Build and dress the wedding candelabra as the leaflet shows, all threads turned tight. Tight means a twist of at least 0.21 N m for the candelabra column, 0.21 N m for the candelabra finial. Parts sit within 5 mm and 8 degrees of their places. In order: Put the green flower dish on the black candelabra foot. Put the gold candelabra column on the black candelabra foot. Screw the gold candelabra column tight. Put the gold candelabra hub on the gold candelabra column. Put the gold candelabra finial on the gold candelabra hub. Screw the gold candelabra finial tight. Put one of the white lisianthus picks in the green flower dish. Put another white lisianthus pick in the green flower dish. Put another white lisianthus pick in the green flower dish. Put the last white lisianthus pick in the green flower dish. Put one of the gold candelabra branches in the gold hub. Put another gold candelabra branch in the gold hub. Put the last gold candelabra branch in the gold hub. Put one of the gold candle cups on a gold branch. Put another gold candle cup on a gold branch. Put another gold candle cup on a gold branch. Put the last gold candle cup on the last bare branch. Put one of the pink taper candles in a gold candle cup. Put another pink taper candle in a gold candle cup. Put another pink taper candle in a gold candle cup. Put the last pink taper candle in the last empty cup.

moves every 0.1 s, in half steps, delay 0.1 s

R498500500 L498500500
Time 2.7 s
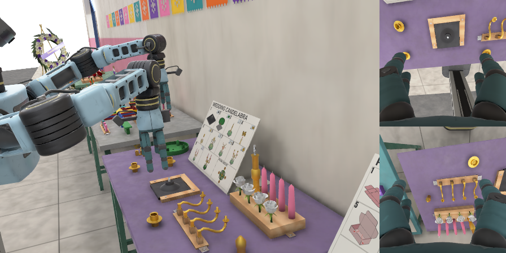C515 R468581473500600500477500597112t519434631i519566631m481566631r481434631e434537405 L467567576500600500523500403112t519566631i519434631m481434631r481566631e395525601

B503502500
B509509499
B518518498
B527526497
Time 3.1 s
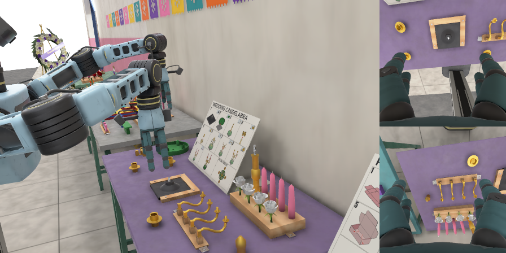C515 R470581474500600500477500597112t519434631i519566631m481566631r481434631e436537407 L468567578500600500523500403112t519566631i519434631m481434631r481566631e397525602

B535533496
L501504504 B541539495
B545543495
B547544495
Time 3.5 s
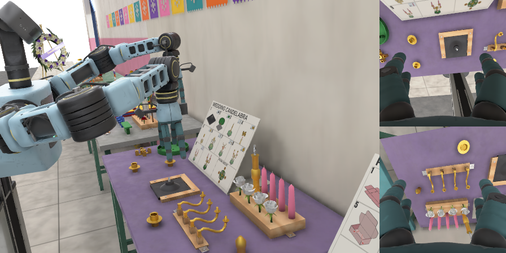C515 R482581491500600500478500598112t519434631i519566631m481566631r481434631e445537422 L482567595500600500522500402112t519566631i519434631m481434631r481566631e409525618

B547545495
B545543495
B542540495
B536534496
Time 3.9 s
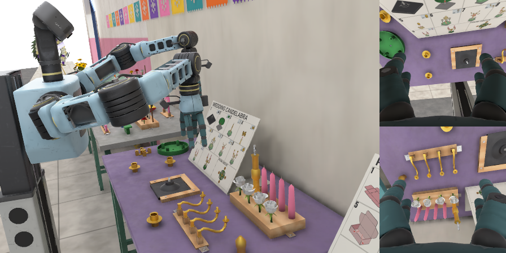C515 R497581513500600500480500598112t519434631i519566631m481566631r481434631e459537443 L498568616500600500520500402112t519566631i519434631m481434631r481566631e425525640

B529528496
B521520497
B512511499
hold
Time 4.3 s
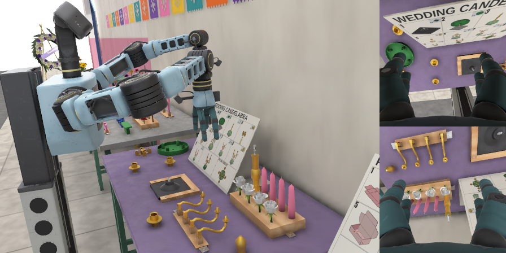C515 R505581525500600500481500598112t519434631i519566631m481566631r481434631e468537457 L508568628500600500519500402112t519566631i519434631m481434631r481566631e437525654

hold
hold
hold
hold
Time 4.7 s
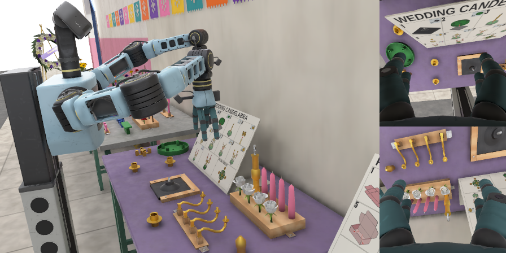C515 R505581524500600500481500598112t519434631i519566631m481566631r481434631e469537458 L508567628500600500519500402112t519566631i519434631m481434631r481566631e437525655

hold
hold
hold
hold
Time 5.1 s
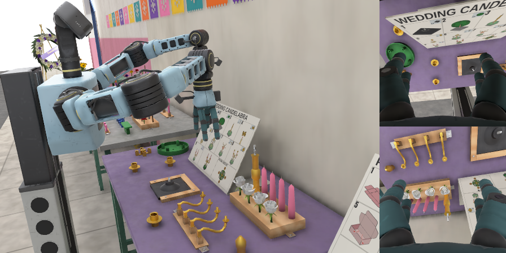C515 R505581524500600500481500598112t519434631i519566631m481566631r481434631e469537458 L508567628500600500519500402112t519566631i519434631m481434631r481566631e437525655

hold
R511504504500478500500t500511500i500490500m500490500r500510500 L488516512t500495500i500505500m500505500r500495500
R528510509500454500500t500512500i500488500m500488500r500512500 L476534527500498500500
R548516516500424500500t500511500i500489500m500489500r500511500 L460560550500494500500t500495500i500505500m500505500r500495500
R563522523500402500500t500510499i500490499m500490499r500510499 L448580569500492500500t500496500i500504500m500504500r500495500
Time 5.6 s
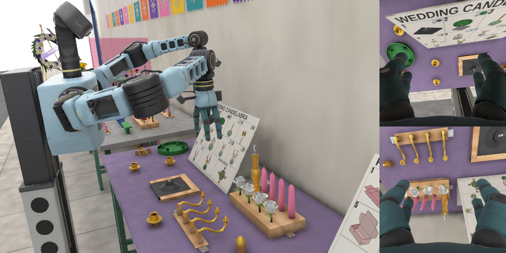C515 R507582525500600500470500595100t519443632i519559632m481559632r481441632e470537459 L507570630500600500520500402109t519562631i519437631m481437631r481563631e436526657

R574524525500388498500t500511500i500489500m500489500r500511500 L438594581500492500500t500492502i500512503m500512503r500488503
R578526524500380498500t500511500i500489500m500489500r500511500 L432600584500492500500t500498500i500502500m500502500r500498500
R580526524502378498500t500512500i500489500m500489500r500511500 L430602586500492500500t500491501i500515502m500515502r500486502
R580528524502378498500t500512500i500489500m500489500r500511500 L430602584500492500500t500503499i500497499m500497499r500503499
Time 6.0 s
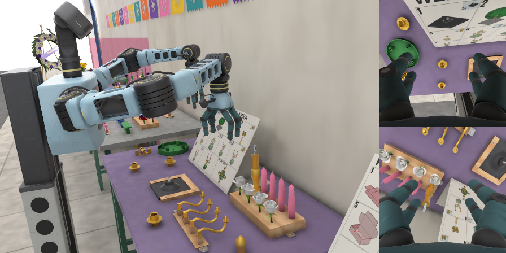C515 R520585529499600500420499561075t519455631i519547631m481547631r481453631e475540468 L497584643500600500524500403095t519556632i519445633m481445633r481555633e425533668

R578530526502378498500t500511500i500489500m500489500r500511500 L430602586500492502500t500503499i500496498m500496498
R578532526501380496500t500511500i500489500m500489500r500511500 L432602586500492502500r500507498
R576532527501380496500t500505500i500489500m500489500r500511500 L432602586i500496499m500496499
R572532525501386496500t500504500i500495500m500495500r500505500 L432602584500494500500
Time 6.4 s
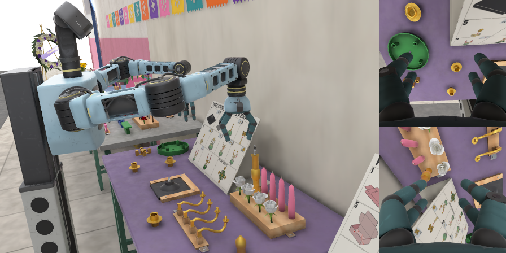C515 R533590533498600500400499492050t519469631i519535631m481535631r481465631e480543479 L486602658500600500529500404098t519558631i519444631m481444631r481556632e412542676

R557528520499404496500 L430602586500494500500
R541522515499428496500t500507498i500492498m500492498r500508498 L432602584500492500500
R524514508500458498500t500501500i500498500m500498500r500502500 L434598583502492500500
Ri500499500 L439592576502494500500
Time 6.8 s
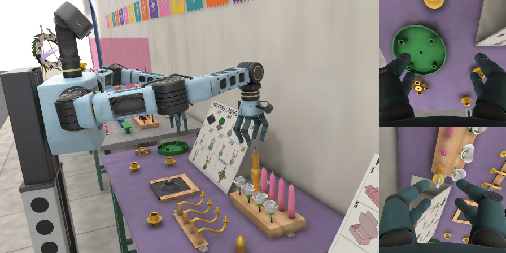C515 R544595537499600500422499438039t519473631i519528631m481528631r481472631e482545493 L475620673500600499532500405100t519558631i519442631m481442631r481558631e400549680

L450572562502496500500
Rm500501500r500499500 L463552543
L478528524500498500500
hold
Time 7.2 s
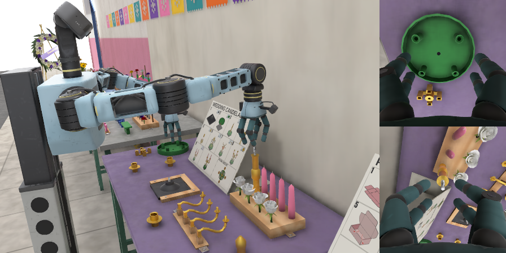C515 R546596537499600500427499432037t519473631i519527631m481527631r481473631e482546495 L466633684500600500535500406100t519558631i519442631m481442631r481558631e394552680

L496504501
hold
hold
hold
hold
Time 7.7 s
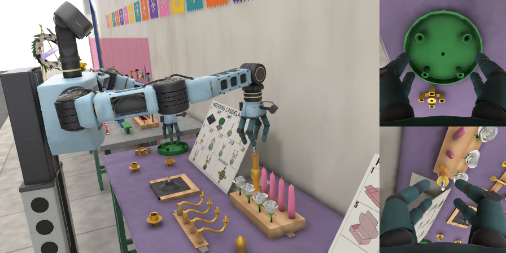C515 R546596537500600500427500432037t519473631i519527631m481527631r481473631e482546495 L465635686500600500536500407100t519558631i519442631m481442631r481558631e394553680

hold
R495500497 L497500496
hold
hold
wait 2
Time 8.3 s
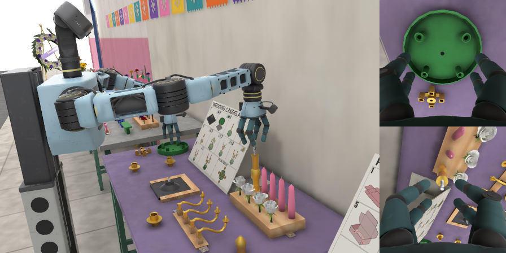C515 R545596537500600500427500432037t519473631i519527631m481527631r481473631e482546495 L465635685500600500536500407100t519558631i519442631m481442631r481558631e394553680

L500516500
L502532500502500500500e516500501
L500548500e524500500
L500552500
R500502498 L498548500
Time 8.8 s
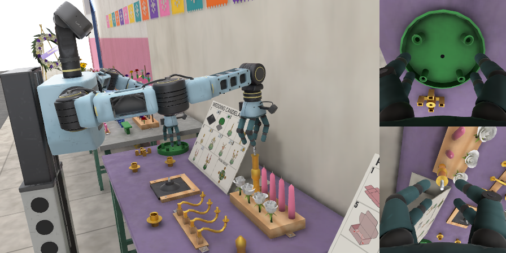C515 R545596537500600500427500432037t519473631i519527631m481527631r481473631e482546495 L465639686500600500536500407100t519558631i519442631m481442631r481558631e396553680

L500536498
L498522498
hold
hold
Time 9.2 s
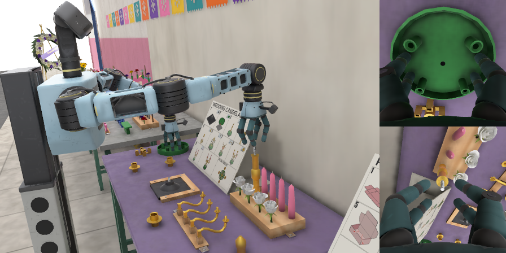C515 R546596537500600500427500432037t519473631i519527631m481527631r481473631e482546495 L465646686500600500536500407100t519558631i519442631m481442631r481558631e399554680

L500500500
hold
hold
Lt500506500i500497500m500497500r500503500
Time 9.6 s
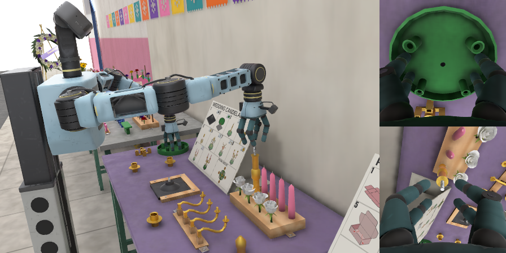C515 R546596537500600500427500432037t519473631i519527631m481527631r481473631e482546495 L465647686500600500536500407100t519558631i519442631m481442631r481558631e399554680

Lt500506499i500496499m500496499
Lt500507499i500496499m500496499r500503500
Lt500507498i500496499m500496499r500503499
Lt500506498r500504499
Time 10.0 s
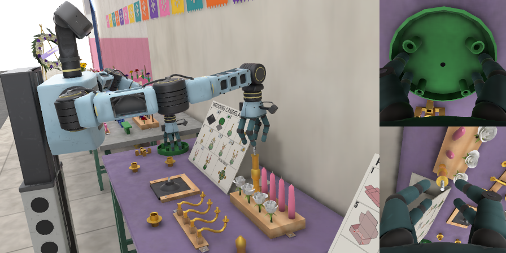C515 R546596537500600500427500432037t519473631i519527631m481527631r481473631e482546495 L465646686500600500536500407111t519565630i519439631m481439631r481561631e399554680

Lt500506498i500497500m500497500
Lt500506498i500497500m500497500
Lt500504499i500497500m500497500r500502500
Lt500505498i500496499m500496499r500502500
Lt500507497i500493498m500493498r500502500
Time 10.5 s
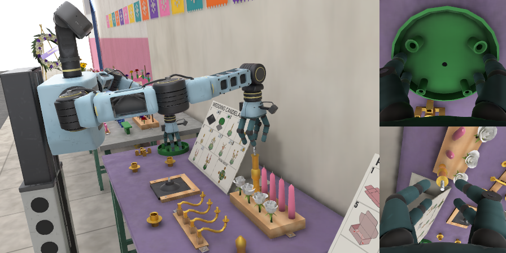C515 R546596537500600500427500432037t519473631i519527631m481527631r481473631e482546495 L465646686500600501536501407112t519571629i519436631m481436631r481565630e399554680

L498500498t500509496i500490496m500490496r500503500
Lt500511494r500503499
Lt500513492r500504499
Lt501510494r500504498
L500494498
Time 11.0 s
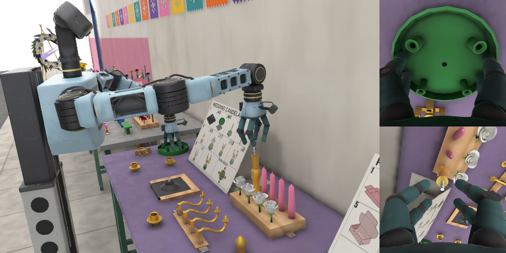C515 R546596537500600500427500432037t519473631i519527631m481527631r481473631e482546495 L465646686500600500536500407112t518570630i519436631m481436631r481568630e399554680

L500482498
L499468486
L499462464
L500454433
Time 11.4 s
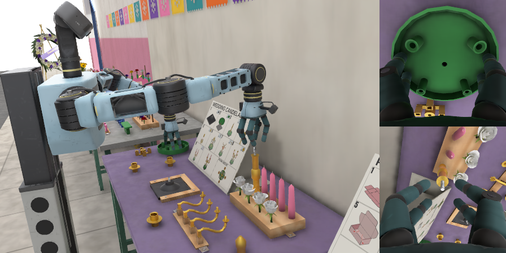C515 R546596537500600500427500432037t519473631i519527631m481527631r481473631e482546495 L465644685500600500536500407112t519570630i519436631m481436631r481570629e398553680

R498500498 L502446402
L502440376
L503440361
L502444353
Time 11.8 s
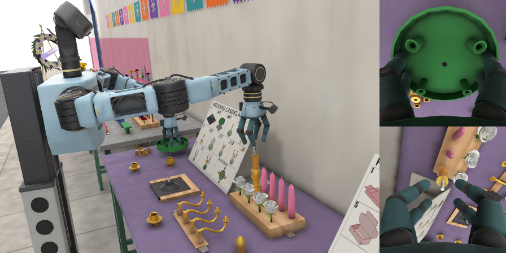C515 R545596537500600500427500432037t519473631i519527631m481527631r481473631e482546495 L466635671500600501536501407112t519570630i519436631m481436631r481570629e395552680

L503450349
L502456347498500500500e559482491
L502462345e579476486
L502468343e595472476
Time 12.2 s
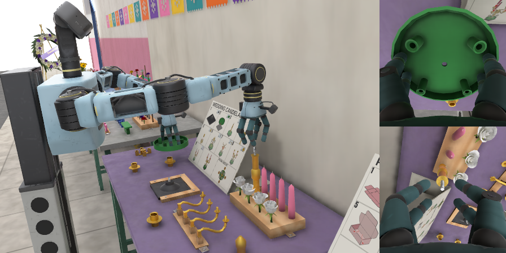C515 R545596537500600500427500432037t519473631i519527631m481527631r481473631e482546495 L466625643500600501536501407112t519570630i519436631m481436631r481570629e404549679

L501476341
L501484341
L503492341
L503500339
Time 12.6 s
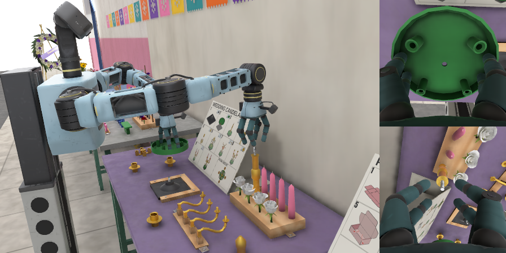C515 R546596537500600500427500432037t519473631i519527631m481527631r481473631e482546495 L467621619500600501536501407112t519570630i519436631m481436631r481570629e418546674

L503510339e625500408
L501520341e619506393
L500532345
L501536362
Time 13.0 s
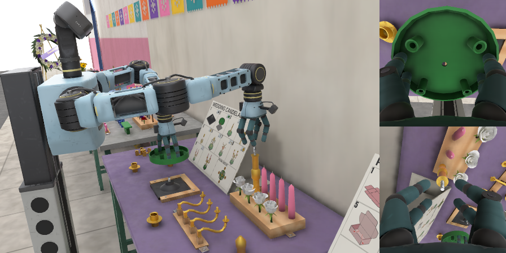C515 R546596537500600500427500432037t519473631i519527631m481527631r481473631e482546495 L467622593500600502536502407112t519570630i519436631m481436631r481570629e440545659

L500538388
L498536425498498498500
L499536460
L497528482
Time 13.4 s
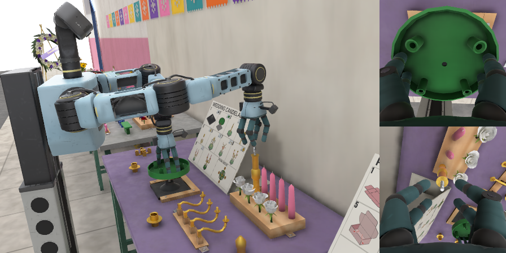C515 R546596537500600500427500432037t519473631i519527631m481527631r481473631e482546495 L467628573500600501536501407112t519570630i519436631m481436631r481570629e452550643

L499518494
hold
hold
L498500500
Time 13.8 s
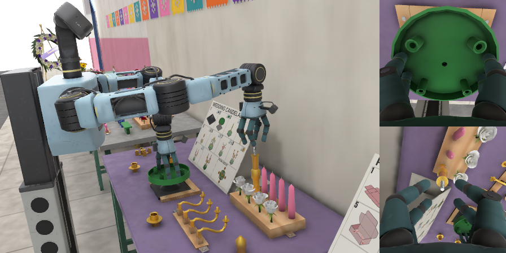C515 R546596537500600500427500432037t519473631i519527631m481527631r481473631e482546495 L467632570500600501537500407112t519570630i519436631m481436631r481570629e453552641

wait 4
L498502502
hold
hold
hold
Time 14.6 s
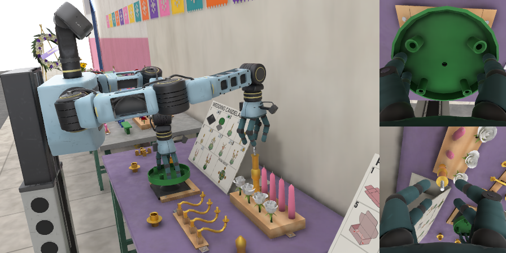C515 R546596537500600500427500432037t519473631i519527631m481527631r481473631e482546495 L467632571500600501537500407112t519570630i519436631m481436631r481570629e453552641

R498518500t500505500i500495500m500495500r500505500 L496502499500502500500
R498538500500500498500 L495506497
R498556500t500505500i500495500m500495500r500505500 L495514497500502502500
R500562500t500504499i500495499m500495499r500505499 L498520498
R498556500t500510497i500486496m500486496r500514496 L498524500
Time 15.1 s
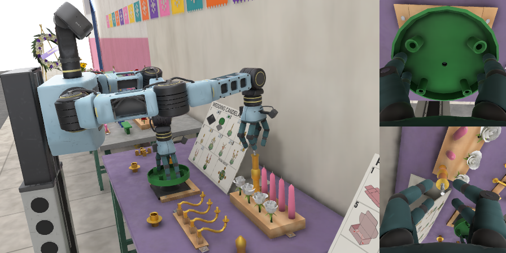C515 R546601537500600500427500432029t519478631i519523631m481523631r481477631e482548494 L467633570500600501536501407112t519570630i519436631m481436631r481570629e453553640

R498544500t500501500i500499500m500499500r500501500 L498526500
R498526500t500498501
L498510500
hold
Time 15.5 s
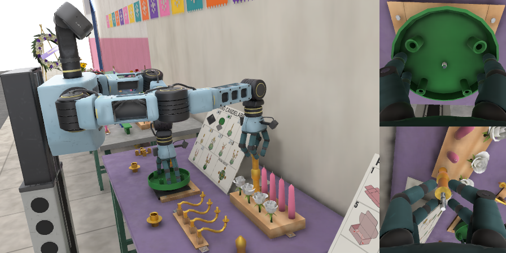C515 R546609537500600500427500432020t519482631i519518630m481518630r481482630e482552494 L467637570499600501536501407112t519570630i519436631m481436631r481570629e453555640

hold
hold
Rt500505500i500495500m500495500r500505500 Lt500487502i500511500m500511500r500483503
L498500500500502500500t500484502
Rt500506500 Li500512500m500512500r500484502
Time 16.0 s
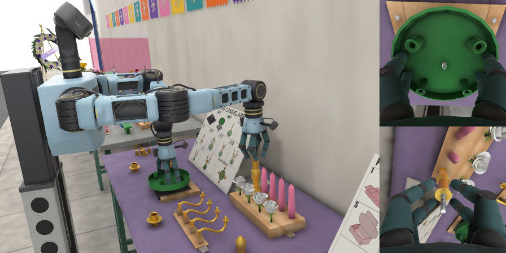C515 R546609537500600500427500432019t519483631i519518631m481518631r481482631e482552494 L467638570499600501535501407105t519562631i519441631m481441631r481560631e453555640

Rt500506500i500495500m500495500r500505500 L498502498500500500500t500488500i500505500m500505500r500494500
Rt500506500i500495500m500495500r500505500 Lt500488501i500519501m500519501r500480501
Rt500506500i500495500 L498498500t500497500i500503500m500503500r500496500
Rt500506500i500495500m500495500r500505500 L498482500t500491500i500516500m500516500r500484500
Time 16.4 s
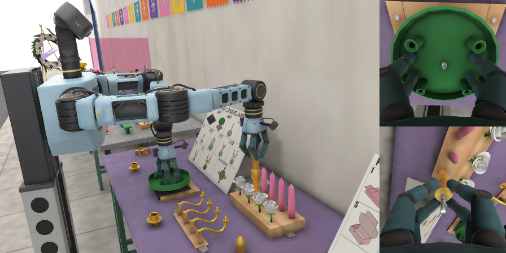C515 R546609537500600500427500432006t519490631i519512631m481513631r481487631e482552494 L467638570499600501535501406077t519548632i519455632m481455632r481545632e453555640

Rt500506500i500495500m500495500r500505500 L498466500t500502499i500495499m500495499r500505499
Ri500495500m500495500 L498456500
Ri500495500m500501500r500501500 L497458505500498500500
Rt500506497i500492497m500492497r500508497 L490462524500494500500
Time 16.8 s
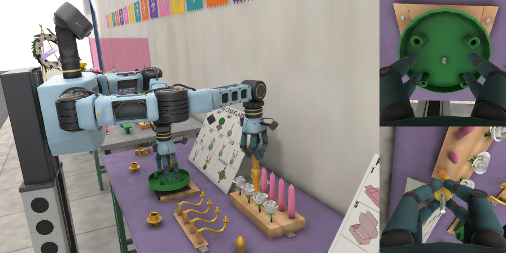C515 R546609537500600500427500432000t519494632i519509632m481510632r481490631e482552494 L467631571499600501536501407082t519549631i519452632m481452632r481548631e453552641

R498498500t500517490i500476486m500475486r500524486 L483468552500488500500
R496482501t500526482i500464472m500462472r500537473 L471470587500482500500
R496464501500498500500t500529479i500460466m500461468r500538468 L460472617500478500500e420472606
R496448501502496500500t499527480i500461467m500463469r500536469 L452478637500476500500e395476615
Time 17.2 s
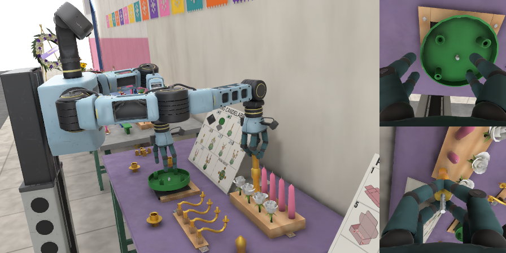C515 R546608537500600500427500432000t519497630i519506631m481505629r481495629e482552494 L464626580500600500542500409083t519550631i519450631m481450631r481549631e448549649

R494442501502488500500t499527481r500536470 L447484646500474500500
R485434509500458500500 L446494648500474502500
R473428517500426500500 L446502648502472502500
R454422529500398500500 L444512647502472502500
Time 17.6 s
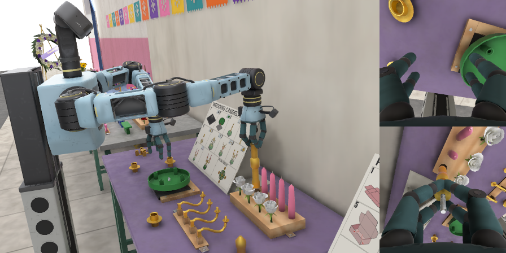C515 R545598538500600500437500422000t519497630i519506631m481505629r481495629e482547494 L456623605500600499556499417083t519550631i519450631m481450631r481550631e428546669

R435422534500384500500 L444520647502472502500
R416428540500378500500e492464469 L441528645502472502500
R400436541500376500500 L441532645502472502500
R386450543498376500500 L439536643502470502500
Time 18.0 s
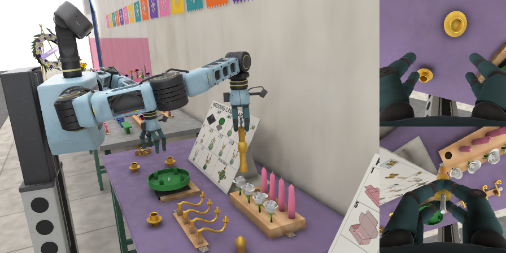C515 R534585544501600500500500400000t519497630i519506631m481505629r481495629e481541490 L447626630500600499569499427083t519550631i519450631m481450631r481550631e396551680

R376462543498376500500 L439538643502470502500e355530472
R370476544498376502500 L437538644502472502500e371528463
R364488545500374502500 L437536644504472501500e389524459
R364502545500374502500 L436530640504474499500
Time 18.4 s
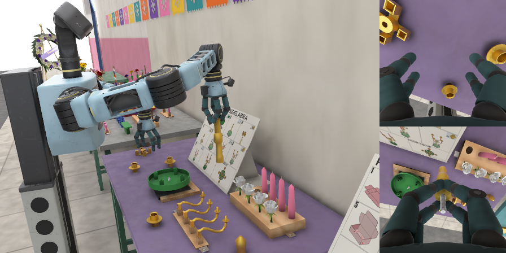C515 R513579552502600500568499426000t519497630i519506631m481505629r481495629e480538485 L438632655500600498580499440083t519550631i519450631m481450631r481550631e370556677

R362512546500376502500 L439524631504476499500
R364524545498376502500 L448518607502480502500
R370532544498376502500e505512528 L461512578502486502500e477502484
R377542541498376502500e506516533 L478506547502492502500e486506490
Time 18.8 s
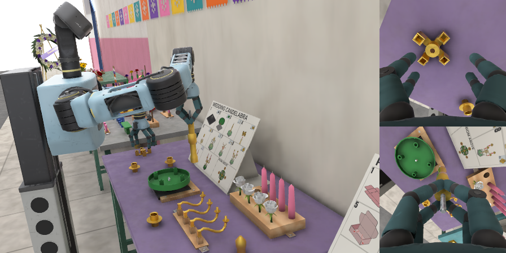C515 R490581561502600500600498492000t519497630i519506631m481505629r481495629e480539485 L429636676500600499588499452083t519550631i519450631m481450631r481550631e357558671

R385550539499376504500e507522539 Le491504496
R401556534499380504500
R418558529501388504500
R447554520500416502500
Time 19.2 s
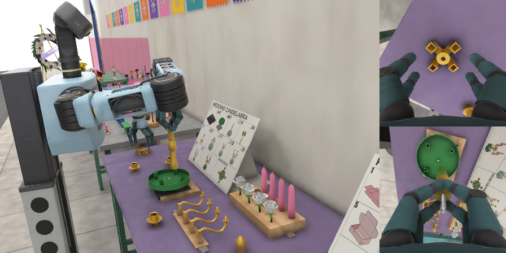C515 R472589568501600500580499560000t519497630i519506631m481505629r481495629e481542492 L427636680500600500589500454083t519550631i519450631m481450631r481550631e355559670

R469546510500448502500
R488528502500476500500
R496514499
hold
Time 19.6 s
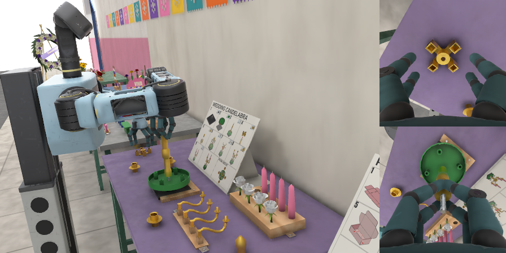C515 R467596570501600500557500582000t519497630i519506631m481505629r481495629e482547495 L427636680500600500589500454083t519550631i519450631m481450631r481550631e355559670

hold
hold
R500504500502500502500
R502508500 L498500498
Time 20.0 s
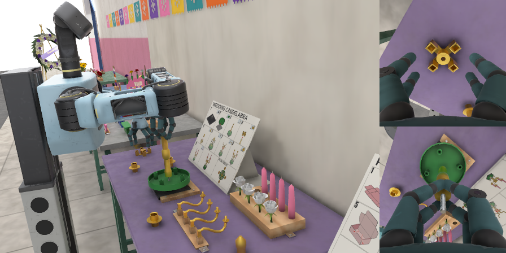C515 R467596570501600500557500582000t519497630i519506631m481505629r481495629e482547495 L427637680500600500589500454083t519550631i519450631m481450631r481550631e355559670

R502512500
R502516498
R499518496
R499518496
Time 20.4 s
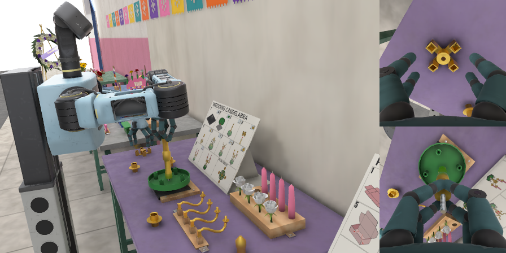C515 R467599570500600501557500582000t519497630i519506631m481505629r481495629e482548495 L427636680500600500589500454083t519550631i519450631m481450631r481550631e355559670

R499512496
hold
hold
hold
R500504498500548500500
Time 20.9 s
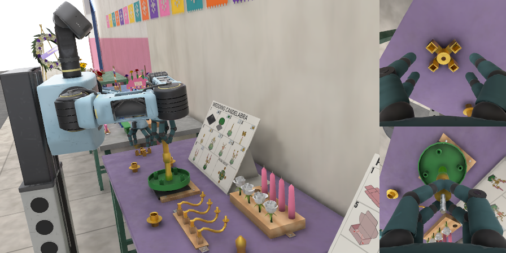C515 R467600570500600501557499582000t519497629i519506631m481505629r481495629e482549494 L427636680500600500589500454083t519550631i519450631m481450631r481550631e355559670

R500504498500594500500
R500504498500630500500
R500504498500640502500
R500504498500644502500
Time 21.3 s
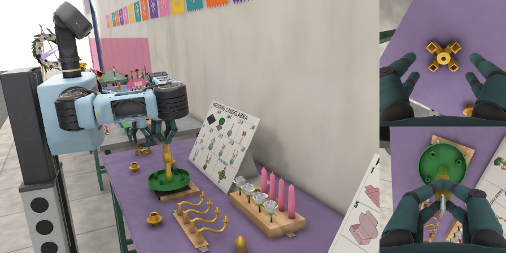C515 R467600570500600501586500552000t519497630i519506631m481505629r481495629e482549494 L427636680500600500589500454083t519550631i519450631m481450631r481550631e355559670

R500504498500644502500
R500504498498644500500e500490500
R500504498498644500500
R500504498500644500500
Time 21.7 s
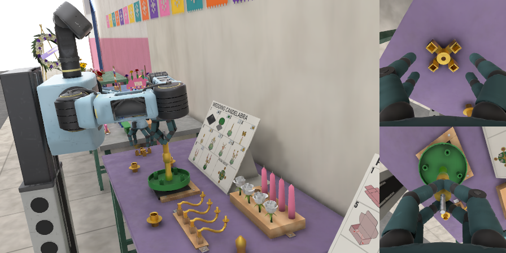C515 R467600570500600501596501471000t519497630i519506631m481505629r481495629e482548494 L427636680500600500589500454083t519550631i519450631m481450631r481550631e355559670

R500504498500644500500
R500504498500644500500
R500502498500644500500
R500502498500644500500
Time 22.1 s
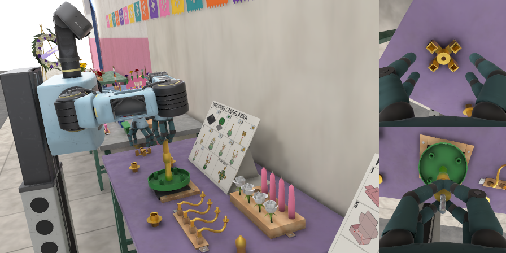C515 R467600570500600501531500405000t519497630i519506631m481505629r481495629e482547494 L427636680500600500589500454083t519550631i519450631m481450631r481550631e355559670

R500504498500644502500
R500504498500642502500
R500502498500642502500
R500502498498642500500
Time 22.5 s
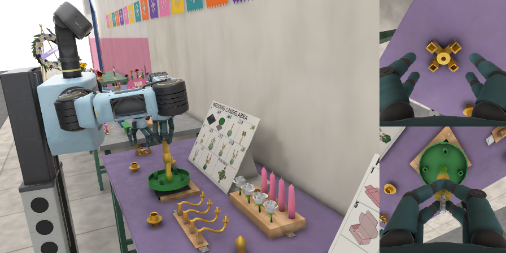C515 R467600570500600501449501414000t519497630i519506631m481505629r481495629e482546494 L427636680500600500589500454083t519550631i519450631m481450631r481550631e355559670

R500502498498642500500e500486498
R500502498500642500500
R500502498500642500500
R500502498500642500500
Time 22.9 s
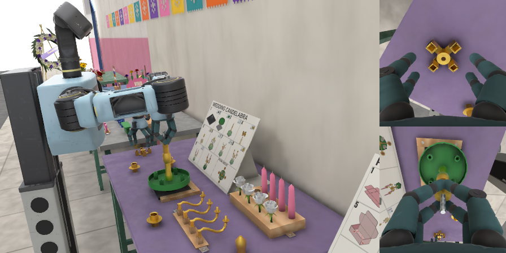C515 R467600570500600500405500470000t519497629i519506631m481505629r481495629e482545495 L427636680500600500589500454083t519550631i519450631m481450631r481550631e355559670

R500502498500642502500
R500502498500642502500
R500502498500636500500
R500502498500604500500
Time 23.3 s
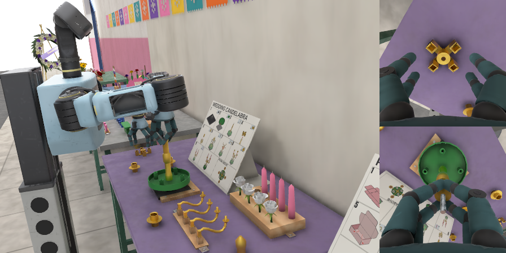C515 R467600570500600500420499560000t519497630i519506631m481505629r481495629e482543494 L427636680500600500589500454083t519550631i519450631m481450631r481550631e355559670

R498502498500568500500
R498502498500540500500
R500502498500528500500
R492502501500522502500e493460507
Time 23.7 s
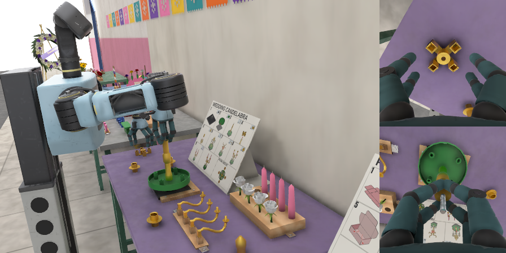C515 R467600570500600500451500587000t519497630i519506631m481505629r481495629e482542495 L427636680500600500589500454083t519550631i519450631m481450631r481550631e355559670

R490504500500520502500e465368521
R498502498500526500500e444328527
R499502496500530500500e438350528
R499500496500530500500e440390529
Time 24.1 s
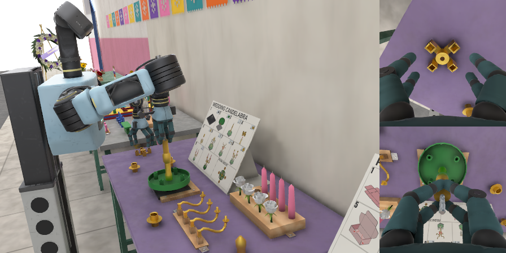C515 R467600570499600500462500592000t519497630i519506630m481505629r481495629e478526497 L428636680499600500589501454083t519550631i519450631m481450631r481550631e355558670

R499502496500526500500e443412533
R500502498500524500500e443426535
R500500498502518500500
hold
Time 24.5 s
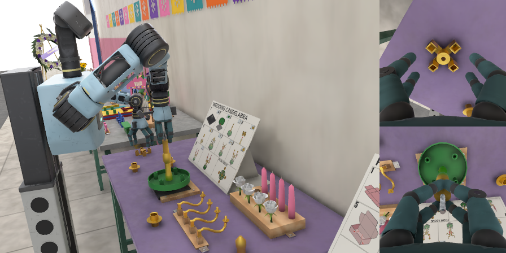C515 R467600570500600500478500597000t519497629i519506631m481505629r481495629e468509503 L427636680500600500589500454083t519550631i519450631m481450631r481550631e355558670

hold
hold
hold
hold
hold
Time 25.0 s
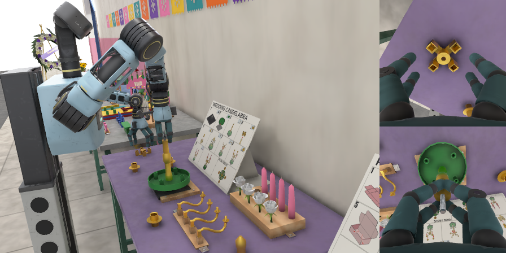C515 R467600570500600501482499598000t519497629i519506631m481505629r481495629e465507503 L427636680500600500589500454083t519550631i519450631m481450631r481550631e355559670

R499502496
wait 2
R499504496t499524484i500464471m500466473r500534473
R499504496500498500500t499512492i500478485m500480487r500520487
R500504498500496500500t499495500i500499498m500501499r500499499
R500502498500484500500t499487502i500509501m500511502r500489502
R500502498500446500500i500509501r500489502
R500502498500402498500t500490502i500510501m500509502r500490502
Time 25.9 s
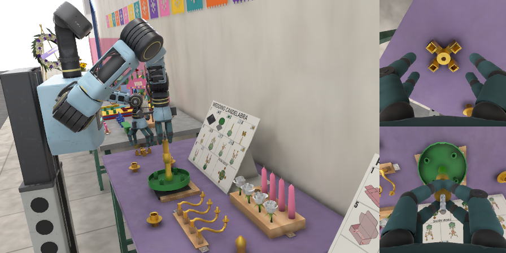C515 R467601570500600501479499598000t519493630i519508630m481507629r481493629e466507503 L427636680500600500589500454083t519550631i519450631m481450631r481550631e355559670

R500502498500372498500t500496500m500505501
R500502498500360498500t500499500i500502500r500498500
R500500498500358500500m500501500
R500500498500356500500
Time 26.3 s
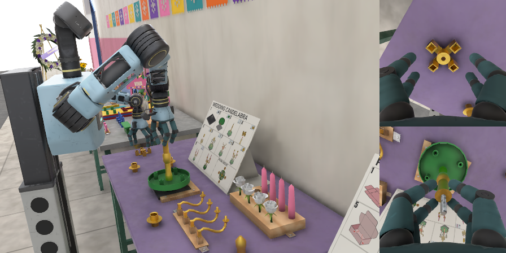C515 R468601570500600500424500565017t519484631i519517631m481516631r481484631e470512501 L427636680500600500589500454083t519550631i519450631m481450631r481550631e355559670

R498500498500356500500e520532488
R498502498500356500500
R498502498502356500500
R500502498502356500500
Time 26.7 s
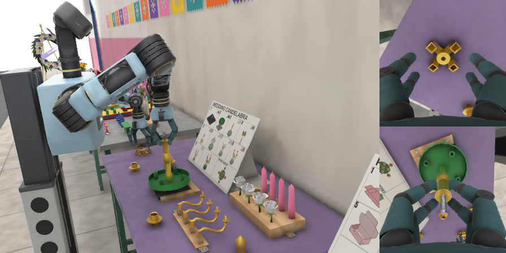C515 R467600570499600500401500485016t518484631i519516631m481516631r481484631e474518498 L427636680500600500589500454083t519550631i519450631m481450631r481550631e355559670

R500500498502356500500
R500500498500356498500e511524494
R500500498500356498500
R498502498500356498500
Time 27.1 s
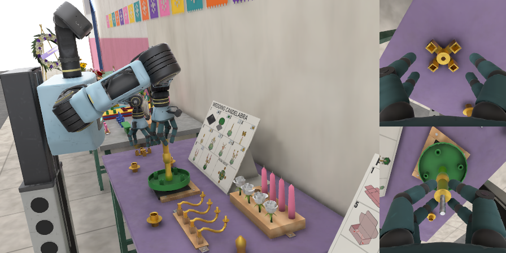C515 R468600570499600500447500415016t518484631i519516631m481516631r481484631e477524497 L427636680500600500589500454083t519550631i519450631m481450631r481550631e355559670

R498502498502358500500
R498502498502358500500e509522492
R500500498502356500500
R500500498500356500500
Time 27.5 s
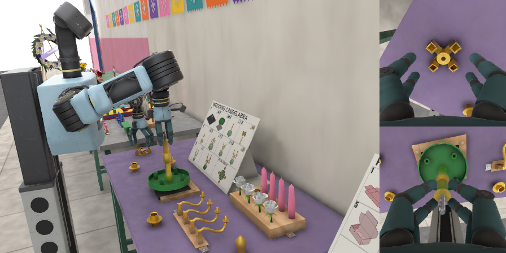C515 R467601570500600500529500404016t518484631i519516631m481516631r481484631e478528496 L427636680500600500589500454083t519550631i519450631m481450631r481550631e355559670

R500500498500356500500
R500502498500356500500
R498502498502356500500e505518495
R498500498502356500500
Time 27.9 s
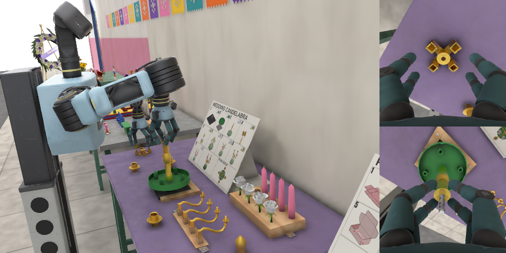C515 R468600570499600500591501459016t518484631i519516631m481516631r481484631e480533495 L427636680500600500589500454083t519550631i519450631m481450631r481550631e355559670

R498500498502356500500
R500500498500356498500
R500502498500356498500e504514499
R498502498500356498500
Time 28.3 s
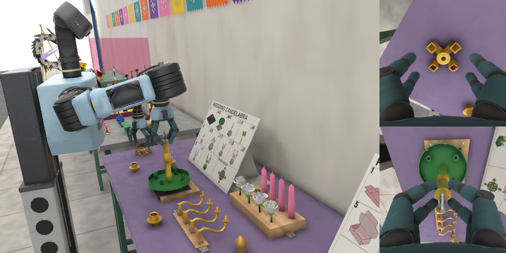C515 R467600570500600501591500542016t518484631i519516631m481516631r481484631e480536495 L427636680500600500589500454083t519550631i519450631m481450631r481550631e355559670

R498502498500356500500
R498500498500364500500
R500500498500404500500
R500502498500448500500
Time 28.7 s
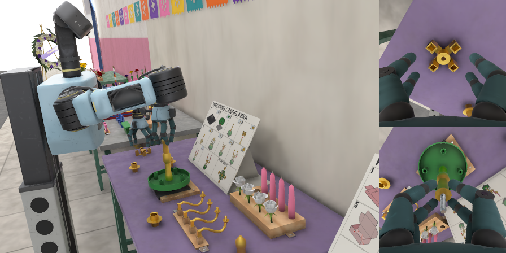C515 R467600570500600500520500598016t518484631i519516631m481516631r481484631e481539494 L427636680500600500589500454083t519550631i519450631m481450631r481550631e355558670

hold
hold
hold
hold
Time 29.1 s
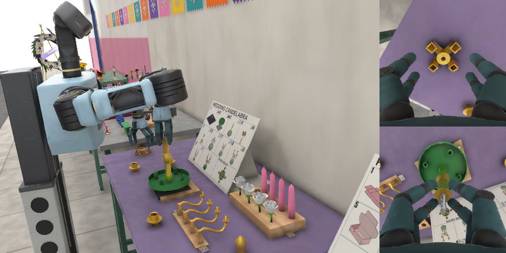C515 R468600570500600500506500600016t518484631i519516631m481516631r481484631e481539494 L427636680500600500589500454083t519550631i519450631m481450631r481550631e355558670

R498500498500502500500t500506500i500495500m500495500r500504500
hold
R498500498500502500500t500506500m500495500r500504500
R500500498500502500500t500506500i500495500m500494500r500504500
R500502498500504500500t500506500i500495500m500495500r500504500
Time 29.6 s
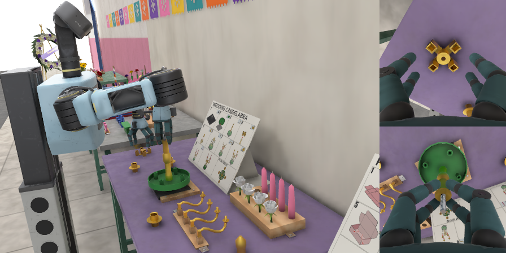C515 R467600570500600500507500600006t518490631i519512631m481512631r481488631e481539495 L427636680500600500589500454083t519550631i519450631m481450631r481550631e355558670

Rt500505500m500495500r500504500
R500502498500506500500i500495500m500495500r500504500
R500502498500516500500i500494500r500504500
R500502498500554500500r500505500e498488498
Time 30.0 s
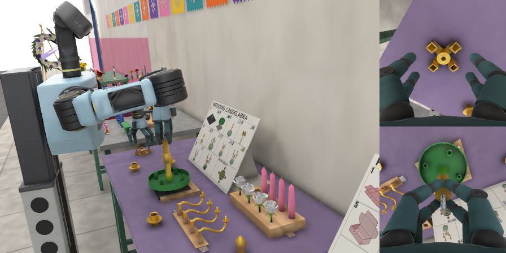C515 R467600570500600500510500600000t519493632i519509632m481508632r481492631e481539495 L427636680500600500589500454083t519550631i519450631m481450631r481550631e355558670

R500502498500594500500t500514493i500482491m500481490r500516492
R500502498500624500500t500521488i500473482m500470481r500526484
R500502498500638500500t500523485i500469477m500466476r500529479
R500500498500642500500t500528480i500462467m500460466r500537469
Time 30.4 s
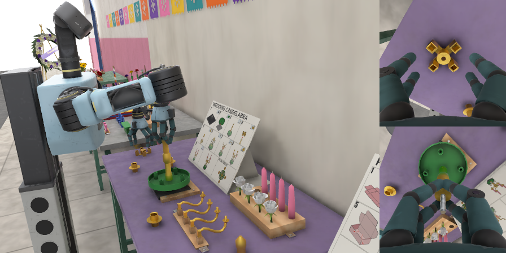C515 R467600570500600500560500580000t519495631i519506631m481506631r481495630e481537495 L427636680500600500589500454083t519550631i519450631m481450631r481550631e355559670

R500500498500642500500t499529479i500461465m500459464r500538467e496480501
R500500498500640500500i500461466
R500500498500640500500t499528480r500537468
R500498498500642500500
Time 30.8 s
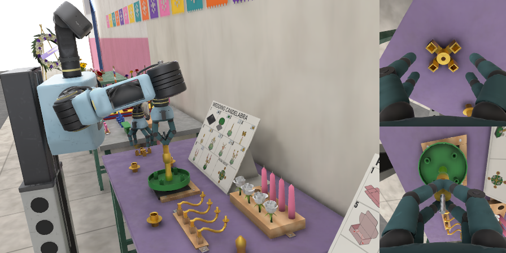C515 R467600570500600500600500509000t519496630i519505631m481505631r481496630e480535495 L427636680500600500589500454083t519550631i519450631m481450631r481550631e355558670

R500498498500642500500e492476503
R500498498500642500500
R500498498500642500500
R500498498500642500500
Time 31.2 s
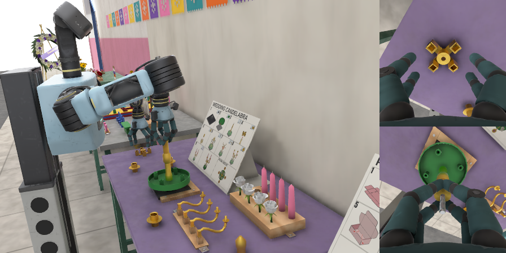C515 R467600570500600500573500432000t519496630i519505631m481505631r481496630e479531495 L427636680500600500589500454083t519550631i519450631m481450631r481550631e355559670

R500498498500640500500
R500498498500640500500e489470504
R500498498500640500500
R500498498500642500500
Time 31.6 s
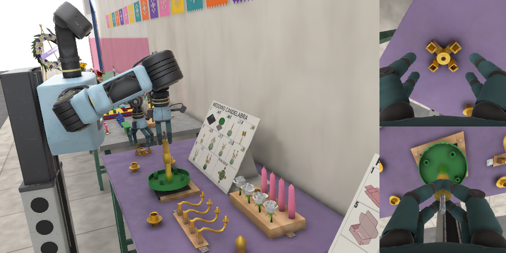C515 R467601570500600501499501400000t519496630i519505631m481505631r481496630e478528496 L427636680500600500589500454083t519550631i519450631m481450631r481550631e355559670

R500498498500642500500
R500498498500642500500
R500498498500642500500e485468509
R500498498500640500500
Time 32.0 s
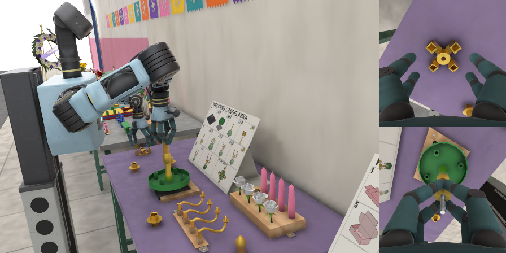C515 R467601570500600501424500435000t519496630i519505631m481505631r481496630e476523497 L427636680500600500589500454083t519550631i519450631m481450631r481550631e355559670

R500498498500640502500
R499498496500640502500
R500498498500642502500e476462513
R500498498498642500500
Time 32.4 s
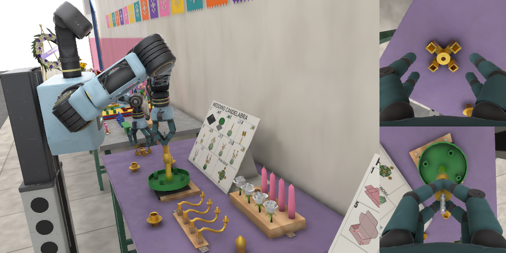C515 R467601570500600501401500512000t519496630i519505631m481505631r481496630e473518498 L427636680500600500589500454083t519550631i519450631m481450631r481550631e355559670

R500498498498642500500
R500498498500642500500
R500498498500634500500
R500498498500594500500
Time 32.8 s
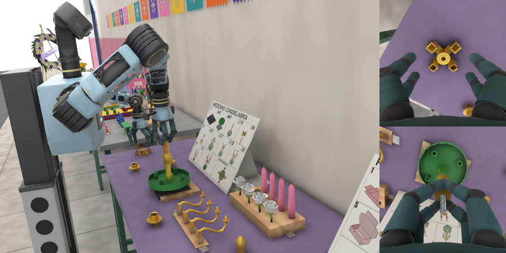C515 R467601570500600500443500582000t519496630i519505631m481505631r481496630e469511502 L427636680500600500589500454083t519550631i519450631m481450631r481550631e355559670

R500498498500550500500
Rt499526482i500463469m500462468r500535471
Rt499522486i500468476m500467475r500530478
Rt499525484i500465472m500464471r500533474
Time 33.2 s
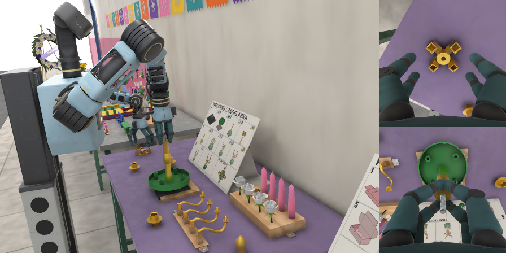C515 R467601570500600500472500596000t519496630i519505631m481505631r481496630e466508503 L427636680500600500589500454083t519550631i519450631m481450631r481550631e355559670

Rt499527481i500462468m500461467r500536470
Rt499524484i500465472m500464471r500533474
R500498498500498500500t499511493i500481487m500480486r500518488
R500498498500496500500t499494499i500502498m500502497r500497499
R500498498500492500500t499488501i500510500m500511500r500489501
R500498498500466500500
R500498498502424500500t500491501i500510501m500509501r500490501
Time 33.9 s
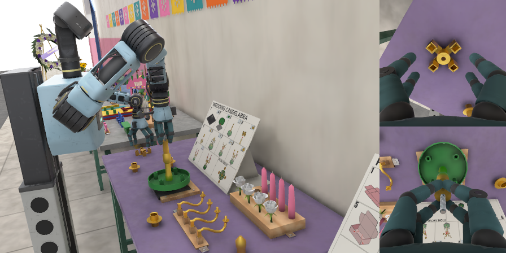C515 R467601570500600500469500595000t519491630i519508630m481508630r481493630e466508503 L427636680500600500589500454083t519550631i519450631m481450631r481550631e355559670

R498502498500386500500i500506501r500495501
R498502498500364500500t500499500i500502500m500502500
R497502496500358500500
R499502496500356500500t500501500i500499500
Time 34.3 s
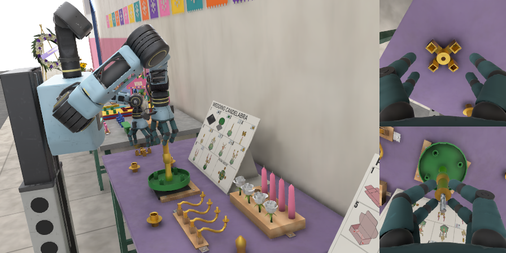C515 R467600570500600500423500564018t519483631i519517631m481516631r481484631e470512501 L427636680500600500589500454083t519550631i519450631m481450631r481550631e355559670

R500502498502356500500
R500502498502356500500
R498502498502356498500e517528491
R498502498500356498500
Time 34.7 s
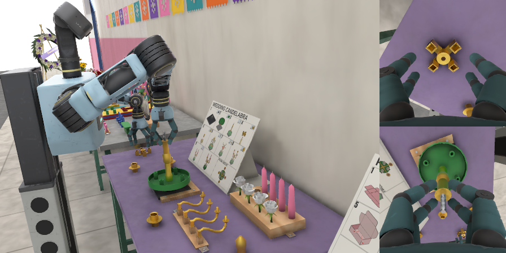C515 R468600570499600501404499474016t518484631i519516631m481517631r481483631e475520497 L427636680500600500589500454083t519550631i519450631m481450631r481550631e355559670

R498502498500356498500
R500500498500356500500
R500502498502358500500
R500502498502356500500e509524494
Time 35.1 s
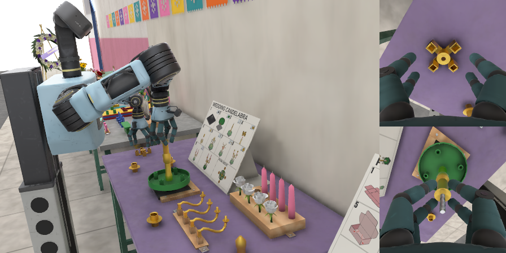C515 R467600570500600500447500415016t519484631i519516631m481517631r481483631e477524497 L427636680500600500589500454083t519550631i519450631m481450631r481550631e355558670

R498502498502356500500
R498500498500356498500
R498502498500356498500
R500502498500356500500
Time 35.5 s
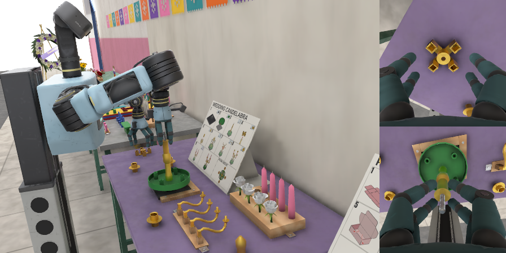C515 R467600570500600500530501404016t519484631i519516631m481517631r481483631e478528496 L427636680500600500589500454083t519550631i519450631m481450631r481550631e355558670

R500502498500356500500
R500500498502356500500e505518495
R500500498502356500500
R498502498500356500500
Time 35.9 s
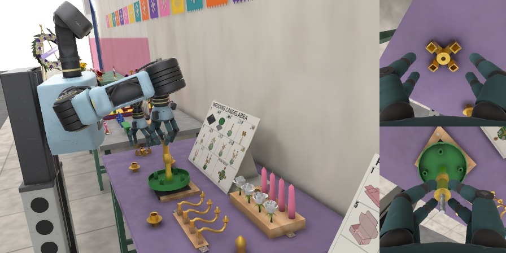C515 R467600570500600500592500460016t519484631i519516631m481517631r481483631e480533495 L427636680500600500589500454083t519550631i519450631m481450631r481550631e355558670

R498502498500356500500
R500502498500356500500
R500502498502356500500e502514500
R500502498502356500500
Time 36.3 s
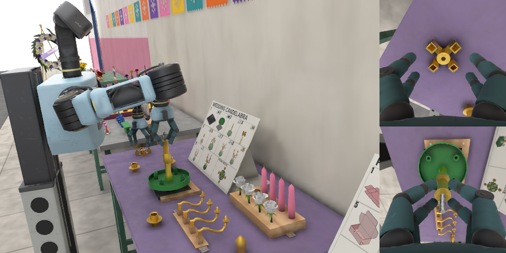C515 R467600570500600500590500543016t519484631i519516631m481517631r481483631e481536495 L427636680500600500589500454083t519550631i519450631m481450631r481550631e355558670

R498502498500356500500
R498500498500356498500
R500500498500382498500
R500502498500428500500
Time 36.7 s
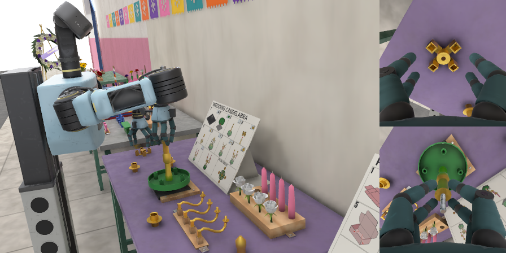C515 R467600570500600500527500596016t519484631i519516631m481517631r481483631e481539495 L427636680500600500589500454083t519550631i519450631m481450631r481550631e355559670

hold
R498502498500492500500
R498500498
hold
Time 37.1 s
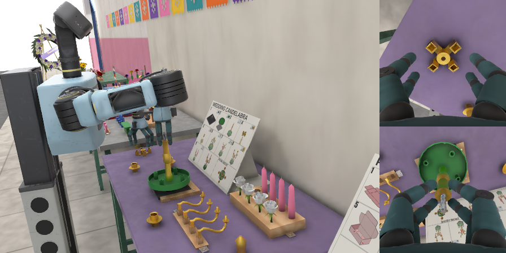C515 R468601570500600500495500600016t519484631i519516631m481517631r481483631e481540494 L427636680500600500589500454083t519550631i519450631m481450631r481550631e355559670

hold
hold
Rt500505500i500495500m500495500r500506500
R500502498500502500500
Rt500505500i500495500m500495500r500506500
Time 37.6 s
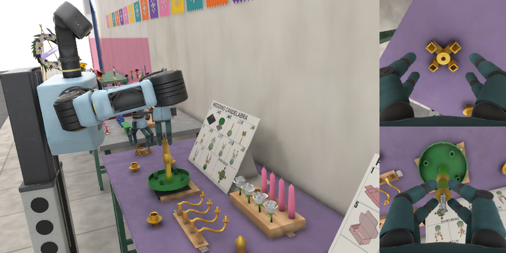C515 R467600570500600500495500600012t518486631i519514631m481515631r481485631e481540494 L427636680500600500589500454083t519550631i519450631m481450631r481550631e355559670

Rt500505500i500495500m500495500r500506500
R498500498500502500500t500505500i500495500m500495500r500506500
R498500498500504500500t500505500i500495500m500495500r500506500
R500500498500506500500t500505500i500494500m500495500
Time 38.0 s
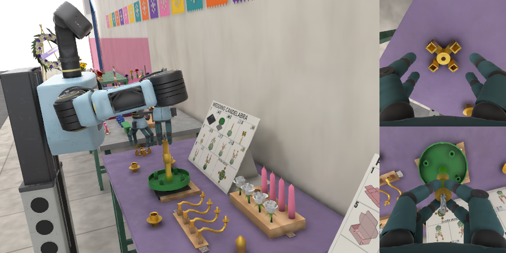C515 R467601570500600500496500600002t519492631i519510631m481510631r481492632e481540495 L427636680500600500589500454083t519550631i519450631m481450631r481550631e355559670

R500502498500516500500t500506497i500491496m500491496r500510495
R500502498500554500500t500517491i500474485m500474485r500527484e498488500
R500502498500596500500t500526482i500462470m500462471r500538470
R500500498500628500500t500522486i500467476m500466476r500533476
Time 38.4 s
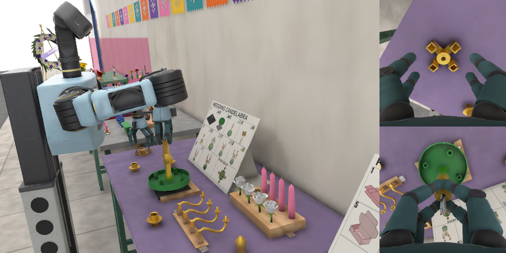C515 R467601570500600500523500597000t519496630i519506631m481506631r481496631e481538495 L427636680500600500589500454083t519550631i519450631m481450631r481550631e355558670

R500500498500640500500t500524485i500465473m500464473r500535472
R500500498500642500500t499526483i500462469m500461469r500538468
R500500498500642500500t499527481i500460466m500460466r500539465e496480499
R500498498500644500500
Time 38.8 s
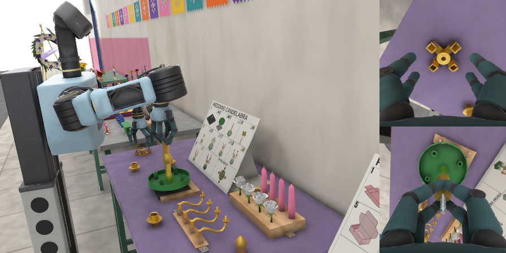C515 R467601570500600500582500557000t519496629i519505631m481506631r481496631e481537495 L427636680500600500589500454083t519550631i519450631m481450631r481550631e355558670

R500498498500644500500
R500498498500644500500
R500498498500644500500
R500498498500644500500i500461466e494476501
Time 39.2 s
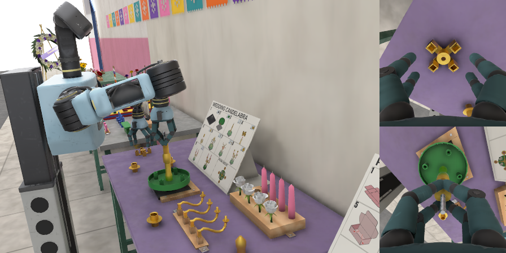C515 R467601570499600500597501476000t519496629i519505631m481506631r481496631e480534495 L427636680500600500589500454083t519550631i519450631m481450631r481550631e355559670

R500498498500644500500
R500498498500644500500
R500498498500642500500
R500498498500642500500e491472504
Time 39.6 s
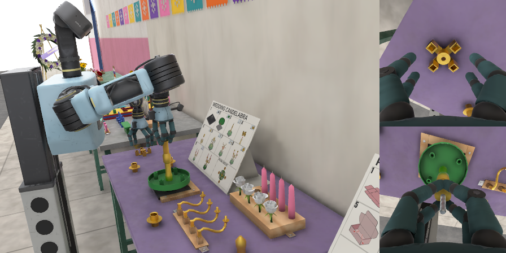C515 R467601570499600500545501411000t519496629i519505631m481506631r481496631e479530496 L427636680500600500589500454083t519550631i519450631m481450631r481550631e355558670

R499498496500642500500
R499498496500644500500
R499498496500644500500
R500498498498644500500e485468509
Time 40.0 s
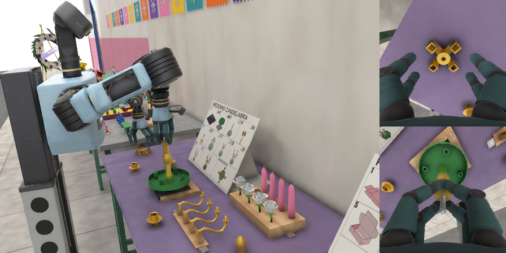C515 R467601570500600501463501407000t519496629i519505631m481506631r481496631e478526496 L427637680500600500589500454083t519550631i519450631m481450631r481550631e355558670

R499498496498644500500
R500498498500644500500
R499498496500644500500
R499498496500642500500
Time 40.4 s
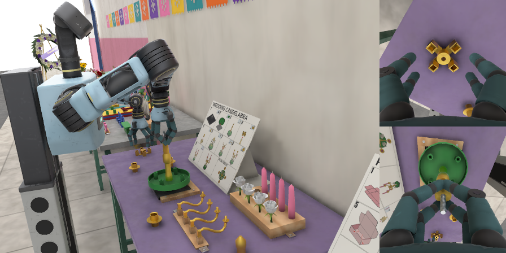C515 R467601570500600500406500467000t519496629i519505631m481506631r481496630e475521498 L427637680500600500589500454083t519550631i519450631m481450631r481550631e355559670

R500498498500642500500e480462512
R498498498500644500500
R498498498500644500500
R500498498500644502500
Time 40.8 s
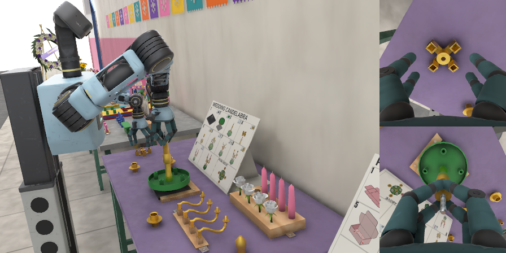C515 R467601570500600500418500558000t519496629i519505631m481506631r481496631e471514500 L427636680500600500589500454083t519550631i519450631m481450631r481550631e355558670

R500498498500636502500
R500498498500596500500
R500498498500550500500
hold
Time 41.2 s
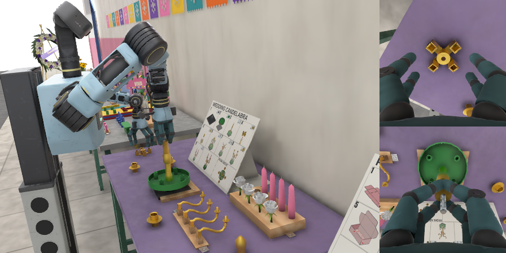C515 R467601570500600500466500594000t519496629i519505631m481506631r481496630e468510502 L427636680500600500589500454083t519550631i519450631m481450631r481550631e355558670

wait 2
Rt500526482i500461467m500461467r500539466
R500498498500498500500t500518489i500470478m500470478r500530478
R500498498500494500500t499502498i500491494m500491494r500508494
R500498498500484500500t499489501i500508500m500508500r500490500
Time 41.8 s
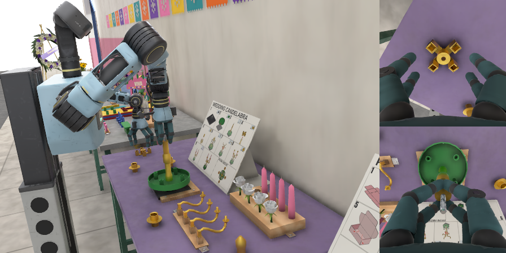C515 R467601570500600500468500595000t519496630i519506631m481506631r481496631e468509503 L427636680500600500589500454083t519550631i519450631m481450631r481550631e355558670

R498498498500446500500t499488501i500510500m500510500r500488500
R498498498502404500500i500510501m500509501r500489501
R500500498502372500500t500495501i500508501m500507501r500491501
R500502498502360500500i500504501m500503501r500497501
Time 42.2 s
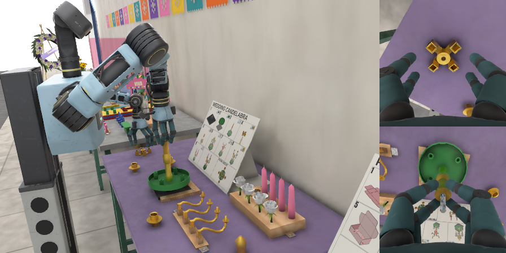C515 R467600570500600500445500583012t518485630i519513631m481514631r481487631e469511501 L427636680500600500589500454083t519550631i519450631m481450631r481550631e355558670

R500502498500356498500i500501500m500501500r500499500
R500502498500356498500
R498502498500356498500e515528491
R498502498500356500500
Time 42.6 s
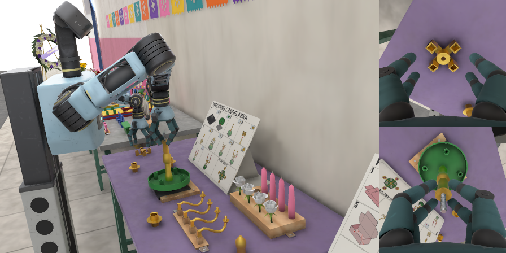C515 R468601570500600500401500514017t519483631i519517631m481516631r481483631e474518499 L427636680500600500589500454083t519550631i519450631m481450631r481550631e355558670

R498502498500356500500
R500500498502356500500
R500500498502356500500
R500502498502356498500
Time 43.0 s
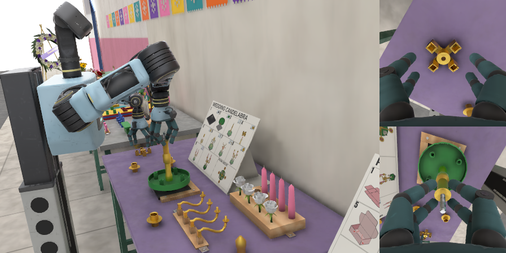C515 R467601570499600500425500434017t519483631i519516631m481516631r481484631e476523497 L427636680500600500589500454083t519550631i519450631m481450631r481550631e355559670

R498502498500356498500e509522496
R498502498500356498500
R500502498500356500500
R500502498500356500500
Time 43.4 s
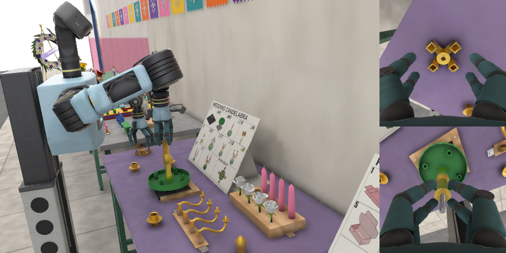C515 R467601570500600500511500401017t519483631i519516631m481516631r481484631e478529496 L427636680500600500589500454083t519550631i519450631m481450631r481550631e355559670

R500502498502356500500e507520493
R498502498502356500500
R498500498502356500500
R500500498500356500500
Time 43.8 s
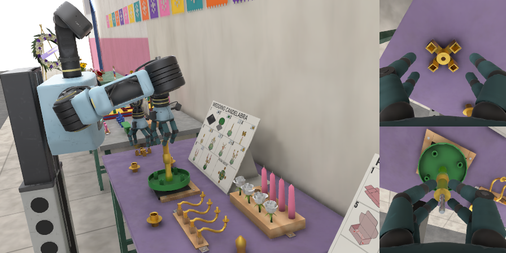C515 R467601570500600500576500435017t519483631i519516631m481516631r481484631e479532495 L427636680500600500589500454083t519550631i519450631m481450631r481550631e355558670

R500502498500358500500
R500502498500358500500e504514497
R500502498502356500500
R498500498502356500500
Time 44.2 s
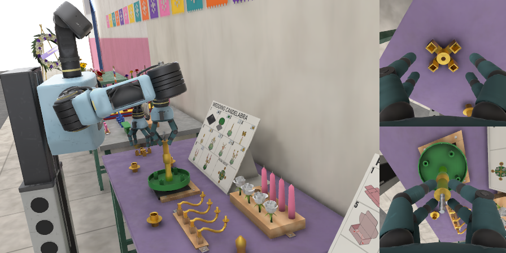C515 R468601570499600500599500514017t519483631i519516631m481516631r481484631e480535495 L427636680500600500589500454083t519550631i519450631m481450631r481550631e355558670

R498502498500356498500
R498502498500356498500
R500502498500356498500e502512502
R500502498500364500500
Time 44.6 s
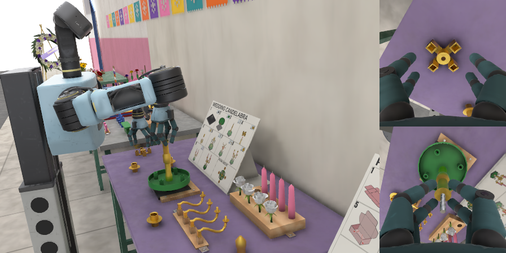C515 R467601570500600500554500584017t519483631i519516631m481516631r481484631e481538495 L427636680500600500589500454083t519550631i519450631m481450631r481550631e355559670

R498502498500404500500
R498502498500448500500
hold
R500500498
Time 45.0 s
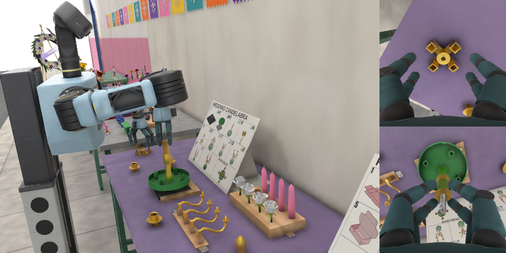C515 R467601570500600500495500600017t519483631i519516631m481516631r481484631e481540495 L427636680500600500589500454083t519550631i519450631m481450631r481550631e355558670

hold
hold
R500500498500502500500t500505500i500495500m500496500r500505500
hold
R498502498500502500500t500505500m500496500
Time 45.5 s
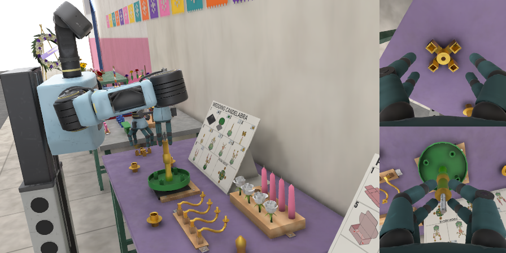C515 R468601570500600500493500600013t519486631i519515631m481515631r481485631e481540495 L427636680500600500589500454083t519550631i519450631m481450631r481550631e355558670

R498502498500502500500t500505500i500495500m500495500r500505500
Rt500505500i500495500r500505500
R500500498500504500500t500505500i500495500m500496500r500505500
R500500498500506500500t500505500i500495500m500495500r500505500
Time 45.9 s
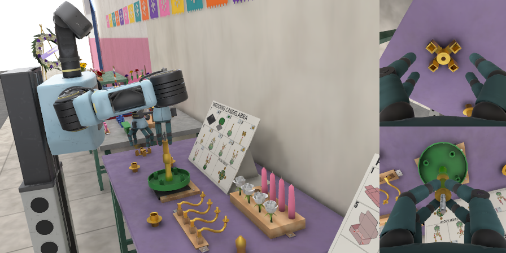C515 R467601570500600500494500600003t519491631i519510631m481510631r481490631e481540495 L427636680500600500589500454083t519550631i519450631m481450631r481550631e355558670

R500500498500516500500i500495500m500495500r500505500
R500502498500554500500t500502499i500497499m500499499r500502499
R500502498500596500500t500513493i500480490m500482490r500518490
R500502498500628500500t500524485i500466476m500466477r500533477e496484503
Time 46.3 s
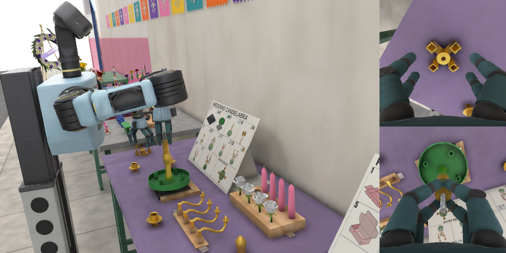C515 R467601570500600500513500599000t519493632i519508632m481509632r481494631e481539495 L427636680500600500589500454083t519550631i519450631m481450631r481550631e355558670

R500500498500640500500t500530479i500459465m500459466r500540466
R500500498500642500500
R500500498500644500500
R500500498500644500500e496480501
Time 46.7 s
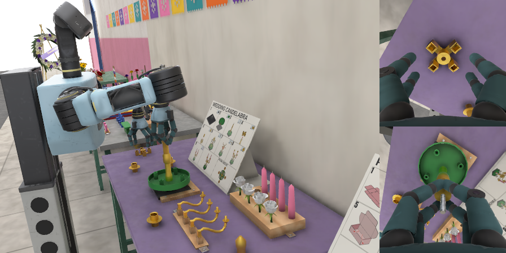C515 R467601570500600500574500567000t519496630i519505631m481505630r481496630e481537495 L427636680500600500589500454083t519550631i519450631m481450631r481550631e355559670

R500500498500644500500
R500500498500644500500
R500500498500644500500
R500498498500644500500
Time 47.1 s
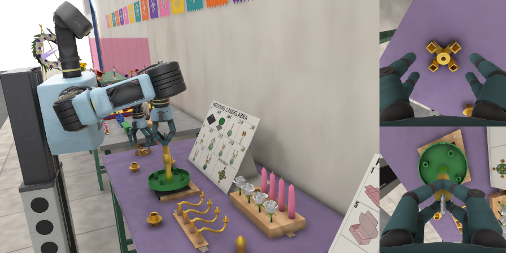C515 R467601570499600500599501488000t519496630i519505631m481505630r481496630e480534495 L427636680500600500589500454083t519550631i519450631m481450631r481550631e355558670

R500498498500642500500e492474501
R500500498500642500500
R500498498500644500500
R500498498500644500500
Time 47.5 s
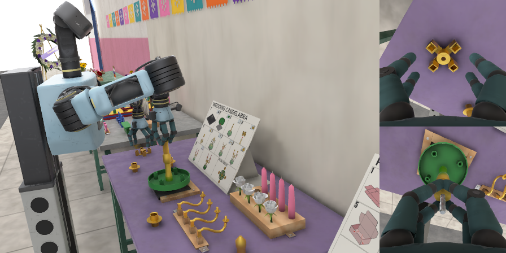C515 R467601570500600500548501412000t519496630i519505631m481505630r481496630e479530496 L427636680500600500589500454083t519550631i519450631m481450631r481550631e355559670

R500498498500644500500
R500498498500644500500e489472506
R500498498500644500500
R500498498500644500500
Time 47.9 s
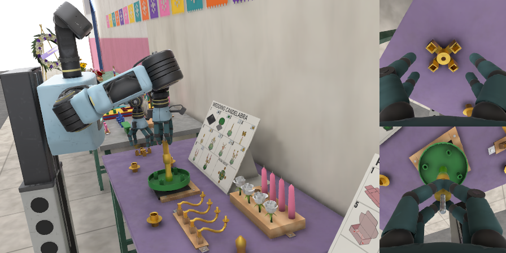C515 R467601570500600501475501403000t519496630i519505631m481505630r481496630e478527496 L427636680500600500589500454083t519550631i519450631m481450631r481550631e355559670

R499498496500642502500
R499498496500642502500e485468509
R499498496500644502500
R500498498498644500500
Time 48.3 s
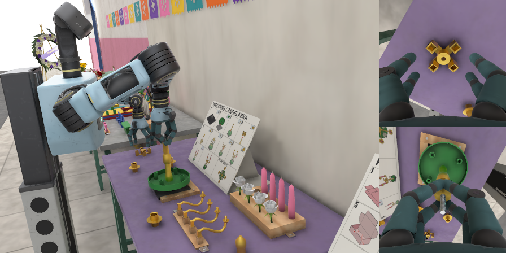C515 R467601570500600501411500455000t519496630i519505631m481505630r481496630e476522497 L427636680500600500589500454083t519550631i519450631m481450631r481550631e355559670

R500498498498644500500
R500498498500642500500
R500498498500644500500
R499498496500644500500e472460513
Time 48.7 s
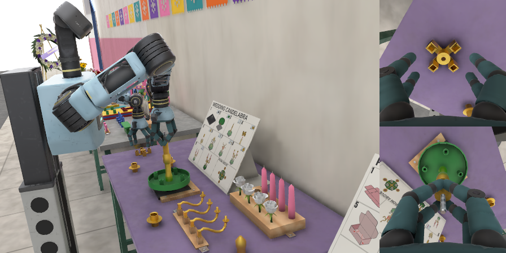C515 R467601570500600500412500547000t519496630i519505631m481505630r481496630e472515500 L427636680500600500589500454083t519550631i519450631m481450631r481550631e355558670

R500498498500636500500
R500498498500596500500
hold
Rt499526483i500462469m500463471r500536470
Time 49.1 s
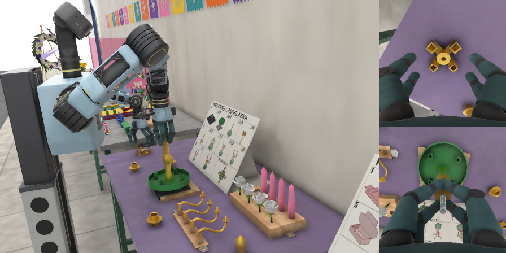C515 R467601570500600500460500592000t519496630i519505631m481505630r481496630e468510502 L427637680500600500589500454083t519550631i519450631m481450631r481550631e355559670

Rt499521488i500468478m500470479r500530479
Rt499523486i500466474m500467476r500532476
Rt499525483i500463469m500464471r500535471
Rt499522485i500466473m500467475r500532475
Rt499509494i500481488m500482489r500517489
R500498498500498500500t499494500i500502498m500502499r500496499
R500498498500494500500t499488501i500510500m500510501r500488501
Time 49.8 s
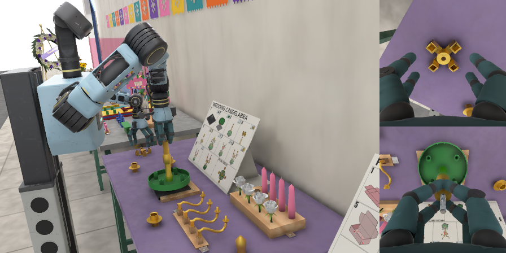C515 R467601570500600500467500594000t519495630i519506631m481506630r481496630e468510502 L427636680500600500589500454083t519550631i519450631m481450631r481550631e355559670

R500498498500466500500
R500498498502420500500t500491501i500510501m500509501r500490501
R498502498500382500500t500497501r500495501
R498502498502360500500t500499500i500502500m500502500r500498500
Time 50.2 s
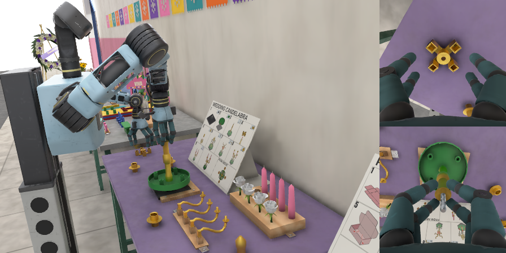C515 R468601570500600500442500581016t518484631i519516631m481515631r481484631e470513501 L427636680500600500589500454083t519550631i519450631m481450631r481550631e355559670

R498502498500354500500
R500502498500352500500i500499500
R500502498500350498500
R500502498502350498500e517530491
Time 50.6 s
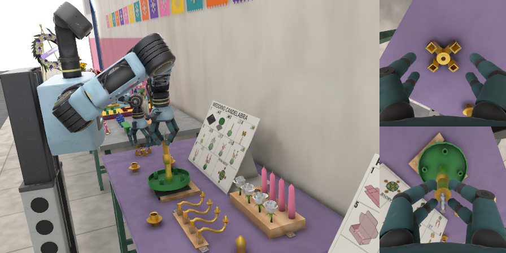C515 R467601570499600500402499520017t518484631i519517631m481516631r481483631e474518499 L427636680500600500589500454083t519550631i519450631m481450631r481550631e355559670

R498502498502352500500
R498502498500352500500
R498502498500352500500
R500502498500352500500
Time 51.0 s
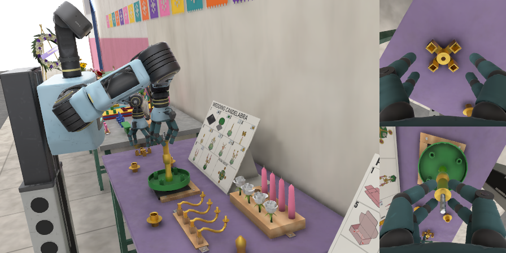C515 R467601570500600500423500437016t518484631i519516631m481516631r481483631e477524497 L427636680500600500589500454083t519550631i519450631m481450631r481550631e355558670

R500500498502352500500e509522492
R500500498502350500500
R500502498502350498500
R498502498502350498500
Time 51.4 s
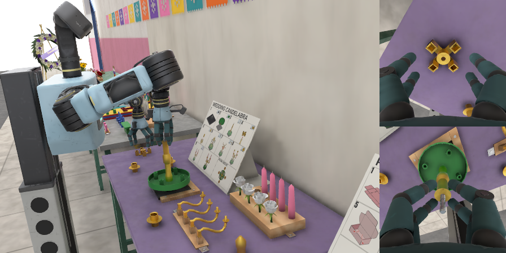C515 R468601570499600500500500400016t518484631i519516631m481516631r481483631e478528496 L427636680500600500589500454083t519550631i519450631m481450631r481550631e355558670

R498502498502352500500
R498500498500352500500
R500502498500352500500e504516499
R500502498500352500500
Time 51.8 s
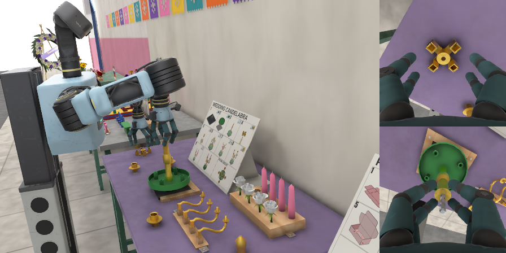C515 R467601570500600500578501437016t518484631i519516631m481516631r481483631e480533495 L427636680500600500589500454083t519550631i519450631m481450631r481550631e355558670

R500502498502352500500
R500500498502350500500
R500502498502350500500
R498502498500350498500e502512502
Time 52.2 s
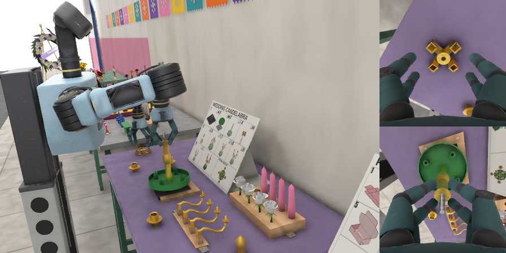C515 R468601570499600501595500531016t518484631i519516631m481516631r481483631e481537495 L427636680500600500589500454083t519550631i519450631m481450631r481550631e355559670

R498502498500352498500
R498500498500352498500
R500500498500378500500
R500502498500424500500
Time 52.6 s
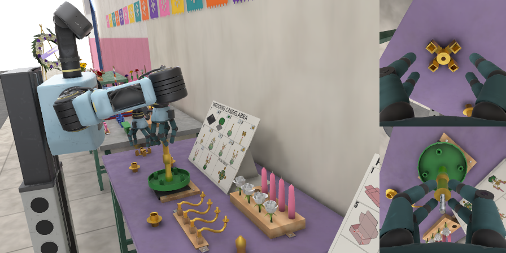C515 R467601570500600500547500588016t518484631i519516631m481516631r481483631e481538495 L427636680500600500589500454083t519550631i519450631m481450631r481550631e355559670

hold
hold
hold
hold
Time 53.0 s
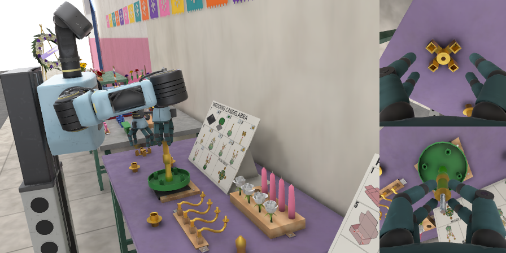C515 R468601570500600500515500599016t518484631i519516631m481516631r481483631e481540495 L427636680500600500589500454083t519550631i519450631m481450631r481550631e355559670

Rt500504500i500495500m500495500r500505500 L500516498t500496500i500504500m500504500r500495500
R498500498500502500500 L502530498500498498500t500486500i500521500m500521500r500479500
Rt500504500i500495500m500495500r500505500 L502544498t500495500i500507500m500507500r500493500
R500500498500502500500t500504500i500495500m500495500r500505500 L502546498t500484499i500524497m500524497r500476497
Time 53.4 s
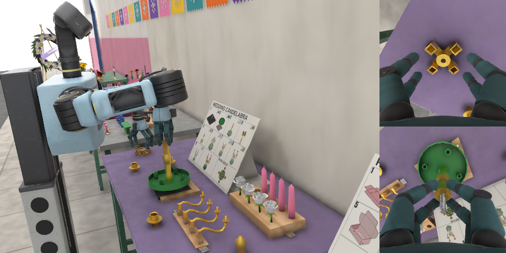C515 R467601570500600500516500599008t518487631i519512631m481512631r481488631e481540495 L427641680500600500589500454063t519541631i519462632m481462632r481538632e356558671

R500502498500502500500t500504500i500495500m500495500r500505500 L500542498t500506500i500492499m500492499r500508499
R500502498500504500500t500504500i500495500m500495500r500505500 L500532498502500500500r500510500e516486511
R500502498500506500500t500505500i500500499m500495500r500505500 L498528498t500510500i500487500m500488500r500514500
R500502500500516500500t500505500i500501500m500495500r500502500
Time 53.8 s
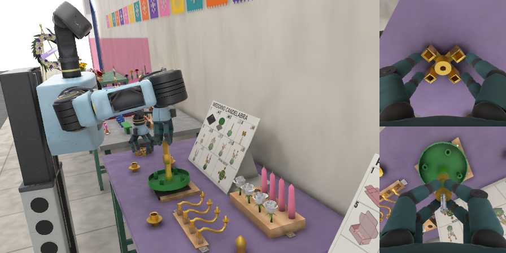C515 R467601570500600500518500598001t518491631i519509631m481508631r481492631e481539495 L427647680500600500589500454074t519546631i519456631m481455631r481544631e360557673

R500500498500552500500t500501499i500497499m500498499r500502499 Lt500501500i500498500m500498500r500503500
R500500498500594500500t500511494i500480491m500482490r500518490 Lr500499500
R500502498500622500500t500522486i500464477m500466476r500534477e496484503 Lt500499500
R500500498500634500500t500529481i500459466m500459465r500540466 Lm500501500
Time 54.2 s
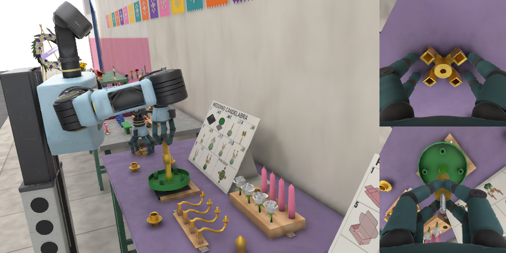C515 R467601570500600500558500581000t519494630i519505630m481506631r481495630e481538495 L427647680500600500589500454078t519547631i519453631m481453631r481547631e360557673

R499500496500638500500t500527482
R499500496502640500500i500462467r500538467
R500500498500640500500e496478499
R500498498500638500500t499526482
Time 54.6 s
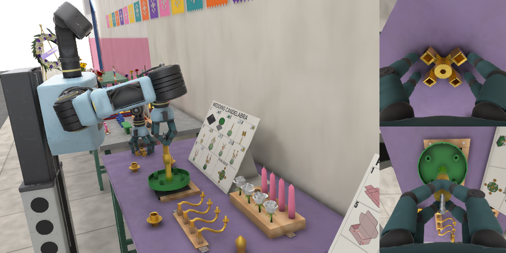C515 R467601570500600500599500513000t519495629i519504630m481505631r481496630e480536495 L427647680500600500589500454077t519546631i519453631m481453631r481546631e360557673

R500498498500638500500
R500500498500638500500
R498498498500638500500
R500498498500638500500
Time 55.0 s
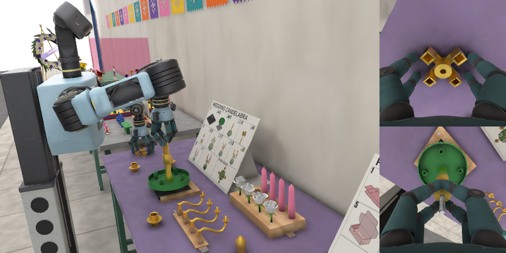C515 R467601570500600500583500444000t519495629i519504630m481505631r481496630e480533495 L427647680500600500589500454077t519546631i519453631m481453631r481546631e360557673

R500498498500640500500e492476503
R500498498500640500500
R500498498500638500500
R500498498500638500500
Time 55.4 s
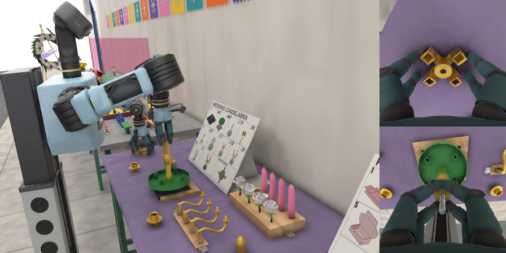C515 R467601570499600500515500401000t519495629i519504630m481506631r481496630e479530496 L427647680500600500589500454077t519546631i519453631m481453631r481546631e360557673

R500498498500638500500
R500498498500640500500i500463468e489470506
R500498498500640500500r500536468
R500498498500640500500
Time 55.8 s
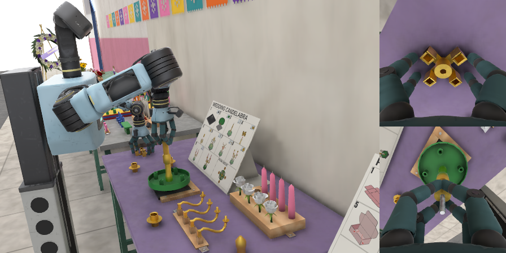C515 R467601570500600500439500421000t519494630i519503630m481507631r481498630e478526496 L427647680500600500589500454077t519546631i519453631m481453631r481546631e360557673

R500498498500640500500
R500498498500640500500e483468509
R500498498500640500500
R499498496500632502500
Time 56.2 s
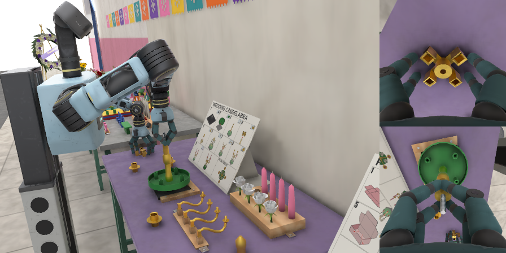C515 R468601570500600500400500491000t519493630i519502630m481507631r481499629e475521498 L427647680500600500589500454077t519546631i519453631m481453631r481546631e360556673

R498498498500594502500
R498500498500550500500
R500500498500518500500r500534469
R500498498500506500500m500457464
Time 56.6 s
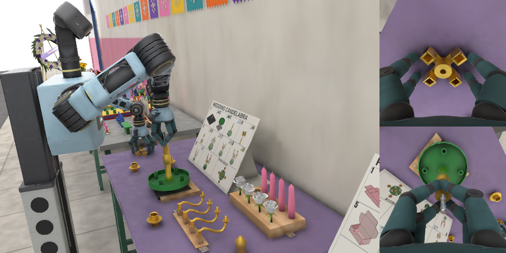C515 R467601570500600501408500540000t519493630i519501629m481508632r481500629e473517499 L427647680500600500589500454077t519546631i519453631m481453631r481546631e360557673

hold
Rr500533470
hold
R498498498
R498496498
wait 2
Rt500525484i500469473m500460468r500529475 L497502494t500495500i500505500m500506500r500495500
R498496498500504500500t500508494i500489490m500480486r500509491
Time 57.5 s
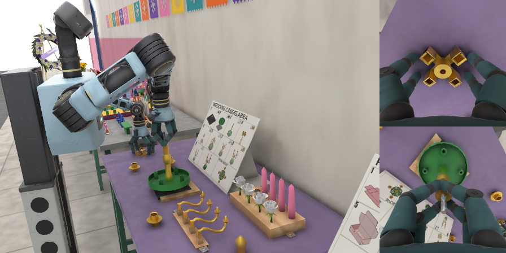C515 R468601570500600500409500541000t519493630i519502629m481509632r481501628e473517499 L427647680500600500589500454077t519546631i519453631m481453631r481546631e360557673

Rt500487500i500516500m500508497r500482501 L497502494t500495500i500505500r500495500
R498494498500502500500t500480501i500527502m500519499r500471503 Lt500495500i500505500m500505500r500495500
Ri500532503r500467504 Lt500495500i500505500m500505500r500495500
R496492501i500531502r500470502 Lt500495500i500505500m500505500r500495500
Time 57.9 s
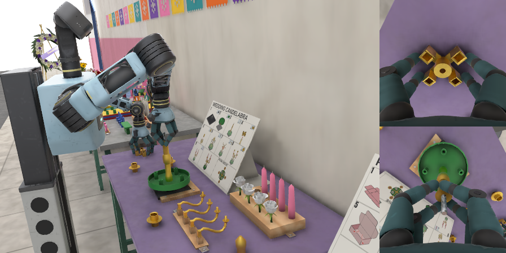C515 R468601570499600500409500542008t519483630i519507628m481514630r481492628e473517499 L427647679500600500589500454066t519541631i519458631m481459631r481541631e360557673

R498484500i500512500r500489500 Lt500499500i500501500m500501500r500499500
R500468498i500501500r500499500 Lt500494499i500510499m500511499r500489499
R500452498i500495500r500505500 L500500498t500487498i500520497m500521497r500479497
R497446496 L500498498t500483497i500528495m500528495r500472495
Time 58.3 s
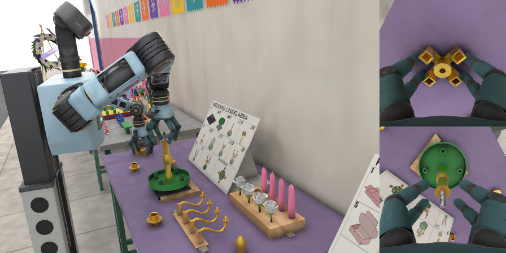C515 R467598570500600500409500542044t519472631i519533630m481528631r481468631e472516498 L427647679500600500589500454062t519538631i519460631m481460631r481540631e360557673

R499444496500494500500 L500484498i500526495
R504448487500482500500 L503466493
R516454465500458500500 L511446474
R529466436500432500500 L526432451500498500500
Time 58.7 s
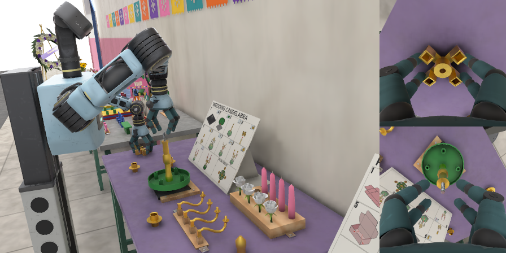C515 R468589569500600500408500539040t519472631i519529631m481528631r481471631e471513495 L427645679500600500589500455057t518536630i519463631m481462631r481538631e359557672

R545482404500406500500 L539420426
R558500382500390500500e498540378 L550410407500498500500e525502514
R563516368500384500500 L554406397500498500500e542500521
R565528364500384498500 L557406390500496500500e558500528
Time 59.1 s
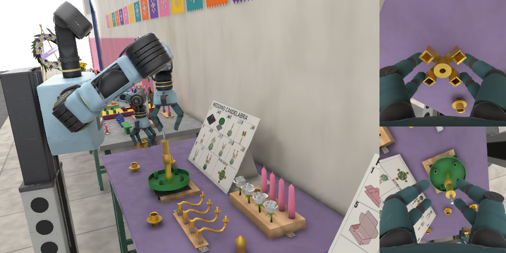C515 R474584556499600501400500491040t519472631i519529631m481528631r481472631e471517480 L433632669500600500590500455057t518536630i519463631m481462631r481538631e359556673

R565540364500388498500 L554410386
R565548366500390498500 L554412386
R566556370498394498500 L554414382498498500500
R564562370498396498500 L553416380498496500500
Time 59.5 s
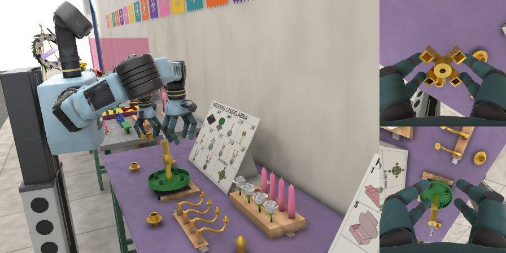C515 R485589533499600502428501431040t519472631i519529631m481528631r481472631e466528458 L442616650501600501590500457057t518536630i519463631m481462631r481538631e372555677

R562568375497398496500 L551418377
R562572375500398498500 L548422375
R563574377500400498500e454542449 L546424372498498500500e649436481
R561578377500400498500e458534461 L545430368498496500500e650430464
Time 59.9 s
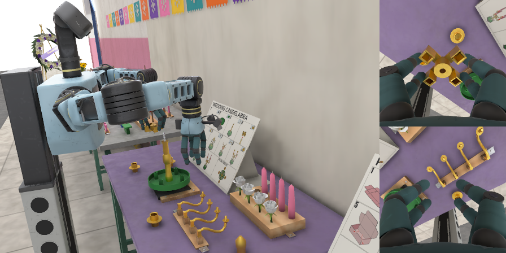C515 R498602509499600501489501401040t519472631i519529631m481528631r481472631e456541443 L452600627500600501591500459057t518536630i519463631m481462631r481538631e401545679

R561580379499400496500 L544434364e647430447
R562582381499398496500 L541440360498496500500e640432430
R562582381499398496500 L539448357e630436413
R560582383499398496500 L538454355
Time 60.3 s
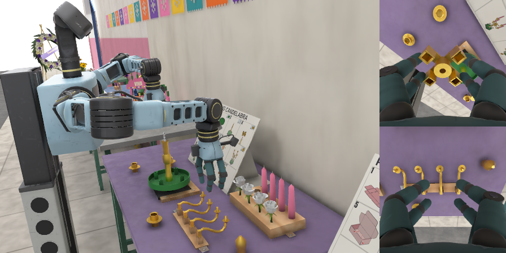C515 R507613491499600501540502408040t519472631i519529631m481528631r481472631e452545439 L459589607500600501592500460057t518536630i519463631m481462631r481538631e420536672

R558578386499398496500 L536466353498496498500
R555572392497402496500 L533476358
R547558410497420496500 L524492378
R533542435498442498500 L518506407
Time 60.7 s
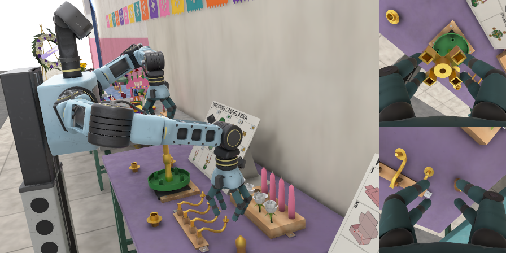C515 R518628469499600501588501452040t519472631i519529631m481528631r481472631e452549439 L466582579500600502593500462057t518536630i519463631m481462631r481538631e443526649

R518524464500466498500 L510520443
R508510486 L505528473
L501522492498498498500
hold
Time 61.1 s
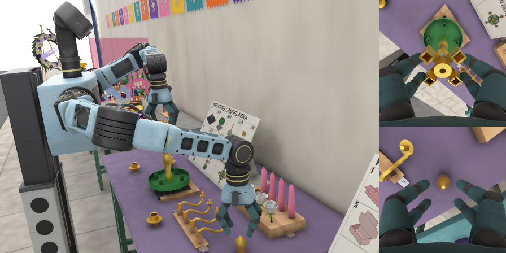C515 R521632462499600501596501471040t519472631i519529631m481528631r481472631e453550440 L467585569500600501593500462057t518536630i519463631m481462631r481538631e447526643

L498504500
hold
hold
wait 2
R498502502 L496502503
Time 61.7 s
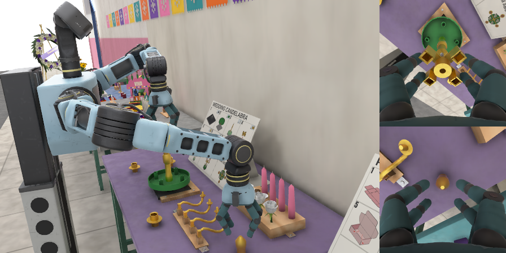C515 R521632463500600501596501471040t519472631i519529631m481528631r481472631e454550440 L468586569501600501593500463057t518536630i519463631m481462631r481538631e447527643

hold
hold
R498500502 L498500502
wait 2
R496514503498500498500t500505500i500496500m500495500r500504500 L496504503500504502500
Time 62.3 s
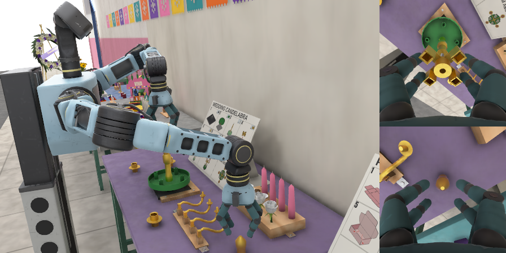C515 R522632463500600501596501471040t519472631i519529631m481528631r481472631e454550440 L467587570501600501593500463057t518536630i519463631m481462631r481538631e447527643

R496530503 L496510503500506502500t501485498i499525495m499526495r499473495
R496542503m500495500r500504500 L496516503i499525495m499526495r499473495
R498546500t500502500i500496500m500497500r500504500 L498520500i499525495m499526495r499473495
R498540500t500502500m500496499r500504500 L498524500i499525495m499526495r499473495
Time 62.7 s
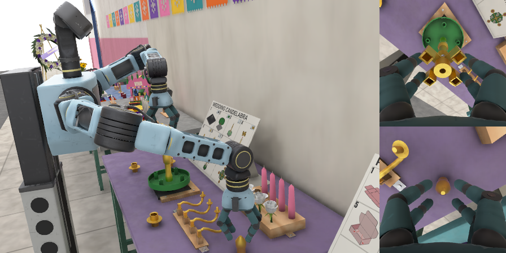C515 R521637463500600500596500471032t519477631i519525631m481523631r481475631e455551441 L467588570500600501592500461057t518536630i519463631m481462631r481538631e447528643

R498532498t500508498i500489497m500488496r500511497 L498528500i499525495m499526495r499473495
R498518500t500502499i500497499m500496499r500504499 L496530501i499525495m499526495r499473495
Rt500499501i500500501m500502501r500499501 L498530500i499525495m499526495r499473495
R498502500 L498528500i499525495m499526495r499473495
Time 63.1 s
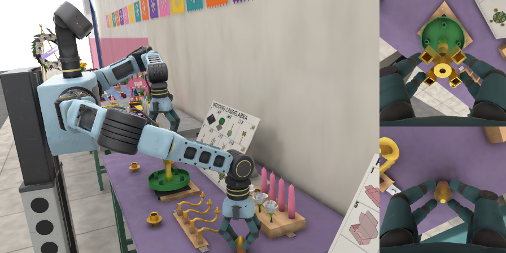C515 R521642463500600500596500471021t519481630i519519629m481516629r481482629e456553442 L467593570500600501592501461057t518536630i519463631m481462631r481538631e448530643

L498526502i499525495m499526495r499473495
Rt500499500 Li499525495m499526495r499473495
L496508501i499525495m499526495r499473495
Li498525495m498526495r498473495
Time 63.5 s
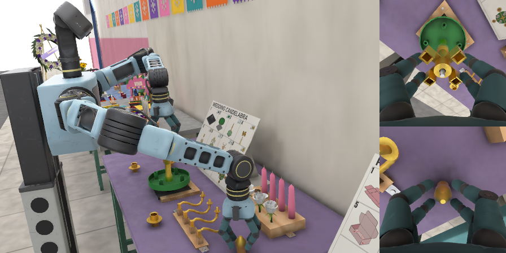C515 R521643463500600500596500471027t519478631i519522631m481521631r481479631e456553442 L467597570500600501592501461057t518536630i519463631m481462631r481538631e449532643

Li498525495m498526495r498473495
Li498525495m498526495r498473495
Li498525495m498526495r498473495
Rt500505500i500495500m500495500r500506500 Lt500493500i499513499m499514499r499486499
R498500500500502500500 Lt500499500i500500501m500501500r500501500
Rt500505500i500495500m500495500 Lt500502500i500498500m500498500r500502500
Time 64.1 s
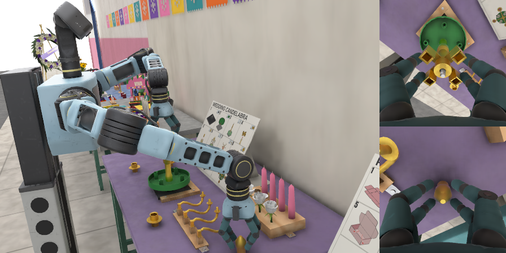C515 R521643463500600500596500471024t519480631i519520631m481520631r481481631e456553442 L467597570500600501592500461058t518537631i519463631m481461631r481539631e449532643

R498500502500500500500t500505500i500495500m500495500r500506500 Lt500504500i500496500m500496500r500504500
Rt500505500i500495500m500495500r500506500 L498492500t500507500i500494500m500494500r500506500e496490503
Rt500505500i500495500m500495500 L498476500t501507500i500494500m500494500e494484501
R498500500t500505500i500495500m500495500r500506500 L498460500t501504500i500496500m500498500r500502500e492478501
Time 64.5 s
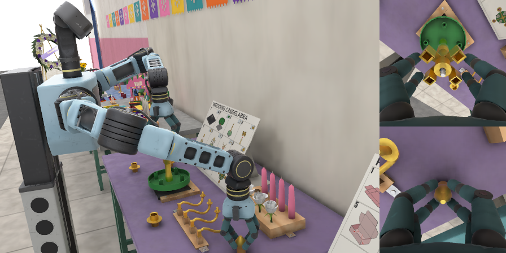C515 R521643463500600500596500471012t519486631i519514631m481514631r481487631e456553442 L467596570500600501592500461068t518542631i519458631m481457631r481544631e449531643

Rt500505500i500495500m500495500r500506500 L498450500i500499500
Rt500505500i500499500m500499500r500501500 L497452507r500499500
Rt500505497i500491496m500491496r500509496 L495466517
Rt500510495i500482491m500482491r500517491 L491478538
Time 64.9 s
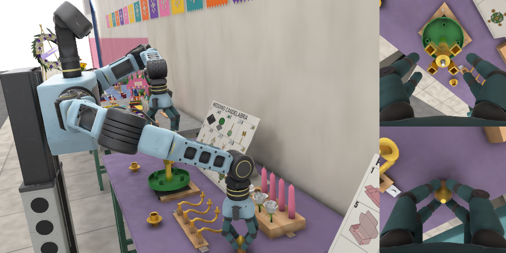C515 R521642463500600500596500471005t519491631i519512632m481511631r481490632e456553442 L467587571500600501592500461073t519544631i519455631m481455631r481545631e447527644

Rt500514492i500475486m500475486r500524486 L484484570
R496490503m500479488 L478484604
R496472503500498498500i500479489m500480489 L471484629
R489450516500490498500r500521488 L467484642
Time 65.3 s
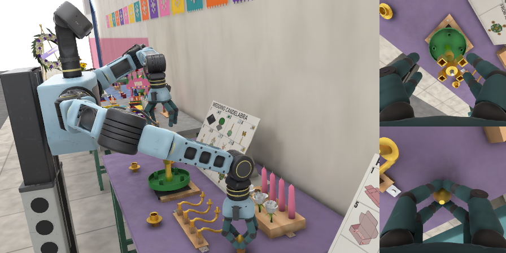C515 R521641463500600500596500471000t520494629i519507629m481506629r481494630e456553442 L465584586500600500592500461073t519544631i519455631m481455631r481545631e437529657

R478432537500478500500 L466484649
R464416559498468500500e479474484 L466484649e372532587
R454404582498460500500e481474487 L467486650
R446400595500456500500e484472491 L467486650
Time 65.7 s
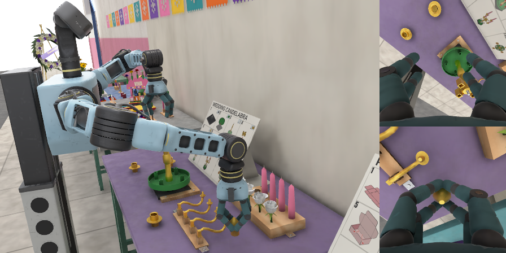C515 R518630470501600499599499484000t520494629i519506629m481506629r481494630e453550439 L460582608500600500592500461073t519544631i519455631m481455631r481545631e422533670

R442400604500454502500 L467486650
R438402607500454502500 L467486650
R437406609500454502500 L467486650502500502500
R437408613500454502500 L468486646
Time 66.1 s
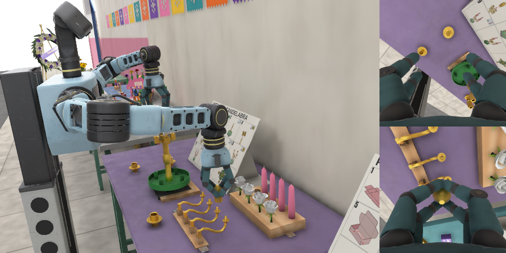C515 R508613488501600499599499510000t520494629i519506629m481506629r481494630e451546438 L456579633500600499592500461073t519544631i519455631m481455631r481545631e399541679

R436412615500454502500 L467486642
R436416617500454502500e540452541 L472488623
R435422620500454502500e546450553 L477492596
R435426622500454502500e550446564 L485496562
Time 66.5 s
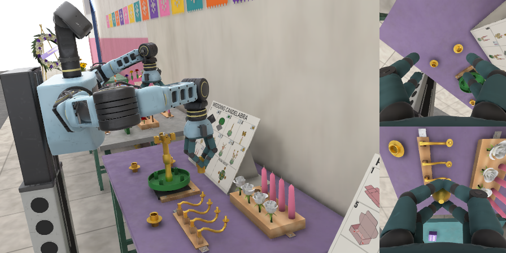C515 R497596510501600499592499540000t520495628i519506629m481505629r481494630e457538445 L451576658500600499592500461073t519544631i519455631m481455631r481545631e383549680

R433432624500452502500e553448576 L492498532502500500500
R432436628500452502500e552446586
R430444631501452504500e550448597
R429450633501454504500e546450607
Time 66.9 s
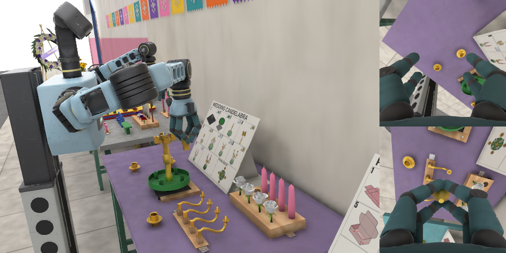C515 R488585529501600499579500561000t520495628i519506629m481505629r481494630e464531454 L450576662500600500592500461073t519544631i519455631m481455631r481545631e381550680

R427458635500454502500e542456616
R428466637502452502500e535464626
R426478638502452502500e528472631
R431492624502454502500e518482623
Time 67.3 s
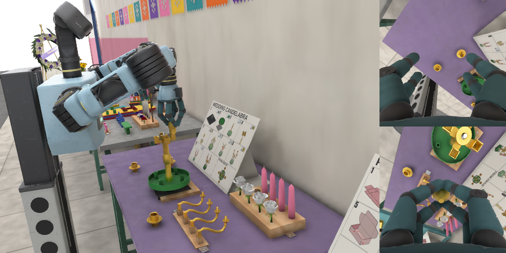C515 R476578552501600498560501580000t520495628i519506629m481505629r481494630e472522474 L450576662500600500592500461073t519544631i519455631m481455631r481545631e381550680

R441506602502462502500
R460518570502472502500
R477528539502482502500
R489528516
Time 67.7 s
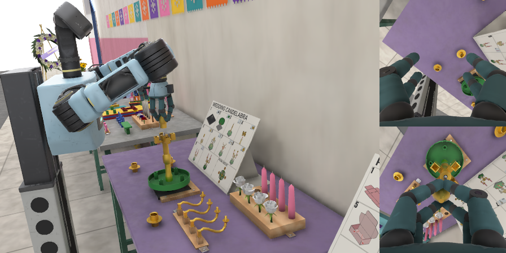C515 R468579569501600499541501591000t520495628i519506629m481505629r481494630e475520492 L450576663500600500592500461073t519544631i519455631m481455631r481545631e381550680

R494520503
hold
hold
hold
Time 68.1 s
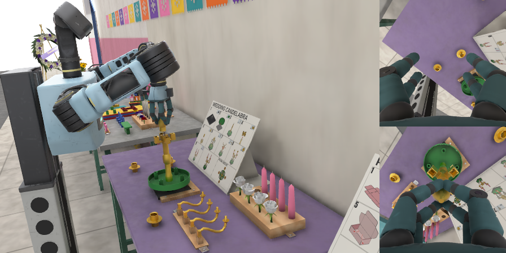C515 R467582570500600499539501592000t520495628i519506629m481505629r481494630e476522495 L450576663500600500592500461073t519544631i519455631m481455631r481545631e381550680

hold
hold
R499500496
L499500496
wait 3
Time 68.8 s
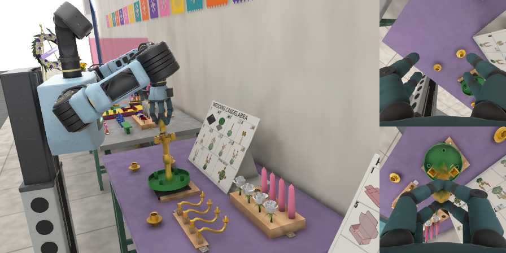C515 R467582570500600499539500592000t520495628i519506629m481505629r481494630e476522494 L450576662500600500592500461073t519544631i519455631m481455631r481545631e381550680

hold
R500508498
R502514498502498500500
R502520500
R500520500
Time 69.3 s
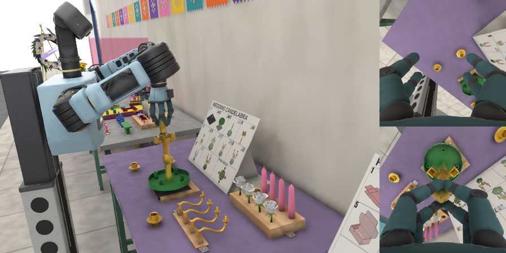C515 R468583570500600500539500592000t520495628i519506629m481505629r481494630e476522494 L450576662500600500592500461073t519544631i519455631m481455631r481545631e381549680

R498516500
hold
hold
R497504496500550500500
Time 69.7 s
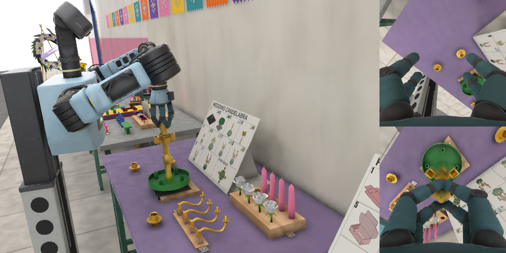C515 R468585570500600500538500592000t520495628i519506629m481505629r481494630e476524494 L450576662500600500592500461073t519544631i519455631m481455631r481545631e381549680

R499504494500600502500e490478500
R499504494500636502500
R499504494500648502500e482462499
R497504494500650500500
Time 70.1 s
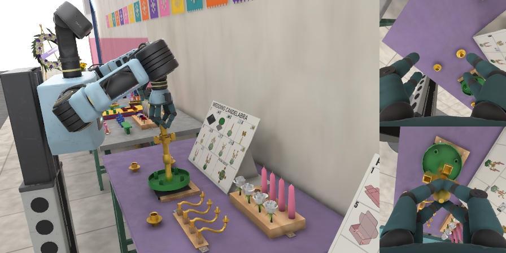C515 R468585570500600500581500559000t520495628i519506629m481505629r481494630e475521494 L450576662500600500592500461073t519544631i519455631m481455631r481545631e381549680

R497504494500652500500
R495504495500652500500e476462502
R495504495502652500500
R495504495502652500500e469456506
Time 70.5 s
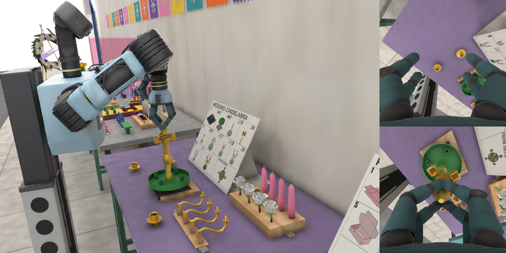C515 R468585570500600500597500474000t520495628i519506629m481505629r481494630e472514495 L450576662500600500592500461073t519544631i519455631m481455631r481545631e381549680

R495504495500652500500
R493504495500652500500
R493504497500650500500e462456515
R493504497500650500500
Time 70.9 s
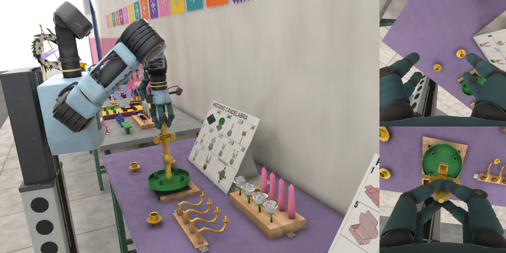C515 R467585569500600500540500408000t520495628i519506629m481505629r481494630e467507496 L450576662500600500592500461073t519544631i519455631m481455631r481545631e381549680

R493504497500652500500
R494504499500652500500e449456524
R494504499500652498500
R494502501500650498500
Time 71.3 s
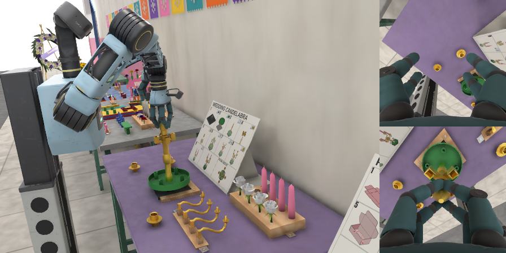C515 R467585569499600500454500411000t520495628i519506629m481505629r481494630e460500499 L450576662500600500592500461073t519544631i519455631m481455631r481545631e381549680

R496502501500652500500e452468529
R496502501500652500500e467478522
R498502500500652500500e479488516
R498502500500650500500e492496510
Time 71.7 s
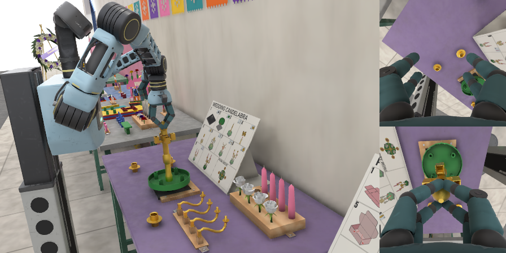C515 R467585570500600500402500480000t520495628i519506629m481505629r481494630e451494504 L450576662500600500592500461073t519544631i519455631m481455631r481545631e381549680

R500502500500650500500e495498507
R500502500500650500500e501502504
R500502498500650500500e493498507
R500502498500650500500
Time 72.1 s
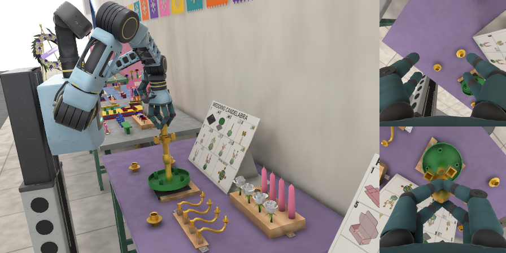C515 R467585570500600500430500572000t520495628i519506629m481505629r481494630e450494505 L450576662500600500592500461073t519544631i519455631m481455631r481545631e381549680

R500502498500642500500
R500502498500600500500t498510495
R499502496500554500500
hold
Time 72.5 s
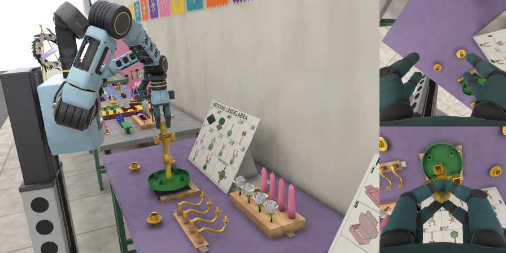C515 R467585570501600500486500599000t520495628i519506629m481505629r481494630e445491509 L450576662500600500592500461073t519544631i519455631m481455631r481545631e381549680

R497502496
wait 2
R497502496500498502500t499508496i500484491m500485492r500518490
R497502496500496502500t499501499i500494496m500495497r500507496
R497502496500494500500t499491502i500506501m500508501r500494500
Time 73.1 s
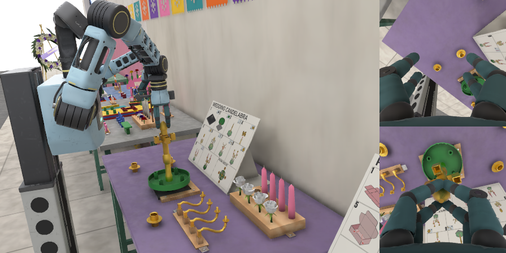C515 R467585570501600500490500600000t520495628i519506629m481505629r481494630e444491509 L450576662500600500592500461073t519544631i519455631m481455631r481545631e381549680

R497502496500484500500t499488502i500511501m500512502r500489501
R497502496500444500500t499487503i500512502m500513503r500488502
R497502496500402500500t499489502i500511502r500488502
R497502496500370500500t499496501i500505501m500504501r500492501
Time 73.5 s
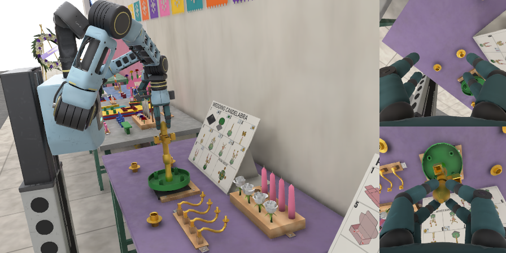C515 R467586570500600500479500598013t519485630i519514630m481514630r481486630e445491508 L450576662500600500592500461073t519544631i519455631m481455631r481545631e381549680

R500502498500360500500t499500500i500501500m500501500r500498500
R500502498500356500500t500502500i500499500m500499500r500502500
R500500498500356500500t500502500i500498500
R500500498500356500500
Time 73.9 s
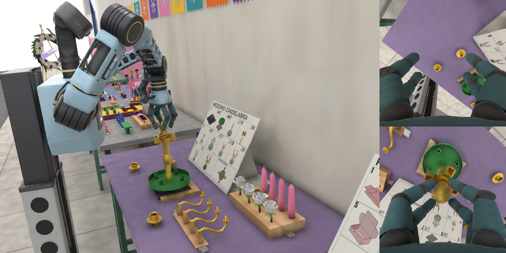C515 R467586570500600500416500554021t519481631i519518631m481518631r481480631e455497503 L450576662500600500592500461073t519544631i519455631m481455631r481545631e381549680

R500502498500358500500i500499500
R500502498500358500500
R498502498500358500500e536538483
R498502498502356500500
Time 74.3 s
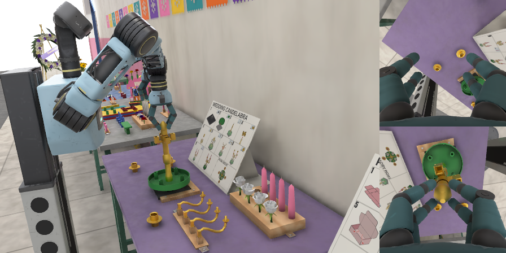C515 R467586570500600500408500462018t519483631i519517631m481517631r481483631e465506498 L450576662500600500592500461073t519544631i519455631m481455631r481545631e381549680

R498502498502356500500
R498502498500356500500
R499500496500356498500e527534491
R499502496500356498500
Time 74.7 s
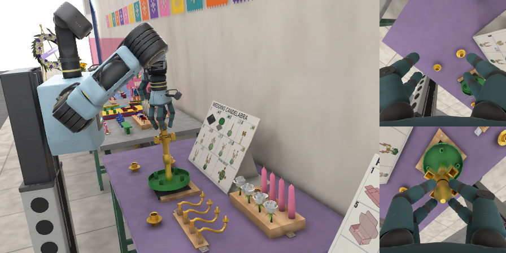C515 R467586570500600500459500409018t519483631i519517631m481517631r481483631e469511496 L450576662500600500592500461073t519544631i519455631m481455631r481545631e381550680

R497502496500356500500
R498502498500356500500
R498500498500358500500e517534495
R498502498500358500500
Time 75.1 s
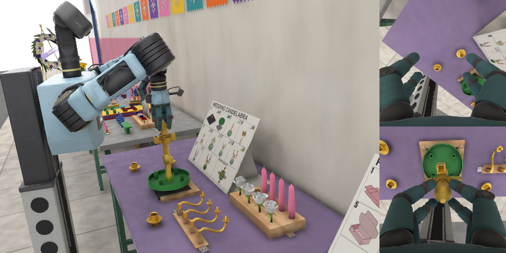C515 R467586570500600500542500409018t519483631i519517631m481517631r481483631e473517495 L450576662500600500592500461073t519544631i519455631m481455631r481545631e381549680

R498502498500356500500
R498502498500356500500e514530497
R499500496500356500500
R499502496500356500500
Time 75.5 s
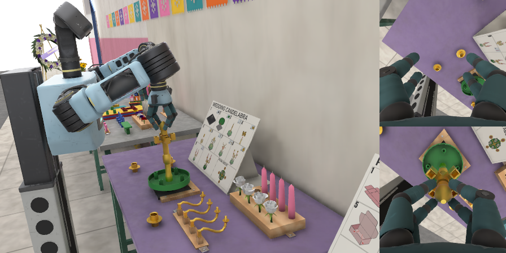C515 R467586570500600500596500472018t519483631i519517631m481517631r481483631e476523494 L450576662500600500592500461073t519544631i519455631m481455631r481545631e381550680

R498500498500356500500e512528498
R498502498500356500500
R498502498500356500500
R498502498500356500500e508524501
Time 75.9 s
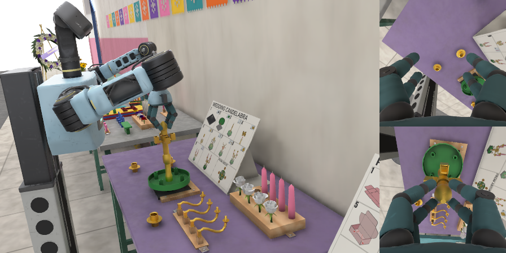C515 R467586570500600500584500554018t519483631i519517631m481517631r481483631e478528494 L450576662500600500592500461073t519544631i519455631m481455631r481545631e381549680

R498502498500364500500
R500502498500404500500
R498502498500450500500
hold
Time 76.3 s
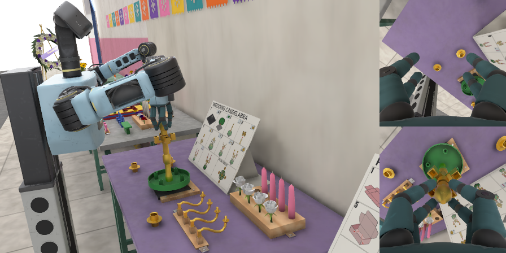C515 R467586570500600500518500598018t519483631i519517631m481517631r481483631e480533494 L450576662500600500592500461073t519544631i519455631m481455631r481545631e381549680

R498500498
hold
hold
Rt500505500i500495500m500494500r500505500
hold
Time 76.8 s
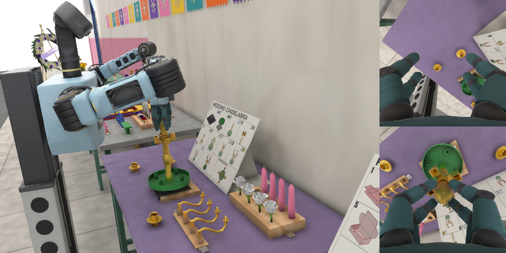C515 R467586570500600500515500599018t519483631i519517631m481517631r481483631e480533494 L450576662500600500592500461073t519544631i519455631m481455631r481545631e381549680

Rt500506500i500495500m500494500r500505500
R498500498500502500500t500506500i500495500m500494500r500505500
Rt500506500i500495500m500499499r500505500
R497502496500504500500t500504500i500495500r500501500
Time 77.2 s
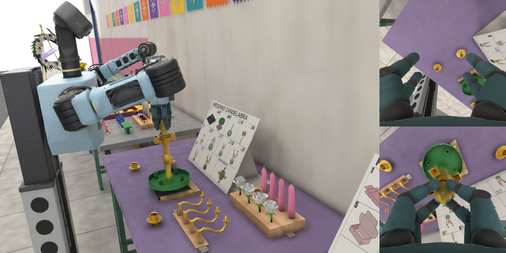C515 R467586570500600500515500599007t519489631i519512631m481512632r481487631e480533494 L450576662500600500592500461073t519544631i519455631m481455631r481545631e381549680

R497502496500506500500t500502499i500498499m500495498r500503499
R500502498500516500500t500507496i500490495m500486495r500511495
R500500498500554500500t500511494i500483491m500479491r500518491
R498500498500596500500m500479491e494480499
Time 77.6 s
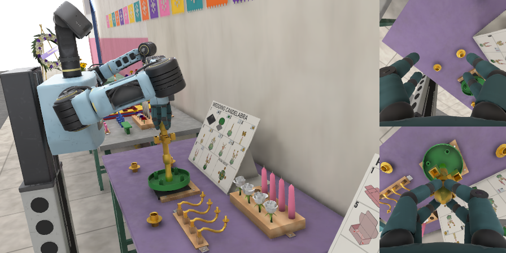C515 R467586570500600500519500598001t519493631i519509631m481512631r481489631e480532494 L450576662500600500592500461073t519544631i519455631m481455631r481545631e381549680

R497500496500628500500t499510495i500484491m500481490r500517491
R497500496500640500500t499511494i500482490m500479489r500519490
R497498496500644500500t499512494i500480489m500478488r500521489
R497498496500644500500m500477487r500521488e488468500
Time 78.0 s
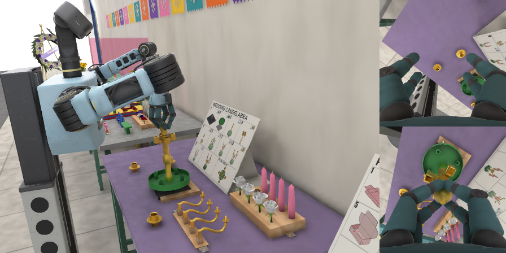C515 R467586570500600500574500567000t519495629i519507630m481508631r481492630e479529494 L450576662500600500592500461073t519544631i519455631m481455631r481545631e381549680

R497498496500644500500
R497498496500644500500
R497498496500644500500
R497498496500644500500e484464501
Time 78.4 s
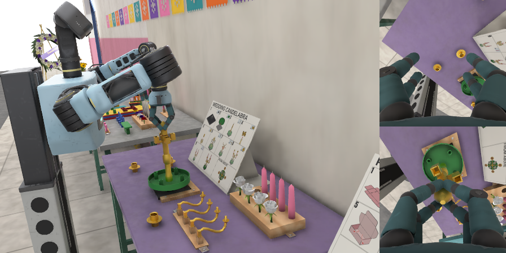C515 R467586570500600500599500488000t519495629i519507630m481507630r481493630e477524494 L450576662500600500592500461073t519544631i519455631m481455631r481545631e381549680

R497498496500644498500
R497498496500644498500
R497498496500644500500
R497498496500644500500e476462504
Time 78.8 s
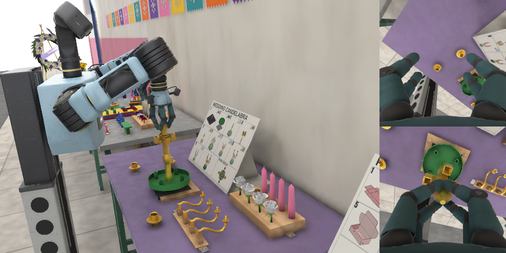C515 R467586570500600500556500417000t519495629i519507630m481507630r481493630e474519495 L450576662500600500592500461073t519544631i519455631m481455631r481545631e381549680

R497498496500644500500
R495498497500644500500
R497498496500644500500
R497498496500644500500e467456510
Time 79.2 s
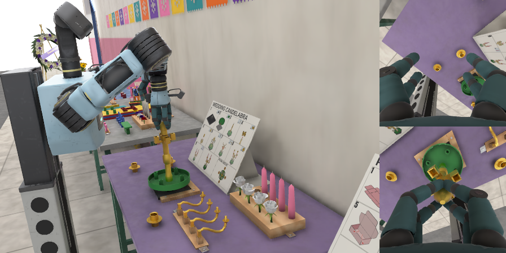C515 R467586570500600500474500403000t519495629i519507630m481507630r481492630e470512496 L450576662500600500592500461073t519544631i519455631m481455631r481545631e381550680

R497498496500644500500
R497498496500644500500
R497498496500644500500
R497498496500644500500
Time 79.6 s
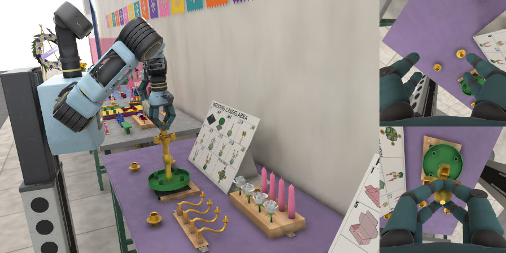C515 R467586570500600500410500456000t519495629i519507630m481507630r481492630e465505498 L450576662500600500592500461073t519544631i519455631m481455631r481545631e381549680

R497496496500644500500
R497496496500642500500e448456526
R497498496500642500500
R497498496500644500500
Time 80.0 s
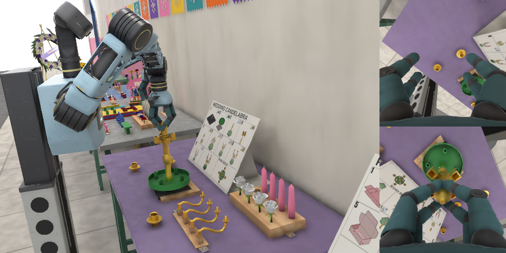C515 R467586570500600500408500539000t519495629i519507630m481507630r481492630e458499501 L450576662500600500592500461073t519544631i519455631m481455631r481545631e381549680

R497496496500644500500
R497496496500636500500
R497496496500596500500
hold
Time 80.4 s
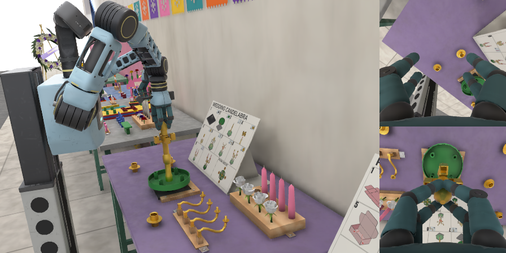C515 R467586570500600500468500595000t519495629i519507630m481507630r481493630e448492507 L450576662500600500592500461073t519544631i519455631m481455631r481545631e381549680

R497496496500516500500
hold
hold
hold
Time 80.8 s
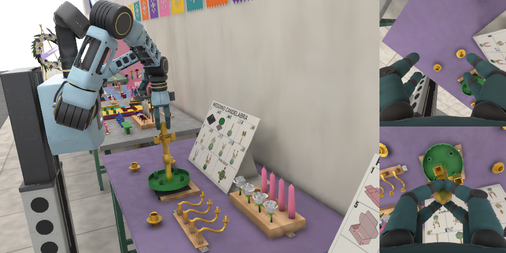C515 R467586570500600500490500600000t519495629i519507630m481507630r481493630e445491508 L450576662500600500592500461073t519544631i519455631m481455631r481545631e381549680

Rt499510495i500482490m500481489r500518490
Rt499502498i500493496m500492495r500508496
R497496496500494500500t499492501i500505500m500505500r500495500
R497496496500484500500t499489502i500510501m500510501r500491501
R497498496500446500500t499488502i500511501m500510501r500490501
R496500499500404498500t499490501i500509501m500510500r500491501
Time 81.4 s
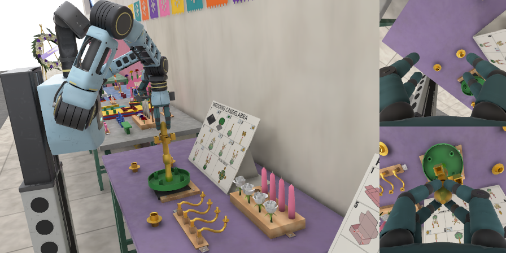C515 R467586570500600500486500599006t519489630i519511630m481511630r481489630e446491508 L450576662500600500592500461073t519544631i519455631m481455631r481545631e381549680

R498502498500372500500t500497500i500504500m500505500r500496500
R500502498500360500500t500501500i500500501m500501500r500499500
R500502498500356500500i500499500m500498500r500501500
R500502498502356500500
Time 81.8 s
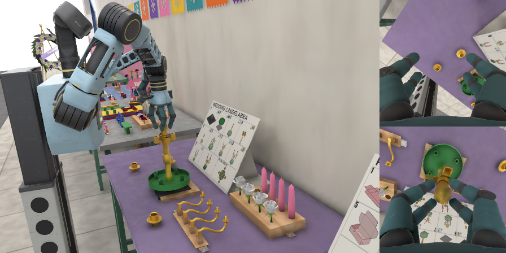C515 R467586570500600500429500571021t518481631i519519631m481519631r481481631e453495503 L450576662500600500592500461073t519544631i519455631m481455631r481545631e381549680

R498502498500356500500i500499500r500501500
R500502498500358500500
R500502498500358500500
R500500498500356500500
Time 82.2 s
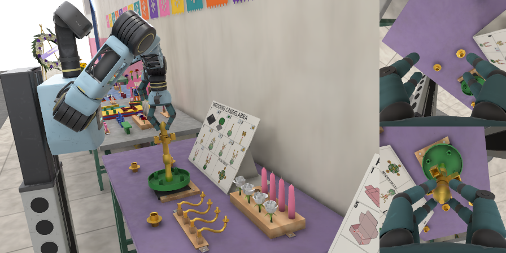C515 R467586570500600500400500493018t518483631i519517631m481517631r481482631e462503499 L450576662500600500592500461073t519544631i519455631m481455631r481545631e381549680

R498500498502356500500e530538486
R498502498502356500500
R498502498500356500500
R498502498500356498500
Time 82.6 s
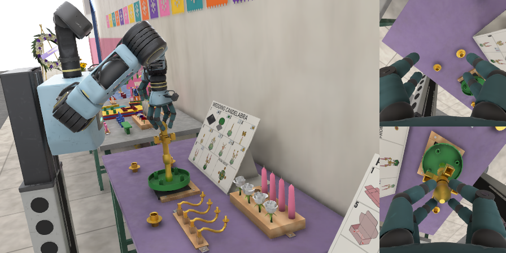C515 R467586570500600500440500420018t518483631i519517631m481517631r481482631e468510496 L450576662500600500592500461073t519544631i519455631m481455631r481545631e381550680

R500502498500356498500e523536494
R500502498500358500500
R497502496500356500500
R498500498500356500500e519532494
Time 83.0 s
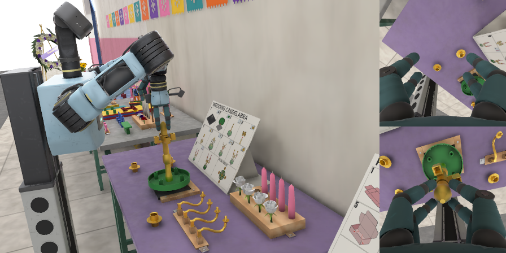C515 R467586570500600500521500402018t518483631i519517631m481517631r481483631e473516495 L450576662500600500592500461073t519544631i519455631m481455631r481545631e381550680

R498502498500356500500
R498502498500356500500
R498502498500356500500
R500500498500356500500e512528498
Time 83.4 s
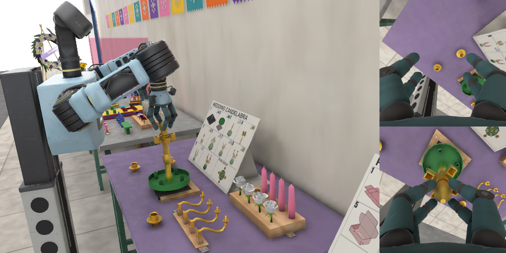C515 R467586570500600500588500452018t518483631i519517631m481517631r481483631e476522494 L450576662500600500592500461073t519544631i519455631m481455631r481545631e381549680

R500500498500356500500
R498502498500356500500
R498502498500356500500
R498502498500356500500e508524501
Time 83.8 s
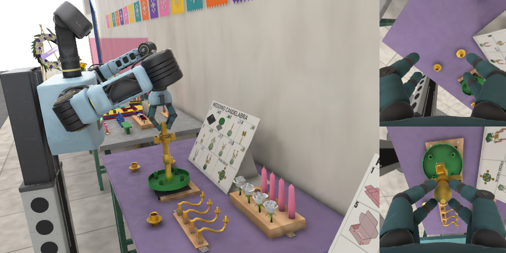C515 R467586570500600500594500535018t518483631i519517631m481517631r481483631e478527494 L450576662500600500592500461073t519544631i519455631m481455631r481545631e381549680

R498502498500356500500
R498502498500364500500
R498500498500404500500
R498500498500450500500
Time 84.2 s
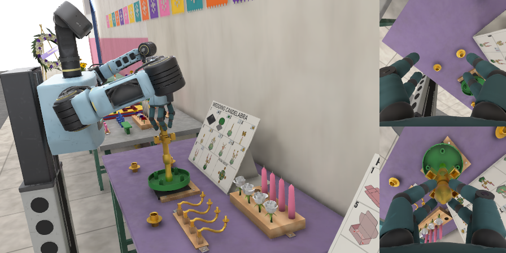C515 R467586570500600500536500593018t518483631i519517631m481517631r481483631e479532494 L450576662500600500592500461073t519544631i519455631m481455631r481545631e381549680

R500500498
hold
hold
hold
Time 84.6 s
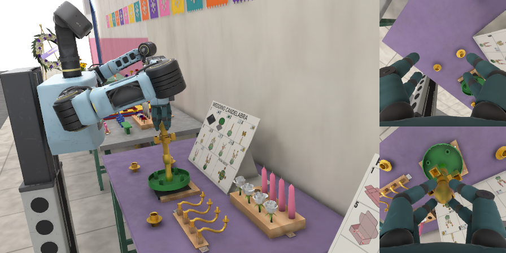C515 R467586570500600500514500599018t518483631i519517631m481517631r481483631e480533494 L450576662500600500592500461073t519544631i519455631m481455631r481545631e381549680

Rt500505500i500494500m500496500r500505500
R498502498500502500500
Rt500505500m500496500
R498502498500502500500t500505500i500494500m500495500r500505500
R498500498500502500500t500505500i500494500r500505500
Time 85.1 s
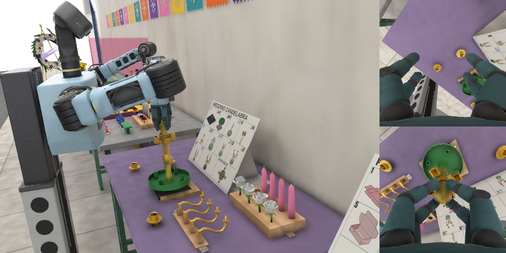C515 R467586570500600500515500599007t518489631i519512631m481513631r481487631e480533494 L450576662500600500592500461073t519544631i519455631m481455631r481545631e381549680

R498500498500504500500t500505500i500499500m500501500r500505500
R498500498500506500500t500505498i500491496m500492497r500508497
R500502498500516500500t500510494i500483490m500482491r500516491
R500502498500554500500t500514491i500476486m500476487r500523487
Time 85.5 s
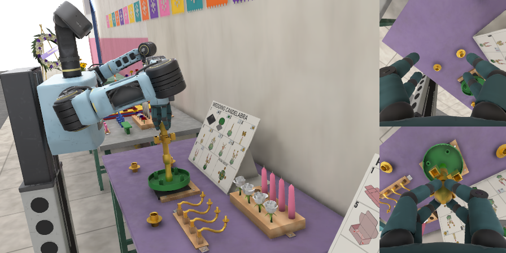C515 R467586570500600500518500598001t518492631i519509631m481512631r481490631e480533494 L450576662500600500592500461073t519544631i519455631m481455631r481545631e381549680

R500500498500596500500t500512493e493478497
R497498496500628500500t500512494m500478489
R498498498500640500500i500480489
R498498498500644500500
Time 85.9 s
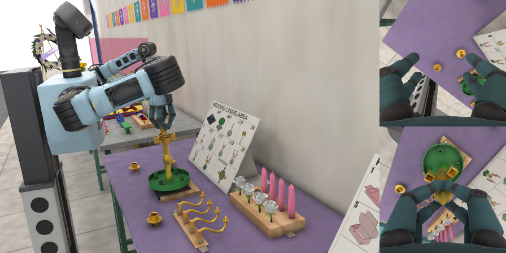C515 R467587570500600500567500574000t519495629i519506629m481509630r481492630e479531494 L450576662500600500592500461073t519544631i519455631m481455631r481545631e381549680

R497498496500644500500e487468498
R497498496500644498500
R497498496500644498500
R497498496500644498500
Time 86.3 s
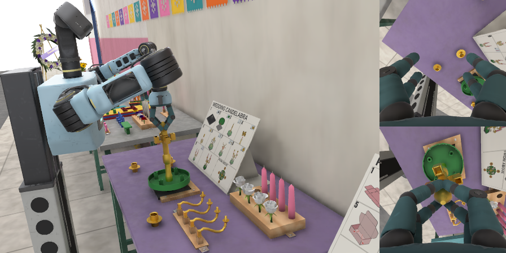C515 R467587570500600500600500498000t519495629i519506629m481508630r481492630e477526494 L450576662500600500592500461073t519544631i519455631m481455631r481545631e381550680

R497498496502644500500e486466499
R497498496502644500500
R497498496502644500500
R497498496500644500500
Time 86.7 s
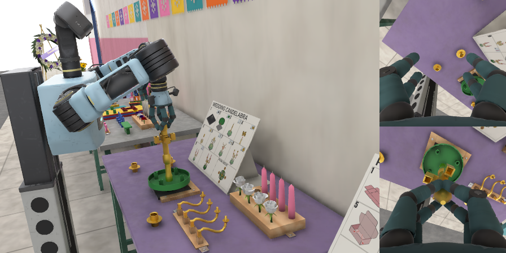C515 R467587570500600500564500423000t519495629i519506629m481508630r481492630e475521494 L450576662500600500592500461073t519544631i519455631m481455631r481545631e381549680

R497498496500644500500e478462504
R497498496500644500500
R495498497500644500500
R495498497500644500500e471458509
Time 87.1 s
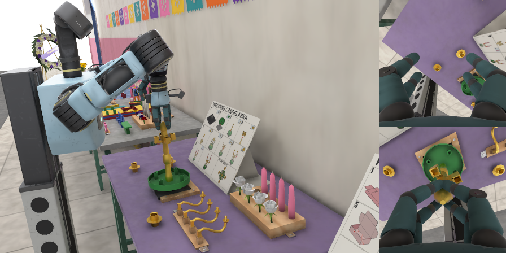C515 R467587570500600500484500401000t519494629i519505629m481508630r481492630e472515495 L450576662500600500592500461073t519544631i519455631m481455631r481545631e381549680

R495498497500644500500
R495496497500642500500
R495496497500642500500
R497496496500644500500e460456515
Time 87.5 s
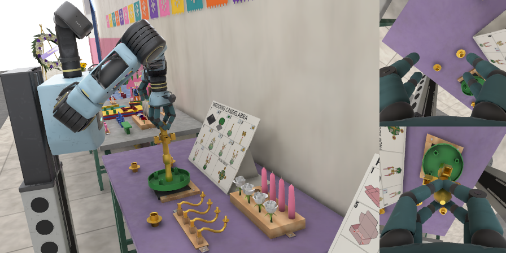C515 R467587570500600500410500456000t519494629i519505629m481508630r481492630e466506497 L450576662500600500592500461073t519544631i519455631m481455631r481545631e381549680

R496496499500644500500
R496496499500644500500
R498496498500644500500
R498496498500644500500
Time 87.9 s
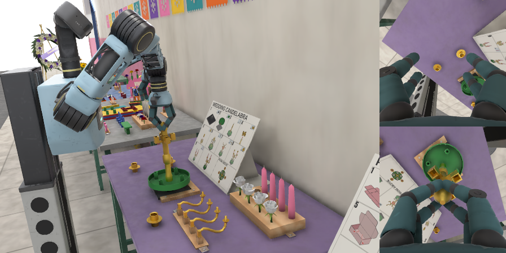C515 R467587570500600500404500529000t519494629i519505629m481508630r481492630e460501500 L450576662500600500592500461073t519544631i519455631m481455631r481545631e381549680

R498496498500644500500
R497496496500644500500
R498496498502636500500
R498496498502596500500
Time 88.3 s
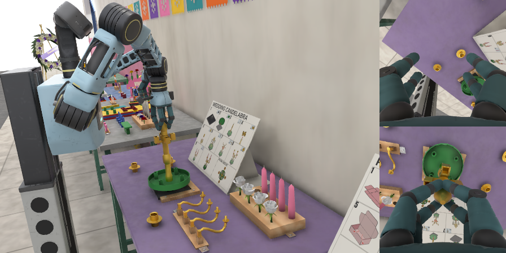C515 R467587570500600500459500591000t519494629i519505630m481508630r481492630e452495505 L450576662500600500592500461073t519544631i519455631m481455631r481545631e381549680

hold
R497496496500516500500
hold
hold
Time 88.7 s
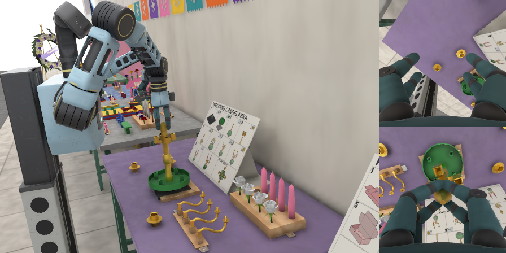C515 R467587570500600500490500599000t519494629i519505630m481508630r481492630e447492507 L450576662500600500592500461073t519544631i519455631m481455631r481545631e381549680

hold
Rt499510495i500483490m500483490r500518490
R498496498500498500500t499501499i500494496m500493496r500508496
R498496498500494500500t499492501i500507500m500505500r500496500
R498496498500484500500t499489502i500511501m500509501r500491501
R498496498502446500500t500489502i500513502m500509501r500491501
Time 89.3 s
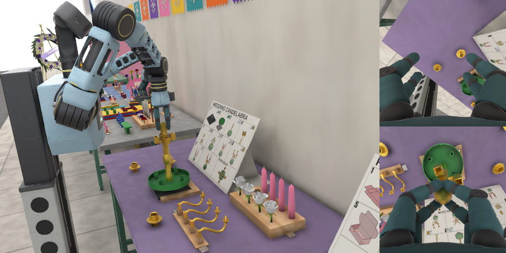C515 R467587570500600500488500599000t519491630i519507629m481510630r481490630e447492507 L450576662500600500592500461073t519544631i519455631m481455631r481545631e381549680

R498498498500404500500t500492501i500512502m500508501r500492501
R499502496500372500500t500498501i500505501m500503501r500497501
R499504496500360500500i500501500
R500502498500356500500t500501500i500498500m500499500r500501500e546534475
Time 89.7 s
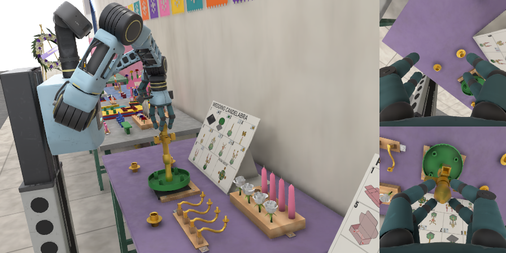C515 R467586570500600500437500578021t519482631i519519631m481518631r481482631e453495504 L450576662500600500592500461073t519544631i519455631m481455631r481545631e381549680

R498502498500356500500
R498502498500356498500
R498502498502358500500
R500502498500358500500
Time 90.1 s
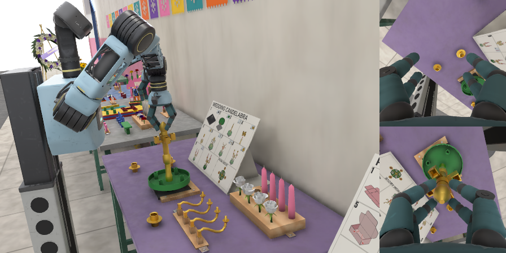C515 R467586570500600500400500503019t519483631i519517631m481518631r481483631e461501500 L450576662500600500592500461073t519544631i519455631m481455631r481545631e381549680

R500500498500356500500
R498500498500356500500e532538488
R498502498500356500500
R498502498500356500500
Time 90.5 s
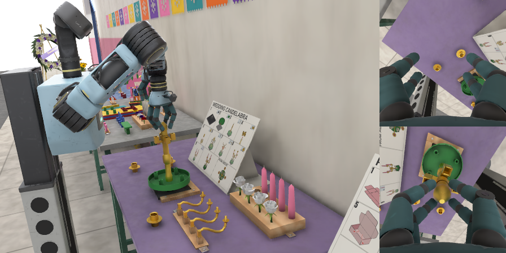C515 R467586570500600500432500427018t519483631i519517631m481518631r481483631e468509497 L450576662500600500592500461073t519544631i519455631m481455631r481545631e381549680

R498502498502356500500
R500500498502356500500e521536492
R500502498502356500500
R498502498500356500500
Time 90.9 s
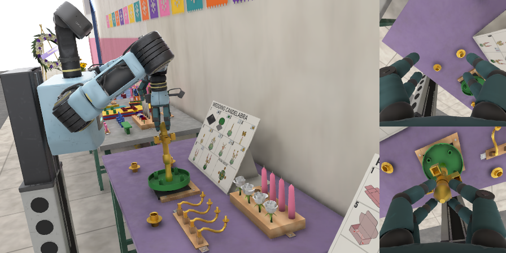C515 R467586570500600500522500402018t519483631i519517631m481518631r481483631e473517495 L450576662500600500592500461073t519544631i519455631m481455631r481545631e381550680

R498502498500356500500
R498500498500358500500e516530497
R498500498500358500500
R498502498500356500500
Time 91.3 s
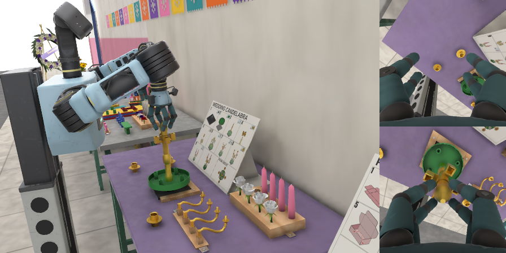C515 R467586570500600500582500443018t519483631i519517631m481518631r481483631e476522494 L450576662500600500592500461073t519544631i519455631m481455631r481545631e381550680

R498502498500356500500e512528498
R500502498502356500500
R500502498502356500500
R498502498500356500500
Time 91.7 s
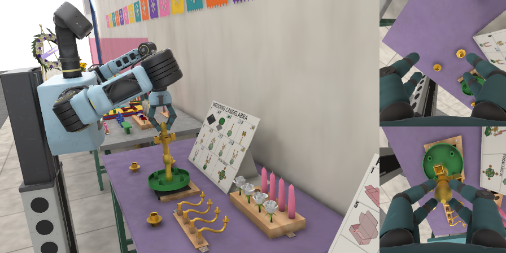C515 R467586570500600500597500525018t519483631i519517631m481518631r481483631e478527494 L450576662500600500592500461073t519544631i519455631m481455631r481545631e381550680

R498502498500356498500e508522501
R498500498500356498500
R498500498500364500500
R498500498500404500500
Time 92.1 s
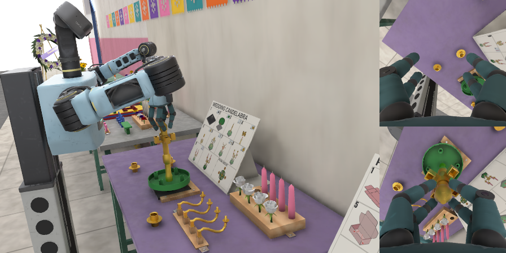C515 R467586570500600500536500593018t519483631i519517631m481518631r481483631e480532494 L450576662500600500592500461073t519544631i519455631m481455631r481545631e381549680

R500502498500450500500
hold
hold
hold
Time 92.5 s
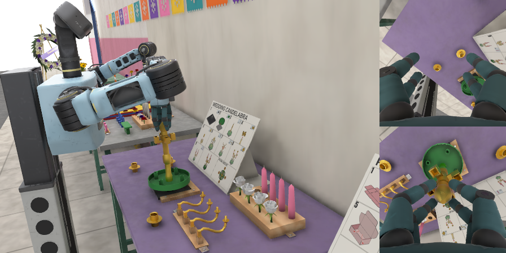C515 R467586570500600500514500599018t519483631i519517631m481518631r481483631e480534494 L450576662500600500592500461073t519544631i519455631m481455631r481545631e381549680

Rt500505500i500495500m500495500r500506500
hold
R498502498500502500500t500505500i500495500m500495500r500506500
Rt500505500i500495500m500495500r500506500
R498500498500502500500t500505500i500494500m500495500r500506500
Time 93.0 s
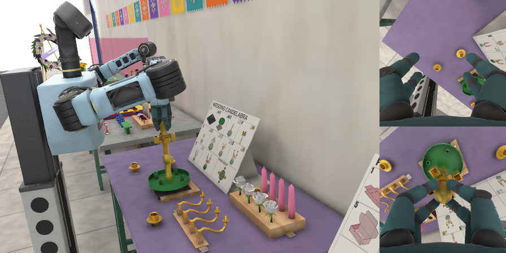C515 R467586570500600500515500599010t519487631i519513631m481513631r481488631e480534494 L450576662500600500592500461073t519544631i519455631m481455631r481545631e381549680

R498500498500502500500t500505500i500499500m500499500r500501500
R498500498500506500500t500503499i500495498m500495498r500506498
R498502498500516500500t500508496i500486493m500485493r500515492
R498502498500554500500t500513493i500478488m500477488r500523487
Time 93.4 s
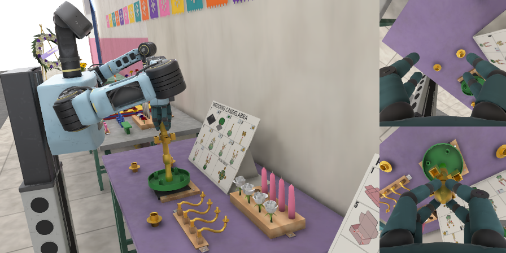C515 R467586570500600500517500599004t519491632i519511632m481512632r481489632e480534494 L450576662500600500592500461073t519544631i519455631m481455631r481545631e381549680

R498500498500596500500t500509495i500483492m500482492r500518491e494478499
R498498498500628500500t500510495i500484492m500482491r500518491
R497498496500640500500t499510495i500482491m500481490r500519490
R497498496500644500500t499511494i500480489m500479488r500522488
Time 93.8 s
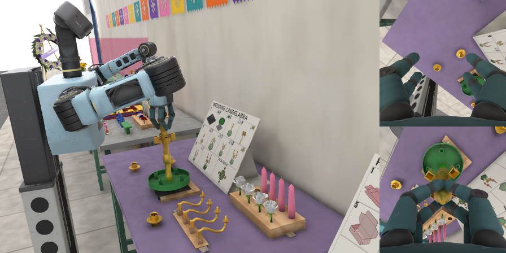C515 R467587570500600500559500581000t519494629i519507630m481509630r481493630e479531494 L450576662500600500592500461073t519544631i519455631m481455631r481545631e381549680

R497498496502644500500t499512494i500479489m500478488e489470498
R497498496502644500500
R497498496502644500500
R497498496500644500500e486468501
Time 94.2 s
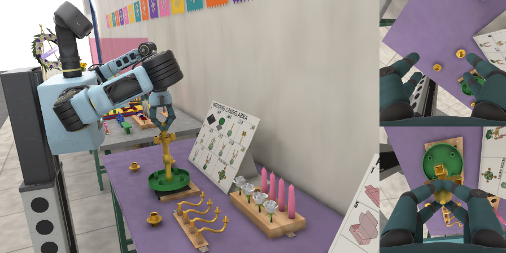C515 R467587570500600500600500509000t520495629i519507630m481508630r481494630e478527494 L450576662500600500592500461073t519544631i519455631m481455631r481545631e381549680

R497498496500644500500
R495498497500644500500
R497498496500644500500e482464503
R497498496500644500500
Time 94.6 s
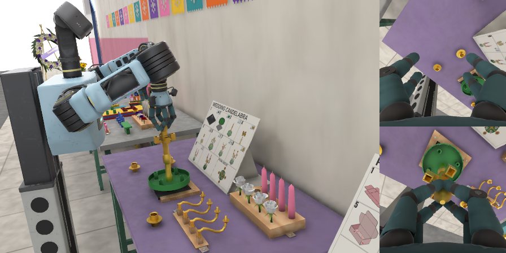C515 R467587570500600500572500431000t520495629i519506630m481507630r481494630e475521494 L450576662500600500592500461073t519544631i519455631m481455631r481545631e381549680

R498498498500644500500
R498498498500644500500
R498498498500644500500i500480488r500522487e475460507
R498498498500644500500
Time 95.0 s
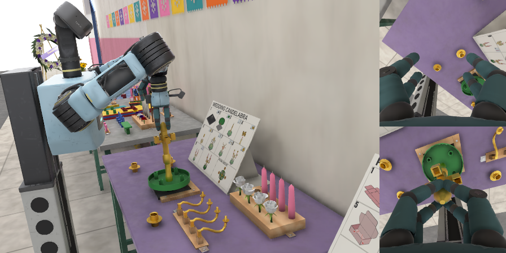C515 R467587570500600500495500400000t520495629i519506630m481507630r481494630e472516495 L450576662500600500592500461073t519544631i519455631m481455631r481545631e381549680

R498498498500644500500
R497498496500644500500
R497498496500644500500e464456513
R497496496500644500500
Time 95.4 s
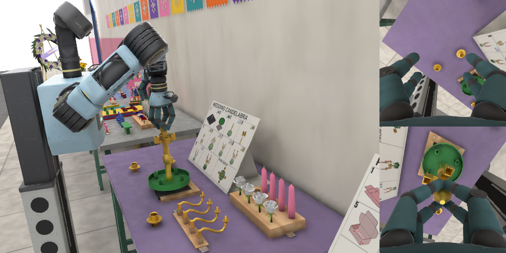C515 R467587570500600500415500447000t520495629i519506630m481507630r481494630e466507497 L450576662500600500592500461073t519544631i519455631m481455631r481545631e381549680

R497496496500644500500
R497496496500644500500
R497496496500642500500
R497496496500642500500
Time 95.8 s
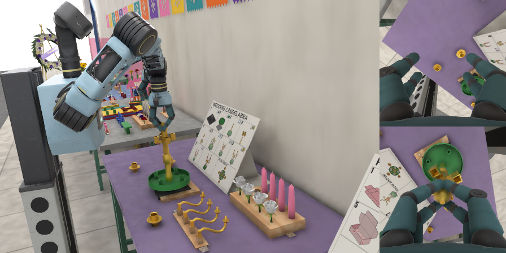C515 R467587570500600500402500519000t520495629i519506630m481507630r481494630e461502499 L450576662500600500592500461073t519544631i519455631m481455631r481545631e381549680

R497496496500644500500
R497496496500644500500
R497496496500636500500
R497496496500596500500
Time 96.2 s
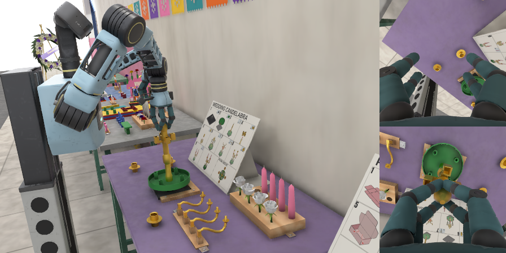C515 R467587570500600500459500591000t520495629i519506630m481507630r481494630e451494505 L450576662500600500592500461073t519544631i519455631m481455631r481545631e381549680

R497496496500552500500
hold
hold
hold
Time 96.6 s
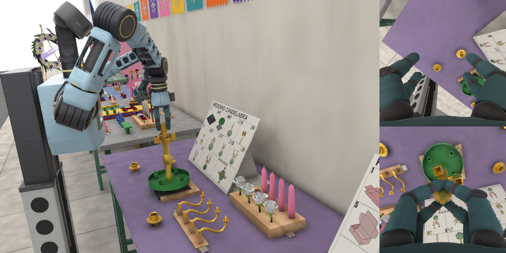C515 R467587570500600500490500600000t520495629i519506630m481507630r481494630e448493507 L450576662500600500592500461073t519544631i519455631m481455631r481545631e381549680

R497496496500498500500r500521488
R497496496500496500500t499506496i500487492m500486492r500514492
R497496496500494500500t499496500i500500498m500499498r500500498
R497496496502484500500t499489502i500509501m500509501r500491501
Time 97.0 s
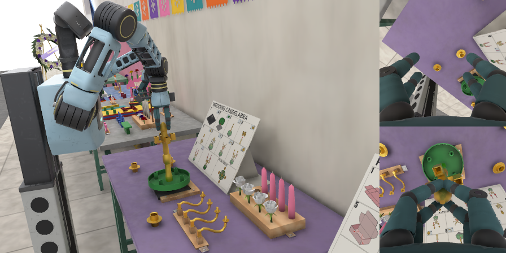C515 R467587570500600500489500599000t520495629i519507630m481507630r481493630e448493507 L450576662500600500592500461073t519544631i519455631m481455631r481545631e381549680

R497496496502444500500t499488502i500511501m500510501r500489501
R497498496500400500500t499488502i500511502m500510501r500489501
R497502496500368500500t499495501m500508501r500492501
R498502498500358500500t500499500i500502500m500502500r500498500
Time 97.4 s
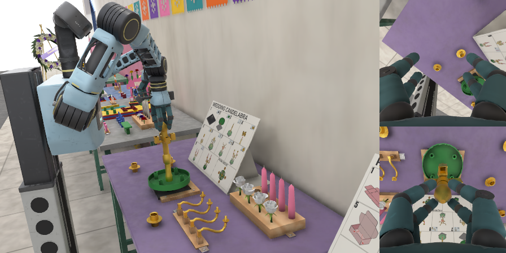C515 R467586570500600500454500589019t519482631i519517631m481517631r481483631e451494504 L450576662500600500592500461073t519544631i519455631m481455631r481545631e381549680

R500502498500354500500t500502500i500499500m500499500r500501500e547536477
R500502498500354498500
R498502498500352498500
R498502498500352500500
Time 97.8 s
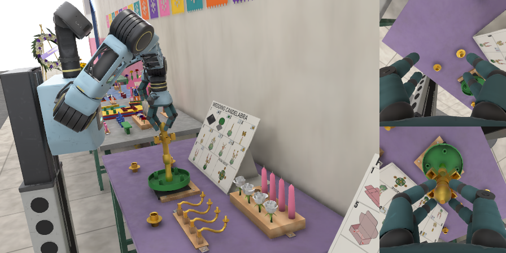C515 R467587570500600500402500522018t518483631i519517631m481518631r481482631e460501500 L450576662500600500592500461073t519544631i519455631m481455631r481545631e381549680

R498502498500354500500
R500502498500354500500
R500502498500354500500e530538488
R498502498500352500500
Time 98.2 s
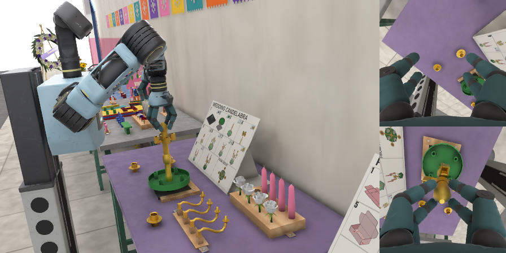C515 R467587570500600500421500439018t518483631i519517631m481517631r481483631e467508497 L450576662500600500592500461073t519544631i519455631m481455631r481545631e381549680

R498502498500352500500
R498500498500352500500
R500500498502354500500e523536492
R500502498502354500500
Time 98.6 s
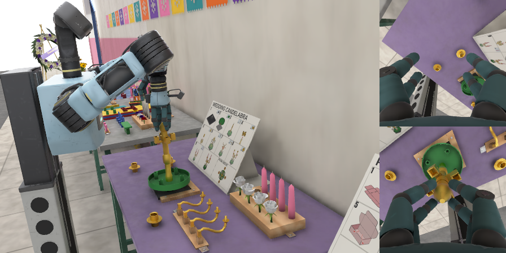C515 R467587570500600500497500400018t518483631i519517631m481517631r481483631e472515495 L450576662500600500592500461073t519544631i519455631m481455631r481545631e381549680

R498502498502354500500
R497502496500360500500
R498502498500402500500
R500502498500448500500
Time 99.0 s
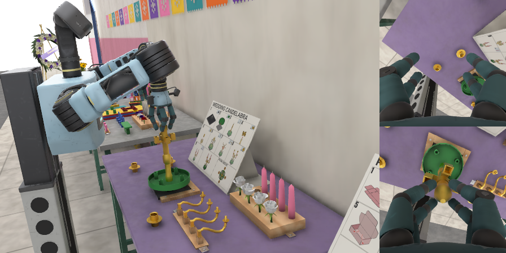C515 R467587570500600500572500431018t518483631i519517631m481517631r481483631e476521494 L450576662500600500592500461073t519544631i519455631m481455631r481545631e381549680

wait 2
R498500498
hold
Rt500505500i500495500m500495500r500505500
hold
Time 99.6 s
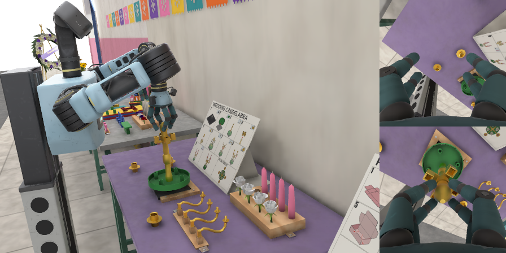C515 R467587570500600500581500442018t518483631i519517631m481517631r481483631e476523494 L450576662500600500592500461073t519544631i519455631m481455631r481545631e381549680

R498502498500502500500t500505500i500495500r500505500
Rt500505500i500495500m500495500r500505500
Rt500501500i500499500m500495500r500505500
R498500498500502500500r500505500
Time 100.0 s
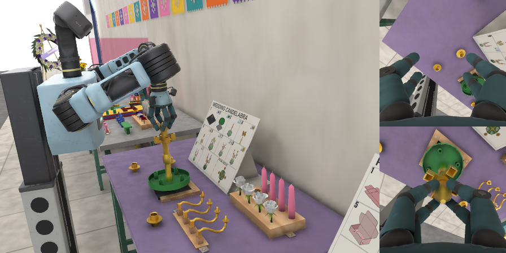C515 R467587570500600500581500441008t518488631i519513631m481512631r481488631e476523494 L450576662500600500592500461073t519544631i519455631m481455631r481545631e381549680

R497500496500504500500t500502499i500497499m500499499r500501499
R498500498500508500500t500510496i500485494m500488495r500511495
R500502498500532498500t500516492i500476488m500479489r500520489e492484501
R498500498500570498500t500516493i500476488m500479489r500521489
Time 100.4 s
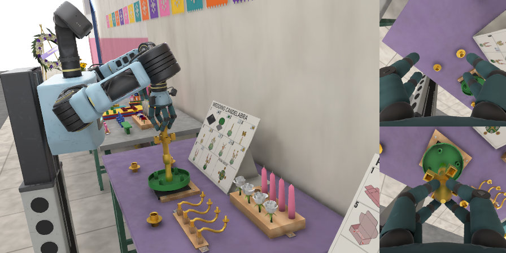C515 R467587570500600500579500439006t519489631i519512631m481510631r481491631e476523494 L450576662500600500592500461073t519544631i519455631m481455631r481545631e381549680

R498500498500606500500
R498498498502624500500i500480489
R498498498502630500500t499512493i500477487m500480488r500520488e482466501
R498498498500632500500t499514492i500475485m500477486r500523486
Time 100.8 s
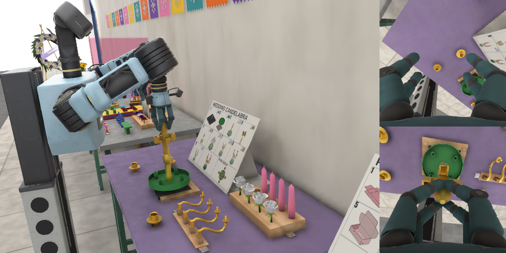C515 R467587570500600500539500408000t520495629i519508630m481506630r481494630e474519495 L450576662500600500592500461073t519544631i519455631m481455631r481545631e381549680

R498498498500632500500t499516490i500472482m500475483r500526483
R498498498500632500500t499515491
R498498498500630500500e473462507
R498498498500632500500m500476484
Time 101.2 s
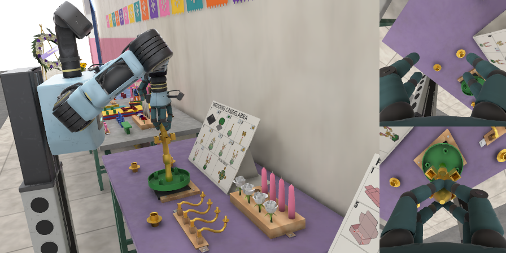C515 R467587570500600500463500407000t520496628i519508630m481505629r481494629e471514495 L450576662500600500592500461073t519544631i519455631m481455631r481545631e381549680

R498498498500632500500t498513494i500477486m500479487r500522487
R498498498500632498500t498514493i500475484m500477485r500524485
R499498496500632500500t498515492i500473483m500476484r500525484
R499498496500632500500t498510495i500481489m500483490r500518490
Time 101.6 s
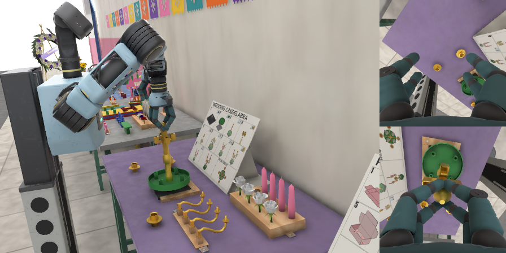C515 R467587570500600500408500460000t520495629i519507630m481505629r481494629e466507497 L450576662500600500592500461073t519544631i519455631m481455631r481545631e381550680

R499498496500632500500t498511494i500479487m500481488r500520488e460460517
R497498496500632500500t498514492i500476485m500477486r500522486
R497498496500610500500t499517491i500474483m500473483r500524484
R497496496500568500500
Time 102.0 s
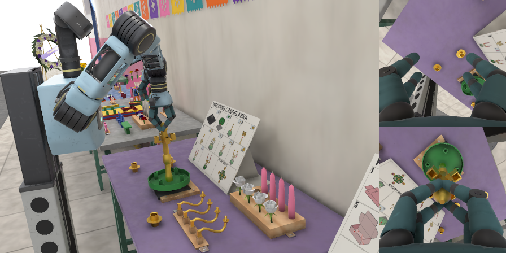C515 R467587570500600500407500536000t520494629i519505629m481507630r481497629e460501500 L450576662500600500592500461073t519544631i519455631m481455631r481545631e381549680

R497496494500532500500
hold
hold
hold
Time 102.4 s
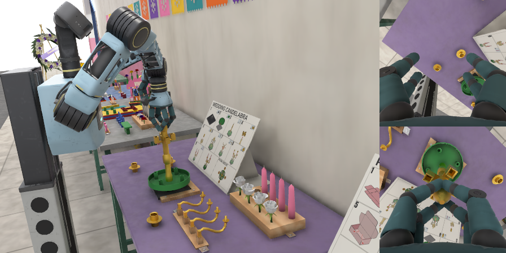C515 R467587570500600501420500560000t520494629i519505629m481507630r481497629e457498501 L450576663500600500592500461073t519544631i519455631m481455631r481545631e381549680

Rt499516491i500476484m500474484r500522485
Rt499508495i500486490m500483490r500513491
Rt499492501i500506499m500503499r500493500
R497494494t499480502i500520502m500518501r500478502
R497478494t499480503i500524503m500519502r500474503
R497458496t499482502i500528503r500470504
R499448496t499493500i500516501
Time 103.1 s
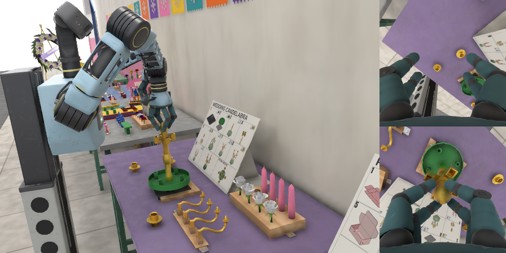C515 R467586570500600501421500561021t519479631i519516630m481519630r481485630e457498501 L450576662500600500592500461073t519544631i519455631m481455631r481545631e381549680

R505448493500500500500t499498500i500504500r500495500
R520456476502496500500i500498500r500502500
R540466452504494497500t500501500r500504500
R567480423505492495500
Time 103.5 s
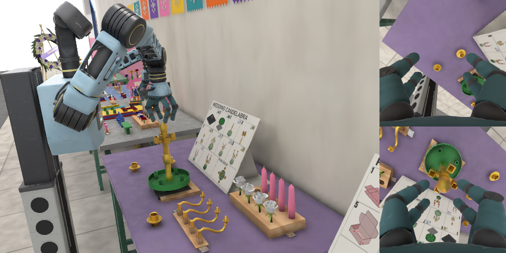C515 R468577569500600501421500561041t518472631i519529631m481527631r481470631e455497497 L450576662500600500592500461073t519544631i519455631m481455631r481545631e381549680

R587492399507490495500
R599508384509486494500
R602520380509486492500e519558381
R602532380507486493500e523578382
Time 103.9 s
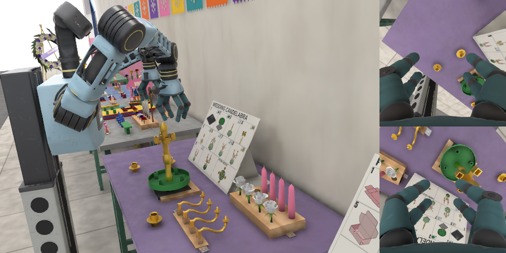C515 R482575554503600506417499556039t518473631i519528631m481527631r481472631e457500480 L450576662500600500592500461073t519544631i519455631m481455631r481545631e381549680

R602540380507486493500e522596386
R602548380507488493500e513602396
R600554382509488492500e505604408
R598562382509488492500e496592425
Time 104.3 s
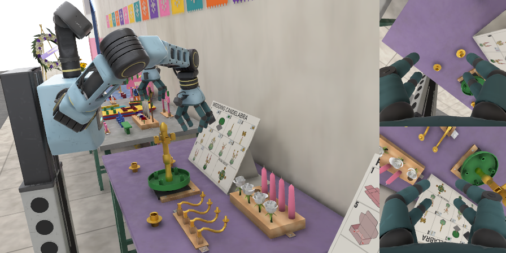C515 R499581533505599512413499549039t518473631i519528631m481527631r481472631e460515460 L450576662500600500592500461073t519544631i519455631m481455631r481545631e381549680

R597566385509488492500e493584440
R598572389507488493500e494574456
R596576391507488495500
R594582393507488495500
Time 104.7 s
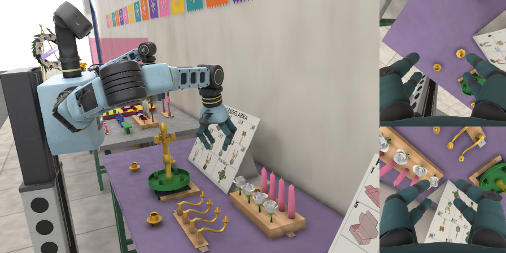C515 R516591514507598518410499543039t518473631i519528631m481527631r481472631e459530449 L450576662500600500592500461073t519544631i519455631m481455631r481545631e381549680

R595586395509488494500
R593590400509488492500
R592592404509488492500
R584590413507488493500
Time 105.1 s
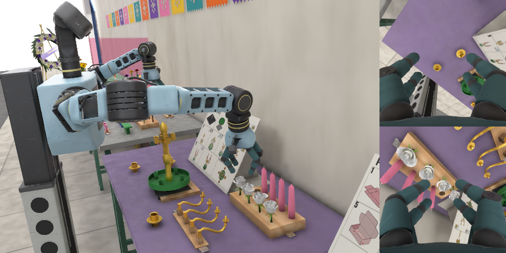C515 R532605496508597525407498536039t518473631i519528631m481527631r481472631e461539448 L450576662500600500592500461073t519544631i519455631m481455631r481545631e381549680

R573584430507490495500
R551574456503492495500
R531562482501496496500
R516554501
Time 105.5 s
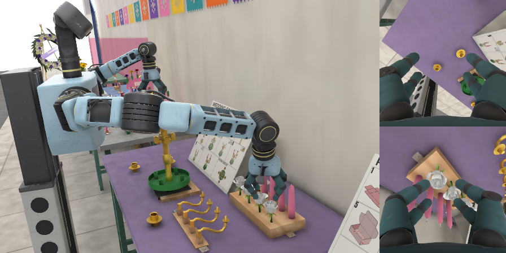C515 R545619483508595530404498530039t518473631i519528631m481527631r481472631e468547454 L450576662500600500592500461073t519544631i519455631m481455631r481545631e381549680

R508548511
R504534509500500498500
hold
hold
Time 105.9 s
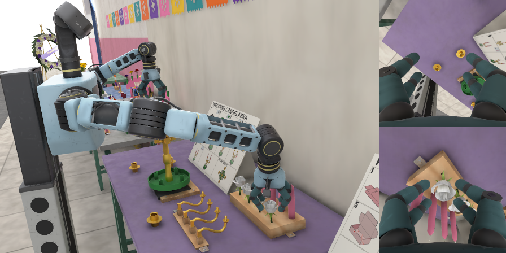C515 R547628484509595530404500529039t518473631i519528631m481527631r481472631e470552457 L450576662500600500592500461073t519544631i519455631m481455631r481545631e381549680

hold
R498500500
hold
R498500502
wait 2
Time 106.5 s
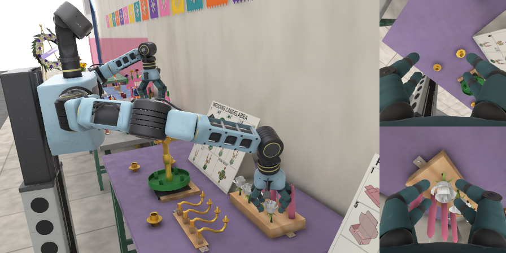C515 R547628484509595530404500529039t518473631i519528631m481527631r481472631e470552457 L450576662500600500592500461073t519544631i519455631m481455631r481545631e381549680

hold
R498500500t500505500i500494500m500494500r500505500
hold
Rt500505500r500505500
Rt500505500i500494500m500494500r500505500
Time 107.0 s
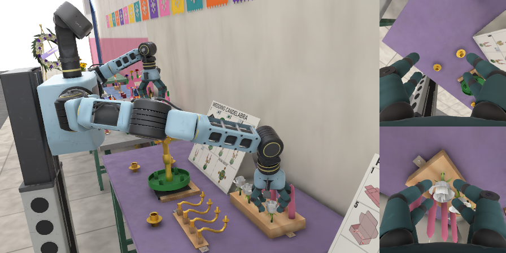C515 R547628485509595530404500529029t518477631i519523631m481522631r481477631e470552457 L450576662500600500592500461073t519544631i519455631m481455631r481545631e381549680

Rt500505500i500494500m500494500r500505500
Rt500501500i500499500m500499500r500501500
Rt500503499i500494498m500494498r500506498
R498498500t500507497i500489496m500489496r500511496
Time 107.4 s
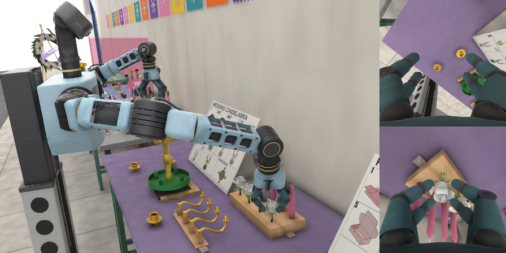C515 R547628485509595530404500529026t519479632i519521632m481521632r481478632e470552457 L450576662500600500592500461073t519544631i519455631m481455631r481545631e381549680

R498484500t500509497i500486495m500486495r500514495
R498466498
R498452498500496500500
R492444501500488500500
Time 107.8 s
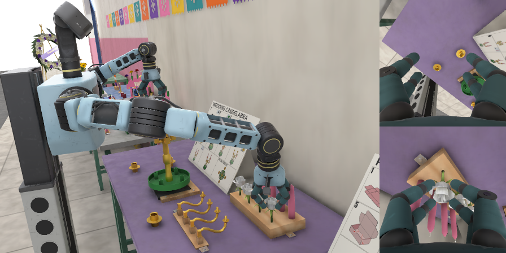C515 R547625485509595529404500529023t519481631i519520631m481519631r481480631e470551457 L450576662500600500592500461073t519544631i519455631m481455631r481545631e381549680

R476438511502458500500
R453434521500426500500e493468493
R427432536500398500500
R407430548500384500500
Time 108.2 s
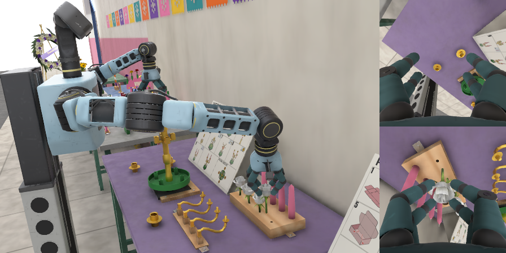C515 R543614487501595531400501501023t519481631i519520631m481519631r481480630e469547455 L450576662500600500592500461073t519544631i519455631m481455631r481545631e381549680

R390432557500378502500
R381436562500374502500
R374444568500374502500
R371452570500374502500
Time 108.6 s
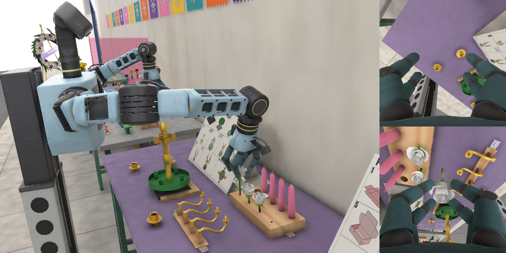C515 R524603497481595523424501435023t519481631i519519631m481519631r481480630e466541452 L450576662500600500592500461073t519544631i519455631m481455631r481545631e381549680

R369458575500376502500e499472506
R368464577500376502500
R366470579500378502500
R365476582501378504500
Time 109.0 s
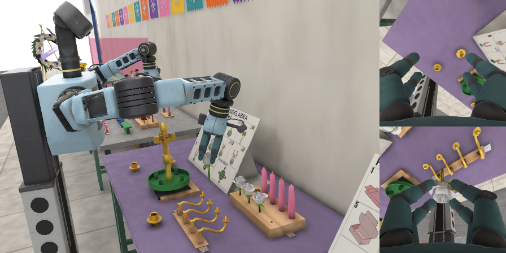C515 R502595510471596504486500401023t519481631i519519631m481519631r481480630e465537452 L450576662500600500592500461073t519544631i519455631m481455631r481545631e381549680

R365482584499380504500
R365486586498380502500e535472567
R366492590500380502500e538468583
R366498592500378502500e539466603
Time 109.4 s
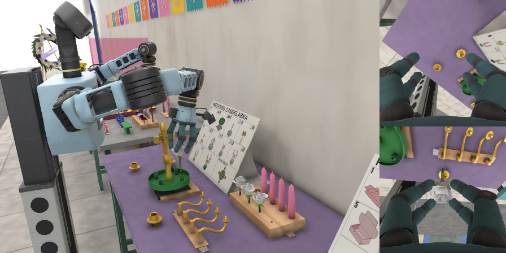C515 R480592524475595483555499416023t519481631i519519631m481519631r481480630e469533460 L450576662500600500592500461073t519544631i519455631m481455631r481545631e381549680

R369506593501378504500
R371512595501376504500
R378518598501376504500
R386524600500376502500e511494669
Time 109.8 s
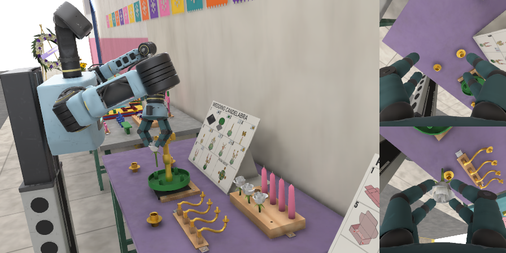C515 R457593542496595469599499483023t519481631i519519631m481519631r481480630e477528486 L450576662500600500592500461073t519544631i519455631m481455631r481545631e381549680

R399532604500376502500e496502669
R415540603500376502500e482512658
R445548602503382504500e477524630
R477554594503390504500e479528595
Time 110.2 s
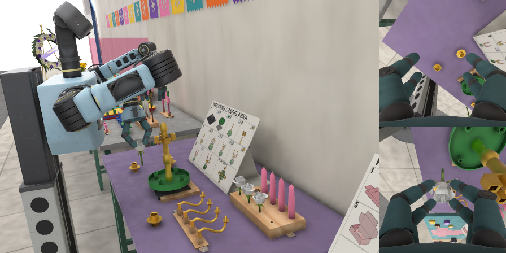C515 R444598558515595471589499545023t519481631i519519631m481519631r481480630e477528508 L450576662500600500592500461073t519544631i519455631m481455631r481545631e381549680

R517558584503402504500r501511497
R548558575502416502500
R559548556502438500500
R554536539502456500500
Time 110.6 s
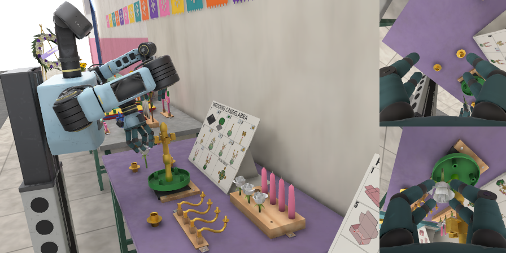C515 R448607573526595483552501586023t519481631i519519631m481519631r481480631e475533521 L450576662500600500592500461073t519544631i519455631m481455631r481545631e381549680

R532520521
R516510507
hold
hold
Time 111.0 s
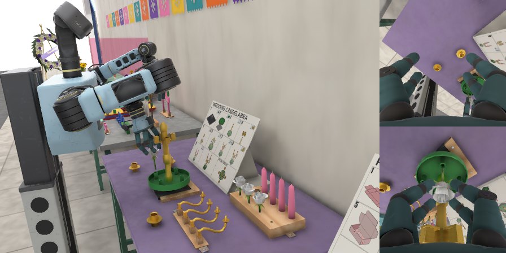C515 R454610577529595488539500592023t519481631i519519631m481519631r481480631e475535521 L450576662500600500592500461073t519544631i519455631m481455631r481545631e381549680

R498502498
hold
hold
hold
R497502496
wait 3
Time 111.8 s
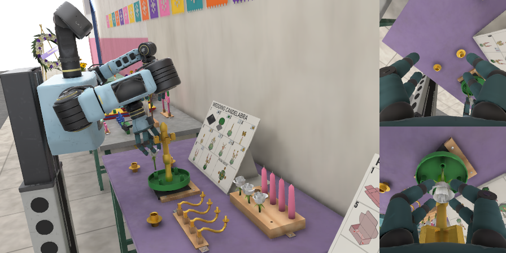C515 R454611576529595488539500592023t519481631i519519631m481519631r481480631e475535521 L450576662500600500592500461073t519544631i519455631m481455631r481545631e381549680

R502508498503498504500
R502514498503498506500
R502522498503500506500
R502524498
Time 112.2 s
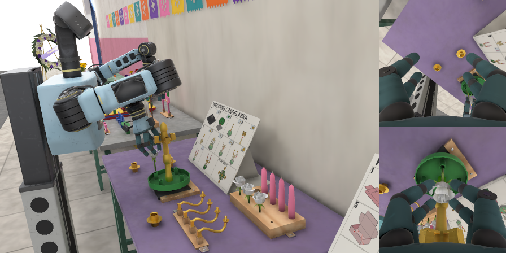C515 R454612576527596489538500592023t519481631i519519631m481519631r481480631e476535520 L450576662500600500592500461073t519544631i519455631m481455631r481545631e381549680

R500528498
R498530498
R498532498
R498530498
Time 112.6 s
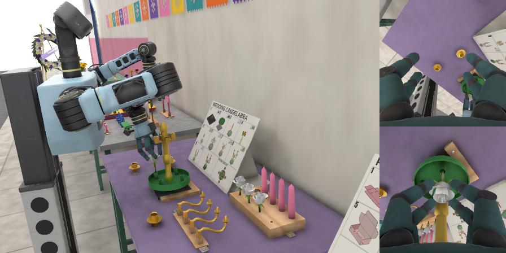C515 R454617576526596489539500592023t519481631i519519631m481519631r481480631e476538521 L450576662500600500592500461073t519544631i519455631m481455631r481545631e381549680

R500522498
hold
hold
hold
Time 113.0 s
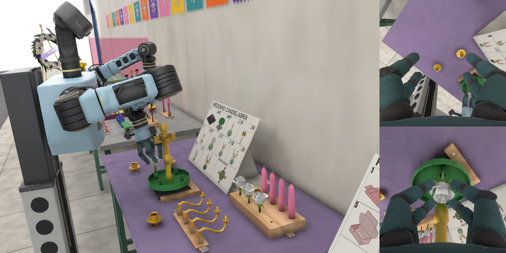C515 R454620576526596489539500592024t519480631i519520631m481519631r481480631e476540521 L450576662500600500592500461073t519544631i519455631m481455631r481545631e381549680

Rt500504499i501494498m501494498r501505499
Rt500501500i500500501m500501500r500499500
Rt500498500i500502500m500502500r500498500
R498498498t500496500i500504500m500504500r500496500
R494484499t500493500i500506499m500507500r500494500
R488468500t500493500i500507500m500508500r500493500
R482454501500508500500t500496500i500504500m500505500r500496500
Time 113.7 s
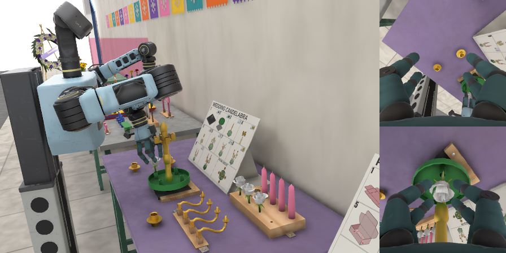C515 R454618577526596489539500592033t519475631i519524631m481524631r481475631e476539521 L450576662500600500592500461073t519544631i519455631m481455631r481545631e381549680

R473448499500522500500m500502500r500499500
R457436488500552500500
R442426472500580500500
R443422456500604500500
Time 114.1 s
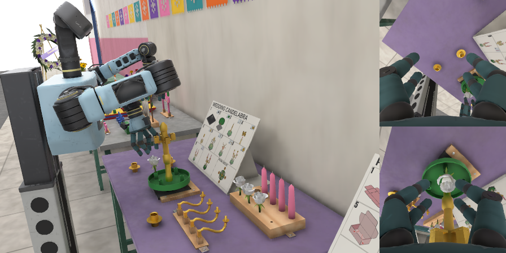C515 R448609576523596485555499584038t519472631i519527631m481527631r481473631e475536522 L450576662500600500592500461073t519544631i519455631m481455631r481545631e381549680

R459426440498618500500
R483436432498624500500e512468443
R507446426498628500500e517470418
R531458423498628500500e519474393
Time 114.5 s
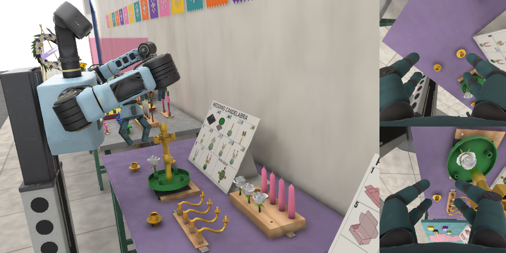C515 R442596566509596474595499530038t519472631i519527631m481527631r481473631e475531517 L450576662500600500592500461073t519544631i519455631m481455631r481545631e381549680

R548468420496628501500e517484373
R566478417496628503500e509492358
R578486417498628502500e497500350
R590492416498628502500e484506348
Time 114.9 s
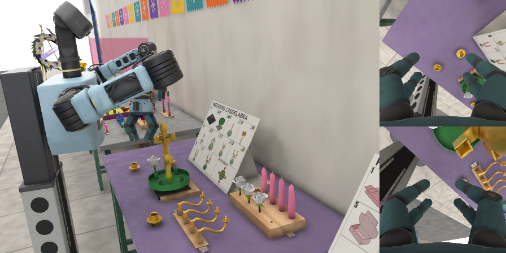C515 R450590553487596475590500457038t519472631i519527631m481527631r481473631e478527497 L450576662500600500592500461073t519544631i519455631m481455631r481545631e381549680

R597500417498628500500
R605508418498628500500
R611514417498628500500
R615520418498626500500
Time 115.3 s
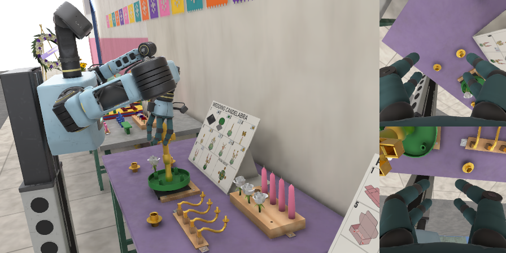C515 R466590539472596490536501407038t519472631i519527631m481527631r481473631e474529472 L450576662500600500592500461073t519544631i519455631m481455631r481545631e381549680

R619524419498626500500e450526403
R622530421498626500500e453524423
R622534423498628500500
R620538425498628500500
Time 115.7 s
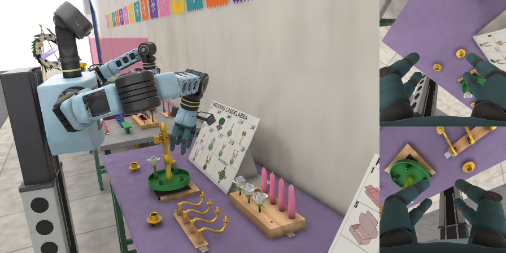C515 R487594526472595512462500407038t519472631i519527631m481527631r481473631e466534454 L450576662500600500592500461073t519544631i519455631m481455631r481545631e381549680

R621542427498628498500
R618548432500628498500
R616550434500628498500e482514479
R613554439500628498500
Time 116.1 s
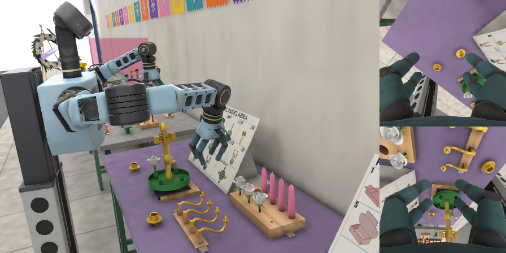C515 R507601515487595528409499458038t519472631i519527631m481527631r481473631e460539447 L450576662500600500592500461073t519544631i519455631m481455631r481545631e381549680

R609556441500628498500
R602560447500628498500
R595562452500628498500
R584564458500628498500
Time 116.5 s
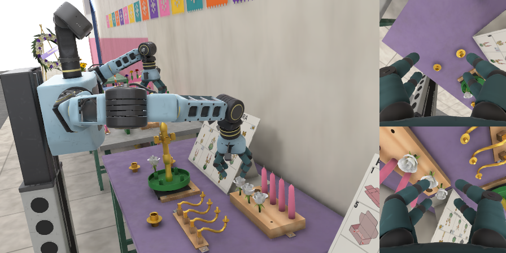C515 R526610505509595530405499532038t519472631i519527631m481527631r481473631e460541446 L450576662500600500592500461073t519544631i519455631m481455631r481545631e381550680

R573564466500624498500
R555562480499602496500
R539560491499574496500
R524556498498542498500
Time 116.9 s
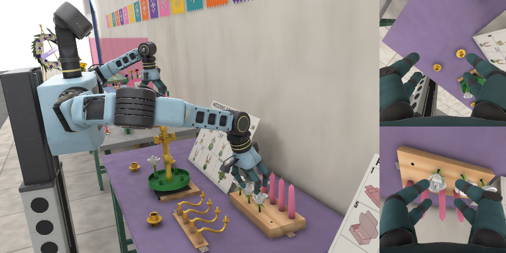C515 R538620500525595517446499584038t519472631i519527631m481527631r481473631e464543450 L450576662500600500592500461073t519544631i519455631m481455631r481545631e381550680

R516550501
R509534502500506498500
hold
hold
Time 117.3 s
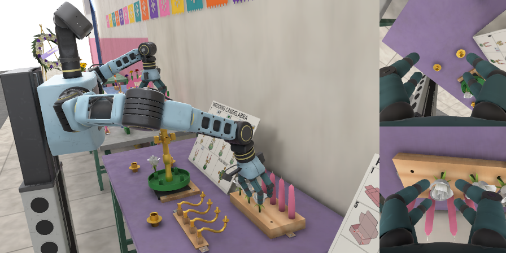C515 R542628500527595514457499590038t519472631i519527631m481527631r481473631e468545454 L450576662500600500592500461073t519544631i519455631m481455631r481545631e381550680

hold
Rt500505500i500495500m500495500r500505500
R495500497
Ri500495500m500495500r500505500
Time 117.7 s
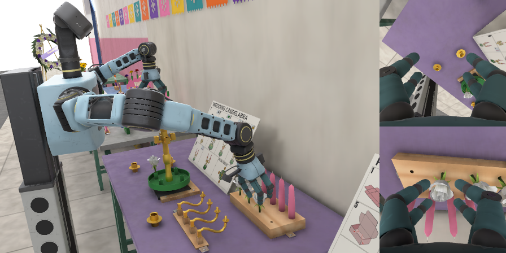C515 R541628500528595514457500590034t519475631i519525631m481526631r481475631e468545454 L450576662500600500592500461073t519544631i519455631m481455631r481545631e381550680

Rt500505500i500495500m500495500r500505500
Ri500495500m500495500r500505500
Rt500505500i500498500m500495500r500502500
Rt499502500i500496499m500496499r500504499
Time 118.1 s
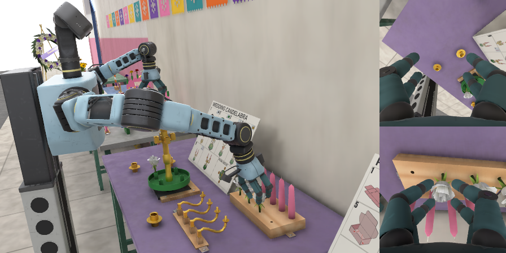C515 R541628500528595514457500590026t519479631i519521631m481521631r481479631e467545454 L450576662500600500592500461073t519544631i519455631m481455631r481545631e381550680

R498498500t499505498i500490497m500491497r500509497
R498484500t500508497i500485495m500486495r500514495
R498466500i500486495m500487495
R498452498500498500500r500512496
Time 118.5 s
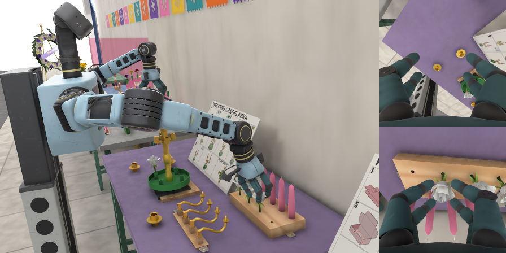C515 R541627500528595514457500590024t519480631i519520631m481520631r481480631e467545453 L450576662500600500592500461073t519544631i519455631m481455631r481545631e381550680

R496444501500490500500i500488496
R481446506500464500500
R462450515500434500500
R438454528500406500500
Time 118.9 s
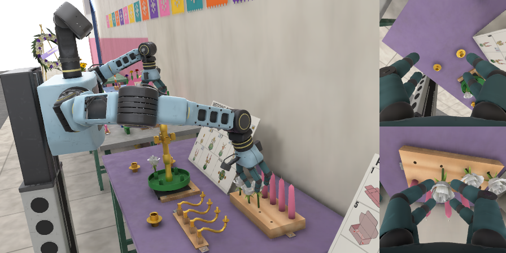C515 R539618501526595517447500585024t519480631i519520631m481520631r481480631e465542451 L450576662500600500592500461073t519544631i519455631m481455631r481545631e381550680

R422458543500388500500
R413466559500378500500
R412472573500374500500
R412480587500374502500
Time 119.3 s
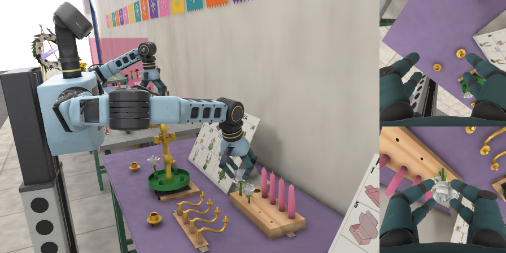C515 R525610510509595529404501527024t519480631i519520631m481520631r481480631e461543447 L450576662500600500592500461073t519544631i519455631m481455631r481545631e381550680

R414484599500374502500e539490546
R417490613500376502500e551486566
R419494623500376502500
R422500630500376502500
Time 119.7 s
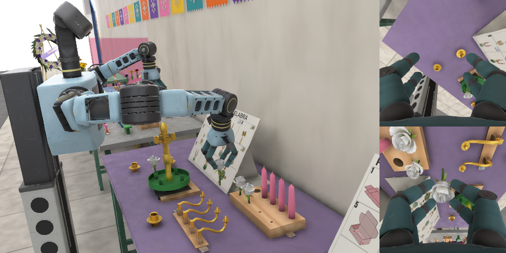C515 R512608526489595528407500463024t519480631i519520631m481520631r481480631e467542453 L450576662500600500592500461073t519544631i519455631m481455631r481545631e381549680

R427504635502378502500
R430508639502378502500
R432510641502378500500
R432512637502378500500
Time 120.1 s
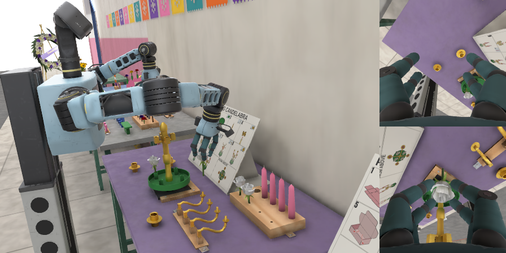C515 R500608549472595513456499410024t519480631i519520631m481520631r481480631e478542473 L450576662500600500592500461073t519544631i519455631m481455631r481545631e381549680

R430512629502378500500
R428510615502378500500e496506653
R425508601502378500500
R421506582502378500500
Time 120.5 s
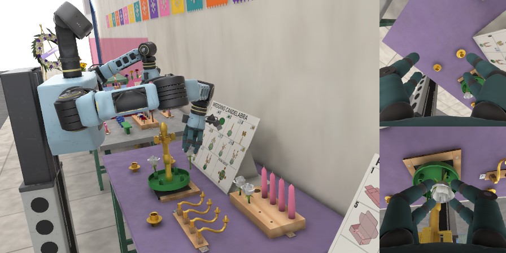C515 R489610571470595491528499404024t519480631i519520631m481519630r481481630e482545501 L450576662500600500592500461073t519544631i519455631m481455631r481545631e381549680

R420504565502382500500m500490497
R431502545502402500500
R448500528502428500500
R470500512502458500500
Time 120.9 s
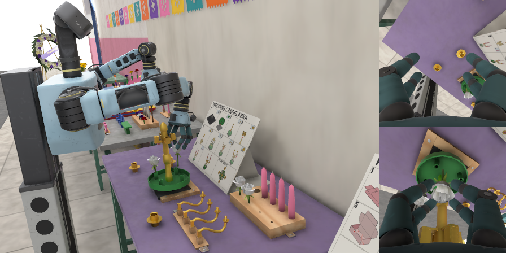C515 R476610582482595475581500441024t519480631i519520631m481519630r481481630e477545520 L450576662500600500592500461073t519544631i519455631m481455631r481545631e381549680

hold
hold
hold
hold
hold
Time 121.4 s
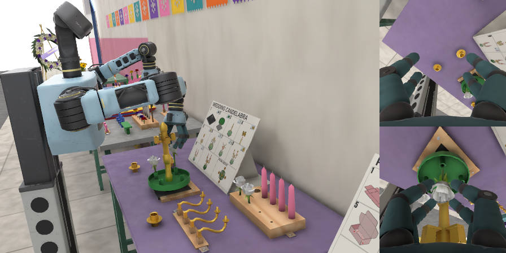C515 R474610583485595473588500452024t519480631i519520631m481519630r481481630e476544523 L450576662500600500592500461073t519544631i519455631m481455631r481545631e381549680

R497508496506500497500
R495516497509500494500
R495522497509500494500
R497524496
R500528498
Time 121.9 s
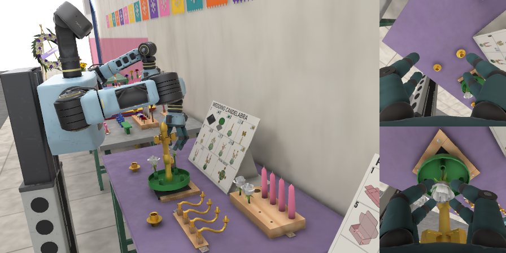C515 R474613583488597477588500452024t519480631i519520631m481519630r481481630e477545521 L450576662500600500592500461073t519544631i519455631m481455631r481545631e381549680

R500532498
R498532498
R498530498
R498522498
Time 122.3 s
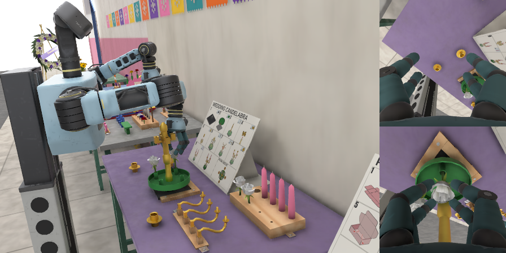C515 R474617583488597477588500452024t519480631i519520631m481519630r481481630e477547521 L450576662500600500592500461073t519544631i519455631m481455631r481545631e381549680

hold
hold
hold
Rt500504499i500494498m500495499r500506499
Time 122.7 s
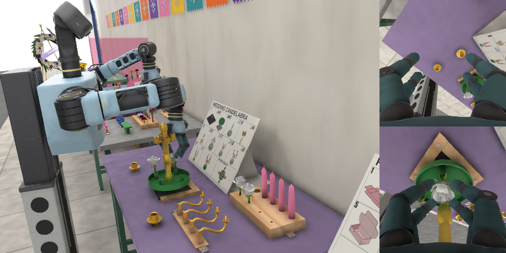C515 R474620583488597478588500452024t519480631i519520631m481519630r481481631e477548521 L450576662500600500592500461073t519544631i519455631m481455631r481545631e381549680

Rt500499500i500499500m500500501r500499500
Rt500498500i500502500m500502500r500498500
R500500498t500496500i500504500m500504500r500496500
R500486502t500494500i500506500m500506500r500494500
R503468506500502500500t499494500i500506500m500507500r500494500
R507456505500510500500t499497500i500503500m500504500r500496500
R516454501500522500500
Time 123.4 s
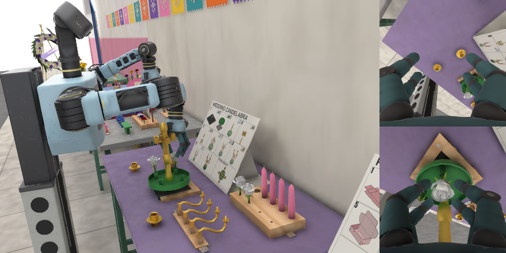C515 R474618584488597478588500452036t519474631i519526631m481525631r481475631e477547521 L450576662500600500592500461073t519544631i519455631m481455631r481545631e381549680

R540452483500552500500m500501500
R566452461500582500500
R589454433500604500500
R599460409498612502500
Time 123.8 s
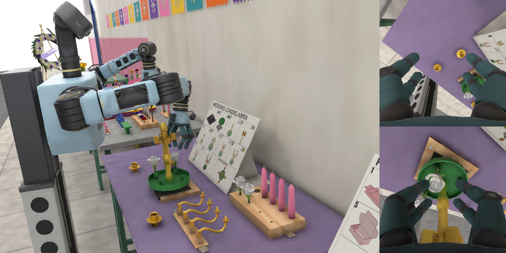C515 R480610582483597482572500431038t519473631i519527631m481527631r481473631e478544517 L450576663500600500592500461073t519544631i519455631m481455631r481545631e381549680

R600472392498610502500e517482381
R599484384498608502500e508486379
R594494379498606502500e500492380
R591504376500604502500e492500381
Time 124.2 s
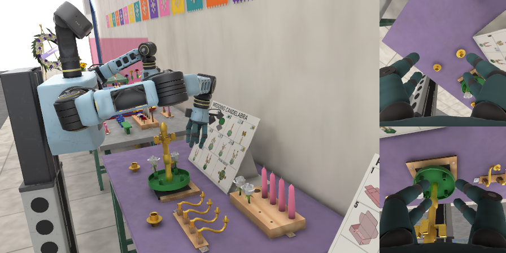C515 R499604563473596498506500400038t519473631i519527631m481527631r481473631e481541492 L450576662500600500592500461073t519544631i519455631m481455631r481545631e381549680

R589512374500602502500
R585520375500600502500
R583528375500602502500
R581534377500604502500
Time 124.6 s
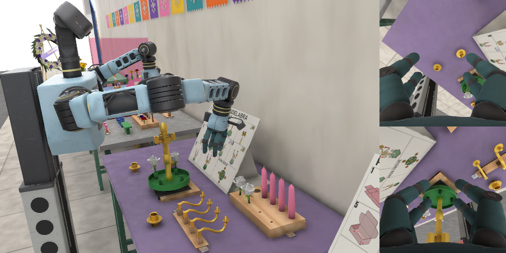C515 R512605544475596513454500411038t519473631i519527631m481527631r481473631e479542478 L450576662500600500592500461073t519544631i519455631m481455631r481545631e381549680

R582544379500610500500
R579552386502612500500
R571558402502610500500e476518449
R561560422502600500500e481514465
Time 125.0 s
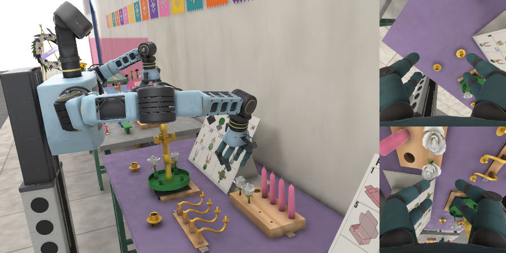C515 R527612524487595527410500457038t519473631i519527631m481527631r481473631e474546464 L450576662500600500592500461073t519544631i519455631m481455631r481545631e381549680

R540558454500574500500
R521554482500546498500
R507550505500522498500
R502546512
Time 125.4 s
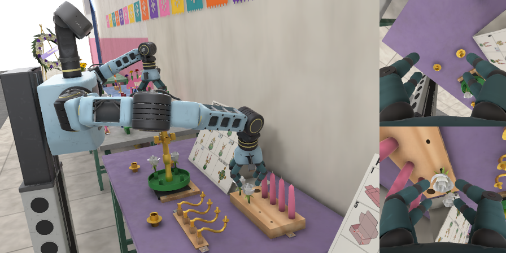C515 R536622514501595531400500504038t519473631i519527631m481527631r481473631e472548460 L450576662500600500592500461073t519544631i519455631m481455631r481545631e381549680

R499532508
hold
hold
hold
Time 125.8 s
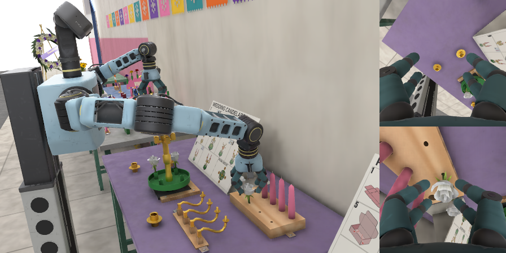C515 R536628515503595530400500508038t519473631i519527631m481527631r481473631e473551461 L450576662500600500592500461073t519544631i519455631m481455631r481545631e381549680

R498500500
hold
hold
R498500502
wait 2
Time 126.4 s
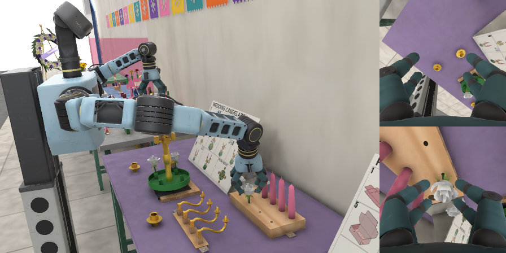C515 R536628515503595530400500508038t519473631i519527631m481527631r481473631e473551461 L450576662500600500592500461073t519544631i519455631m481455631r481545631e381549680

hold
R498500498
hold
Rt500504500i500495500m500496500r500504500
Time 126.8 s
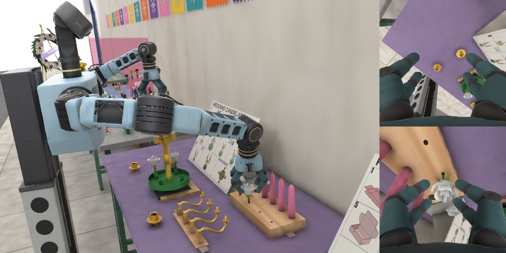C515 R536628516503595530400500508038t519473631i519527631m481527631r481473631e473551461 L450576662500600500592500461073t519544631i519455631m481455631r481545631e381549680

hold
R498502498500502500500t500504500i500495500m500496500r500504500
Rt500504500i500495500m500496500r500504500
R497500496500500500500t500504500i500495500m500496500r500504500
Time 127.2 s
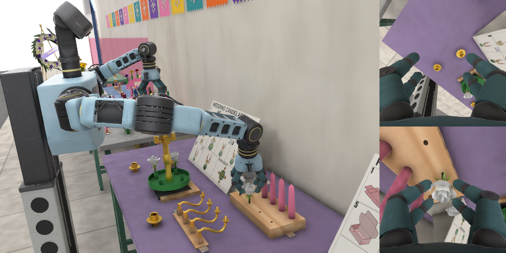C515 R536628516503595530400500508030t519476631i519523631m481524631r481476631e473551461 L450576662500600500592500461073t519544631i519455631m481455631r481545631e381549680

R498500498t500504500i500498500m500496500r500501500
R498500498500500500500t500502500i500501500m500496500r500499500
Rt500502499i500495498m500496499r500505499
R498498498t500505498i500489496m500492497r500511497
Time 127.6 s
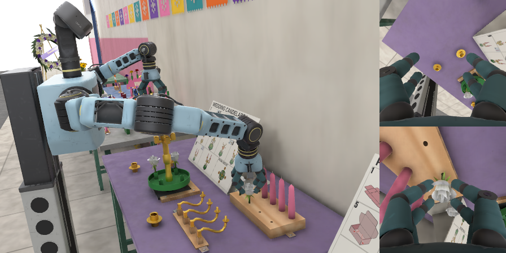C515 R536628515503595530400500508026t519479631i519521631m481521631r481477631e473551461 L450576662500600500592500461073t519544631i519455631m481455631r481545631e381549680

R498482498t500508497i500485495m500488495r500515495
R498466500m500488496r500513496
R498454500i500488496
R496450501500496500500
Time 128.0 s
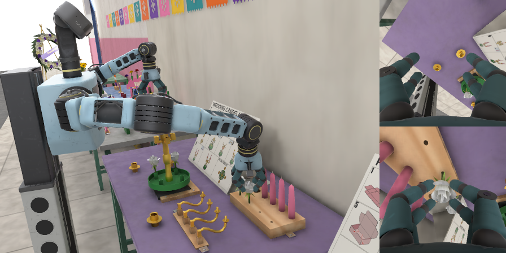C515 R536626515503595530400500509022t519481630i519519630m481519630r481480630e472550460 L450576662500600500592500461073t519544631i519455631m481455631r481545631e381549680

R481454508500484500500
R462458517500472500500
R430458537500454500500
R404456554500442500500
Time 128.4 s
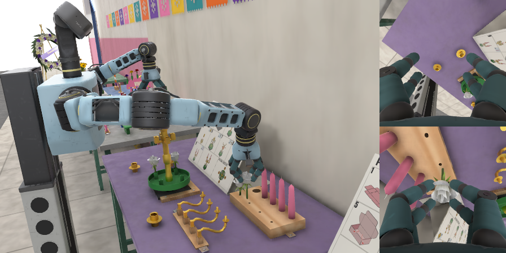C515 R533617517501595530400500501022t519481630i519519630m481519630r481480630e471546459 L450576662500600500592500461073t519544631i519455631m481455631r481545631e381549680

R387460572500432500500
R379468583500426500500e504478511
R379482595500424502500
R383492603500424502500
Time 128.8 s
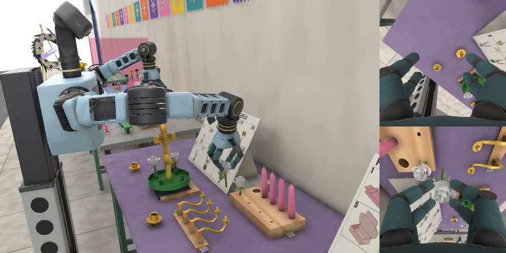C515 R516610528491595528406501465022t519481630i519519630m481519630r481480630e470543458 L450576662500600500592500461073t519544631i519455631m481455631r481545631e381549680

R388502608500426502500
R390508612500428502500
R394508609500430502500
R399506604500434502500e532498598
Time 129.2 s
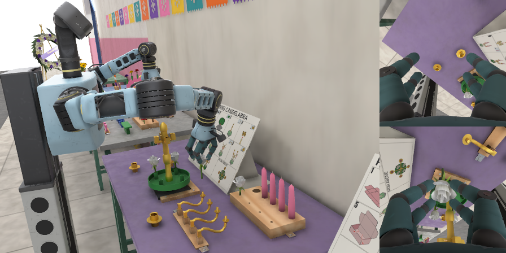C515 R497610546479596521430500428022t519481630i519519630m481519630r481480630e475542467 L450576662500600500592500461073t519544631i519455631m481455631r481545631e381549680

R417502582500448502500
R438500560502464500500
R465500533502480500500
hold
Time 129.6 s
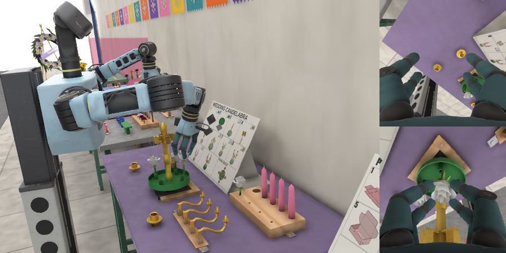C515 R482610562473596512457499410022t519481630i519519630m481519630r481480630e480541482 L450576662500600500592500461073t519544631i519455631m481455631r481545631e381549680

hold
R498500498
hold
hold
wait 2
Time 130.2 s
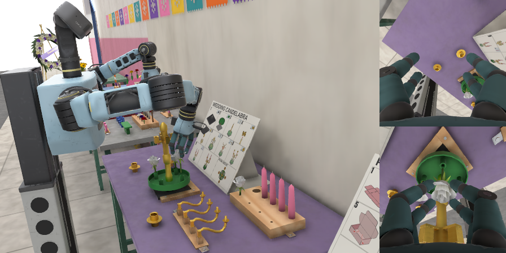C515 R481610563473595512461500408022t519481630i519519630m481519630r481480630e480541484 L450576662500600500592500461073t519544631i519455631m481455631r481545631e381549680

R499502496
hold
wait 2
R498508500
R496516501500498498500
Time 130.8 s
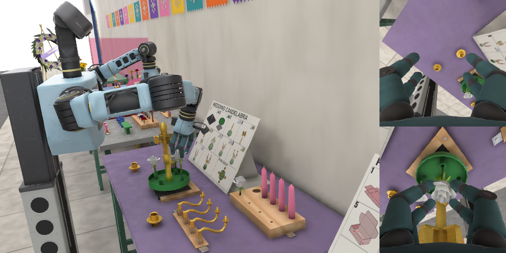C515 R481610563473595512461500408022t519481630i519519630m481519630r481480630e480541483 L450576662500600500592500461073t519544631i519455631m481455631r481545631e381549680

R496524501
R496526499
R498530498
R498532498
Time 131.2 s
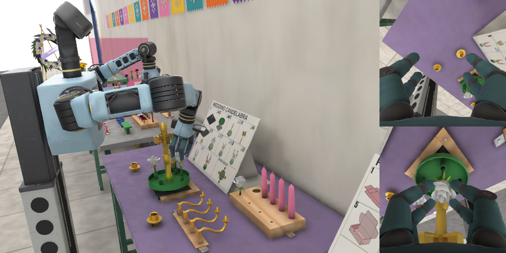C515 R480614563473596511462500408022t519481630i519519630m481519630r481480630e481543484 L450576662500600500592500461073t519544631i519455631m481455631r481545631e381549680

R498532498
R498530498
hold
R498512498
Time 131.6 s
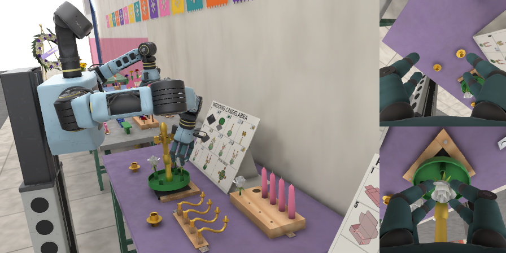C515 R480619563473596511462500408022t519481630i519519630m481519630r481480630e481545485 L450576662500600500592500461073t519544631i519455631m481455631r481545631e381549680

hold
hold
R500502498500502500500t500503499i500494498m500495498r500506498
Rt500499500i500501500m500500501r500499500
Rt500498500i500502500m500502500r500498500
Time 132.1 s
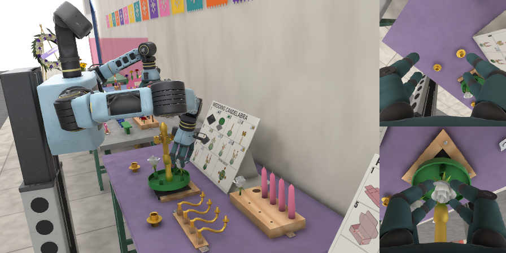C515 R480620563473596511462500408022t519481630i519519630m481519630r481480630e481546485 L450576662500600500592500461073t519544631i519455631m481455631r481545631e381549680

R500500498500500500500t500496500i500504500m500504500r500496500
R504484497t500494500i500507500m500507500r500494500
R509466494500502500500t500493500i500508500m500508500r500493500
R516454489500518500500t500495501m500505501r500496501
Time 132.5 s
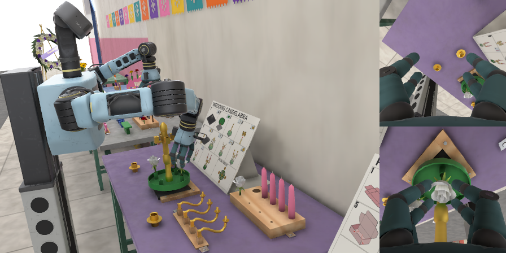C515 R481619563473596511461500408030t519477630i519523630m481523631r481476631e481546485 L450576662500600500592500461073t519544631i519455631m481455631r481545631e381549680

R523454482500538500500t500498501i500503501
R539460470500572500500m500501500
R557468457500602500500e477470429
R571478446500622502500e469468420
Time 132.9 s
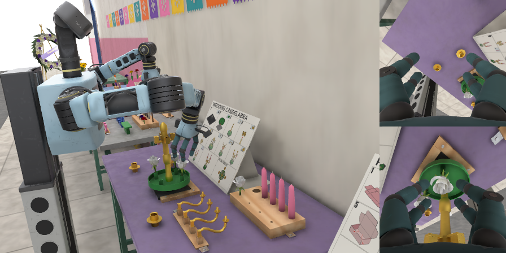C515 R485612561476596516444500417040t519472631i519528631m481528631r481471631e480542479 L450576662500600500592500461073t519544631i519455631m481455631r481545631e381549680

R580486439502630502500
R584494436502632500500
R589502433500632500500
R593514430500632500500
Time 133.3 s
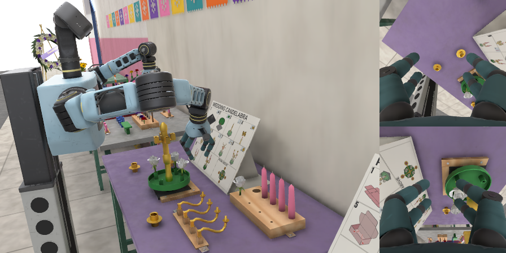C515 R499608551493595529403500478040t519472631i519528631m481528631r481471631e474537466 L450576662500600500592500461073t519544631i519455631m481455631r481545631e381550680

R597524429500632500500
R597530429502632498500
R593532432500628498500e501490506
R577526443500608498500e507490515
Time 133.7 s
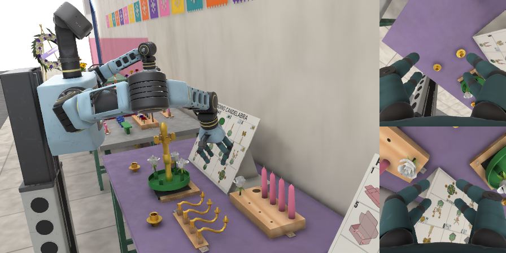C515 R518612537518595524421499561040t519472631i519528631m481528631r481472631e471536461 L450576662500600500592500461073t519544631i519455631m481455631r481545631e381550680

R558518459500582498500e510492521
R532510476500548498500
hold
hold
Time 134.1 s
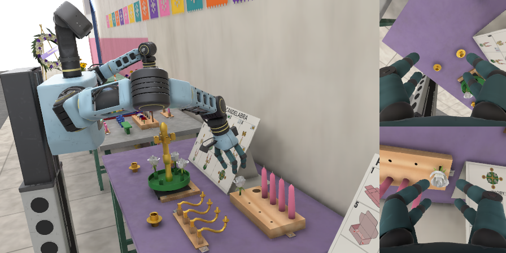C515 R527615531527595514454499589040t519472631i519528631m481528631r481472631e472535464 L450576662500600500592500461073t519544631i519455631m481455631r481545631e381549680

hold
R498502500
hold
R498498500 L498496498
R498484498e500484500 L498484498e502486500
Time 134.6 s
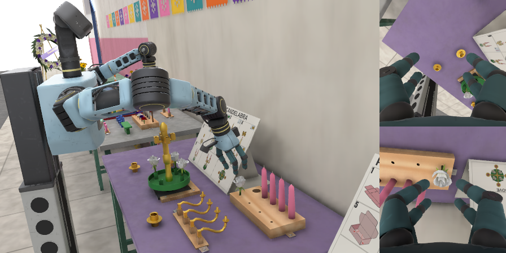C515 R527615530528595513457500590040t519472631i519528631m481528631r481472631e472535464 L450576662500600500592500461073t519544631i519455631m481455631r481545631e381549680

R498466498e500466500 L498468498e502468500
R498448498e500450500 L498450498e502452500
R498436498e498442498 L498438498e504444501
R498440500e500444500 L498440498e504444501
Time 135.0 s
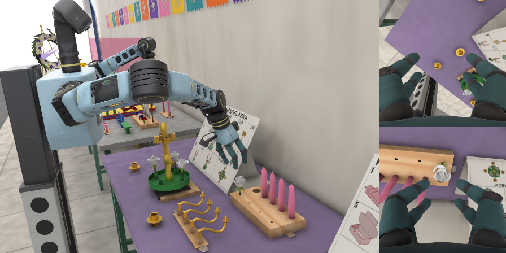C515 R527607530528595513457500590040t519472631i519528631m481528631r481472631e472528464 L450568662500600500592500461073t519544631i519455631m481455631r481545631e382543680

R498444500e500446500 L498442498e502444500
R498448500e500446500 L498446498e500444500
R498446498e500444500 L498446498e500444500
R498454498e500448502 L498454498e498448500
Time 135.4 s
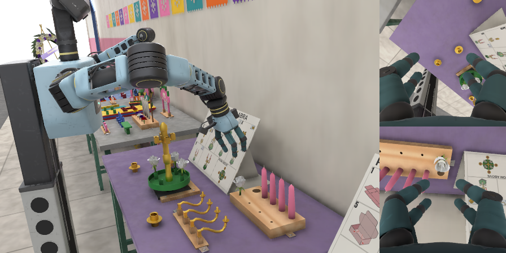C515 R527599530528595513457500590040t519472631i519528631m481528631r481472631e472521464 L450559662500600500592500461073t519544631i519455631m481455631r481545631e382535680

R498468498e503460504 L498470498e496458499
hold
hold
hold
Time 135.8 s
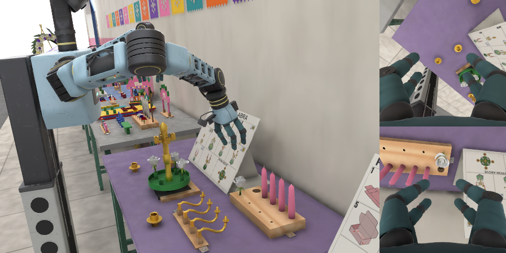C515 R527594530528595513457500590040t519472631i519528631m481528631r481472631e472513464 L450555662500600500592500461073t519544631i519455631m481455631r481545631e381528680

hold
hold
R497526496t500501500i500499500m500499500r500501500
R495558497e508538499
R497602496500502498500
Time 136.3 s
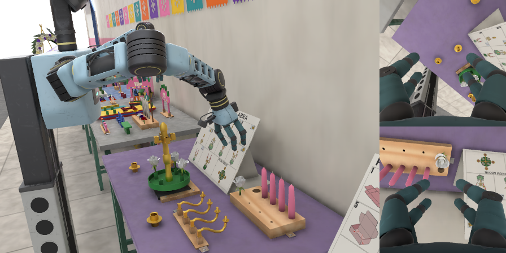C515 R527597530528595513457500590039t519473631i519528631m481528631r481472631e473515464 L450555662500600500592500461073t519544631i519455631m481455631r481545631e381528680

R499630496e519578515
R504634501e521582525
R509620502
R513594506
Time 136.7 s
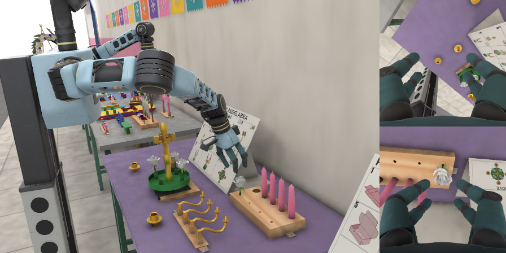C515 R528616530528595513458500591038t519473631i519528631m481528631r481472631e475525466 L450554662500600500592500461073t519544631i519455631m481455631r481545631e381528680

R513570506
R509540504
hold
hold
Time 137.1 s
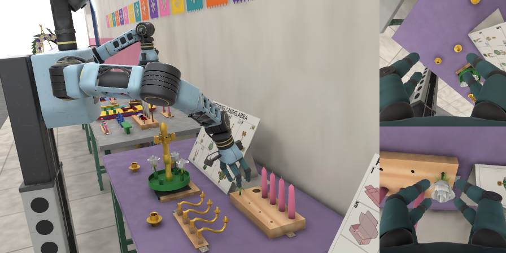C515 R530628531528595513458500591038t519473631i519528631m481528631r481472631e477534471 L450555662500600500592500461073t519544631i519455631m481455631r481545631e381527680

hold
hold
hold
Rt500505500i500494500m500495500r500506500 L511520506500484500500t500488500i500511500m500512500r500488500
R498502498500502500500 L525546514500466500500
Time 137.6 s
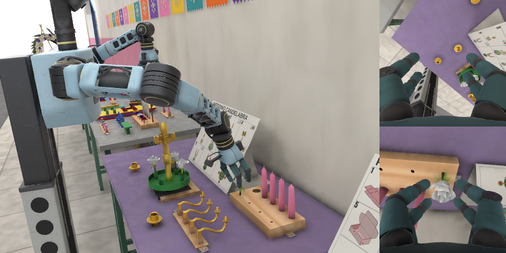C515 R530628531528595513458500591038t519473631i519528631m481528631r481472631e478534472 L450555662500600500592500461073t519544631i519455631m481455631r481545631e381527680

Rt500505500i500494500r500506500 L547580522500442500500t500493500i500511500m500511500r500489500
R498502500500500500500t500505500i500494500m500496500r500506500 L562606529500424500500t500497500
Rt500505500i500494500m500496500r500506500 L574624535502410500500t500498500
Rt500501500i500498499m500499500r500502499 L578634539502404498500t500496500i500505499m500505499r500495499
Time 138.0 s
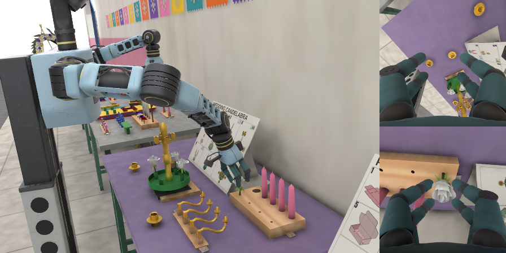C515 R530628531529595513458500591027t519479631i519522631m481523631r481478632e478534472 L457566665499600499599501488052t519534631i519466631m481467631r481533631e384527680

R500500498t500503499i500494498m500494499r500506498 L578636539502400498500t499500500i500501500m500501500r500499500
R500498498t500506498i500489496m500489497r500511496 L578636539502400498500t500499500
R498482498t500508497i500486495m500486495r500514495 L578636539502400498500
R498464498r500514495e501492494 L581636540504400497500r500501500e597512486
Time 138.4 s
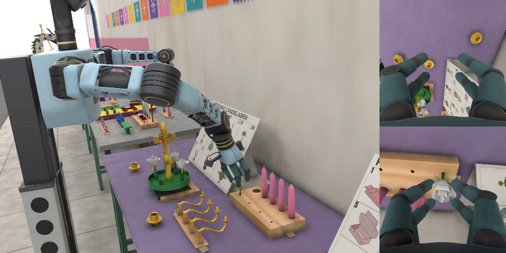C515 R530628531528595513458500591023t519480631i519520631m481522631r481480631e478534472 L471588672499600499590502544048t518532631i519469631m481469631r481531631e396527680

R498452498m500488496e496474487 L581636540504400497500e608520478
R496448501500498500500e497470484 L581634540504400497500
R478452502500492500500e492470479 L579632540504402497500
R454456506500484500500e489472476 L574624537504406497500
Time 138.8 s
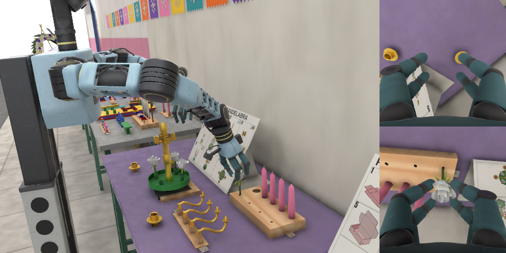C515 R530621531529595513458501591021t519481630i519519631m481520630r481480631e477530469 L485612679498600499550502587048t519532631i519468631m481468631r481532631e414531676

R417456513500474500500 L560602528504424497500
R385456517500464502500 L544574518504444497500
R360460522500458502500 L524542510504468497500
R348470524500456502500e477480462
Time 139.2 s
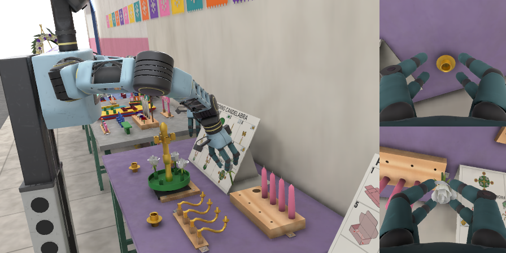C515 R516612534526595517444501583019t519482630i519518630m481518630r481482630e473524461 L497631684499600499502501600048t519532631i519468631m481468631r481532631e432543665

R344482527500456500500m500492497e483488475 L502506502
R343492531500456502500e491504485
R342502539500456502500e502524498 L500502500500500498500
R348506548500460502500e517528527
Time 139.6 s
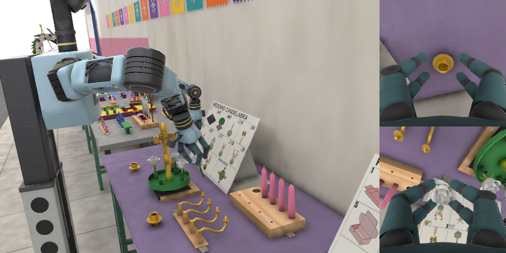C515 R490608539522595523424501565019t520482630i519518630m481518630r481482630e470524458 L498633685499600500498500600048t519532631i519468631m481468631r481532631e433544664

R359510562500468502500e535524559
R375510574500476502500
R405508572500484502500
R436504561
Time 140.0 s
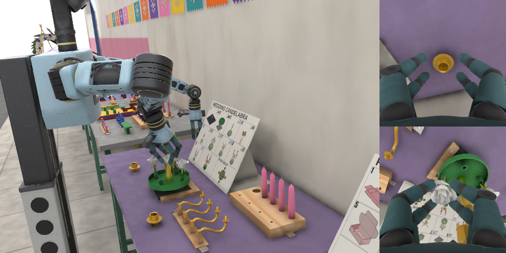C515 R469610549517595526414501552019t520482630i519518630m481518630r481482630e475527466 L498633685500600500498500600048t519532631i519468631m481468631r481532631e432544664

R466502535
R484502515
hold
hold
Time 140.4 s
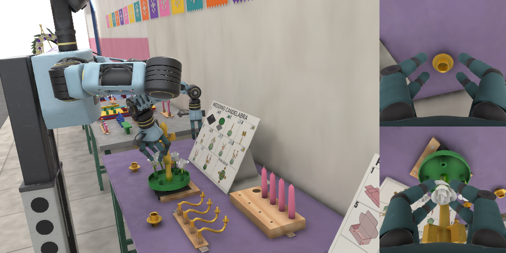C515 R461610557516595527413501548019t520482630i519518630m481518630r481482630e479530476 L498633685500600500498500600048t519532631i519468631m481468631r481532631e432544664

hold
R495504493494500503500
R491508485489500508500
R491514485489500508500
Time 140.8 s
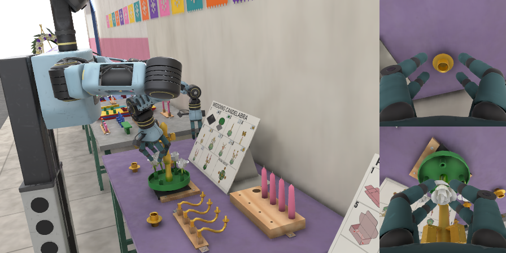C515 R460610556515596526412500548019t520482630i519518630m481518630r481482630e479531476 L498633685500600500498500600048t519532631i519468631m481468631r481532631e432544664

R494518491
R497524496e502504512
R500526500e502510510
R501528504e502512512
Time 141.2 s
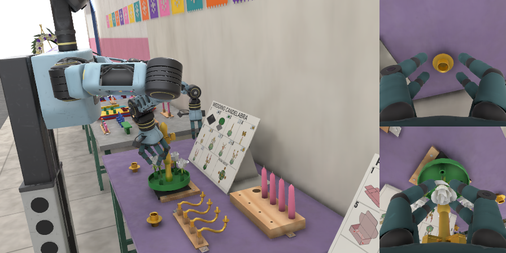C515 R460613555512597522412499548019t520482630i519518630m481518630r481482630e480531477 L498633685500600500498500600048t519532631i519468631m481468631r481532631e432544664

R503530506
R503530508
R503530508e499528508
R503520506e499522504
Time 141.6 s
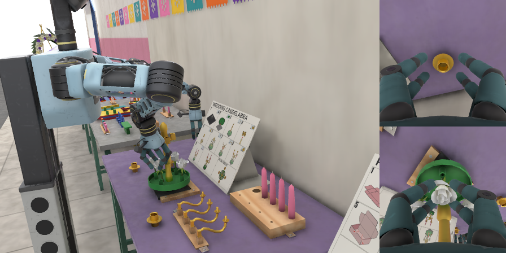C515 R460618556511597522412499548019t520482630i519518630m481518630r481482630e480534479 L498633685500600500498500600048t519532631i519468631m481468631r481532631e433543664

Re498516498
hold
R498502498
hold
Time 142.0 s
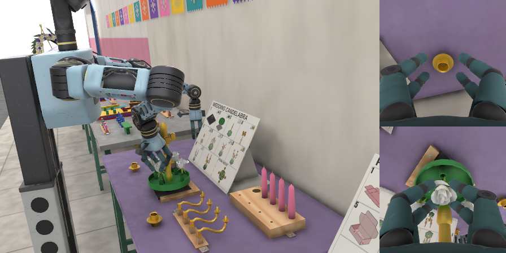C515 R461620557512597522412499548019t520482630i519518630m481518630r481482630e480537479 L498633685500600500498500600048t519532631i519468631m481468631r481532631e432543664

hold
R498488498t499505498i501488496m501493498r501511496
R498474498
R498464498
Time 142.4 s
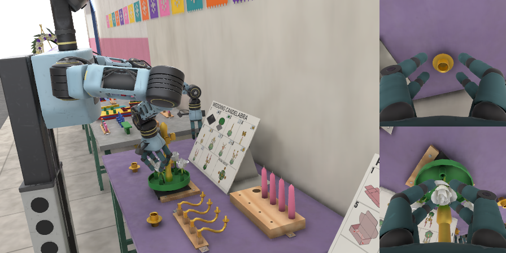C515 R461619557512597522412499548019t519483630i519518630m481518630r481482630e480537479 L498633685500600500498500600048t519532631i519468631m481468631r481532631e433544664

R498462498
R500462500i501488496m501492498r501511497
R500466498
R498476498
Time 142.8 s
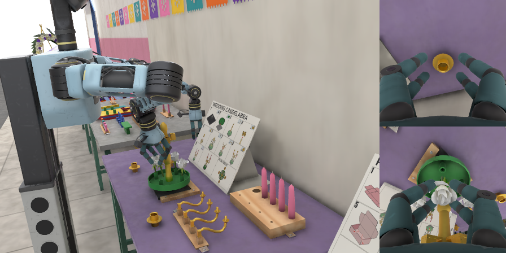C515 R461613557512597522412500548019t519483630i519518630m481519630r481482630e480533478 L498633685500600500498500600048t519532631i519468631m481468631r481532631e433544664

Rt499505499i501489496m501491497r501511496e500488502
hold
hold
hold
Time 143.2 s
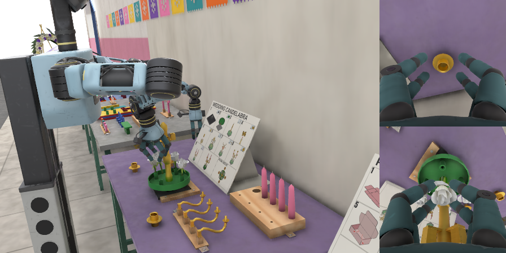C515 R461610557512597522412500548019t519482630i519518630m481518630r481482631e480531477 L498633685500600500498500600048t519532631i519468631m481468631r481532631e432544664

hold
R491502485498500500500
R485502474
R485508474
R490514481
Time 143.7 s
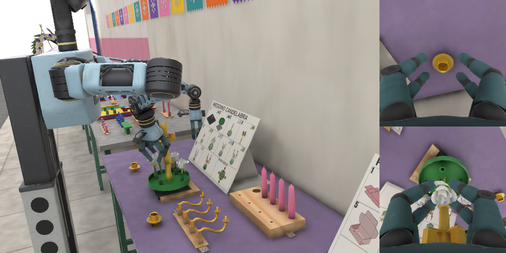C515 R460610555511597521412500548019t519482630i519518630m481518630r481482631e479531476 L498633685500600500498500600048t519532631i519468631m481468631r481532631e432544664

R494520491
R497522496
R501524504
R504526509
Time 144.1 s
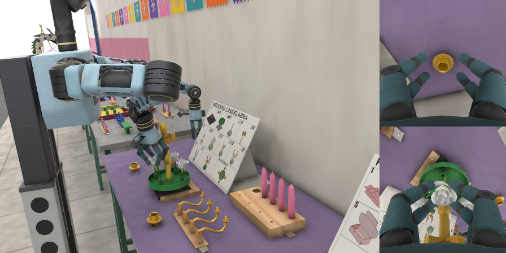C515 R459613553511597521413500548019t519482630i519518630m481518630r481482631e479533475 L498633685500600500498500600048t519532631i519468631m481468631r481532631e432544664

R506528513
R507528515e504512524
R507528515
R506524513
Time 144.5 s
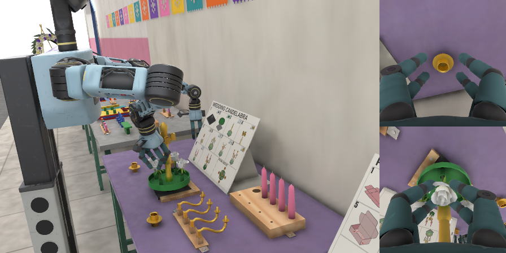C515 R460618555511597521412500548019t519482630i519518630m481518630r481482631e479535478 L498633685500600500498500600048t519532631i519468631m481468631r481532631e432544664

R506516509
Rt500506499i501490497m501491498r501511497
Rt500505499i500493498m500494498r500507498
Ri500494499r500506499
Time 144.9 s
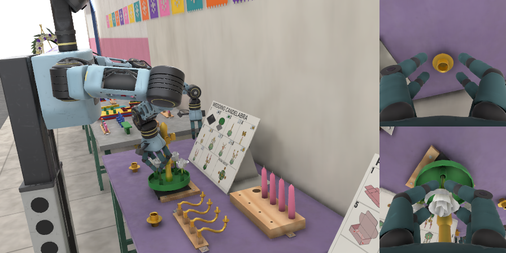C515 R461621557511597521412500548005t518488629i519509627m481511628r481491628e480537480 L498633685500600500498500600048t519532631i519468631m481468631r481532631e432544664

Rt500504499i500494498m500496499r500506498
Ri500493498
R498504498
R496510499r500506498
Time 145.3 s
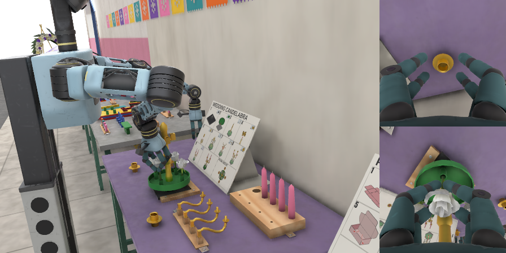C515 R461621557511597521412500548001t518491628i519508628m481508627r481493628e480537480 L498633685500600500498500600048t519532631i519468631m481468631r481532631e432544664

R496518501m500497499
R498524500498500500500
R500526502t500501500
R500526502
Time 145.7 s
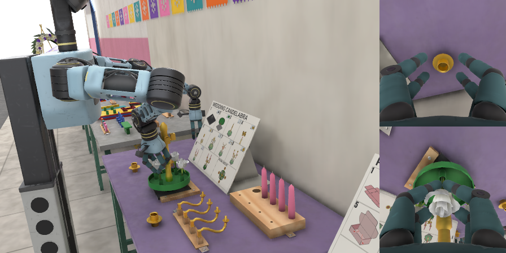C515 R461623557511597521412500548000t518491628i519507628m481508628r481493628e480538481 L498633685500600500498500600048t519532631i519468631m481468631r481532631e432544664

R498520500e496520501
hold
hold
hold
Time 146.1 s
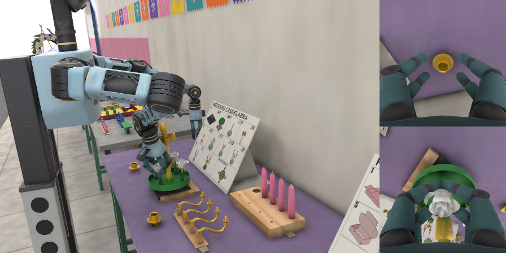C515 R461626557511597520412500548000t519491629i519507628m481508628r481493628e479541481 L498633685500600500498500600048t519532631i519468631m481468631r481532631e432544664

R498502500
hold
Ri500495498r500504498
Rt500501500i500498500m500499500r500501500
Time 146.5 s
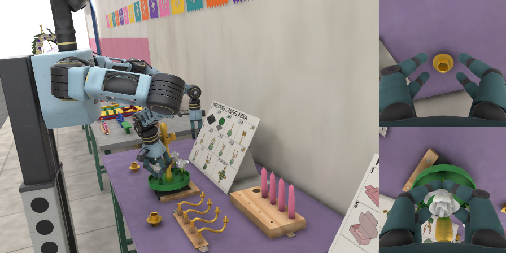C515 R461627557511597520412500548000t519491629i519507628m481508628r481493628e479542481 L498633685500600500498500600048t519532631i519468631m481468631r481532631e432544664

Rt500499500i500501500m500501500r500499500
Rt500496500i500503500m500503500r500497500
Rt500494500i500505500m500505500r500495500
Rt500484502i500517502m500517502r500483502
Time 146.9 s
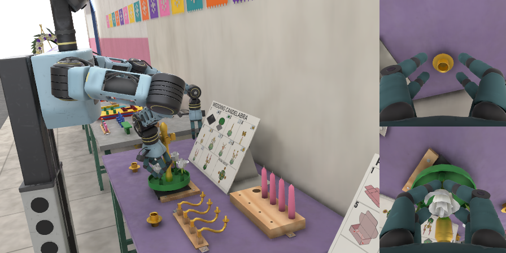C515 R461627557511597520412500548004t519489629i519509628m481510628r481491628e479542481 L498633685500600500498500600048t519532631i519468631m481468631r481532631e432544664

Ri500518502m500515503r500483503
Ri500513501r500487502
Ri500507501m500506501
Rt500498501
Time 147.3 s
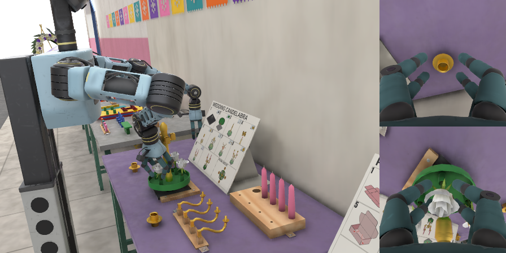C515 R461627557511597520412500548033t519475631i519524630m481523630r481476631e479542481 L498633685500600500498500600048t519532631i519468631m481468631r481532631e432544664

R500498498t500499500m500502500
R497484494t500499500
R495466493r500499500
R492452489
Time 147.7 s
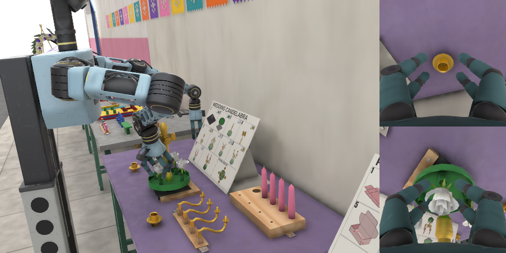C515 R461625557511597520412500548037t519473631i519527631m481526631r481474631e479541481 L498633685500600500498500600048t519532631i519468631m481468631r481532631e432544664

R492448487
R494448487498500500500
R495450485498502500500e499464486
R506458468494514503500
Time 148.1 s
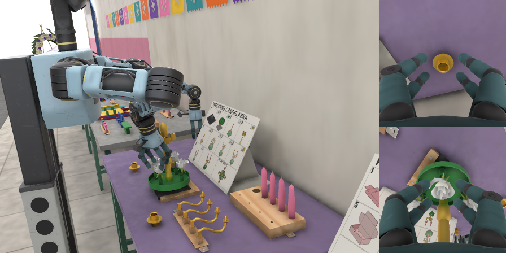C515 R460616555511597520413500548038t519473631i519527631m481526631r481473631e479537477 L498633685500600500498500600048t519532631i519468631m481468631r481532631e432544664

R519468448493526505500
R540488417487542508500
R557512398486552511500
R565542390484560515500e461502420
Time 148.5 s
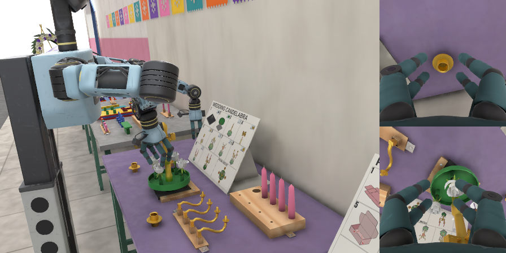C515 R464611545510599513422500562038t519473631i519527631m481526631r481473631e477532470 L498633685500600500498500600048t519532631i519468631m481468631r481532631e432544664

R572566393485562517500
R572582403487560517500
R568586416488554514500
R553574435492544512500
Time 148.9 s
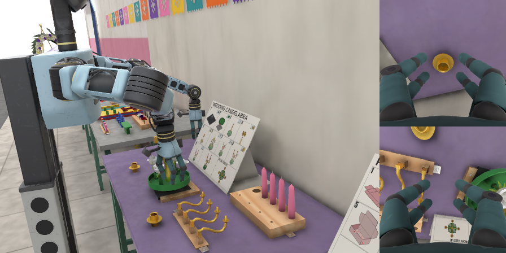C515 R476622527503600503449499586038t519473631i519527631m481526631r481473631e470534457 L498633685500600500498500600048t519532631i519468631m481468631r481532631e432544664

R538554452493532507500
R522530474497518505500
hold
hold
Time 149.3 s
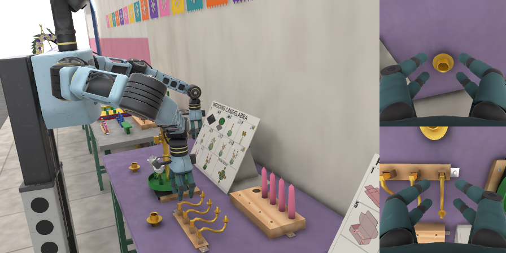C515 R482631519498600500465500594038t519473631i519527631m481526631r481473631e468537455 L498633685500600500498500600048t519532631i519468631m481468631r481532631e432544664

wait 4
R498502500
hold
hold
R498514500t500505500i500495500m500496500r500504500
R500528500498500502500
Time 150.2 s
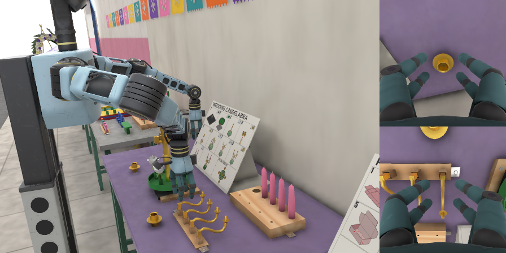C515 R482631519498600500465500594038t519473631i519527631m481526631r481473631e468538455 L498633685500600500498500600048t519532631i519468631m481468631r481532631e432544664

R500542500t500505500
R500548500t500505500i500495500m500496500r500504500e510518519
R498542500i500496500m500496500r500504500e509512517
R498532500e506510513
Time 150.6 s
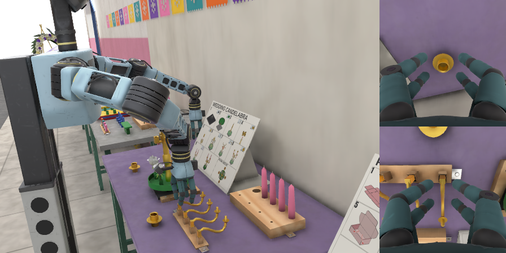C515 R483637520497600499465500594027t519479631i519522631m481522631r481477631e470540458 L498633685500600500498500600048t519532631i519468631m481468631r481532631e432544664

R498518498m500499500r500501500
Rt500505499i500493498m500494499r500506499
Rt500501500i500498500m500499500r500501500
Rt500504498i500493498m500494498r500506498
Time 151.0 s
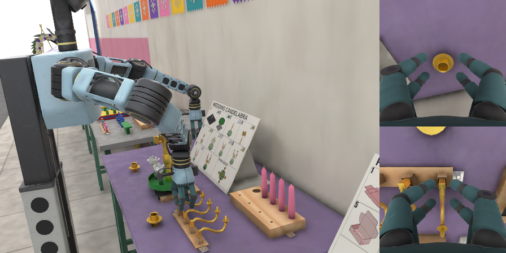C515 R482641520497600499465500594020t519482631i519518631m481519630r481480630e470542459 L498633685500600500498500600048t519532631i519468631m481468631r481532631e432544664

Rt500498501i500503501m500501501r500499501
Ri500503501
R500502500t500502501i500498501m500498501r500502501
R500502498500502500500t500505501
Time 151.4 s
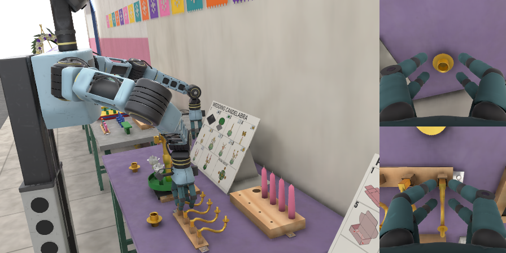C515 R482641520497600499465500594018t519482631i519517631m481517631r481482631e470542459 L498633685500600500498500600048t519532631i519468631m481468631r481532631e432544664

R500502498t500505500m500496500r500504500
Rt500506500i500495500m500496500r500504500
Rt500506499i500496500m500496500r500504500
Rt500504499i500495500m500496500r500504500
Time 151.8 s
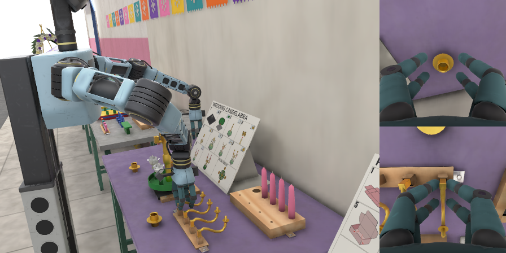C515 R483641519497600499466500594008t519489632i519513631m481513631r481486631e470542459 L498633685500600500498500600048t519532631i519468631m481468631r481532631e432544664

Rt500500499i500500499m500496500r500504500
Ri500501499m500501500r500504500
R500492500t500502499i500497499m500499500r500501500
R500476500t500508497i500488496m500490496r500508496
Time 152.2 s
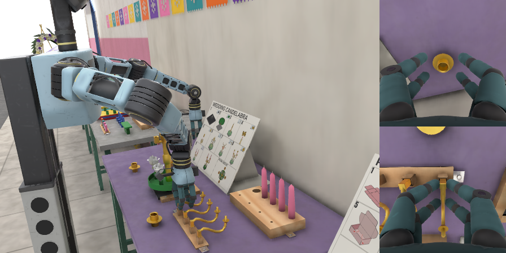C515 R483641519497600499466500594008t519488631i519513631m481512631r481490631e470542459 L498633685500600500498500600048t519532631i519468631m481468631r481532631e432544664

R500458500500496500500t500514494i500479491m500480490r500516491
R500448502500492498500t500517492i500475487m500476487r500522488
R498438509500480498500
R494422521500464500500m500480489r500520489
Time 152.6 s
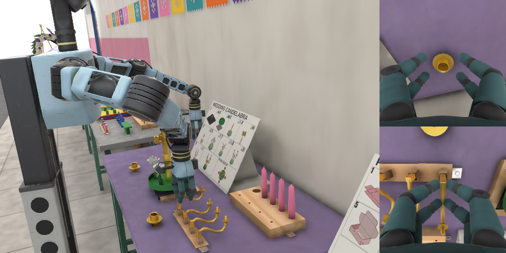C515 R483634520497600499463500593004t519491630i519511631m481508630r481492630e470539457 L498633685500600500498500600048t519532631i519468631m481468631r481532631e432544664

R489402539500452500500i500475487r500519490e509456506
R485384554500446500500t500515493i500476487m500484491r500516491e518444519
R482374566500448500500
R479372575500450500500
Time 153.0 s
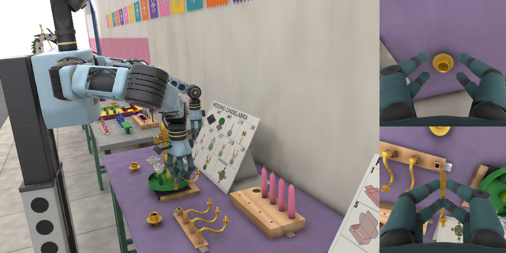C515 R482616527498600498440500580004t519491631i519511631m481505629r481495629e471532458 L498633685500600500498500600048t519532631i519468631m481468631r481532631e432544664

R476374580500454500500
R473378584500456500500
R470382591500454500500
R465388598500450502500
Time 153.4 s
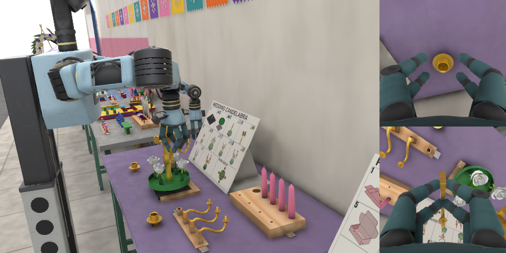C515 R478595540499600498420501561004t519491631i519511631m481505629r481495629e475523466 L498633685500600500498500600048t519532631i519468631m481468631r481532631e432544664

R462396605502444502500e520448596
R457402610502440502500
R454416614502432500500
R450432617502424500500
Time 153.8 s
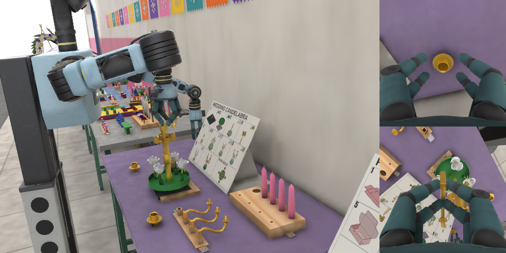C515 R472577558500600498405500531004t519491631i519511631m481505629r481495629e479514481 L498633685500600500498500600048t519532631i519468631m481468631r481532631e432544664

R453460608502422500500
R458490593502426502500
R468526571502436502500
R476560549504446501500
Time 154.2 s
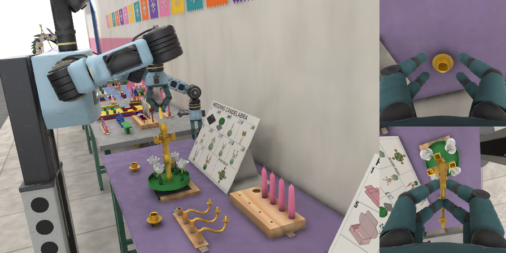C515 R465570576500600498401500487004t519491631i519511631m481505629r481495629e479511501 L498633685500600500498500600048t519532631i519468631m481468631r481532631e432544664

R485576529504460499500
R492572514504476499500
R497552505
R498530498
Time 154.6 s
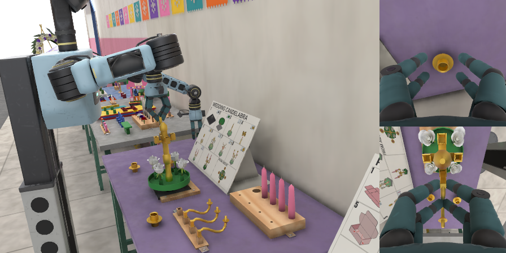C515 R463581582501600499406500465004t519491631i519511631m481505629r481495629e480517508 L498633685500600500498500600048t519532631i519468631m481468631r481532631e432544664

hold
hold
hold
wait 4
R499500496
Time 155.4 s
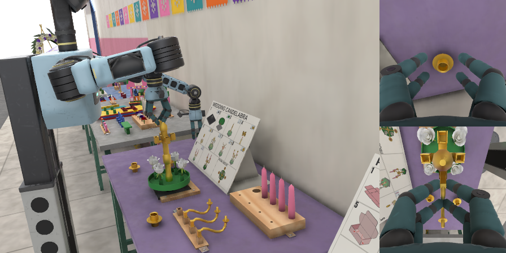C515 R463584582501600500407500465004t519491631i519511631m481505629r481495629e480518508 L498633685500600500498500600048t519532631i519468631m481468631r481532631e432544664

hold
hold
hold
R499500496516498509500
R499500496530496517500
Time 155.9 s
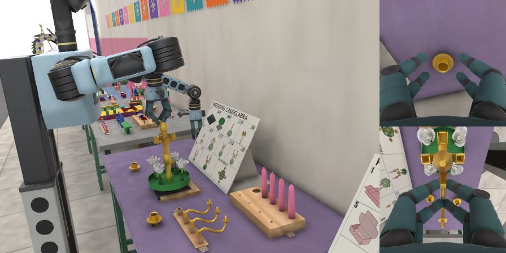C515 R463584582501600500406500465004t519491631i519511631m481505629r481495629e480518508 L498633685500600500498500600048t519532631i519468631m481468631r481532631e432544664

R501504494532496517500
R499512494525498512500
R497520496
R498526498
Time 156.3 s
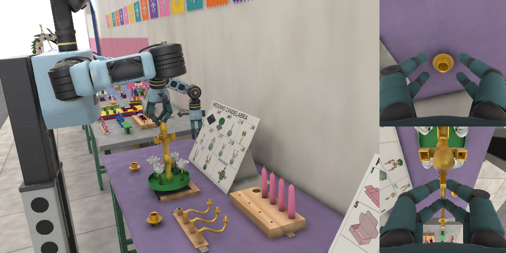C515 R463584581492599515407499463004t519491631i519511631m481505629r481495629e482523499 L498633685500600500498500600048t519532631i519468631m481468631r481532631e432544664

R498530498
R500528498
R498520498
hold
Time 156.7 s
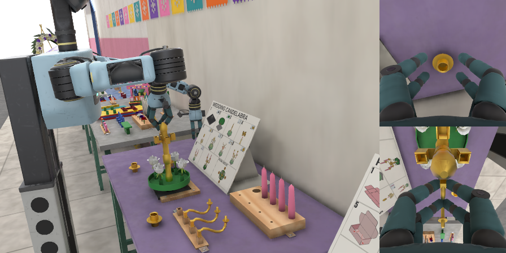C515 R463589582491598518407498463004t519491631i519511631m481505629r481495629e482525498 L498633685500600500498500600048t519532631i519468631m481468631r481532631e432544664

R498504498
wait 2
Rt500508497i500487495m500491496r500509496
Rt500499500i500499500m500501500r500500501
Rt500498500i500502500m500502500r500498500
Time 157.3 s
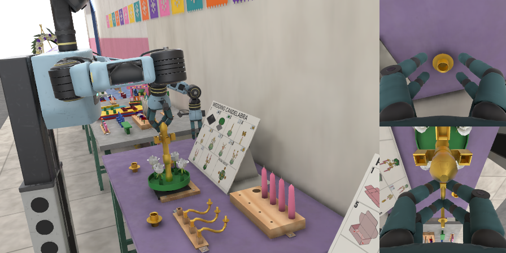C515 R463590582491598517407498463004t519491631i519511631m481506629r481495629e482526498 L498633685500600500498500600048t519532631i519468631m481468631r481532631e432544664

R500500498t500496500i500504500m500505500r500495500
R500484498t500493500i500507500m500508501r500491501
R500464498500498500500t500493500i500507499m500509501r500490501
R499444496500496500500i500504499m500508501
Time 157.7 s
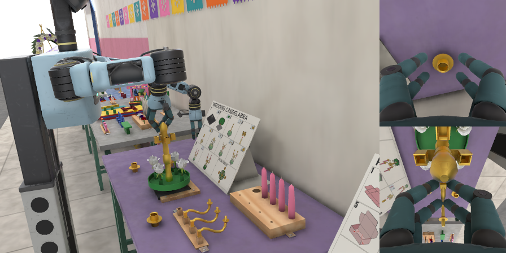C515 R463589582491598517407498463012t519486631i519515631m481510629r481491629e482526498 L498633685500600500498500600048t519532631i519468631m481468631r481532631e432544664

R500434490500492500500t500498500i500501500m500505501r500495501
R506436468498484500500m500503501r500497501
R516444442498474498500
R529468405495460497500
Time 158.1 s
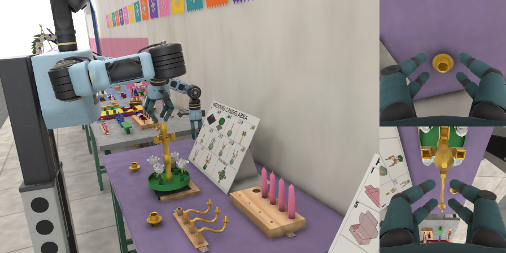C515 R463579580491598517409498459021t519481631i519519631m481517631r481483631e482521495 L498633685500600500498500600048t519532631i519468631m481468631r481532631e432544664

R540494377495446497500m500501500r500499500
R545526360493438495500
R547550357493432495500e470524383
R543572360493432493500
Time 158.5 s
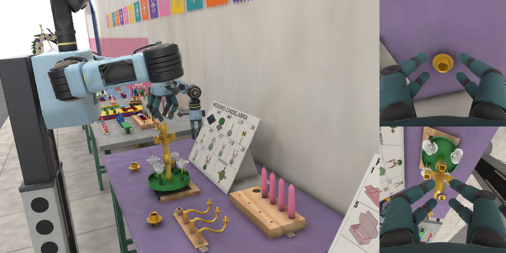C515 R470576562489599512424499435021t519481631i519519631m481518631r481482631e480522479 L498633685500600500498500600048t519532631i519468631m481468631r481532631e432544664

R541586366495430493500
R538600375495430493500
R537610381497430492500
R534620388497430492500
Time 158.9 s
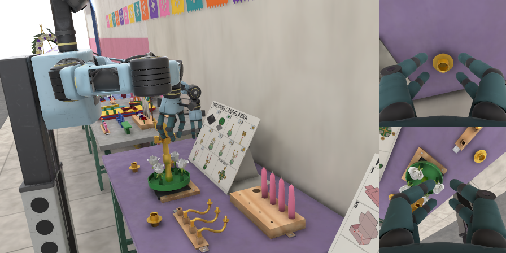C515 R477589539489599505456500410021t519481631i519518631m481518631r481482631e472528460 L498633685500600500498500600048t519532631i519468631m481468631r481532631e432544665

R533626394498430490500
R530632399498432490500e461530456
R527634404498434490500
R525630412501438492500
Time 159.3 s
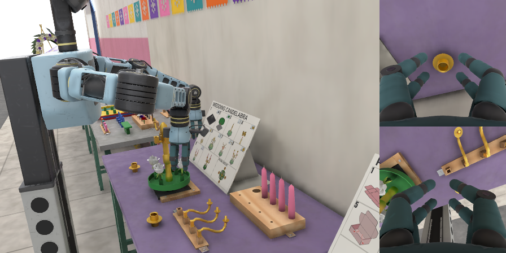C515 R483610520492600501495500400021t519481631i519518631m481518631r481482631e465535450 L498633685500600500498500600048t519532631i519468631m481468631r481532631e432544664

R520622423501444492500
R514600445501456494500
R508580464501470496500
R503564483
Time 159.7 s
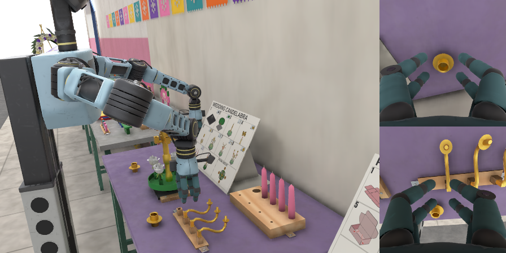C515 R487631507496600499528500404021t519481631i519518631m481518631r481482631e461539447 L498633685500600500498500600048t519532631i519468631m481468631r481532631e432544664

R501554494500494498500
R500536498
R498520498
hold
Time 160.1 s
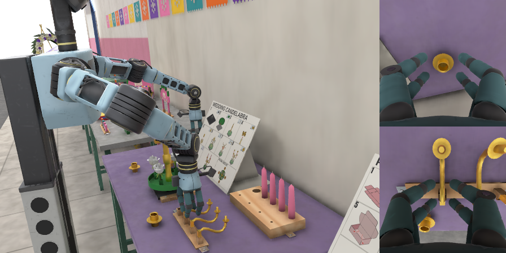C515 R488640505497600499534500406021t519481631i519518631m481518631r481482631e462543449 L498633685500600500498500600048t519532631i519468631m481468631r481532631e432544664

hold
hold
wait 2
R498500500t500504500i500495500m500496500r500505500
R498500502
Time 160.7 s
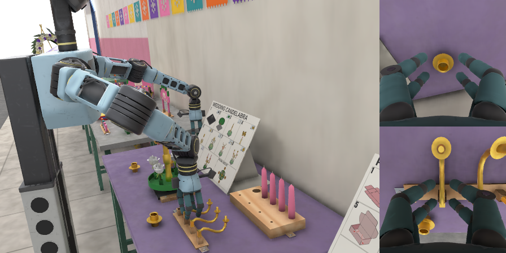C515 R488641505497600499534500406020t519482631i519518631m481518631r481482631e462543449 L498633685500600500498500600048t519532631i519468631m481468631r481532631e432544664

Rt500504500i500495500m500496500
Rt500504500i500495500m500496500r500505500
Rt500504500i500495500m500496500r500505500
Rt500504500i500495500m500496500r500505500
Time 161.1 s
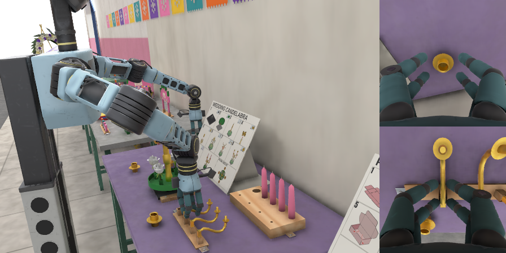C515 R488641505497600499534500406010t519487631i519512631m481514631r481487631e462543449 L498633685500600500498500600048t519532631i519468631m481468631r481532631e432544664

Rt500504500i500494500m500496500r500501500
R498498498i500499500m500501500
R498484498t500505498i500490496m500491497r500510496
R500468500t500511494i500482490m500482491r500520490
R500456500t500515492i500475485m500476487r500525486
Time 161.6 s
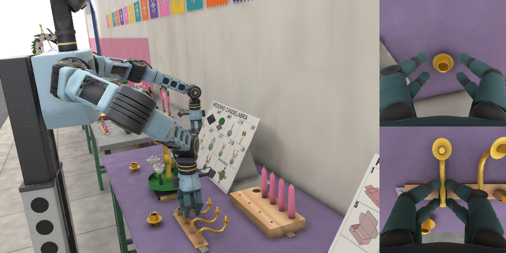C515 R488640505497600499534500406005t519490631i519510632m481512631r481489631e461543448 L498633685500600500498500600048t519532631i519468631m481468631r481532631e432544664

R499450504i500476486r500524487
R497444517
R496434535t500513493e509476502
R494414558e521472516
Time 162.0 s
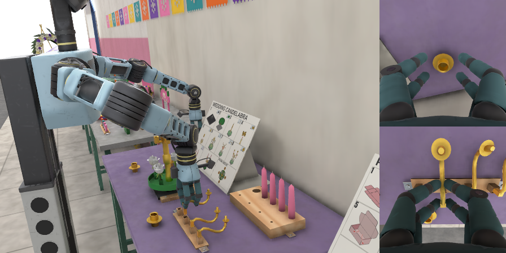C515 R488632506498600499534500406002t519491630i519509631m481511631r481490631e460540446 L498633685500600500498500600048t519532631i519468631m481468631r481532631e432544664

R495398574e531466527
R494386587500498500500
R495384592
R494386599
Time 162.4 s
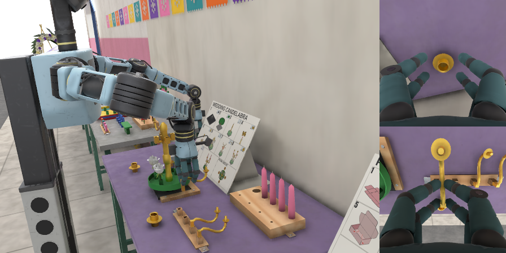C515 R487613520498600499535500406002t519491630i519509631m481511631r481490631e467533452 L498633685500600500498500600048t519532631i519468631m481468631r481532631e432544664

R493392605500500500500
R490398612
R487404616
R482414621502498498500e543460610
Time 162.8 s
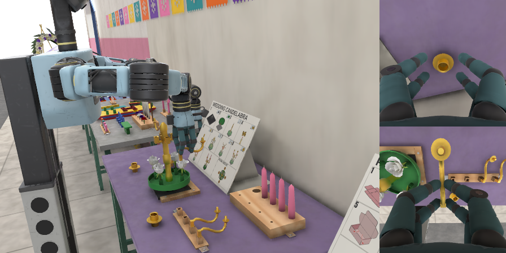C515 R487596535498600499535499406002t519491630i519509631m481511631r481490631e473529462 L498633685500600500498500600048t519532631i519468631m481468631r481532631e432544664

R477426628e536462617
R469444632e527468627
R465462630
R465484610
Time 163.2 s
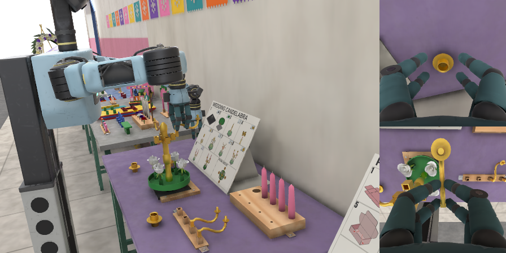C515 R484582557499600498536499407002t519491630i519509631m481511631r481490631e480522482 L498633685500600500498500600048t519532631i519468631m481468631r481532631e432544664

R471502585
R482520548
R491528520
R497524505
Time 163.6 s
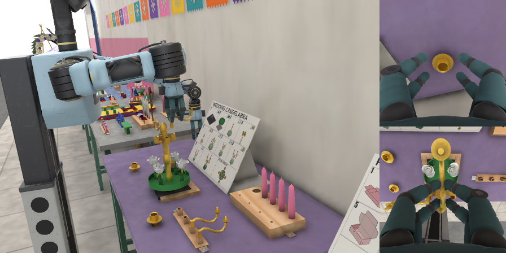C515 R479581574499600498536499407002t519491630i519509631m481511631r481490631e482522498 L498633685500600500498500600048t519532631i519468631m481468631r481532631e432544664

hold
hold
hold
hold
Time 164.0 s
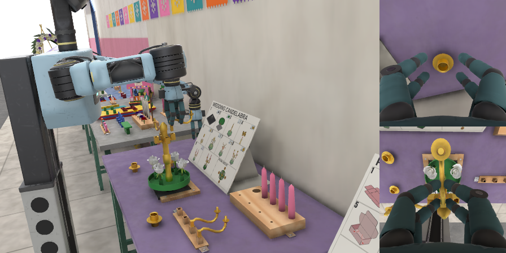C515 R479584575499600499536499407002t519491630i519509631m481511631r481490631e482523499 L498633685500600500498500600048t519532631i519468631m481468631r481532631e432544664

R501508496498500500500
R501514496496502501500
R501518496
R500520498
R500522498
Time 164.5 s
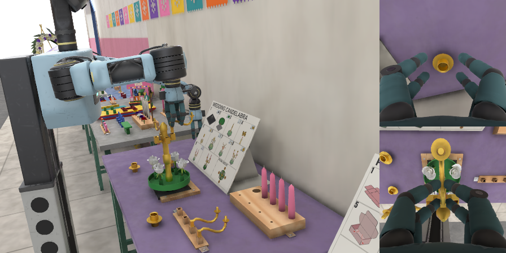C515 R479586574499600497535498406002t519491630i519509631m481511631r481490631e482524500 L498633685500600500498500600048t519532631i519468631m481468631r481532631e432544664

R500524498t500512495
R500526498
R500526498
hold
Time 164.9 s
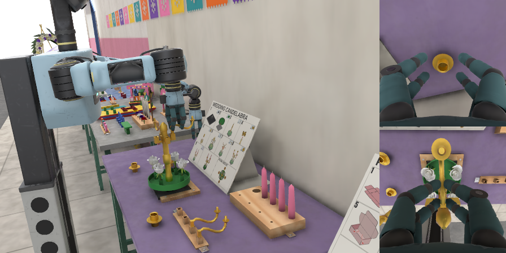C515 R479589575499600497535498406002t519490630i519509631m481511630r481490631e482526500 L498633685500600500498500600048t519532631i519468631m481468631r481532631e432544664

R499510496500500500500
hold
hold
Rt500507498i500488495m500488495r500512495
Rt500501500i500501500m500501500r500501500
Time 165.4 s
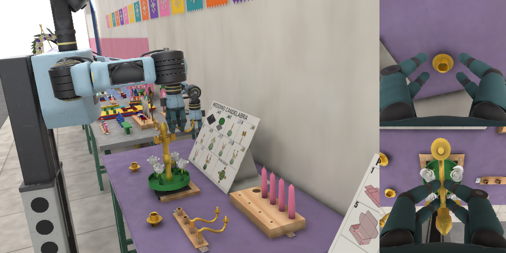C515 R479591575498600497535498406002t519490630i519508631m481510630r481490631e482527500 L498633685500600500498500600048t519532631i519468631m481468631r481532631e432544664

Rt500498500i500502500m500502500r500498500
R500500498t500496500i500504500m500504500r500496500
R498484498t500493500i500508500m500507500r500493500
R498466498500502500500t500492500r500493499
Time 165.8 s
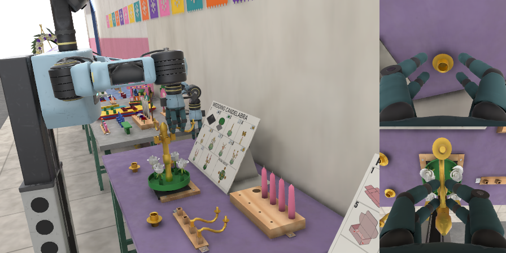C515 R479592574498600497535498406007t519488631i519511631m481513631r481487631e482527500 L498633685500600500498500600048t519532631i519468631m481468631r481532631e432544664

R499452494500512500500t500496500i500506500m500504500r500495500
R500452488500528500500r500498500
R506460466502560500500
R509472439502590500500
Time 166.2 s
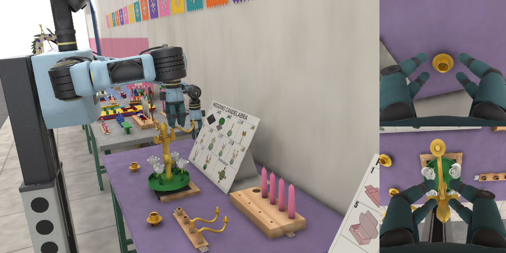C515 R479585574498600497529498404021t519481631i519518631m481518631r481481631e482524499 L498633685500600500498500600048t519532631i519468631m481468631r481532631e432544664

R515496406502614498500
R519520383500622498500
R521546368500624498500e477510372
R519564362498622500500e466520370
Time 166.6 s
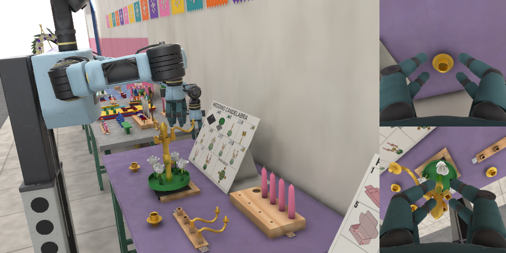C515 R482582561499600500470499405021t519482631i519519631m481518631r481481631e481522484 L498633685500600500498500600048t519532631i519468631m481468631r481532631e432544664

R519576362498620500500e455524378
R520582364498618500500e448530385 Le502504502
R521586368498618498500
R519588370498618498500
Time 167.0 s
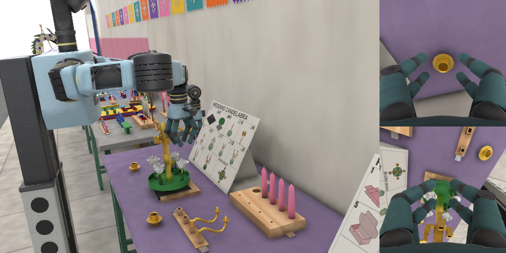C515 R486596535499600501410500456021t519482631i519519631m481518631r481481631e471527458 L498633685500600500498500600048t519532631i519468631m481468631r481532631e432544664

R517596371496620501500
R518596375496620501500
R518598379496622501500
R519600383496624499500e449520454
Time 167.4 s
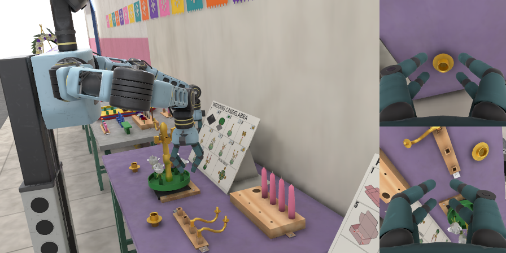C515 R489610515499600500402499517021t519482631i519519631m481518631r481481631e462532447 L498633685500600500498500600048t519532631i519468631m481468631r481532631e432544664

R519600391496624499500
R515598404496620501500
R510588431498596500500
R505576458498568500500
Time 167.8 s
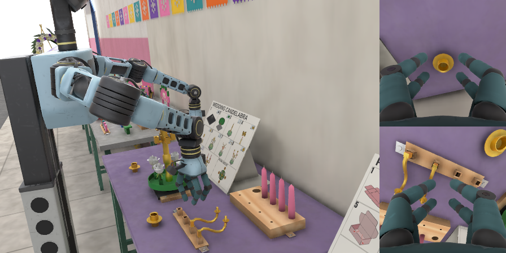C515 R492629495498600499445499584021t519482631i519519631m481518631r481481631e454537441 L498633685500600500498500600048t519532631i519468631m481468631r481532631e433544664

R502562479500536498500
R501552492500516498500 L498500500
R500534498
R498518500
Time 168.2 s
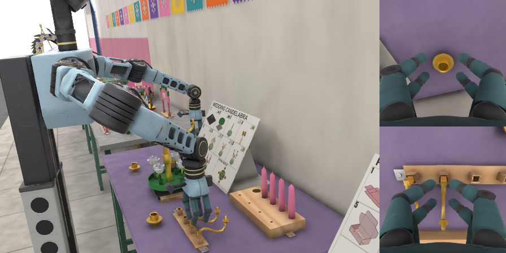C515 R493639491498600500465500594021t519482631i519519631m481518631r481481631e455540442 L498633685500600500498500600048t519532631i519468631m481468631r481532631e433543664

hold
hold
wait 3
R498500500
R498500502
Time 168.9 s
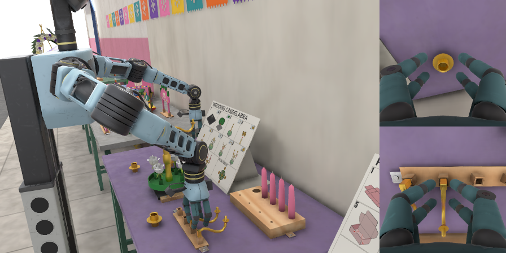C515 R493641491498600500466500594021t519482631i519519631m481518631r481481631e455541443 L498633685500600500498500600048t519532631i519468631m481468631r481532631e433543664

hold
hold
hold
Rt500504501i500495500m500496501r500505500
hold
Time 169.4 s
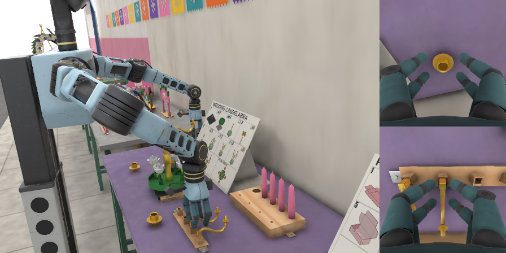C515 R493641491498600500466500594021t519482631i519519631m481518631r481481631e456541443 L498633685500600500498500600048t519532631i519468631m481468631r481532631e433543664

Rt500504500i500495500m500496500r500505500
Rt500506500i500495500m500494500r500505500
Rt500506500i500495500m500494500r500505500
R498500498500502500500t500505500i500495500r500505500
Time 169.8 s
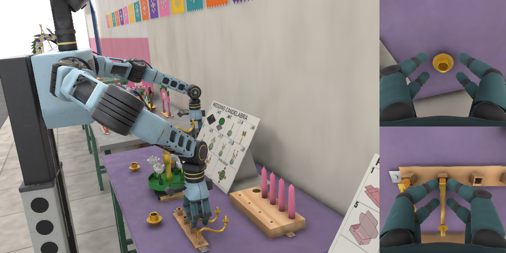C515 R493641491498600500466500594009t519488631i519513631m481513631r481487631e456541443 L498633685500600500498500600048t519532631i519468631m481468631r481532631e433543664

Rt500500499i500499500m500494500r500505500
R498498500500500500500t500504498i500495498m500495498r500504498
R498484500t500510495i500485493m500486493r500513494
R500468500500498500500t500516493i500477488m500479488r500521489
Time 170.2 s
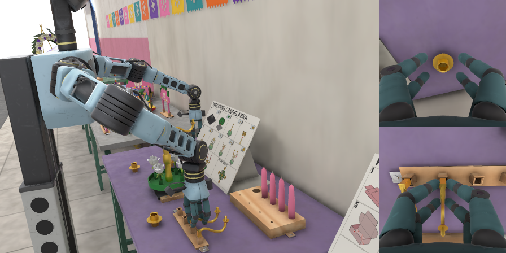C515 R493641491498600500466500594007t519489631i519512632m481510632r481490632e455541443 L498633685500600500498500600048t519532631i519468631m481468631r481532631e433543664

R500452500500494500500t500517492i500475486m500476486r500523487
R499444504500484500500i500476487m500477487r500523487
R489432520500454500500
R479420538500422500500e497476494
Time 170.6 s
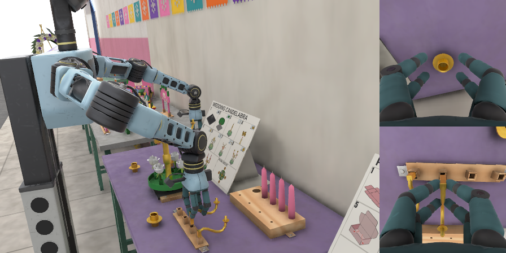C515 R493632492498600500460500592004t519491631i519511631m481509631r481491631e453539441 L498633685500600500498500600048t519532631i519468631m481468631r481532631e433543664

R468408559500396498500e504472499
R460398570500384498500e511470506
R452394582500380500500
R447394589500380502500
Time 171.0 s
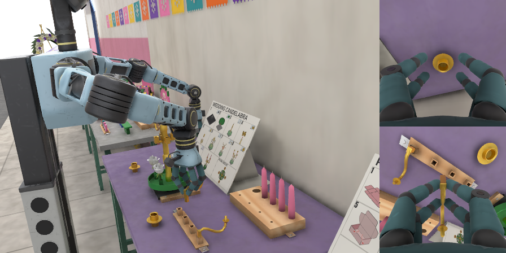C515 R488616502500600499416501554004t519491631i519511631m481509631r481491631e453534440 L498633685500600500498500600048t519532631i519468631m481468631r481532631e432544664

R444398594500384502500
R443400598502386502500
R440406603502386502500e560460562
R438410607502386502500
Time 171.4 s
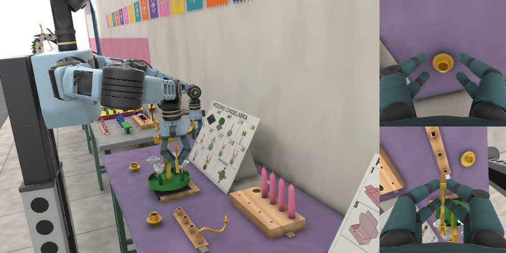C515 R479598518501600499401500488004t519491631i519511631m481509631r481491631e459530445 L498633685500600500498500600048t519532631i519468631m481468631r481532631e433543664

R437418611500384500500
R436426615500384502500
R435438620500380502500
R435450620502378502500
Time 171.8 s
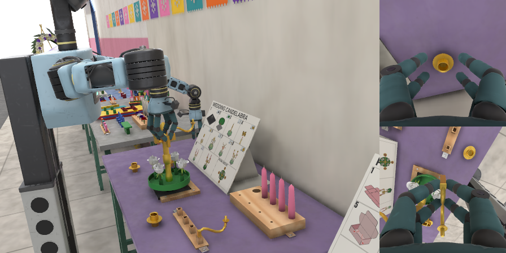C515 R469584537501600499431500428004t519491631i519511631m481509631r481491631e471522459 L498633685500600500498500600048t519532631i519468631m481468631r481532631e433543664

R438466617503378504500e541480635
R443482612503378504500e530488629
R453502596501386504500
R461518578502400502500
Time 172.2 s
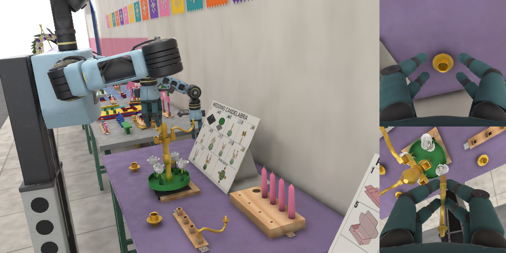C515 R460578557500600499496499400004t519491631i519511631m481509631r481491631e480518481 L498633685500600500498500600048t519532631i519468631m481468631r481532631e432543664

R474530549502430502500
R486534525502458502500
R493526507
hold
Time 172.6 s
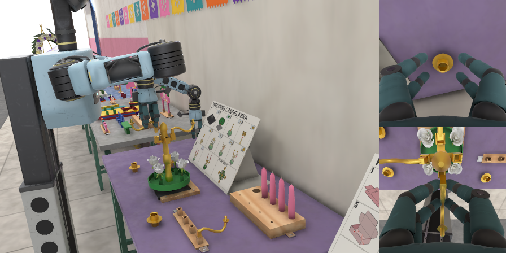C515 R456583565499600499536499407004t519491630i519511631m481509631r481491631e482521494 L498633685500600500498500600048t519532631i519468631m481468631r481532631e432543664

R498506498t500515493i500475486
hold
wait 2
R498508498500496498500
R496514499497494496500
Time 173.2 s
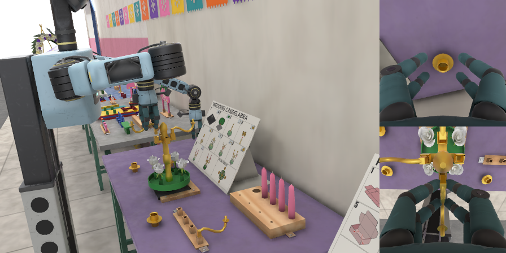C515 R456584565499600500537500407004t519491631i519511631m481509631r481491631e482522494 L498633685500600500498500600048t519532631i519468631m481468631r481532631e432543664

R496518499
R496520499
R498522498
R498526498
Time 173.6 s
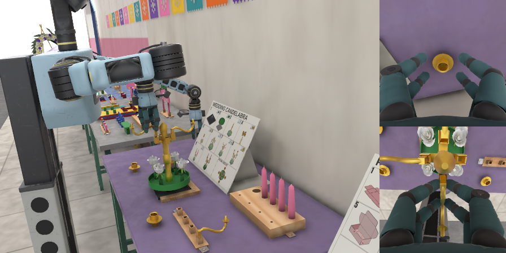C515 R456586566500600498539498408004t519491631i519511631m481509631r481491631e482523495 L498633685500600500498500600048t519532631i519468631m481468631r481532631e432543664

R498526498
R498526498
hold
hold
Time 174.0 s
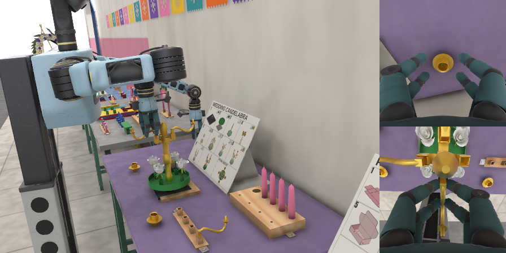C515 R455591566500600498539498408004t519491631i519511631m481509631r481491631e482525496 L498633685500600500498500600048t519532631i519468631m481468631r481532631e432543664

hold
Rt500511496i500481491m500482491r500518491
Rt500504498i500493497m500494497r500506497
Rt500499500i500501500m500501500r500499500
R500500498t500497500i500503500m500503500r500497500
R500486498t500495500i500505500m500505500r500495500
R500468498t500492500i500507500m500509500r500492500
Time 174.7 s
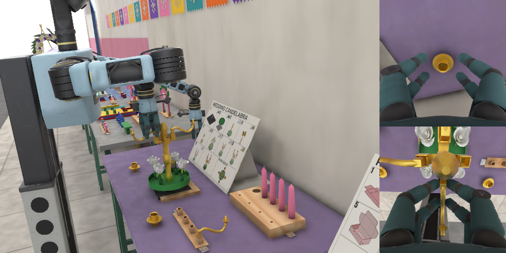C515 R456591566501600498539498408009t519488631i519513631m481511631r481488631e482525496 L498633685500600500498500600048t519532631i519468631m481468631r481532631e432543664

R499454496i500505500m500507500
R500452488t500496500r500496500
R507462462
R518474432
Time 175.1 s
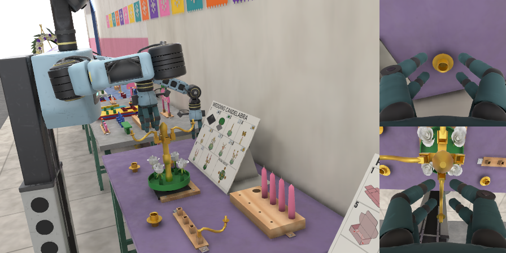C515 R456584565501600499539498408021t519481631i519519631m481519631r481482631e482522495 L498633685500600500498500600048t519532631i519468631m481468631r481532631e432543664

R532494397500502500500
R543510370
R551528358
R555540358498502502500e433524344
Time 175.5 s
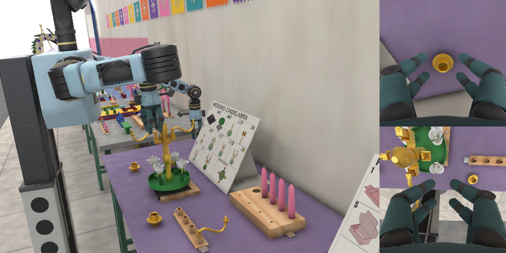C515 R462583547501600499538499408021t519481631i519519631m481519631r481482631e479521477 L498633685500600500498500600048t519532631i519468631m481468631r481532631e432543664

R558554363e419524358
R561562369
R564572372498502500500
R565578378
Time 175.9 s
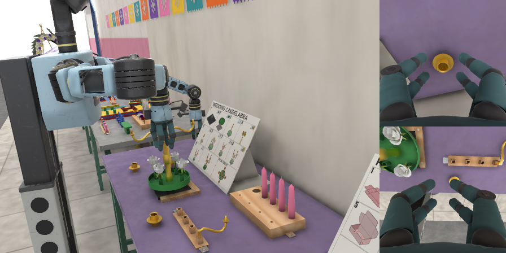C515 R472592524499600499538500407021t519481631i519519631m481519631r481482631e466526451 L498633685500600500498500600048t519532631i519468631m481468631r481532631e432544665

R565586380498504500500e423522435
R566592384
R565596386
R563602389500502498500
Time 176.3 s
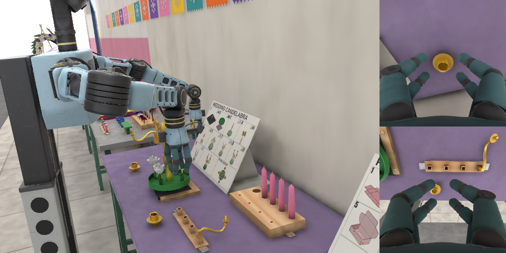C515 R484608502498600499536500407021t519481631i519519631m481519631r481482631e450531438 L498633685500600500498500600048t519532631i519468631m481468631r481532631e432543664

R562606393
R556606396500502498500
R550600405
R540590419
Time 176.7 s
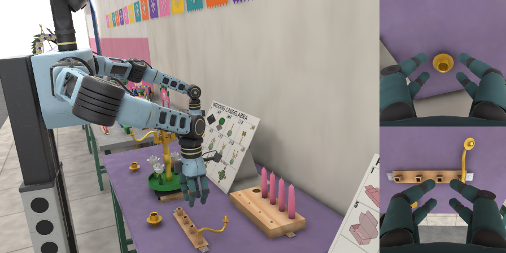C515 R493623486498600500535501406021t519481631i519519631m481519631r481482631e448534436 L498633685500600500498500600048t519532631i519468631m481468631r481532631e432543664

R526574444
R515560469
R504554487500500500500
R501548496
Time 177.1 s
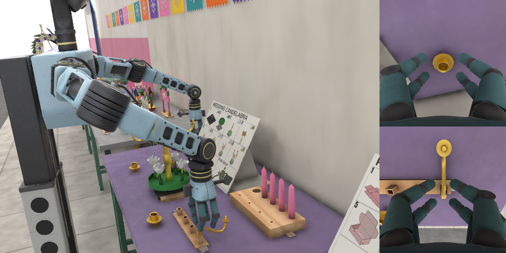C515 R498636477498600500535500406021t519481631i519519631m481519631r481482631e449537438 L498633685500600500498500600048t519532631i519468631m481468631r481532631e432543664

R498534498
hold
hold
R498502500
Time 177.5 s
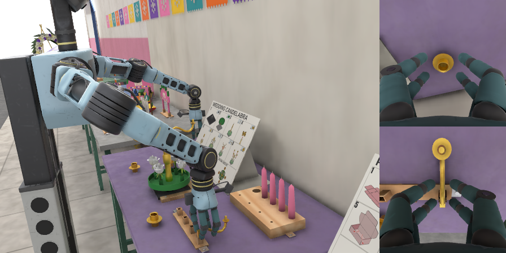C515 R498641477498600500534501406021t519481631i519519631m481519631r481482631e452539440 L498633685500600500498500600048t519532631i519468631m481468631r481532631e432543664

hold
hold
R500500500500502498500t500504500i500494500m500495500r500505500
hold
Rt500504500i500494500m500495500r500505500
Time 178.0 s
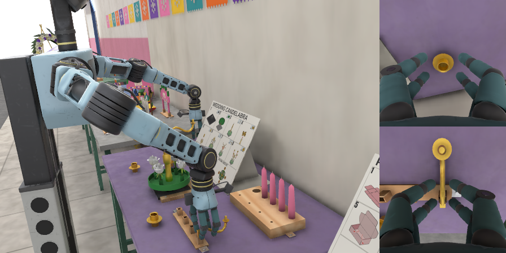C515 R498641477498600500534500406015t519484631i519515631m481516631r481484631e452539439 L498633685500600500498500600048t519532631i519468631m481468631r481532631e432543664

R498502498500500500500t500504500i500494500m500495500r500505500
Rt500504500i500494500m500495500r500505500
Rt500504500i500494500m500495500r500505500
R498500500t500504500i500494500m500495500r500500499
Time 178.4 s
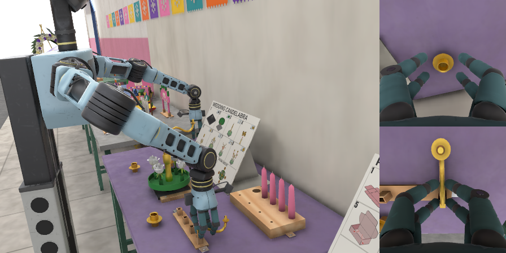C515 R498641477498600500534500406006t519488631i519510632m481512631r481488631e452539439 L498633685500600500498500600048t519532631i519468631m481468631r481532631e432543664

R498498500t500502499i500495498m500495498r500505498
R498482500t500508497i500486493m500487494r500514494
R498464500t500513493i500478487m500479488r500523488
R498450502500502500500t500515492i500477486m500477487r500525487
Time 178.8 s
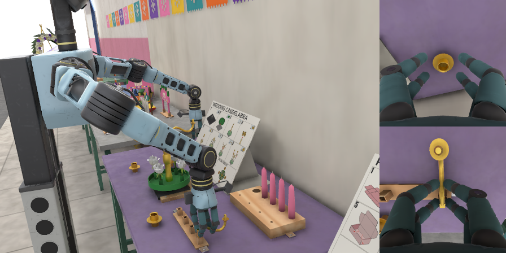C515 R498638477498600500534500406003t519489631i519508631m481510631r481489631e450538439 L498633685500600500498500600048t519532631i519468631m481468631r481532631e432543664

R498446509500508500500
R491436528500522500500
R483422550500538500500
R473404574500552500500t499514494e499476496
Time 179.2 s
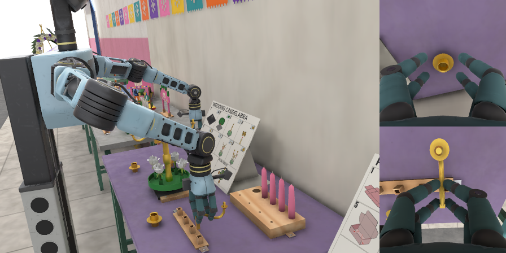C515 R497629480499600500527500404002t519490630i519508631m481510631r481489631e448536437 L498633685500600500498500600048t519532631i519468631m481468631r481532631e432543664

R466392594500560500500
R462386605500564500500
R459386611500566500500
R458390615502566502500
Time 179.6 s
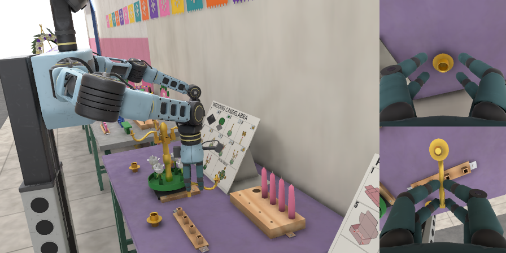C515 R492610496500600500492500400002t518489630i519507631m481510631r481489631e449533437 L498633685500600500498500600048t519532631i519468631m481468631r481532631e432544664

R457396620502566502500
R454404626500566502500
R451412631500568500500e581464577
R450422637500568500500e587462600
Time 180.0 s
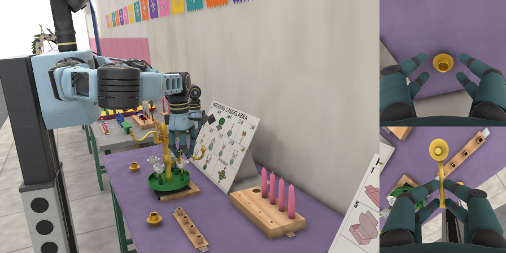C515 R486593516500600501454501411002t518489630i519507631m481510631r481489631e458529443 L498633685500600500498500600048t519532631i519468631m481468631r481532631e432544664

R449432642500570500500e584456615
R446448648502570500500
R446464648502570500500
R451484631502562500500
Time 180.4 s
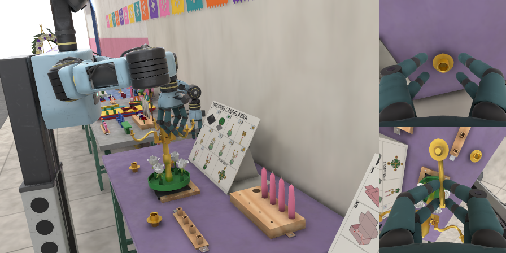C515 R478581541501600500422501437002t518489630i519507631m481510631r481489631e472522461 L498633685500600500498500600048t519532631i519468631m481468631r481532631e432544664

R460502605502552502500
R473520566502536502500
R486528533502520502500
R494524511
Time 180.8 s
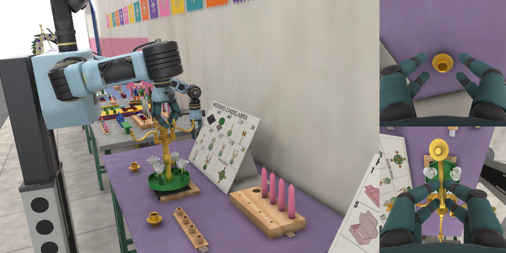C515 R472582557501600500408501462002t518489630i519507631m481510631r481489631e480520481 L498633685500600500498500600048t519532631i519468631m481468631r481532631e432544665

R496514501502504500500
hold
hold
hold
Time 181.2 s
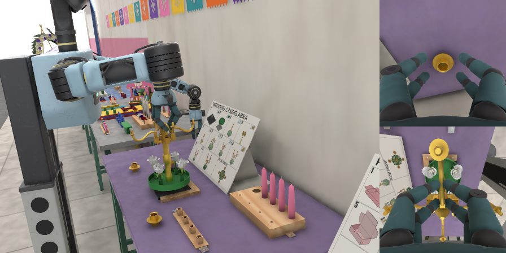C515 R472584558501600500407501464002t518489630i519507631m481510631r481489631e480521483 L498633685500600500498500600048t519532631i519468631m481468631r481532631e432544665

R500508498502502500500 L500522500t500496500i500504500m500503500r500496500
R500514498502506500500 L500542500i500507499m500507499r500493499
R498520498 L500552500i500503500m500503500r500497500
R498520498 L500546498t500494499i500510498m500510498r500491498
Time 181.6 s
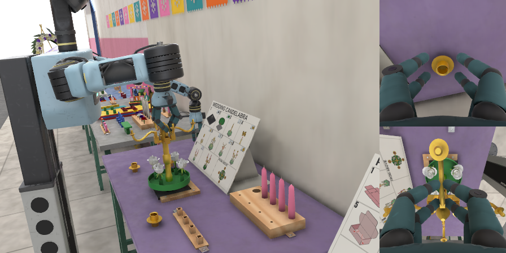C515 R472586558501600501406501466002t518489630i519507631m481510631r481489631e480522482 L498638685500600500498500600040t519528631i519473631m481473631r481527631e434548661

R498522498 L498530498t499500500i500499500m500499500r500501500
R498524498 Lt500501500
R498526498 Lm500496501
R498524498
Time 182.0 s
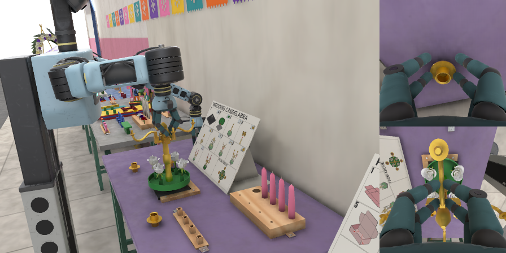C515 R472589558501600501406501467002t518489630i519507631m481510631r481489631e481523482 L498642685500600500498500600038t518527631i519473631m481473630r481527630e436550659

R498518498
hold
hold
hold
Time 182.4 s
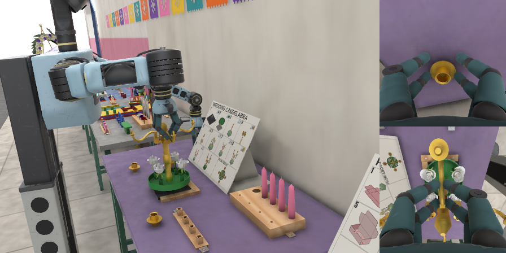C515 R472592558501600501406501467002t518489630i519507631m481510631r481489631e481525483 L498642685500600500498500600040t519528631i519472631m481472631r481528631e436550659

Lm500504501r500496501
Lm500509498r500491498
Lm500509498r500491498
Rt501514494i499478488m499477487r499524487 Lm500509498r500491498
Lm500509497r500491497
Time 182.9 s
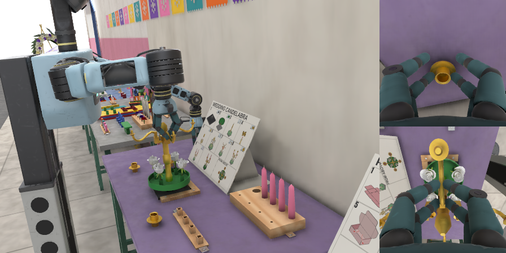C515 R472592558501600501406501467002t518489630i519507631m481510631r481489631e481525482 L498642685500600500498500600040t519528631i519472631m481479630r481521629e436550659

Lm500509497r500491497
Lm500509497
hold
hold
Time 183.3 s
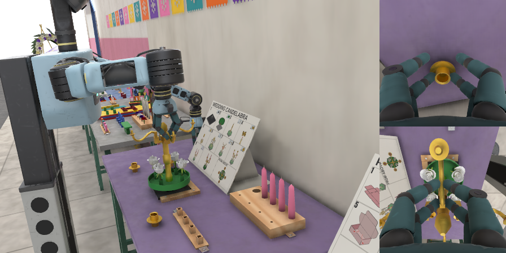C515 R472592558501600501406501467002t519489630i519508631m481509631r481489631e481525482 L498642685500600500498500600040t519528631i519472631m481481629r481519629e436550659

R498502500500502500500t500507497i499488494m499488494r499512494 L498480498
Rt499500500i500499500m500499500r500499500 L497458494502504500500
Rt500498500i500502500m500502500r500498500 L488426478500512500500
R498500498t500496500i500504500m500504500r500496500 L474404456500522500500
R498484498500498500500t500490500i500514500m500512500r500490500 L465392429498530500500
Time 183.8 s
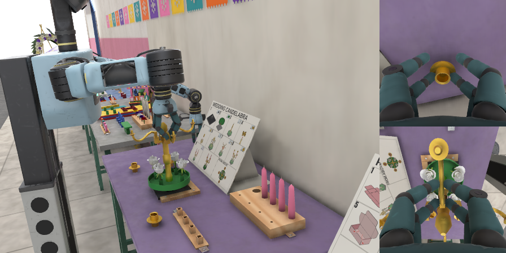C515 R472592558501600501405501467006t519487631i519509631m481512631r481487631e481525483 L497634683500600500502500600040t519528631i519472631m481481629r481519629e430542667

R498466498t500478500i500525499m500523499r500480500 L457388408498536500500
R499456496t500483501i500520500m500518500r500483500 L460392393498540500500
R504458489 L463396385496542501500
R515460469t500498500i500504500 L469404378496544503500e474460511
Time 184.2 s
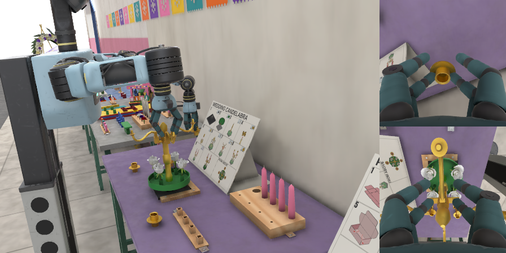C515 R471587558501600501406501467042t519470631i519528631m481528631r481473631e480523482 L491617670501600500520499598040t519528631i519472631m481481629r481519629e421533673

R526464442 L477408372496546503500e496462501
R538474410 L486412366498546502500
R544490384 L491416363498548502500
R536520375 L501420362498548502500
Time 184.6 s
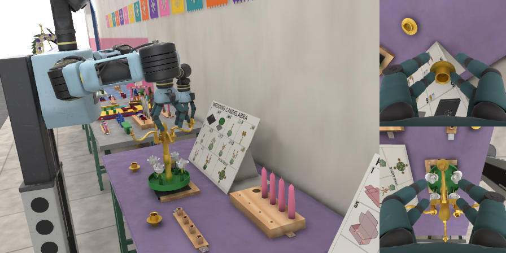C515 R475581550501600502406501466047t519468631i519532631m481532631r481468631e478520473 L487601649500600499545500589040t519528631i519472631m481481629r481519629e418526675

R520550378498500500500 L507424360497548505500
R500584390e441534409 L515428359497548505500
R482606402 L521432358498550502500
R464622413498500500500 L525434357498550502500
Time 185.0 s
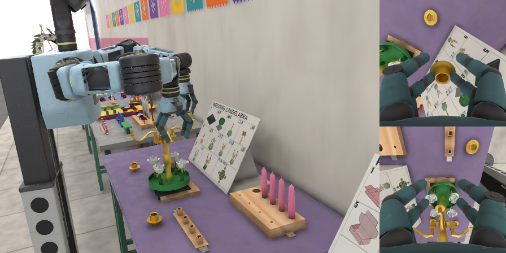C515 R480587529501600502406501467047t519468631i519532631m481532631r481468631e468525454 L488588626499600499568502573040t519528631i519472631m481481629r481519629e427521670

R451628422 L527438357498550502500e581466422
R442628427498500500500 L523438362496548503500
R436626430 L521442368498546500500
R433622435 L513452394498536500500
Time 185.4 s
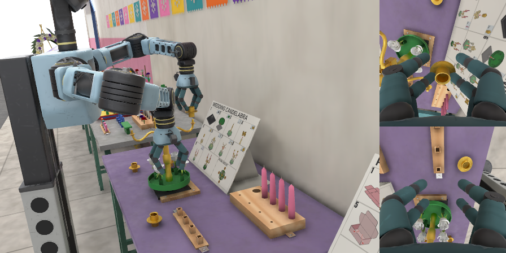C515 R473609515500600501406500467047t519468631i519532631m481532631r481468631e457533443 L492577601497600499586503550040t519528631i519472631m481481629r481519629e441515656

R434612439 L506466424498526500500
R446590449e468518483 L503482459498516500500
R461564462
R476536480
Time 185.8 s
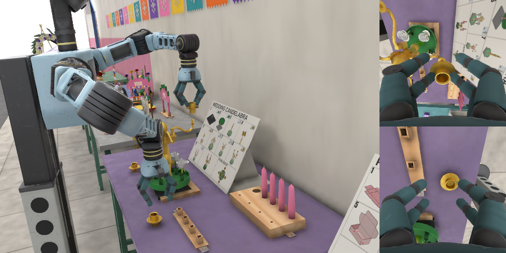C515 R462628505500600501406500467047t519468631i519532631m481532631r481468631e449538438 L494570586496600500594504534040t519528631i519472631m481481629r481519629e448513646

R488516492 L498500500
hold
hold
hold
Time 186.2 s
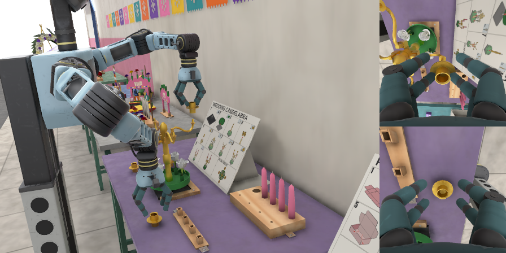C515 R460633502500600500406500467047t519468631i519532631m481532631r481468631e448539437 L494569585496600499594504532040t519528631i519472631m481481629r481519629e448512645

hold
hold
L496500503
L497500505
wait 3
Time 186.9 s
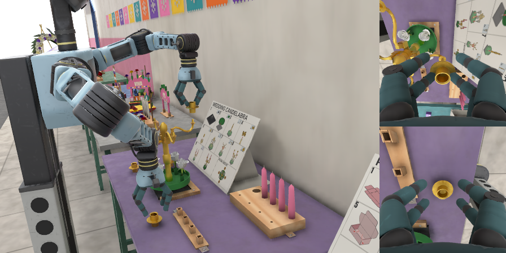C515 R460633502500600500406500467047t519468631i519532631m481532631r481468631e448539437 L494569586496600499594504533040t519528631i519472631m481481629r481519629e448512646

hold
L495512497500500498500
L495522495
L495530495
L495530497
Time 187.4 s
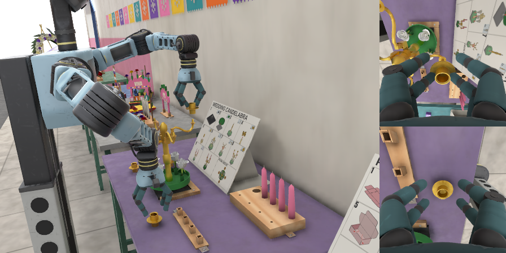C515 R460633502500600500406500467047t519468631i519532631m481532631r481468631e448539437 L494571586496600499594504533040t519528631i519472631m481481629r481519629e448513646

L496530499
L496528499
L496526499
L496524501
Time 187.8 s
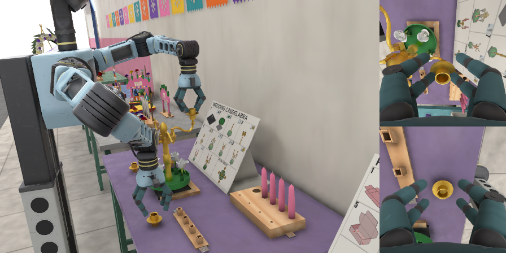C515 R460633502500600500406500467047t519468631i519532631m481532631r481468631e448539437 L494576585496600499594504533040t519528631i519472631m481481629r481519629e449515646

L496518501
hold
hold
hold
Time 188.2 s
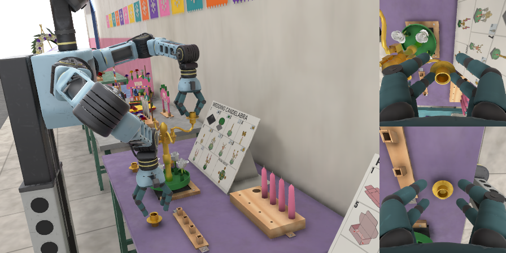C515 R460633502500600500406500467047t519468631i519532631m481532631r481468631e448539437 L494579585496600499594504533040t519528631i519472631m481481629r481519629e449517646

Lm500506498r500494498
Lm500502499r500498499
Lt500501500i500499500m500499500r500501500
Lt500504500i500496500m500497500r500503500
Lm500495500r500504500
L498498500t500502500m500496500
L498482500t500501500m500493500r500506500
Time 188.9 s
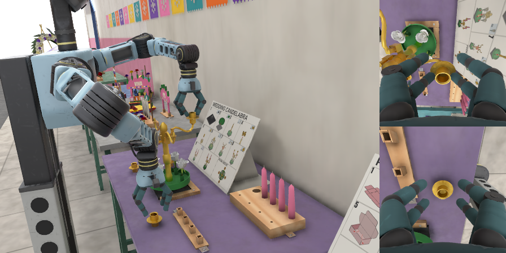C515 R460633502500600500406500467047t519468631i519532631m481532631r481468631e448539437 L493579585497600499594504533045t519531631i519470631m481478630r481522629e449517646

L496466501m500493501r500507501
L489460508500508500500m500493501
L476464523500520500500r500505501
L450480548500538498500m500497501r500503501
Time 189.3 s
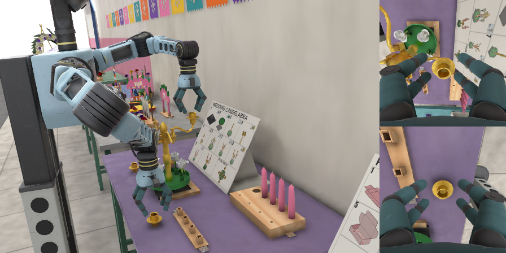C515 R460633502500600500406500467047t519468631i519532631m481532631r481468631e448539437 L493575585497600499595504532047t519532631i519468631m481471630r481529630e448515646

L424500573500554498500
L402528589502564498500
L393554595502568498500e406526595
L390580589502566500500e400536587
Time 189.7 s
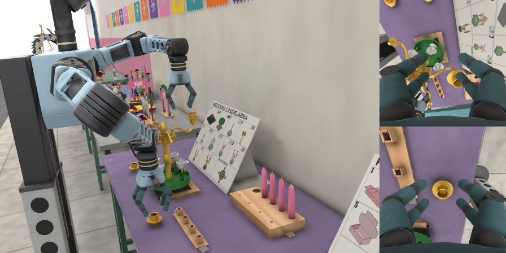C515 R460633502500600500406500467047t519468631i519532631m481532631r481468631e448539437 L483574596498600500600502505047t519532631i519468631m481468631r481532631e439515658

L394598578500562500500e400542575
L398610567500556500500
L401618559500552500500
L404624552500548500500
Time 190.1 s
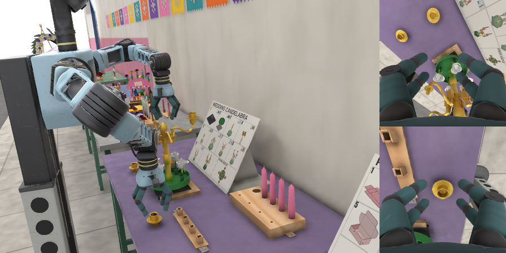C515 R460633502500600500406500467047t519468631i519532631m481532631r481468631e448539437 L466589611500600500595500468047t519532631i519468631m481468631r481532631e422522672

L405624546500546500500
L402624540500546500500
L399622537500544500500
L396616533500544500500
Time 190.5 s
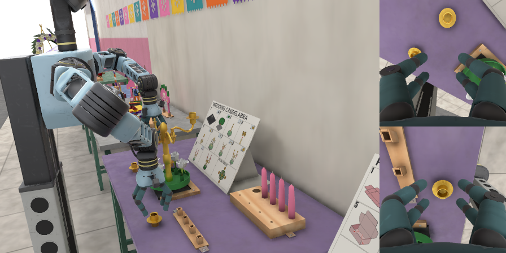C515 R460633502500600500406500467047t519468631i519532631m481532631r481468631e448539437 L449610619500600500582500442047t519532631i519468631m481468631r481532631e407531678

L400606531500540500500e422532506
L415584526500534500500
L435560520502524500500
L464534513502514498500
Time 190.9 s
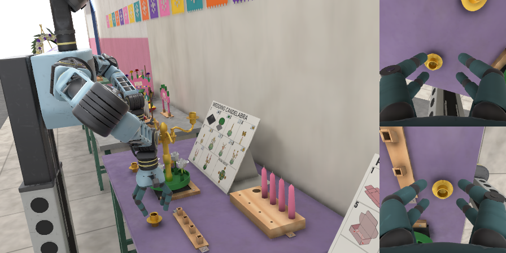C515 R460633502500600500406500467047t519468631i519532631m481532631r481468631e448539437 L433629625500600499565500424047t519532631i519468631m481468631r481532631e394537680

L483516505
hold
L500502500500500500500
L500500500
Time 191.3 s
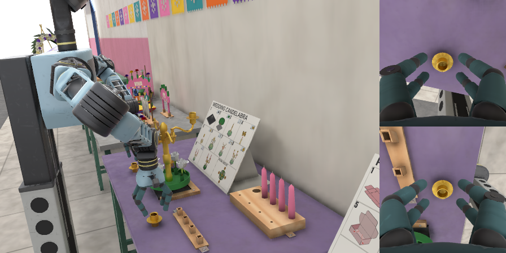C515 R460633502500600500406500467047t519468631i519532631m481532631r481468631e448539437 L428633626501600500560500420047t519532631i519468631m481468631r481532631e391538680

hold
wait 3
L502502500
hold
hold
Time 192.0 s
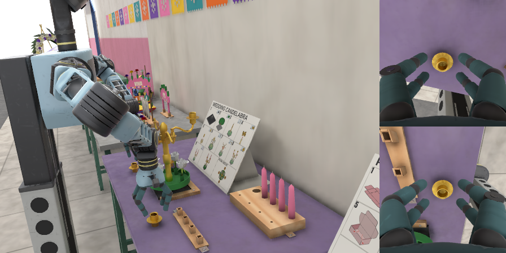C515 R460633502500600500406500467047t519468631i519532631m481532631r481468631e448539437 L428633627501600500561500420047t519532631i519468631m481468631r481532631e391538680

hold
hold
L498522500t500499500i500503500m500503500r500497500
L498542500500500502500t500493499i500511498m500511498r500489498
L498552500t500498500i500504500m500504499r500497500
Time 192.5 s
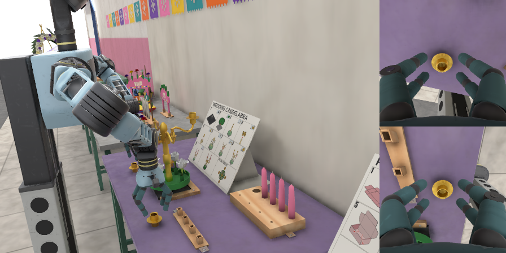C515 R460633502500600500406500467047t519468631i519532631m481532631r481468631e448539437 L429634627501600500561500420047t519532631i519469631m481468631r481531631e392538680

L498546500t500491499i500512498m500513498r500488498
L498530500t500501501i500497501m500498501r500502501
Lt500501501m500497501r500503501
hold
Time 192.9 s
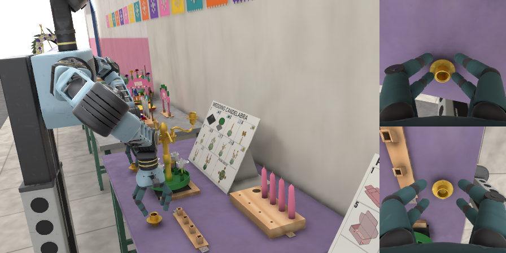C515 R460633502500600500406500467047t519468631i519532631m481532631r481468631e448539437 L429641627500600500561500420031t519525630i519478630m481478630r481523630e397541679

hold
Li500499500
hold
Lm500504501r500496501
Lm500509498r500491498
Lm500509498r500491498
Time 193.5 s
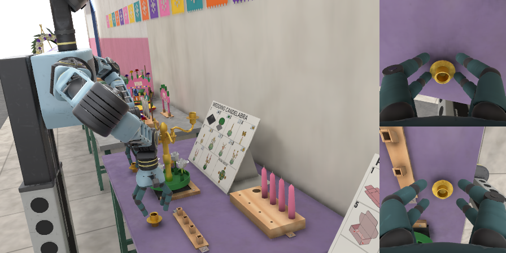C515 R460633502500600500406500467047t519468631i519532631m481532631r481468631e448539437 L428642627500600500561500420040t519528631i519472631m481473631r481527631e397541679

Lm500509498r500491498
Lm500509497r500491497
Lm500509497r500491497
hold
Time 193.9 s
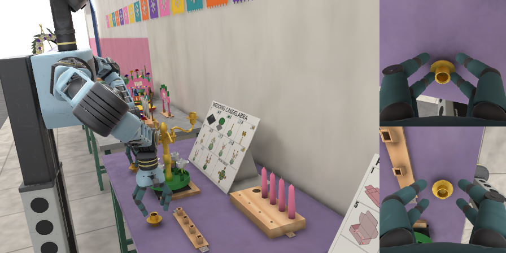C515 R460633502500600500406500467047t519468631i519532631m481532631r481468631e448539437 L428642627500600500561500420040t519528631i519472631m481481630r481520630e397541679

hold
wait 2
L500488500
L504472499
L520450500
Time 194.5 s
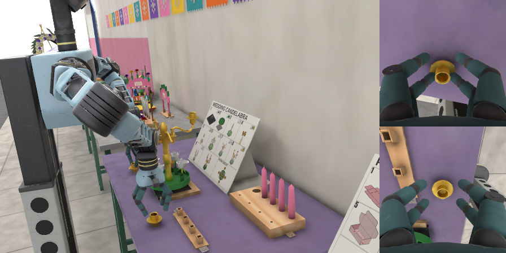C515 R460633502500600500406500467047t519468631i519532631m481532631r481468631e448539437 L428641627500600500560500420040t519528631i519472631m481481630r481519630e397541679

L539432501
L559408499
L573388497
L580372491500500498500
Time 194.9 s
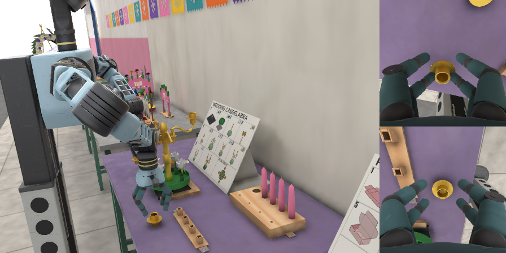C515 R460633502500600500406500467047t519468631i519532631m481532631r481468631e448539437 L434630627500600500561500421040t519528631i519472631m481481630r481519630e395538680

L576364484
L570360473
L560360463
Re500500500 L548360449502500500500e571458489
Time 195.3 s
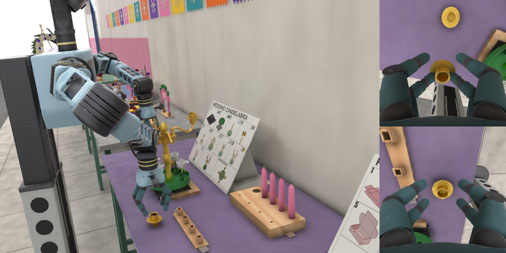C515 R460633502500600500406500467047t519468631i519532631m481532631r481468631e448539437 L447608624501600500561499421040t519528631i519472631m481481629r481519629e398533680

L534362433e581450485
L515370414e591446475
L497384397500500500500e599442462
L480406378500500498500
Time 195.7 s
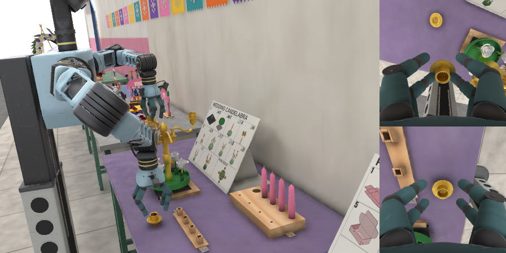C515 R460633502500600500406500467047t519468631i519532631m481532631r481468631e448539437 L454584614501600501561500421040t519528631i519472631m481481629r481519629e411525677

L465426366
L457452355
L454472350500500500500
L460492349
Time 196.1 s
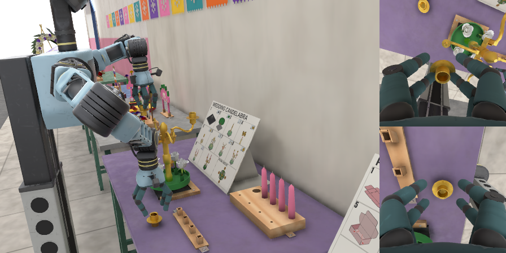C515 R460633502500600500406500467047t519468631i519532631m481532631r481468631e448539437 L450569592503600502561500420040t519528631i519472631m481481629r481519629e431515666

L467502354e600464360
L476510378
L484510411
L491508449
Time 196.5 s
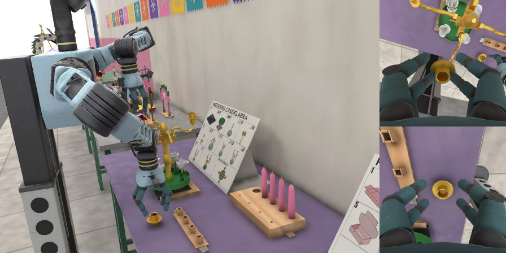C515 R460633502500600500406500467047t519468631i519532631m481532631r481468631e448539437 L444568568503600503560501420040t519528631i519472631m481481629r481519629e449509643

L494504477498500498500
hold
hold
L498502500498500500500
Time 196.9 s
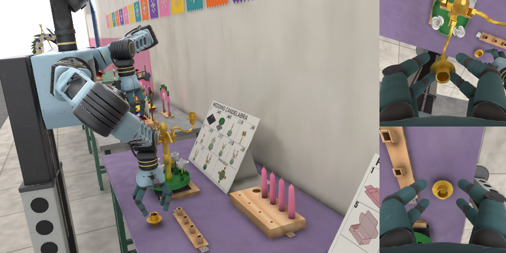C515 R460633502500600500406500467047t519468631i519532631m481532631r481468631e448539437 L443569562503600502561500420040t519528631i519472631m481481629r481519629e451508636

hold
hold
R498524502t499502500i500497500m500497500r500503500 L498512500498500500500
R498544502498502500500t499507499i500489498m500489498r500511498 L498522500496500503500
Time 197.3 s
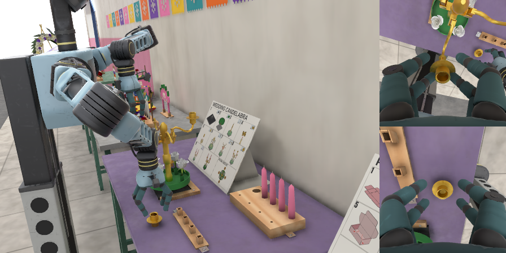C515 R460633502500600500406500467047t519468631i519532631m481532631r481468631e448539437 L443569562503600501561499420040t519528631i519472631m481481629r481519629e451508636

R498554502t500502500i500496500m500496500r500504500 L498530500
R500546502t500509498i500487497m500487497r500513497 L498530502
R498530502t500500501i500503501m500502501r500498501 L498530502
L498528500
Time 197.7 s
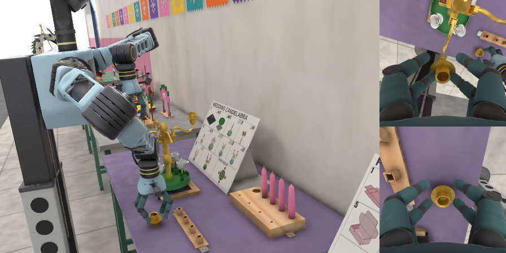C515 R460640502500600499405500467036t519473630i519525630m481525630r481475630e452542440 L443574562502600500561499420040t519528631i519472631m481481629r481519629e452511637

R498504500i500506501 L498528500
Rt500498500 L498526500
hold
hold
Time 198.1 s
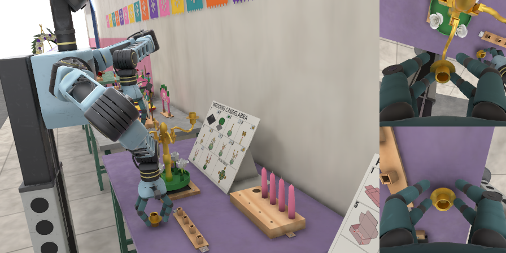C515 R460642502500600500405500467039t518472631i519527631m481527631r481473631e452543441 L443578562502600500561499420040t519528631i519472631m481481629r481519629e453513636

hold
L498502500
hold
hold
hold
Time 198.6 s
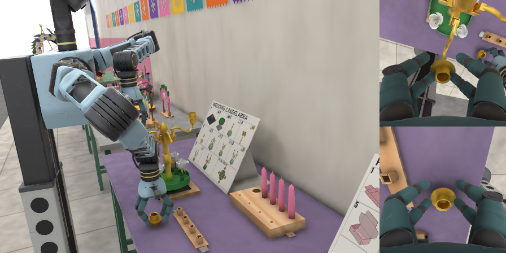C515 R460642502500600500405500467040t518472631i519528631m481527631r481472631e452543441 L443579562502600500561499420040t519528631i519472631m481482629r481519629e453513636

hold
L498502502
hold
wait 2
Rm500496501r500504501
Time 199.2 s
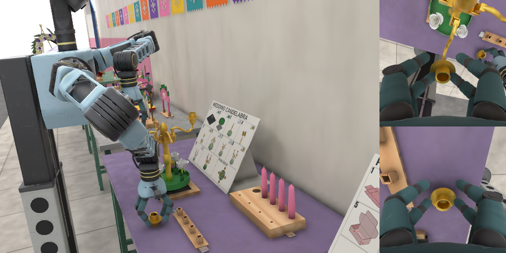C515 R460642502500600500405500467040t518472631i519528631m481527631r481472631e452543441 L443579562502600500561499420040t519528631i519472631m481482629r481519629e453513637

Rm500491498r500509498
Rm500491498r500509498
Rm500491498r500509498
Rm500491497r500509497
Rm500491497r500509497
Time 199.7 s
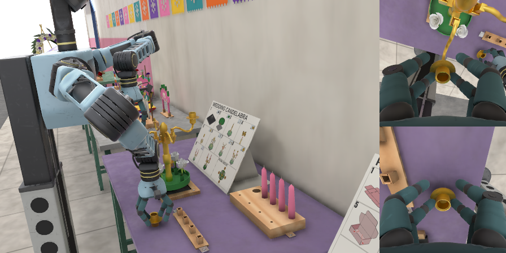C515 R460642502500600500405500467040t518472631i519528631m481520630r481480630e452543441 L443579562502600500561499420040t519528631i519472631m481482629r481519629e453513637

Rm500491497r500509497
hold
L496502501
hold
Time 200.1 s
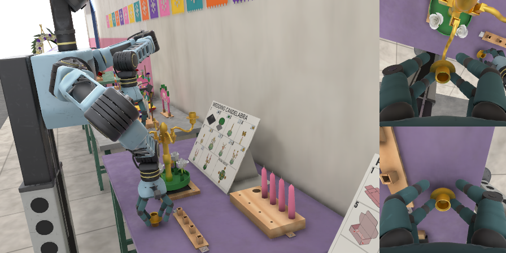C515 R460642502500600500405500467040t518472631i519528631m481519630r481481630e452543441 L443579562502600500561499420040t519528631i519472631m481482629r481519629e453513637

hold
hold
R498482500 L498502500500502500500m500506498r500494498
R501460504 Lm500502499r500498499
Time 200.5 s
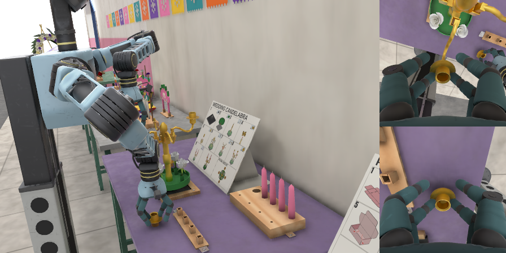C515 R460642502500600500405500467040t518472631i519528631m481519630r481481630e452543441 L443579562502600500561499420040t519528631i519472631m481482629r481519629e453513637

R510428512 Lt500501500i500499500m500499500r500501500
R523404524 L498502502500500500500t500504500i500496500m500497500r500503500
R533384537502500502500 Lt500506500i500494500m500495500r500505500
R539372544e513460504 L498498502t500503500i500497500m500488501r500511501
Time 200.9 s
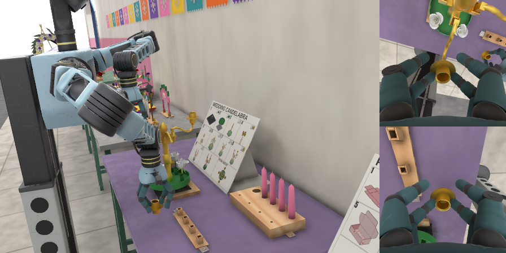C515 R462629505500600500405500467040t518472631i519528631m481519630r481481630e450539439 L443579562501600500560499420044t519530631i519470631m481480629r481521629e453513637

R539364548e523460512 L498484500
R538362550e532456517 L498468500m500492501
R534362553e539458525 L501464508m500496501r500504501
R531362557502500502500e541452533 L508470519
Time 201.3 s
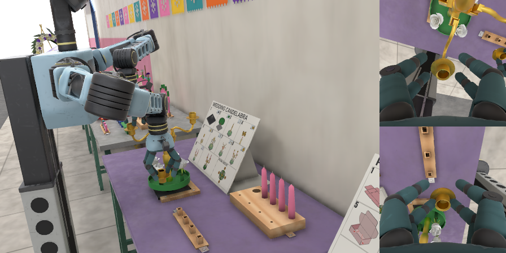C515 R470606513500600501405500467040t518472631i519528631m481519630r481481630e453533440 L443576562501600500560499420048t519532631i519468631m481469630r481530630e452512637

R528364566e549448544 L521478547
R528370574e555446555 L536484577
R528384584502500502500e560448570 L550492607
R529398590e559452579 L560504627
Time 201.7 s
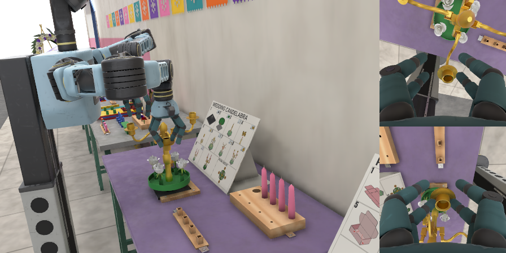C515 R475583523499600502405500468040t518472631i519528631m481519630r481481630e461524446 L448572570501600499560499420048t519532631i519468631m481468631r481532631e448512645

R525424581e547458569 L561524635
R517450562e535474557 L561542633
R508474535e518486531 L554564626502500502500
L548582617
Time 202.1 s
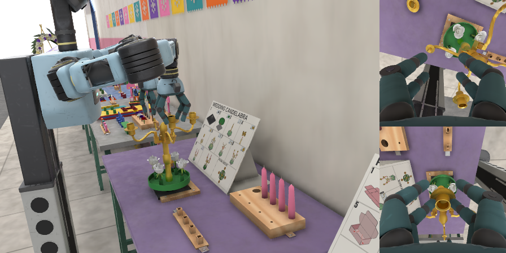C515 R480570536498600502405499468040t518472631i519528631m481519630r481481630e470517458 L459576593501600499560498420048t519532631i519468631m481468631r481532631e434517663

R501498504502500500500 L538600607
L530614598
L522626589
L515634583e464544517
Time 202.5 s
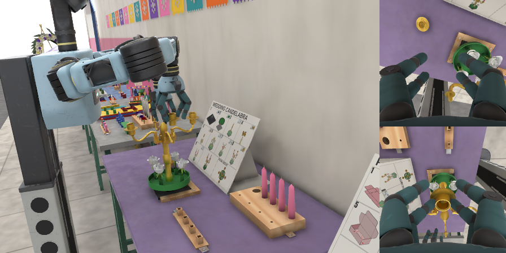C515 R480569537498600503405499468040t518472631i519528631m481519630r481481630e471516460 L466595613500600499560499420048t519532631i519468631m481468631r481532631e421528673

L508636578e472540511
L502636575e475538509
L500632575e479538506
L497624572e486532503
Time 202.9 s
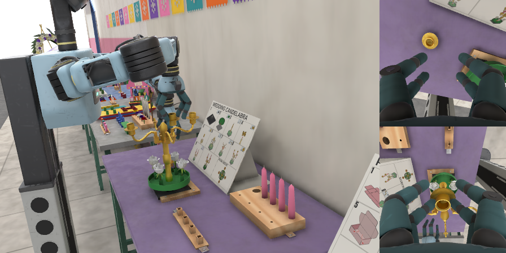C515 R480570537498600503405500468040t518472631i519528631m481519630r481481630e471516460 L468615624499600499560500420048t519532631i519468631m481468631r481532631e418533675

L497600562
L496572545
L496540525
L498518511
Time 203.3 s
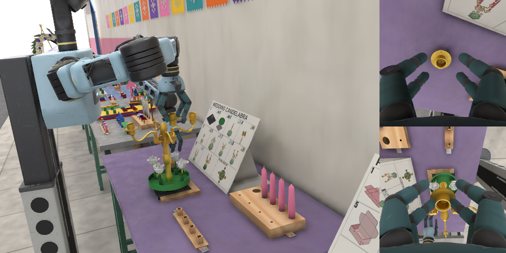C515 R480570537498600503405500468040t518472631i519528631m481519630r481481630e471516460 L468632634500600499560500420048t519532631i519468631m481468631r481532631e416538675

L498506502
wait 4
L498500498
L500500498
hold
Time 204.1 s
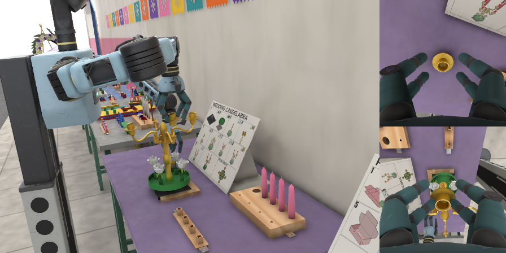C515 R480570537498600503405499468040t518472631i519528631m481519630r481481630e471516460 L468633635500600500560500420048t519532631i519468631m481468631r481532631e416539675

L500500498
hold
hold
R496512499 L498522498t500498500i500503500m500503500r500497500
R496522499500498500500 L498542498500498500500t500492498i500511498m500511498r500489498
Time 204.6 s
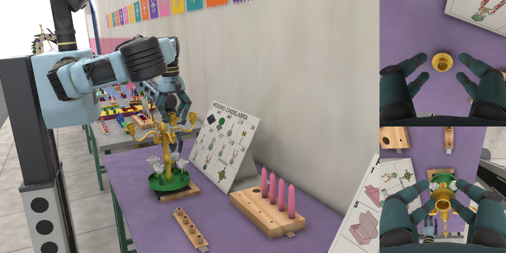C515 R480570537498600503405500468040t518472631i519528631m481519630r481481630e471516460 L468633635500600500560500420048t519532631i519468631m481468631r481532631e416539675

R496530499 L498552498t500497500i500504500m500504500r500496500
R496530499 L498546500t500491498i500513497m500513497r500487497
R496530499 L498530500500500500500t500501501i500498501m500498501r500502501
R496528499 Li500497501
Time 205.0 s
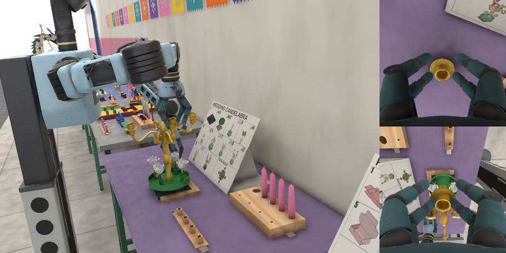C515 R480574537498600503406499467040t518472631i519528631m481519630r481481630e471518460 L468641635500600500561500421032t519525630i519477630m481477630r481523630e418542673

R498528498
R498524500
R498516500
hold
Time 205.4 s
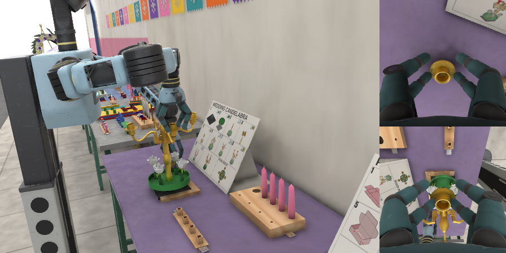C515 R480579537498600503406499467040t518472631i519528631m481519630r481481630e472520460 L468642635500600500561500420039t519528631i519473631m481473631r481527631e419543673

hold
R498502498
hold
hold
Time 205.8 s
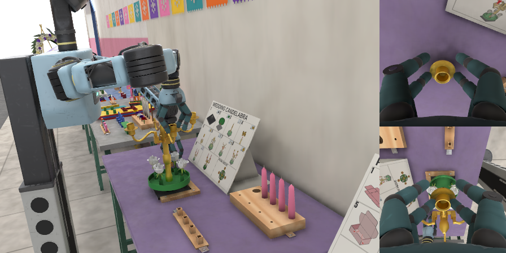C515 R480579537498600503406499467040t518472631i519528631m481519630r481481630e472520460 L468642635500600500561500420040t519528631i519473631m481473631r481527631e419543673

hold
Lm500506500r500494500
Lm500507499r500492499
Lm500509498r500491498
Lm500509498r500491498
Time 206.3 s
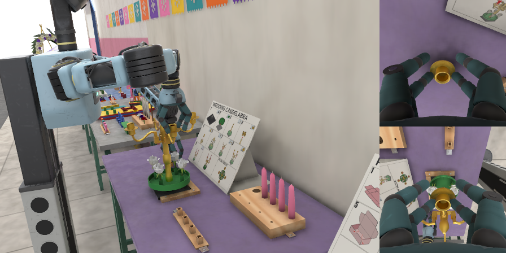C515 R480579537498600503406499467040t518472631i519528631m481519630r481481630e472520460 L468642635500600500561500420040t519528631i519473631m481477631r481522631e419543673

Lm500509497r500491497
Lm500509497r500491497
Lm500509497r500491497
L498500498
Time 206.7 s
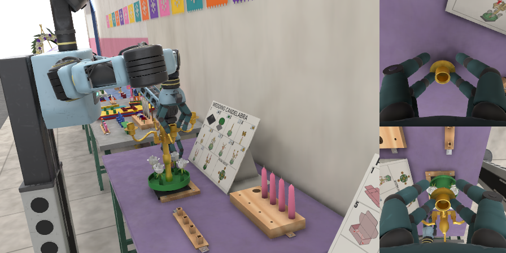C515 R480579537498600503406499467040t518472631i519528631m481519630r481481630e472520460 L468642635500600500561500420040t519528631i519473631m481481630r481518630e419543673

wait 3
Rm500496499r500504499 L498482500
R498500500500502500500m500501500r500501500 L498460498
Rt500498500i500502500m500502500r500498500 L496428491
R498502498500500500500t500495500i500505500m500504500r500496500 L494402481
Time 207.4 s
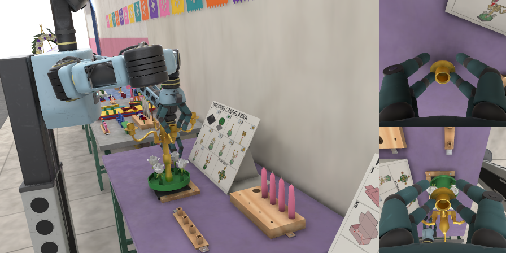C515 R480579537498600503406499467040t518472631i519528631m481520630r481481630e472520460 L468638635500600500561500420040t519528631i519472631m481481630r481518630e418542674

R498502498t500496500i500504500m500504500r500495500 L493378473498500500500
R498498498t500498500m500506500r500493500 L492366465e474454515
R498482498m500508501r500492501 L490360459498500500500e483456509
R500466498500502500500m500507501r500492501 L489360453498500500500e493456505
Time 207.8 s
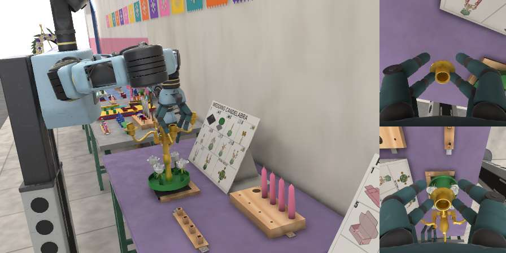C515 R480579537498600503406499467047t518468631i519532631m481525630r481475630e472520460 L467617630501600499561499421040t519528631i519472631m481481630r481518630e413535676

R508458499500516500500m500506501 L486360448
R522460496500536500500 L485362442498500500500
R549472491500568498500 L484366434
R579484486498596498500 L482374426496500503500
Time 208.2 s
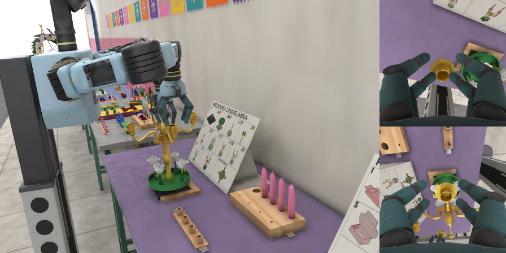C515 R482572537498600503402499479048t518468631i519532631m481531631r481469631e471518460 L465593621502600498561498421040t519528631i519472631m481481630r481518630e412528677

R604504481498614498500r500499500e503494508 L478386415
R618524478498620500500e509502515 L478402411496500501500
R626550477498620498500e514512522 L479428420
R626570477498618498500e520522529 L483452438e538468477
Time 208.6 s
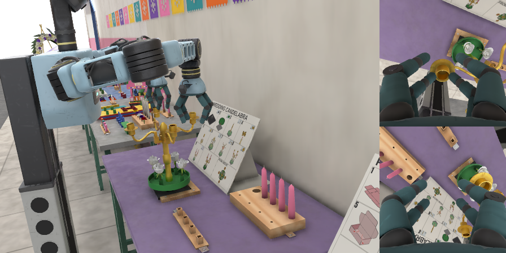C515 R500573534499600502410499544048t518468631i519532631m481532631r481468631e472517461 L462574607502600497561497421040t519528631i519472631m481481630r481518630e418521674

R622586478498614498500 L489476463e523476484
R618594480498608498500
R614602481498606498500
R611604482500604498500
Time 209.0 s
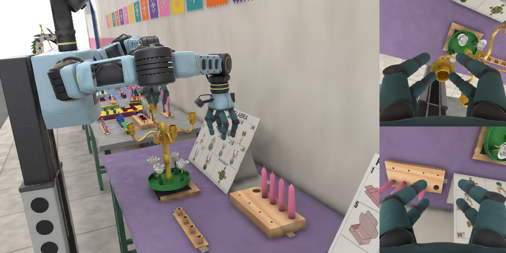C515 R521587530499600501457499590048t518468631i519532631m481532631r481468631e476522467 L460569601501600496561496421040t519528631i519472631m481481630r481518630e423517671

R609602482499604496500
R602594481499602496500
R585576484499586496500
R561554489500566498500
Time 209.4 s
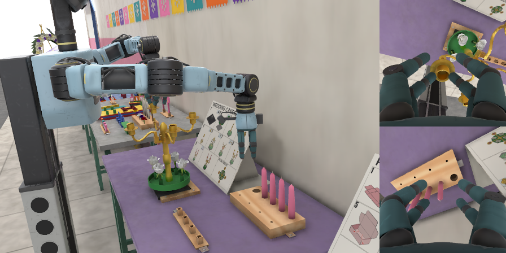C515 R540604527499600500517500599048t518468631i519532631m481532631r481468631e480531480 L460569601501600496561496421040t519528631i519472631m481481630r481518630e423516671

R533530494500538498500
R514514497
hold
hold
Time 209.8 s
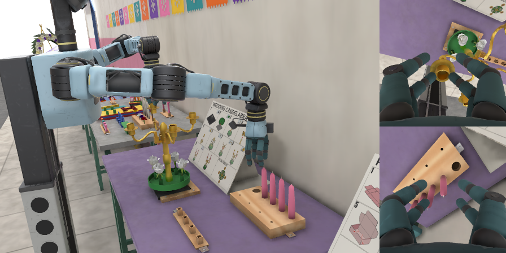C515 R546609526499600500539500592048t518468631i519532631m481532631r481468631e481536489 L460569601501600496561496421040t519528631i519472631m481481630r481518630e423516671

hold
R498520500500500498500t500505500i500495500m500495500r500505500 L495512497502502498500
R498540502 L495522493503502493500
R498558502500500498500t500505500m500495500 L495532493
R498564500t500505500i500495500m500495500r500505500 L497534494501500496500
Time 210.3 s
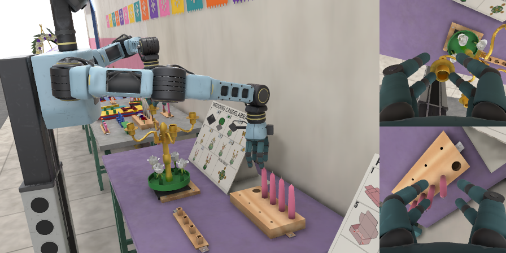C515 R546612526500600500539500592042t518471631i519529631m481529631r481471631e481538489 L460571601502600497560496420040t519528631i519472631m481481630r481518630e424517671

R498558500t500505500i500495500m500495500r500505500 L497534496
R498546498t500504499i500493499m500493498r500507499 L498530498
R498528500t500502500i500498500m500498500r500502500 L498520498
Rt500505499i500492498m500491498r500508498
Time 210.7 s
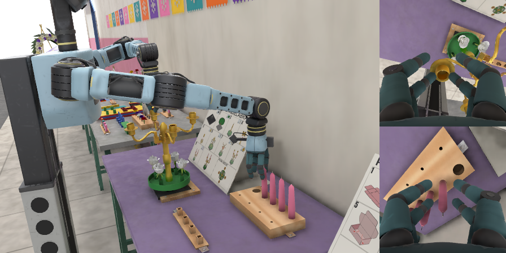C515 R546622526500600500539500592031t518477631i519524631m481523631r481476631e481543493 L460576600504600498560496420040t519528631i519472631m481481630r481518630e425519671

Rt500500501i500501501m500501501r500499501
hold
Rm500504501
Ri500502500r500498500
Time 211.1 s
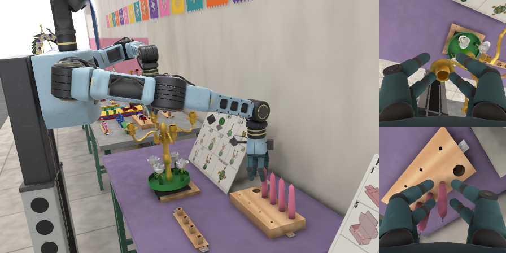C515 R546623526501600500539500592027t518478631i519521631m481521631r481479631e481544494 L460577600504600497560495420040t519528631i519472631m481481630r481518630e425519671

Rm500494499r500505500
Rm500491498r500509498
Rm500491498r500509498
Rm500491497r500509497
Rm500491497r500509497 L498502498
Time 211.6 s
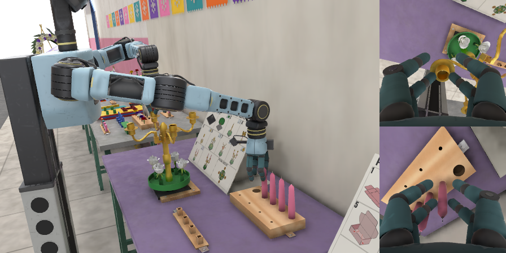C515 R546623526501600500539500592029t518477631i519523631m481516630r481484630e481544494 L460577600504600497560495420040t519528631i519472631m481481630r481518630e425519671

Rm500491496r500509496
hold
hold
hold
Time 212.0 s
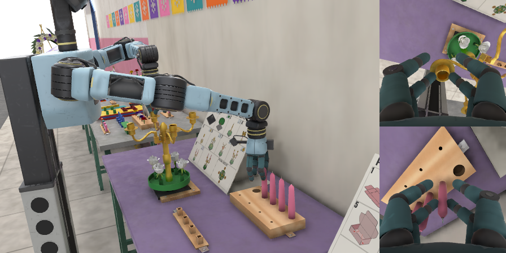C515 R546623526501600500539500592029t518477631i519523631m481513629r481486629e481544494 L460578600504600497560495420040t519528631i519472631m481481630r481518630e425520671

hold
R498482498 Lm500504499r500496499
R498464498 Lm500501500r500501500
R498448498 Lt500502500i500498500m500498500r500502500
R494442501500496500500 Lt500505500i500495500m500496500r500504500
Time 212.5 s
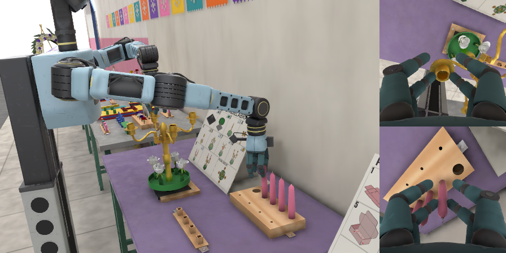C515 R546620526501600500539500592029t518477631i519523631m481513629r481486629e481542493 L460578600504600497560495420040t519528631i519472631m481481630r481519630e425520671

R478436512500490500500 Li500495500m500489500r500511500
R458428524500480500500 L498498500t500503500i500497500m500489501r500511501
R430418541498472500500 L498482500
R408408553498466502500 L496466503
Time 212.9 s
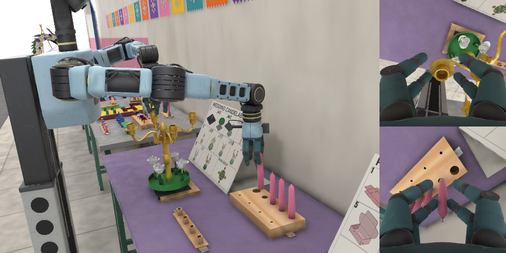C515 R542608529501600500532500595029t518477631i519523631m481513629r481486629e481536486 L460577600504600497560495420048t519532631i519468631m481471630r481529630e425520671

R395404562498462502500e494438467 L496464513
R390406565498460502500 L493470530
R386408568498460502500 L486480568m500499500r500501500
R385410570498460502500 L480484603
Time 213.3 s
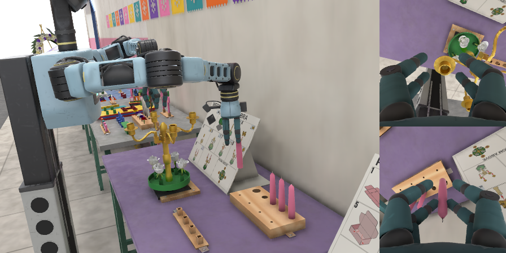C515 R525592539502600499510501599029t518477631i519523631m481513629r481486629e480526479 L459572603504600497560495420048t519532631i519468631m481469631r481531631e422518672

R385412572498460502500 L474488635502500502500
R383414572498460502500 L471490652
R383416574498460502500 L468492660503500504500
R383420574498460502500 L469494662503500504500
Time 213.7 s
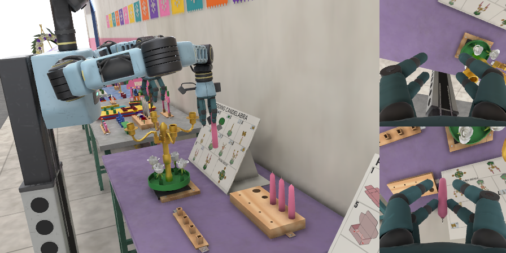C515 R506577552502600498487502599029t518477631i519523631m481513629r481486629e479518480 L456569626504600497560495420048t519532631i519468631m481468631r481532631e402523679

R384422578498458502500 L468494660505500505500
R383426580498456502500 L471496652505500507500
R381430585498456502500 L476496624
R382434587498456502500 L482498591505500505500
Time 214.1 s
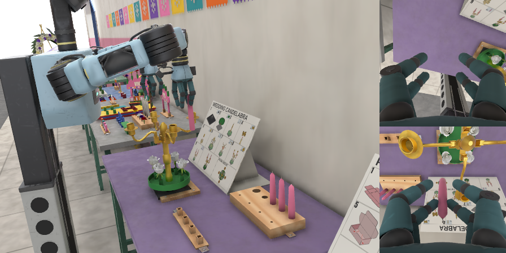C515 R487564566502600497463503593029t518477631i519523631m481513629r481486629e479511489 L451568653501600498560498420048t519532631i519468631m481468631r481532631e382528680

R380440589500456502500 L489500551
R381446593500454502500 L494500523
R385456594500454502500 L497500505
R391464591500456502500
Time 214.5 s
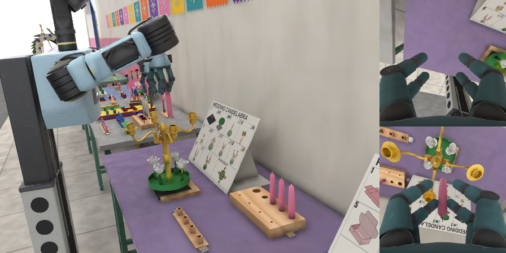C515 R467553581503600497440504580029t518477631i519523631m481513629r481486629e477504505 L450568662499600499560500420048t519532631i519468631m481468631r481532631e377529679

R410474575500466502500
R435482555500476502500
R463490531500486502500
hold
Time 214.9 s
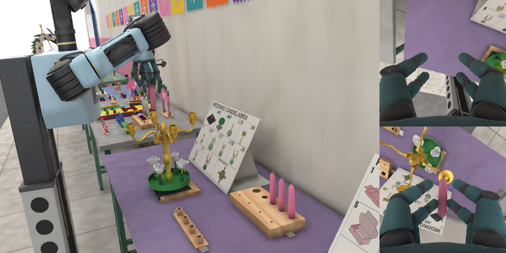C515 R453549594503600497426504567029t518477631i519523631m481513629r481486629e471501521 L450568663499600500560500420048t519532631i519468631m481468631r481532631e378529679

R494500501502498500500
R498502498
R498502498502500500500
hold
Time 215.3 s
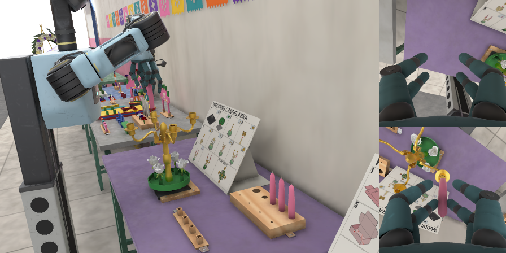C515 R452548595503600497424504565029t518477631i519523631m481513629r481486629e470501523 L450568662499600500560500420048t519532631i519468631m481468631r481532631e377529679

R500506498
R502512498498500500500
R504520497
R501524496
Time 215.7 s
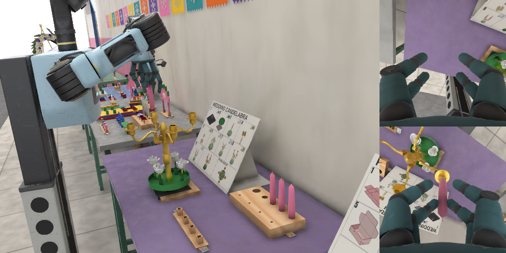C515 R452549596502600497424504565029t518477631i519523631m481513629r481486629e470502523 L450568663499600500560500420048t519532631i519468631m481468631r481532631e377529679

R499524496
R499524496
R499526496
R499526496
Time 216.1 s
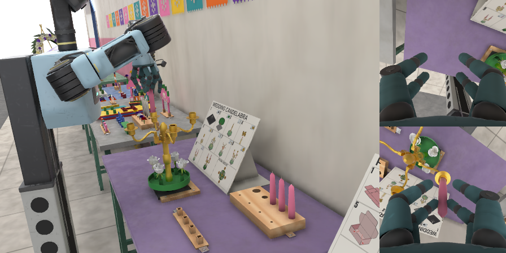C515 R453554595502600496424504565029t518477631i519523631m481513629r481486629e471503524 L450568663499600500560500420048t519532631i519468631m481468631r481532631e377529679

R499522496
hold
hold
hold
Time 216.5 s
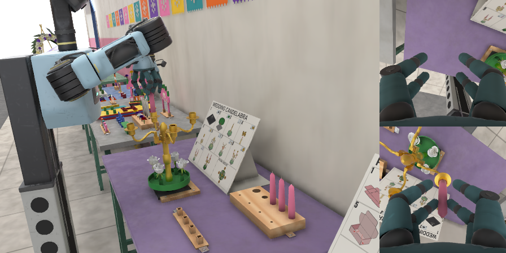C515 R453557595502600497424504565029t518477631i519523631m481513629r481486629e471505523 L450568663499600500560500420048t519532631i519468631m481468631r481532631e377529679

Rm500494498r500506498
Rm500498499r500502499
Rt500499500i500501500m500501500r500499500
Rt500496500i500504500m500503500r500497500
Rt500494500i500506500m500505500r500495500
R498500498t500496500i500503500m500511501r500489501
R498484498m500510502
R498464498r500493502
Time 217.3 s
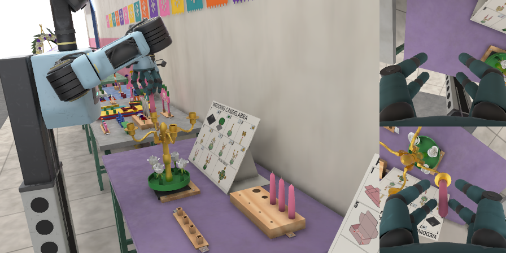C515 R453557595502600497424504565039t518473632i519527631m481519629r481481629e471505523 L450568663499600500560500420048t519532631i519468631m481468631r481532631e377529679

R497448496m500504501r500496501
R497442496
R501442494500502500500
R508444490500506500500m500501500e486464488
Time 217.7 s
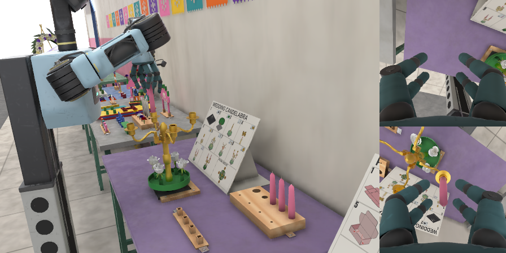C515 R453549595502600497424504565039t518472632i519527631m481526631r481474631e470502523 L450568663499600500560500420048t519532631i519468631m481468631r481532631e377529679

R529454472502514498500e492458465
R553468454504522497500e506466442
R581490430506530497500
R602512414506536497500
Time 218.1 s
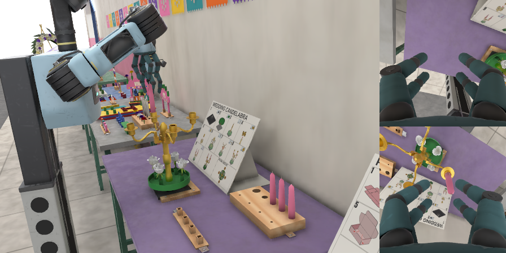C515 R457541592503600497429504570039t518472632i519527631m481526631r481473631e469496518 L450568663499600500560500420048t519532631i519468631m481468631r481532631e378529679

R615532404505538495500
R616546401503538495500
R613556404503538495500
R611564404503538495500
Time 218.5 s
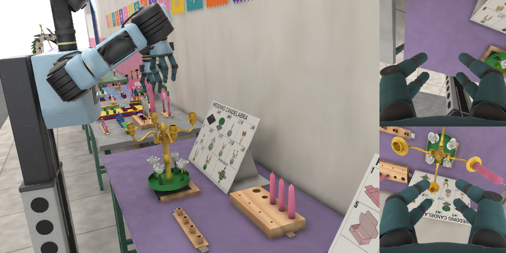C515 R475545577505600500446502584039t518472632i519527631m481527631r481473631e474498501 L450568662499600500560500420048t519532631i519468631m481468631r481532631e377529679

R609570407503538493500
R607574409503538493500
R604578412502538491500
R604582412501536492500
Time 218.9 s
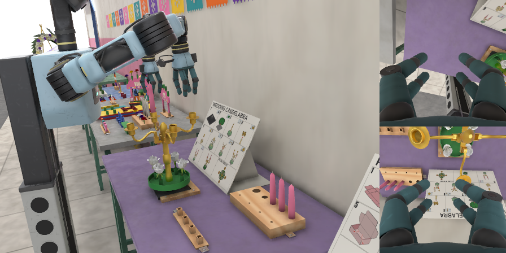C515 R495556561507600501466501594039t518472632i519527631m481527631r481473631e477504485 L450568662499600500560500420048t519532631i519468631m481468631r481532631e377529679

R602586412501536492500
R600590415501536494500
R599592417501536494500
R597594417501536492500
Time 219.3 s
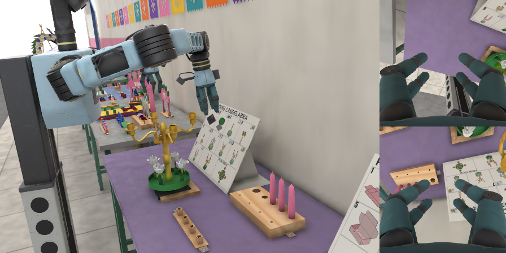C515 R514572544511599500490501599039t518472632i519527631m481527631r481473631e477514474 L450568662499600500560500420048t519532631i519468631m481468631r481532631e377529679

R597596419501536492500
R595600420501536492500
R593602422501536492500
R592604424500536490500
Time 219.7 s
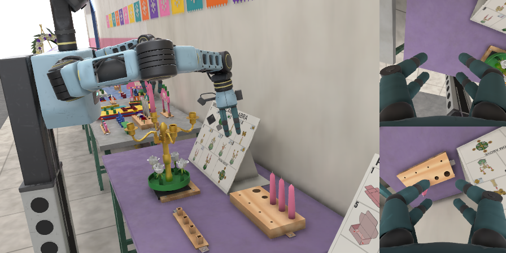C515 R529587532514599498509501600039t518472632i519527631m481527631r481473631e477520472 L450568662499600500560500420048t519532631i519468631m481468631r481532631e377529679

R588606427498534490500
R581604432498534490500
R564590448499528492500
R544576463499522492500
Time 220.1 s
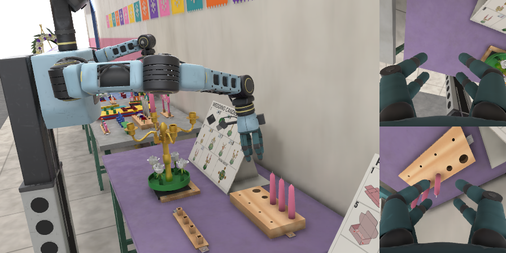C515 R546607517517598494532500595039t518472632i519527631m481527631r481473631e479532476 L450568662499600500560500420048t519532631i519468631m481468631r481532631e377529679

R523568482
R509566494499506496500
R502562500
R498554502
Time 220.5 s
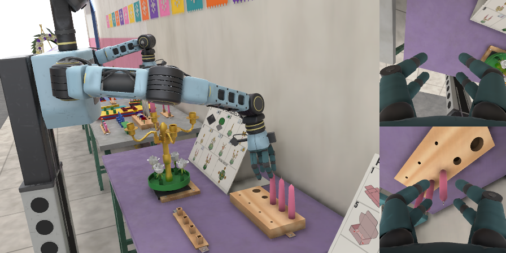C515 R550617514518598492539500592039t518472632i519527631m481527631r481473631e480537479 L450568662499600500560500420048t519532631i519468631m481468631r481532631e377529679

R498536500
hold
hold
hold
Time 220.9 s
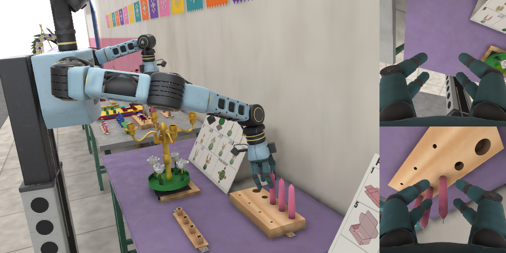C515 R550624514519598492539500592039t518472632i519527631m481527631r481473631e480541482 L450568662499600500560500420048t519532631i519468631m481468631r481532631e377529679

Rt500505500i500495500m500495501r500505501
Rm500492499r500508499
Rm500491498r500509498
Rm500491498r500509498
Rm500491497r500509497
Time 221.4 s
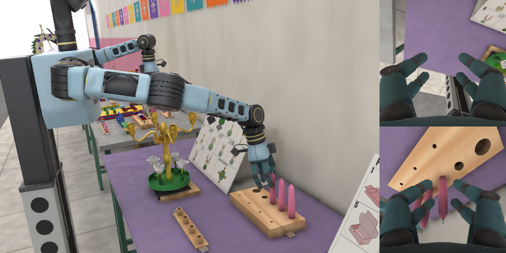C515 R550624514519598492539500592030t518477632i519523631m481521630r481479630e480541482 L450568662499600500560500420048t519532631i519468631m481468631r481532631e377529679

Rm500491497r500509497
Rm500491497r500509497
Rm500491496r500509496
hold
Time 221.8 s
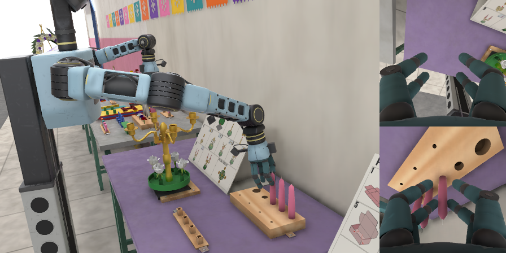C515 R550624514519598492539500592029t518477631i519522631m481514628r481486628e480541482 L450568662499600500560500420048t519532631i519468631m481468631r481532631e377529679

hold
R498482498r500508497
R498464498
R498446500m500492497
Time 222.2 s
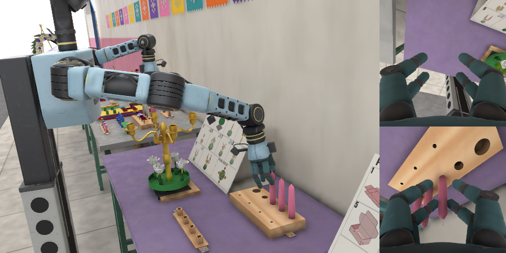C515 R550623514519598492539500592029t518477631i519522631m481514628r481486628e480540481 L450568662499600500560500420048t519532631i519468631m481468631r481532631e377529679

R494440503500496500500
R482430515500488500500
R467420532500478502500
R449404552500470502500
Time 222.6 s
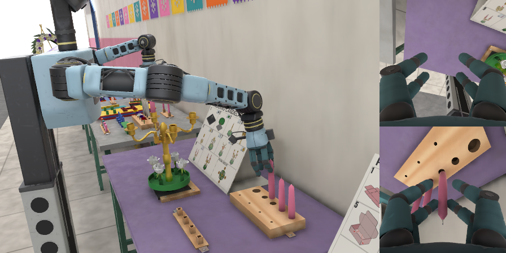C515 R549612516520598493535500594029t518477631i519522631m481514628r481486628e479535478 L450568662499600500560500420048t519532631i519468631m481468631r481532631e377529679

R435394567502464502500
R425388577502462502500
R421388582500460502500
R420388584500460502500e494442503
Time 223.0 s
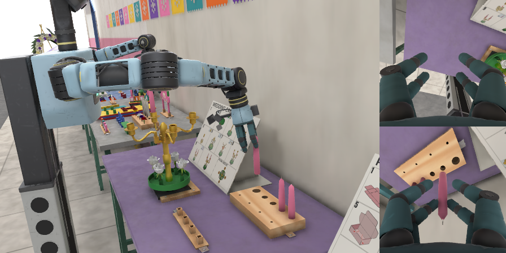C515 R538594527521598498515499599029t518477631i519522631m481514628r481486628e478526472 L450568662499600500560500420048t519532631i519468631m481468631r481532631e377529679

R418390586500460502500
R416392587500458502500
R415396589500458502500
R411402592500456502500
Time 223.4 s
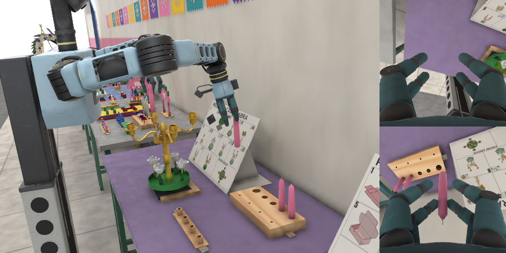C515 R525575542520598503491499600029t518477631i519522631m481514628r481486628e477516473 L450568662499600500560500420048t519532631i519468631m481468631r481532631e378529679

R409406594501456504500
R406414599501454504500
R403420601501452504500
R401432602500452502500
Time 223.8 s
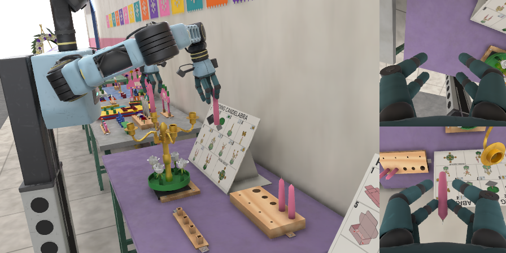C515 R508557561517598508462499593029t518477631i519522631m481514628r481486628e477508483 L450568662499600500560500420048t519532631i519468631m481468631r481532631e378529679

R404444597500454502500
R419462580500464502500
R440476560500474502500
R465488533500484502500
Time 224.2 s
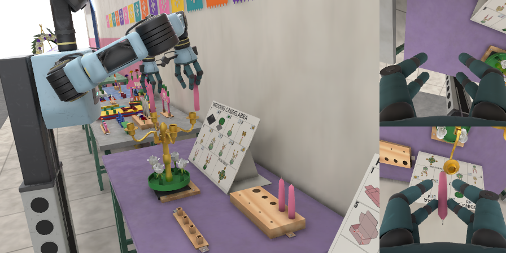C515 R495550575515598511443499582029t518477631i519522631m481514628r481486628e477504492 L450568663499600500560500420048t519532631i519468631m481468631r481532631e378529679

hold
hold
R498500498
hold
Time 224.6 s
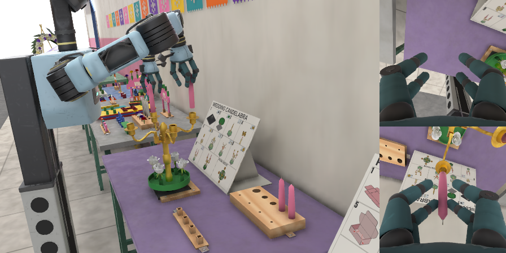C515 R492549578513598512439499579029t518477631i519522631m481514628r481486628e477503496 L450568662499600500560500420048t519532631i519468631m481468631r481532631e378529679

hold
R498510500
R498518502498502500500
R498526502496502501500
R498526500
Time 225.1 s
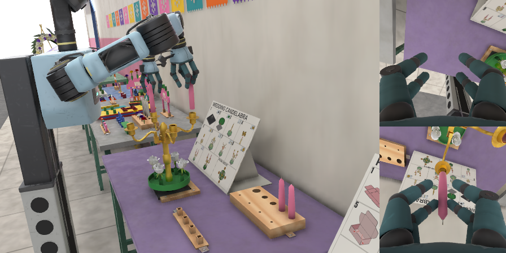C515 R492550579513599511440499580029t518477631i519522631m481514628r481486628e477504497 L450568662499600500560500420048t519532631i519468631m481468631r481532631e377529679

R498526498
R496526499
R495526497
R495526497
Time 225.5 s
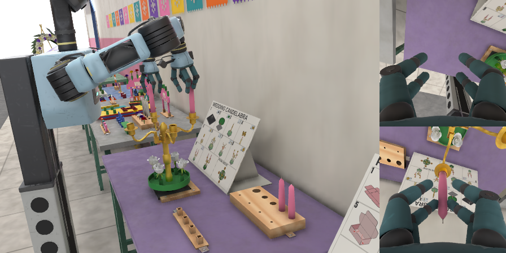C515 R492555579513599510440500580029t518477631i519522631m481514628r481486628e478505497 L450568662499600500560500420048t519532631i519468631m481468631r481532631e377529679

R497520496
hold
hold
R498502498
hold
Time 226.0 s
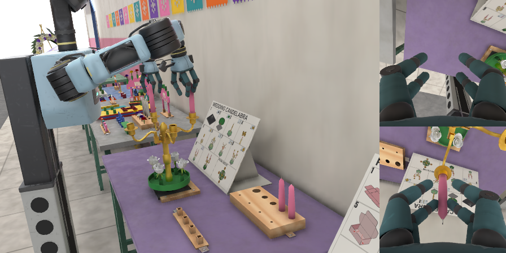C515 R492557579513599510440500580029t518477631i519522631m481513628r481486628e478507497 L450568662499600500560500420048t519532631i519468631m481468631r481532631e377529679

hold
Rm500496499r500504499
Rm500499500r500501500
Rt500498500i500502500m500502500r500498500
Rt500495500i500505500m500504500r500496500
Rt500495500i500504500m500505500r500495500
R500498498
R498482498m500507502r500494502
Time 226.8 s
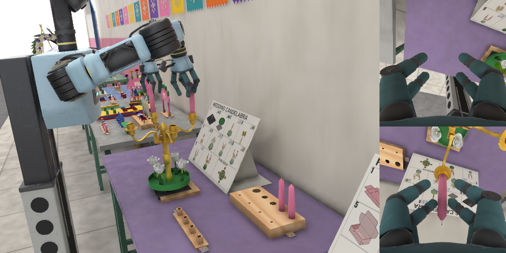C515 R492558579513599510440500580037t518473632i519526631m481518628r481482628e478507497 L450568662499600500560500420048t519532631i519468631m481468631r481532631e377529679

R498464498i500501500m500507502r500493502
R498448498t500501500m500507502
R497442496r500495501
R501438494500502500500m500503501
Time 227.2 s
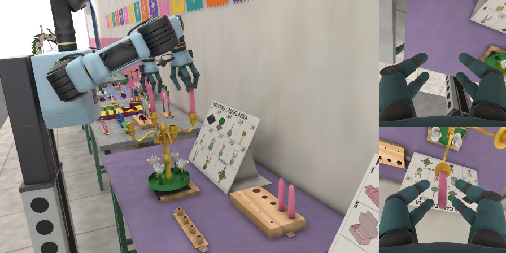C515 R492551579513599510440500580038t518472632i519527631m481525630r481476630e478505497 L450568662499600500560500420048t519532631i519468631m481468631r481532631e378529679

R506444487500506500500
R524456467500514500500
R546474443502522500500
R570502414502530500500e498502435
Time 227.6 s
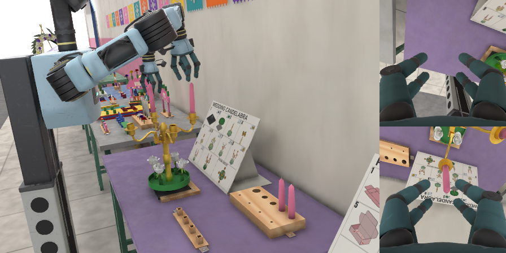C515 R495542576513599509444500583038t518473632i519527631m481527631r481474631e476501497 L450568663499600500560500420048t519532631i519468631m481468631r481532631e378529679

R584528395502536498500
R591550386500538498500
R591564386500540498500
R588576390500540498500
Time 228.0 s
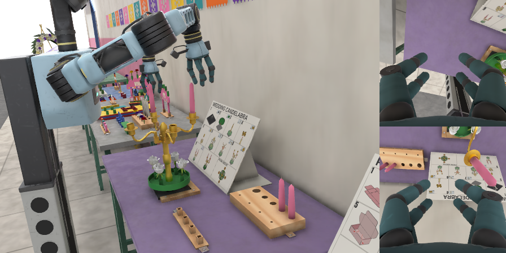C515 R511548556516598507465499594038t518473632i519527631m481527631r481474631e476505481 L450568662499600500560500420048t519532631i519468631m481468631r481532631e377529679

R584586393500538498500
R581594398499538496500
R579600400499538496500
R578606404499538496500
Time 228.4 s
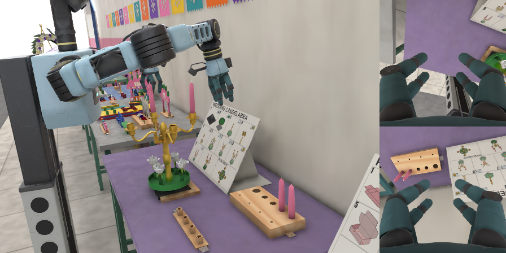C515 R524562540518598504485499599038t518473632i519527631m481527631r481474631e475511473 L450568662499600500560500420048t519532631i519468631m481468631r481532631e377529679

R576610407500536498500
R573614409500536498500
R569616412498536498500
R567618412497536496500e506546501
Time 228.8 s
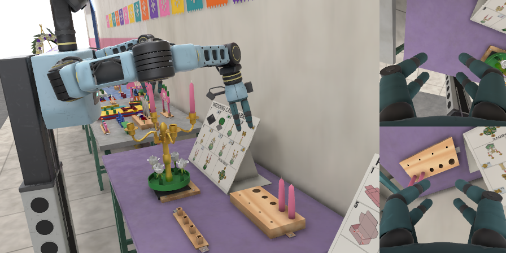C515 R537580524518598500506499600038t518473632i519527631m481527631r481474631e475519468 L450568662499600500560500420048t519532631i519468631m481468631r481532631e377529679

R568620416499534496500e508544511
R566620419499534496500e511550518
R561618424499534496500
R548602440499528496500
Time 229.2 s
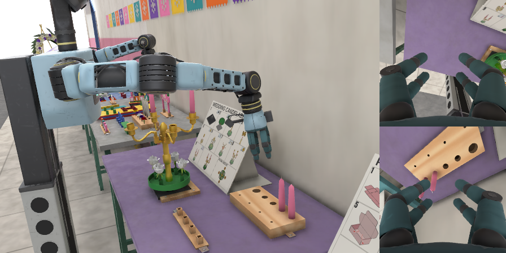C515 R549601509518598495527500596038t518473632i519527631m481527631r481474631e477527469 L450568662499600500560500420048t519532631i519468631m481468631r481532631e377529679

R533586459499522496500
R516574479499514496500
R507568493
R500562500
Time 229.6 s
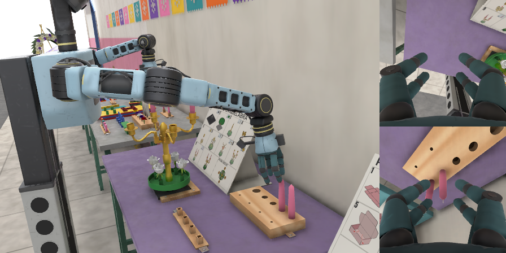C515 R554617502519598492539500592038t518473632i519527631m481527631r481474631e479538476 L450568662499600500560500420048t519532631i519468631m481468631r481532631e377529679

R498554502
R498536500
hold
R498506500
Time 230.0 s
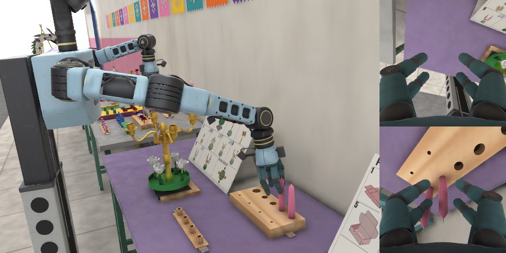C515 R554624502519598492539500592038t518473632i519527631m481527631r481474631e479541478 L450568662499600500560500420048t519532631i519468631m481468631r481532631e377529679

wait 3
Rt500504499i500496500m500496501r500504501
Rm500491498r500509498
Rt500504500i500496500m500491498r500509498
Rm500491498r500509498
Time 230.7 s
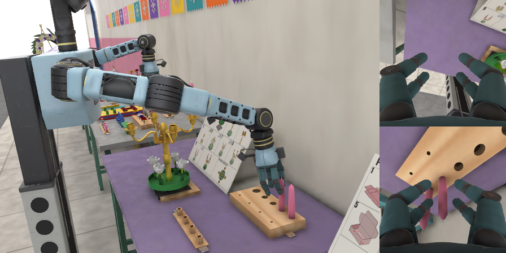C515 R554624502519598492539499592033t518476631i519525631m481524631r481476631e479542478 L450568662499600500560500420048t519532631i519468631m481468631r481532631e378529679

Rm500491497r500509497
Rm500491497r500509497
Rm500491497r500509497
Rm500491497r500509497
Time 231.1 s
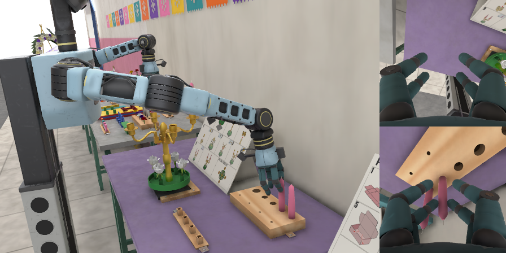C515 R554624502519598492539499592029t518478631i519523631m481514629r481486628e479542478 L450568662499600500560500420048t519532631i519468631m481468631r481532631e378529679

hold
Rr500508496
hold
hold
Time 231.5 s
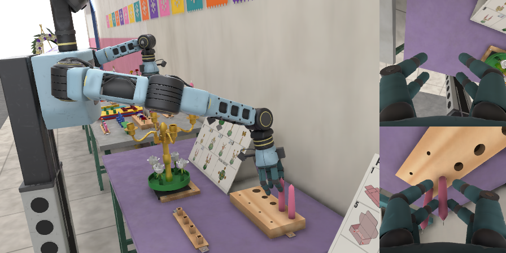C515 R554624502519598492539499592029t518478631i519523631m481514629r481487628e479542478 L450568662499600500560500420048t519532631i519468631m481468631r481532631e378529679

R500482498r500508497
R500464498
R498450498500498500500
R494444501500492500500
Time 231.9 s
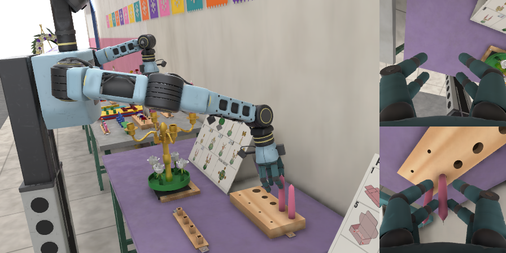C515 R555621502520598492539499592029t518478631i519523631m481514629r481486628e479540477 L450568662499600500560500420048t519532631i519468631m481468631r481532631e378529679

R480438512500476500500
R464428523500456500500
R440414539498436500500
R422404551498424500500
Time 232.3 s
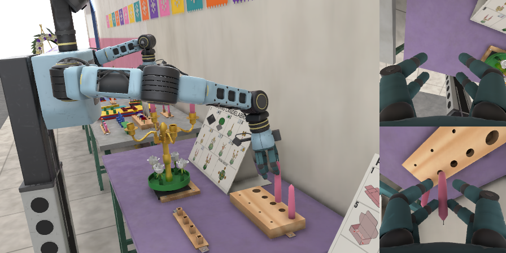C515 R551610505521598495523499597029t518478631i519523631m481514629r481486628e477534471 L450568662499600500560500420048t519532631i519468631m481468631r481532631e378529679

R408398562498418502500
R402398565498416502500e473452454
R398400567500418502500e475458462
R395404570500418502500e478462471
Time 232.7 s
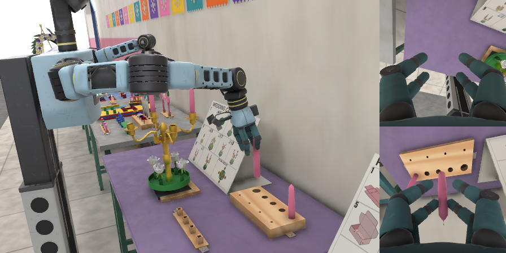C515 R536592516521598504476501597029t518478631i519523631m481514629r481486628e472526461 L450568662499600500560500420048t519532631i519468631m481468631r481532631e378529679

R393408568500420502500e482462481
R391410569498420500500e488466490
R389414569498420500500
R385416570498420500500
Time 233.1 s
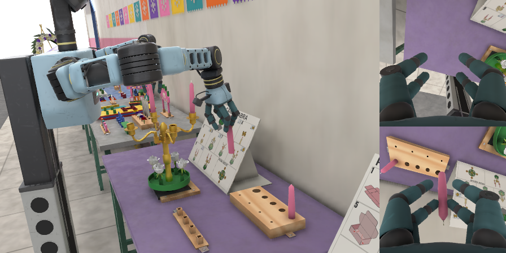C515 R518576528517598513435502576029t518478631i519523631m481514629r481486628e469519456 L450568662499600500560500420048t519532631i519468631m481468631r481532631e378529679

R380420567498420502500
R375426564498420502500
R371432560500420502500
R368438559500418502500
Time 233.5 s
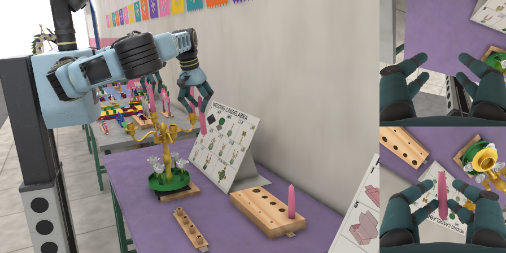C515 R498562540510598518408503538029t518478631i519523631m481514629r481486628e468514457 L450568662499600500560500420048t519532631i519468631m481468631r481532631e378529679

R361444554500416502500e507468529
R356452547500414502500
R351462540500414500500
R349472532500414500500
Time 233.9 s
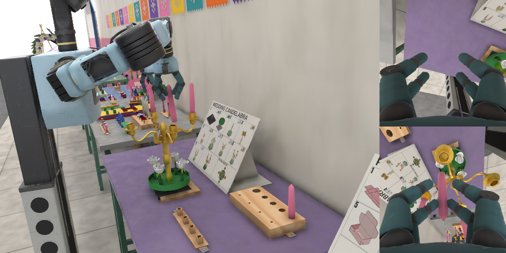C515 R472552550500598520401504484029t518478631i519523631m481514629r481486628e470508463 L450568662499600500560500420048t519532631i519468631m481468631r481532631e378529679

R350482523500416502500
R357490516500420502500
R382496509500434502500
R414498506500452502500
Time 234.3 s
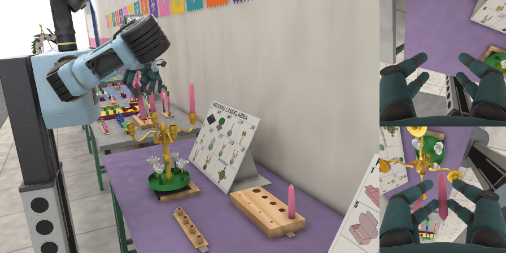C515 R450550554493598518417504445029t518478631i519523631m481514629r481486628e472505469 L450568662499600500560500420048t519532631i519468631m481468631r481532631e378529679

R449500501
R476500500501488504500
hold
hold
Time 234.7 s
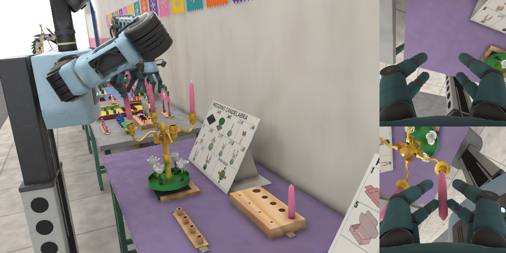C515 R441549554489598517427503432029t518478631i519523631m481514629r481486628e474504474 L450568662499600500560500420048t519532631i519468631m481468631r481532631e378529679

hold
R498510500498498500500
R498518502
R498524502
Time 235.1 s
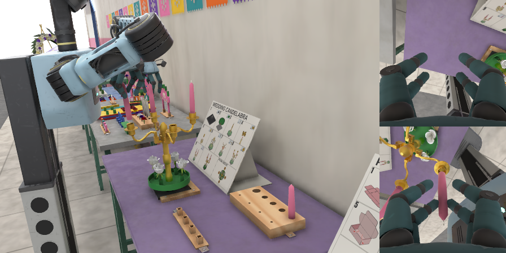C515 R441550555488598516427503432029t518478631i519523631m481514629r481486628e474505474 L450568662499600500560500420048t519532631i519468631m481468631r481532631e378529679

R498526500498500502500
R500526498e502506500
R500526498500500500500e502506500
R500526498e502506500
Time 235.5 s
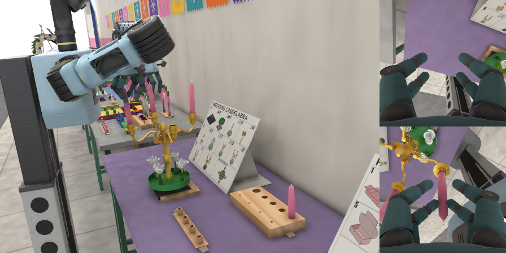C515 R441554555487598515427501431029t518478631i519523631m481514629r481486628e475506475 L450568662499600500560500420048t519532631i519468631m481468631r481532631e378529679

R500524498e502506500
R500518498
R498510498
hold
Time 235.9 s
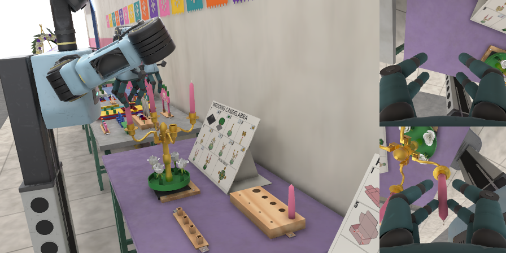C515 R442558555488598515427502431029t518478631i519523631m481514629r481486628e475507475 L450568662499600500560500420048t519532631i519468631m481468631r481532631e377529679

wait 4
R500502498
R500504498
hold
hold
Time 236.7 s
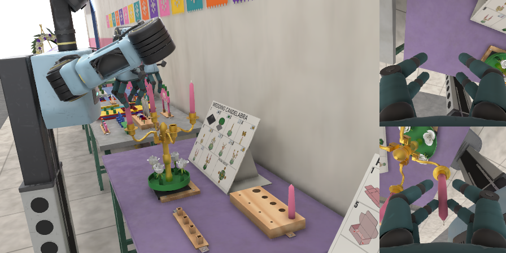C515 R442558555488598516427502431029t518478631i519523631m481514629r481486628e475507475 L450568662499600500560500420048t519532631i519468631m481468631r481532631e377529679

hold
Rm500496499r500504499
Rm500501500r500501500
Rt500498500i500502500m500502500r500498500
Rt500495500i500505500m500504500r500496500
Rt500495500i500504500m500504500r500495500
R498498498
R498482498m500507501r500493502
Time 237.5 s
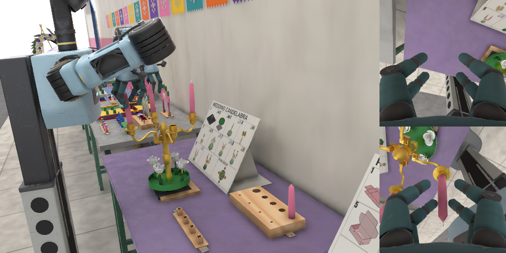C515 R442558555488598516427502431037t518473631i519526631m481518629r481482628e475507475 L450568662499600500560500420048t519532631i519468631m481468631r481532631e377529679

R498464498m500507502r500493502
R498448498m500507502r500493502
R498444498
R503446495500504500500r500497501
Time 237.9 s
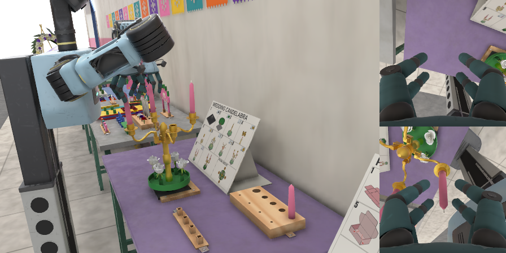C515 R442552555488598516427502431038t518473631i519527631m481525631r481476630e474505475 L450568662499600500560500420048t519532631i519468631m481468631r481532631e377529679

R512452490500512500500
R538466475500526500500m500501500
R568482459500538500500
R601502441500550502500
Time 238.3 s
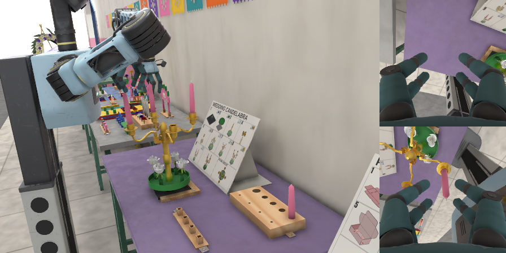C515 R445544553489598517421502438038t518473631i519527631m481526631r481474631e472503472 L450568663499600500560500420048t519532631i519468631m481468631r481532631e377529679

R621518427500558502500
R630532421500562500500
R632542421498564500500
R632552423498562498500
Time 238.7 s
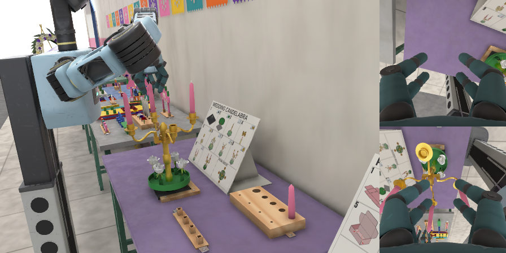C515 R466547541494598520405501468038t518472631i519527631m481527631r481473631e467510457 L450568662499600500560500420048t519532631i519468631m481468631r481532631e377529679

R630558423498562498500e464536446
R628566424498560498500
R626570424498562498500
R623574427498560498500
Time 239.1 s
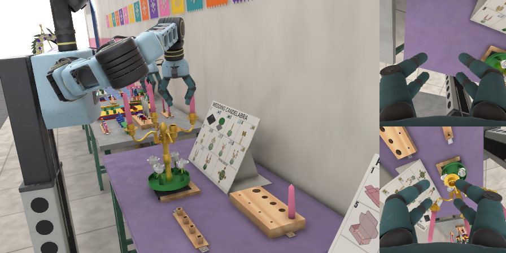C515 R488556528501598521400500503038t518472631i519527631m481527631r481473631e461517447 L450568662499600500560500420048t519532631i519468631m481468631r481532631e377529679

R623578429500560498500
R621584429500560498500
R619588429499560496500
R618590432497560496500
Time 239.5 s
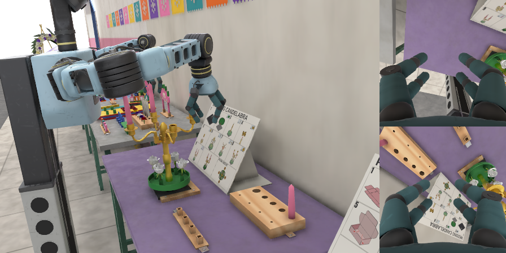C515 R510569515507598519408499538038t518472631i519527631m481527631r481473631e459522445 L450568662499600500560500420048t519532631i519468631m481468631r481532631e377529679

R616592434498560498500
R614594436500562498500e525518524
R612596437500562498500
R612598435499560496500
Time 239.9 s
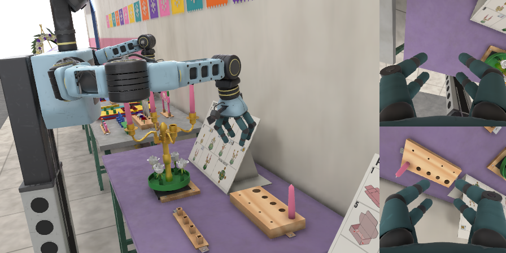C515 R532587503513598515430498571038t518472631i519527631m481527631r481473631e464527449 L450568662499600500560500420048t519532631i519468631m481468631r481532631e377529679

R610600437497560496500
R607604440497560496500
R602602445497560496500
R579592455499552496500
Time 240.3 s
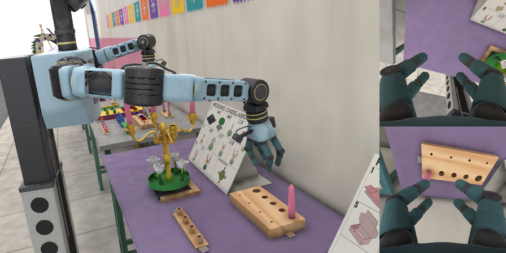C515 R549602493517598510455499589038t518472631i519527631m481527631r481473631e470531456 L450568662499600500560500420048t519532631i519468631m481468631r481532631e377529679

R555582470499542496500
R529574482
R513570494497512496500
R502566500
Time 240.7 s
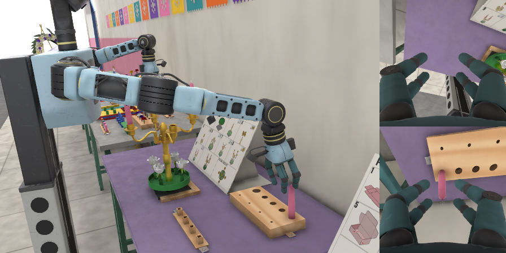C515 R558617487519598505476499597038t518472631i519527631m481527631r481473631e476541470 L450568662499600500560500420048t519532631i519468631m481468631r481532631e377529679

R498556502
R498538500500500498500
hold
hold
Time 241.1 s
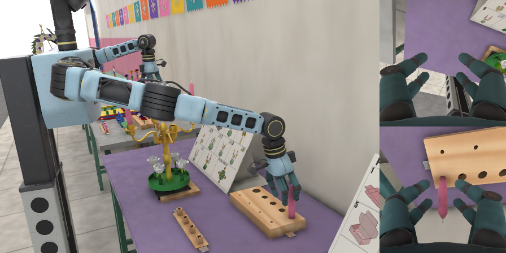C515 R558624488520598505477500597038t518472631i519527631m481527631r481473631e476544473 L450568662499600500560500420048t519532631i519468631m481468631r481532631e377529679

hold
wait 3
R498498500
hold
hold
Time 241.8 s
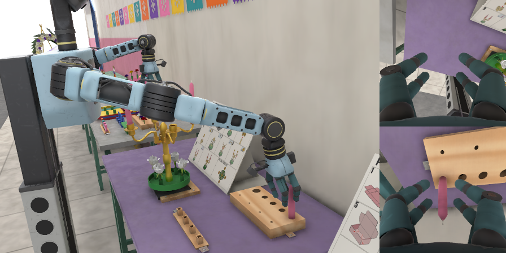C515 R558624488520598505477500597038t518472631i519527631m481527631r481473631e476545473 L450568662499600500560500420048t519532631i519468631m481468631r481532631e377529679

hold
Rt500505499i500496500m500494500r500505500
Rt500505500m500491499r500508499
Rm500491498r500509498
Rm500491497r500509497
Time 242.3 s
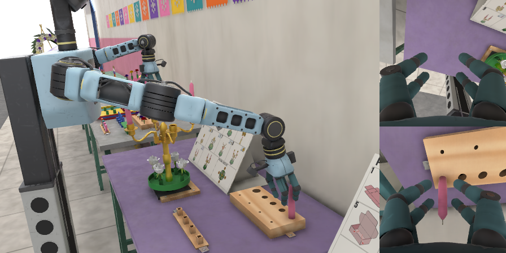C515 R558624488520598505477500597031t518476631i519524631m481521631r481478631e476545473 L450568662499600500560500420048t519532631i519468631m481468631r481532631e377529679

Rm500491497r500509497
Rm500491497r500509497
Rm500491497r500509497
Rm500491497r500509497
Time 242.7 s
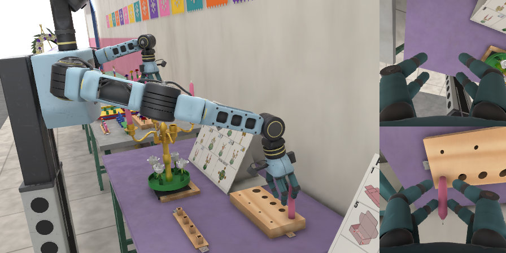C515 R558624488520598505477500597029t518477631i519523631m481514628r481485628e476545473 L450568662499600500560500420048t519532631i519468631m481468631r481532631e377529679

hold
hold
R500484500
R500466500
R498450500
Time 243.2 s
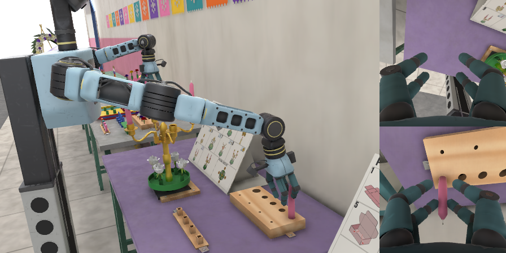C515 R558624488520598505477500597029t518477631i519523631m481514628r481486628e476544472 L450568662499600500560500420048t519532631i519468631m481468631r481532631e377529679

R494442501500498500500
R479436510500494500500
R461426519502490500500
R437414534502486500500
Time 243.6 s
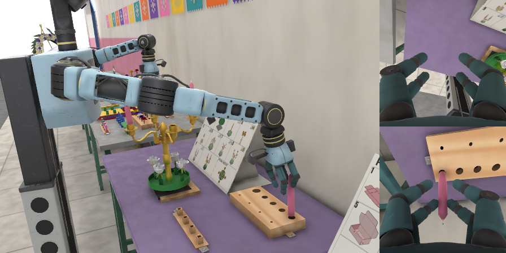C515 R558614488520598505476500597029t518477631i519523631m481514628r481486628e475539467 L450568662499600500560500420048t519532631i519468631m481468631r481532631e377529679

R417404546502482500500
R402400555502478502500e457446433 Le500502500
R397400558502478502500
R393402558502476502500
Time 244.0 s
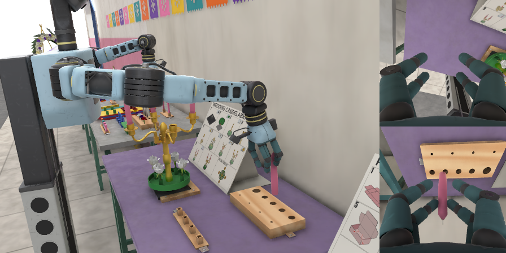C515 R546599496521598507467500594029t518477631i519523631m481514628r481486628e469531455 L450568662499600500560500420048t519532631i519468631m481468631r481532631e377529679

R393402558502476502500
R391404559503476504500
R389406561501478504500
R390408563501478504500
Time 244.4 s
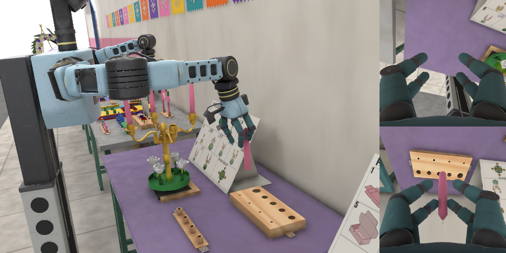C515 R528582506520597511454499589029t518477631i519523631m481514628r481486628e462524447 L450568662499600500560500420048t519532631i519468631m481468631r481532631e378529679

R388410563500476502500
R386414564502474502500
R382420566502474502500
R380426567503474504500e504466513
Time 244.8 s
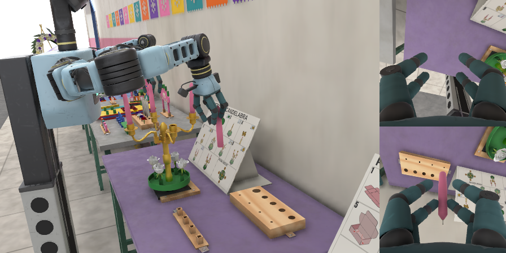C515 R509566517518597514443499582029t518477631i519523631m481514628r481486628e459520445 L450568662499600500560500420048t519532631i519468631m481468631r481532631e378529679

R378434569501474504500e510460519
R378442569501474504500
R382452566503476504500
R404464554503480504500
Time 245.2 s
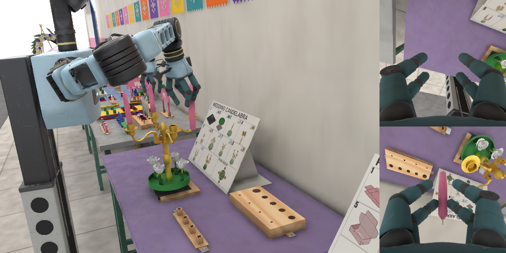C515 R489554529515597517431498572029t518477631i519523631m481514628r481486628e460514448 L450568662499600500560500420048t519532631i519468631m481468631r481532631e378529679

R428478540503486504500
R459488522500490502500
R479496510
hold
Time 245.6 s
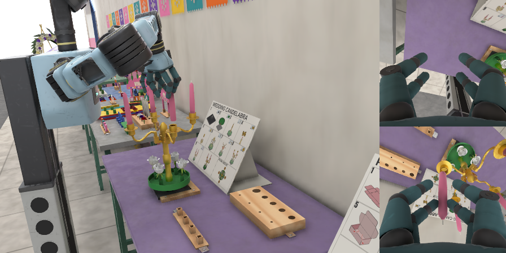C515 R476549537513597519425497566029t518477631i519523631m481514628r481486628e463510452 L450568662499600500560500420048t519532631i519468631m481468631r481532631e378529679

hold
hold
R502510498504502501500
R503518495
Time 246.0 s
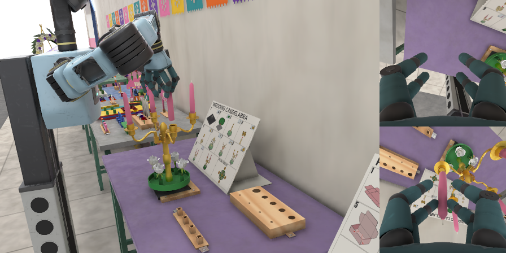C515 R475549538512597519424497565029t518477631i519523631m481514628r481486628e463509452 L450568662499600500560500420048t519532631i519468631m481468631r481532631e378529679

R503524495504502501500
R499524496
R498526498
R498528500
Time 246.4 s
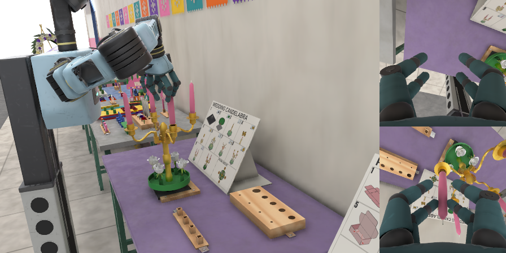C515 R475553537512597521425495566029t518477631i519523631m481514628r481486628e462512451 L450568662499600500560500420048t519532631i519468631m481468631r481532631e378529679

R498528500
R498526500
R498518498
R498510498
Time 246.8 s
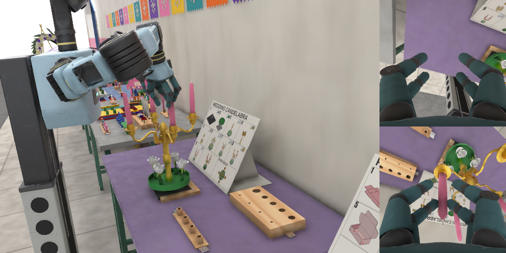C515 R475557537512597521425495566029t518477631i519523631m481514628r481486628e463513451 L450568662499600500560500420048t519532631i519468631m481468631r481532631e378529679

R498504498
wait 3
Rm500496499r500504499
Rm500499500r500501500
Rt500498500i500502500m500502500r500498500
Rt500495500i500505500m500504500r500496500
Rt500495500i500504500m500505500r500495500
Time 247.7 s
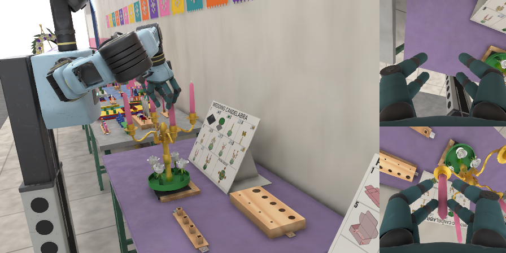C515 R475558537512597521425495566031t518477631i519524631m481515629r481485629e463514450 L450568662499600500560500420048t519532631i519468631m481468631r481532631e378529679

R500498500
R498482500m500507501r500494501
R498464498m500507502r500494502
R498448498m500506502r500494502
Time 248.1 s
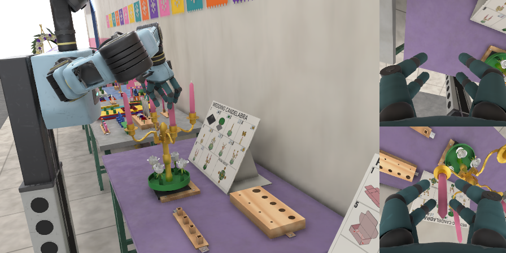C515 R475557537512597521425495566038t518472631i519527631m481520629r481480629e463514451 L450568662499600500560500420048t519532631i519468631m481468631r481532631e378529679

R498442498m500504501r500495501
R499446494t500501500r500497501
R501454484498500502500m500502500e489482496
R505460450494500503500e473492474
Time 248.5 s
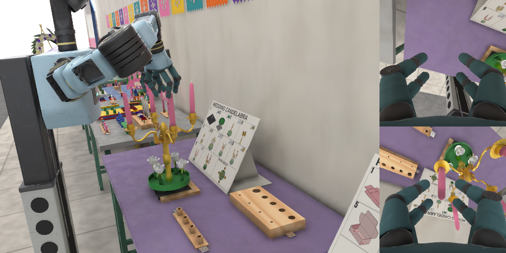C515 R475547537512597521425495565038t518473631i519527631m481526631r481474631e462510451 L450568662499600500560500420048t519532631i519468631m481468631r481532631e378529679

R511464415491500506500
R518474379489500506500
R524488355485500509500
R528506344483500509500
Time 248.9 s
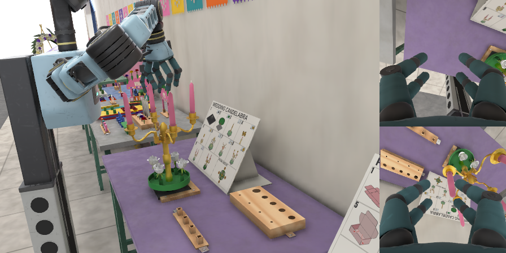C515 R477541525509598517425496566038t518473631i519527631m481527631r481473631e456511445 L450568662499600500560500420048t519532631i519468631m481468631r481532631e378529679

R530522344481500510500
R531534348479500510500
R531540356479500510500
R523534382483502507500
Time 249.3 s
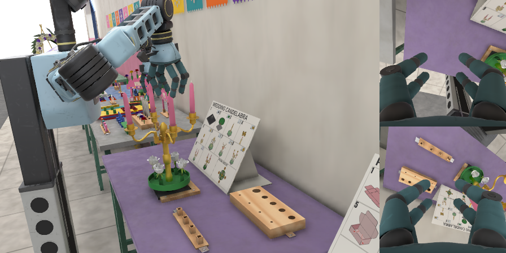C515 R482543499504600509425497566038t518473631i519527631m481527631r481473631e444520435 L450568662499600500560500420048t519532631i519468631m481468631r481532631e377529679

R516526412489502504500
R507516450
R502508475494500501500
hold
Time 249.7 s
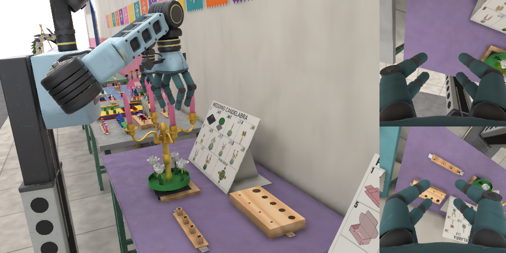C515 R485548482500600502425498566038t518473631i519527631m481527631r481473631e436524431 L450568662499600500560500420048t519532631i519468631m481468631r481532631e378529679

R500502498
hold
hold
hold
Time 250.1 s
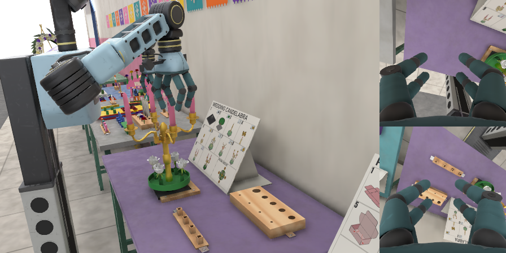C515 R485548481500600500425499566038t518473631i519527631m481527631r481473631e436524431 L450568662499600500560500420048t519532631i519468631m481468631r481532631e378529679

hold
hold
hold
hold
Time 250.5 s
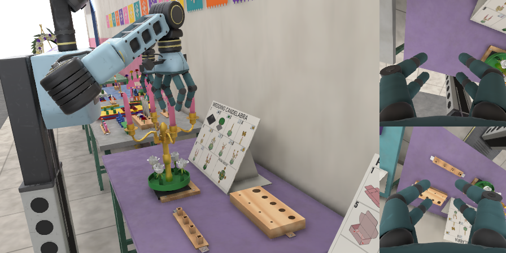C515 R485548481500600500425500566038t518473631i519527631m481527631r481473631e437524431 L450568662499600500560500420048t519532631i519468631m481468631r481532631e378529679

hold
hold
hold
hold
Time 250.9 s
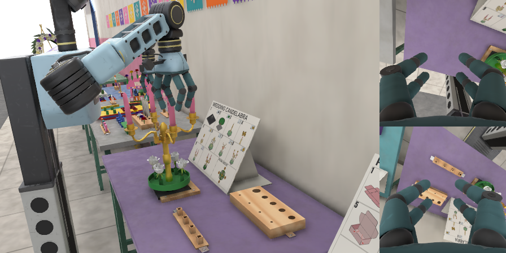C515 R485548481500600500425500566038t518473631i519527631m481527631r481473631e437524431 L450568662499600500560500420048t519532631i519468631m481468631r481532631e378529679

done
